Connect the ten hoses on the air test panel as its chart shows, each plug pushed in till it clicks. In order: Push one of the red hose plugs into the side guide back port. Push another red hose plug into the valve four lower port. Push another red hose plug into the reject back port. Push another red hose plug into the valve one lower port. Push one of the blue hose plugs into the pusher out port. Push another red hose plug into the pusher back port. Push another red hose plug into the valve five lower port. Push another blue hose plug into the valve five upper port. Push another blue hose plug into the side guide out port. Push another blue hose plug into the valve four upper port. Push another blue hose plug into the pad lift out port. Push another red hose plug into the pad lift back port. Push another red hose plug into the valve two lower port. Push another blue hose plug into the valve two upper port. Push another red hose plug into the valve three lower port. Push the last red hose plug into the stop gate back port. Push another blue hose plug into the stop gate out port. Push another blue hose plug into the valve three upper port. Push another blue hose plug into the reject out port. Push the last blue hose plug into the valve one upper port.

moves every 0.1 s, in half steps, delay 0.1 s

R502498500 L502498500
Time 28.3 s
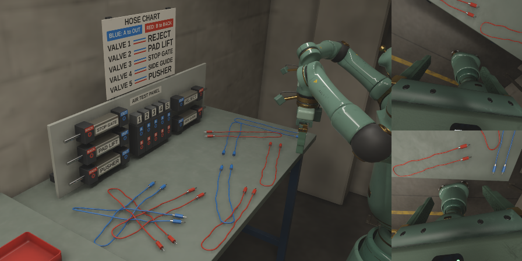C525 R613640615500600500530500595110e662593667 L590633522500600501530499595110e610598455

hold
B502500498
R500500500 L500500500 B505501497
B507501496
B509501494
B511501492
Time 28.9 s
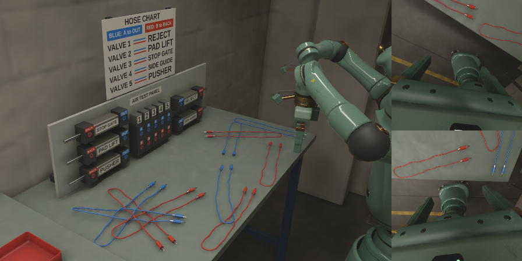C525 R612640616500600500531500595110e660593668 L587633524500600501531499595110e606598457

B513501491
B515502490
B516502489
B518502488
B520502487
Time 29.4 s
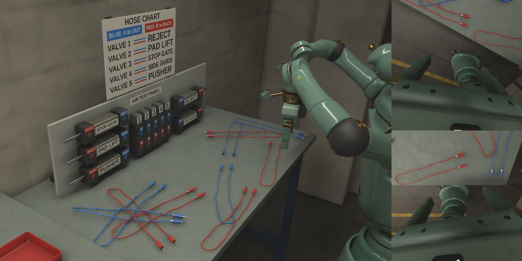C525 R607640622500600500535500594110e657593672 L579633530500600501535499594110e594598463

B521502485
B522502485
B523503485
B523503484
B524502483
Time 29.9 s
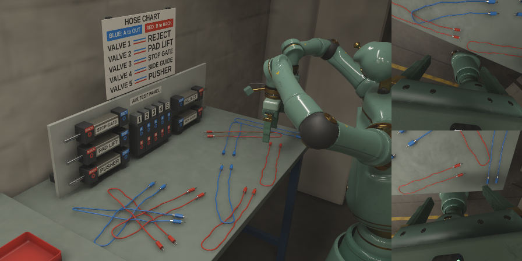C525 R600640629500600500540500592110e653593676 L568633540500600501539500592110e581598471

B524502483
B524503484
B524503484
B524502484
B523502484
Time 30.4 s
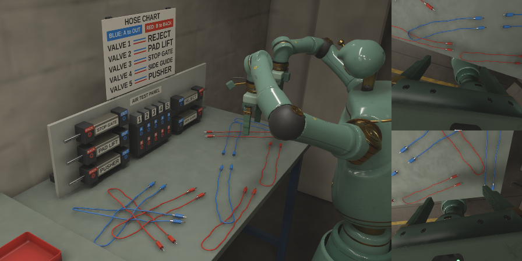C525 R592640640500600500546500589110e648593684 L553633553500600501546499589110e560598484

B522502484
B521502485
R502498498 B520503487
B519503487
B518502488
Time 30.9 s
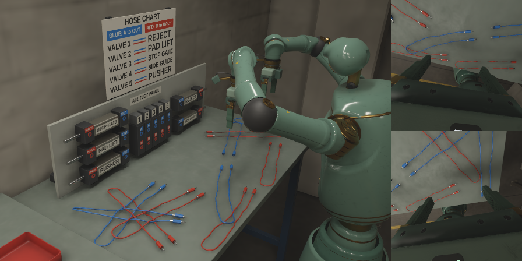C525 R585640649500600500551500586110e644593689 L542633564500600501551500586110e545598495

B516501490
B514501491
B512501492
B510501493
B508501494
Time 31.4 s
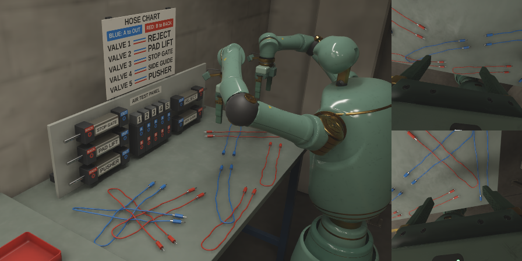C525 R582640655500600500554500584110e642593693 L535633572500600501554499584110e537598503

B505501496
B503501498
hold
hold
hold
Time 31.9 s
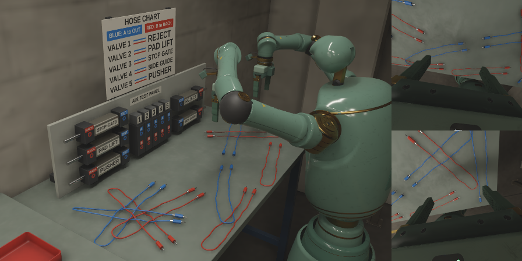C525 R581640657500600500555500583110e641593694 L533633574500600501555499584110e534598504

R482510501502494506460
R462522503507486511460
R444534506509482517460
R434540507512478523460
R430542508512476525464
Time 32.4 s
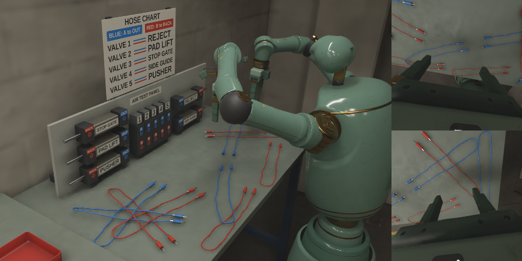C525 R573645658492600504548500588068e638595694 L533633574500600501555499584110e535598504

R428542506510476525500
R426542506508474527500
R426542506508474527500
R426540504506476528500
R426540504504476528500
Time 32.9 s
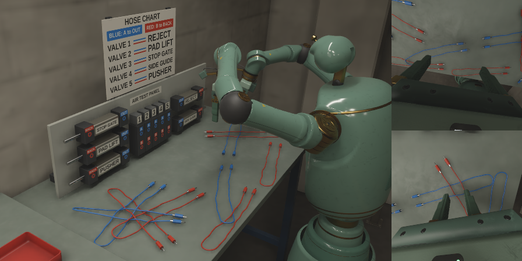C525 R551658660466594509523500597032e630606694 L533633574500600501555500584110e535598504

R426540504504474530500
R428540504502476530500
R434544501500478526500
R442546501500480524500
R460544501499486518500
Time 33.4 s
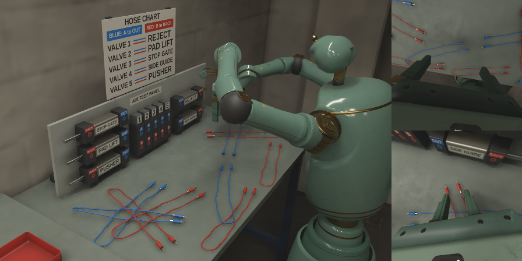C525 R533668661445584502503500600032e626617694 L533633574500600501555500584110e535598504

R482538501501492510500
R494520500
hold
hold
R502500500
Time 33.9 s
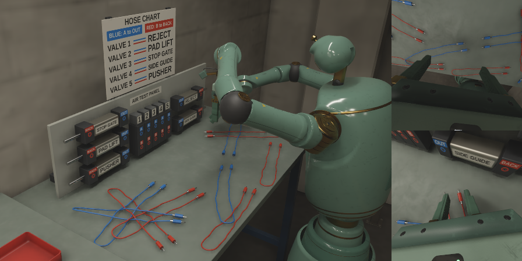C525 R528676661438579498496500600032e625625694 L533633574500600501555499584110e535598504

hold
R504508500
R506524502500496500500
R506538504500494500500
R506542504500496500500
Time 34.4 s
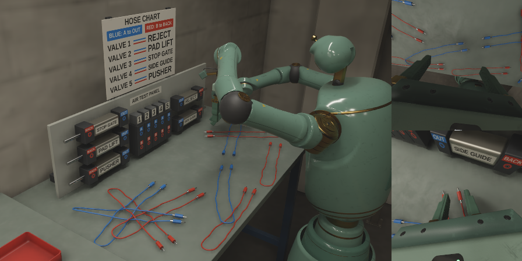C525 R529682662439579496493500600032e626628695 L533633574500600501555499584110e535598504

R504536502500496500500
R502526500
R502516500
R502514498
R502512500
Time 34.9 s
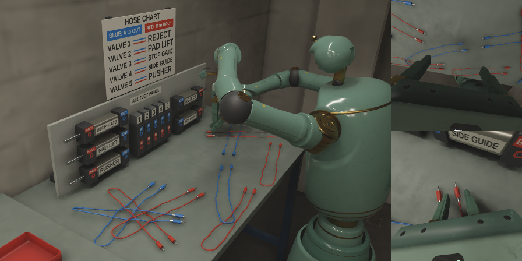C525 R529689662439579495492500600032e626632695 L533633574500600501555499584110e535598504

R500512500
R500510500
hold
hold
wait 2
R502502500
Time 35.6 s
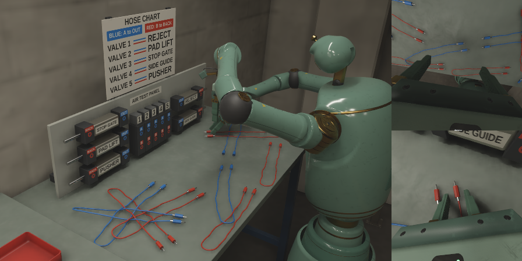C525 R529691662439579495492500600032e626633694 L533633574500600501555499584110e535598504

R502506500
hold
R500504500
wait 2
R496502500
R492500501
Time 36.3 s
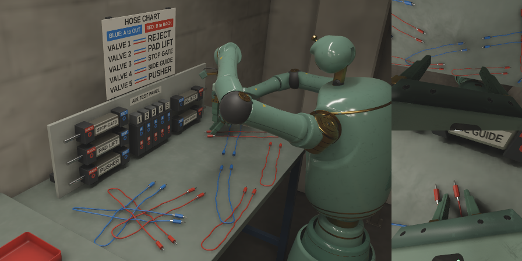C525 R529691662439579495492500600032e626633694 L533633574500600501555499584110e535598504

R490502501
R492504499
hold
hold
R498504500500500500468
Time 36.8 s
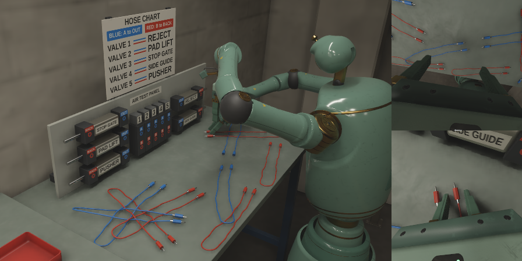C525 R528691662439579495492500600032e625633694 L534633574500600501555500584110e535598504

hold
R498504500
hold
hold
hold
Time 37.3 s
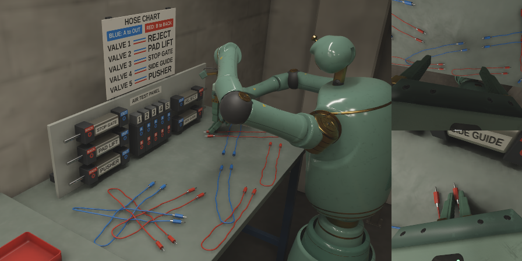C525 R527691662439579495492500600011e625633694 L533633574500600501555499584110e535598504

hold
hold
R500478500500502500500
R502452500500504500500
R510438505500512500500
R519440513500520500500
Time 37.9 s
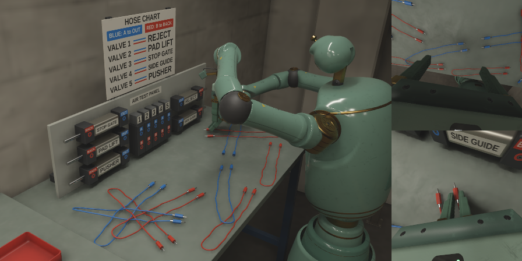C525 R528685662439579497494500600011e626628695 L533633574500600501555499584110e535598504

R524456518500528500500
R528472520500532500500
R530482520500534500500
R532484520500536500500
R532484520500536500500
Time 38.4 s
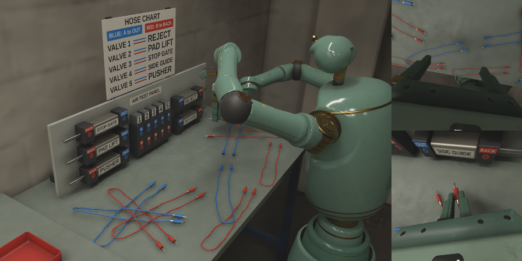C525 R535676667440579514523500597011e629622696 L533633574500600501555499584110e535598504

R530484522502534500500
R516492527502532500500e496494496
R501502534500530500500
R477516538500522500500
R461526537500512500500
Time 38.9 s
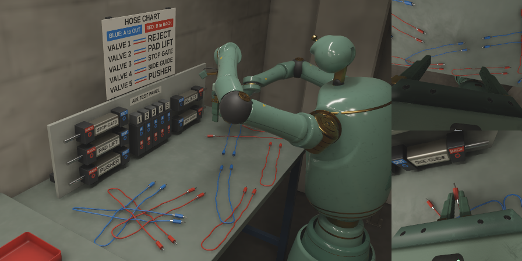C525 R539674675446578532551500586011e627621695 L533633574500600501555499584110e535598504

R460524529
R470518521
R483508509
hold
hold
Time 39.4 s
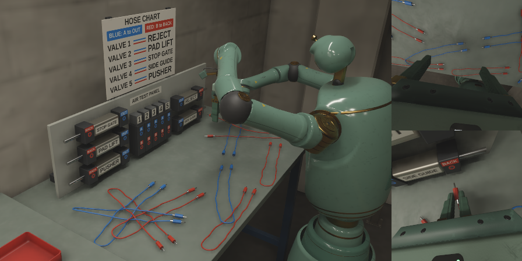C525 R531679681448578533554500584011e623624693 L533633574500600501555500584110e535598504

hold
hold
hold
hold
R489502509
R477504518
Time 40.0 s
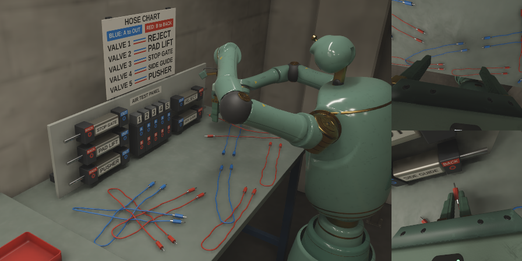C525 R530680682448578533554500584011e623625692 L533633574500600501555499584110e535598504

R474504520
R475502518
R481500514
R485498509
R487498507
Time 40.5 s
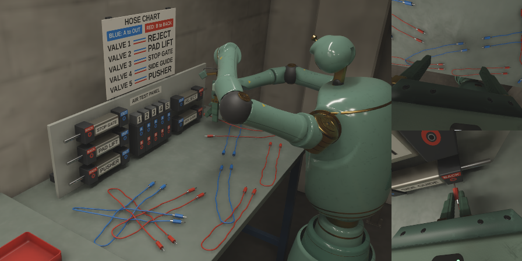C525 R523680687448578533554500584011e619626690 L533633574500600501555500584110e535598504

R491498507
R494498504
hold
R500498500
hold
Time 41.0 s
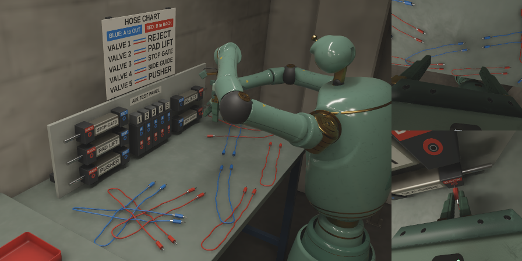C525 R522680688448578533554500584011e619627689 L533633574500600501555499584110e535598504

hold
R492500505
R485500509502500502500
R481500512
R483500511
R485500511
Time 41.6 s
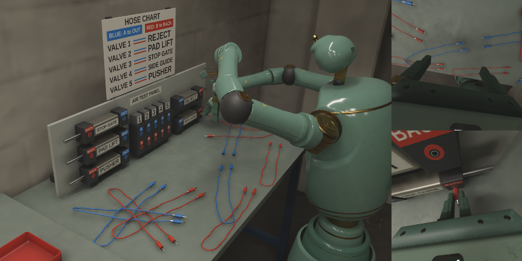C525 R520681688448579534554500584011e617627688 L534633574500600501555500584110e535598504

hold
R493500507
hold
hold
R498500502
R502500500500500502500
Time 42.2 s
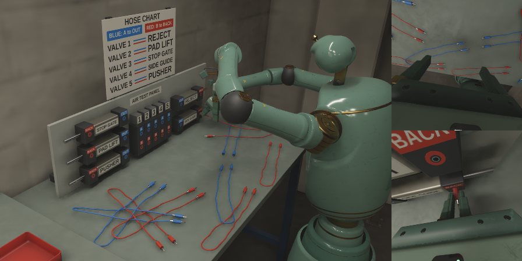C525 R519681689448578534554500584011e617627687 L534633574500600501555499584110e535598504

R504500500
hold
hold
R502500498500500500521
hold
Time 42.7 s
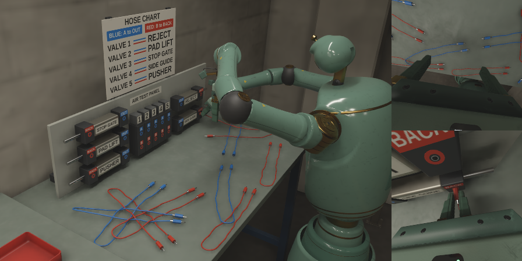C525 R519681689447578533554500584019e617627688 L533633574500600501555499584110e535598504

hold
R502498500
R508486497 L501506512500496502460
R517466491 L499518536502490506460
R533452481 L497530560505484510460
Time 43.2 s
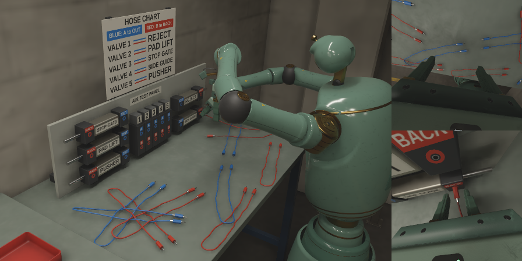C525 R521677688447578533554500584032e619625689 L533635578498600501552500586070e534598507

R550446472500502498500 L494538579507480513462
R566448473500504498500 L493544591507476515500
R581454481498506496500 L494546595507476517500
R592464497496508494500e559472533 L494546595507476517500
R597472514495512492500e565480533 L493546593507476517500
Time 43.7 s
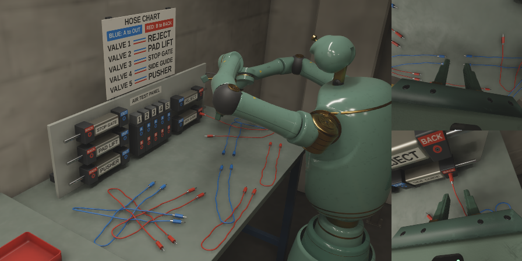C525 R540665683450579535557500582032e631615697 L531647602484599504532501595032e530599528

R599482528495516492500 L494548595508476519500
R597488536493518491500 L494546595506474520500
R598490540493520491500 L493546593506474520500e516520599
R598490540493520491500 L493546591504476520500
R598492540493518491500 L493546591503476518500
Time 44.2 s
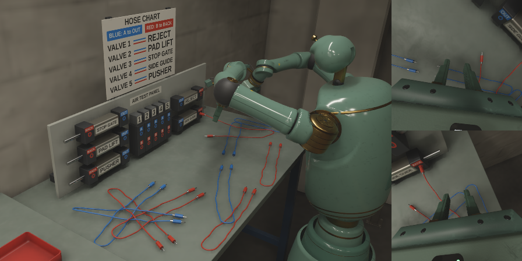C525 R567661692461584537570501571032e652611704 L529660628467594502508501600032e534603556

R598490540493518493500 L493544593503476518500
R598490540493518493500 L495546587501478518500
R598492540491518491500 L494548577501480518500
R598490540491520493500 L495546557501484514500
R598490540491520493500 L499542532501492508500
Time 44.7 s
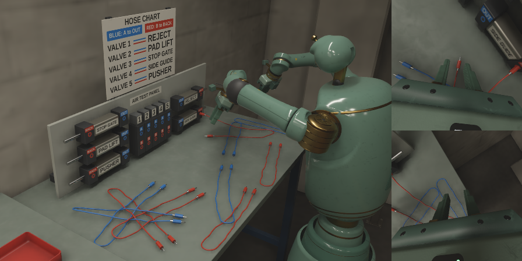C525 R593658702473589536581501559032e676613706 L528674650455589493487501599032e548614581

R595490536491518493500 L501528512502498504500
R587490533493516493500 L500512502
R573492528494514495500
R554494522496512496500
R533496513498508496500
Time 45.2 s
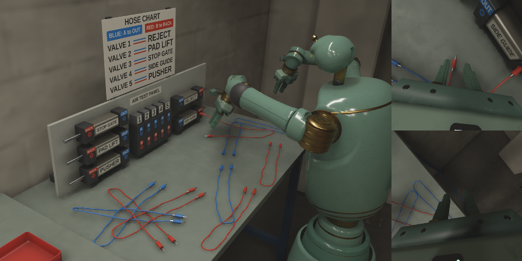C525 R614656710481592533588501547032e694618703 L528678651454588494486500599032e549616583

R514498505
R504500502
hold
hold
L500516496500506500500
L500534494500510500500
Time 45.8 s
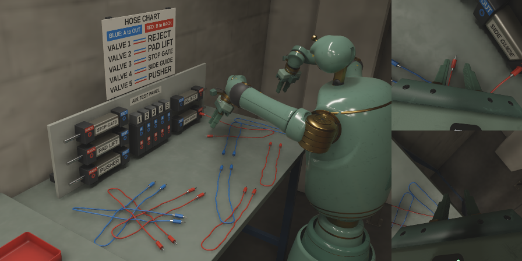C525 R616656711483593533589500546032e695619702 L528678651454588494486500599032e549616583

L500542494500510500500
L500542494500508500500
L502534496
L502524498500502500500
L500516500
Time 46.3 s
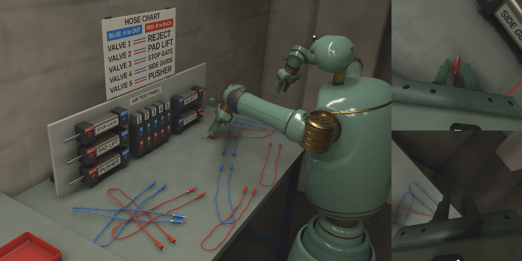C525 R616656711483593533589500546032e695619702 L528689650453588497494500600032e547623581

L500514500
L502514500
L502512498
hold
hold
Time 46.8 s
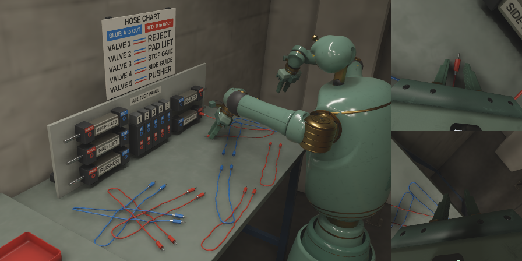C525 R616656711483593533589500546032e695619702 L528691650452588498494499600032e547624582

L504506500
L504500500
L506500502
L506502502
L506504500
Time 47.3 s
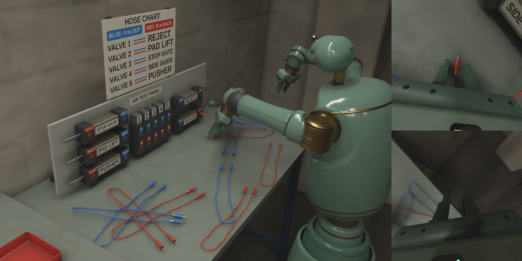C525 R616656711483593533589500546032e695619702 L528691650453588497494500600032e547624582

hold
L504504500
L504504500500500498468
hold
hold
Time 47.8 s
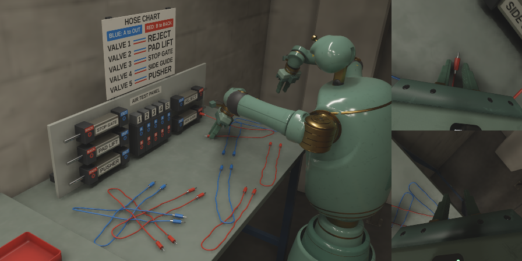C525 R616656711483593533589500546032e695619702 L528691651453588498494499600012e547624582

hold
hold
hold
L494476495
L485450491498502500500
L478430478500504500500
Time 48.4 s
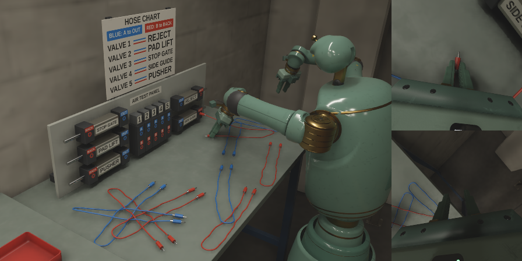C525 R616657711483593533589500546032e695619702 L528689650453588497494500600011e547623581

L475424462500506502500
L469426440500510502500
L466432426498514502500
L466436421498516502500
L465440419498518502500
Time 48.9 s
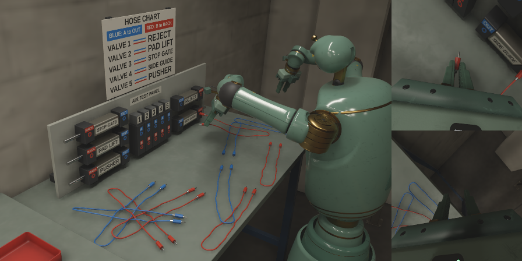C525 R616656711483593533589500546032e695619702 L519668636451587503505499600011e535608561

L461446417498522502500
L457456417500526502500
L460478427500530502500
L461502443498534502500
L461530463498536502500
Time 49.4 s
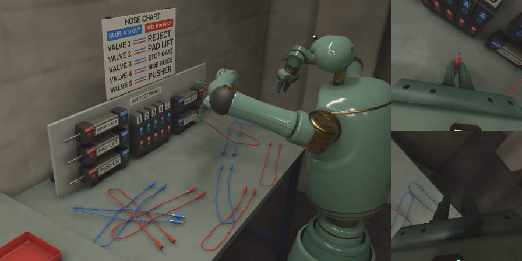C525 R616656711483593533589500546032e695619702 L509658617451586514526499596011e528606537

L458552481500534500500
L454560500500526500500
L449560512500520500500
L447554520500512500500
L452548524502506502500
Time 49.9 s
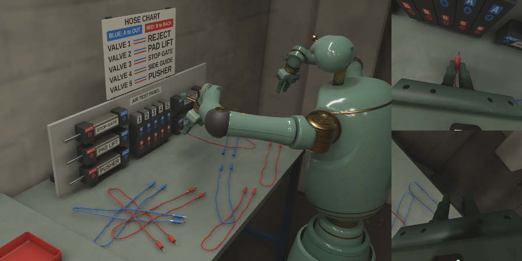C525 R616656711483593533589500546032e695619702 L495672614457586527553501585011e525623528

L460538523502502502500
L471528518
L485514511
hold
hold
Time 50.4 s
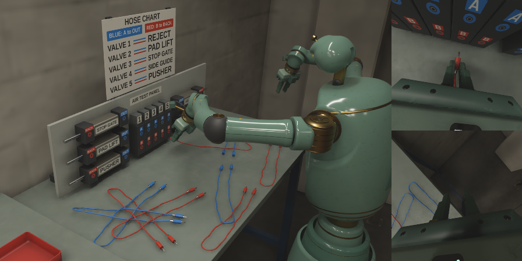C525 R616656711483593533589500546032e695619702 L487680619457586528554500584011e525627532

hold
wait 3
L502496500
hold
hold
hold
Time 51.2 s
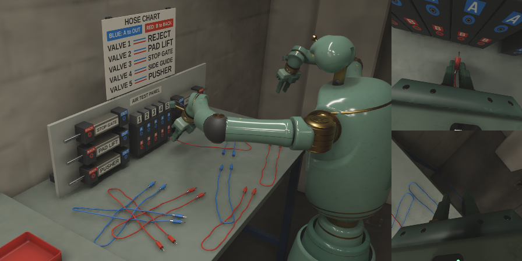C525 R616656711483593533589500546032e695619702 L487680619456586528554500584011e525627532

L490496503
L479494508
L477494512
L481496512
L487498509
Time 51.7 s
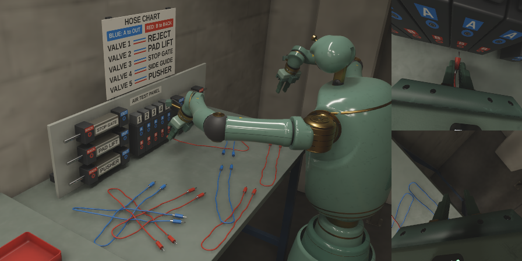C525 R616656711483593533589500546032e695619702 L482679621457586528554500584011e525627536

L489498507
L490498505
L492500505
L494498502
hold
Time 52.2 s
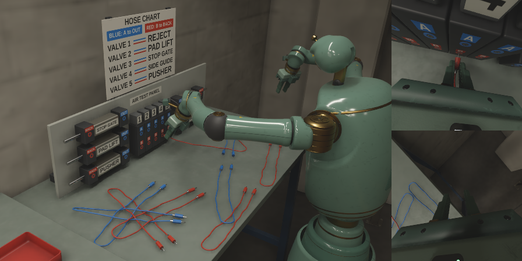C525 R616656711483593533589500546032e695619702 L480679622457586528554500584011e526628538

hold
L492500505
L489500507502500504500
L485500509
L483500509
L485500509
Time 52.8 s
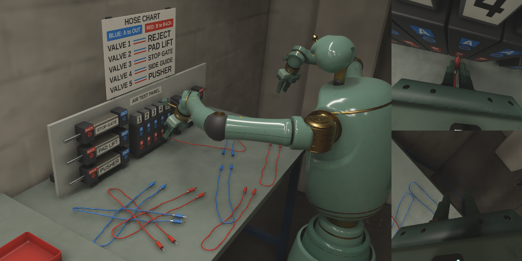C525 R617656711483593533589500546032e695619702 L479679623456586528554500584011e526628540

hold
L492500505
hold
hold
L498500500
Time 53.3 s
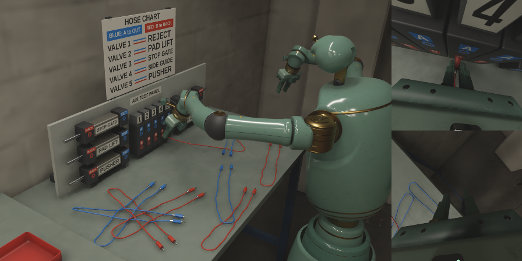C525 R617656711483593533589500546032e695619702 L478679624456586528554500584011e526628540

L502500498500500502500
L504500498500500500500
hold
hold
L504500500500500500521
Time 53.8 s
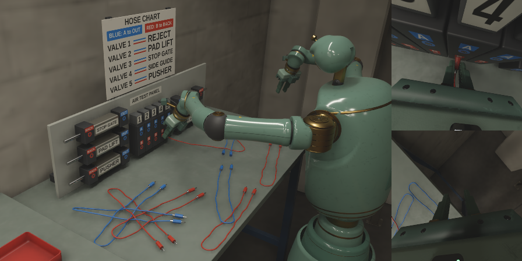C525 R616656711483593533589500546032e695619702 L478679624456585528554500584011e526628540

hold
hold
hold
R497502486500504500500 L506488496
R489506465502510502500 L515468489
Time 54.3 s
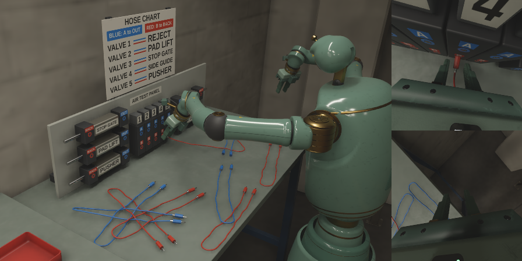C525 R616657710483593533589500545032e695618703 L479679623456585528554500584032e526628539

R483510441502516502500 L530452479e497466468
R478514422502522502500 L548450468500500498500
R475518412502524502500 L556454451498502498500
R475520408502526500500 L559460437498506496500
R474520406502526500500 L552466424498510496500
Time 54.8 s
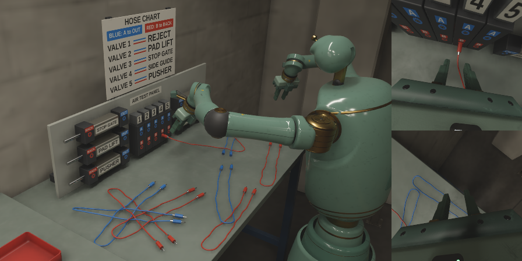C525 R610660692489592538596500528032e682614705 L490667615456585529555500583032e525621529

R472520406502526502500 L541474414498516494500
R472520406502526502500 L533482407495518492500
R474518404502526500500 L526488404495520492500
R474518404502526500500 L522490404495522492500
R474520404502528500500e373498444 L522490402494520495500
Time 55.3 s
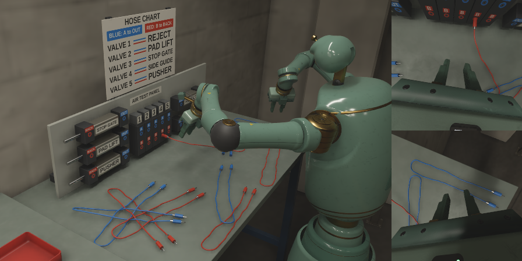C525 R602666666499590543600500503032e647608702 L499661590465588533568500573032e529619503

R474520406502528500500e385500437 L522488402494520495500
R476518406502526500500e394510430 L522488402494522495500
R477522410502524500500e408510427 L522488402494522495500
R478528422502522500500 L522488402496520494500
R485532441500516500500 L523488406496520494500
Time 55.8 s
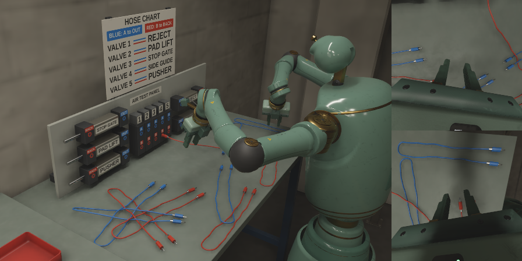C525 R594673639511588546597500476032e612611680 L505658561475591534582501557032e545622476

R491534467500510500500 L521490414494520495500
R495526486 L516492428494516496500
L512494447496512496500
L507496467
L503498486498502498500
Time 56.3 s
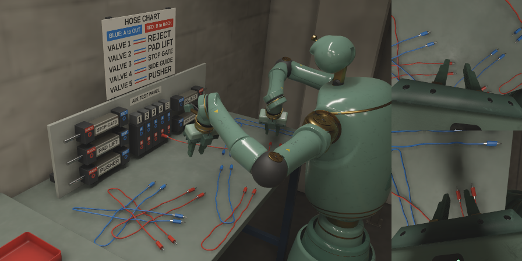C525 R593678635514588545596500471032e608615676 L508656543482592534589500546032e555625466

hold
hold
R502500500
R502510500
R500530498
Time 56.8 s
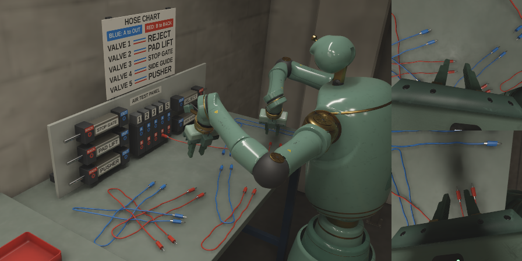C525 R593678635513588545596500471032e608615676 L508656543483593533589500546032e555625466

R500544496
R500548498
R500542498 L502498500
R500530498
R502520500
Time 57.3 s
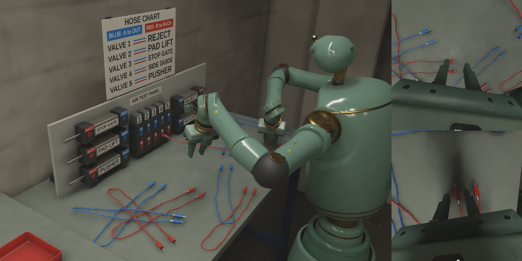C525 R593690634514588545596500471032e606623675 L508656543483593533589500546032e555625466

R502516500
R500510500
R500508500
R500508500498502500468
hold
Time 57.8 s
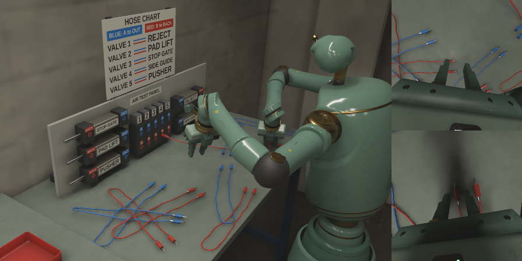C525 R593692634514588545596500471029e606624675 L509656543483593533589500546032e555625466

hold
hold
hold
hold
R503482510
R504454522500498500500e518470523
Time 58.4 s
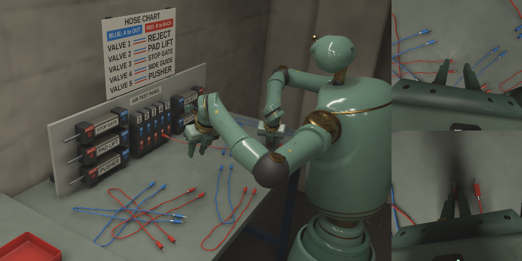C525 R593691634514588545596500471011e606623676 L508656543483593533589500546032e555625466

R505434538500494500500
R502428554500490500500
R498432572502488500500
R495438585502484500500
R495440591502482500500
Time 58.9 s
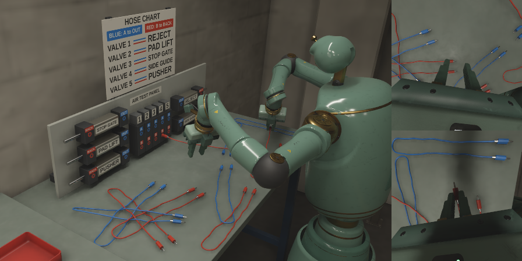C525 R593674649510589546598500479011e621608688 L508656543483593533589500546032e555625466

R495440591502482500500
R493442591502482500500
R489440591502480500500e583472531
R485440589502476500500e578476524
R479440586502474500500e567476515
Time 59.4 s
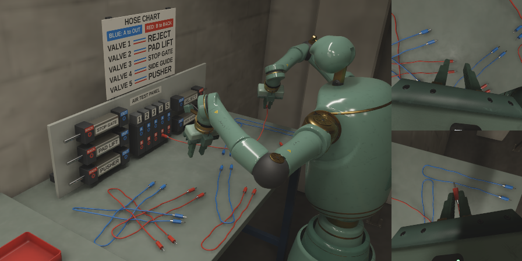C525 R591658674501589546600500498011e644597697 L508656543483593533589500546032e555625466

R468440577502470500500
R457444564502466500500
R449456544502462500500
R446466524502462502500
R440476505500464502500
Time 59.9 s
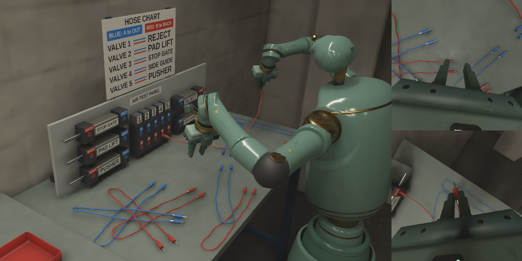C525 R581644691487589545596500529011e652594698 L508656543483593533589500546032e555625466

R437484487500462500500
R431492471500462502500
R431500461500462502500
R430502457500462502500
R428504456500462500500
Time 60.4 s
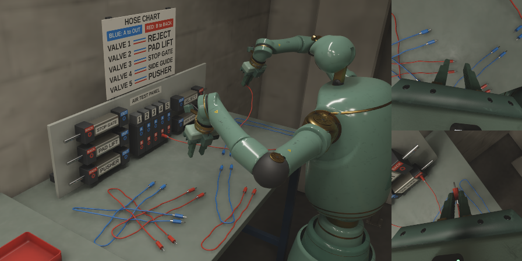C525 R563641686472588537579500561011e642594695 L508656543483593533589500546032e555625466

R424508458500464500500
R421516464498466502500
R420528478498472502500
R423538496500480502500
R433544509500488502500
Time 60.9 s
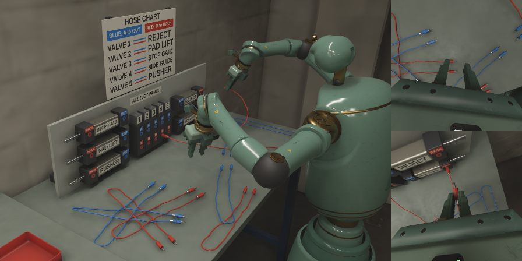C525 R543645678463589528559500580011e630598691 L508656543483593533589500546032e555625466

R443544519500494502500
R455538520
R469528517
R485516507
R496506500
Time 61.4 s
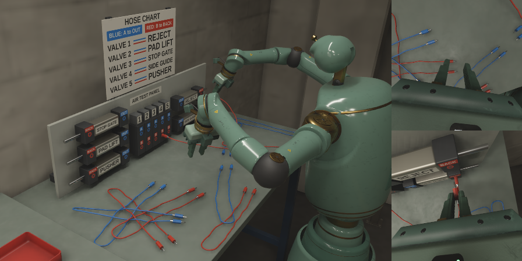C525 R529655684461588526554500584011e620606687 L508656543483593533589500546032e555625466

hold
hold
hold
hold
R488500505500498500500
R479500512
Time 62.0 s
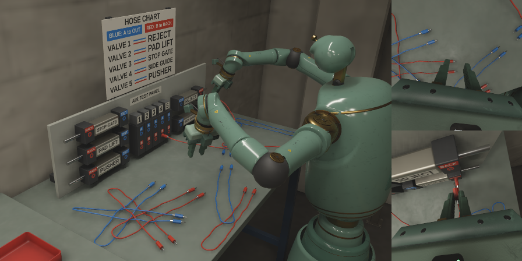C525 R529656683460588526555500584011e620607687 L508656543483593533589500546032e555625466

R477500514
R481500512
R487500509
R489498507
R489498507
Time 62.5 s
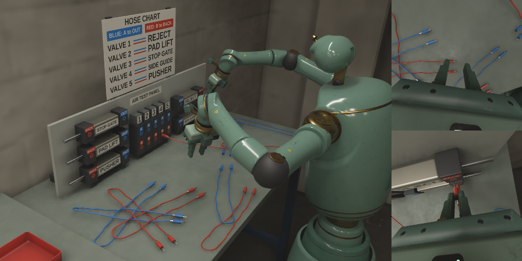C525 R523656687460588525554500584011e615608683 L508656543483593533589500546032e555625466

R491498507
hold
hold
hold
R492500505500500502500
R485502509
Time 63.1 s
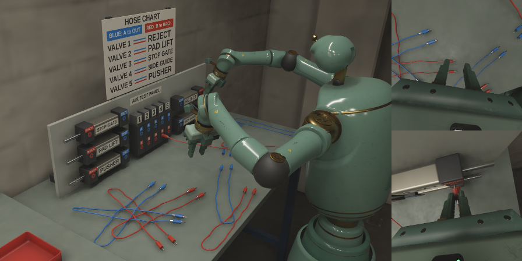C525 R521656688461588525554500584011e614609682 L509656543483593533589500546032e555625466

R481502512
R481500514502500504500
R481502514
hold
hold
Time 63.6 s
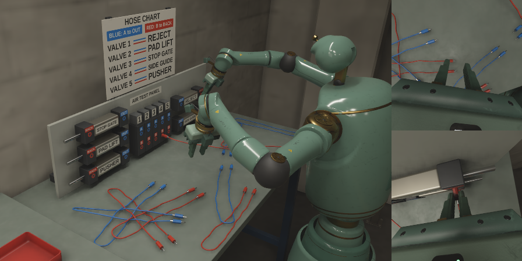C525 R519656689461589525554500584011e612610680 L509656543483593533589500546032e555625466

hold
R496502502502500502500
R502502500
R504502498
hold
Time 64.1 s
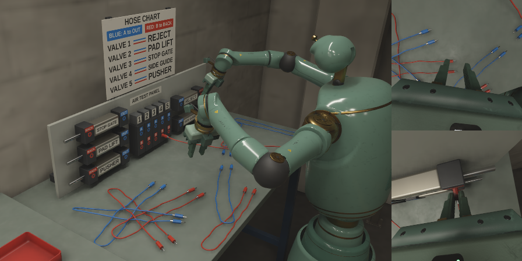C525 R519656689460588526554500584010e612609681 L508656543483593533589500546032e555625466

hold
R502502498498498498522
hold
hold
R502498500
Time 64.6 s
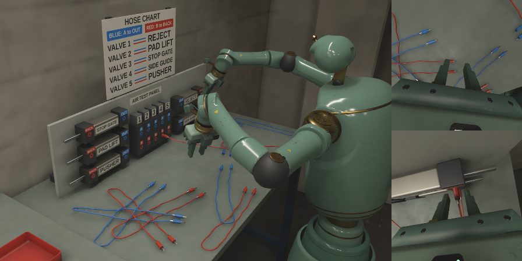C525 R519656689460588525554500584032e613610681 L508656543483593533589500546032e555625466

R504494500 L504500502500502500500
R513476493 L524502518500510500500
R529458484 L545504537502520502500
R556454473500502500500e540470529 L564506553502528502500
R580462468500504500500 L577508564502534500500
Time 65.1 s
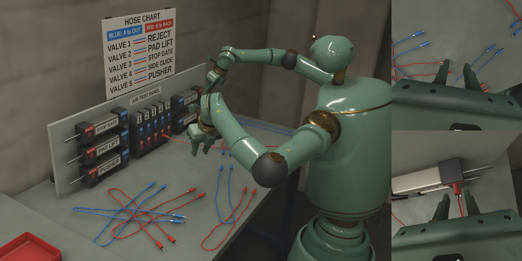C525 R522652687460588525554500584032e615606682 L513657547485593535592500539032e555625466

R597478480500508498500 L584510568502536500500
R606492499500512496500 L586512567502538500500
R608502521498514496500 L586510569504538500500
R605510536496518496500 L584508569504538500500e458486546
R606514544496520494500 L586510569502538498500
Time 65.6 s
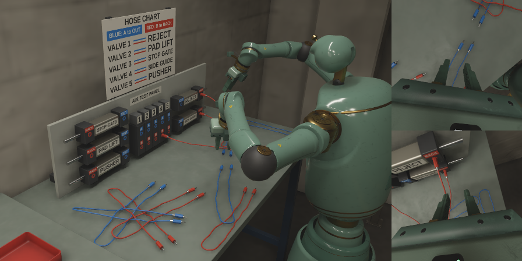C525 R551647685463589528562500579032e640600697 L538660567498592540600501502032e545622476

R606514544498520494500 L586510569502538498500
R606514544498520496500 L586510569504538500500
R606516544498520496500 L586510567504538500500
R606514544496520494500 L586510567504538498500
R604514544496520494500 L584510568504538498500e460490606
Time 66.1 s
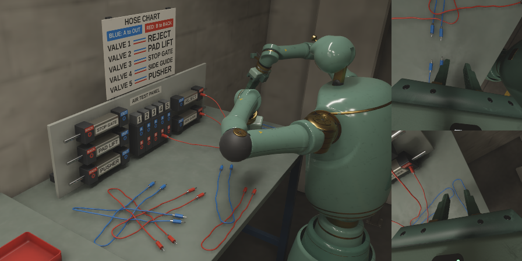C525 R580651697471590532575501566032e665604704 L562663586513591539594501466032e531620498

R604514544498520496500 L584510568502538498500
R606514544498520496500 L586510567502538498500
R602514542496520496500 L586510567504538498500
R591514537496518496500 L584510568504538500500
R573510528498514496500 L586510567504538498500
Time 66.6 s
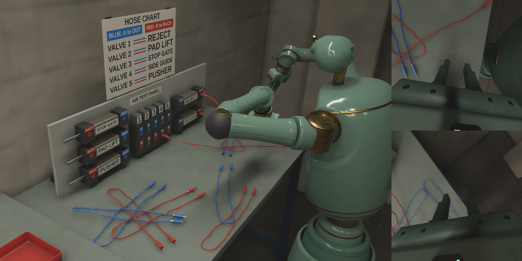C525 R607655708479592533586501551032e690614703 L585667604528590533576500435032e526619532

R550506520500510496500 L586510567502536498500
R527504510 L584512568502536498500
L584512566504538498500
L582510566504538498500
L582512566502536498500
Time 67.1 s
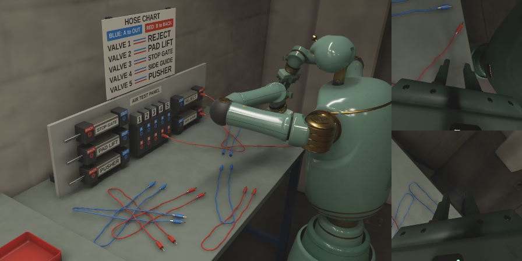C525 R616657711483593533589500546032e696617702 L607670620538590522551500414032e532623559

L579516562502534498500
L571522555502530498500
L545528537504520498500
L524532518502510498500
L507520507502504500500
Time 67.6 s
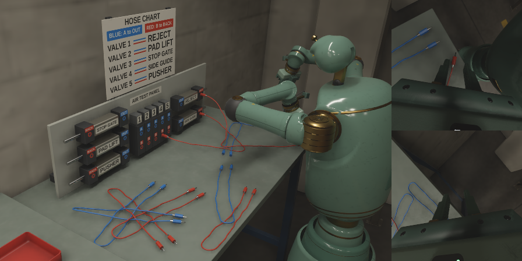C525 R616657711483593533589500546032e696617702 L626675634545589511524499403032e546630581

L502506504
hold
hold
L502518498
L504538498500498500500
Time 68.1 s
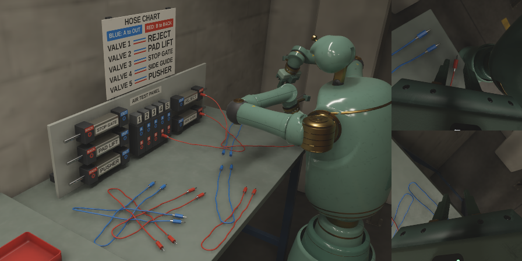C525 R616657711483593533589500546032e696617702 L627678635545588511522500402032e547633582

L504546498
L502544498
L500534500
L500522500
L500516498
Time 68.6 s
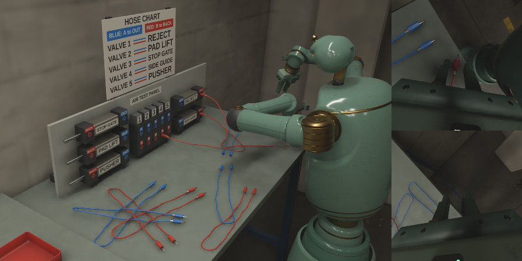C525 R616657711483593533589500546032e696617702 L627689635546588511523500403032e548640581

L500514498
hold
L500512498498500502468
hold
hold
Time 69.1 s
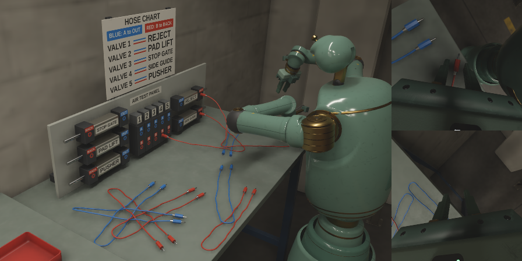C525 R616657711483593533589500546032e696617702 L627690635545588511523500403014e548641581

hold
hold
hold
L500484498500498500500
L496458496500496500500
L475444490500488500500
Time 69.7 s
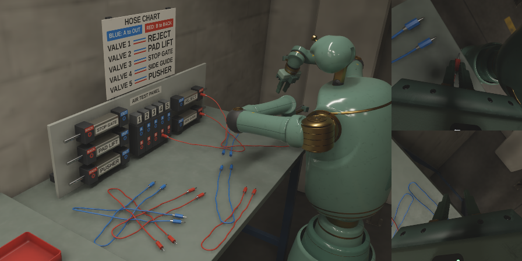C525 R616657711483593533589500546032e696617702 L627688635545588512524500403010e547638581

L454448482500478500500
L436468477500470500500
L426486474498466500500
L424494474498464500500
L424494472500464500500
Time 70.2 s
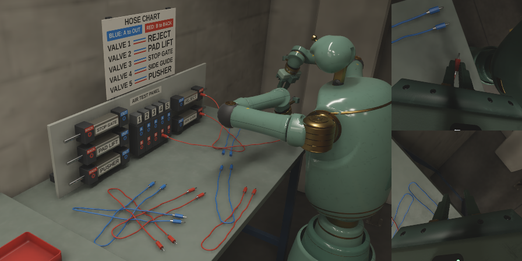C525 R616657711483593533589500546032e696617702 L611679630541588523548500412010e535630566

L424494472500464500500
L422494472500464500500e470496424
L422494472500464500500
L422496472498464500500
L422494472498464502500
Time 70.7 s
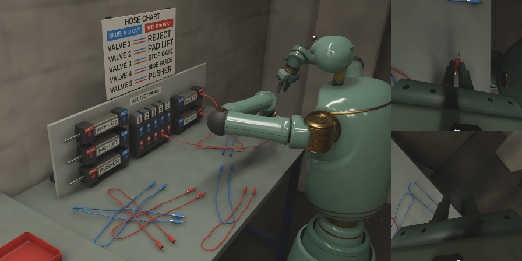C525 R616657711483593533589500546032e696617702 L589677622531588536575500434010e527628544

L423494470500464502500
L421496470500464500500
L421496470500464500500
L421494470498464500500
L421494470498464502500
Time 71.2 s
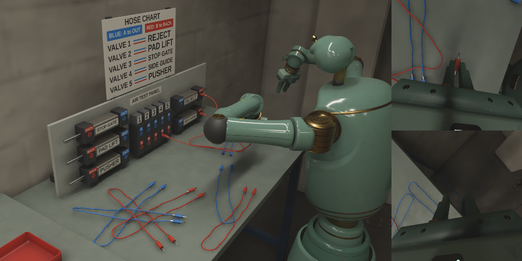C525 R616657711483593533589500546032e696617702 L567676615517588544593500464010e525626524

L421494470500464502500
L421494470500464502500
L421494470500464500500
L421494468500464500500
L421496468500464500500
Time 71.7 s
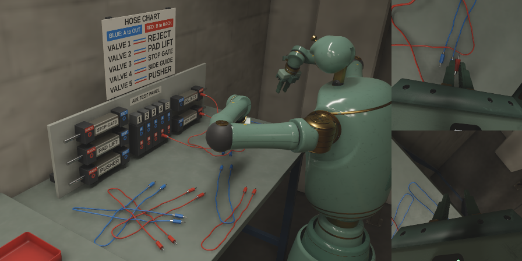C525 R616657711483593533589500546032e696617702 L547675608503588547600500494010e527625512

L421496468498464502500
L421494468498464502500
L421494468500462500500
L421494468500462500500
L421494466500464502500
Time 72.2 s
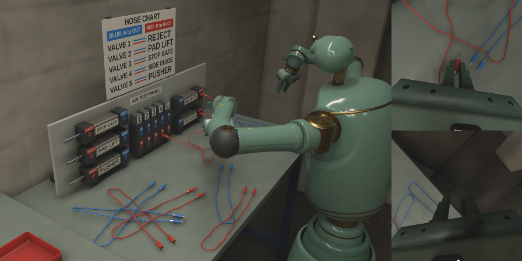C525 R616657711483593533589500546032e696617702 L523673598485588544595499533010e530624501

L421494466500464502500
L421494466500464502500
L423494466498464500500
L423494466498464500500
L423494466500464502500e500490502
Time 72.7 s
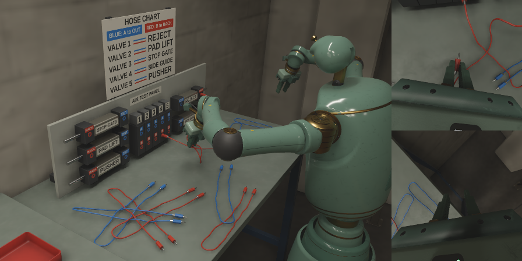C525 R616657711483593533589500546032e696617702 L501672589471589536578500563010e531623498

L421496468500464502500
L418502481500468502500
L415514495498474502500
L423522510498484502500
L435524521500492502500
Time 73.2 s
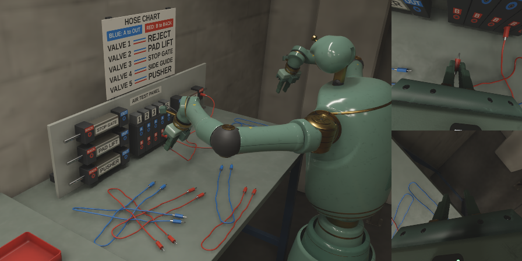C525 R616657711483593533589500546032e696617702 L478674585462589526556500583010e528624506

L452522524
L468518521
L483510511
L496502504
hold
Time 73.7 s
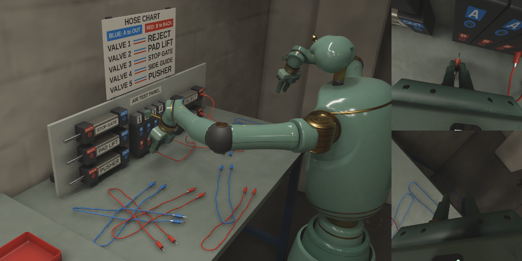C525 R616657711483593533589500546032e696617702 L468678589461589525554500584010e526626513

hold
L491500507
L479502514
L479500516
L483498511
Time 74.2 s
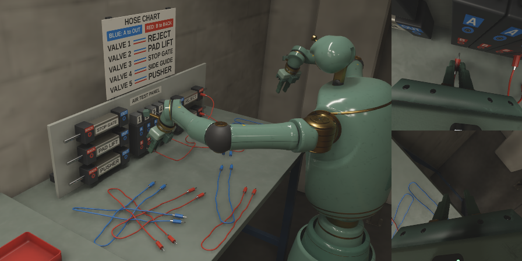C525 R616657711483593533589500546032e696617702 L465679591461589525555500584010e526627517

L485498507
L489498507
L491498507
L490498505
L494498504
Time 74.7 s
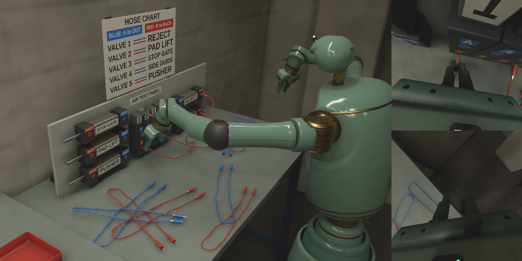C525 R616657711483593533589500546032e696617702 L461679593461589525555500584010e525627521

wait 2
L500496502502500502500
hold
L498496502
L493498507
L487500511
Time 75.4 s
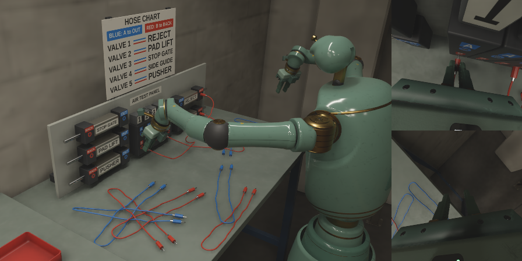C525 R616656711483593533589500546032e696617702 L460679594461589525554500584010e525627522

L483500511502500504500
L483500513
L483500511
hold
hold
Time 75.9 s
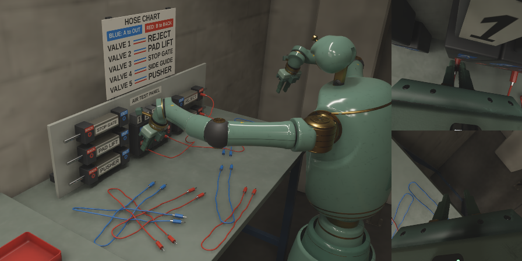C525 R616656711483593533589500546032e696617702 L458679595461589525554500584010e525628525

hold
L498500502502500502500
L504500500
L504500500
hold
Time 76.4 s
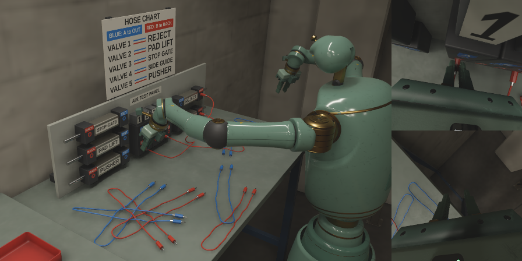C525 R616657711483593533589500546032e696617702 L458679595460588525554500584010e525628524

hold
hold
L504498500500500498521
hold
hold
hold
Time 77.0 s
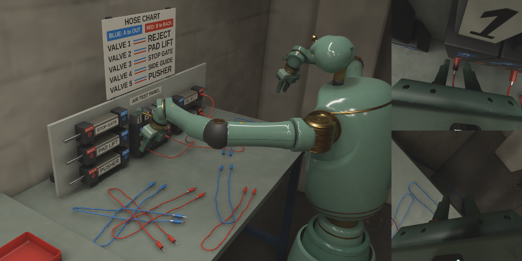C525 R616657711483593533589500546032e696617702 L459679595461588525554500584031e525628524

L506488496
L517468489e502476478
L534452477
L553446466500502500500
L562452453500508500500
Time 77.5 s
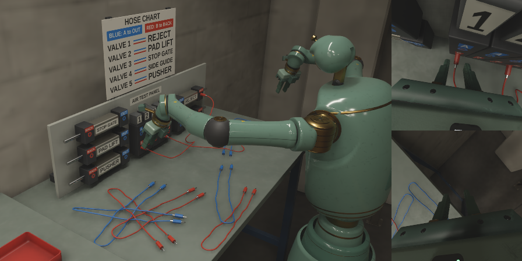C525 R616657711483593533589500546032e696617702 L464672592460588525554500584031e526622515

L564462443500520498500
L553476442500528498500
L536490449500534498500
L523498456500536498500
L515502459500536498500
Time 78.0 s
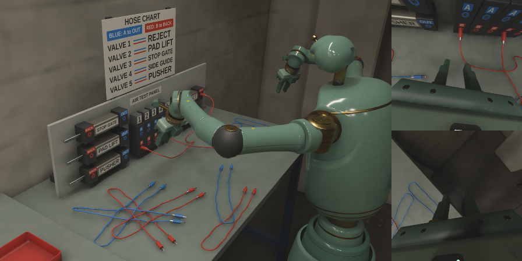C525 R616657711483593533589500546032e696617702 L478664577467588534572500569031e532623495

L513502459500536498500
L511504459500538498500
L509504461500536500500
L507504463500536500500
L505504465500536498500
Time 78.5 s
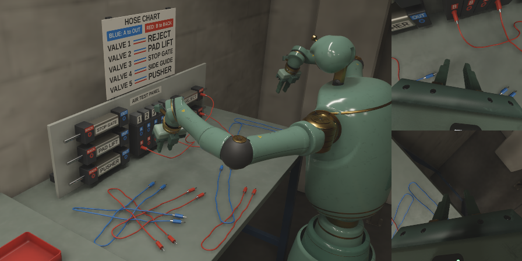C525 R616657711483593533589500546032e696617702 L480666566480588543591501541031e537625486

L501504466500536498500
L499506468500536500500
L495506468500536500500
L492506471500536500500
L490508475500536500500
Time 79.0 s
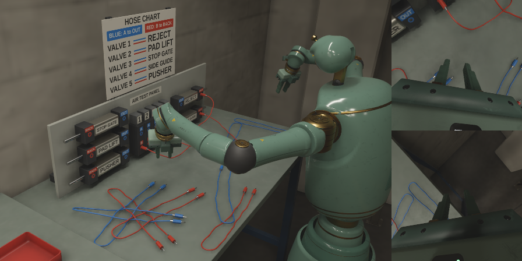C525 R616657711483593533589500546032e696617702 L480667558495588547599500510031e537626485

L484508477500536500500
L480508478500536500500e482496532
L478510478498536500500
L476508478498534500500
L478512480500534500500
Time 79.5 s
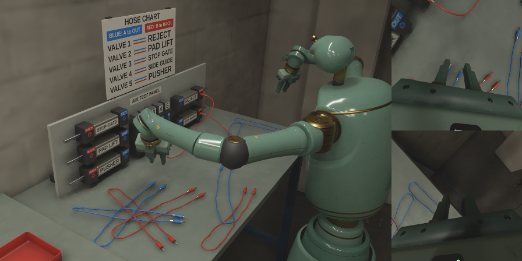C525 R616657711483593533589500546032e696617702 L474670551513588545596500472031e532627496

L478516482500532500500
L483524485498524500500
L491532491498516502500
L498528494
hold
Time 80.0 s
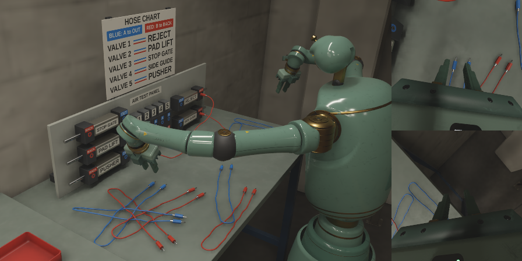C525 R616657711483593533589500546032e696617702 L470676547523588541587500451031e528630507

L500502500
L500500500500500500500
hold
hold
L500518498500502500500
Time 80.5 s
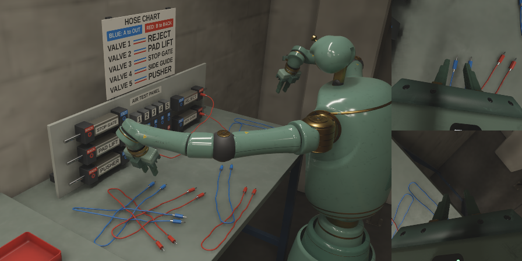C525 R616657711483593533589500546032e696617702 L470677547523588541587501451031e528630507

L500536496
L500544496500502500500
L500542498
L500532498e501524510
L500520500e501520508
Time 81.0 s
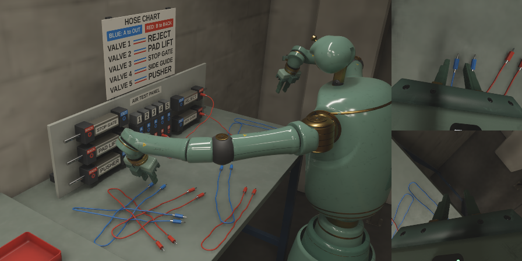C525 R616657711483593533589500546032e696617702 L469686547524588541586500449031e527634509

L502516498e498512502
L502512500
L500508500
hold
hold
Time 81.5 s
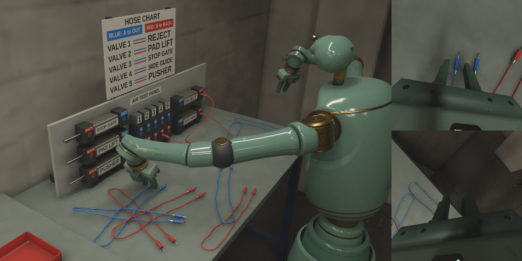C525 R616656711483593533589500546032e696617702 L470691546523588541586501449031e528637510

hold
L500502500498500500469
hold
hold
hold
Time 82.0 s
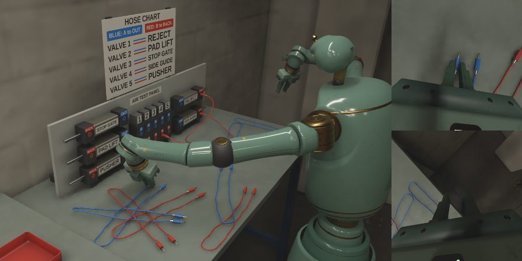C525 R616657711483593533589500546032e696617702 L469691547523589540586501449011e528637510

hold
hold
hold
hold
L502474500
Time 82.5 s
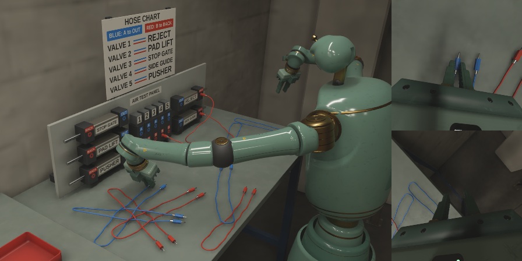C525 R616657711483593533589500546032e696617702 L469691547523589540586501449011e528637510

L502448500500498498500
L500440504500486500500
L501448510500476500500
L501466514502470500500
L501486514502466500500
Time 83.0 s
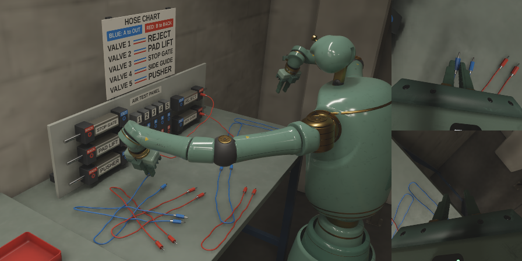C525 R616656711483593533589500546032e696617702 L469678548518589542592500461011e529633505

L499492514502464500500
L499492514502464500500
L499492514500464500500
L499494512500464500500
L499492512500464502500
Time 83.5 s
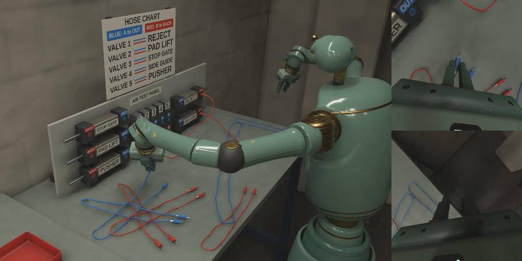C525 R616657711483593533589500546032e696617702 L469676552501588547600500498011e533632494

L501492512500464502500
L501492512500464500500
L499492510502464500500
L499492510502464500500
L499492512500464500500
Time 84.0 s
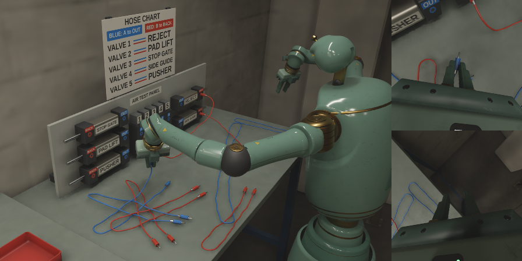C525 R616657711483593533589500546032e696617702 L469674556485588545595500533011e536631488

L499492512498464500500e504486494
L501492510500464502500
L501492510500464502500
L501492508500464500500
L501492510500464500500
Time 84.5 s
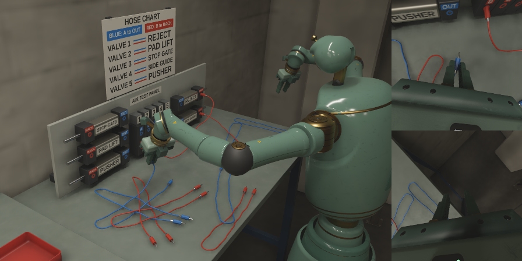C525 R616656711483593533589500546032e696617702 L469673558471588537580500560011e536629487

L499494512500464500500
L487500517500466500500
L474508524500470500500
L460520531500478500500
L451528534498488500500
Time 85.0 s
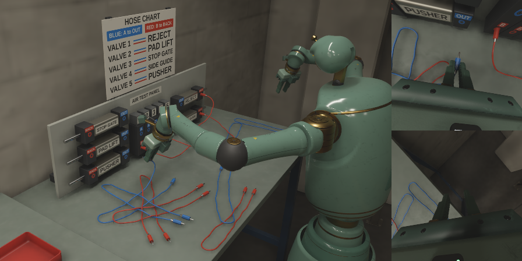C525 R616657711483593533589500546032e696617702 L463674565462589526556500583011e532629495

L456526530500494502500
L468520521500498502500
L483508509
hold
hold
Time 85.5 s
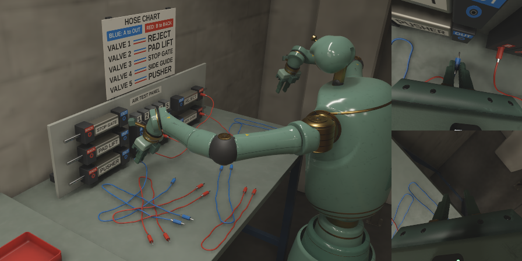C525 R616657711483593533589500546032e696617702 L455679570461589525554500584011e529631504

hold
hold
hold
hold
hold
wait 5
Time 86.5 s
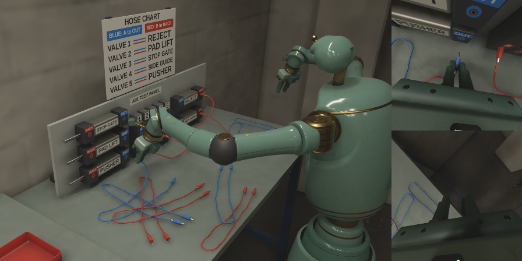C525 R616657711483593533589500546032e696617702 L456679569461588525554500584011e529631504

L488500505
L479502512500498500500
L477500514
L481498512
L485498509
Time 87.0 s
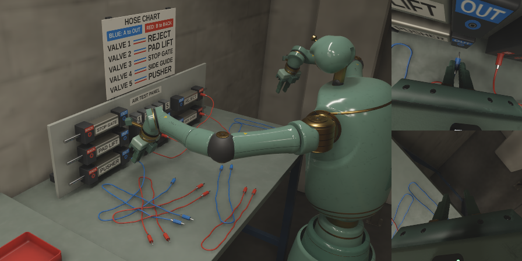C525 R616657711483593533589500546032e696617702 L451679572461589525554500584011e527631511

L487498509
L489498507
L490498505
hold
L498498502
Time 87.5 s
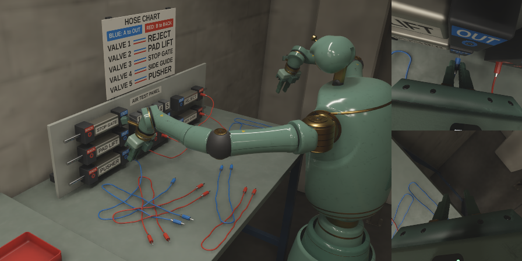C525 R616656711483593533589500546032e696617702 L448679574461589525554500584011e526632515

hold
hold
hold
L492500505
L485500509
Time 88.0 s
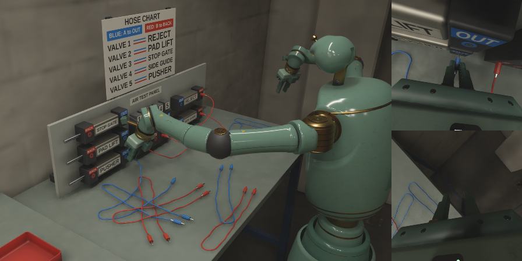C525 R616656711483593533589500546032e696617702 L448679574461589525553500584011e526632515

L481502512502500504500
L481500512
hold
hold
hold
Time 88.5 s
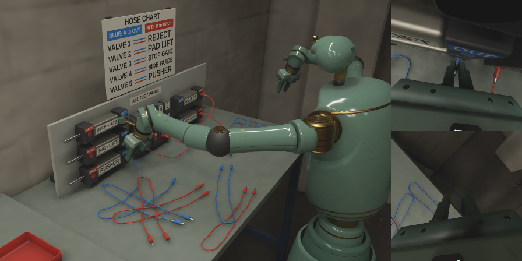C525 R616656711483593533589500546032e696617702 L446680575461589525554500584010e526632519

hold
L496498502500500502500
L504498498
hold
hold
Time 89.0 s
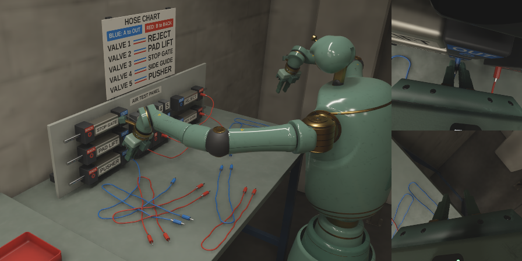C525 R616657711483593533589500546032e696617702 L446680575460588525554501584010e526632517

L504498500
hold
L504498500500500500521
hold
hold
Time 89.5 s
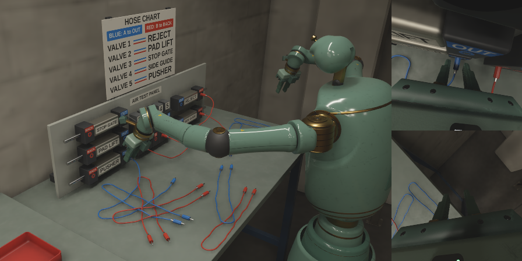C525 R616657711483593533589500546032e696617702 L446680575460588525554501584031e526632517

hold
L502496498
L509480493e501484486
L521462486
L538452475
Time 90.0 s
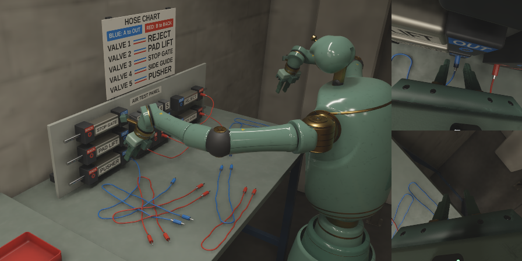C525 R616657711483593533589500546032e696617702 L449675574460588525554501584031e526629513

L554450468502500498500
L568454466
L578458468
L584464475
L587466481
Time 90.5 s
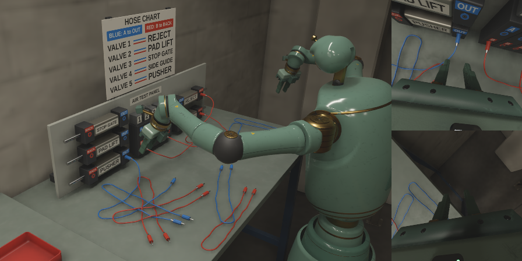C525 R616657711483593533589500546032e696617702 L467663565460588525554500584031e533625494

L583474487
L576478492
L560484495
L540488497
L520494500
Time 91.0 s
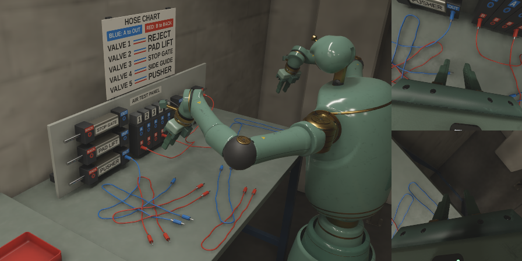C525 R616657711483593533589500546032e696617702 L484658563460588525554500584031e537623485

L508498499
L502500500
hold
B500501500
B500508500
B500521500
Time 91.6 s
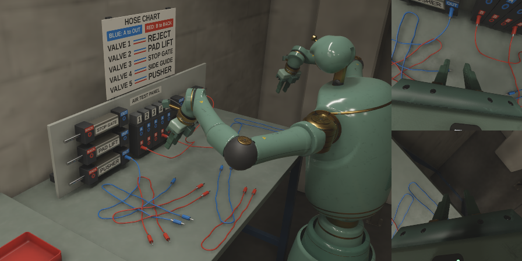C525 R616657711483593533589500546032e695617701 L486658563461588525554500584031e537623483

B500534500
B501542500
B501545500
B500542500
B500533500
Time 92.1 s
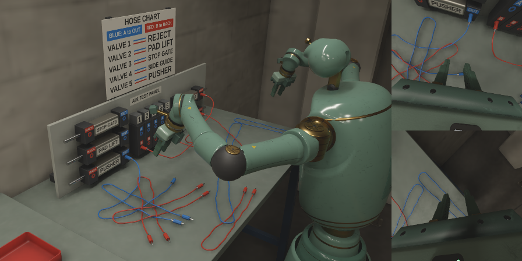C525 R604657693483593533589500546032e683617683 L474658545461589525554500584031e525623465

B500519500
hold
hold
hold
hold
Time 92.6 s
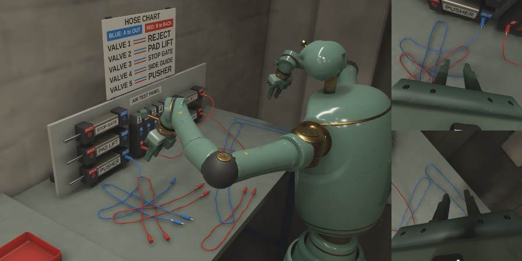C525 R601657688483593533589500546032e680617679 L471658540461588525554500584031e523623461

hold
hold
L510502503500510500500
L518506505500520500500
L525508506500528500500
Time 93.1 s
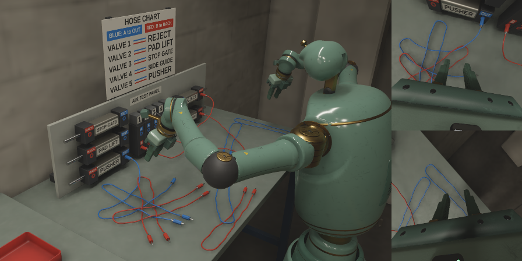C525 R601657688483593533589500546032e680617679 L472659540462589527558500581031e523624460

L529508508500534500500
L533510509500538500500
L533510509500538500500
L533510507500538500500
L533510507502538498500
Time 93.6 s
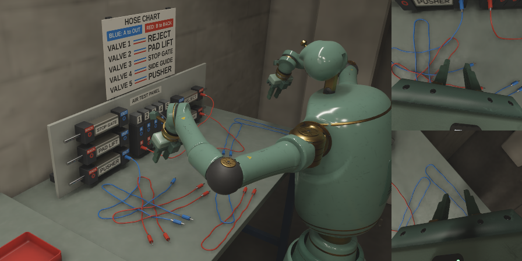C525 R601657688483593533589500546032e680617679 L479661542471588537580501561031e526625457

L533510507502538498500
L535510507500538500500
L535510507500538500500
L535510505500536498500
L535510505500536498500
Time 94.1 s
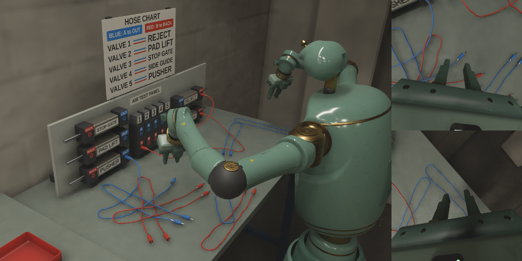C525 R601657688483593533589500546032e680617679 L489664544488588545597501525031e527627455

L533510507500538500500
L533510507500538500500
L535510505500538498500
L535510505500538498500
L534510503500538500500
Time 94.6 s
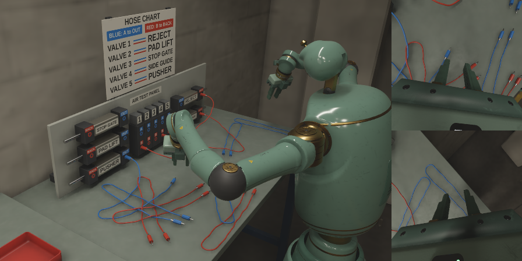C525 R601657688483593533589500546032e680617679 L498667546505589546599500489031e527628456

L534510503502536500500
L534510503502536498500
L532510503500538498500
L533510505500538500500e489498515
L530514504500536500500
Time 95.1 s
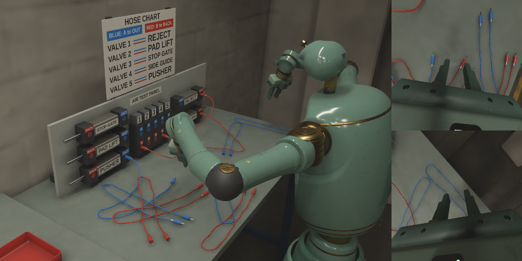C525 R601657688483593533589500546032e680617679 L508671547521588542589500454031e525629458

L528520502500532500500
L520530500500522500500
L512534499500512500500
L506520500
hold
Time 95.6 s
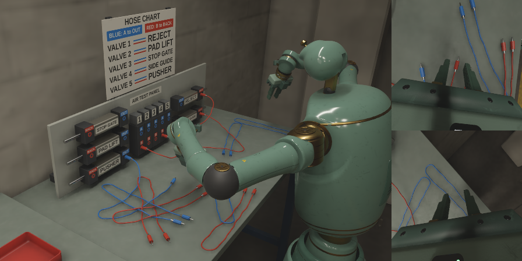C525 R601657688483593533589500546032e680617679 L513677547530588536577500436031e524631460

hold
hold
hold
L500500498
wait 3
L502518496500502500500
L501536492500504500500
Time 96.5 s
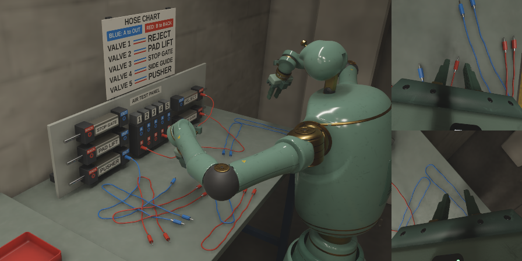C525 R601657688483593533589500546032e680617679 L513678547530588536577501436031e524631460

L502544494
L502544496500502500500
L502534498
L502522498
L502516498
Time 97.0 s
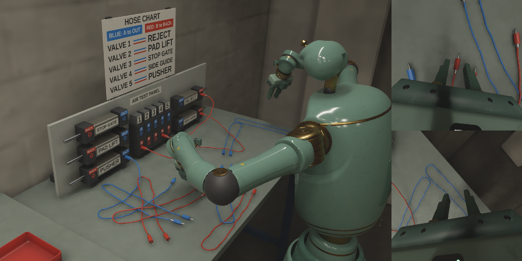C525 R601657688483593533589500546032e680617679 L513689546531588536575500434031e524634460

L500512500
L500508500
L500508500498500500469
hold
hold
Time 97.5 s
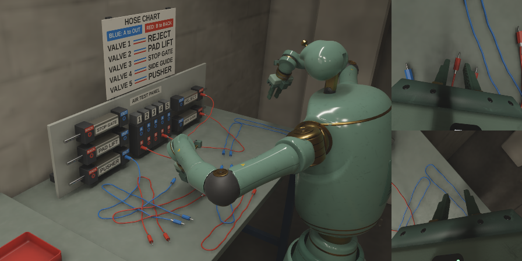C525 R601657688483593533589500546032e680617679 L513690546530588536576501434018e524635460

hold
hold
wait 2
L507482507
L511452515500498498500
L509426531500490500500
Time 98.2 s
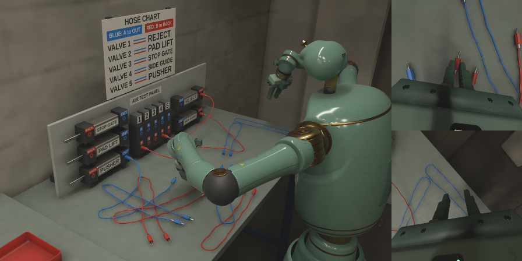C525 R601657688483593533589500546032e680617679 L514688547530588536576500435011e524635460

L506418544500484500500
L499420556500474500500
L491424565500466500500e475470540
L487430561500464500500e477466540
L482436552502462500500
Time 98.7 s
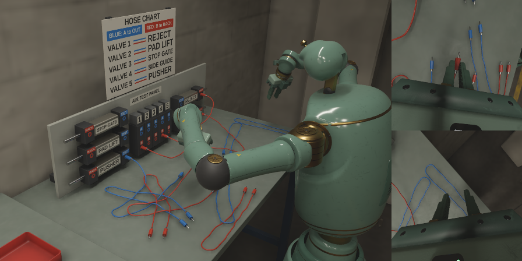C525 R601657688483593533589500546032e680617679 L513665563520589541590500457011e518627470

L477446540502462502500
L472454528500464502500
L465462517500462500500
L460468507502462500500
L456476498502462502500
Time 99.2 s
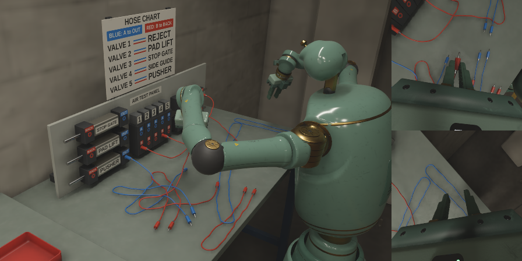C525 R601657688483593533589500546032e680617679 L505653570504588547600500492011e516621475

L453484486500464502500
L448494474500464500500
L441498467500462500500
L436506457500462502500
L433514445498462502500
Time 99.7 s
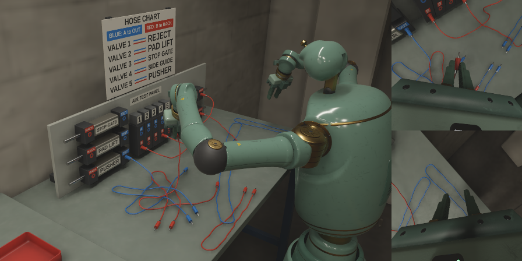C525 R601657688483593533589500546032e680617679 L489651563487588546596500527011e518620470

L431522437498464500500
L428524432500464500500
L426526430500462502500
L426526430500462502500
L426524430498462502500
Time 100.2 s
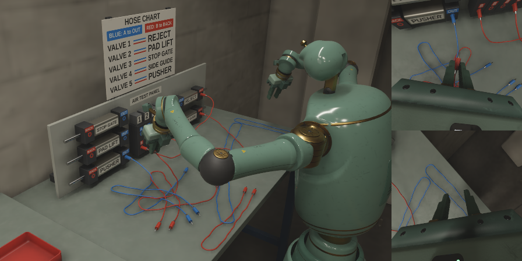C525 R601657688483593533589500546032e680617679 L470657546474588539583500556011e521623464

L426526430498462500500e507500489
L425530438500466502500
L422534448500468502500
L423542468498474502500
L429544490498482502500
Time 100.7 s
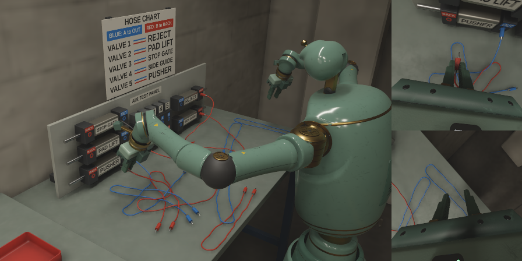C525 R601656688483593533589500546032e680617679 L447668530462589527559500581011e520625465

L436544507500490502500
L445544518500494502500
L458536523
L470526523
L485514513
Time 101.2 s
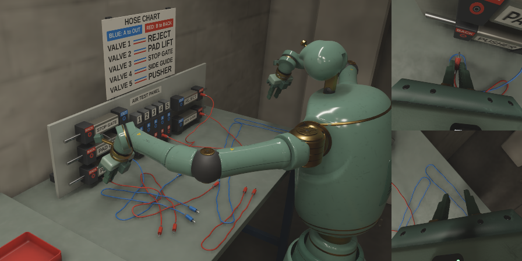C525 R601657688483593533589500546032e680617679 L433679533461589525554500584011e514629478

hold
hold
hold
L489498507
L479498514
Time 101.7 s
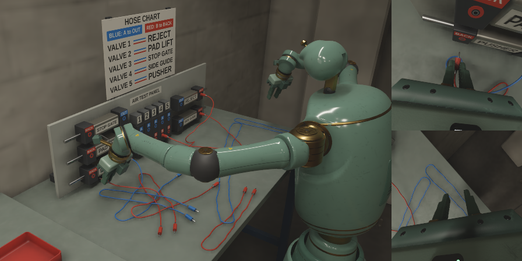C525 R601656688483593533589500546032e680617679 L431679534460588525554500584011e514630480

L479498516
L483498511
L485498509
L489498509
L491498507
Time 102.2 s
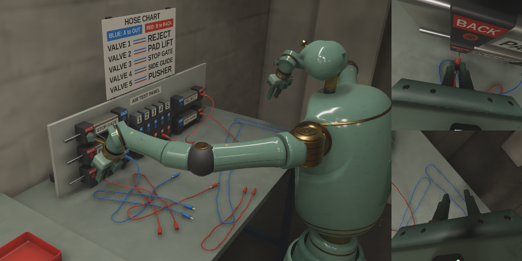C525 R601657688483593533589500546032e680617679 L427679538461588525554500584011e512630487

L490498505
hold
hold
hold
L491498507
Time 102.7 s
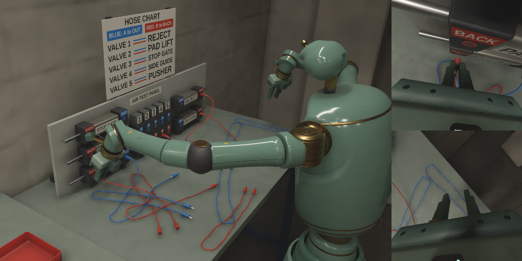C525 R601656688483593533589500546032e680617679 L426680538461589525554500584011e511630490

L485500509
L481500512
L481500512502500504500
L481500512
L489500507502498504500
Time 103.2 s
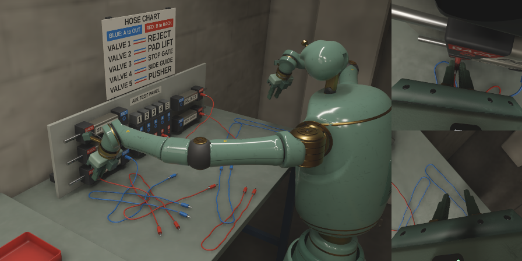C525 R601656688483593533589500546032e680617679 L423680540462589525554500584011e510631496

hold
hold
L496498502
L502498500
L502498500500500502500
L502498500500500500500
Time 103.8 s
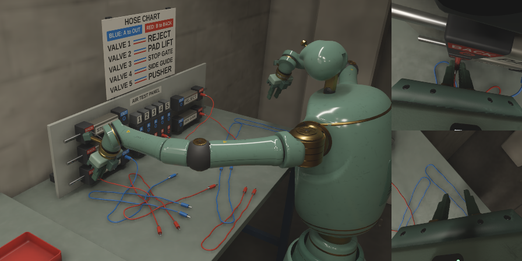C525 R601657688483593533589500546032e680617679 L423680540460588525554500584011e510631494

hold
hold
L502498500502500500521
hold
L502498500500500500500
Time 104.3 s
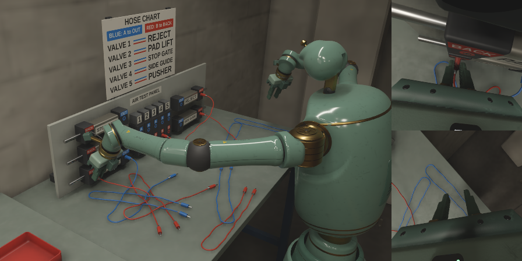C525 R601657688483593533589500546032e680617679 L424680540460588525554500584028e510631494

hold
L502496498
L511476491
L527454484e508474451
L550446470500502500500e518470422
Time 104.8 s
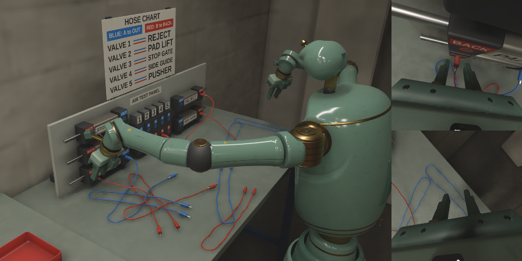C525 R601657688483593533589500546032e680617679 L425676539460588525554500584032e511630491

L571450462500506498500e529476405
L586462469500516498500
L589476483500528498500
L578488498500536498500
L567500509500538498500
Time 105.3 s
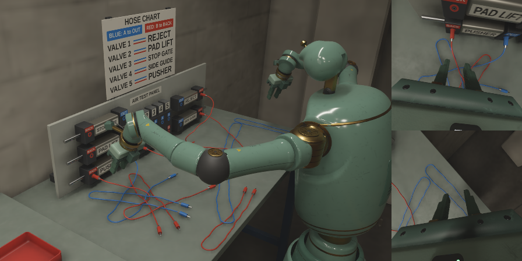C525 R601656688483593533589500546032e680617679 L447665532465588532568501573032e520625466

L561506515502538496500
L559506515502540496500
L559504515500540498500
L559506515500540498500
L561506515500540498500
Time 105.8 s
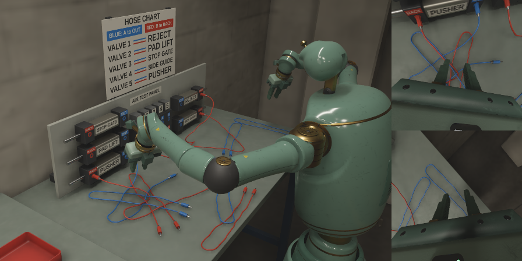C525 R601657688483593533589500546032e680617679 L464667536479588542590501544032e524626459

L559506513500538498500
L559504513502538498500
L559504513502540500500
L561506511500540500500
L561506511500538498500
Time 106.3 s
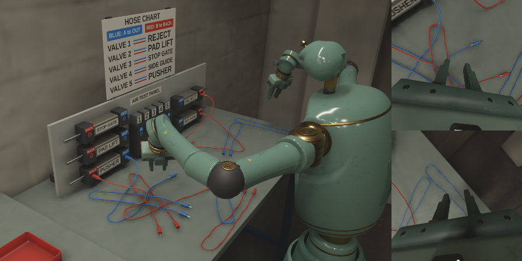C525 R601657688483593533589500546032e680617679 L480668539495588547600501508032e527627456

L559504511500538498500
L559504511500538498500
L559504511500538498500
L559504511500538498500
L559504511500538500500
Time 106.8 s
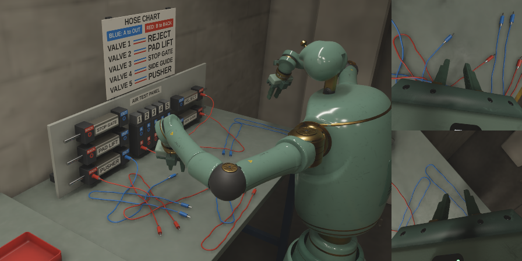C525 R601657688483593533589500546032e680617679 L496670542513589545596500472032e527628455

L559504511502538500500e498494502
L559504509502538498500
L559504509500538498500
L559506509500538498500
L559504509500538500500
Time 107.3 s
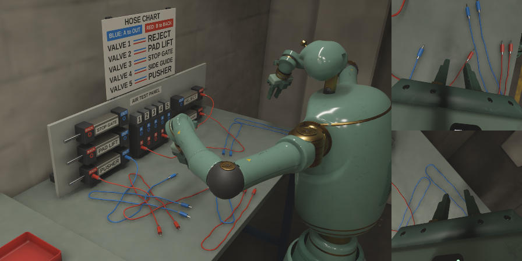C525 R601657688483593533589500546032e680617679 L511671544527588538582500442032e526628457

L555508508500536500500
L549514506500532500500
L535526505500522498500
L520532502500512498500
L510520499500506500500
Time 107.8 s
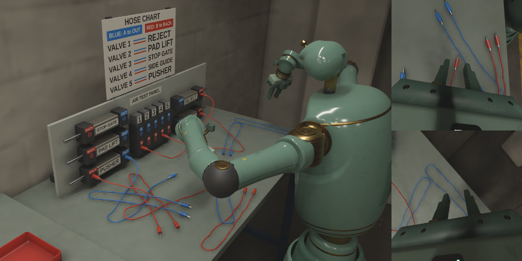C525 R601657688483593533589500546032e680617679 L523676546536588530563500422032e524629460

hold
L500500500
L500500500
L500502500
L500516498
L500534498
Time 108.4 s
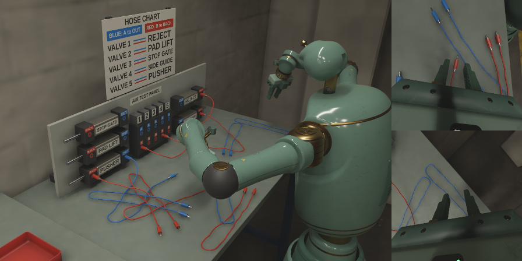C525 R601657688483593533589500546032e680617679 L524678546537588529562500421032e523630460

L500542498
L500542498
L502532498
L502522498
L500516500
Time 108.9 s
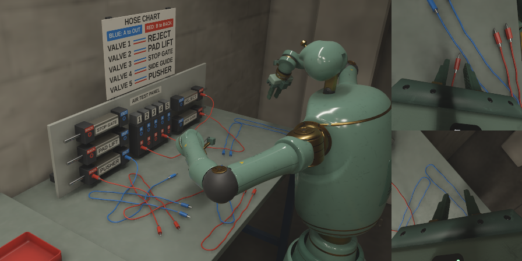C525 R601657688483593533589500546032e680617679 L524688546537588529562500421032e524634460

L500512500
L500506500
hold
L500506498498500500468
hold
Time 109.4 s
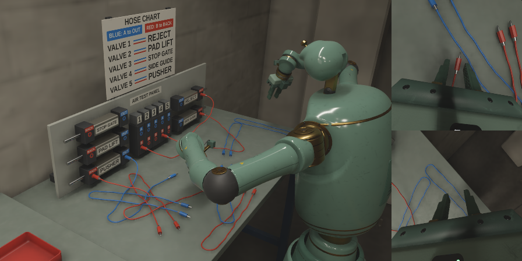C525 R601657688483593533589500546032e680617679 L524690546537588530562501421031e524634461

hold
hold
hold
hold
L491500489
L482492481
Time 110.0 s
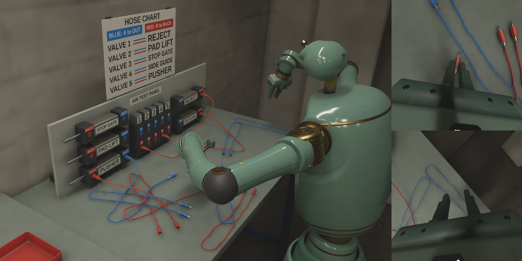C525 R601657688483593533589500546032e680617679 L523690546536588529562501421011e524634460

L491468491
L506444505500496500500
L518430521500492500500
L525420532500486500500
L529418542500478500500e487470517
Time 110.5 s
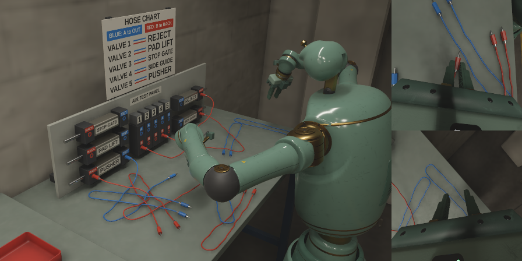C525 R601656688483593533589500546032e680617679 L524678547535589530565500424011e523630460

L534416551502472500500e486464521
L535416555502468498500
L533420556500466498500
L529428556500464500500
L525434556502464500500
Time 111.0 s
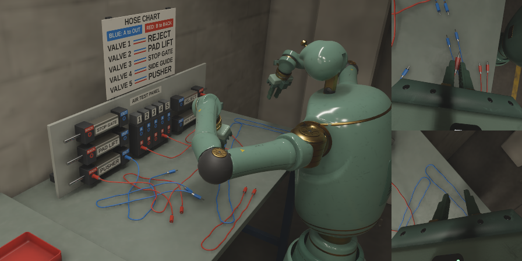C525 R601657688483593533589500546032e680617679 L533656561525589539584500446011e518620470

L518444555502464500500
L510454553502464500500
L504462554502462500500
L500470552500462500500
L494482549500464500500
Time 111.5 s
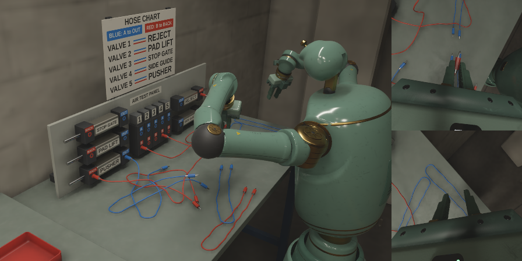C525 R601657688483593533589500546032e680617679 L536642576510589545598500479011e515609484

L490490547502464502500
L484498545502464502500
L480506546502464500500
L473516544500464500500
L469522543500464502500
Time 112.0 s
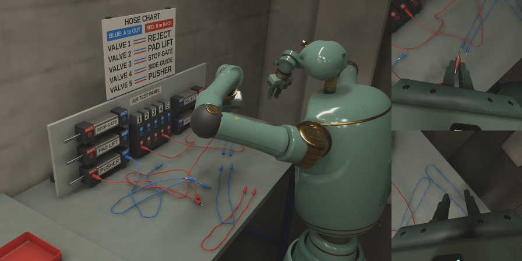C525 R601657688483593533589500546032e680617679 L532642589494588546599500513011e514603497

L467528541500464502500
L465532541502464502500
L463534541502464502500
L461536539500464500500
L461536539500462500500
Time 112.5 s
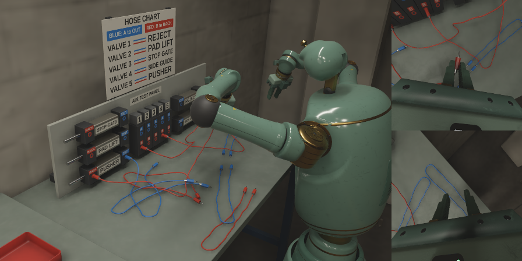C525 R601657688483593533589500546032e680617679 L523650601478588541589500546011e514602510

L463534539500462502500
L463534539500464502500
L463536539500466502500
L457542542502466502500
L451546544502470502500e513518559
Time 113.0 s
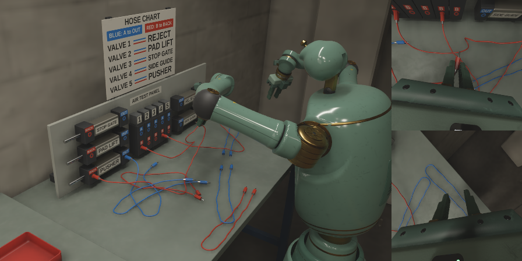C525 R601657688483593533589500546032e680617679 L512660613466589531568500574011e517604527

L449550542500478500500e510532555
L447548538500484500500e508540548
L449548534500490502500
L452544530
L462536523
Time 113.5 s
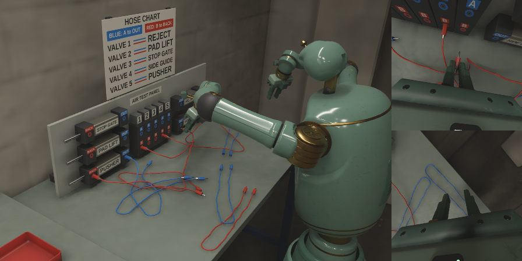C525 R601657688483593533589500546032e680617679 L498674625461589525554501584011e519614540

L471528516502500500500
L485516507
L496506500
hold
hold
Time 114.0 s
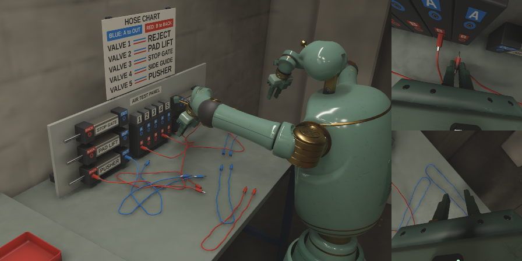C525 R601657688483593533589500546032e680617679 L493679628460588525554500584011e520618542

hold
hold
hold
hold
hold
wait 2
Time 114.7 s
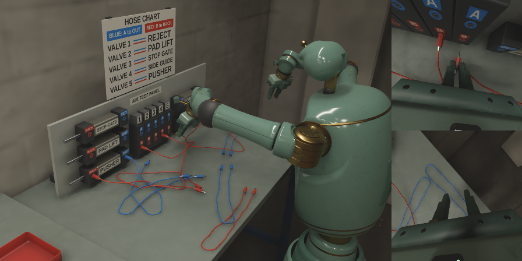C525 R601657688483593533589500546032e680617679 L493679628461588525554500584011e520618542

hold
hold
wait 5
L491500507
L483500513
L481500514
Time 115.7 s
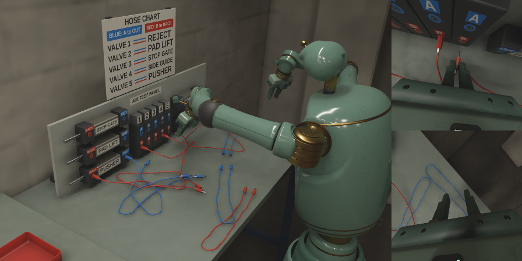C525 R601657688483593533589500546032e680617679 L491679629461589525554500584011e521619544

L483500511
L487500509
L489498507
L491496507
L492498505
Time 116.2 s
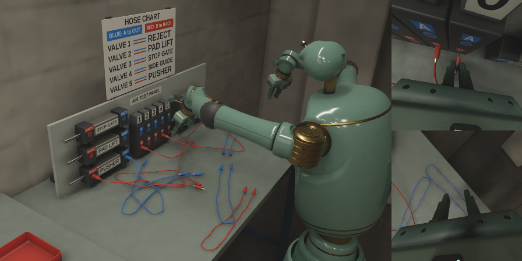C525 R601657688483593533589500546032e680617679 L487679632461588525554500584011e522621547

L494498502
L496498502
hold
hold
L490500505
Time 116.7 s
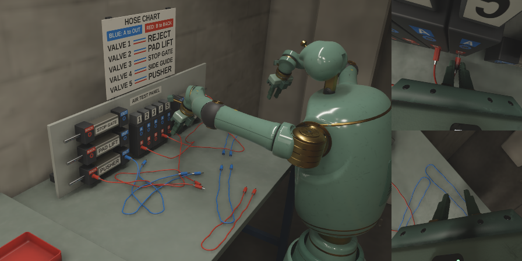C525 R601656688483593533589500546032e680617679 L487679632461589525554500584011e523622548

L485500509502500504500
L483500509
L481500512
L481500510
hold
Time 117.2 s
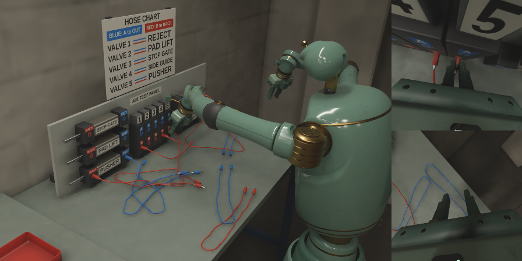C525 R601656688483593533589500546032e680617679 L484679633461589525554500584011e525623550

hold
hold
L496500502
L502500498502500502500
L504500498
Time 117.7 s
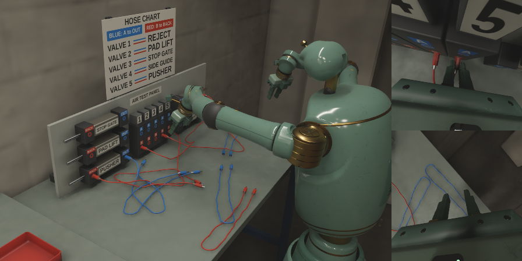C525 R601657688483593533589500546032e680617679 L484679633460588525554500584011e524623549

hold
hold
hold
L502500498498500498521
hold
hold
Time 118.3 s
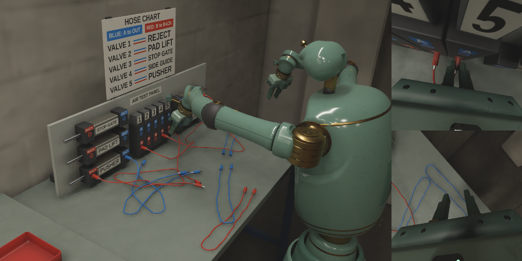C525 R601657688483593533589500546032e680617679 L484679633460588525554500584011e524623549

L504500498500500500500
hold
hold
L502494498
L509478493
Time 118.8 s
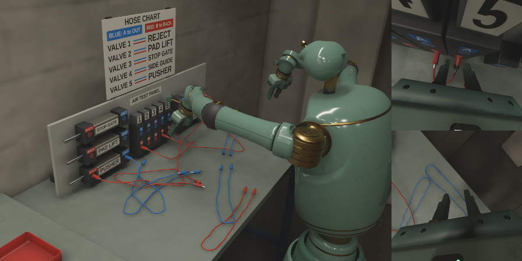C525 R601657688483593533589500546032e680617679 L485680633460588525554500584032e524623549

L523460484
L542450473e485450463
L555450459500502500500
L555460439500506500500
L550472424500512500500
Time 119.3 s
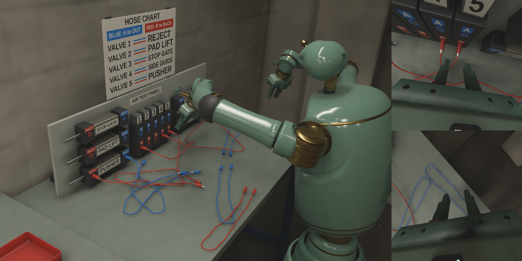C525 R601657688483593533589500546032e680617679 L496668624460588527556500583032e519611537

L535484411502520502500
L520492404502526502500
L502500404502528502500
L484506407502532502500
L459510419502534502500
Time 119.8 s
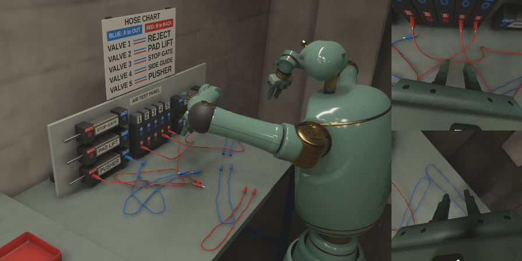C525 R601657688483593533589500546032e680617679 L499665599465585539574500567032e511611505

L437510435502532502500
L418508454502528502500
L409508471504526502500
L404508482504524502500
L405508486504522502500
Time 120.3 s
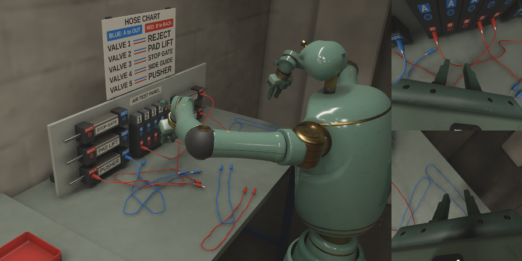C525 R601657688483593533589500546032e680617679 L479668588475583549589500546032e511619491

L413514489502520502500
L425520492502518502500
L452526496502512502500e498518520
L476528496
L492518499500502502500
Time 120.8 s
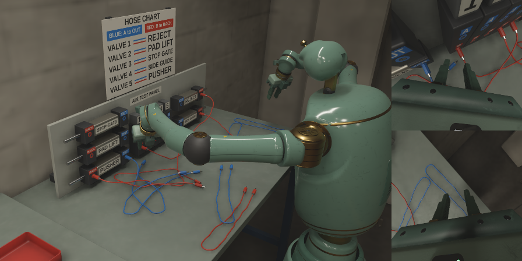C525 R601657688483593533589500546032e680617679 L460673586482582554595499532032e510626495

hold
hold
hold
L500516498498498500500
L498534498
L496544500496498498500
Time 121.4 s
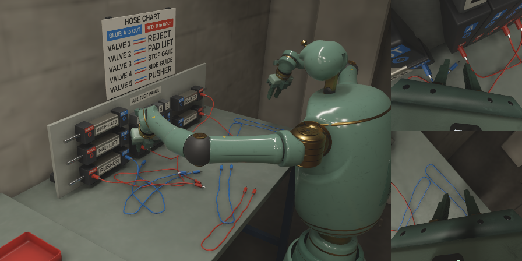C525 R601657688483593533589500546032e680617679 L459677586482582553595500532032e510629497

L496544498
L498540498498500500500
L500532498
L502524500
L500516500
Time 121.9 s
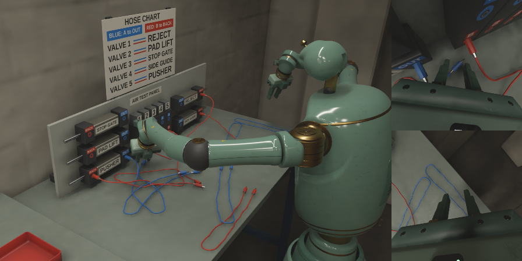C525 R601657688483593533589500546032e680617679 L458688586482584552594500533032e510634499

L500512500
L502510500
L502508500
hold
L502508498498500500469
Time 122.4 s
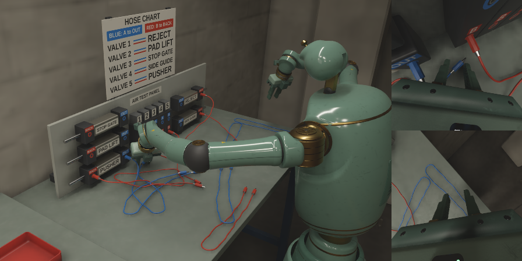C525 R601657688483593533589500546032e680617679 L458690586482583552594500533031e510635499

hold
hold
hold
L496508498
hold
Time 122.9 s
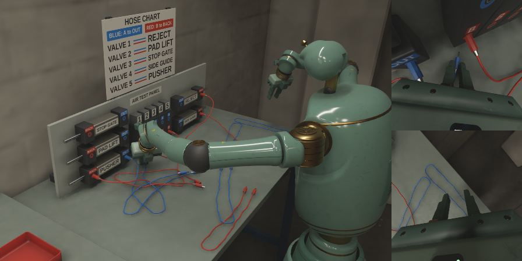C525 R601657688483593533589500546032e680617679 L458690586482583552594500533011e510635499

hold
L504494494
L509478487
L515462485
L519456484500500498500e502472476
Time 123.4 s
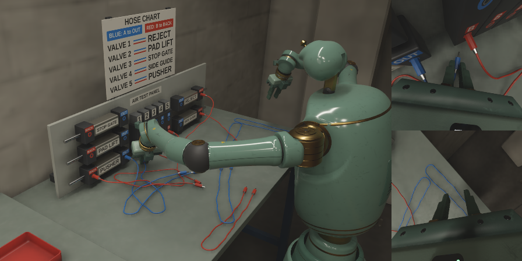C525 R601657688483593533589500546032e680617679 L459687584481584551594501533011e510633497

L511450491e501468486
L510444497500498498500
L526440504500494500500
L549442508500490500500
L571458514500484500500
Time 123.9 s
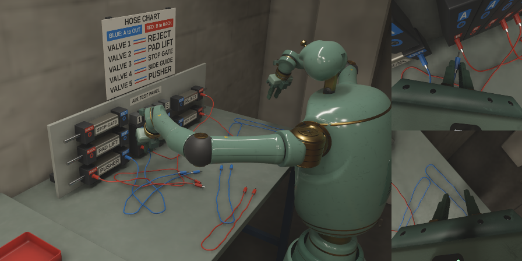C525 R601657688483593533589500546032e680617679 L467671583479584551593500537011e511623491

L586474519500478500500
L592478525500476500500
L593478529500476498500
L587478537500474498500
L582478548500472498500e499456564
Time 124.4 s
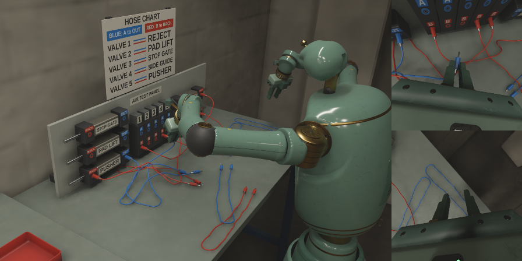C525 R601656688483593533589500546032e680617679 L491665590468584545582500558011e511615493

L571476560500470500500e503450584
L558474572500468500500e511450605
L535476583500470500500e519456615
L515480589500472500500e525470612
L495490585502476500500
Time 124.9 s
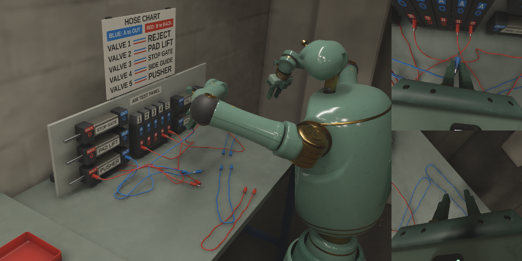C525 R601656688483593533589500546032e680617679 L504659611458584533562501578011e515603521

L478502576502482500500
L463512563502488500500
L458520548
L461522533502498502500
L468518521
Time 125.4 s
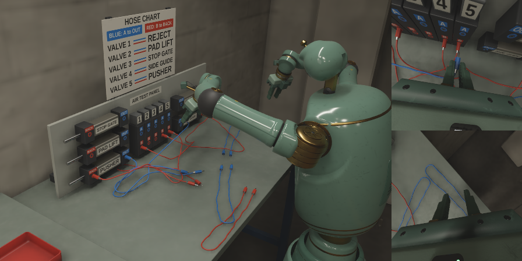C525 R601657688483593533589500546032e680617679 L495663627455584529554500584011e520609539

L481508510
L494502500
L500500498
hold
L498500500
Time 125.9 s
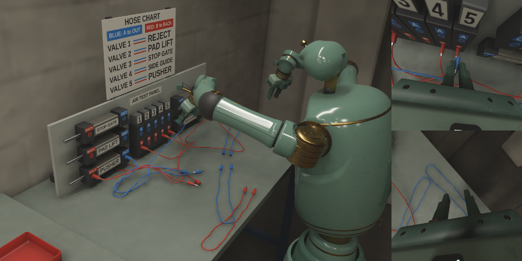C525 R601657688483593533589500546032e680617679 L493664628454584529554500584011e520610540

L491500507500500502500
L483500511502500504500
L479498512
L481498510
L487500509
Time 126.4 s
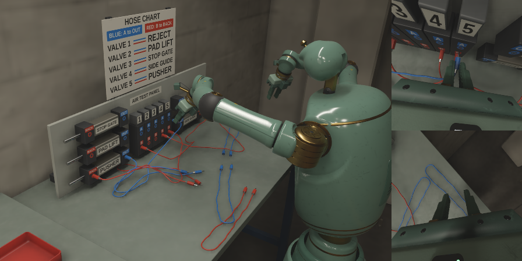C525 R601657688483593533589500546032e680617679 L488664631453583530554500584011e521613542

L491498509
L491498507
L490498505
hold
L494500502
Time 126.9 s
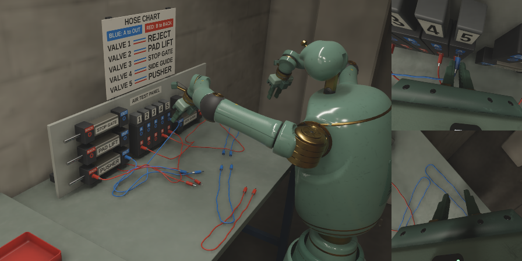C525 R601656688483593533589500546032e680617679 L487664632453583530554500584011e522614544

hold
hold
hold
L494500502
L489500507502500502500
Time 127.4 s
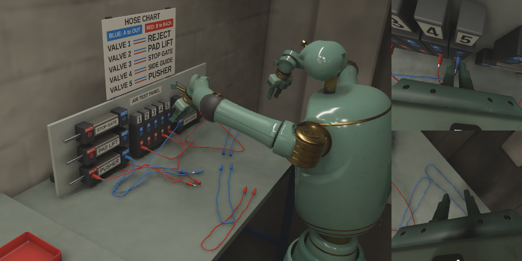C525 R601656688483593533589500546032e680617679 L486664632453583530554500584011e522614544

L483502511
L479502512
L481502510
L487502507
hold
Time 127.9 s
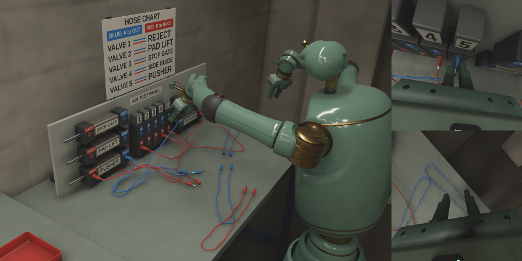C525 R601656687483593533589500546032e680617679 L484664633454583530554500584011e523615546

hold
hold
L483502509
L481502512
hold
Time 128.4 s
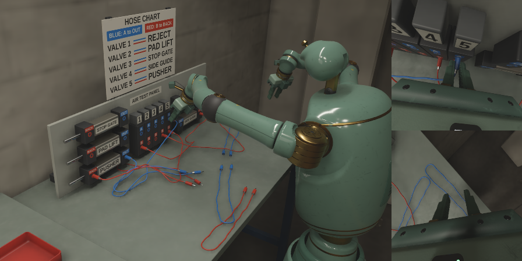C525 R601656687483593534589500546032e680617679 L484664633454584530554500584011e523615547

hold
L492502505
L500500500502500504500
L502500498
hold
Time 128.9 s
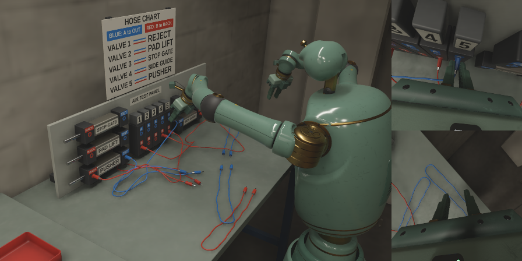C525 R601657688483593533589500546032e680617679 L484664633453583530554500584011e522615546

L502500500
hold
L502500500500500500521
hold
hold
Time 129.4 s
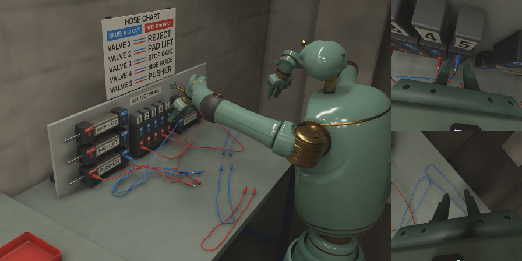C525 R601657688483593533589500546032e680617679 L485664634453583530554500584032e522615545

hold
R502500498500502500500 L502496498
R504500496500510500500 L511478491
R507502493500518502500 L525458482e496462478
R513504491502528502500 L545454466
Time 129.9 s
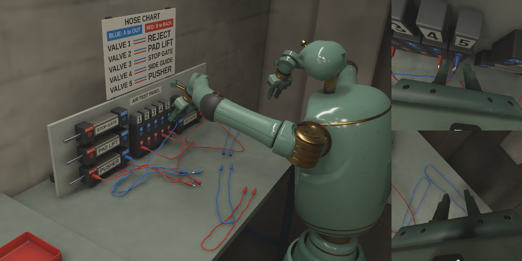C525 R601657687485593534592500540032e680617679 L487660632452583531554500584032e522611543

R517506489502534500500 L562462449500502498500
R515508487502536500500 L556476427498506496500
R515506487502538500500 L541486410498508496500
R515506485500538500500 L522494400496510494500
R515506485500536500500 L508500395495514492500
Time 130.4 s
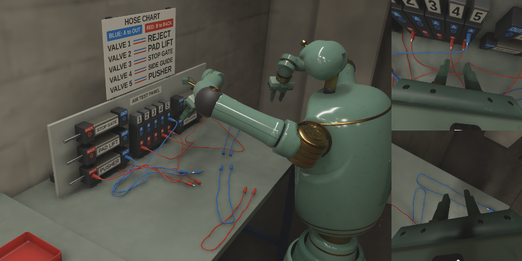C525 R606659684498592539600500506032e676615680 L499654611456584532559500581032e516602521

R515506487502536500500 L499502394495516492500
R517506487502538500500 L497504394496514494500
R517508485502538500500 L497504394494514495500
R517508485502536500500 L497504394493516493500
R517506485500536500500 L495504394493516493500
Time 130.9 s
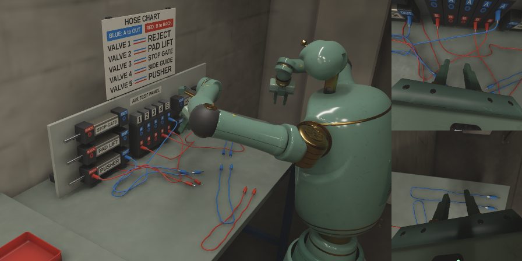C525 R610661680512591539596500471032e672613681 L498654582465587535570500571032e514606490

R515506485500538500500 L495504392496516494500
R515506485502538498500 L495502394496514494500
R517506485502536498500e488490501 L495502394494514495500
R517508487502536500500e490488499 L495504392494516495500
R517508485500538500500 L495504392494516495500
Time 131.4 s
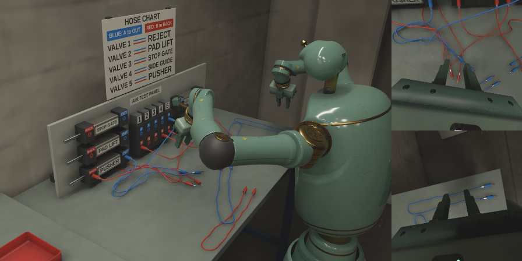C525 R614663677524591534581500442032e669612681 L496655556473589536579500561032e520613467

R515506483500538498500 L495502392494516496500
R515506483500536498500e490490499 L495504394494516496500
R515506485502536498500 L496504400494514496500
R517506485502538500500 L497502408494512496500
R515508483500538500500 L496502428496510496500
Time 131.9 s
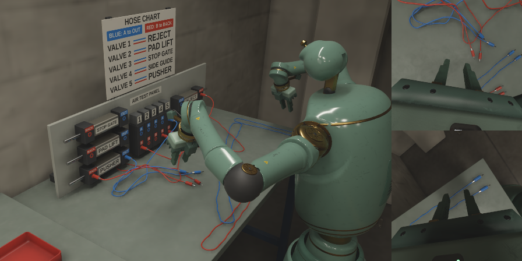C525 R618665672536590523552500415032e666611681 L495656525481592535587500548032e538624444

R515508483500536498500 L498502450496508496500
R515508483500536498500 L498500474
R515508483500536500500
R513508485500536500500
R513506483500538498500
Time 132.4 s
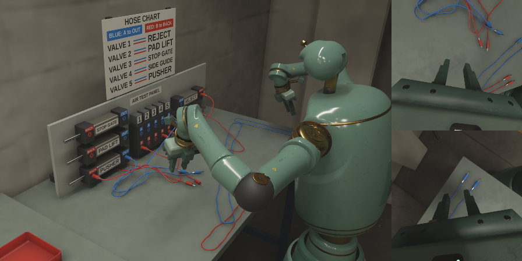C525 R622668667543590509519500402032e667614682 L494656519483593533589500545032e541625442

R513506481500538498500
R513508483500536498500
R515508483500536498500
R513508481498536500500
R513508483498536500500
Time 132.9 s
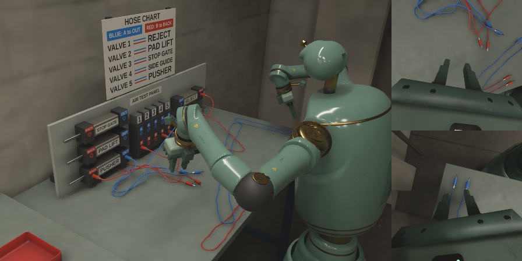C525 R625670663545589494487500401032e670618682 L494656519483593533589500545032e541625442

R513506483500538498500
R511506483500538498500
R511508483500536498500
R511512483500534500500
R509516483498532500500
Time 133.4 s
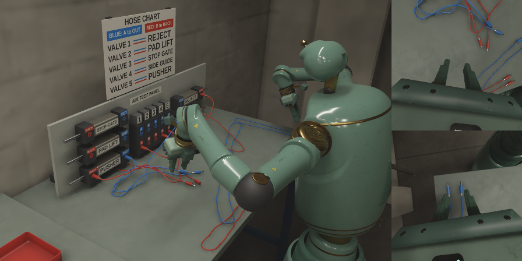C525 R628672657540589477450500413032e677623681 L494656519483593533589500545032e541625442

R507526489498522500500
R504534496500512500500
R502522498
hold
R500500498500500500500
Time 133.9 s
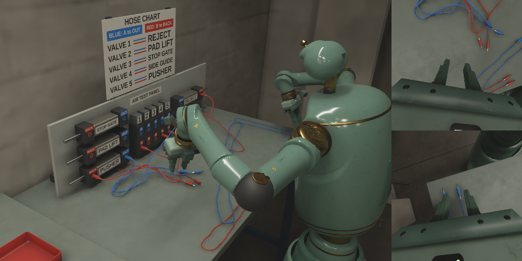C525 R629678656538588472441500420032e680626680 L494656519483593533589500545032e541625442

hold
hold
R504518498500496500500
R506538496500494500500
R504548496500494500500
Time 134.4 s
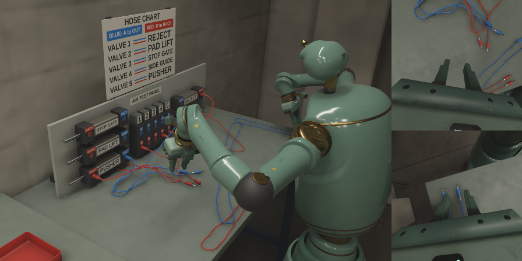C525 R630681655538588473442500419032e679626680 L494656519483593533589500545032e541625442

R502548496500494500500
R502536498
R502524500500500502500
R502518500
R500514500
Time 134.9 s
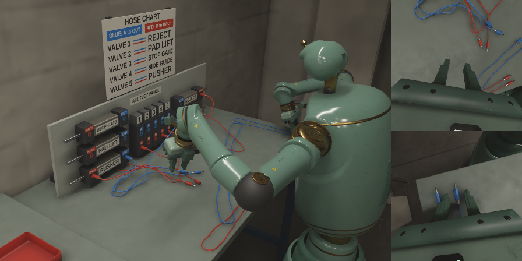C525 R630691655539588474444500417032e678628680 L494656519483593533589500545032e541625442

hold
R500508500500500500468
hold
L500500500
hold
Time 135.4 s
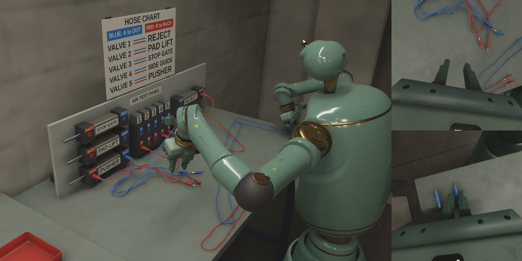C525 R630692655539588474444500417011e677629681 L494656519483593533589500545032e541625442

hold
hold
R502480500
R498452500500496500500
R486442497500486500500
R473452494500474500500
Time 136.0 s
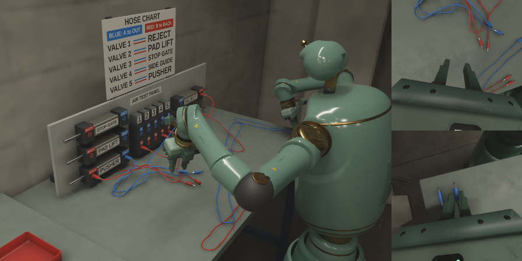C525 R629685655539588475446500416011e678628680 L494656519483593533589500545032e541626442

R463470495500466500500
R459488495500464498500
R459496495500464500500
R459496495500464500500
R457496495500462500500
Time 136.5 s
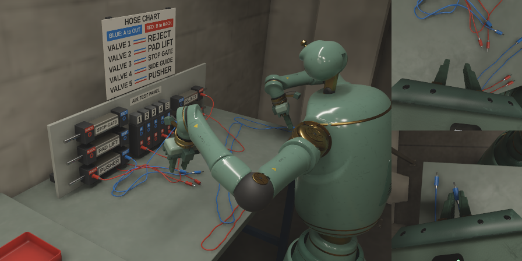C525 R619680654546588489476500403011e662624684 L494656519483593533589500545032e541626442

R457496495500462502500
R457496495500464502500
R457496495500464500500
R457496495500462500500
R457496495500462500500
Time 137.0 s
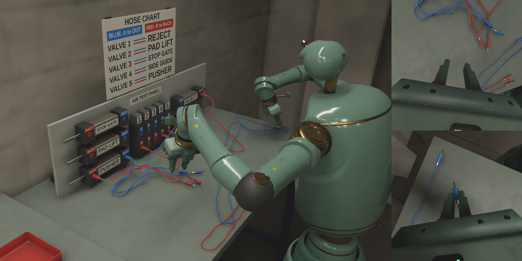C525 R605679653547588508516500401011e642619683 L494656519483593533589500545032e541625442

R457496495500464502500
R455496496500464502500
R455496496500462500500
R455496496500462500500
R457496493500462502500
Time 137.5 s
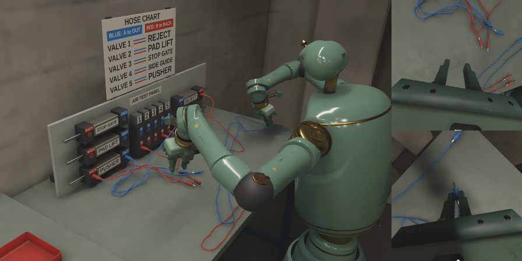C525 R593678652541588524550500413011e628614679 L494656519483593533589500545032e541625442

R455496494500464502500
R454496496500464500500
R455496496500462500500
R455496494500462502500
R455496494500464502500
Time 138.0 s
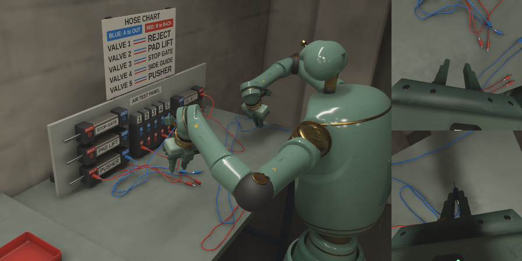C525 R580677651530588537577500437011e618609673 L494656519483593533589500545032e541626442

R455496494500464500500
R453496494500462500500
R453496494500462500500
R455496494500462502500
R455496492498462502500
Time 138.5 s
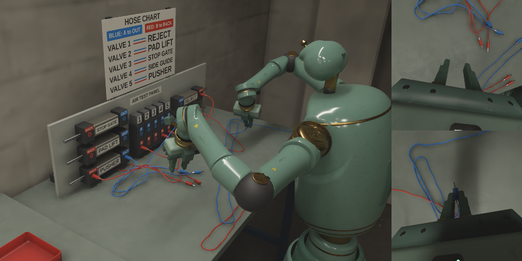C525 R568676649517588544593500464011e612606669 L494656519483593533589500545032e541626442

R453494492498464500500
R453494492500464500500
R453496492500462502500
R453496492500462502500
R453496492500462500500
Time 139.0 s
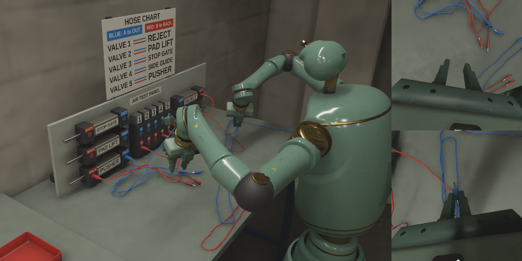C525 R555675648500588547600500500011e608605665 L494656519483593533589500545032e541626442

R453496492500462500500
R455496492500464502500
R455496490500464502500
R453496490500462500500
R453496490500462500500
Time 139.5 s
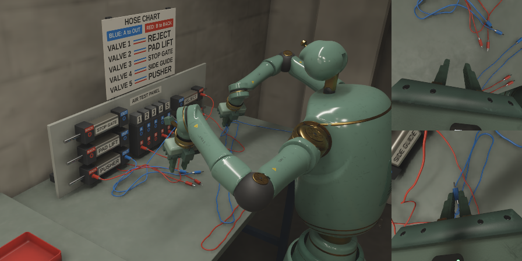C525 R541674645483588544592499538011e604605663 L494656519483593533589500545032e541626442

R455496490498462502500
R455494488498464502500
R455494488500464502500
R455496488500462502500
R453498490500462500500
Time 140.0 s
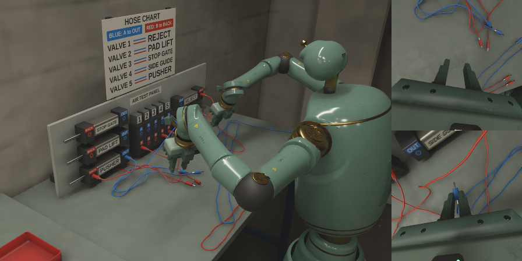C525 R527673642468588534573500568011e603607662 L494656519483593533589500545032e541626442

R446504498500466500500e488526497
R436512507500470502500
R433522517500478502500
R438526525500488502500
R450524526
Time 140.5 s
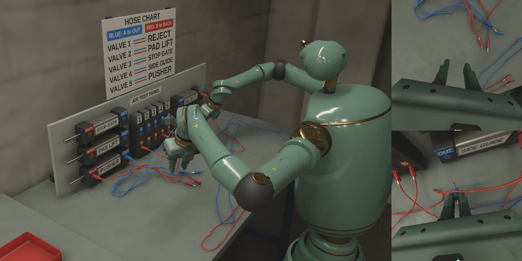C525 R511678645461588526554500584011e597615658 L494656519483593533589500545032e541626442

R466520523
R483510513500500502500
hold
hold
hold
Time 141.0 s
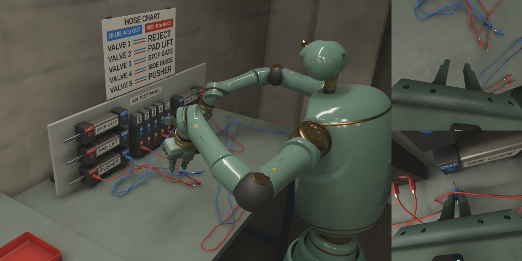C525 R506681648460588526554500584011e594618656 L494656519483593533589500545032e541625442

hold
hold
hold
R500498498
hold
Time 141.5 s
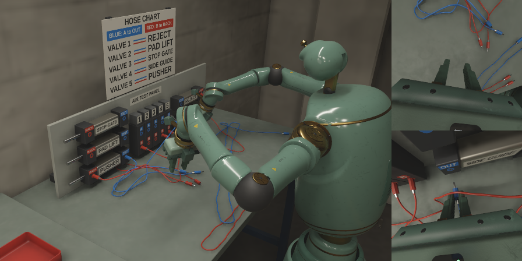C525 R506681648460588526554500584011e594618656 L494656519483593533589500545032e541626442

hold
R502498500
hold
R496498502
R487500509
R481502512
R481500512
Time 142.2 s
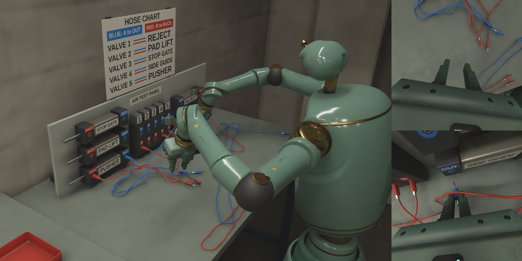C525 R504681650460588526554500584011e593619655 L494656519483593533589500545032e541626442

R483498509
R487498509
R491498507
R490498505
R492500505
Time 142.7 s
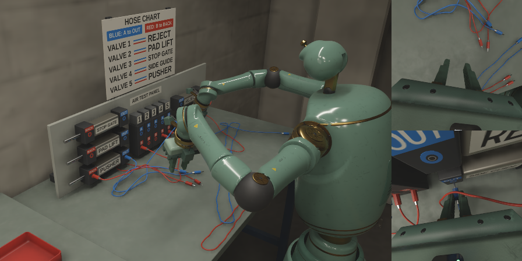C525 R499681652460588526554500584011e591620652 L494656519483593533589500545032e541625442

hold
hold
hold
R494500504500500502500
R489500509
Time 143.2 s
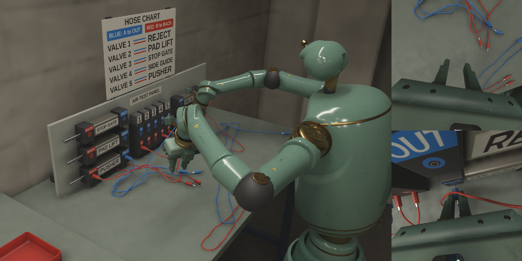C525 R499681653460588526554500584011e590621651 L494656519483593533589500545032e541625442

R485500511
R485500511
R485500511502500504500
hold
hold
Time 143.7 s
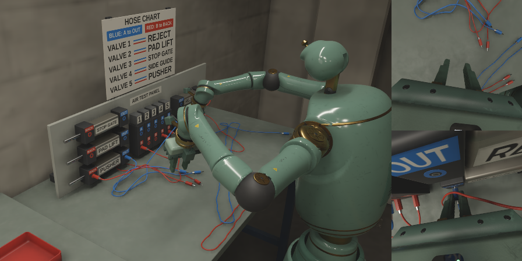C525 R497681653461588525554500584011e589622649 L494656518483593533589500545032e541625442

R489498509
hold
R487498511
R487500509
hold
hold
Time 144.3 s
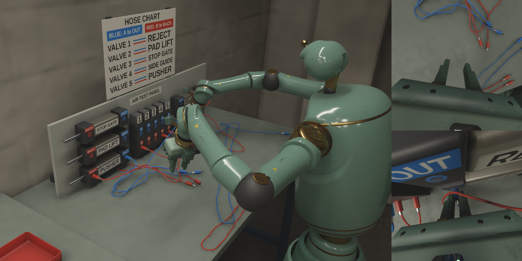C525 R497681654460588525554500584011e588622649 L494656518483593533589500545032e541625442

hold
R496500504
R504500500502498502500
hold
R504500498
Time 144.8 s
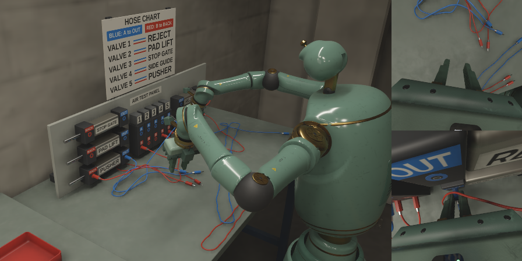C525 R497681654459588526554500584011e589622650 L494656519483593533589500545032e541626442

hold
hold
R504500498498500498521
hold
hold
hold
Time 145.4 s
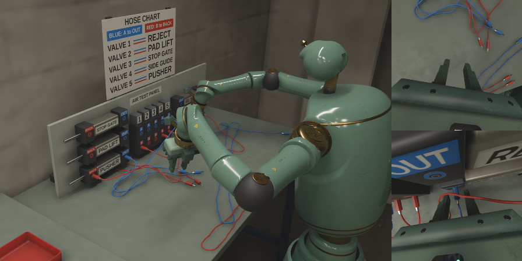C525 R497681654460588525554500584032e589622650 L494656519483593533589500545032e541626442

R506486496
R517464489
R537448481
R556444471
R574446476
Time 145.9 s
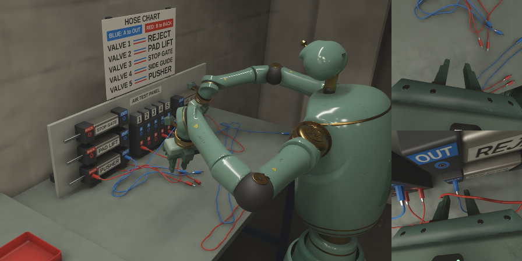C525 R502673650460588525554500584032e592616653 L494656519483593533589500545032e541626442

R589450489
R597460510
R597472532
R596480546500502498500
R595484553
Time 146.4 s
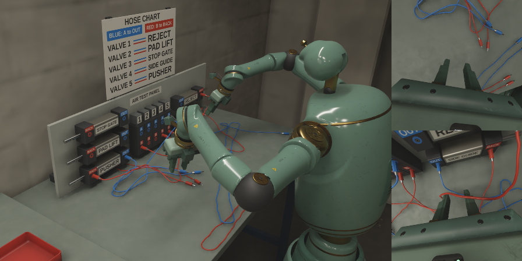C525 R529662653459588525554501584032e616603670 L494656519483593533589500545032e541626442

R591486553
R584486551500500498500
R572488542
R555492530
R534496519
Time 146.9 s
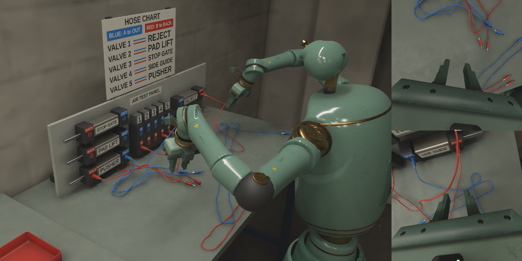C525 R550658665459588525554501584032e638603679 L494656519483593533589500545032e541626442

R515498509
hold
hold
hold
B500501500
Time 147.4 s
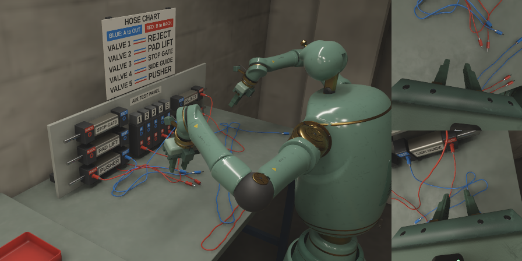C525 R552658666460588525554500584032e640603679 L494656519483593533589500545032e541626442

B499504500
B498511500
B496519500
B494527500
B492533500
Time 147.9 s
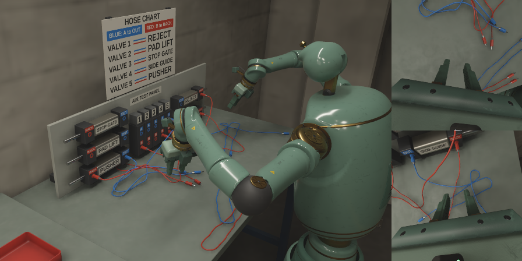C525 R549658660460588525554501584032e638603675 L492656513483593533589500545032e539625437

B491539500
B490544500
B490547500
B489549500
B489549500
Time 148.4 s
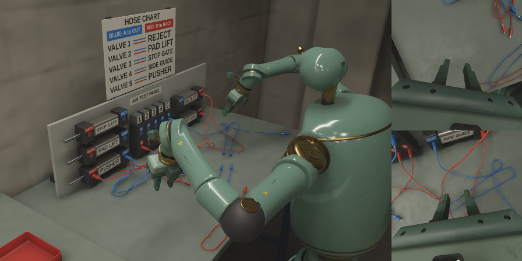C525 R540658635460588525554500584032e628603648 L482656488483593533589500545032e530625410

B490547500
B490544500
B491540500
B492535501
B494528501
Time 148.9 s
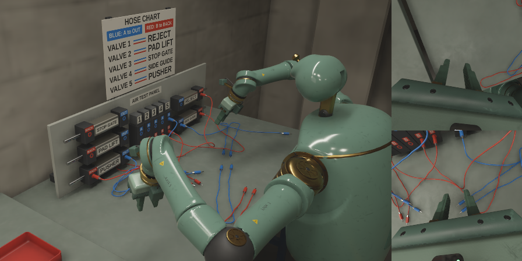C525 R532658612460588525554500584032e620603626 L474656465483593533589500545032e522625388

B496520500
B497512500
hold
hold
hold
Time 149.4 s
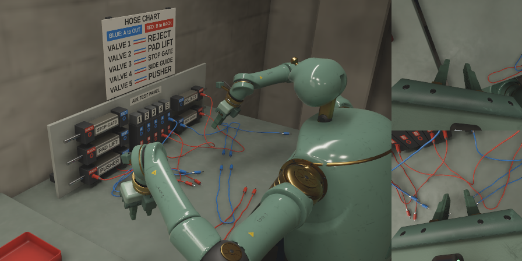C525 R530658606460588525554500584032e617603620 L472656459483593533589500546032e520626382

R500500500
hold
hold
hold
R511500509500510500500
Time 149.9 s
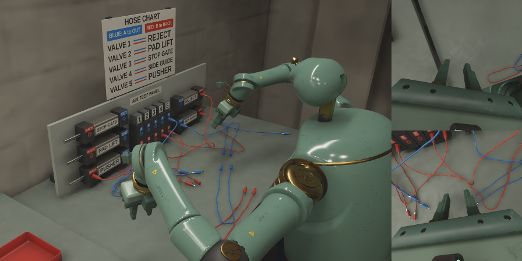C525 R530658607460588525554500584032e617603620 L472656459483593533589500546032e520625382

R524502518502520500500
R534504525502528502500
R539506531502534502500
R541506533502536502500
R541504533502538502500
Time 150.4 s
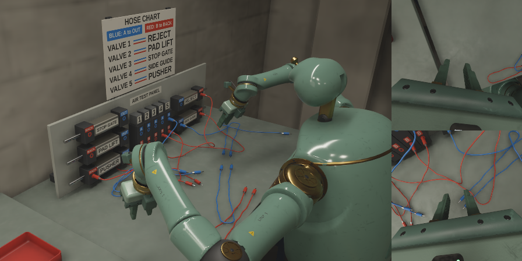C525 R538660614467587536574500567032e622603621 L472656459483593533589500545032e520626383

R543504533502538502500
R543506531502538500500
R543506531502538500500
R543506531502536500500
R543506531504536500500
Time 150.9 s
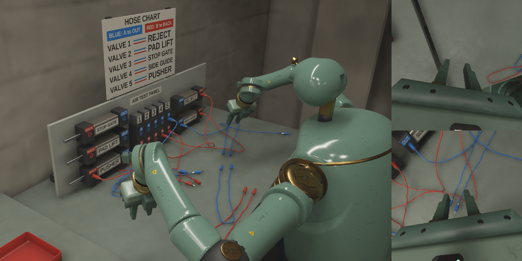C525 R549661622480586546592500539032e626603621 L472656459483593533589500546032e520626383

R545506531504538500500
R543504531502538502500
R543504531502536500500
R545506531504536500500
R544506529504538500500
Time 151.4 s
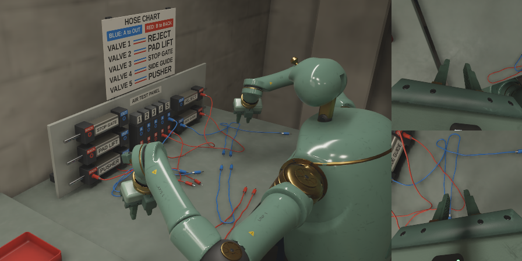C525 R562663631499585553600500502032e630604622 L472656459483593533589500546032e520626383

R544506529502538500500
R542506529502538500500
R544504529502538498500
R544504527502538498500
R542506527504536500500
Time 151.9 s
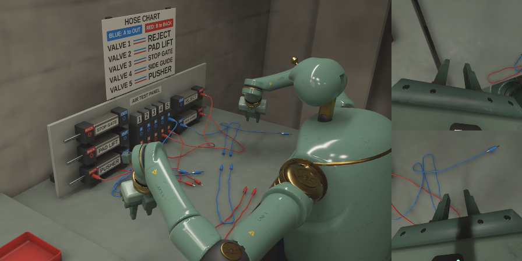C525 R573665638517584551595500469032e633605622 L472656459483593533589500546032e520626383

R544506527504536500500
R544504527502536498500
R544506527502538498500
R542506525502538498500
R542506525502536498500
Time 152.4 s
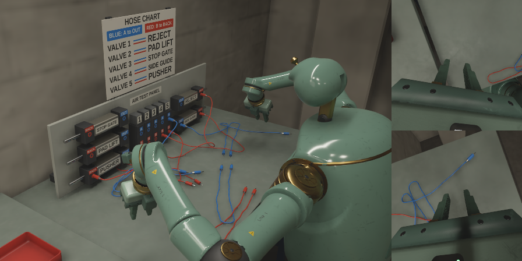C525 R586667646537583543576500435032e636606622 L472656459483593533589500546032e520626382

R542504525502536498500
R542504525502538498500
R542506525502536498500
R542506525502536498500
R542506525502536498500
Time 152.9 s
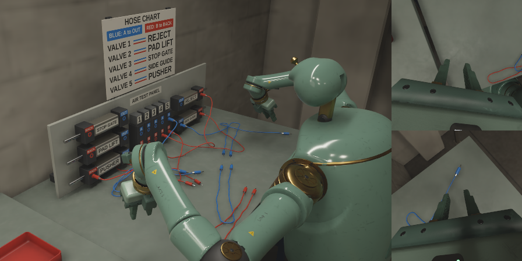C525 R597669652550581530552499414032e638607623 L472656459483593533589500546032e520626383

R540506523502536498500
R540506523502538498500
R540504523502538498500
R540504523502536498500
R540506523500536498500
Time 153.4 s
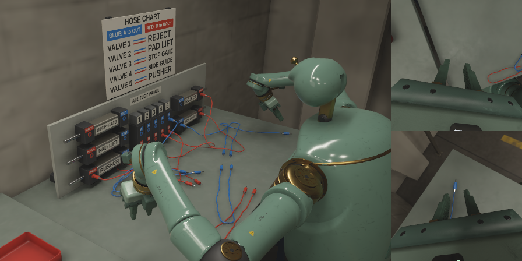C525 R609671659559580509514500401032e639610623 L472656459483593533589500546032e520626382

R538512521500534498500
R532516520502530498500
R521526514502520498500
R513532507500512500500
R506520502
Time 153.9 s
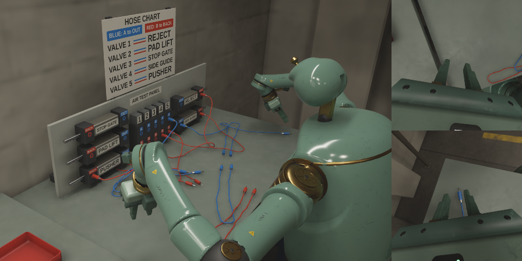C525 R616676664561579494491500400032e638613624 L472656459483593533589500546032e520626383

R502506500500500500500
hold
hold
R502518498500498500500
R504538494
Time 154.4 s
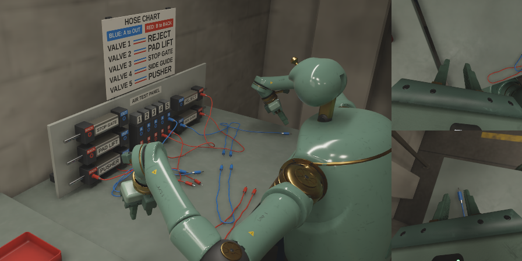C525 R617679664561579494490500400032e637615624 L472656459483593533589500546032e520625383

R504546494500498500500
R502546496
R502538498
R500526498
R500516500
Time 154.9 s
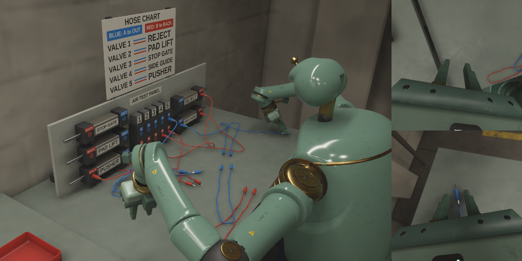C525 R618690663562578494491500400032e637621625 L472656459483593533589500546032e520626383

R500512500
R500508500
hold
R500502500500498500468
hold
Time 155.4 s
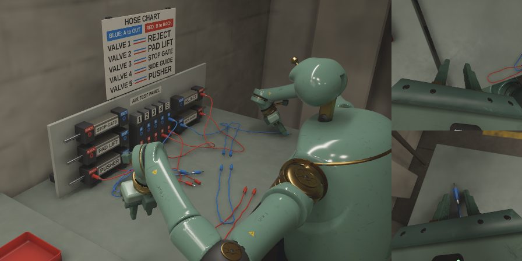C525 R617691663562578495492500400022e636622625 L472656459483593533589500545032e520625383

hold
R502502500
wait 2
R502474500
R498448498500498502500
R483438491500488500500
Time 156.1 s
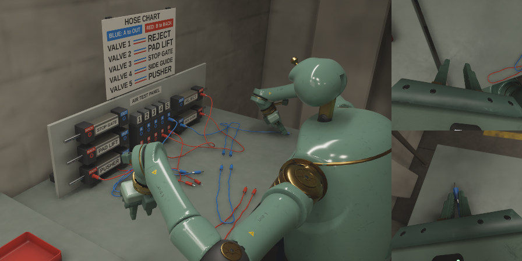C525 R617688663561579495492500400011e638619625 L472656460483593533589500546032e519626383

R469444484500476498500
R456462481500470498500
R450480480500466498500
R448488478500464500500
R448488478500464500500
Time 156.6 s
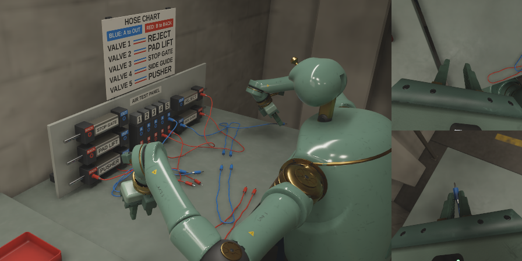C525 R608678659561578509515500401011e636613624 L472656459483593533589500546032e520625383

R448488478500464500500
R448490478500464500500
R448490478500464500500
R446488476500464500500
R446488476500464500500e482496499
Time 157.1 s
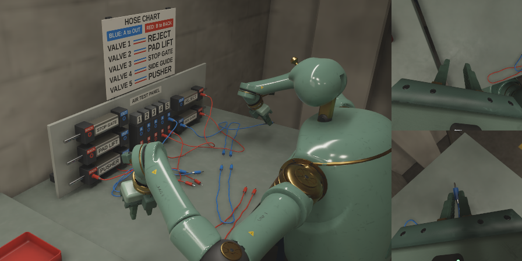C525 R591675653554578532551500414011e628608623 L472656459483593533589500546032e519625383

R446488476498464500500e480496498
R446490478498464500500
R446488476500464500500
R446488474500464500500
R444488476500464502500
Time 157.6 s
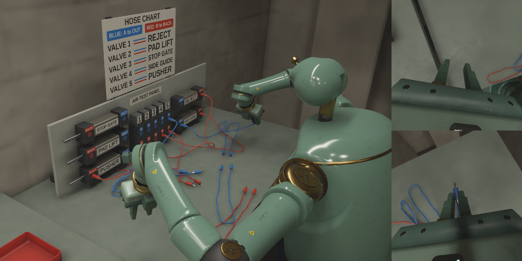C525 R576671646540578548578499437011e622606622 L472656459483593533589500546032e520625383

R444488476500464502500
R446488476500464500500
R446488474500462500500
R444488474500462500500
R444488474500464500500
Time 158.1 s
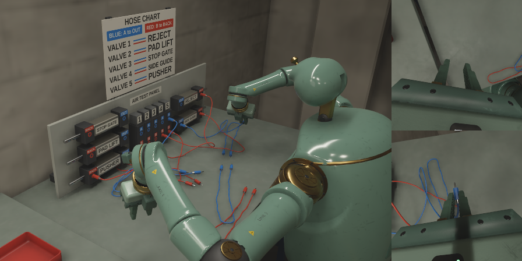C525 R560668640520578559595500468011e616604620 L472656459483593533589500546032e520625383

R444490472500464500500
R444490472500464502500
R444488472500464502500
R444488472500464500500
R444488472500462500500
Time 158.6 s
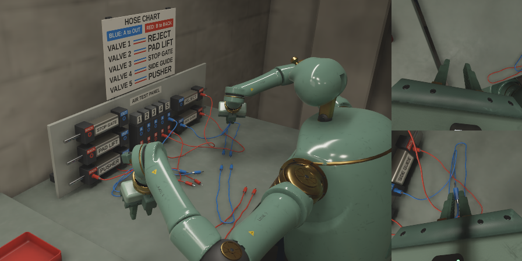C525 R544665633499578563600500502011e610602618 L472656459483593533589500546032e520625383

R444488472500462500500
R444488472500464500500
R443488470498464502500
R445488470498462502500
R445488470500462500500
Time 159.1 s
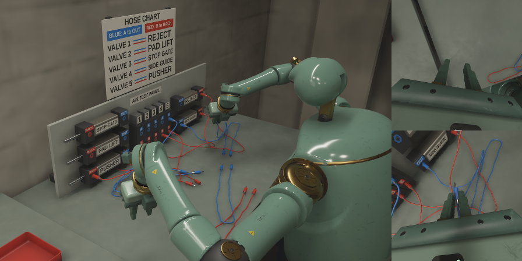C525 R528662625478578558593500536011e605603617 L472656459483593533589500546032e520625383

R445488468500464500500
R443488468500464502500
R443488468500462502500
R445488470500464500500
R445490470500464500500
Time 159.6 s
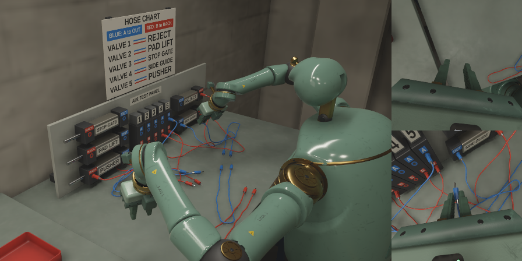C525 R513660617461578548577499564011e601604615 L472656459483593533589500546032e520625382

R436496479500466502500
R429506492498470502500
R430518508498480502500
R435526521500488502500
R450526524
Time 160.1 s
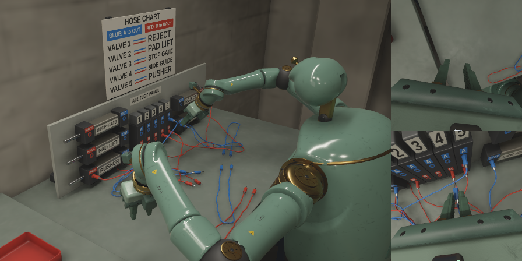C525 R495660614449578535556500583011e593608612 L472656459483593533589500546032e520625383

R466520521
R485510513
hold
hold
hold
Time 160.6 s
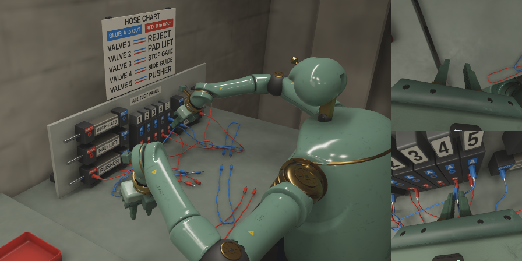C525 R487665619447578534554500584011e587613609 L472656459483593533589500546032e520625383

R490500505
R481498512
R479498512
R483498509
R487498509
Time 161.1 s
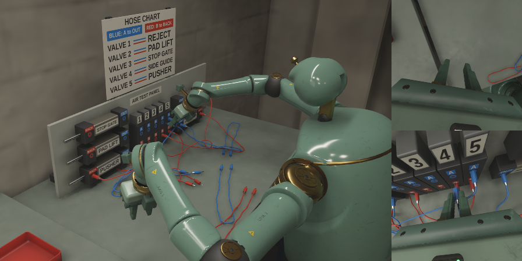C525 R483665621448578534554500584011e583614607 L472656459483593533589500546032e520625382

R491498507
R491498507
R492498505
R496500502
hold
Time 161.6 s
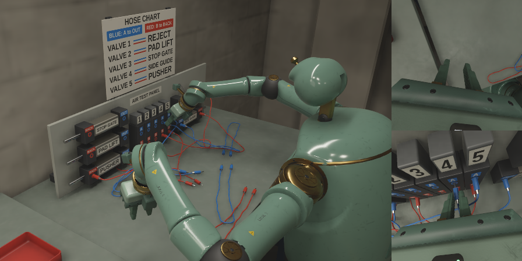C525 R481665622448578534554500584011e581615605 L472656459483593533589500546032e520625382

hold
R493500507
R487502509500500502500
R483502511
R483500511
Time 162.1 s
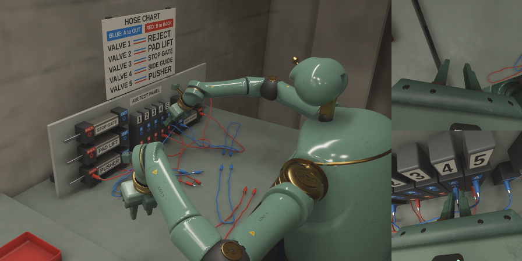C525 R479665623447578534554500584011e580616604 L472656459483593533589500545032e520625382

R483500511
hold
hold
hold
hold
R498500502
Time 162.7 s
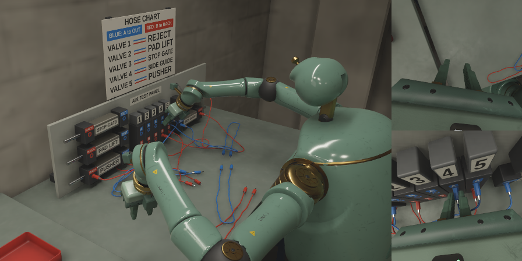C525 R478665624448578534554500584011e578617603 L473656459483593533589500545032e520625383

R504500500
R504500498
R504500498500500498500
R502500498500500498500
hold
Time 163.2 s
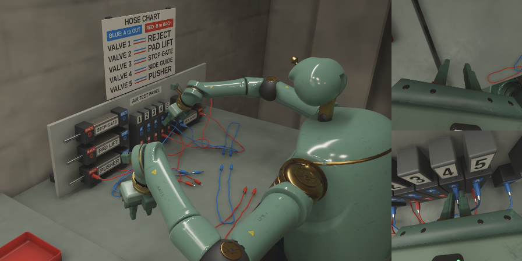C525 R478665624447578534554500584011e579616604 L472656459483593533589500546032e520625382

R502500498500500500521
hold
hold
R502498500
R504494498
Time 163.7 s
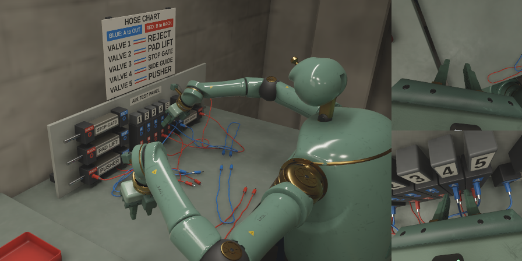C525 R478665624447578534554500584032e579616604 L472656459483593533589500546032e520625382

R513476491
R529456484
R554454472
R577462464498502498500e565464539
R596474474498506496500e571472540
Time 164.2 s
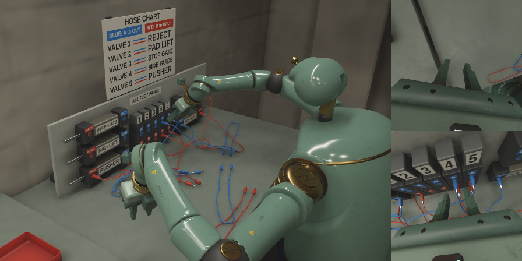C525 R487657619447578534554500584032e585610608 L472656459483593533589500545032e520625382

R607486489495512492500
R613494503493516491500
R614500515493518491500
R614502523493520491500
R614504525493520491500
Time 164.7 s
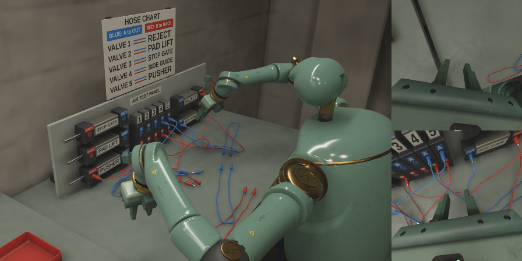C525 R516654618456582537565500576032e607604617 L472656459483593533589500545032e520625382

R614502523491520491500
R614502523491520489500
R612504525491522489500
R612504525491522491500
R614502523491520493500
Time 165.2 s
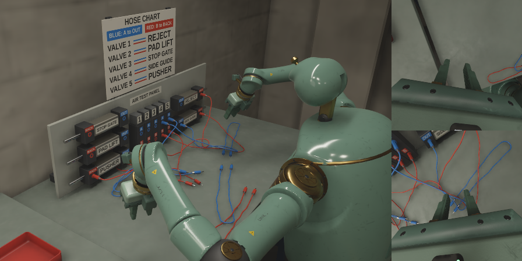C525 R550655624471588537579501561032e636606622 L472656459483593533589500545032e520625382

R614502523491520491500
R608502521491520491500
R598504518491518493500
R577502514494514495500
R555500512496510496500
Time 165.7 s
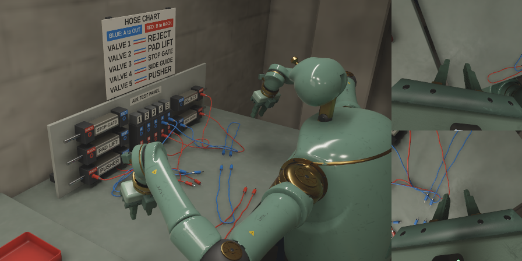C525 R577656629481592534588501548032e658615620 L472656459483593533589500545032e520625382

R529502506498506496500
hold
R502500500
hold
B500501500
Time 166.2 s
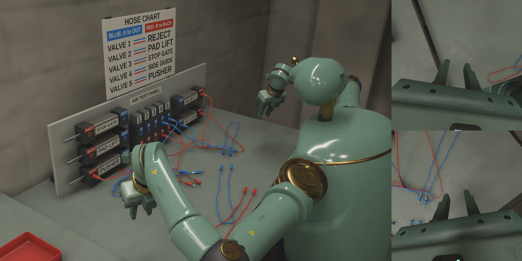C525 R581656630483593533589500546032e660617619 L472656459483593533589500546032e520625382

B504504500
B510510500
B515516501
B519521501
B521523500
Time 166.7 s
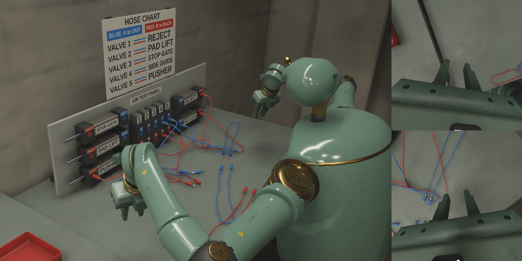C525 R573656628483593533589500546032e655617618 L465656457483593533589500546032e514625381

B520522500
B517519501
B512513501
B506506500
hold
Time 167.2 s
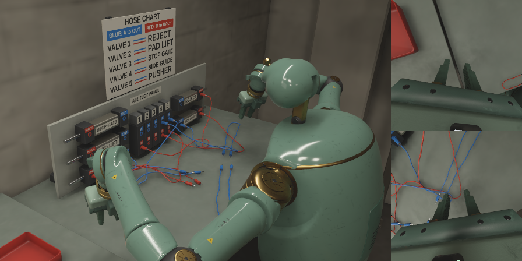C525 R560656624483593534589499546032e641617614 L452657454483593533589500546032e501625377

hold
hold
hold
hold
hold
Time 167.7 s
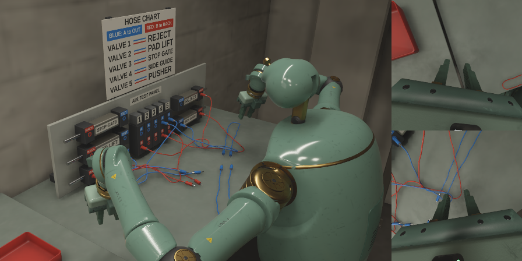C525 R560656624483593533589500546032e640617614 L452656454483593533589500546032e500625377

L508502519500510500500
L515504539500520500500
L521506557502528500500
L526508568502532502500
L528508572502534502500
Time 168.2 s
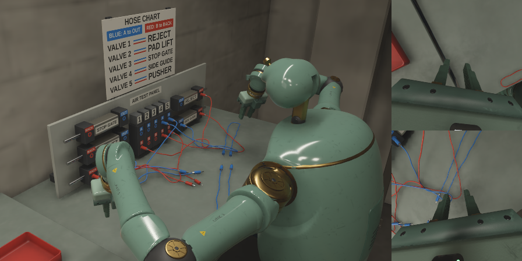C525 R560656624483593533589500546032e640617614 L456658464489593536595500530032e496624380

L528508574504536500500
L530508574504538500500
L530508574502536500500
L528508572502536500500e462482549
L528508572504536500500
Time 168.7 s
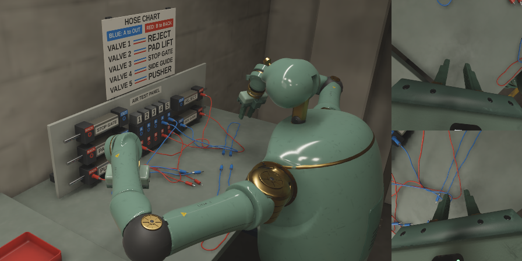C525 R560656624483593533589500546032e640617614 L465661486503592539600500493032e483619395

L528508572504536500500
L528510572502536500500
L528508572502536500500
L528508570504536500500
L528508570504536500500
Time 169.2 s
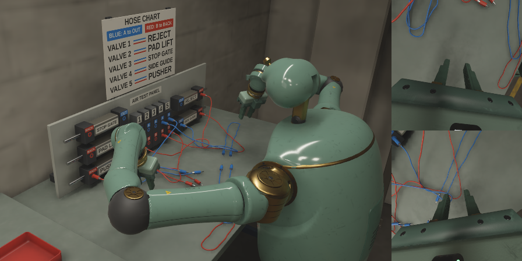C525 R560656624483593533589500546032e640617614 L473663506517591537591500459032e473617414

L530508570502536500500
L530508570502536500500
L528508570504536498500e486500579
L528510570504536498500e491504583
L528508570502534500500
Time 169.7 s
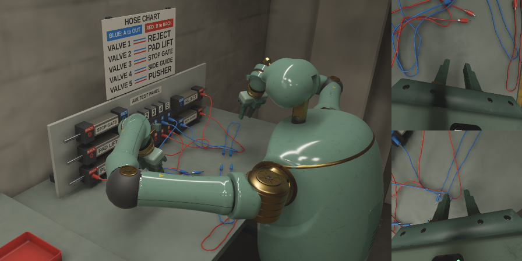C525 R560656624483593533589500546032e640617614 L481666526531590531571500429032e469619436

L528508568502534500500
L528508568502536500500
L526510568502536500500
L526510568502536498500
L528508568502536498500
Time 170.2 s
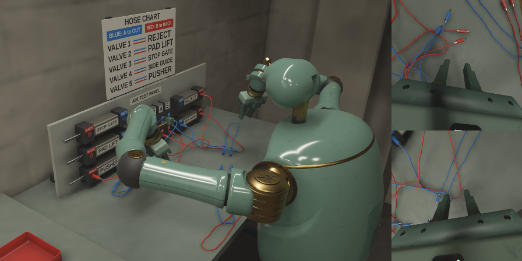C525 R560656624483593533589500546032e640617614 L488669545541589519542499409032e472623462

L528508568502536500500
L526508570502534500500
L524508568502534500500e559518606
L523512564502532500500e573526605
L521518557500530500500e590524601
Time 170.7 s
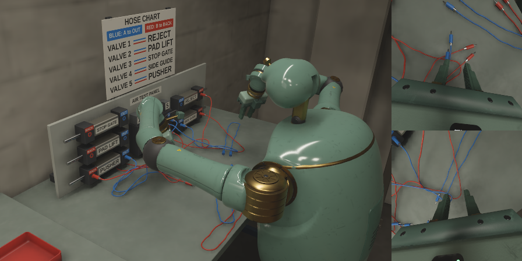C525 R560656625483593533589500546032e640617614 L496672564547588505510500400032e487628491

L515528537500520502500e576520576
L510534519500510502500e550516542
L500522506e524508518
hold
hold
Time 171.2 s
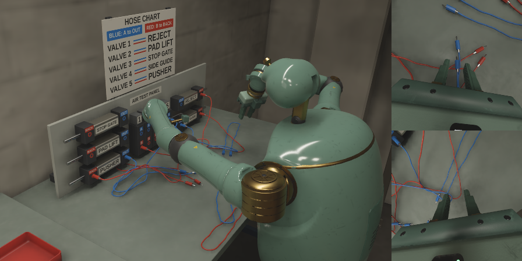C525 R560656624483593533589500546032e640617614 L498678569548588500499500400032e500631502

hold
L498502500500496506500
L498506498499490512500
L500508496499488516500
L502508494499486516500
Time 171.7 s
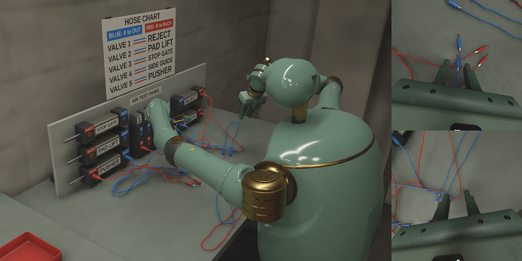C525 R560656625483593533589500546032e640617614 L498679569542591501504500400032e496632500

L502508494499486516500
L500508496499486516500
L498508496497486516500
L500510494497486516500
L500520496497490512500
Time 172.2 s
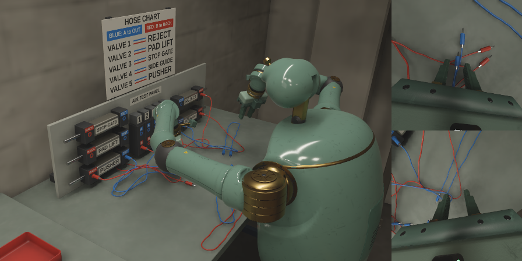C525 R561656625483593533589500546032e640617614 L497681568526596505518500402032e490632494

L500530496499494508500
L500530498500496504500
L500522498500498502500
hold
L502502500
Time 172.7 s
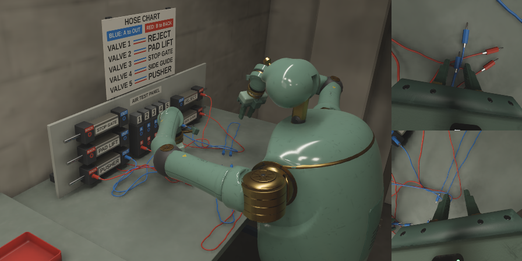C525 R560656624483593533589500546032e640617614 L497688568520598505522500403032e489635492

L502500500500500500468
hold
L500498498
hold
hold
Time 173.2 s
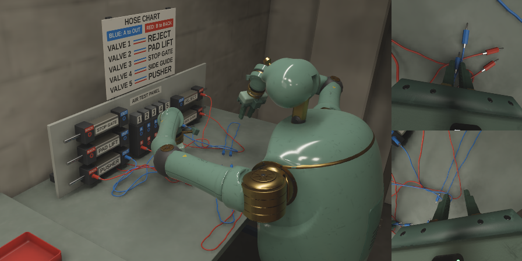C525 R560656624483593533589500546032e640617614 L497688568520598505522500403011e489635492

hold
L500472500
L500446500500498500500
L496438498500488498500
L494444496502476496500
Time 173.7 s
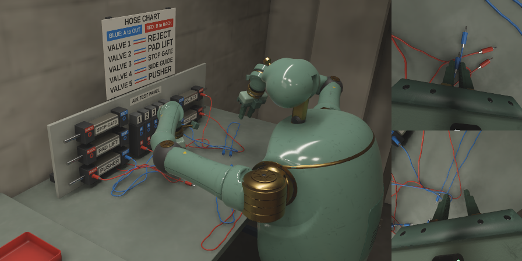C525 R561656624483593533589500546032e640617614 L497679568520598506526500404011e488630492

L492462499502468494500
L490478499502466494500
L488486497504464496500
L488486497504464496500
L488486497504466494500
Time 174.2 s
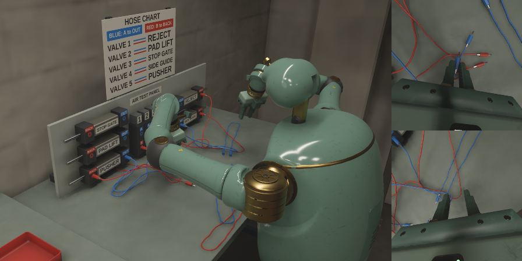C525 R560656625483593533589500546032e640617614 L494673567522597514553500415011e485627488

L488486497504466496500
L488486497504464496500
L486486497506464496500e484484475
L486486497506464496500
L488486497506464498500
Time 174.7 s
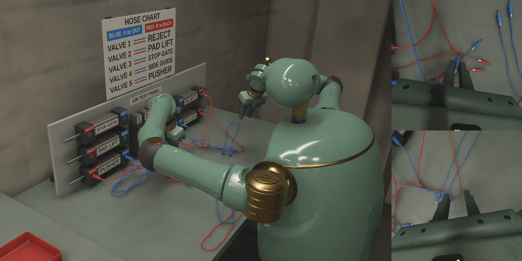C525 R560656624483593533589500546032e640617614 L490669567519595526581500441011e479623480

L488486497506464498500
L486486497506466498500
L484486497506466498500
L484486497506464498500
L486486497506464500500
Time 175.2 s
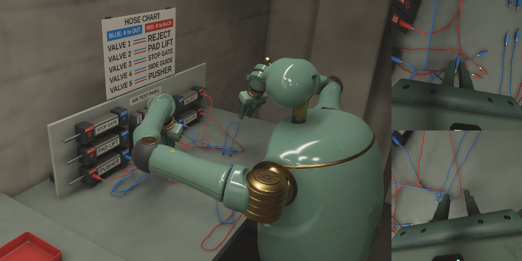C525 R560656624483593533589500546032e640617614 L486666566512593536595500468011e477621475

L486484497506464500500
L486484497506464500500
L484486495506464500500
L484486495506466500500
L484486495506466502500
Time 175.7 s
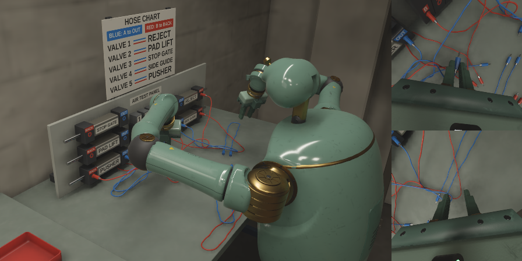C525 R560656624483593533589500546032e640617614 L481662566498590543600499506011e475616470

L484484495506464502500
L486486495504464502500
L483484493504464502500
L483486493506464504500
L483484493506464504500
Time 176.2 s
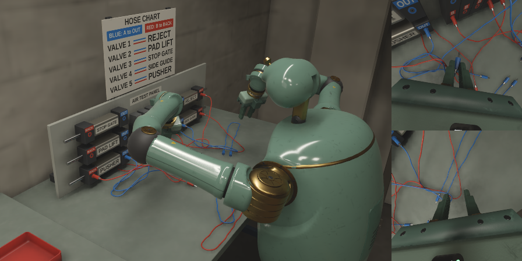C525 R560656625483593533589500546032e640617614 L477658564483588544593500536011e475611468

L485486493504466504500
L483484493504466504500
L483484493504464504500e513470507
L483484491504464504500e517464513
L481486493504464506500e517470515
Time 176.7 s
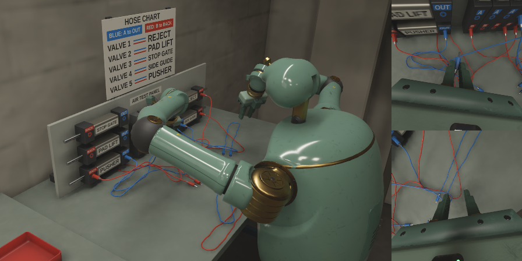C525 R560656624483593533589500546032e640617614 L472654563464585539573500568011e479602470

L472492500504466506500
L463502509504468504500
L449516520502478504500
L446526528500488504500
L454524526
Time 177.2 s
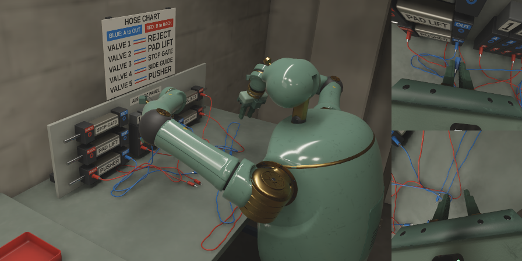C525 R561656624483593533589500546032e640617614 L460657567453583530554500584011e482604478

L465518519
L483510509
hold
hold
hold
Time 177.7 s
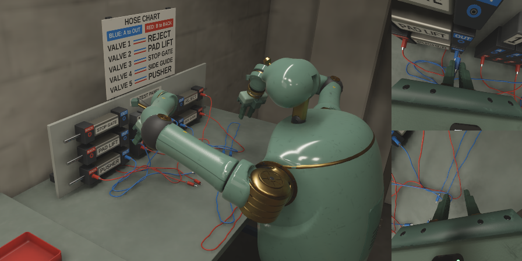C525 R560656624483593533589500546032e640617614 L456660569452582530554500584011e483607480

L490500505
L481500512502500500500
L479500514
L483498509
L487498507500500502500
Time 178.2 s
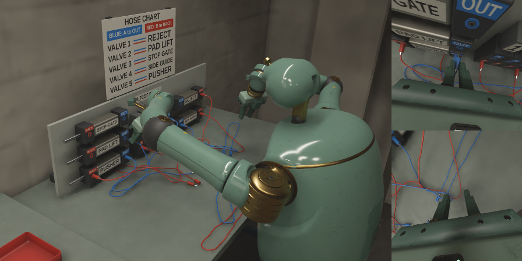C525 R560656625483593533589500546032e640617614 L451660572453582531554499584011e483610483

L489498507
L491498507
L490498505
L494498504
hold
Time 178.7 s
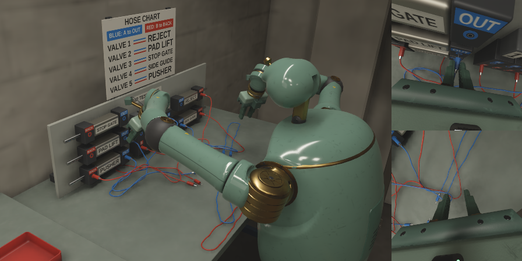C525 R561656624483593533589500546032e640617614 L449660573452582531554500584011e484611485

hold
L492500505
L487500507
L485500509502500502500
L481502512
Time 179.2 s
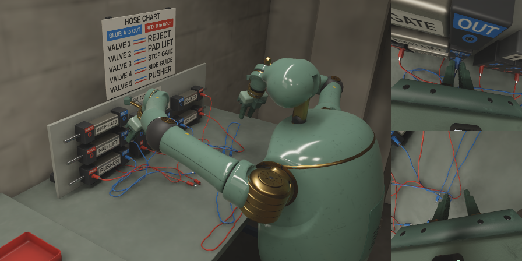C525 R561656624483593534589500546032e640617614 L448660574452583530554500584011e485612486

hold
hold
hold
hold
L496500502
L502500498
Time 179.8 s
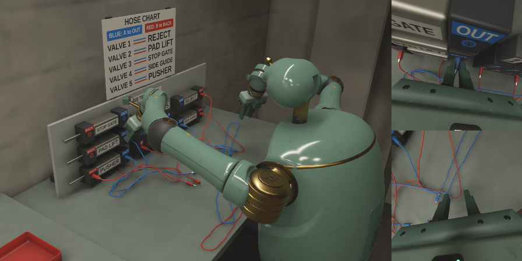C525 R561656624483593533589500546032e640617614 L447660575452582531554500584011e485612486

hold
L504500498500500500500
hold
hold
L502500498500500498521
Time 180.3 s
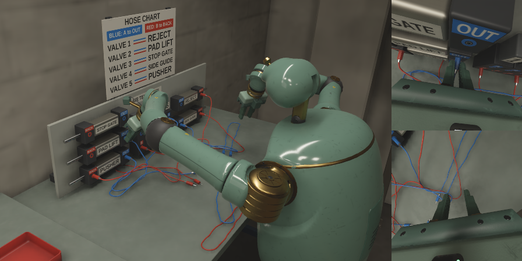C525 R560656625483593533589500546032e640617614 L447660575451582531554500584011e485612486

hold
hold
L502498500
L508486495
L519464488
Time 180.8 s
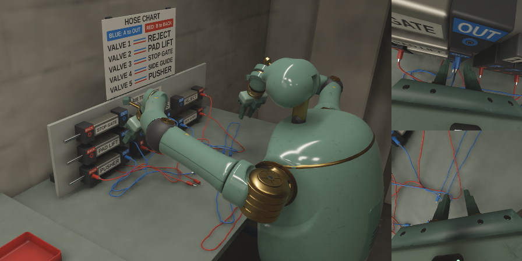C525 R560656625483593533589500546032e640617614 L448659574452582531554499584032e485611485

L540454475500502500500e492456471
L565456461500504500500e488444455
L573470458498512500500
L564486467498526498500
L547500480498536496500
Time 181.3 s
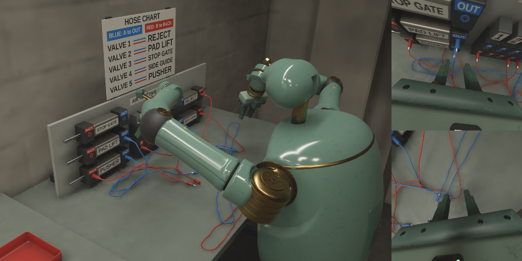C525 R561656624483593533589500546032e640617614 L463650566455582536563500578032e481601473

L531508489498538498500
L522510496498538498500
L520510498498538498500
L522510498498538498500
L522510498498538498500
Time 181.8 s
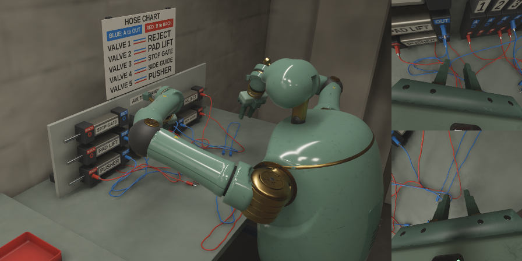C525 R561656624483593533589500546032e640617614 L469652564470583547584500554032e476605467

L520510498500538498500
L520510498500538498500
L520510496498538498500
L522510496498538500500
L522510496498538500500
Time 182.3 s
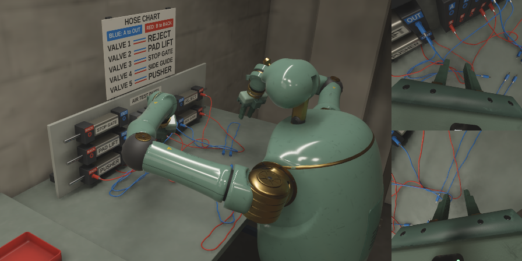C525 R560656624483593533589500546032e640617614 L475655564489584554598500520032e473612462

L522510496498538498500
L520508496498538498500
L520510494500538500500
L522510494500538500500
L522508494498538500500
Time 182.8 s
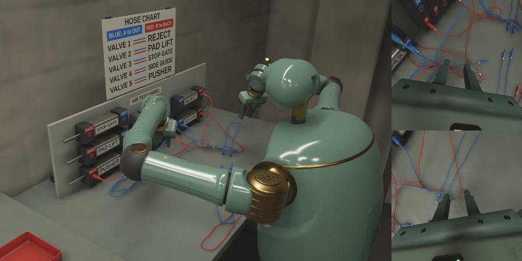C525 R560656624483593533589500546032e640617614 L480658562509584553599500483032e472619461

L522508494498538500500
L522510494498538500500
L519510492498538500500
L519510492498536500500
L519508492498536500500
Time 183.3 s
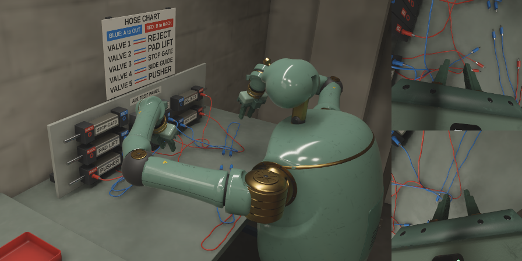C525 R560656624483593533589500546032e640617614 L486661561527585545586500449032e472625464

L519508492498538500500
L519508492500538500500e508504519
L519510492500538502500
L519510490498538502500
L519510490498538500500
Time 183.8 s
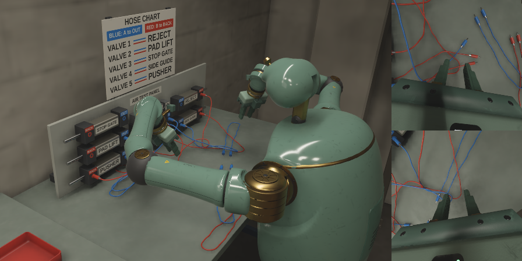C525 R561656624483593533589500546032e640617614 L491663559540586532562501422032e474627469

L517508491498536500500
L517508491498536502500
L515508491500538502500
L517508493500538500500
L517508491500538502500
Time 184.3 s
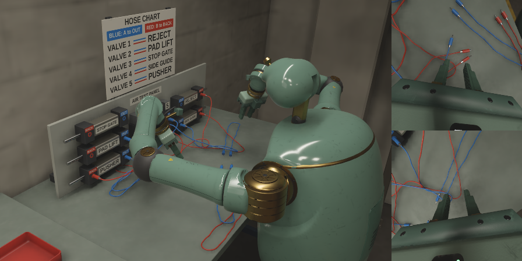C525 R560656624483593533589500546032e640617614 L496666556548586514526500404032e478629477

L515508491498538502500
L515508491498538502500
L515510491500536502500
L515510491500536502500
L513508491500538502500
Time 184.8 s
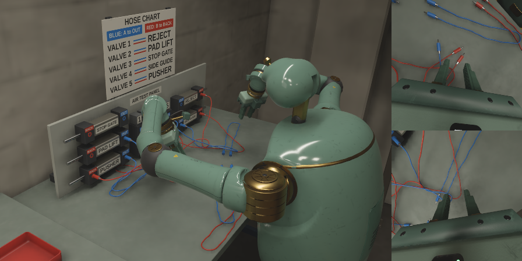C525 R560656625483593533589500546032e640617614 L500669554548587498494501400032e481630483

L513508491500538502500
L515508491500538502500
L513512491500536502500
L511516491500534500500
L509522493500528500500
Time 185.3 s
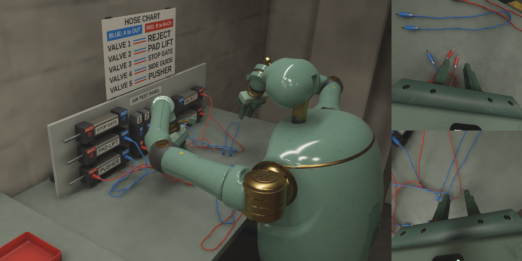C525 R561656624483593533589500546032e640617614 L503672552543588481459501409032e486630489

L508532495500518502500
L504528498500508502500
L502512498
L500502500500500500500
hold
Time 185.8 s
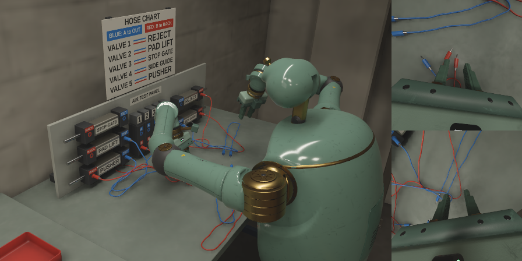C525 R560656624483593533589500546032e640617614 L504678551540588476449500414032e488634492

hold
L502510494500492500494
L501526492500486500500
L501538492500486500500
L502544494500488500500
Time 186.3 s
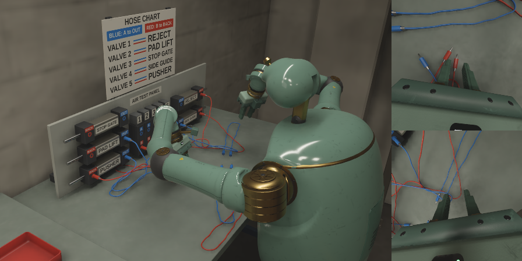C525 R560656624483593533589500546032e640617614 L504683550542588480456500410026e487638489

L502538496
L500528498
L500520500
L500516500
L500508498
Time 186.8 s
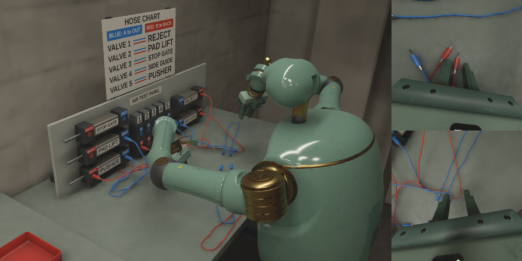C525 R561656624483593533589500546032e640617614 L505690550543588481458500409026e487643488

L500506498
L500506498498500500474
hold
hold
L500506496500500502500
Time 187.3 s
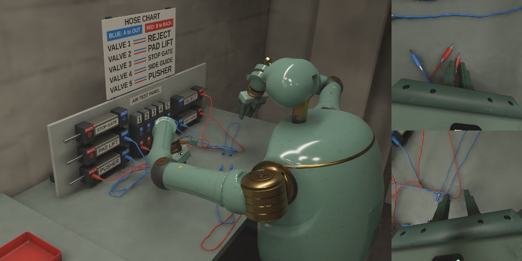C525 R561656625483593533589500546032e640617614 L505690550543588481458501409011e487643488

hold
hold
L500478496
L498450496498496500500
L494438496500486500500
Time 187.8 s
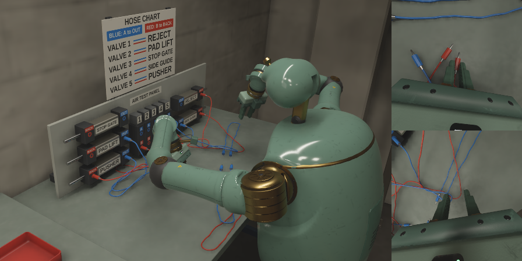C525 R560656625483593533589500546032e640617614 L504687550543588481459500409011e487643488

L487446493500476500500
L483464491500468498500
L481480491500464498500
L479486492500464498500
L479486492500462498500
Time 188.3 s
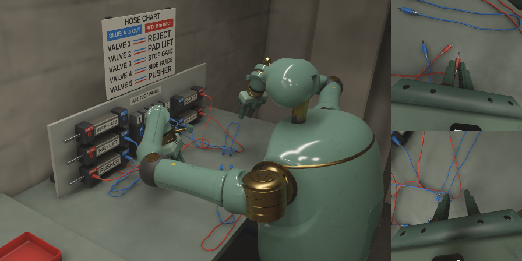C525 R560656624483593533589500546032e640617614 L500677548547588493485500401011e480636481

L479488492500462498500
L479488492500464500500
L479488492500464500500
L477486492500464500500
L477486492502464500500
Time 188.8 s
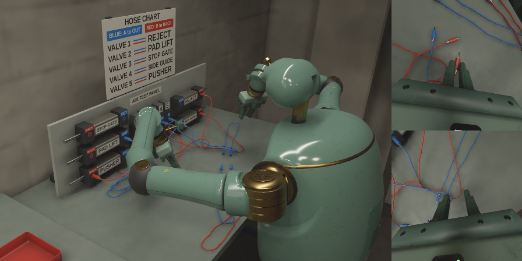C525 R561656624483593533589500546032e640617614 L493673546547588511524500403011e474636468

L477488492502464498500e485490459
L477488492500464498500e487490461
L477486492500462500500
L477488492500462500500
L477488490500464500500
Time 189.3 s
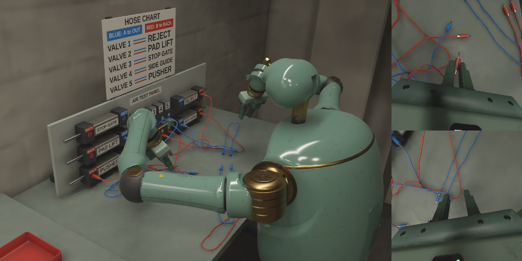C525 R560656624483593533589500546032e640617614 L487670544540587528557500418011e470634457

L475488490500464500500
L475486490502464500500
L475486490502464500500
L475488490500464500500
L475488490500462500500
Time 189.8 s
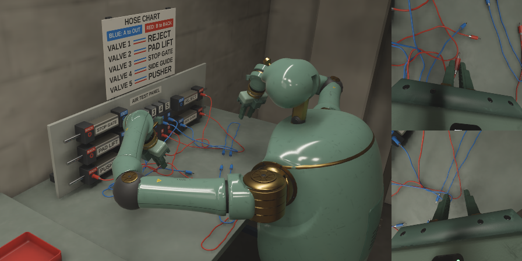C525 R560656624483593533589500546032e640617614 L480667541529587540581500442011e469631448

L475488490500462500500
L473486488500464500500
L473486488500464500500
L475488488502464500500
L475488490502464502500
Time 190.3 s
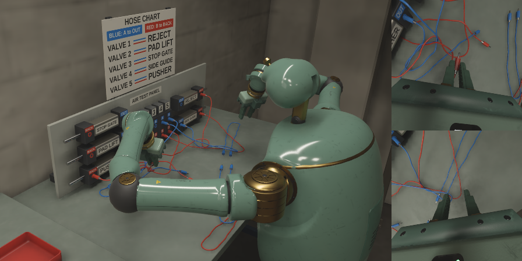C525 R560656624483593533589500546032e640617614 L473664539515587548596500471011e468629442

L473486488500462502500
L473486488500462500500
L473486486500464500500
L475488486500464500500
L475486486500462502500
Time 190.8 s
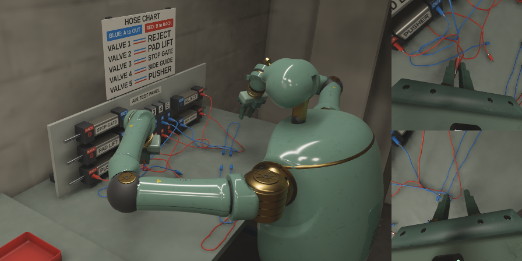C525 R560656624483593533589500546032e640617614 L466660536497586551600500506011e468625436

L475488486500462502500
L473488486500464502500
L473486486500464500500
L475486486500464500500
L475486484500464502500
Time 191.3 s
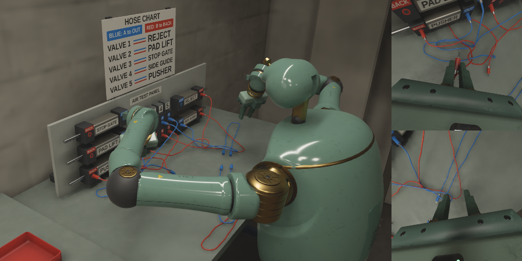C525 R560656624483593533589500546032e640617614 L457657532478586546590500544011e469619435

L475486484500462502500
L475486484500462502500
L477488484500464502500e504472504
L475488486500464502500
L465494491500464500500
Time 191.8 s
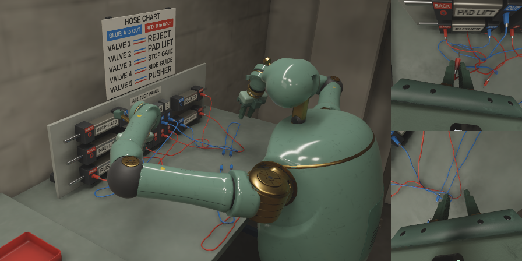C525 R560656624483593533589500546032e640617614 L450654528462585536569500573011e470612436

L452504500500468500500
L443516515500478502500
L442526525500488502500
L452526526500494502500
L466518521
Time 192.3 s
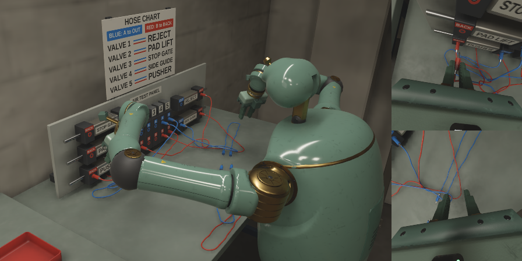C525 R560656624483593533589500546032e640617614 L437658532457586528554500584011e470614443

L483510511
hold
hold
hold
hold
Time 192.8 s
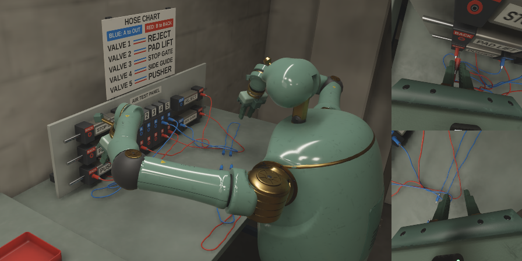C525 R560656624483593533589500546032e640617614 L434660534456585528554500584011e469616447

hold
L488498505
L479496510500500498500
L477498512
L481498510
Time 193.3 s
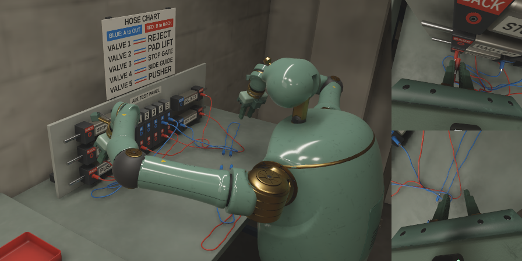C525 R560656625483593533589500546032e640617614 L430660536457586528554500584011e470617450

L485496509
L489496507
L491498507
L490498505
L494500502
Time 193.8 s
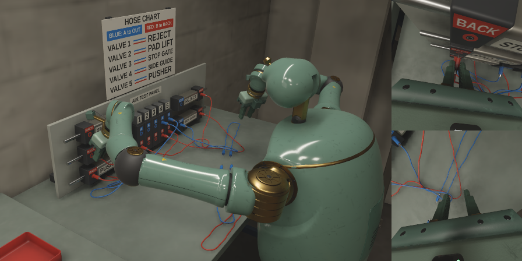C525 R560656624483593533589500546032e640617614 L426660538457586528554500584011e470617453

hold
hold
hold
hold
L492500505502500502500
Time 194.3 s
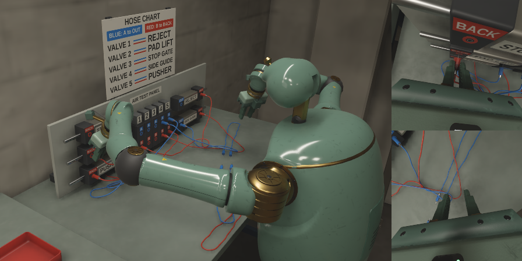C525 R561656624483593533589500546032e640617614 L426660538457586528554500584011e470617453

L487500507
L485500509
L483500509
hold
L487502507
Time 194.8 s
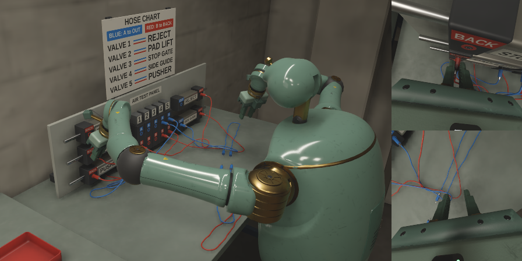C525 R561656624483593533589500546032e640617614 L424660539457586528554500584011e471618456

hold
hold
L496500500
L502500498500500502500
L504500498
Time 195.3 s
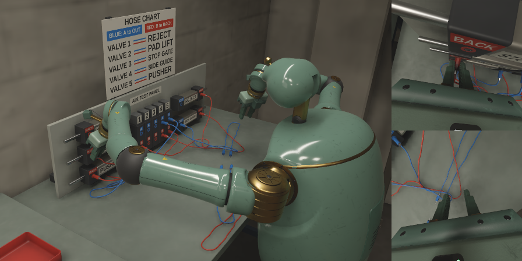C525 R560656625483593533589500546032e640617614 L424660539456585528554500584011e470618455

hold
hold
L502500498500500498521
hold
hold
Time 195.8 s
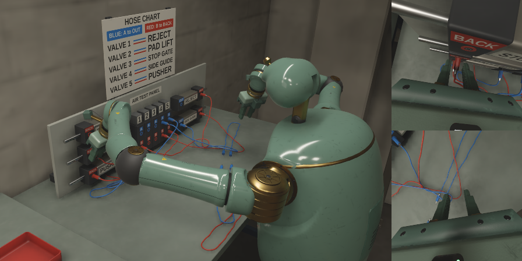C525 R560656625483593533589500546032e640617614 L424660539456586528554500584032e470618455

hold
R496500496500506500500 L508488495
R489502489500514502500 L517468489
R480504480500524502500 L532458477
R476504474502532500500 L551458464500502500500
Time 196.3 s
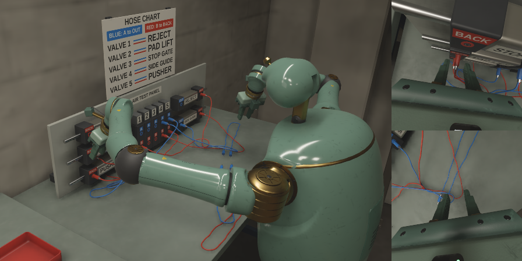C525 R558657622486593535593500536032e636614615 L428654537456585528554500584032e470615451

R472504472502536500500 L562470447500504498500
R470504470500536502500 L560482429498508498500e501478418
R469506468500536502500 L549492416496512496500
R471506468502536500500 L537500407495516492500
R472506470502536500500 L526506404495518492500
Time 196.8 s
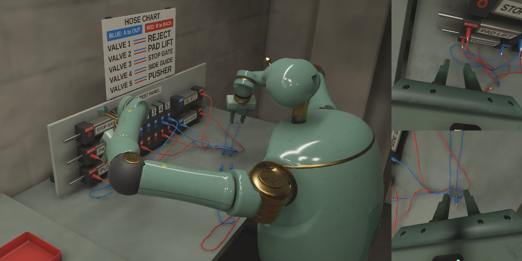C525 R550659615500592539600500502032e618606617 L442650517460587531561500579032e471612428

R472506470500538502500 L522510402496520494500
R472506470500538502500 L520512402496520494500
R471506468500536500500 L520512400495520492500
R471506468500536500500 L518512400493520493500
R471506468502536500500 L518512400494522495500
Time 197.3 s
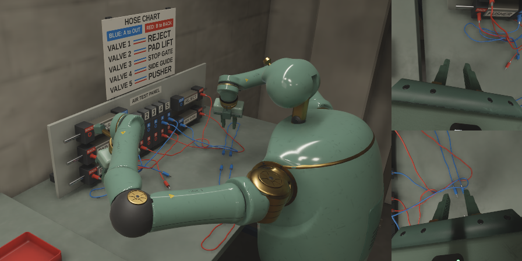C525 R542661607513592538594500466032e599603615 L447653490470589534575500566032e479618402

R471506468502536500500 L520510400496522494500
R473506468500538500500 L520510400496520494500
R471506468500538500500 L518510404494518495500
R471506468500536500500 L517510410494518496500
R471508468500536500500 L514508425496516496500
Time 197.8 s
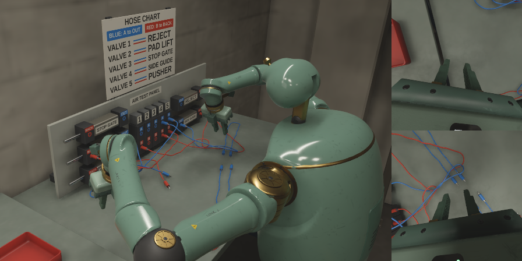C525 R534662599526591532578500437032e586603612 L451655466479592534585500553032e491622385

R471506468500536500500 L512506445496512496500
R471506468500536500500 L505502467
R471506468500536500500 L503500486498502498500
R469506466502538500500
R469506466502538500500 L500500500
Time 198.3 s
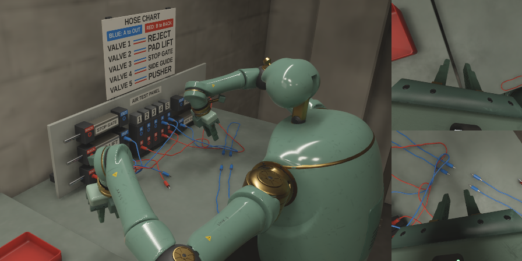C525 R525664589537591520548500412032e570607605 L453656456483593533589500546032e499625378

R471508466500536498500
R471506466498536500500
R471506466500536500500
R469506468500536500500
R469506466500538500500
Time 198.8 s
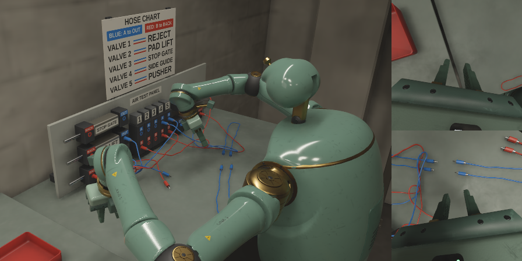C525 R517666581542590508518500402032e562611600 L453656456483593533589500546032e499625378

R469506466500538498500
R469506466500536498500
R469506466500536500500
R467506467500538500500
R467506467498538500500
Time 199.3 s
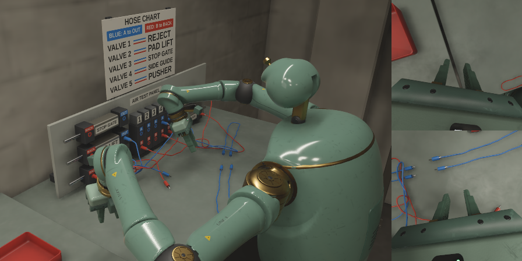C525 R507668571543590490478500403032e553618592 L453656456483593533589500546032e499625378

R467506467498536500500e480532480
R469506466500536498500
R469506466500538498500
R467506467500538500500
R465506467500536500500
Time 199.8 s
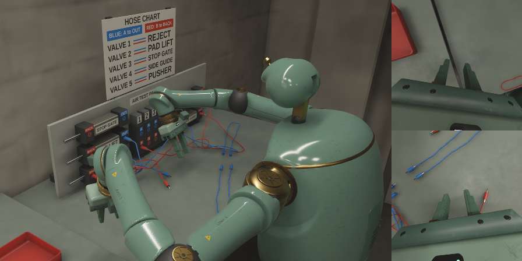C525 R497670562538589475444500417032e547625586 L453657456483593533589500546032e499625378

R465506467498536500500
R465506467498538500500
R465506467500538500500
R467510469500536500500
R468514471498534500500
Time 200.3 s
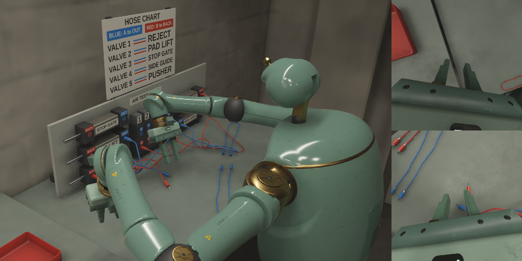C525 R487672553527589463419500441032e543631580 L453657456483593533589500546032e499625378

R474520476498528500500
R485530487500518500500
R493528493500508500500
hold
R500502500
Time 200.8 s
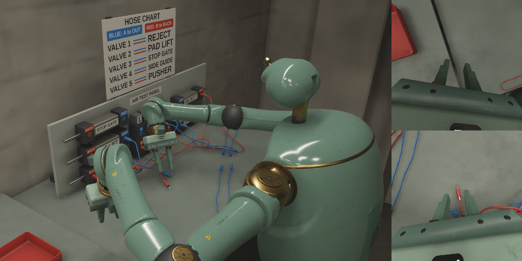C525 R483678549522588458411500454032e542636577 L452657456483593533589500546032e499625378

hold
hold
hold
R502514500506496504500
R504532498511492507500
R504546498511492507500
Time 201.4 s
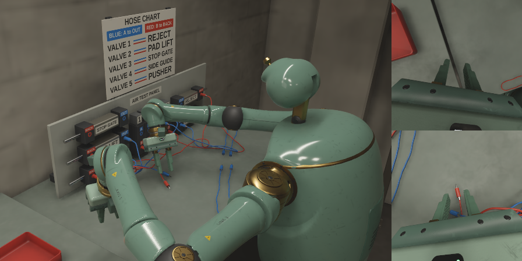C525 R483682549521590463413500451032e543638577 L453657456483593533589500546032e499625378

R502548498506496505500
R502540498504498502500
R502528500
R500520500
R500514500
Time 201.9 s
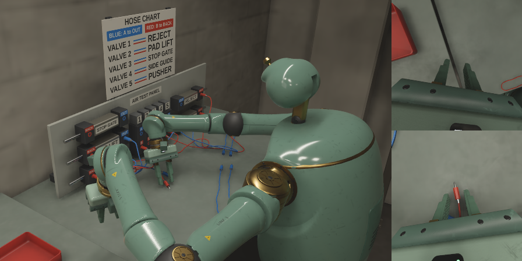C525 R483692549520592467414500449032e544643577 L453657456483593533589500546032e499625378

R500508500
hold
R502506500500500502468
hold
hold
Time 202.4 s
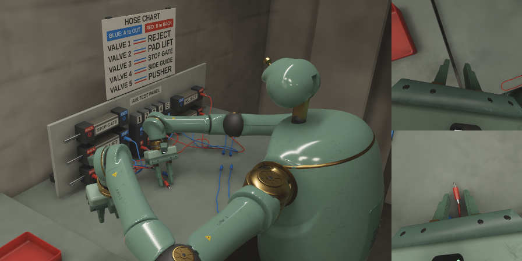C525 R484692550519592467414500450011e544643577 L453656456483593533589500546032e499625378

hold
hold
R498506496498500500500
hold
hold
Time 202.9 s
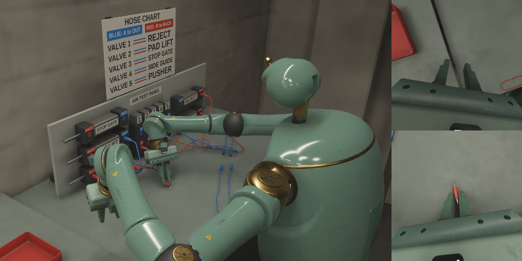C525 R484692550520592466414500450011e544643577 L453656456483593533589500546032e499625378

R512494503500492502500e507508511
R525484510500482502500
R530482518498476500500
R528488520500472498500
R526492522500470500500
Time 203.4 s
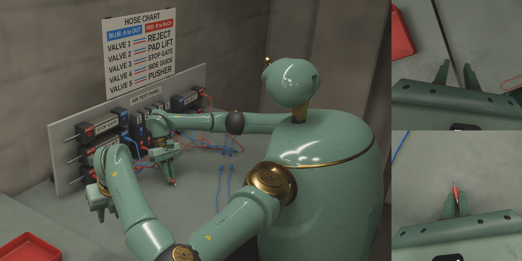C525 R488690552524592469422500438011e546643580 L453656456483593533589500546032e499625378

R526494520500470500500
R528494522500470500500
R528494522500470500500
R528496520500470500500
R526496520500470500500
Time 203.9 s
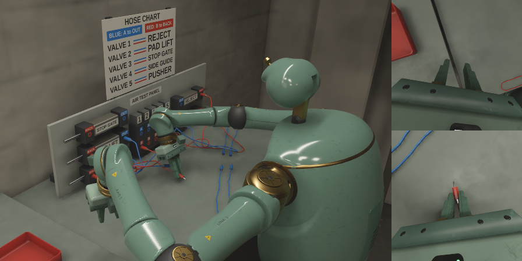C525 R496688559532592479446500416011e549638586 L453656456483593533589500546032e499625378

R526494522500470498500
R526494522500470498500
R522494520500468500500
R520492518500466500500
R517492517500464498500
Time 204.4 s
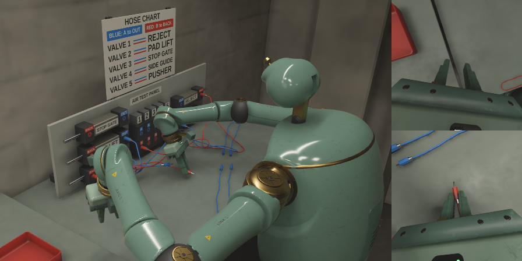C525 R502687564537592488470500405011e550634590 L453656456483593533589500546032e499625378

R513492517502464498500
R511490517502464498500
R513490517500464498500
R513492517500464498500
R511492517500462498500
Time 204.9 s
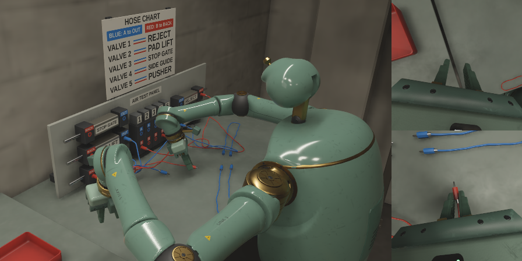C525 R506685569541591503508500400011e551626591 L453656456483593533589500546032e499625378

R511490517500462498500e504484506
R511490517502464498500
R511490517502464498500
R511490517502464498500
R509492517502464498500
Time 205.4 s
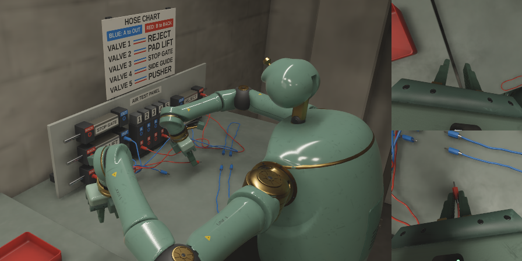C525 R509682574539590519543500410011e552621592 L453656456483593533589500546032e499625378

R509492517502464498500
R509490517502464498500
R509490515500464500500
R505492516502464500500
R501494516502464498500
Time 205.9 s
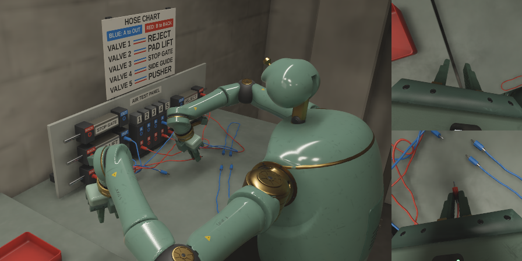C525 R511680578531589532572500430011e555615595 L453656456483593533589500546032e499625378

R497496514502464498500
R491498513504462498500
R487498511504462498500e500492498
R483498509504464500500e500498500
R483500511504464500500
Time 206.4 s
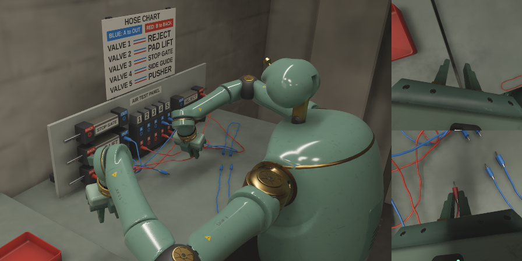C525 R508680582519588544592500460011e556613595 L453657456483593533589500546032e499625378

R483500511504464500500
R483498511504464500500
R483498509504464500500
R481498510504464500500
R481500510504462500500
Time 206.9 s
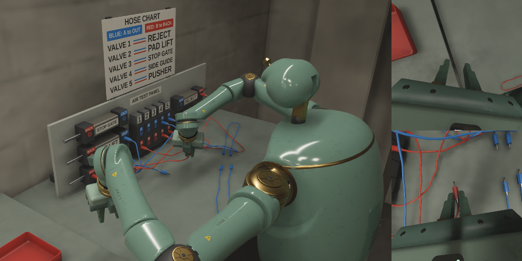C525 R503680585503586551600500494011e557611596 L453656456483593533589500546032e499625378

R483500509504462502500
R483498509504464502500
R483498507504464502500
R481498508504464502500
R481500510504464502500
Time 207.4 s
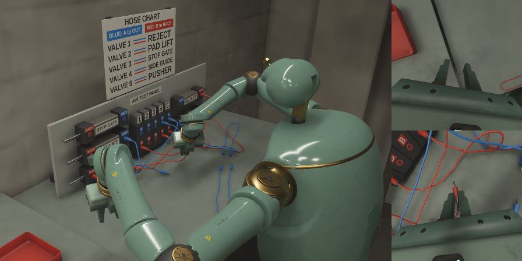C525 R498680587486584553597500526011e560610598 L453657456483593533589500546032e499625378

R483500507504464502500e520506518
R483498507504462502500e522508520
R481498508504462502500e522510520
R479500508502464502500e520512518
R473500512502466504500e519510516
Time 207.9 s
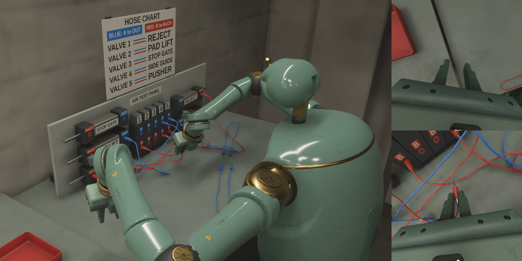C525 R492680590465582546580500560011e566612604 L453657456483593533589500546032e499625378

R463502519502468504500
R456502524500472502500
R448502526500474500500
R446502528500476500500
R454502526500480502500
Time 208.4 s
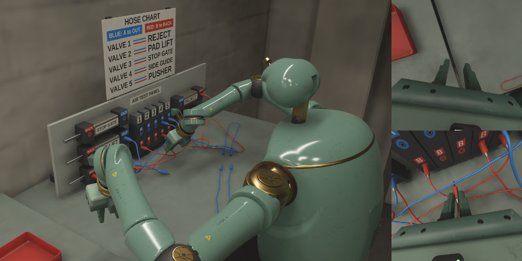C525 R481681596455581537562499578011e568615605 L453657456483593533589500546032e499625378

R465500519500484502500
R481498510
hold
R500500500
R502500500500498500500
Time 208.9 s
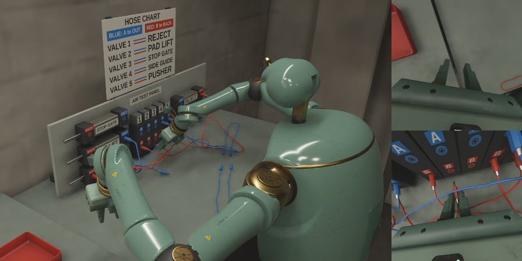C525 R474681599451581533555500584011e567618605 L453656456483593533589500546032e499625378

hold
hold
R490498505
R481498510500500502500
R479500512
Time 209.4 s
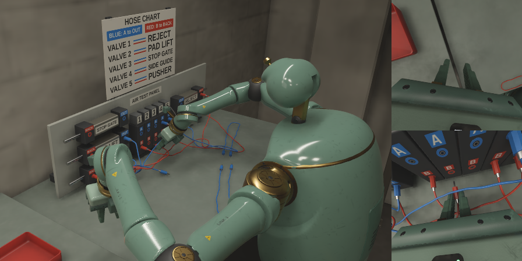C525 R473681600450581532554500584011e566618605 L453656456483593533589500546032e499625378

R483500511
R485498509
R489498507
R491498507
R492498505
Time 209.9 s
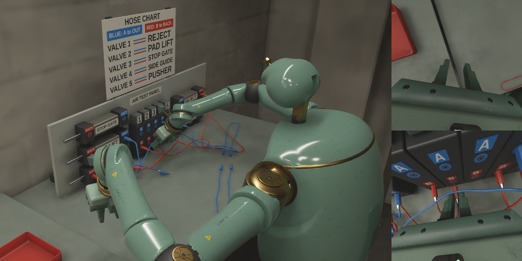C525 R469681603450580532554500584011e563619603 L453656456483593533589500546032e499625378

R494500504
hold
hold
hold
R492500505
R489502507
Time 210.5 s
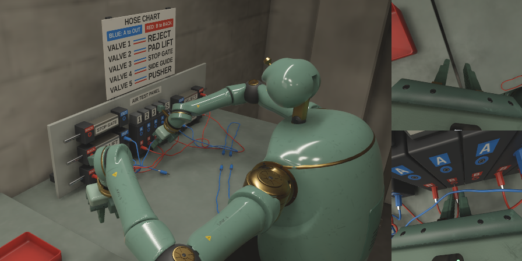C525 R468681603450580532554500584011e563620602 L453656455483593533589500546032e499625378

R485502509
R485502511
R485502511
R487502509502500504500
hold
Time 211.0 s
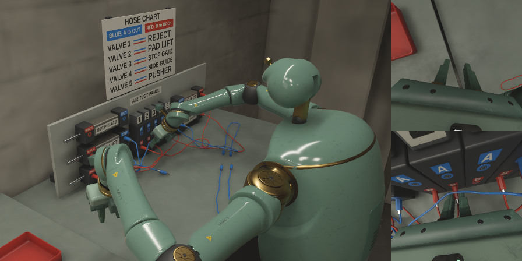C525 R466681604450580532554500584011e561620601 L453656455483593533589500546032e499625378

hold
R498502502
R502502498500500500500
R504500498
hold
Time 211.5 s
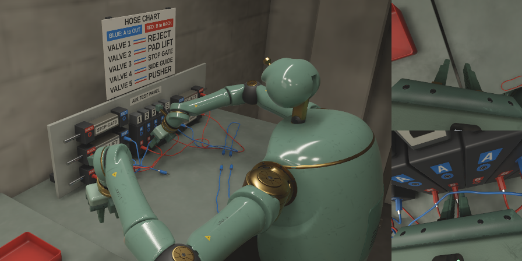C525 R466681604450580532554500584011e562620602 L452657456483593533589500546032e499625378

hold
R502500498500500500521
hold
R502500498
R502500500
R508488497
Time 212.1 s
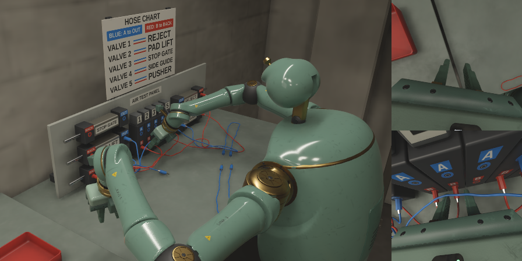C525 R466682604450580532554500584032e562620602 L453656456483593533589500546032e499625378

R519464488
R536444477
R553438466
R561442461498510496500
R557454459496522494500
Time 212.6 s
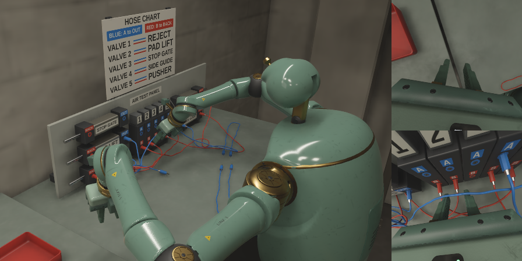C525 R476670598450580533555500584032e569609605 L453656456483593533589500546032e499625378

R541472465495532492500
R520492476495536492500
R507502485493538493500
R503506486491538493500
R501504486494538495500
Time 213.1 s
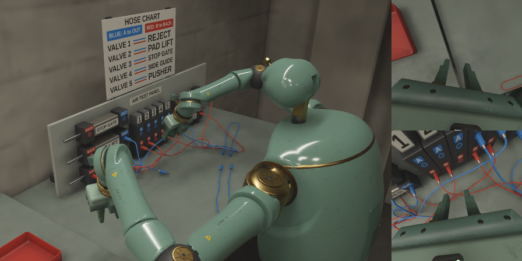C525 R482665591467585541578500562032e563604598 L452657456483593533589500546032e499625378

R503504486494536495500
R503504486492536497500
R503506484492538497500
R501506484492536497500
R501504484492536497500
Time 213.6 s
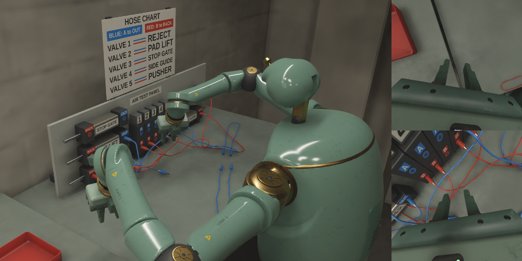C525 R483667588484588544594500534032e556604592 L453656456483593533589500546032e499625378

R501504484492536499500
R501504484492536499500
R501504484492536501500
R501504484492536501500
R501504484492536501500
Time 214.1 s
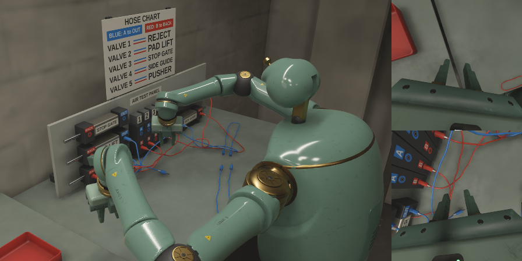C525 R482669583501592539600500496032e549607583 L453657456483593533589500546032e499625378

R501504482490538501500
R501504482490538503500
R501504484492536503500e487520489
R499504484492536503500
R499506484492536503500
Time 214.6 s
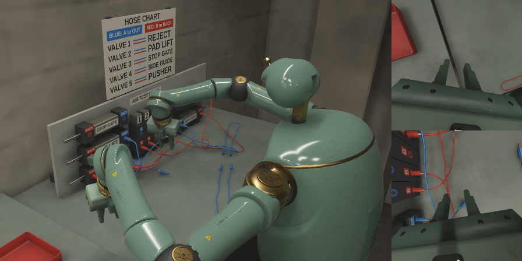C525 R482670578512595528592500461032e545611579 L453657456483593533589500546032e499625378

R499504482492536505500
R499504482492536505500
R497504482492536505500
R497504482495536506500
R497504482495536506500
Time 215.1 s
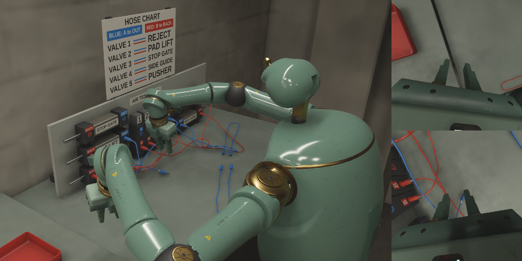C525 R481671574516597517573500432032e543614577 L453657456483593533589500546032e499625378

R497504484495536506500
R497504482495536506500
R497502482495536506500
R497506484497536508500
R495510486497534508500
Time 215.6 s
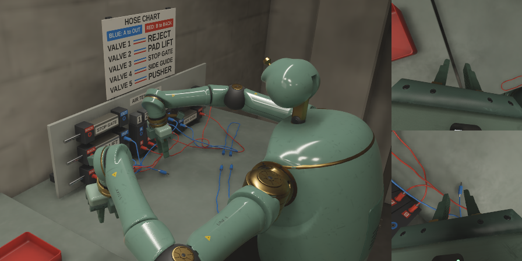C525 R480673569513599507545500411032e543617579 L453657456483593533589500546032e499625378

R497518490496526506500
R499530492498516504500
R500528496500508502500
hold
hold
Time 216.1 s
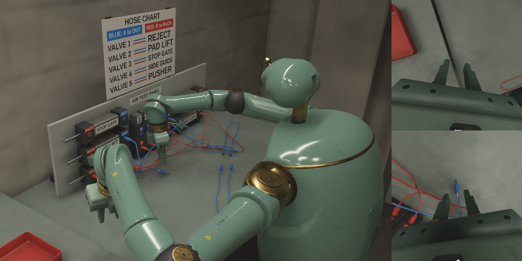C525 R479679567510599503528500404032e544622580 L452657456483593533589500546032e499625378

hold
R498516500498506502500
R496532500498510506500
R498540500498508506500
R500536500
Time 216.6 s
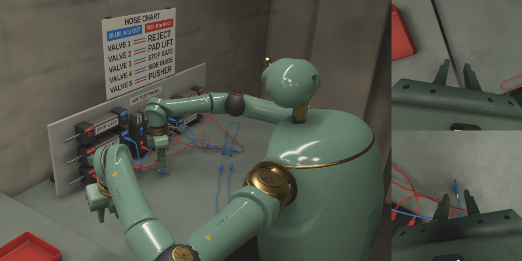C525 R478682567508600502524500403032e544624581 L453657456483593533589500546032e499625378

R502528500
R500518500
R500510500
hold
R502498500
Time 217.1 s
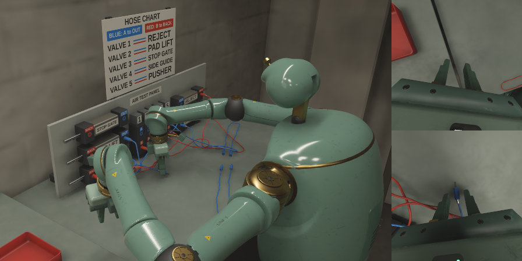C525 R478690567507600502523500403032e544629581 L453657456483593533589500546032e499625378

R502498500500500500468
hold
hold
hold
hold
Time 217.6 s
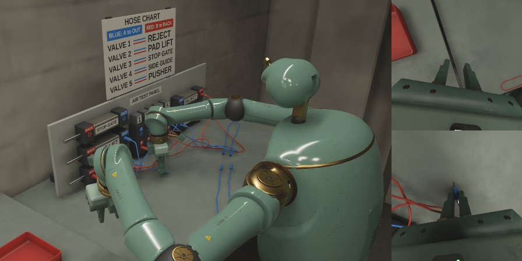C525 R478689567507600502523500403011e544629581 L453657456483593533589500546032e499625378

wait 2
R516490503500492500500
R531480508502482498500
R537474511502478496500
R539474511502476494500
R537474513502472494500
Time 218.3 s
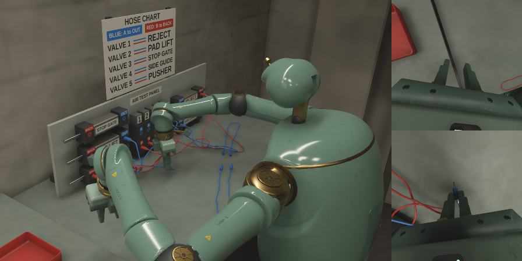C525 R485685569508600504538501408011e549624588 L453657456483593533589500546032e499625378

R531476514504470494500e513482517
R521476512503468492500
R513478513503466492500
R509478513505466494500
R511478515506466496500
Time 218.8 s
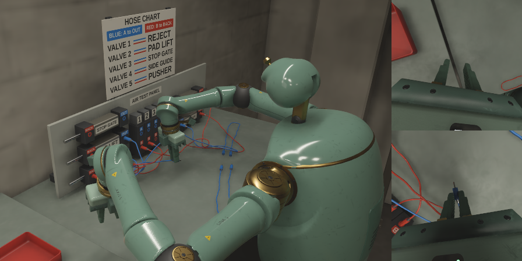C525 R491679573513599511565500424011e551618591 L452657456483593533589500546032e499625378

R511478515506464496500
R509478513506464496500
R509480513505466494500
R509478513506466496500
R507478515508464497500
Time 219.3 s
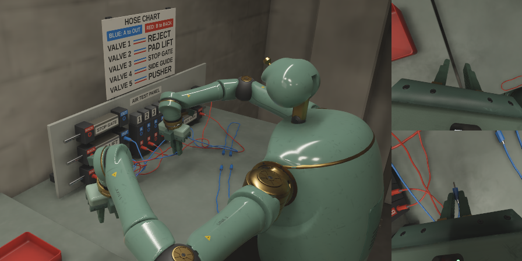C525 R493673576512597519585500447011e553613591 L452657456483593533589500546032e499625378

R507478515508464497500
R507480513508466497500
R507480513508466497500
R503482516508464497500
R499484516508464497500
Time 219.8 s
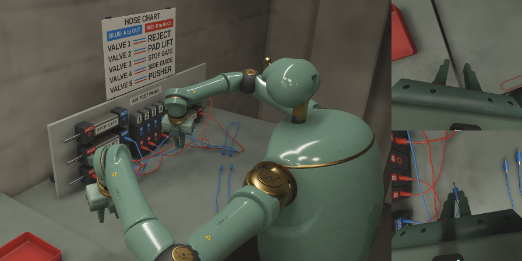C525 R495668581505595530598500482011e556605593 L453657456483593533589500546032e499625378

R497488514508466499500
R495490514508466499500
R493490515508466501500
R491492515508464501500e515496513
R491492515508464501500e515500515
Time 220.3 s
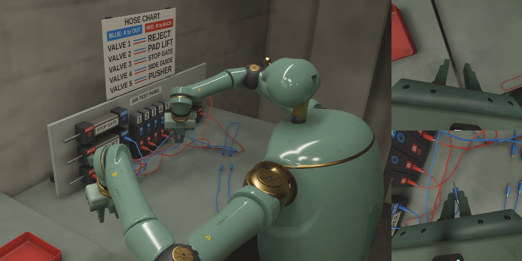C525 R493665584495593537599500512011e559602594 L453657456483593533589500546032e499625378

R491490515508466503500
R491490515508466503500
R493490515508466503500
R493492513508464503500
R491492513508464505500
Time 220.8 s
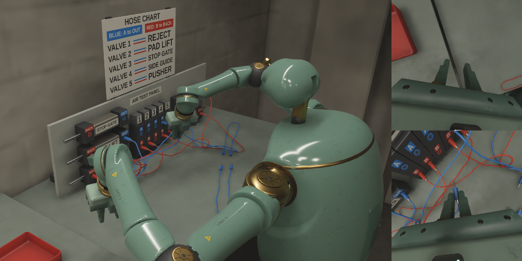C525 R490663589478589540588500548011e565601599 L453656456483593533589500546032e499625378

R489490513506466505500
R487492515506466505500
R479498518506468504500
R468504523504470504500
R456508528502472504500
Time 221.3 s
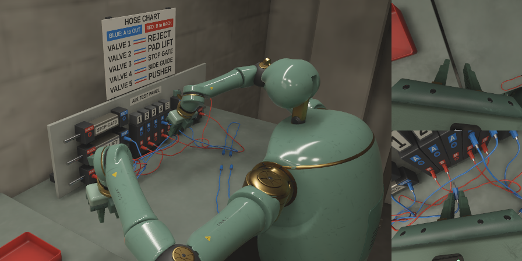C525 R484662593463586535568499573011e569603603 L453656456483593533589500546032e499625378

R452512528500474502500
R456512526500478500500
R464512521500484502500
R481506512500492502500
hold
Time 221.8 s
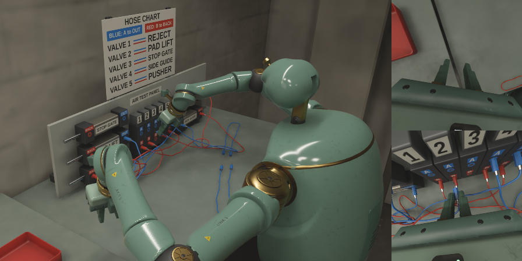C525 R474665600457585529555500584011e567608603 L452657456483593533589500546032e499625378

hold
hold
R490500505
R481502512
R479500512
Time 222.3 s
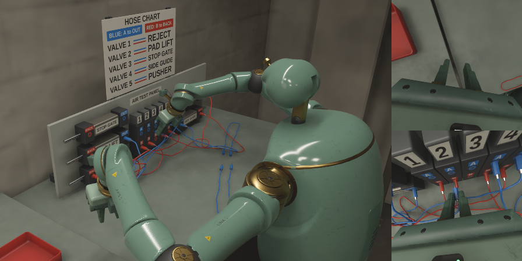C525 R473665600456585528554500584011e566609603 L453656456483593533589500546032e499625378

R481498512500500500500
R487498509
R489498507
R491498507
R491500507
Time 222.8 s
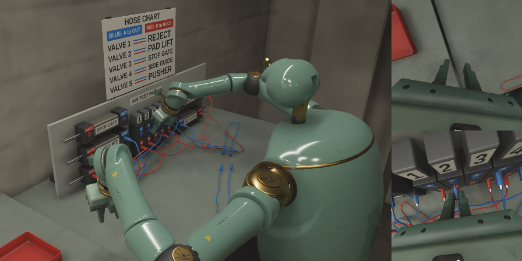C525 R468665603457586528554500584011e562611600 L453656456483593533589500546032e499625378

hold
hold
hold
hold
R494500504
R489502507
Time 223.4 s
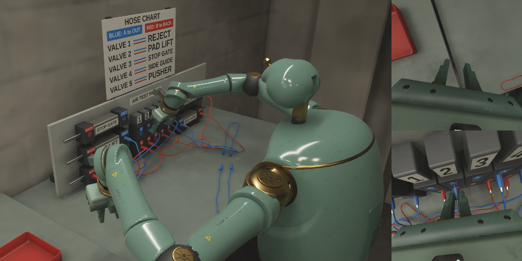C525 R467665604457586528554500584011e561611599 L453656456483593533589500546032e499625378

R483502511
R477502516502498504500
hold
hold
hold
R485504511505500510500
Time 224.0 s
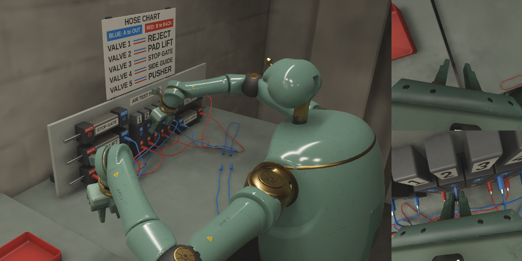C525 R466666604458587527554500584011e560612598 L453656455483593533589500546032e499625378

R487504511507500511500
R485504511509498511500
R483506511507498511500
R481506512505498510500
hold
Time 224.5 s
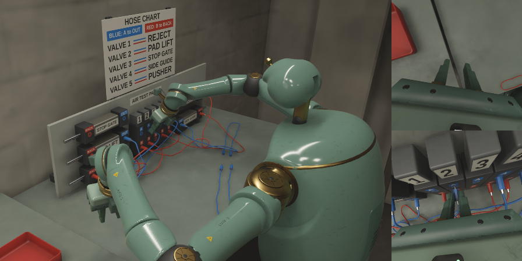C525 R466666604453583530554500584011e562612600 L453656455483593533589500546032e499625378

hold
R485502511498500494500
R487500509493500487500
R485500509493500489500
R485500509496498494500
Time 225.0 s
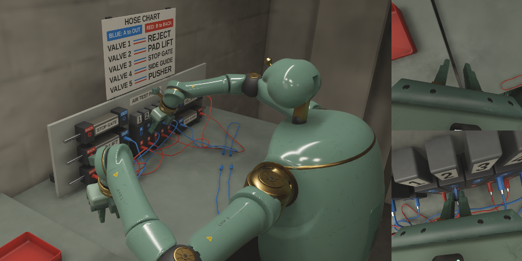C525 R466665604460588526555500584011e558611597 L453656455483593533589500546032e499625378

hold
hold
hold
R498502502500500500500
R502502498
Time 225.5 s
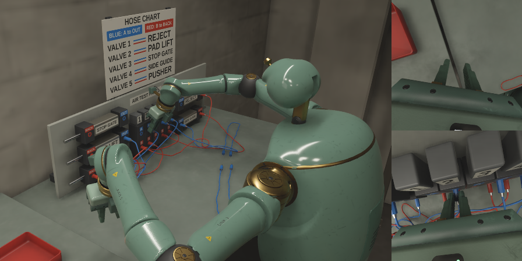C525 R465665605462589525554500584011e557612596 L453656455483593533589500546032e499625378

R504502498
hold
hold
R504500498500500498521
hold
hold
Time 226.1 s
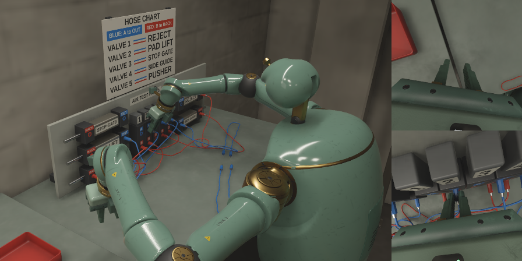C525 R465665605461589525554500584011e558611597 L452657456483593533589500546032e499625378

hold
R502496498
R511478491
R527458482
R552456468
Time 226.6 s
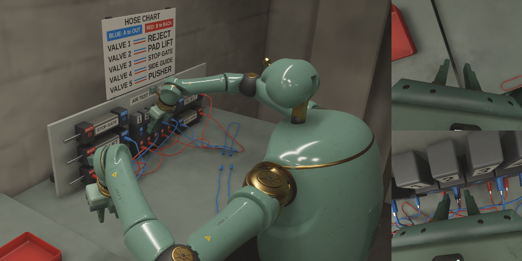C525 R467662603462589525554500584032e560608598 L452657456483593533589500546032e499625378

R573466454
R580480441
R579494431
R572506428
R565512431e521492510
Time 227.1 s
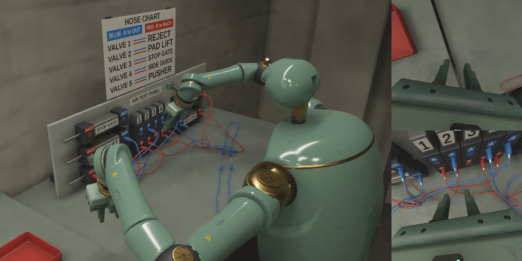C525 R486656588461589525554500584032e573600604 L453656456483593533589500546032e499625378

R550512446e508500505
R533510463
R516506481
hold
hold
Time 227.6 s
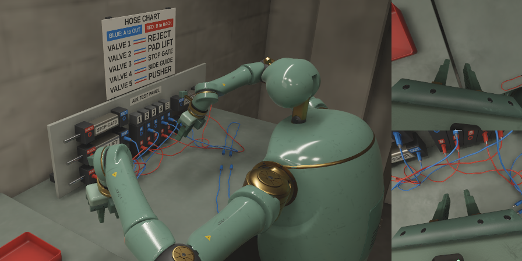C525 R495658577461589525554500584032e574599605 L453657456483593533589500546032e499624378

hold
R502500498 B498497500
B491489500
B483479499
L508494501500500502500 B478473499
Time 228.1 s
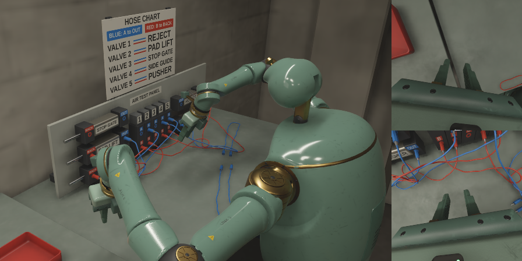C525 R499659578462589525554500584032e577599606 L456657457484593533589499546032e502625379

B477471499
B480474499
B486483499
hold
hold
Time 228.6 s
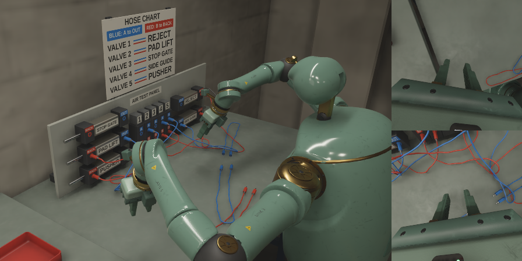C525 R516658584462589525554500584032e594599611 L472656463483593533589500546032e518625385

R496500498
hold
hold
hold
hold
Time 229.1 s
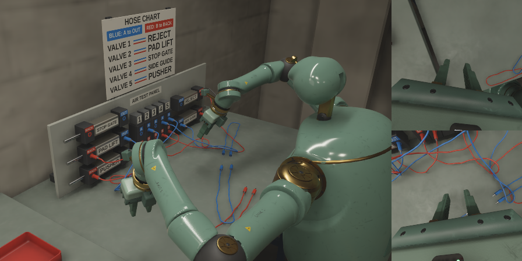C525 R515658584462589525554500584032e594599611 L471657463483593534589500546032e518625385

hold
hold
R511502489500510502500
R522506478502520502500
R534508469504528504500
R539512465502534504500
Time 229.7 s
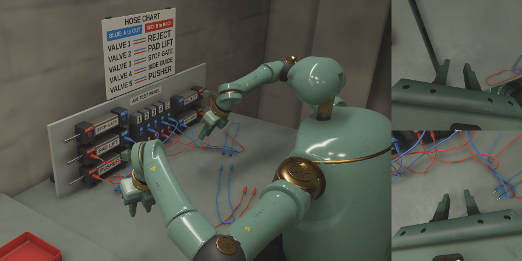C525 R517659582463589528561500580032e593598610 L471657463483593534589500546032e518625384

R543512462502536504500
R543512460504538502500
R543512460504538502500
R543512458504536502500
R545512458504536502500
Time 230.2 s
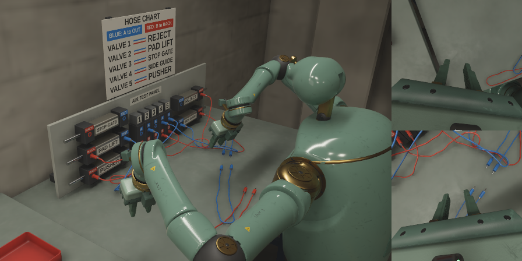C525 R528663571472586542584500554032e585595603 L471657463483593534589500546032e518625385

R545512460504538502500
R545514460504538502500
R545514458504538500500
R545512458506536500500e460514457
R547512458506536500500e463520461
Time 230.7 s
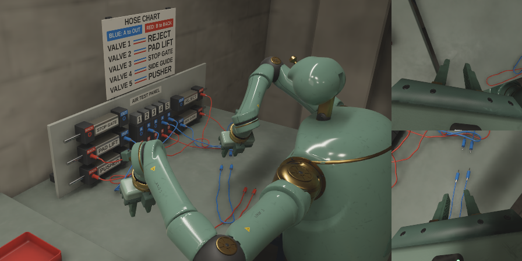C525 R541666559490583554598500518032e572595589 L471657463483593533589500546032e518624384

R547512458504538500500
R547512458504538500500
R545512458504536500500
R545512458504536500500
R545516458504536498500
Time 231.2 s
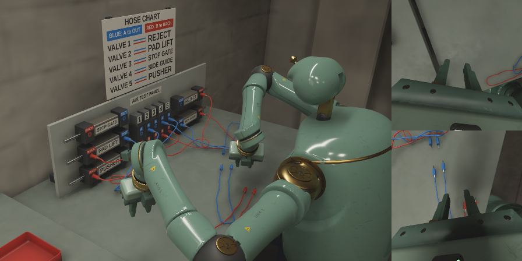C525 R554670547510581558598501482032e564602579 L471657463483593534589500546032e518624384

R539522463504532498500
R528530474504522498500
R515534487502512500500
R506522496
Re498514504
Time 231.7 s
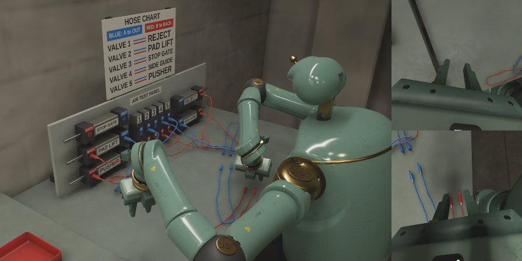C525 R561677540524578557592501461032e559611575 L471657463483593534589500546032e518624384

R502500500
R502500500
R502502500500500500495
R502520500
R502538498
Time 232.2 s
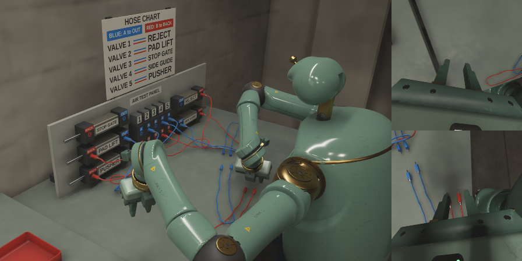C525 R561678540523579557592501461027e559614575 L471656463483593534589500546032e518625384

R504546498
R504546498
R502536500
R500524500
R500516500
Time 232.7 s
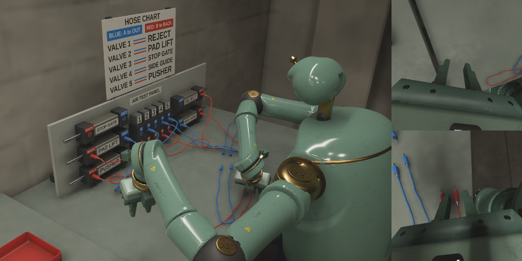C525 R562689539524578557592500462027e558621574 L471657463483593534589500546032e518625384

R500514500
hold
R500508500498500500473
hold
R502508500
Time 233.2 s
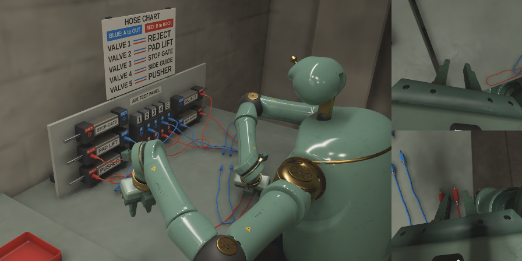C525 R562691539524578557592500461011e557622574 L471657463483593534589500546032e518625384

hold
hold
hold
R505480510
R508454521498498500500
R507432538500496500500e523444542
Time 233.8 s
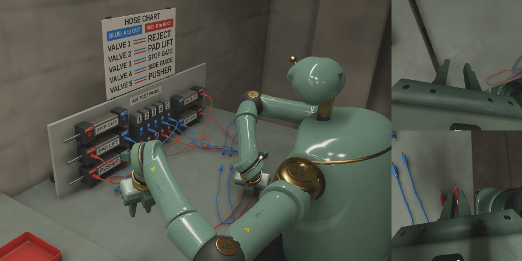C525 R562686542523579557592500462011e559618577 L471657463483593534589500546032e518625385

R506426554502492500500e532438550
R504430574502488500500e547426558
R501434586502486498500e561420565
R501436590502484498500e572424566
R501436592502482500500
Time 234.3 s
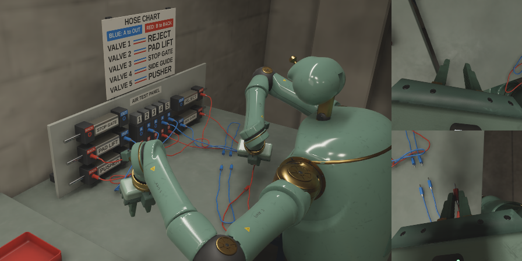C525 R563668562517579559596500473011e574599593 L471656463483593534589500546032e518624384

R501436592502484500500
R501436592502484500500
R499436592502484500500
R497436593502482500500
R493436593502480500500
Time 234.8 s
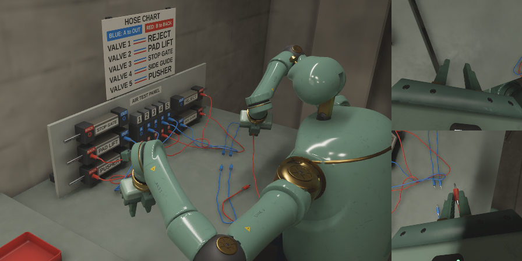C525 R564651587507579560599500489011e602584607 L471657463483593534589500546032e518624384

R485440591502476500500
R469448589504470500500
R454460580504466500500
R439476561502464500500e526518518
R429494542502462500500
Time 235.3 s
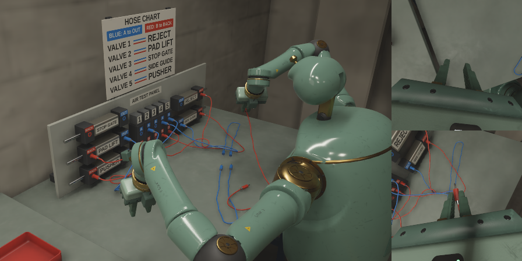C525 R554639608490579560598500518011e620583612 L471657463483593534589500546032e518624384

R420512523502462502500
R414524505500462502500
R409536491500460502500
R404546480500460502500
R402552474500460502500
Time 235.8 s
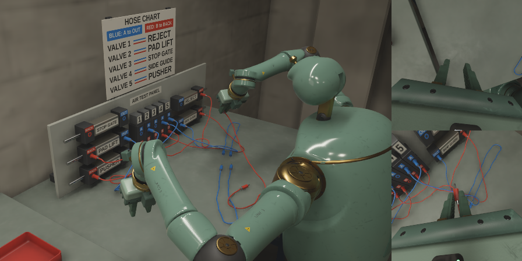C525 R533646610471579554588500548011e613588614 L471656463483593534589500546032e518625384

R401552470500460502500
R403552468500462502500
R403554470500464502500
R408556477498468502500
R415556487498472500500
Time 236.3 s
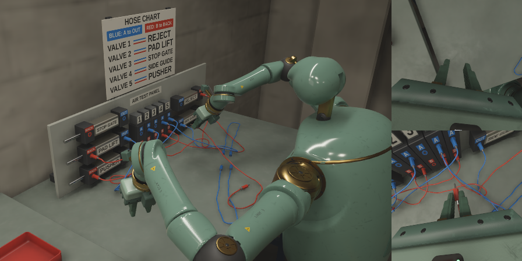C525 R506660603454579541567500574011e595599612 L471657463483593533589500546032e518625385

R422554498500478502500
R428552508500484502500
R437550515500490502500
R445546520
R455538520500498502500
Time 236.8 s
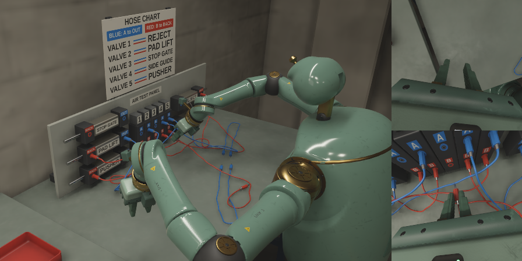C525 R487675605449579533555500584011e582612608 L471657463483593533589500546032e518625385

R467530517
R483516509
hold
hold
hold
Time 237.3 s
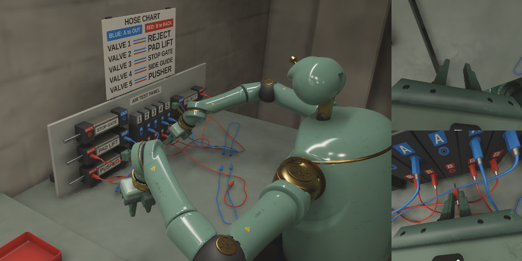C525 R481680608448579533554500584011e577618604 L471657463483593534589500546032e518625384

R500500500
hold
R502484500
R502462500
R494456502
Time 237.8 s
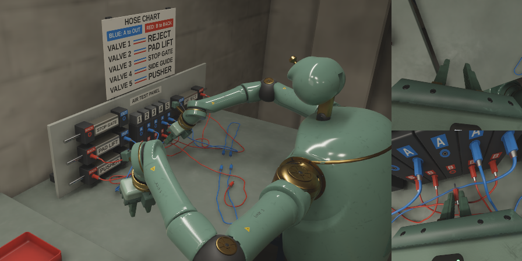C525 R481678609448579533554500584011e578618604 L471657463483593534589500546032e518625384

R485466509
R485494509
R492524505
R498538502
R500534502
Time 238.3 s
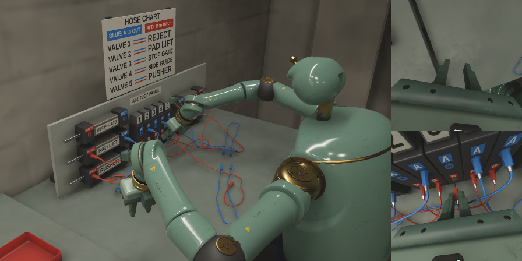C525 R478677610448579533554500584011e576618603 L471657463483593534589500546032e518625384

R502522500
hold
hold
hold
hold
R492500505
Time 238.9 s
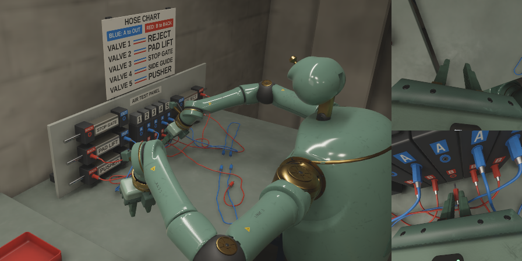C525 R478680610448579533554500584011e576620603 L471657463483593534589500546032e518625384

R485500511
R485500511500498500500
R489498509
R491496507
R492498505
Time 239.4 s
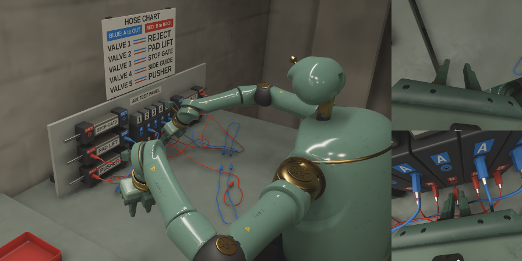C525 R475680613448579533554500584011e574621601 L471657463483593534589500546032e518625384

R494500502
hold
R500498500
hold
hold
R492500505
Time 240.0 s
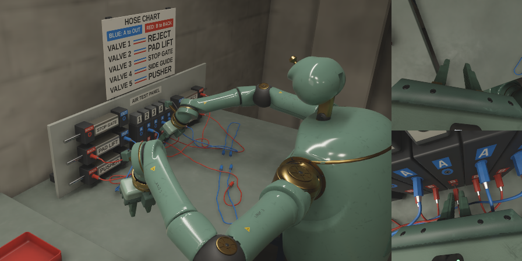C525 R474680613448579533554500584011e573622600 L471657463483593534589500546032e518625384

R487500509
R481502512
R481502512502500502500
R485502511502500504500
hold
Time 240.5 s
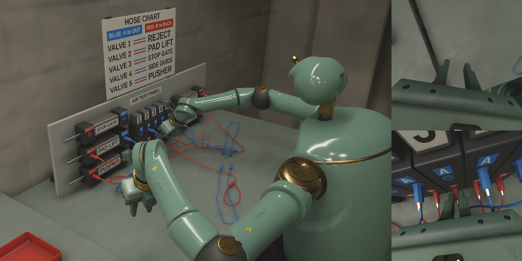C525 R471680615448579533554500584011e570623597 L472656462483593534589500546032e518625385

hold
hold
R498500502
R502500500500500500500
R504500498
hold
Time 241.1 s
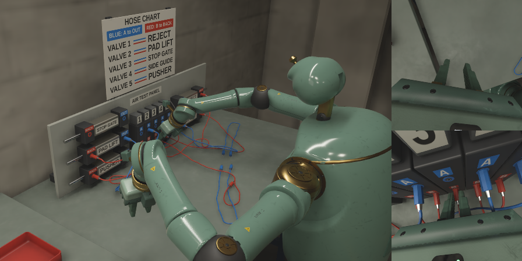C525 R471680615448579533554500584011e571623598 L471657463483593534589500546032e518625384

hold
R502500498500500500521
hold
hold
R502498500
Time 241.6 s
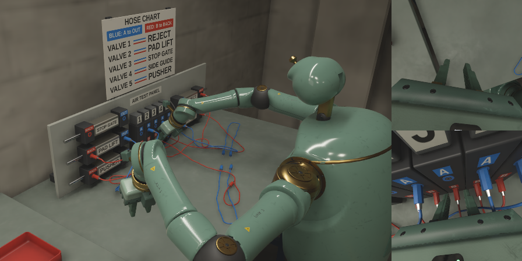C525 R472680615448579533554500584032e571623598 L471657463483593534589500546032e518625385

R504494500 L504500504
R513476493 L518502521502506502500
R525456484 L534506543504514502500
R548444474 L551510564504520502500
R568444468 L560512577506524504500
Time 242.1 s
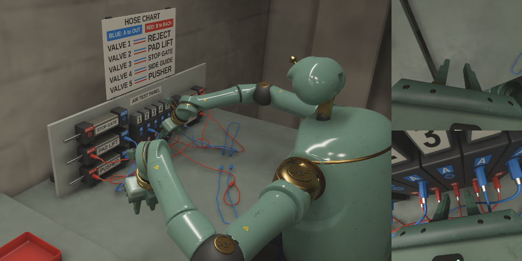C525 R476674612448579533554500584032e576615603 L476658469485592536592500539032e515624387

R586450475500504496500 L565512583508526503500
R599460488498510494500 L567514583508526501500
R605472506495514492500 L567514585508526501500
R608484521495516492500 L567512585508528501500
R609490529493516491500e579486538 L567512585508528501500e454492556
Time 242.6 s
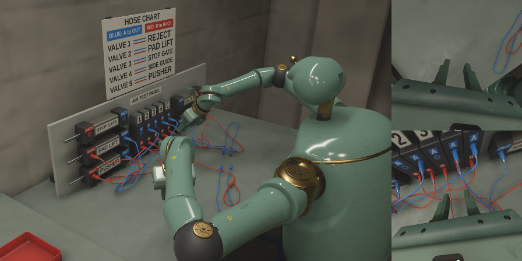C525 R501663608453581535560500580032e595603613 L494662492492589545599500516032e505624397

R609490531493518491500 L567514585508526501500
R609490531493520491500 L567512585508526499500
R609492531493518491500 L567512585508526499500
R611492533493518491500 L567514585510526499500
R611492533493520493500 L567514585510526499500
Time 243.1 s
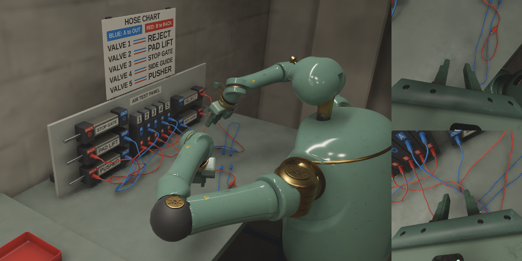C525 R527660615463585537571500570032e614601620 L511665513503586551600500493032e494623414

R609490531493520493500 L567512583508526499500
R609490531493518493500 L567512583508526499500
R611492531491518493500 L567514583510526497500
R609492531491520493500 L567514583510526497500e494520597
R605492530493518493500e588546495 L562518577508524497500
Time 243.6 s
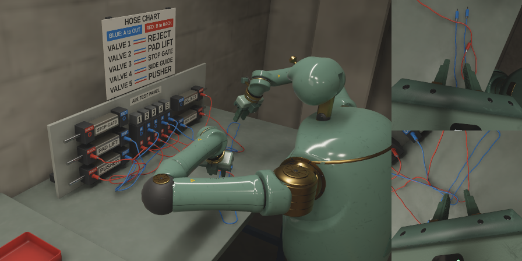C525 R560658624475590536583501556032e646607622 L532670538520581555594500466032e487629447

R594492527493516493500 L553526566506522498500
R574494520494514495500 L536532543504514500500
R551496512496510496500 L518532521504506500500
R527498506 L504520506
hold
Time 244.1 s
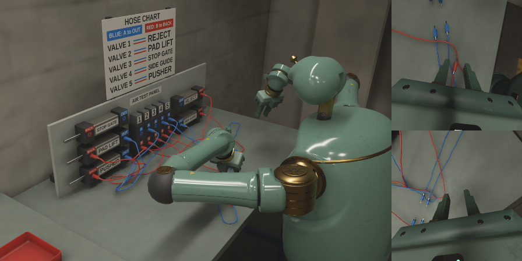C525 R580656629482593533589501546032e660616620 L542677551529579554589500453032e489635459

L500500500
R502498500
hold
L500500502500500500468
L503506518
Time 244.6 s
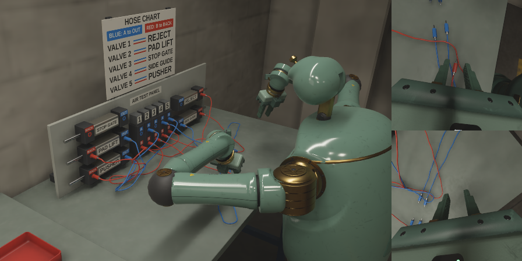C525 R580656630483593533589500545032e660616620 L542678551529579555589500454031e489636459

L509514533500498500500
L510522545
L512526547500498500500
L509530531
L505534514500498502500
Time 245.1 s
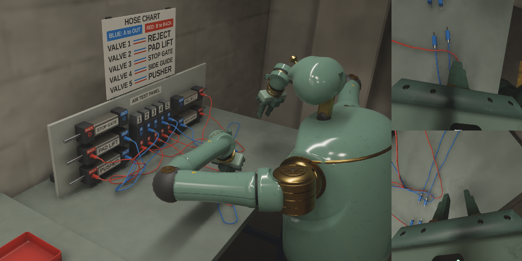C525 R580656630483593533589500545032e660616620 L545683561528579555589499455000e492640469

L504532502
L508526495500498500519
L506514496
hold
hold
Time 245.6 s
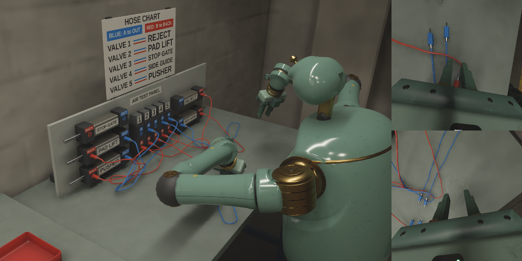C525 R580656630483593533589500545032e660616620 L546689562527579555590500456019e493644470

L502504496
L505504488
L506504479
L500504476
L494504474
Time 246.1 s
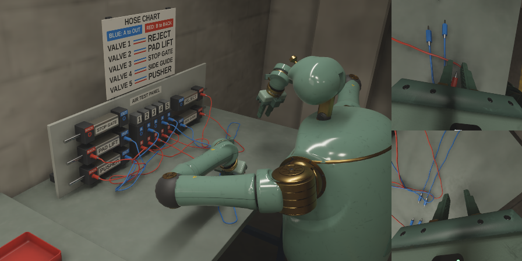C525 R580656630483593533589500545032e660616620 L546689559527579556590500456018e492644468

L492504473
L492504473
L494504472498502500500
L494504472
L496508476
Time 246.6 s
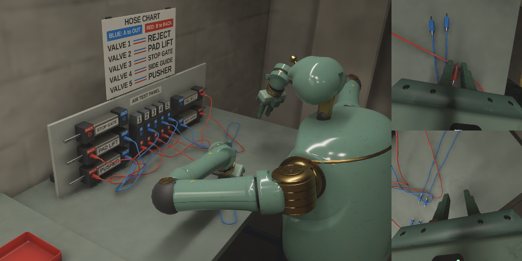C525 R580656630483593533589500545032e660616620 L543689554527578556590501456018e491644461

L500512480
hold
L505512488496502500482
hold
hold
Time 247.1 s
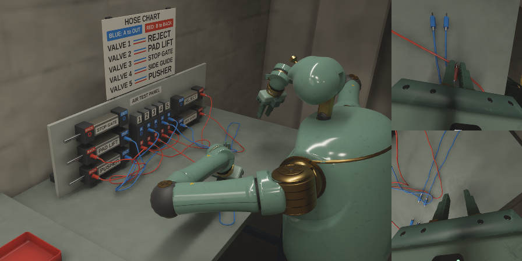C525 R580656630483593533589500545032e660616620 L542689552527578557590501456011e490644458

L503510492
hold
hold
L500488496496496500500
L496468498496488500500
L484464505500478500500
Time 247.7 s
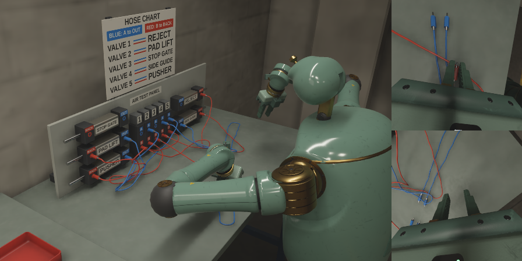C525 R580656630483593533589500545032e660616620 L542687551525579556591500459011e490641459

L473478510500470500500
L463490511500466500500
L461496509500466500500
L458498507500466502500
L458500507500466502500
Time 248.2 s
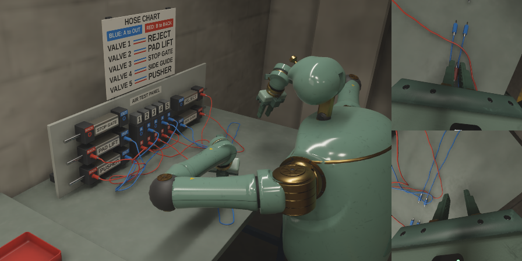C525 R580656630483593533589500545032e660616620 L533683554509579561599500486011e489639459

L460500507500466500500
L460500505500466500500
L460500505500466502500
L460502505500468502500
L466508505500470502500
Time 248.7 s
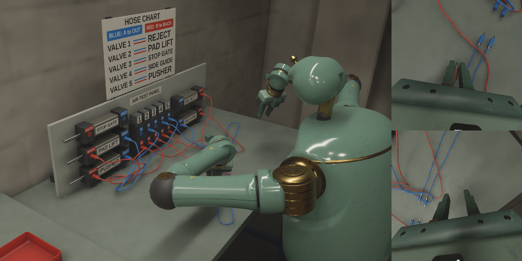C525 R580656630483593533589500545032e660616620 L523684556490579561599500516011e490639461

L474516502502476502500
L486522501500486500500
L496526500500496500511
L500516500
L500504498
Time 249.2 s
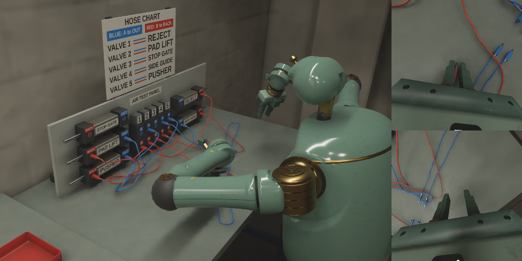C525 R580656630483593533589500545032e660616620 L517689557480579558594500533022e491643463

hold
L502500498
L505502492
L507502483
L507502483
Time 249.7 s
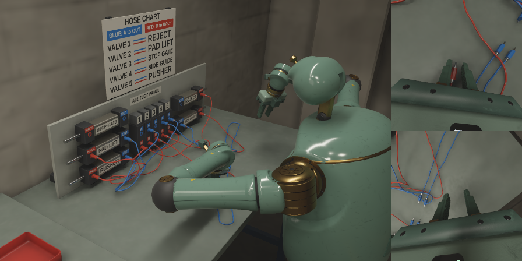C525 R580656630483593533589500545032e660616620 L518690555480579558594500533022e491643461

L505502488
L504504494
L500506498
L500506498
hold
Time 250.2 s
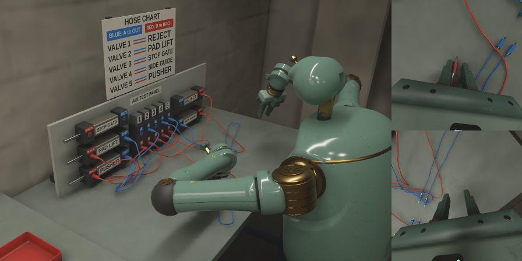C525 R580656630483593533589500545032e660616620 L518690553479578559594500533022e490644460

L500506498498500500478
hold
hold
hold
hold
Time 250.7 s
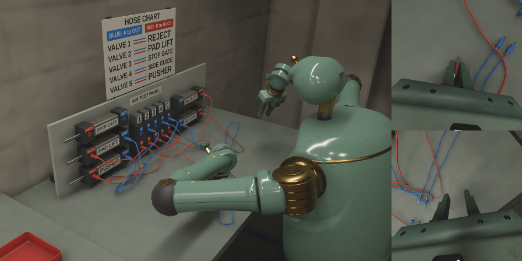C525 R581656630483593533589500545032e660616620 L519690553480578559595500533011e490644460

hold
L498506498498498500510
L498506498498498500507
hold
L500506498
L500504498
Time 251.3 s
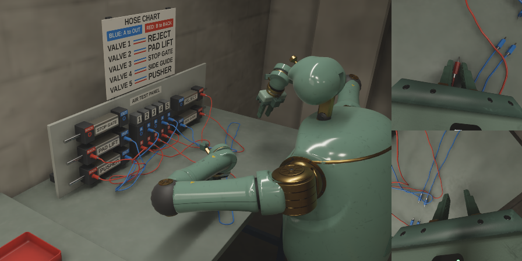C525 R580656630483593533589500545032e660616620 L518690553479578559594500533018e490644460

L500500498
L502498494
L505498488
L505500486
L501504492
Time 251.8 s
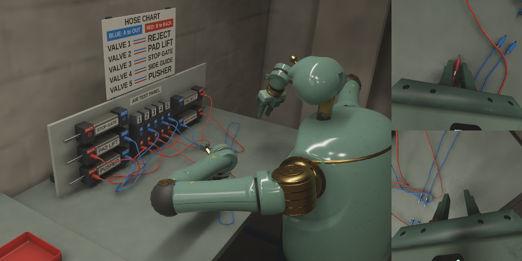C525 R580656630483593533589500545032e660616620 L519690551479579558594500533018e490644459

L500504498
hold
L500504500498500500482
hold
hold
L498504500500500500500
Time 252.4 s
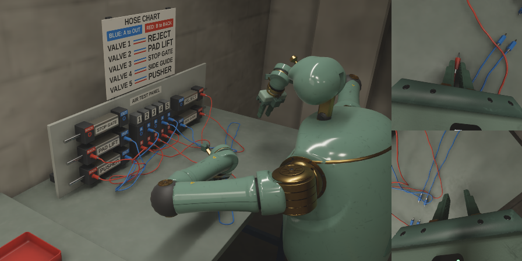C525 R581656630483593533589500545032e660616620 L519690551479579558594500533011e490644459

hold
R500500500
hold
hold
L498476498
L492448497
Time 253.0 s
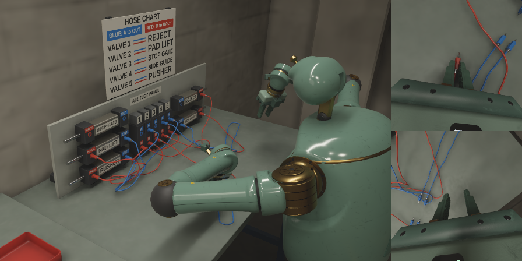C525 R580656630483593533589500545032e660616620 L519688551479579558594500533011e490643458

L477430494500494500500
L459426485500488500500e488440481
L436430477500482500500
L420438472500480500500
L413440469500478500500
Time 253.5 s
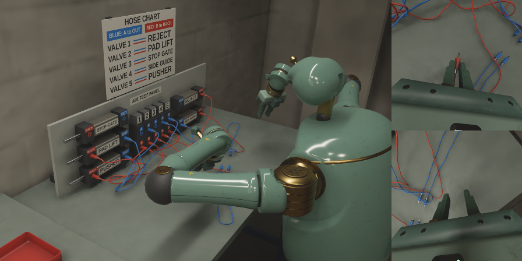C525 R580656630483593533589500545032e660617620 L505670546473579555590500544011e487629451

L413440467500476500500
L411440467500476500500
L413442469500476500500
L413442469500476502500
L413442467500476502500
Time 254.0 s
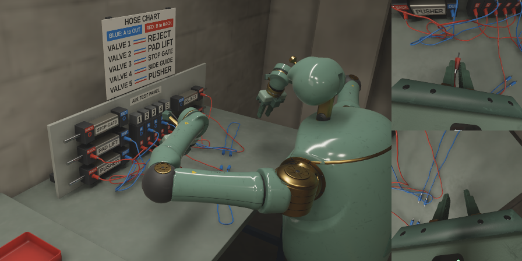C525 R580656630483593533589500545032e660617620 L483655539462579549579499561011e487621442

L413442467500476500500
L413442467500476500500
L413442467500476502500
L413446469500478502500
L412458481500480502500
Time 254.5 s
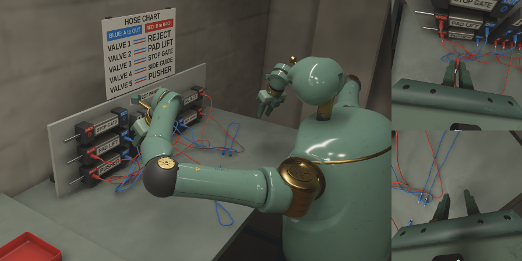C525 R580656630483593533589500545032e660617620 L456638529452579539562499579011e489614438

L411474493498484502500
L419496511498488502500
L432514522
L448520524
L466518521
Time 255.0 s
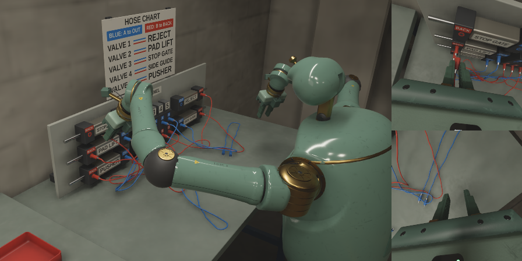C525 R580656630483593533589500545032e660617620 L437637531449579533554500584011e488614446

L483512511
hold
hold
L502498500500498500500
hold
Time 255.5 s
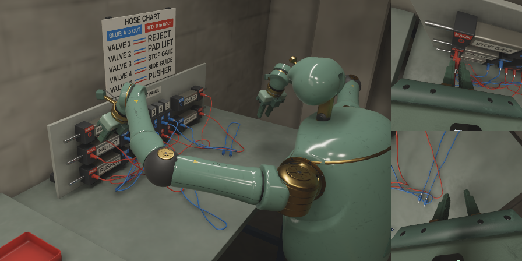C525 R580656630483593533589500545032e660617620 L433639533448579533554500584011e488616450

hold
hold
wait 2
L504500502
hold
hold
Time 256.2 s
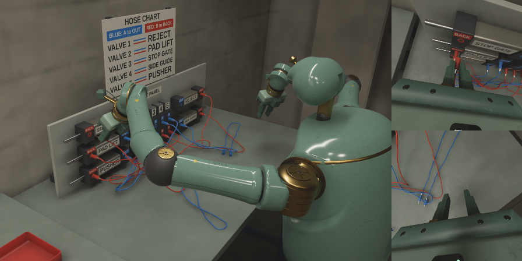C525 R580656630483593533589500545032e660617620 L434639534448579533554500584011e488616451

L500498498
hold
L494498502
L485498507
L479498512
L479498512
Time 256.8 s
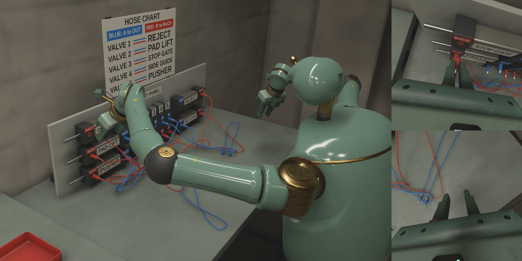C525 R580656630483593533589500545032e660617620 L431639535448579533554500584011e488616452

L483496509
L487496507
L489498507
L491498507
L494498504
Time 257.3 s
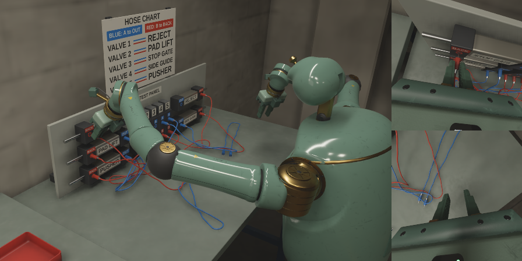C525 R580656630483593533589500545032e660617620 L427639538448579533554500584011e489616459

hold
hold
L492498503
L488500505502502502500
L485500509
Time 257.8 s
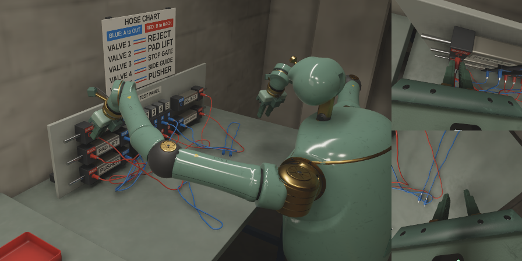C525 R581656630483593533589500545032e660617620 L425639538448579533554500584011e489616460

L483500509
L485500509502498504500
hold
L492500503
hold
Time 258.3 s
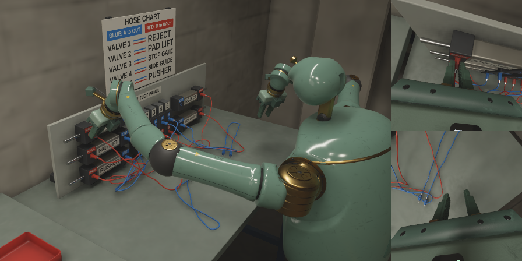C525 R581656629482593533589500545032e660617620 L424639539448579533554500584011e490616462

hold
L498500500500500502500
L504500498
L504500498
L504498498
hold
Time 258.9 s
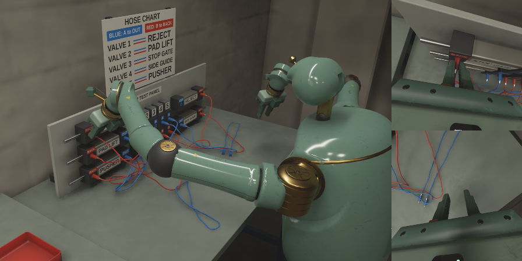C525 R580656630483593533589500545032e660617620 L424639539447578533554500584011e489616461

hold
L504498498500500498521
hold
hold
hold
L506488496
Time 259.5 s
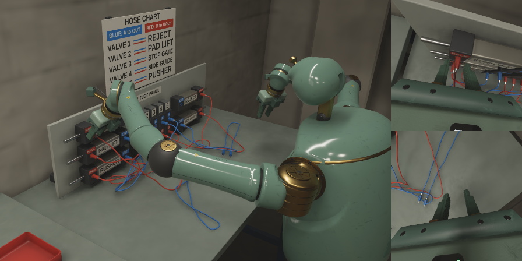C525 R580656630483593533589500545032e660617620 L425639539448579533554500584032e489616461

L517468489e501478484
L538456477
L559460465500502500500
L574476466500510500500
L581496479500522498500
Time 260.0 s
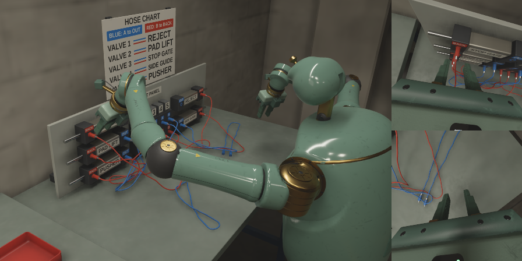C525 R580656630483593533589500545032e660617620 L437630533448578535557500582032e489611449

L576512498500530498500
L563524513498534498500
L554530522498538498500
L550532524500538498500
L548530522500536498500
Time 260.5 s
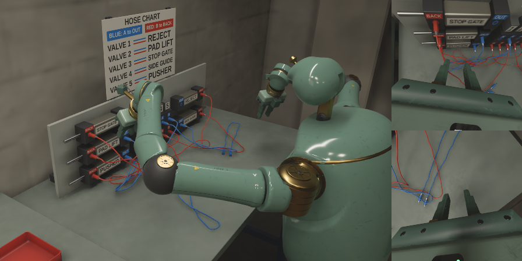C525 R580656630483593533589500545032e660617620 L454637536462579549580501560032e488617441

L548530522500536498500
L548530522500536498500
L548530522500536500500
L548530522502536500500
L548530522500536498500
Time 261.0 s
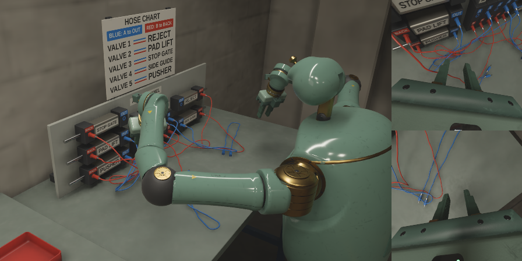C525 R580656630483593533589500545032e660617620 L467645542481579559595501530032e487624441

L550530522500536498500
L548530520500536500500
L548530520500536500500
L548528520500536498500
L546530520500536498500
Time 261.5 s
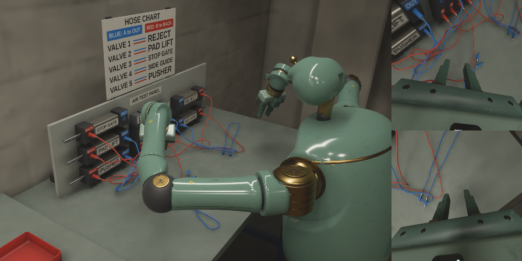C525 R580656630483593533589500545032e660617620 L480653548503579561600500496032e487631445

L546530520500536500500
L546528518500534500500
L546528518500534500500
L546530520500536500500
L546530520500536500500
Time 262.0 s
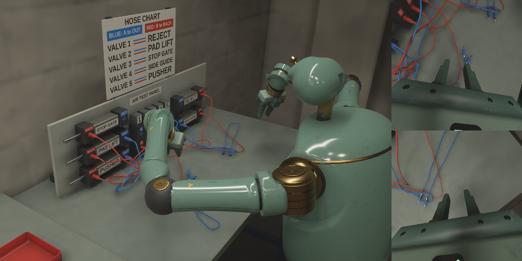C525 R580656630483593533589500545032e660616620 L492662553523579557593500462032e488637452

L546530518500536498500
L545528516500536498500
L543532517500534500500
L539536517500530500500
L531538512500524500500e508516525
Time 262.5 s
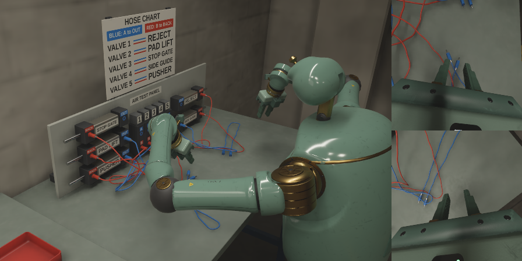C525 R580656630483593533589500545032e660616620 L504671558540579546575500434032e491643462

L519538507500514500500e507516513
L508528501500506500500e506514505
L502514500
hold
hold
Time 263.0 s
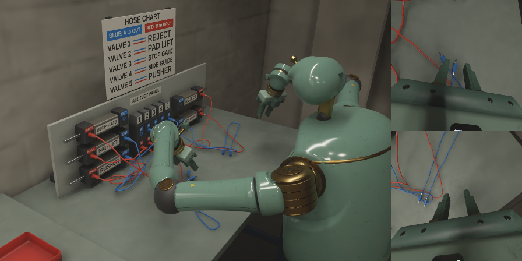C525 R580656630483593533589500545032e660616620 L507678559544579543571500429032e492646464

hold
L502516498500496500488
L502536498500494500500
L500544498
L502540498500496502500
L507528493
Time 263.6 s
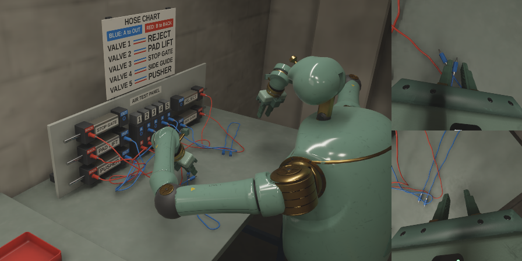C525 R580656630483593533589500545032e660616620 L507684559543579544572500431020e493650463

L511516487
L515510487
L513506489
L507508493
L504512496
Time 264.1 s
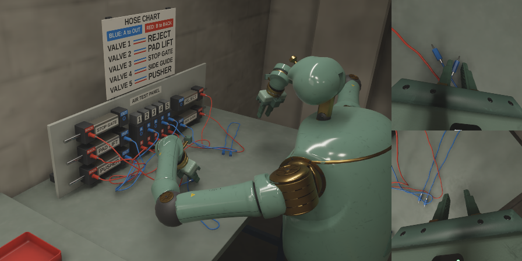C525 R580656630483593533589500545032e660616620 L510689557541579545574500432020e493653460

hold
hold
L502506498500500500480
hold
L500506500
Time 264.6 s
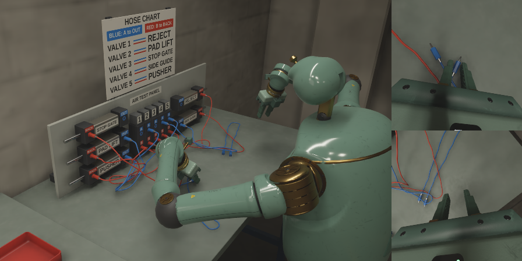C525 R580656630483593533589500545032e660616620 L510690556541579546574501432011e493654459

hold
hold
hold
L504502496
L507498493498500500510
L507498493498502500507
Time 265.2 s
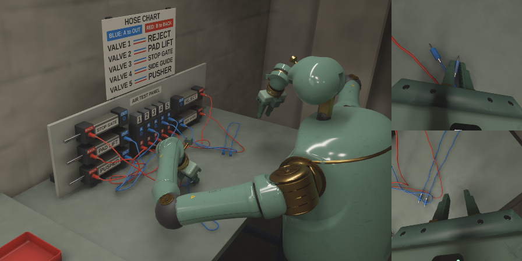C525 R580656630483593533589500545032e660616620 L510690556541579546574500433021e493654458

hold
L498498496500500500500
L493498493
L495502492
L500504496
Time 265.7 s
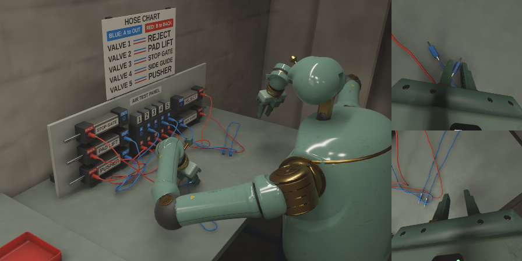C525 R580656630483593533589500545032e660616620 L510690554541579545573500432018e493654457

L500504498
hold
hold
L500504498500500500482
hold
hold
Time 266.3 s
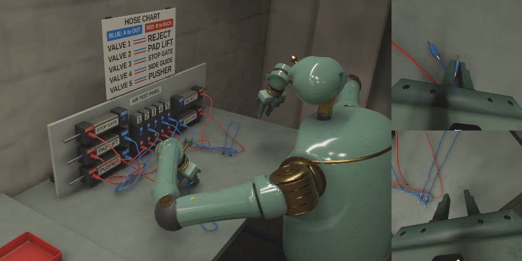C525 R580656630483593533589500545032e660616620 L510690554542579546573501432011e493654457

hold
hold
hold
L500476500
L498446500498496500500
L488430503500486500500
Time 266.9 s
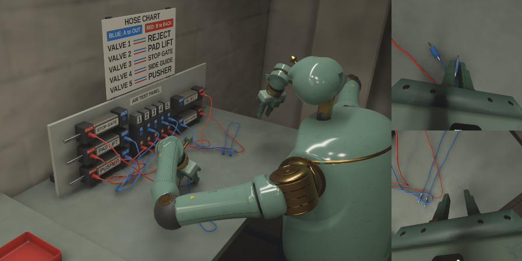C525 R580656630483593533589500545032e660616620 L510684554541579546574500433011e492651457

L480430506500476500500
L475442508500468500500
L471456508500464500500
L469462509500462500500
L469464509500462500500
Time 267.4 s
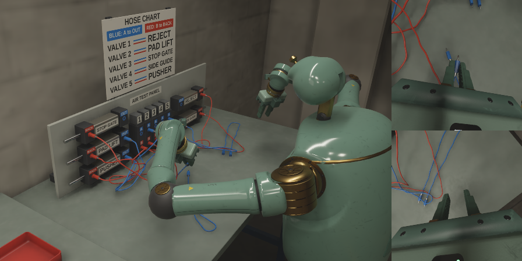C525 R580656630483593533589500545032e660616620 L503671556528579555589500455011e490643455

L469464509502462500500
L468464507502462502500
L468464505500462502500
L468462505500462500500
L468462507500464500500
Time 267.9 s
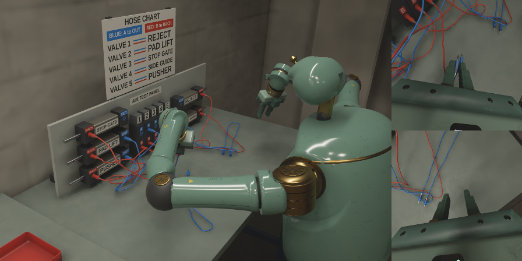C525 R580656630483593533589500545032e660616620 L493660558504579562600500494011e488634454

L470462506500464502500
L470462504500462502500
L468464503500462500500
L468464503500462500500
L468464503500462500500
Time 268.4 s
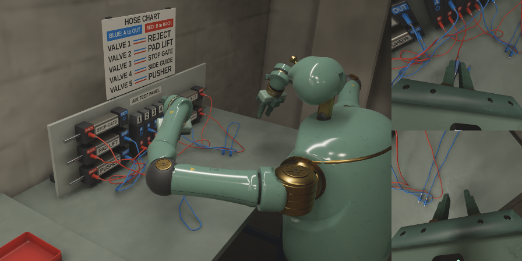C525 R580656630483593533589500545032e660616620 L485650560482579559596500529011e488624457

L468462505500462502500
L470462502500462502500
L472462502500462500500
L470462500500462500500
L470462500500462502500
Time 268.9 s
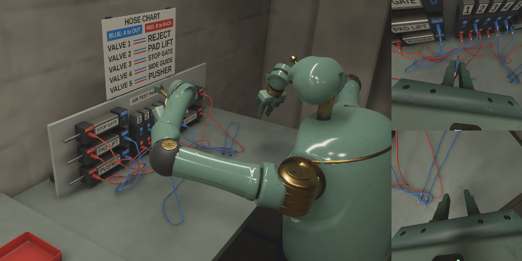C525 R580656630483593533589500545032e660616620 L477641561465579550581499558011e490616462

L468462503500462502500
L460468507500464502500
L451480514500466500500
L444500525500476500500
L440518531500488502500
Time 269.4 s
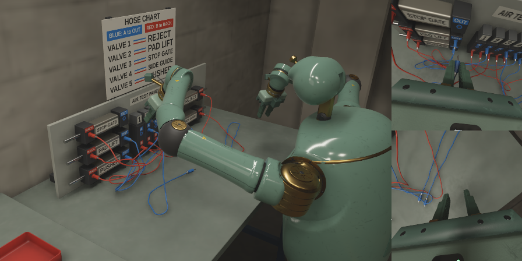C525 R580656630483593533589500545032e660616620 L465634564450579535557500582011e494607472

L448524528500494502500
L464520521
L483510511
L496504504
hold
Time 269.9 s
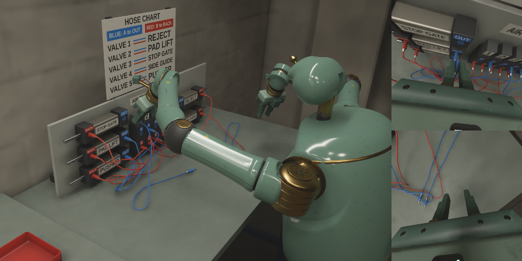C525 R580656630483593533589500545032e660616620 L455639570448579533554500584011e498611482

hold
hold
L490500505
L479500512
L477500514
L481498512
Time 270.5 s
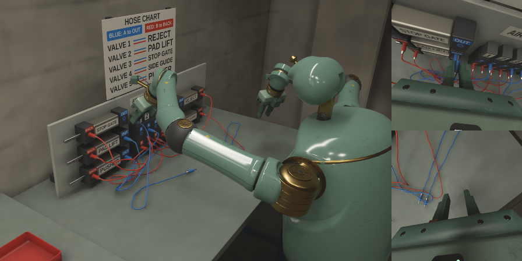C525 R580656630483593533589500545032e660616620 L452639572449579533554500584011e499612486

L487496509
L489498507
L491498507
L492498505
L494498502500500500500
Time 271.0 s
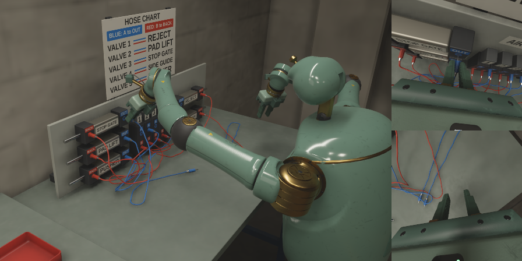C525 R580656630483593533589500545032e660616620 L448639574448579533554500584011e502612490

hold
L500496500
hold
L500496500
L494498504
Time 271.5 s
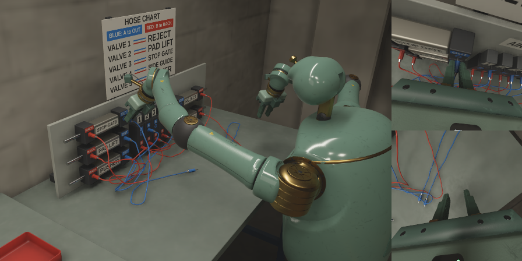C525 R580656630483593533589500545032e660616620 L448639574449580532554500584011e503612491

L489500507502500502500
L485500511
L483498511
L485500509
hold
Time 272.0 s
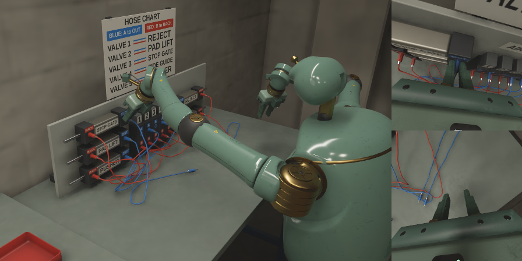C525 R581656629482593534589500545032e660616620 L446640576449580532554500584011e506612495

hold
hold
L496498502
L500498500
hold
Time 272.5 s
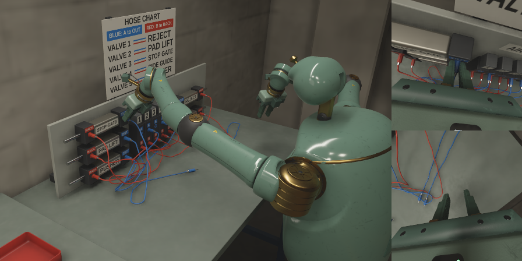C525 R580656630483593533589500545032e660616620 L446640576449579533554500584011e505612494

hold
L500498500500500500500
hold
hold
L500498500500500502510
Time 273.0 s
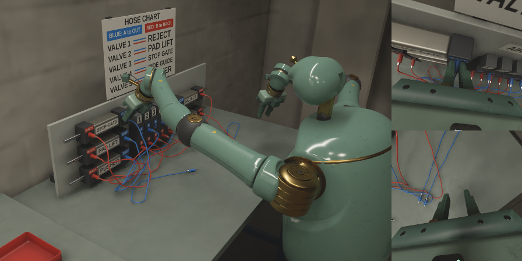C525 R580656630483593533589500545032e660616620 L446640576449579533554500584011e505612494

L500498500500500502509
L500500500500500500500
hold
hold
L508498495
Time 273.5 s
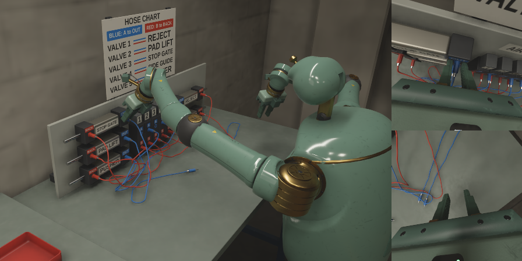C525 R580656630483593533589500545032e660616620 L445640576449579533554500584020e505612495

L513498491502500502480
L509498491
L508498495
hold
hold
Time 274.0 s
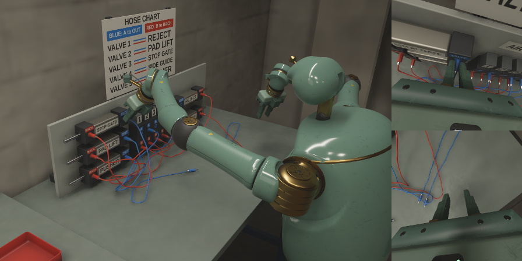C525 R580656630483593533589500545032e660616620 L446640575447578534554500584011e502613491

hold
L502498500
L498498502
L494498502
L492498505
L490498505
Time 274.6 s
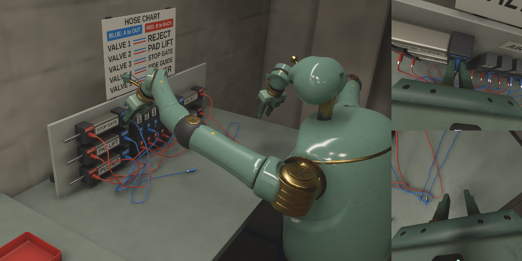C525 R581656629482593533589500545032e660616620 L446639575449579533554500584011e505612493

hold
hold
hold
L498498502
L502498500
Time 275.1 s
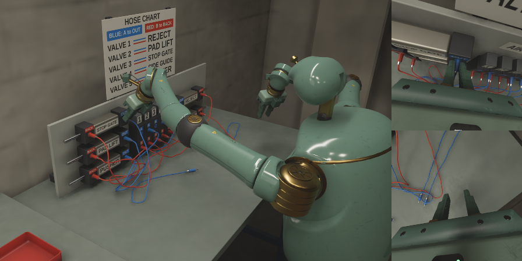C525 R580656630483593533589500545032e660616620 L446639575449579533554500584011e504612493

L502498498
hold
L502498500
hold
L502498500500500500521
hold
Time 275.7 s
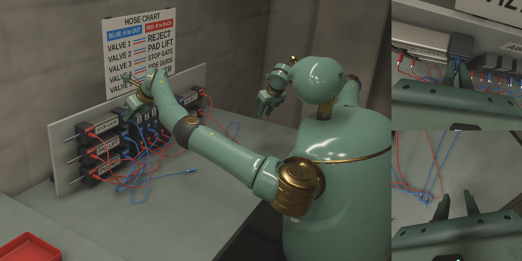C525 R580656630483593533589500545032e660616620 L446639575448579533554500584011e503613492

hold
hold
L504496498
L513478491e493482485
L527458482
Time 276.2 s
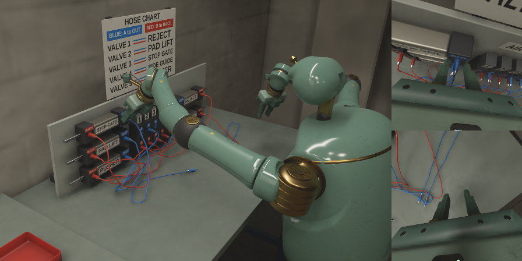C525 R580656630483593533589500545032e660616620 L447639575448579533554500584032e503611491

L545454466
L562464449500502498500
L560484427498506496500
L551500410496510494500
L534514401495512492500
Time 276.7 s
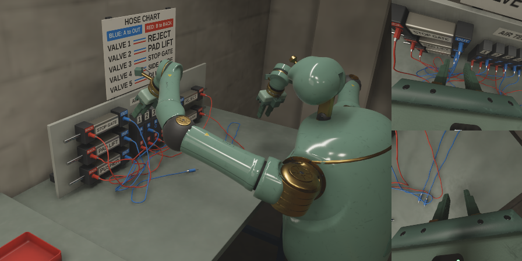C525 R580656630482593533589501545032e660616620 L460630561449579535557500582032e493607469

L520524398495514492500
L514528397493514491500
L512528395493514491500
L512528395493516493500
L512530395493516493500
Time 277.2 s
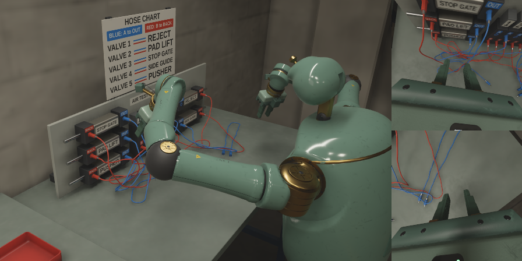C525 R580656630482593533589500545032e660616620 L465636536458583537566500575032e489611446

L512528395491516491500
L512528395491516493500
L512528397493516493500
L512526395493514493500
L510528395491514493500
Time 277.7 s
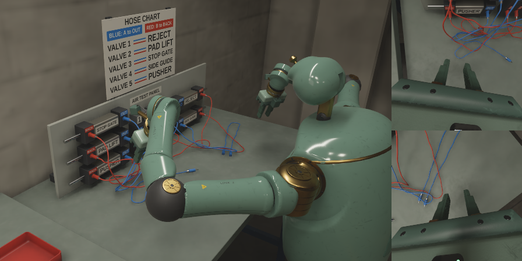C525 R580656630482593533589500545032e660616620 L468645505469587538577500563032e495619413

L510528395492516495500
L510528395494516495500
L512528395494516495500
L510526399492514495500
L509522409492512495500
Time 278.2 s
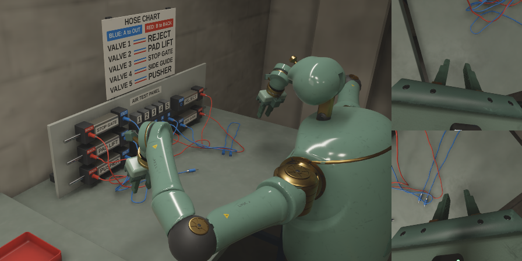C525 R580656630482593533589500545032e660616620 L470652479477590536585500552032e507623394

L506518429496510496500
L506512451496508496500
L504506474
hold
hold
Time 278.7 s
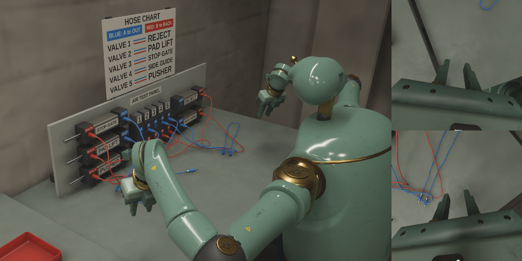C525 R580656630483593533589500545032e660616620 L472656462483593534589500545032e518624384

hold
B502500500
B506500500
B512499501
B518499502
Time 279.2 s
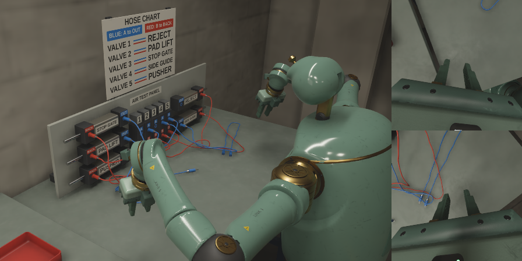C525 R578656631482593534589500546032e658616622 L470656463483593533589500545032e516624386

B521499502
B521499501
B518499501
B513499501
B508499500
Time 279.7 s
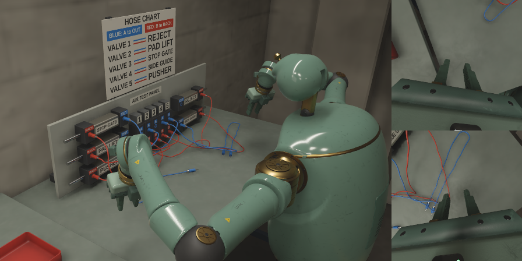C525 R569656637482593533589500546032e649616628 L461656469483593533589500546032e508624391

hold
hold
R500498496500502500500
R487502487500510500500
R474508476502520500500
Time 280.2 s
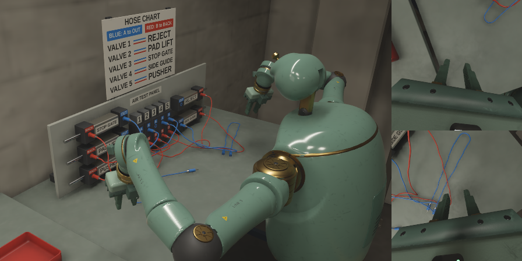C525 R567657636484593534590500543032e647615629 L461656469483593533589500546032e508624392

R463510463502528502500
R456510455502534502500
R454510452502536502500
R452512452502536502500
R452512450500536502500
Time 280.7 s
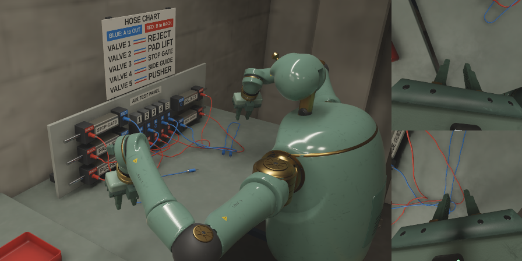C525 R556660625495592540599500512032e624604631 L461656469483593533589500546032e508624392

R454512450500538502500
R454512450502538500500
R454512450502536500500
R454512450500536502500
R454512450500538502500
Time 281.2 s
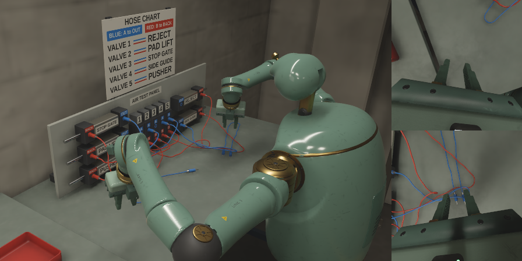C525 R542663611510591541597500476032e597601626 L461656469483593533589500546032e508624392

R454512450502538500500
R454512450502536500500
R454512450500536500500
R456510449500536500500
R456512447502536500500
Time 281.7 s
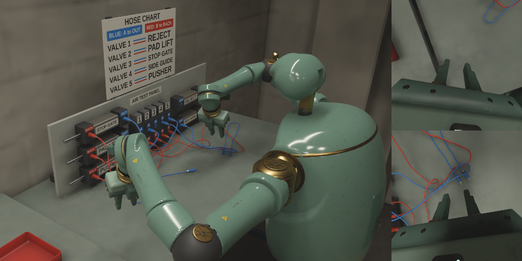C525 R529666598525590536582500443032e575603616 L461656469483593533589500546032e508624392

R454512448502536500500
R454512448502538498500
R454512448500538498500
R454512448500536500500
R454512448502536500500
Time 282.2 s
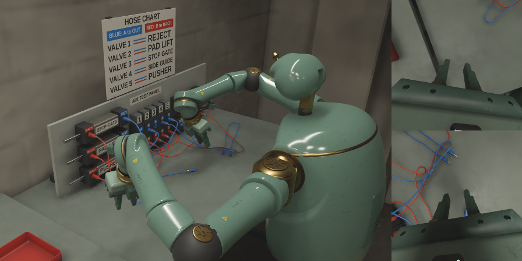C525 R516670584538589525556499417032e558609601 L461656469483593533589500546032e508624392

R456516451502534500500
R460522457500530500500
R474530470500522500500
R487532485500512502500
R496522494500504502500
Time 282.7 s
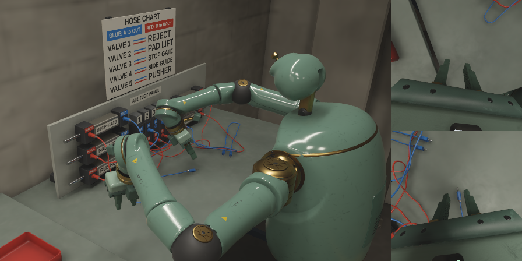C525 R506677574544588516534500406032e549617588 L461656469483593533589500546032e508624392

hold
hold
hold
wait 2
R500498502
hold
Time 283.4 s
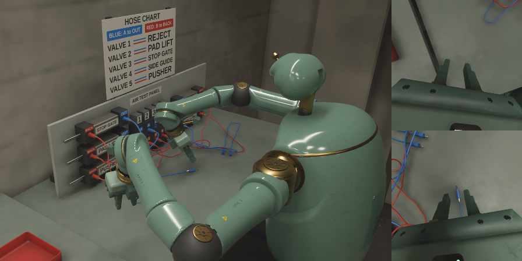C525 R506678574544588516534500406032e549617588 L461656469483593533589500546032e508624392

hold
hold
R502520500500502500500
R500540500500504500500
R500548502
R500546500500502500500
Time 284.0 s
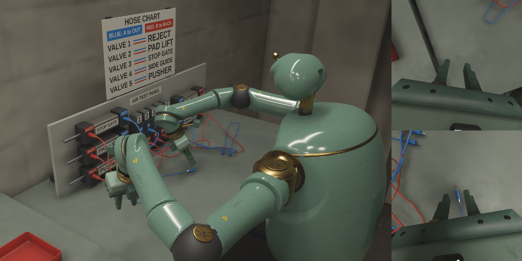C525 R506682574544588515533500405032e549621588 L461656469483593533589500546032e508624392

R500536500
R500524500
R500516500
R502512500
R502508500
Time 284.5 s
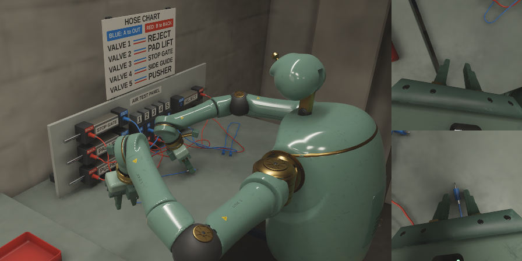C525 R506692574545588515532500405032e548627587 L461656469483593533589500546032e508624392

R502504500500500500468e502512504
Re502512504
hold
hold
hold
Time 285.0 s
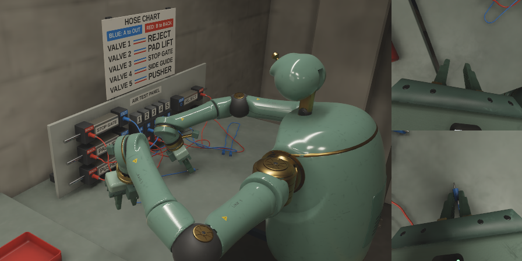C525 R506692574544588516532501405011e548628588 L461656469483593533589500546032e508624392

hold
R502478500
R502450500498496500500
R500438506500486500500
R499444512500476500500
R495460516500470500500
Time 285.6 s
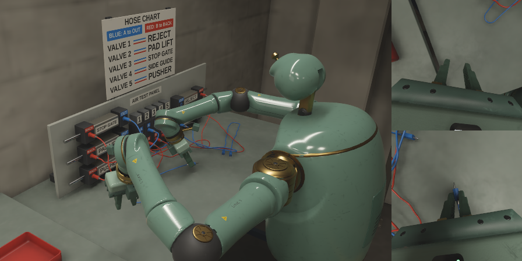C525 R506683575543588517536500407011e549622589 L461656469483593533589500546032e508624392

R495478518500466500500
R495486518500464500500
R495486518502464500500
R493484517502464500500
R493486517500464500500
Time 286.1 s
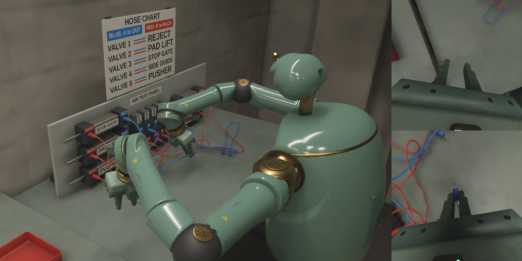C525 R504676580536588530564500423011e550614589 L461656469483593533589500546032e508624392

R493486519500464500500
R495486518500464500500
R493484517500464500500
R493486515500464500500
R493486517500464502500
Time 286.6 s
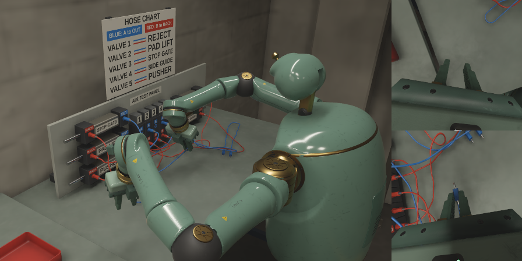C525 R502672585522588541588500453011e553608593 L461656469483593533589500546032e508624392

R493486517500464502500
R495486516500464500500e516492523
R493486515500464500500
R493486515500464500500
R493484515500464500500
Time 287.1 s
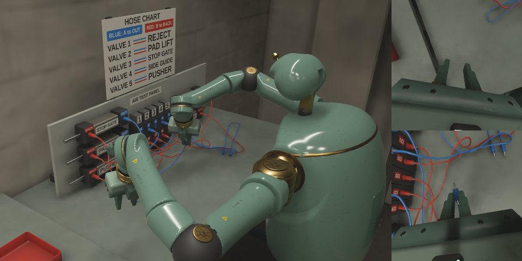C525 R500669589506588546599500487011e558604599 L461656469483593533589500546032e508624392

R493486515500464500500
R493486515500464500500
R493486515500464500500
R493484515500464500500
R493484513500464500500
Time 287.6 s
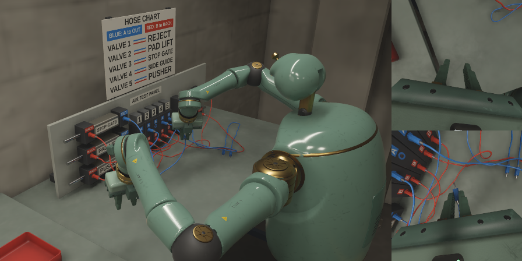C525 R498665593490588546598500522011e564601605 L461656469483593533589500546032e508624392

R493486513500464500500
R495486512500464500500
R495486512500464502500
R493486513500464502500
R493486513500464500500
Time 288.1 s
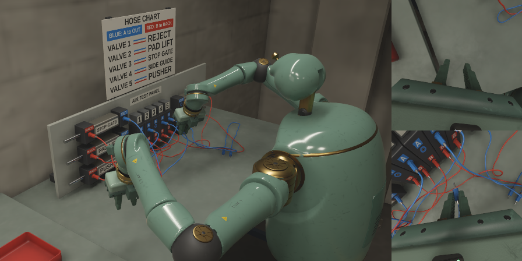C525 R496661597474588539584500554011e571600612 L461656469483593533589500546032e508624392

R495486512500464500500
R493486513500464500500
R482492520500466500500
R470504526500470500500
R456518532500478500500
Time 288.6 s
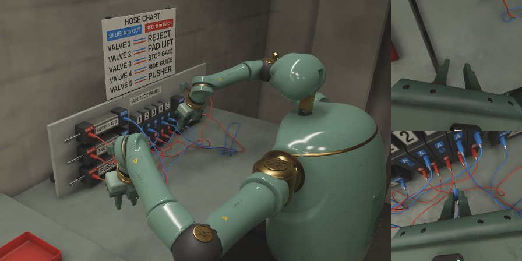C525 R492659601463588529561500579011e577603617 L461656469483593533589500546032e508624392

R449526534500488502500
R454524528
R466518521500498502500
R483508511
R496502502
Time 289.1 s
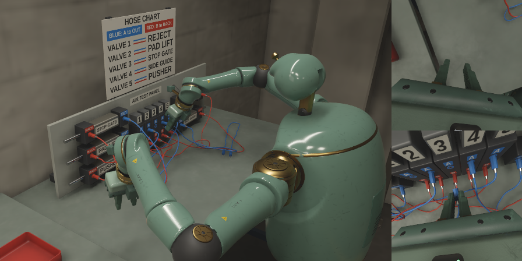C525 R481664609460588525554500584010e572608615 L461656469483593533589500546032e508624392

hold
hold
hold
R490500505
R481500512
R479500512
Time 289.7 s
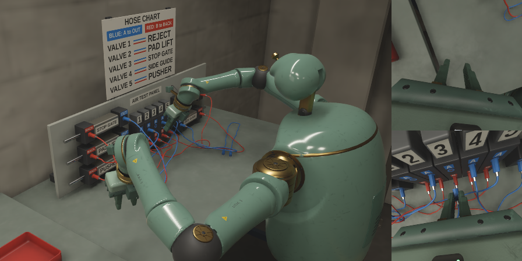C525 R479665610460588525554500584010e570609614 L461656469483593533589500546032e508624392

R481500510500500500500
R485498509
R489498507
R491498507
R491498507
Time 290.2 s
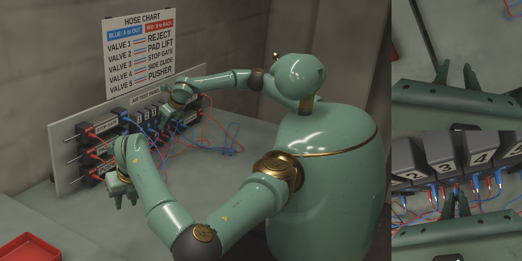C525 R475665613460588525554500584010e567611611 L461656469483593533589500546032e508624392

hold
R498498502
hold
hold
R493500507
R487500509
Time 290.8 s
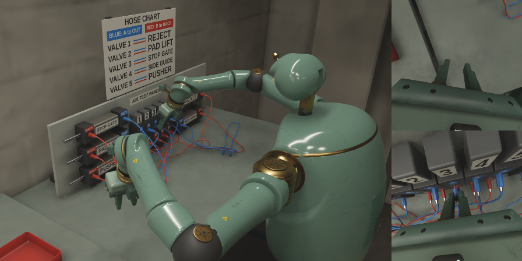C525 R474665613461588525554500584010e566611610 L461656469483593533589500546032e508624392

R481500512502500502500
R481502512
R483502511
hold
hold
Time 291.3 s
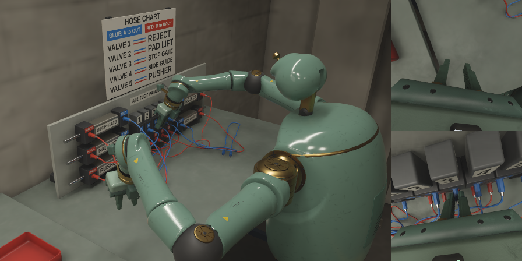C525 R472665615461589525554500584010e564612608 L461656469483593533589500546032e508624392

R498500504
R504500500
R504500498500500502500
hold
hold
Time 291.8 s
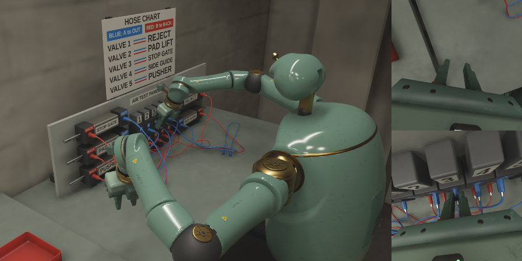C525 R472665615460588526554500584011e565612610 L461656469483593533589500546032e508624392

hold
R502500498500500498521
hold
hold
hold
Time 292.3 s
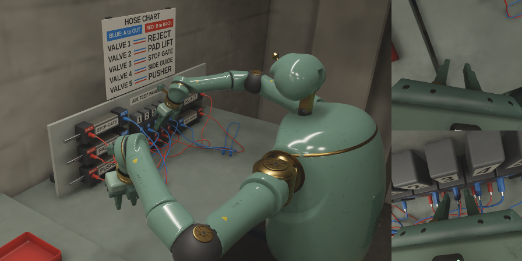C525 R472666614461588525554500584032e564612609 L461656469483593533589500546032e508624392

R508488497
R517470491
R533458481e526478518
R552458470e538470525
R569468464500500500500e551468532
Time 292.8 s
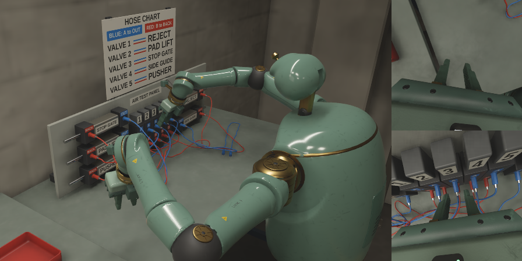C525 R477659611460588525554500584032e568608611 L461656469483593533589500546032e508624392

R583480461
R589490465
R592498471
R594504474
R594508476500500498500
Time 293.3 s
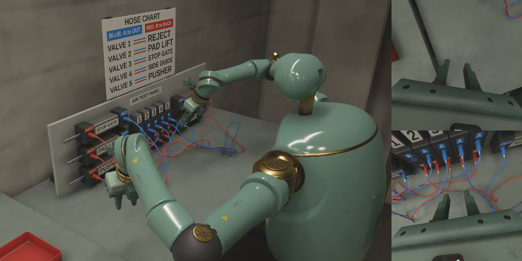C525 R500655601460588525554500584032e583601620 L461656469483593533589500546032e508624392

R593510480
R585510481
R569508484
R551506490
R532504493
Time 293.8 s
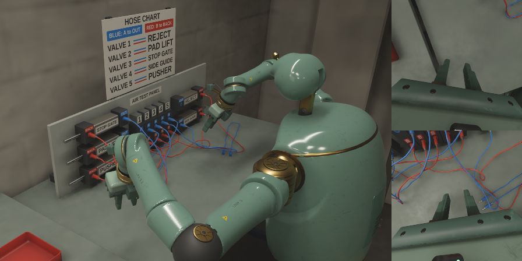C525 R523658596460588525554500584032e599600627 L461656469483593533589500546032e508624392

R514502497
hold
hold
hold
R502500498
R502502494496500500500
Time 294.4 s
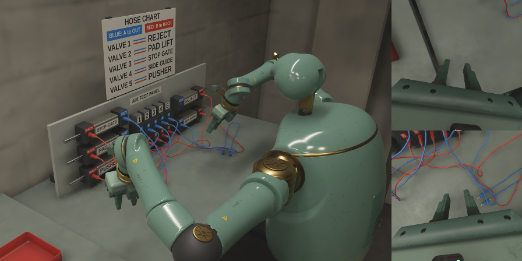C525 R524658595460588525554500584032e600600627 L461656469483593533589500546032e508624392

R503504488492498499500
R503506484490498497500e500500500
R504508478486498497500
R504508470480498496500e504504504
R505510463476498496500e502504502
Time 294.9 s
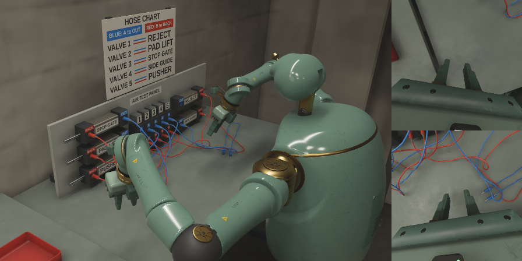C525 R525660591462591515553508585032e600601628 L461656469483593533589500546032e508625392

R505508457472498496500e500504500
R506504451467498495500e504506504
R506500445463498495500e506508505
R503496442460500497500e504506502
R499488438454502498500e506508504
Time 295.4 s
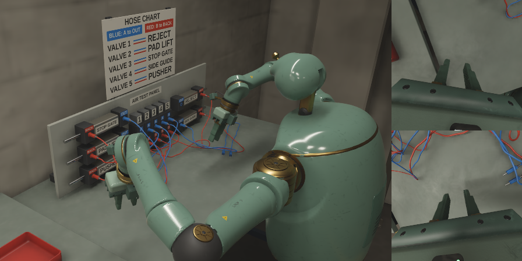C525 R526661576466593484553533578032e601603628 L461656469483593533589500546032e508624392

R497478434450506498500e504512504
R495468432446508498500e505514508
R489458435442512499500e504512506
R479446441440516499500e504510506
R472436450436520499500e504516506
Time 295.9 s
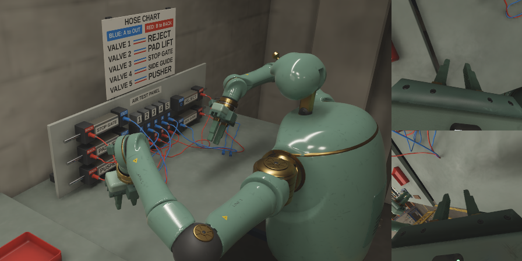C525 R523651558463574444560565546032e602605629 L461656469483593533589500546032e508624392

R465426463434526499500e506516505
R456418477434532499500e506516505
R448414496434538499500e508514505
R439416517432542497500e508514505
R435420537433546493500e506518505
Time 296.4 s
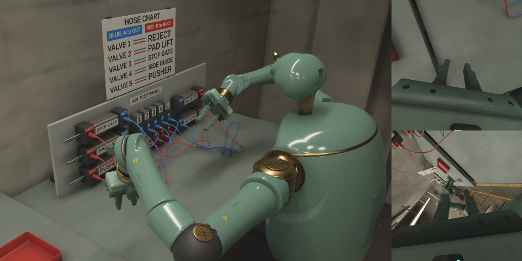C525 R511632554444536425565575488032e603608630 L461656469483593533589500546032e508624392

R433430562435550491500e506520505
R432444582435556489500e508518505
R434462600439560485500
R441482615440560479500
R452504624442560475500e510516505
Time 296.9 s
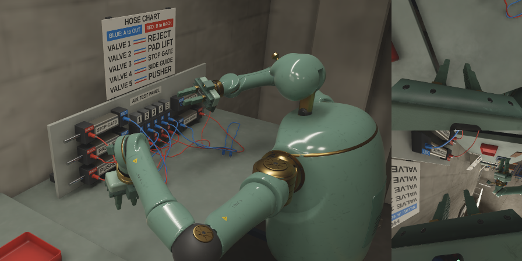C525 R491617578411505455544534417032e606611632 L461656469483593533589500546032e508624392

R464528629445562470500e508522505
R478552628449562464500e506516504
R494570619453558460500e508510503
R511582607454556458500e508512503
R530594596452554454500e508516503
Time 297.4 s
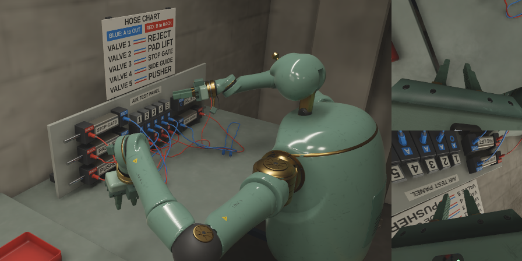C525 R487630608403523498499486401032e608615632 L461656469483593533589500546032e508624392

R545598583446552452500e510512503
R557598566440550455500e512512503
R568594547438550455500e514512503
R575588530440546455500e514514503
R579580512442542454500e514514503
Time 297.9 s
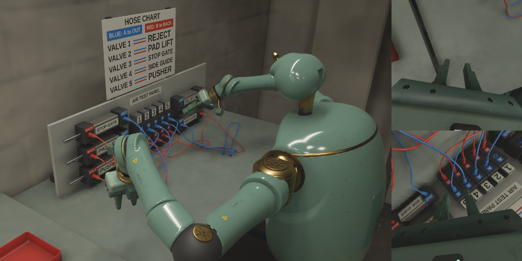C525 R504659627429569514439450439032e613619634 L461656469483593533589500546032e508624392

R580570500446538456500e516512503
R579558490450534458500e510508501
R579546480454530458500e510510501
R574534474457524461500e510510501
R568524472459520465500e510508501
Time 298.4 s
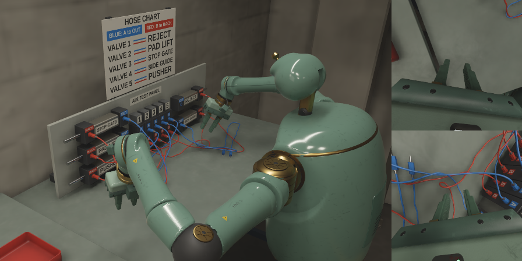C525 R523673624459591495411459481032e616622634 L461656469483593533589500546032e508624392

R564518471463518467500e510510501
R558510469467514469500e504508500
R550502472470512472500e504504500
R544498474472510476500e504504500
R540496479476508480500e508506501
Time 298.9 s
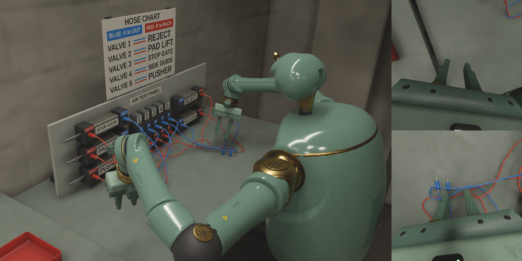C525 R538676616482594470402483505032e619624634 L461656469483593533589500546032e508624392

R533494481480506482500e504504500
R527494484483504485500e502504500
R521492486487502489500e502502500
R517496491491502491500
R510496495494500495500
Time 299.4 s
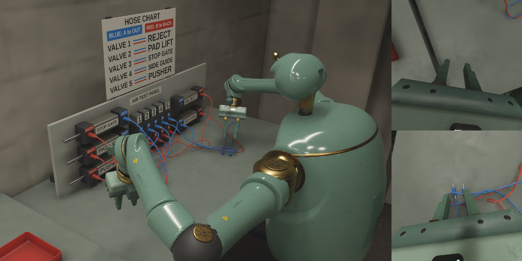C525 R546674611494589455401499511032e621625634 L461656469483593533589500546032e508624392

R506498498
hold
hold
R501516486500500500491
R502532474
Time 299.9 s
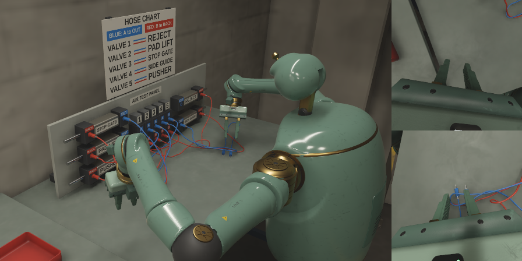C525 R547674610495588454401500511032e621625634 L461656469483593533589500546032e508624392

R503540468
R503544468498498500500
R502544478
R501540490
R502532500
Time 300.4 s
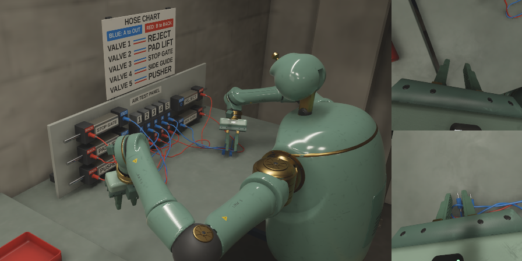C525 R547686603496588453400500510023e621630634 L461656469483593533589500546032e508624392

R503524510
R503512518
R504502522
R502498524
R502502522
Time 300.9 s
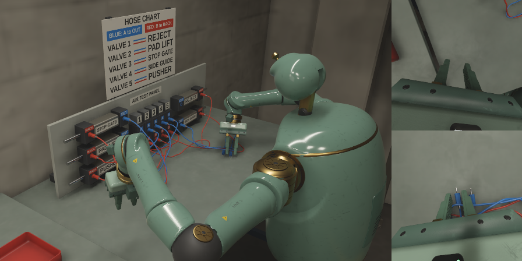C525 R548691608495588453400500510023e621632634 L461656469483593533589500546032e508624392

R501508512
R500510504
R500506500
R502506500
hold
R502506500502500500477
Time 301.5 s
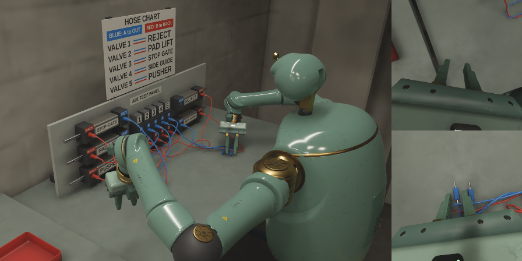C525 R548692609495588453400500510023e621633634 L461656469483593533589500546032e508624392

hold
hold
hold
hold
hold
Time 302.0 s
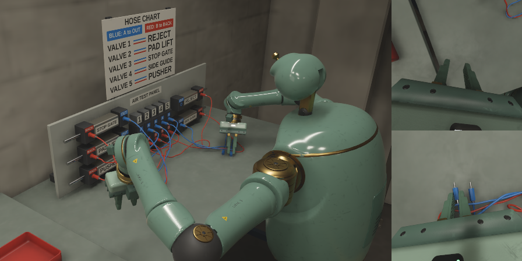C525 R548692610496588453400500510011e621633634 L461656469483593533589500546032e508624392

hold
R519498486498508500500
R540490475498518500500
R546478474498524500500
R537468481498528500500
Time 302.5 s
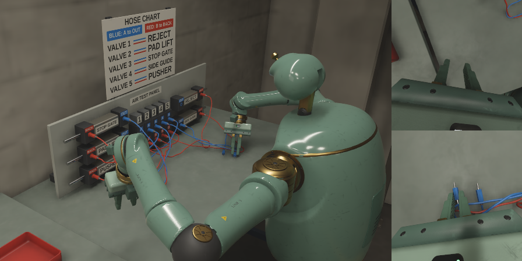C525 R555690605490588454402500522011e631632633 L461656469483593533589500546032e508624392

R519462490498532500500
R506456500496536500500
R500456506496536500500
R498456506498536500500
R498454506498536500500
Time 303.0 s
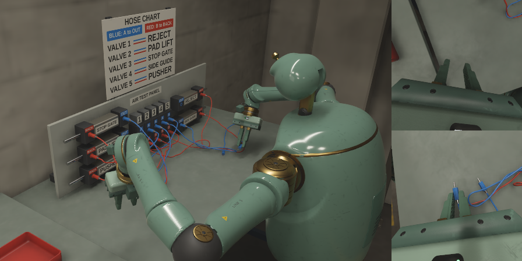C525 R557678605474587458415500553011e642628631 L461656469483593533589500546032e508624392

R498456506498538502500
R497458508498538502500
R493460511498536500500
R483464515498536500500
R476468522498536502500
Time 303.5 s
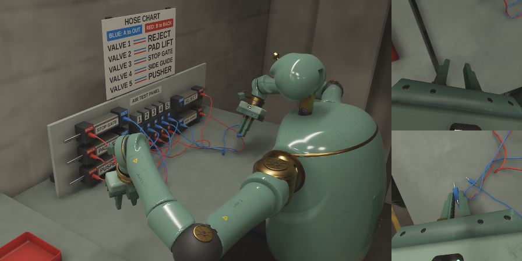C525 R555668608462587468436501577011e648626629 L461656469483593533589500546032e508624392

R466474529498536502500
R459478533498536502500
R453480536500538502500
R453480536500538504500e471488508
R455480536500538504500
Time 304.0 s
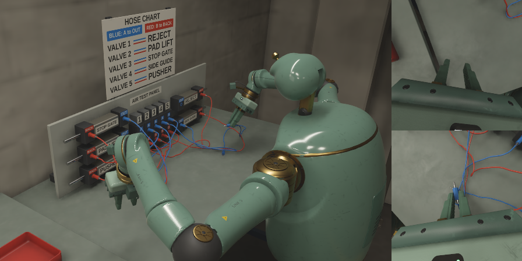C525 R544662617451586482467501595011e643625631 L461656469483593533589500546032e508624392

R455480538500536502500
R453482538500536502500
R453482538500538504500
R457482538502538504500
R457482538502538502500
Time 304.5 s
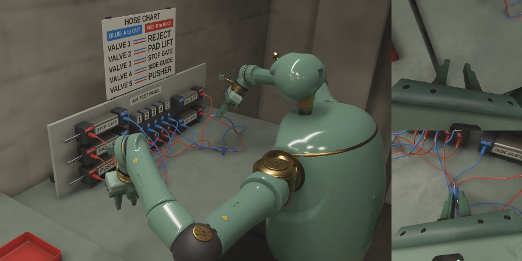C525 R531656628446584503506501600011e631622633 L461656469483593533589500546032e508624392

R455482538500538502500
R455482538500536502500
R453488540502534502500
R449496540502534502500e440482497
R443508541502530502500
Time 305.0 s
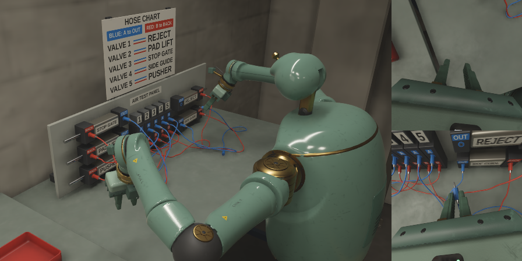C525 R519653638448583520537501593011e619619634 L461656469483593533589500546032e508624392

R443514541502526500500
R453516534500520500500
R466514525502514500500
R483508513
hold
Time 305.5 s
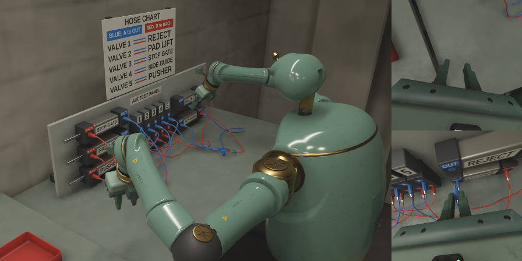C525 R506656648454583530554500584011e603618632 L461656469483593533589500546032e508624392

R502500500500500502500
hold
hold
hold
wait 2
R490500505
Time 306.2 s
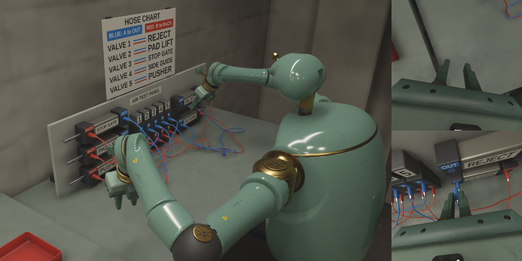C525 R506656648453583530554500584011e603618632 L461656469483593533589500546032e508624392

R481500512
R479500514500502500500
R483498511
R487498507500500500500
R488498505
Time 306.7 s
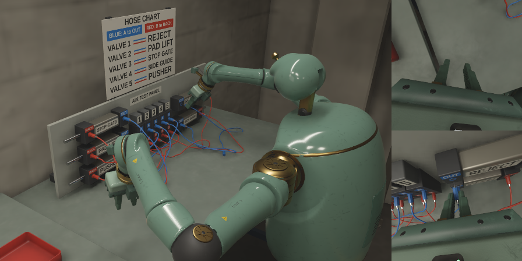C525 R501657651453583530555500584011e598618631 L461656469483593533589500546032e508624392

R491498507
R493498507
hold
R498500502
hold
hold
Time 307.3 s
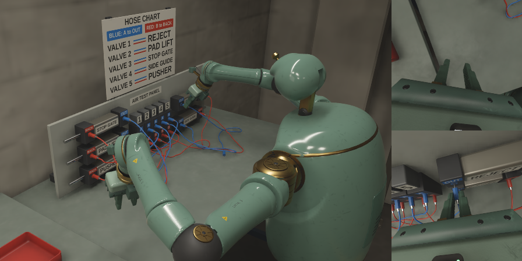C525 R500657652453583530555500584011e596619630 L461656469483593533589500546032e508624392

R494500504
R489502509
R483502511502500502500
R483500511
R481500514
hold
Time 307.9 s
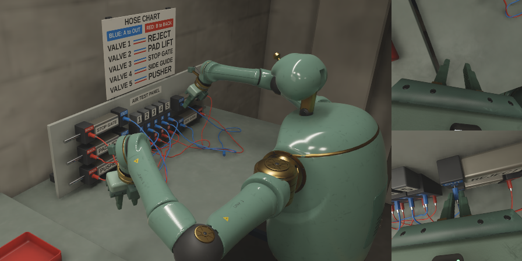C525 R499656653454584530554500584011e594619629 L462656469483593533589500546032e508624392

hold
hold
hold
R498502502
R502502500500500502500
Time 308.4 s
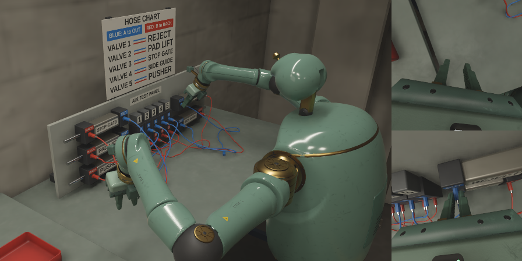C525 R497656653454583530555500584010e593619629 L461656469483593533589500546032e508624392

R504502498
hold
hold
R502502498500500498522
hold
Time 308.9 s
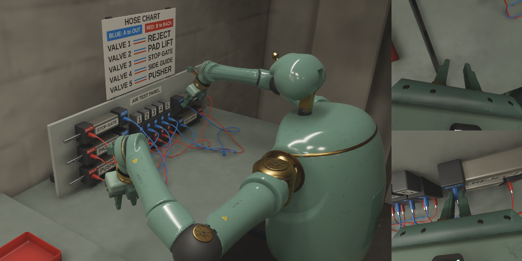C525 R497657653453583531555500584010e594619630 L461656469483593533589500546032e508624392

hold
hold
R504496498
R513478493
R525458484
R548454470500498500500
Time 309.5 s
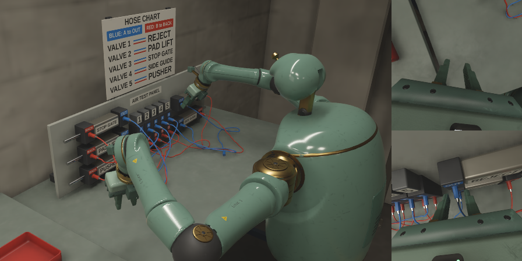C525 R499655653454583530555500584032e595618630 L461656469483593533589500546032e508624392

R567462457500494500500e565480515
R567478455500484500500e567486513
R557494457498472498500
R537506465498466498500
R522514474498464496500
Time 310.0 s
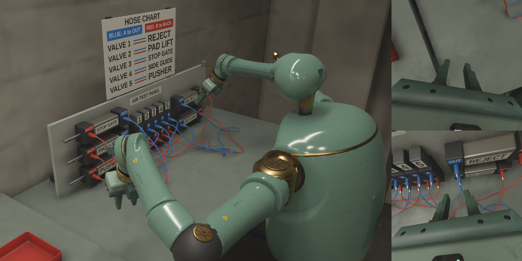C525 R515647641449583523541500591032e613616633 L461656469483593533589500546032e508624392

R514516479498464496500
R514516479500464498500
R516514479500464500500
R516516479500464498500
R514516479500464498500
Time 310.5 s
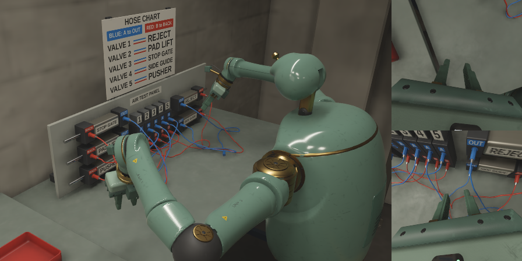C525 R519652635446584504508500600032e619620634 L461656469483593533589500546032e508624392

R514516479500464498500
R516514481500464498500
R516514481500464498500
R516516481500464498500
R516516481500464498500
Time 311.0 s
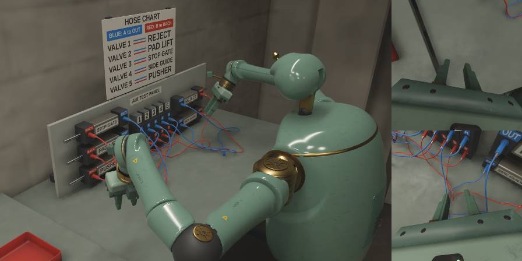C525 R522656630449585488477500597032e620623634 L461656469483593533589500546032e508624392

R518516478500464498500
R518516478500464498500
R518516480502464500500
R516514481502464500500
R518514480500464498500
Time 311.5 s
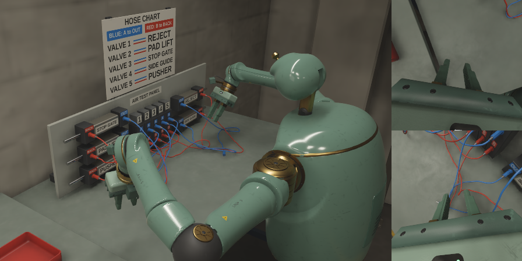C525 R528661624458586471442500581032e620626634 L461656469483593533589500546032e508624392

R518516480500464498500
R519516482502464498500e492500501
R519514482502466498500
R519514482502466500500
R519516482502464500500
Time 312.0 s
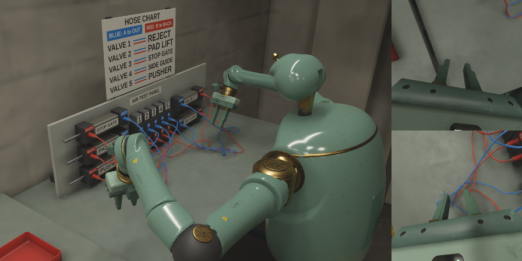C525 R532665618472587459418500557032e618627634 L461656469483593533589500546032e507625392

R521516482502464498500
R519516482502464498500
R519516482502464500500
R519516482502464500500
R519520484502466500500
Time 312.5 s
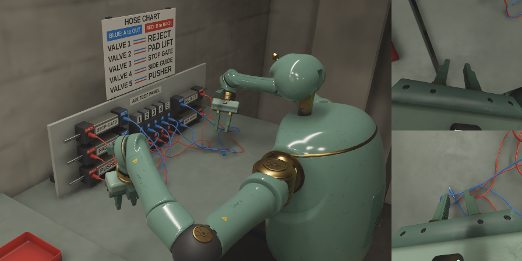C525 R537669614486588454404500528032e615629634 L461656469483593533589500546032e507625392

R517524487502472500500
R511530491502480500500
R508534495500488500500
R504522498
hold
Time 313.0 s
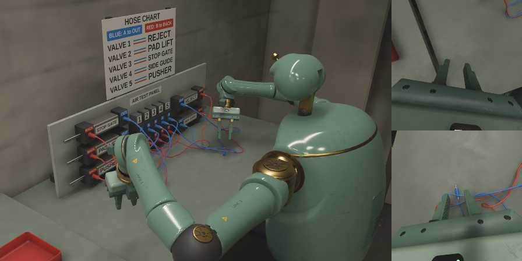C525 R540677611497588453400500505032e613632634 L461656469483593533589500546032e507625392

hold
hold
R500500500
hold
R500500498
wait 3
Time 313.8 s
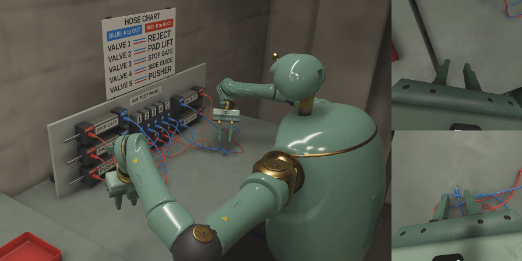C525 R540678611497588453400500505032e613633634 L461656469483593533589500546032e507625392

R501512484500502500492
R502528470
R503538468500502500500
R502540474
R503540486500502500500
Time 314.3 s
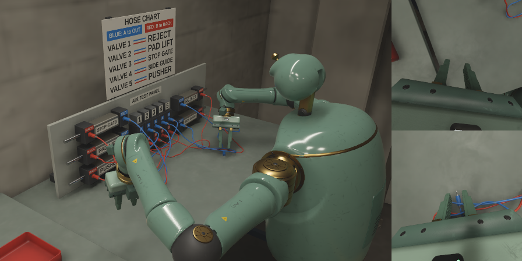C525 R541686605497588453400500507024e614636634 L461656469483593533589500546032e507625392

R502536496
R501522510e500502498
R502508520
R502500526
R504502524
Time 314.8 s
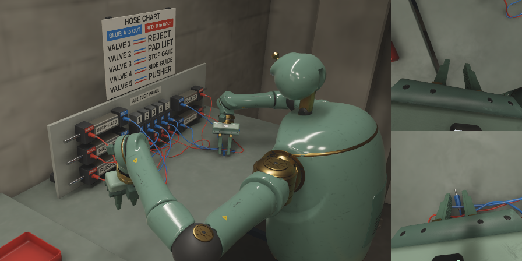C525 R541691607497588453400500507024e614638633 L461656469483593533589500546032e508624392

R501504516
R501508508
hold
hold
R500506504502500500475
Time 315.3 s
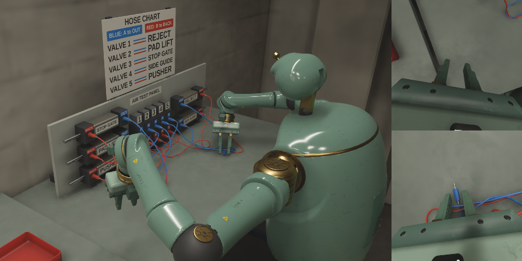C525 R541692610497588452400500507025e614638633 L461656469483593533589500546032e508624392

hold
hold
hold
hold
hold
R493492483500510500500
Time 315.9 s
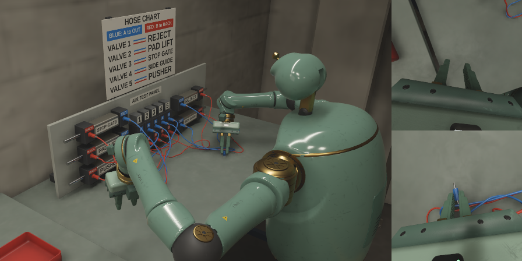C525 R541692610497588453400501507011e614638633 L461656469483593533589500546032e508624392

R485478463500520500500
R482466453500524502500
R480462453498528500500
R477462462498532500500
R471462468498534500500
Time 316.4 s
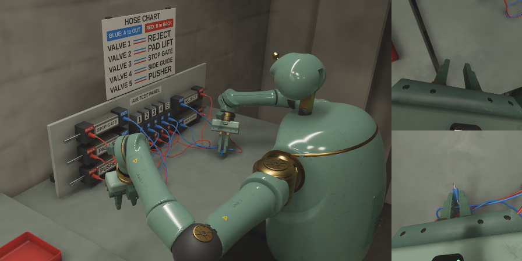C525 R536685600487588455404500528011e615635634 L461656469483593533589500546032e508624392

R470462474498536500500
R468464478498536500500
R468466480498538500500
R468466480500538502500
R468464480500538502500
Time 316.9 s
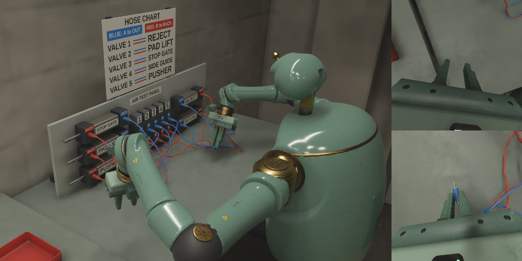C525 R528676594473588460418501557011e612632634 L461656469483593533589500546032e508624392

R470464482498538500500
R470466482498536500500
R468466482500536500500
R468466480500538500500
R466468481500538500500
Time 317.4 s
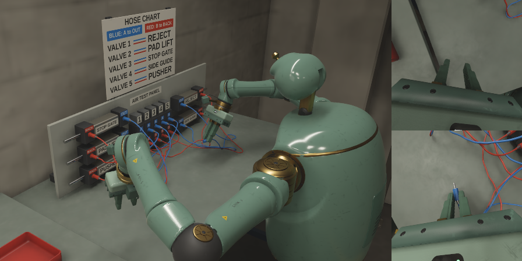C525 R519667590460588472443500582011e606626633 L461656469483593533589500546032e508624392

R463474483500538502500e461466489
R459480485500538502500
R453486486498538500500
R449492488498538500500
R447494488500538502500
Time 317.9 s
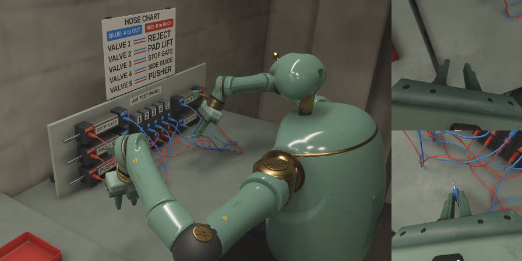C525 R508660586453587488477501597011e594618630 L461656469483593533589500546032e508624392

R445494488500538502500
R445496488500538500500
R445496488500538502500
R447498488500538502500
R447498490500536502500
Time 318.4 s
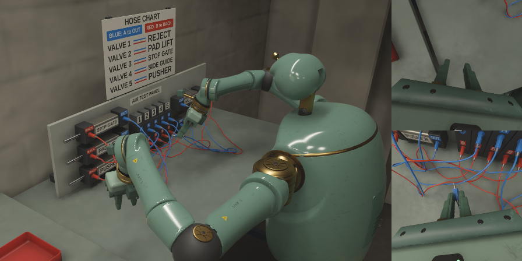C525 R491659582451587508517501599011e575611618 L461656469483593533589500546032e508624392

R446504498502536500500
R443510509500534500500
R439518521500530500500
R442524529500526502500
R454524530500520502500
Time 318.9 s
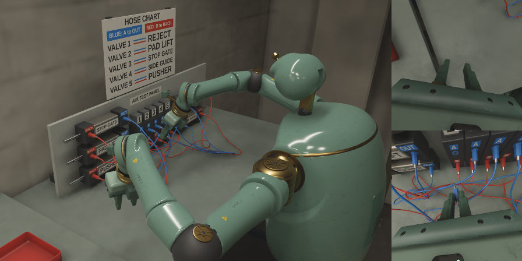C525 R476661584456587522545500589011e563611607 L461656469483593533589500546032e508624392

R466520525500512502500
R481512514500506500500
hold
hold
hold
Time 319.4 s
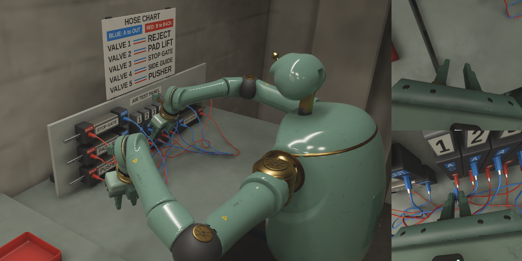C525 R468666589458587527554500584011e557615602 L461656469483593533589500546032e508624392

hold
hold
R491498509498500498500
R481496516498500496500
R479498516
R481498514
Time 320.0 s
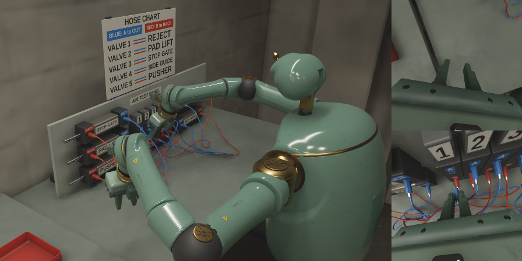C525 R465666592460588526554500584011e555616599 L461656469483593533589500546032e508624392

R485498511
R489498509
R491498507
R490498505
hold
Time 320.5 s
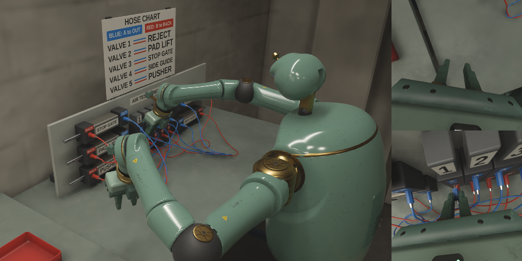C525 R462665594459588526554500584011e553617596 L461656469483593533589500546032e508624392

hold
R498502502
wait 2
R494502504
R489502509
R485504511
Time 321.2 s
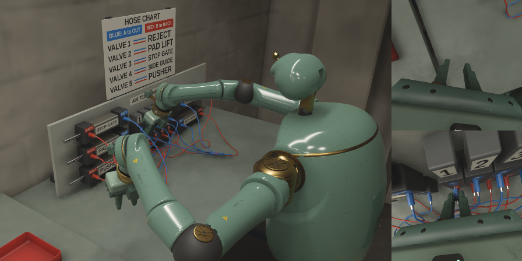C525 R461665595460588526554500584011e553618595 L461656469483593533589500546032e508624392

R485504511
R485504511
R487504511502502504500
hold
hold
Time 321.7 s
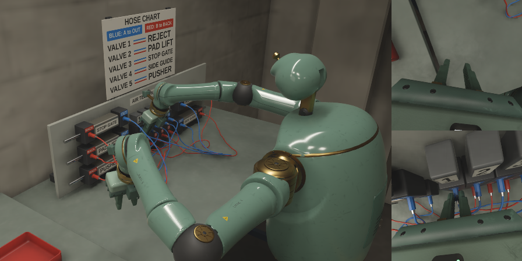C525 R459665596460588526554500584011e552618594 L461656469483593533589500546032e508624392

R498502504500500502500
R504502500
R504502500500500500500
R504502500
hold
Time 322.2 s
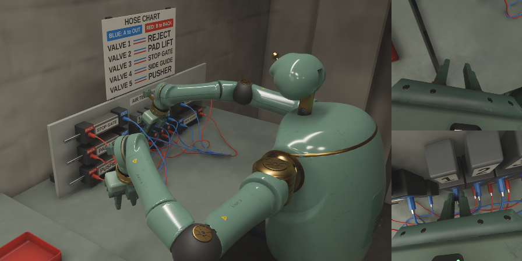C525 R459665596459587526554500584011e552618595 L461656469483593533589500546032e508624392

hold
R504502500500500498521
hold
hold
hold
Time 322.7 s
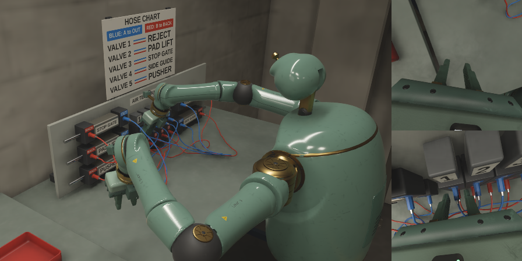C525 R460666596460588526554500584032e552618595 L461656469483593533589500546032e508624392

R508486495
R519466488
R538454477
R561458461e535452537
R581468453
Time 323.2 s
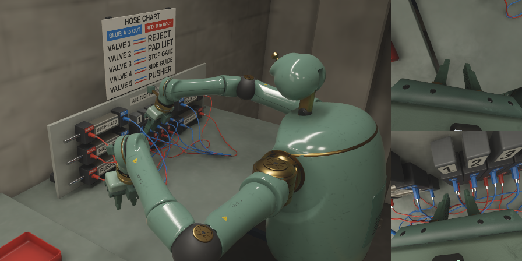C525 R468658590459587526554500584032e557611601 L461656469483593533589500546032e508624392

R590478451
R594488450500500498538
R596496450
R598498450
R598500452
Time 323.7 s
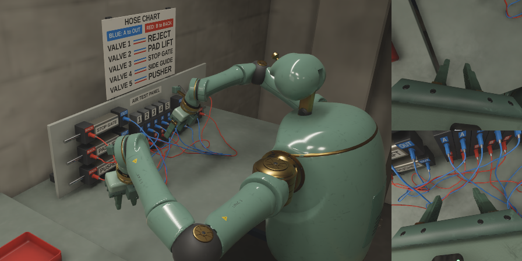C525 R493654576459587526554500584070e569600609 L461656469483593533589500546032e508624392

R597502454
R591502457
R575502464
R556502473
R537502483
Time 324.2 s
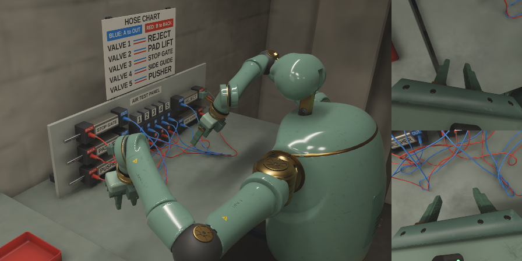C525 R514655566459587526554500584070e575591610 L461656469483593533589500546032e508624392

hold
R504500498
hold
hold
hold
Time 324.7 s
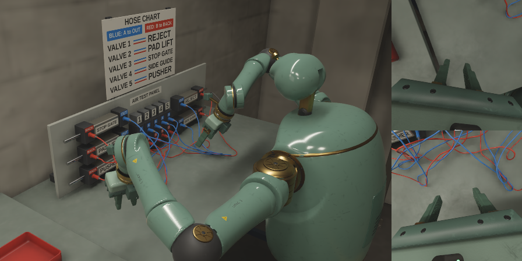C525 R516655565460588526554500584070e575591609 L461656469483593533589500546032e508624392

hold
R502498500
hold
hold
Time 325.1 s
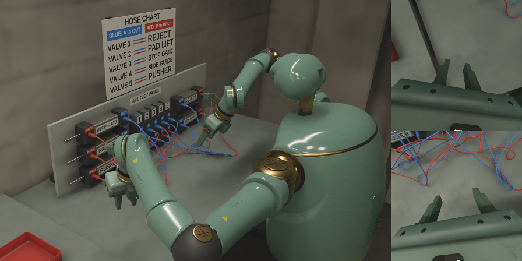C525 R516655565460588526554500584070e575590609 L461656469483593533589500546032e508624392

hold
hold
hold
hold
hold
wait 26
done
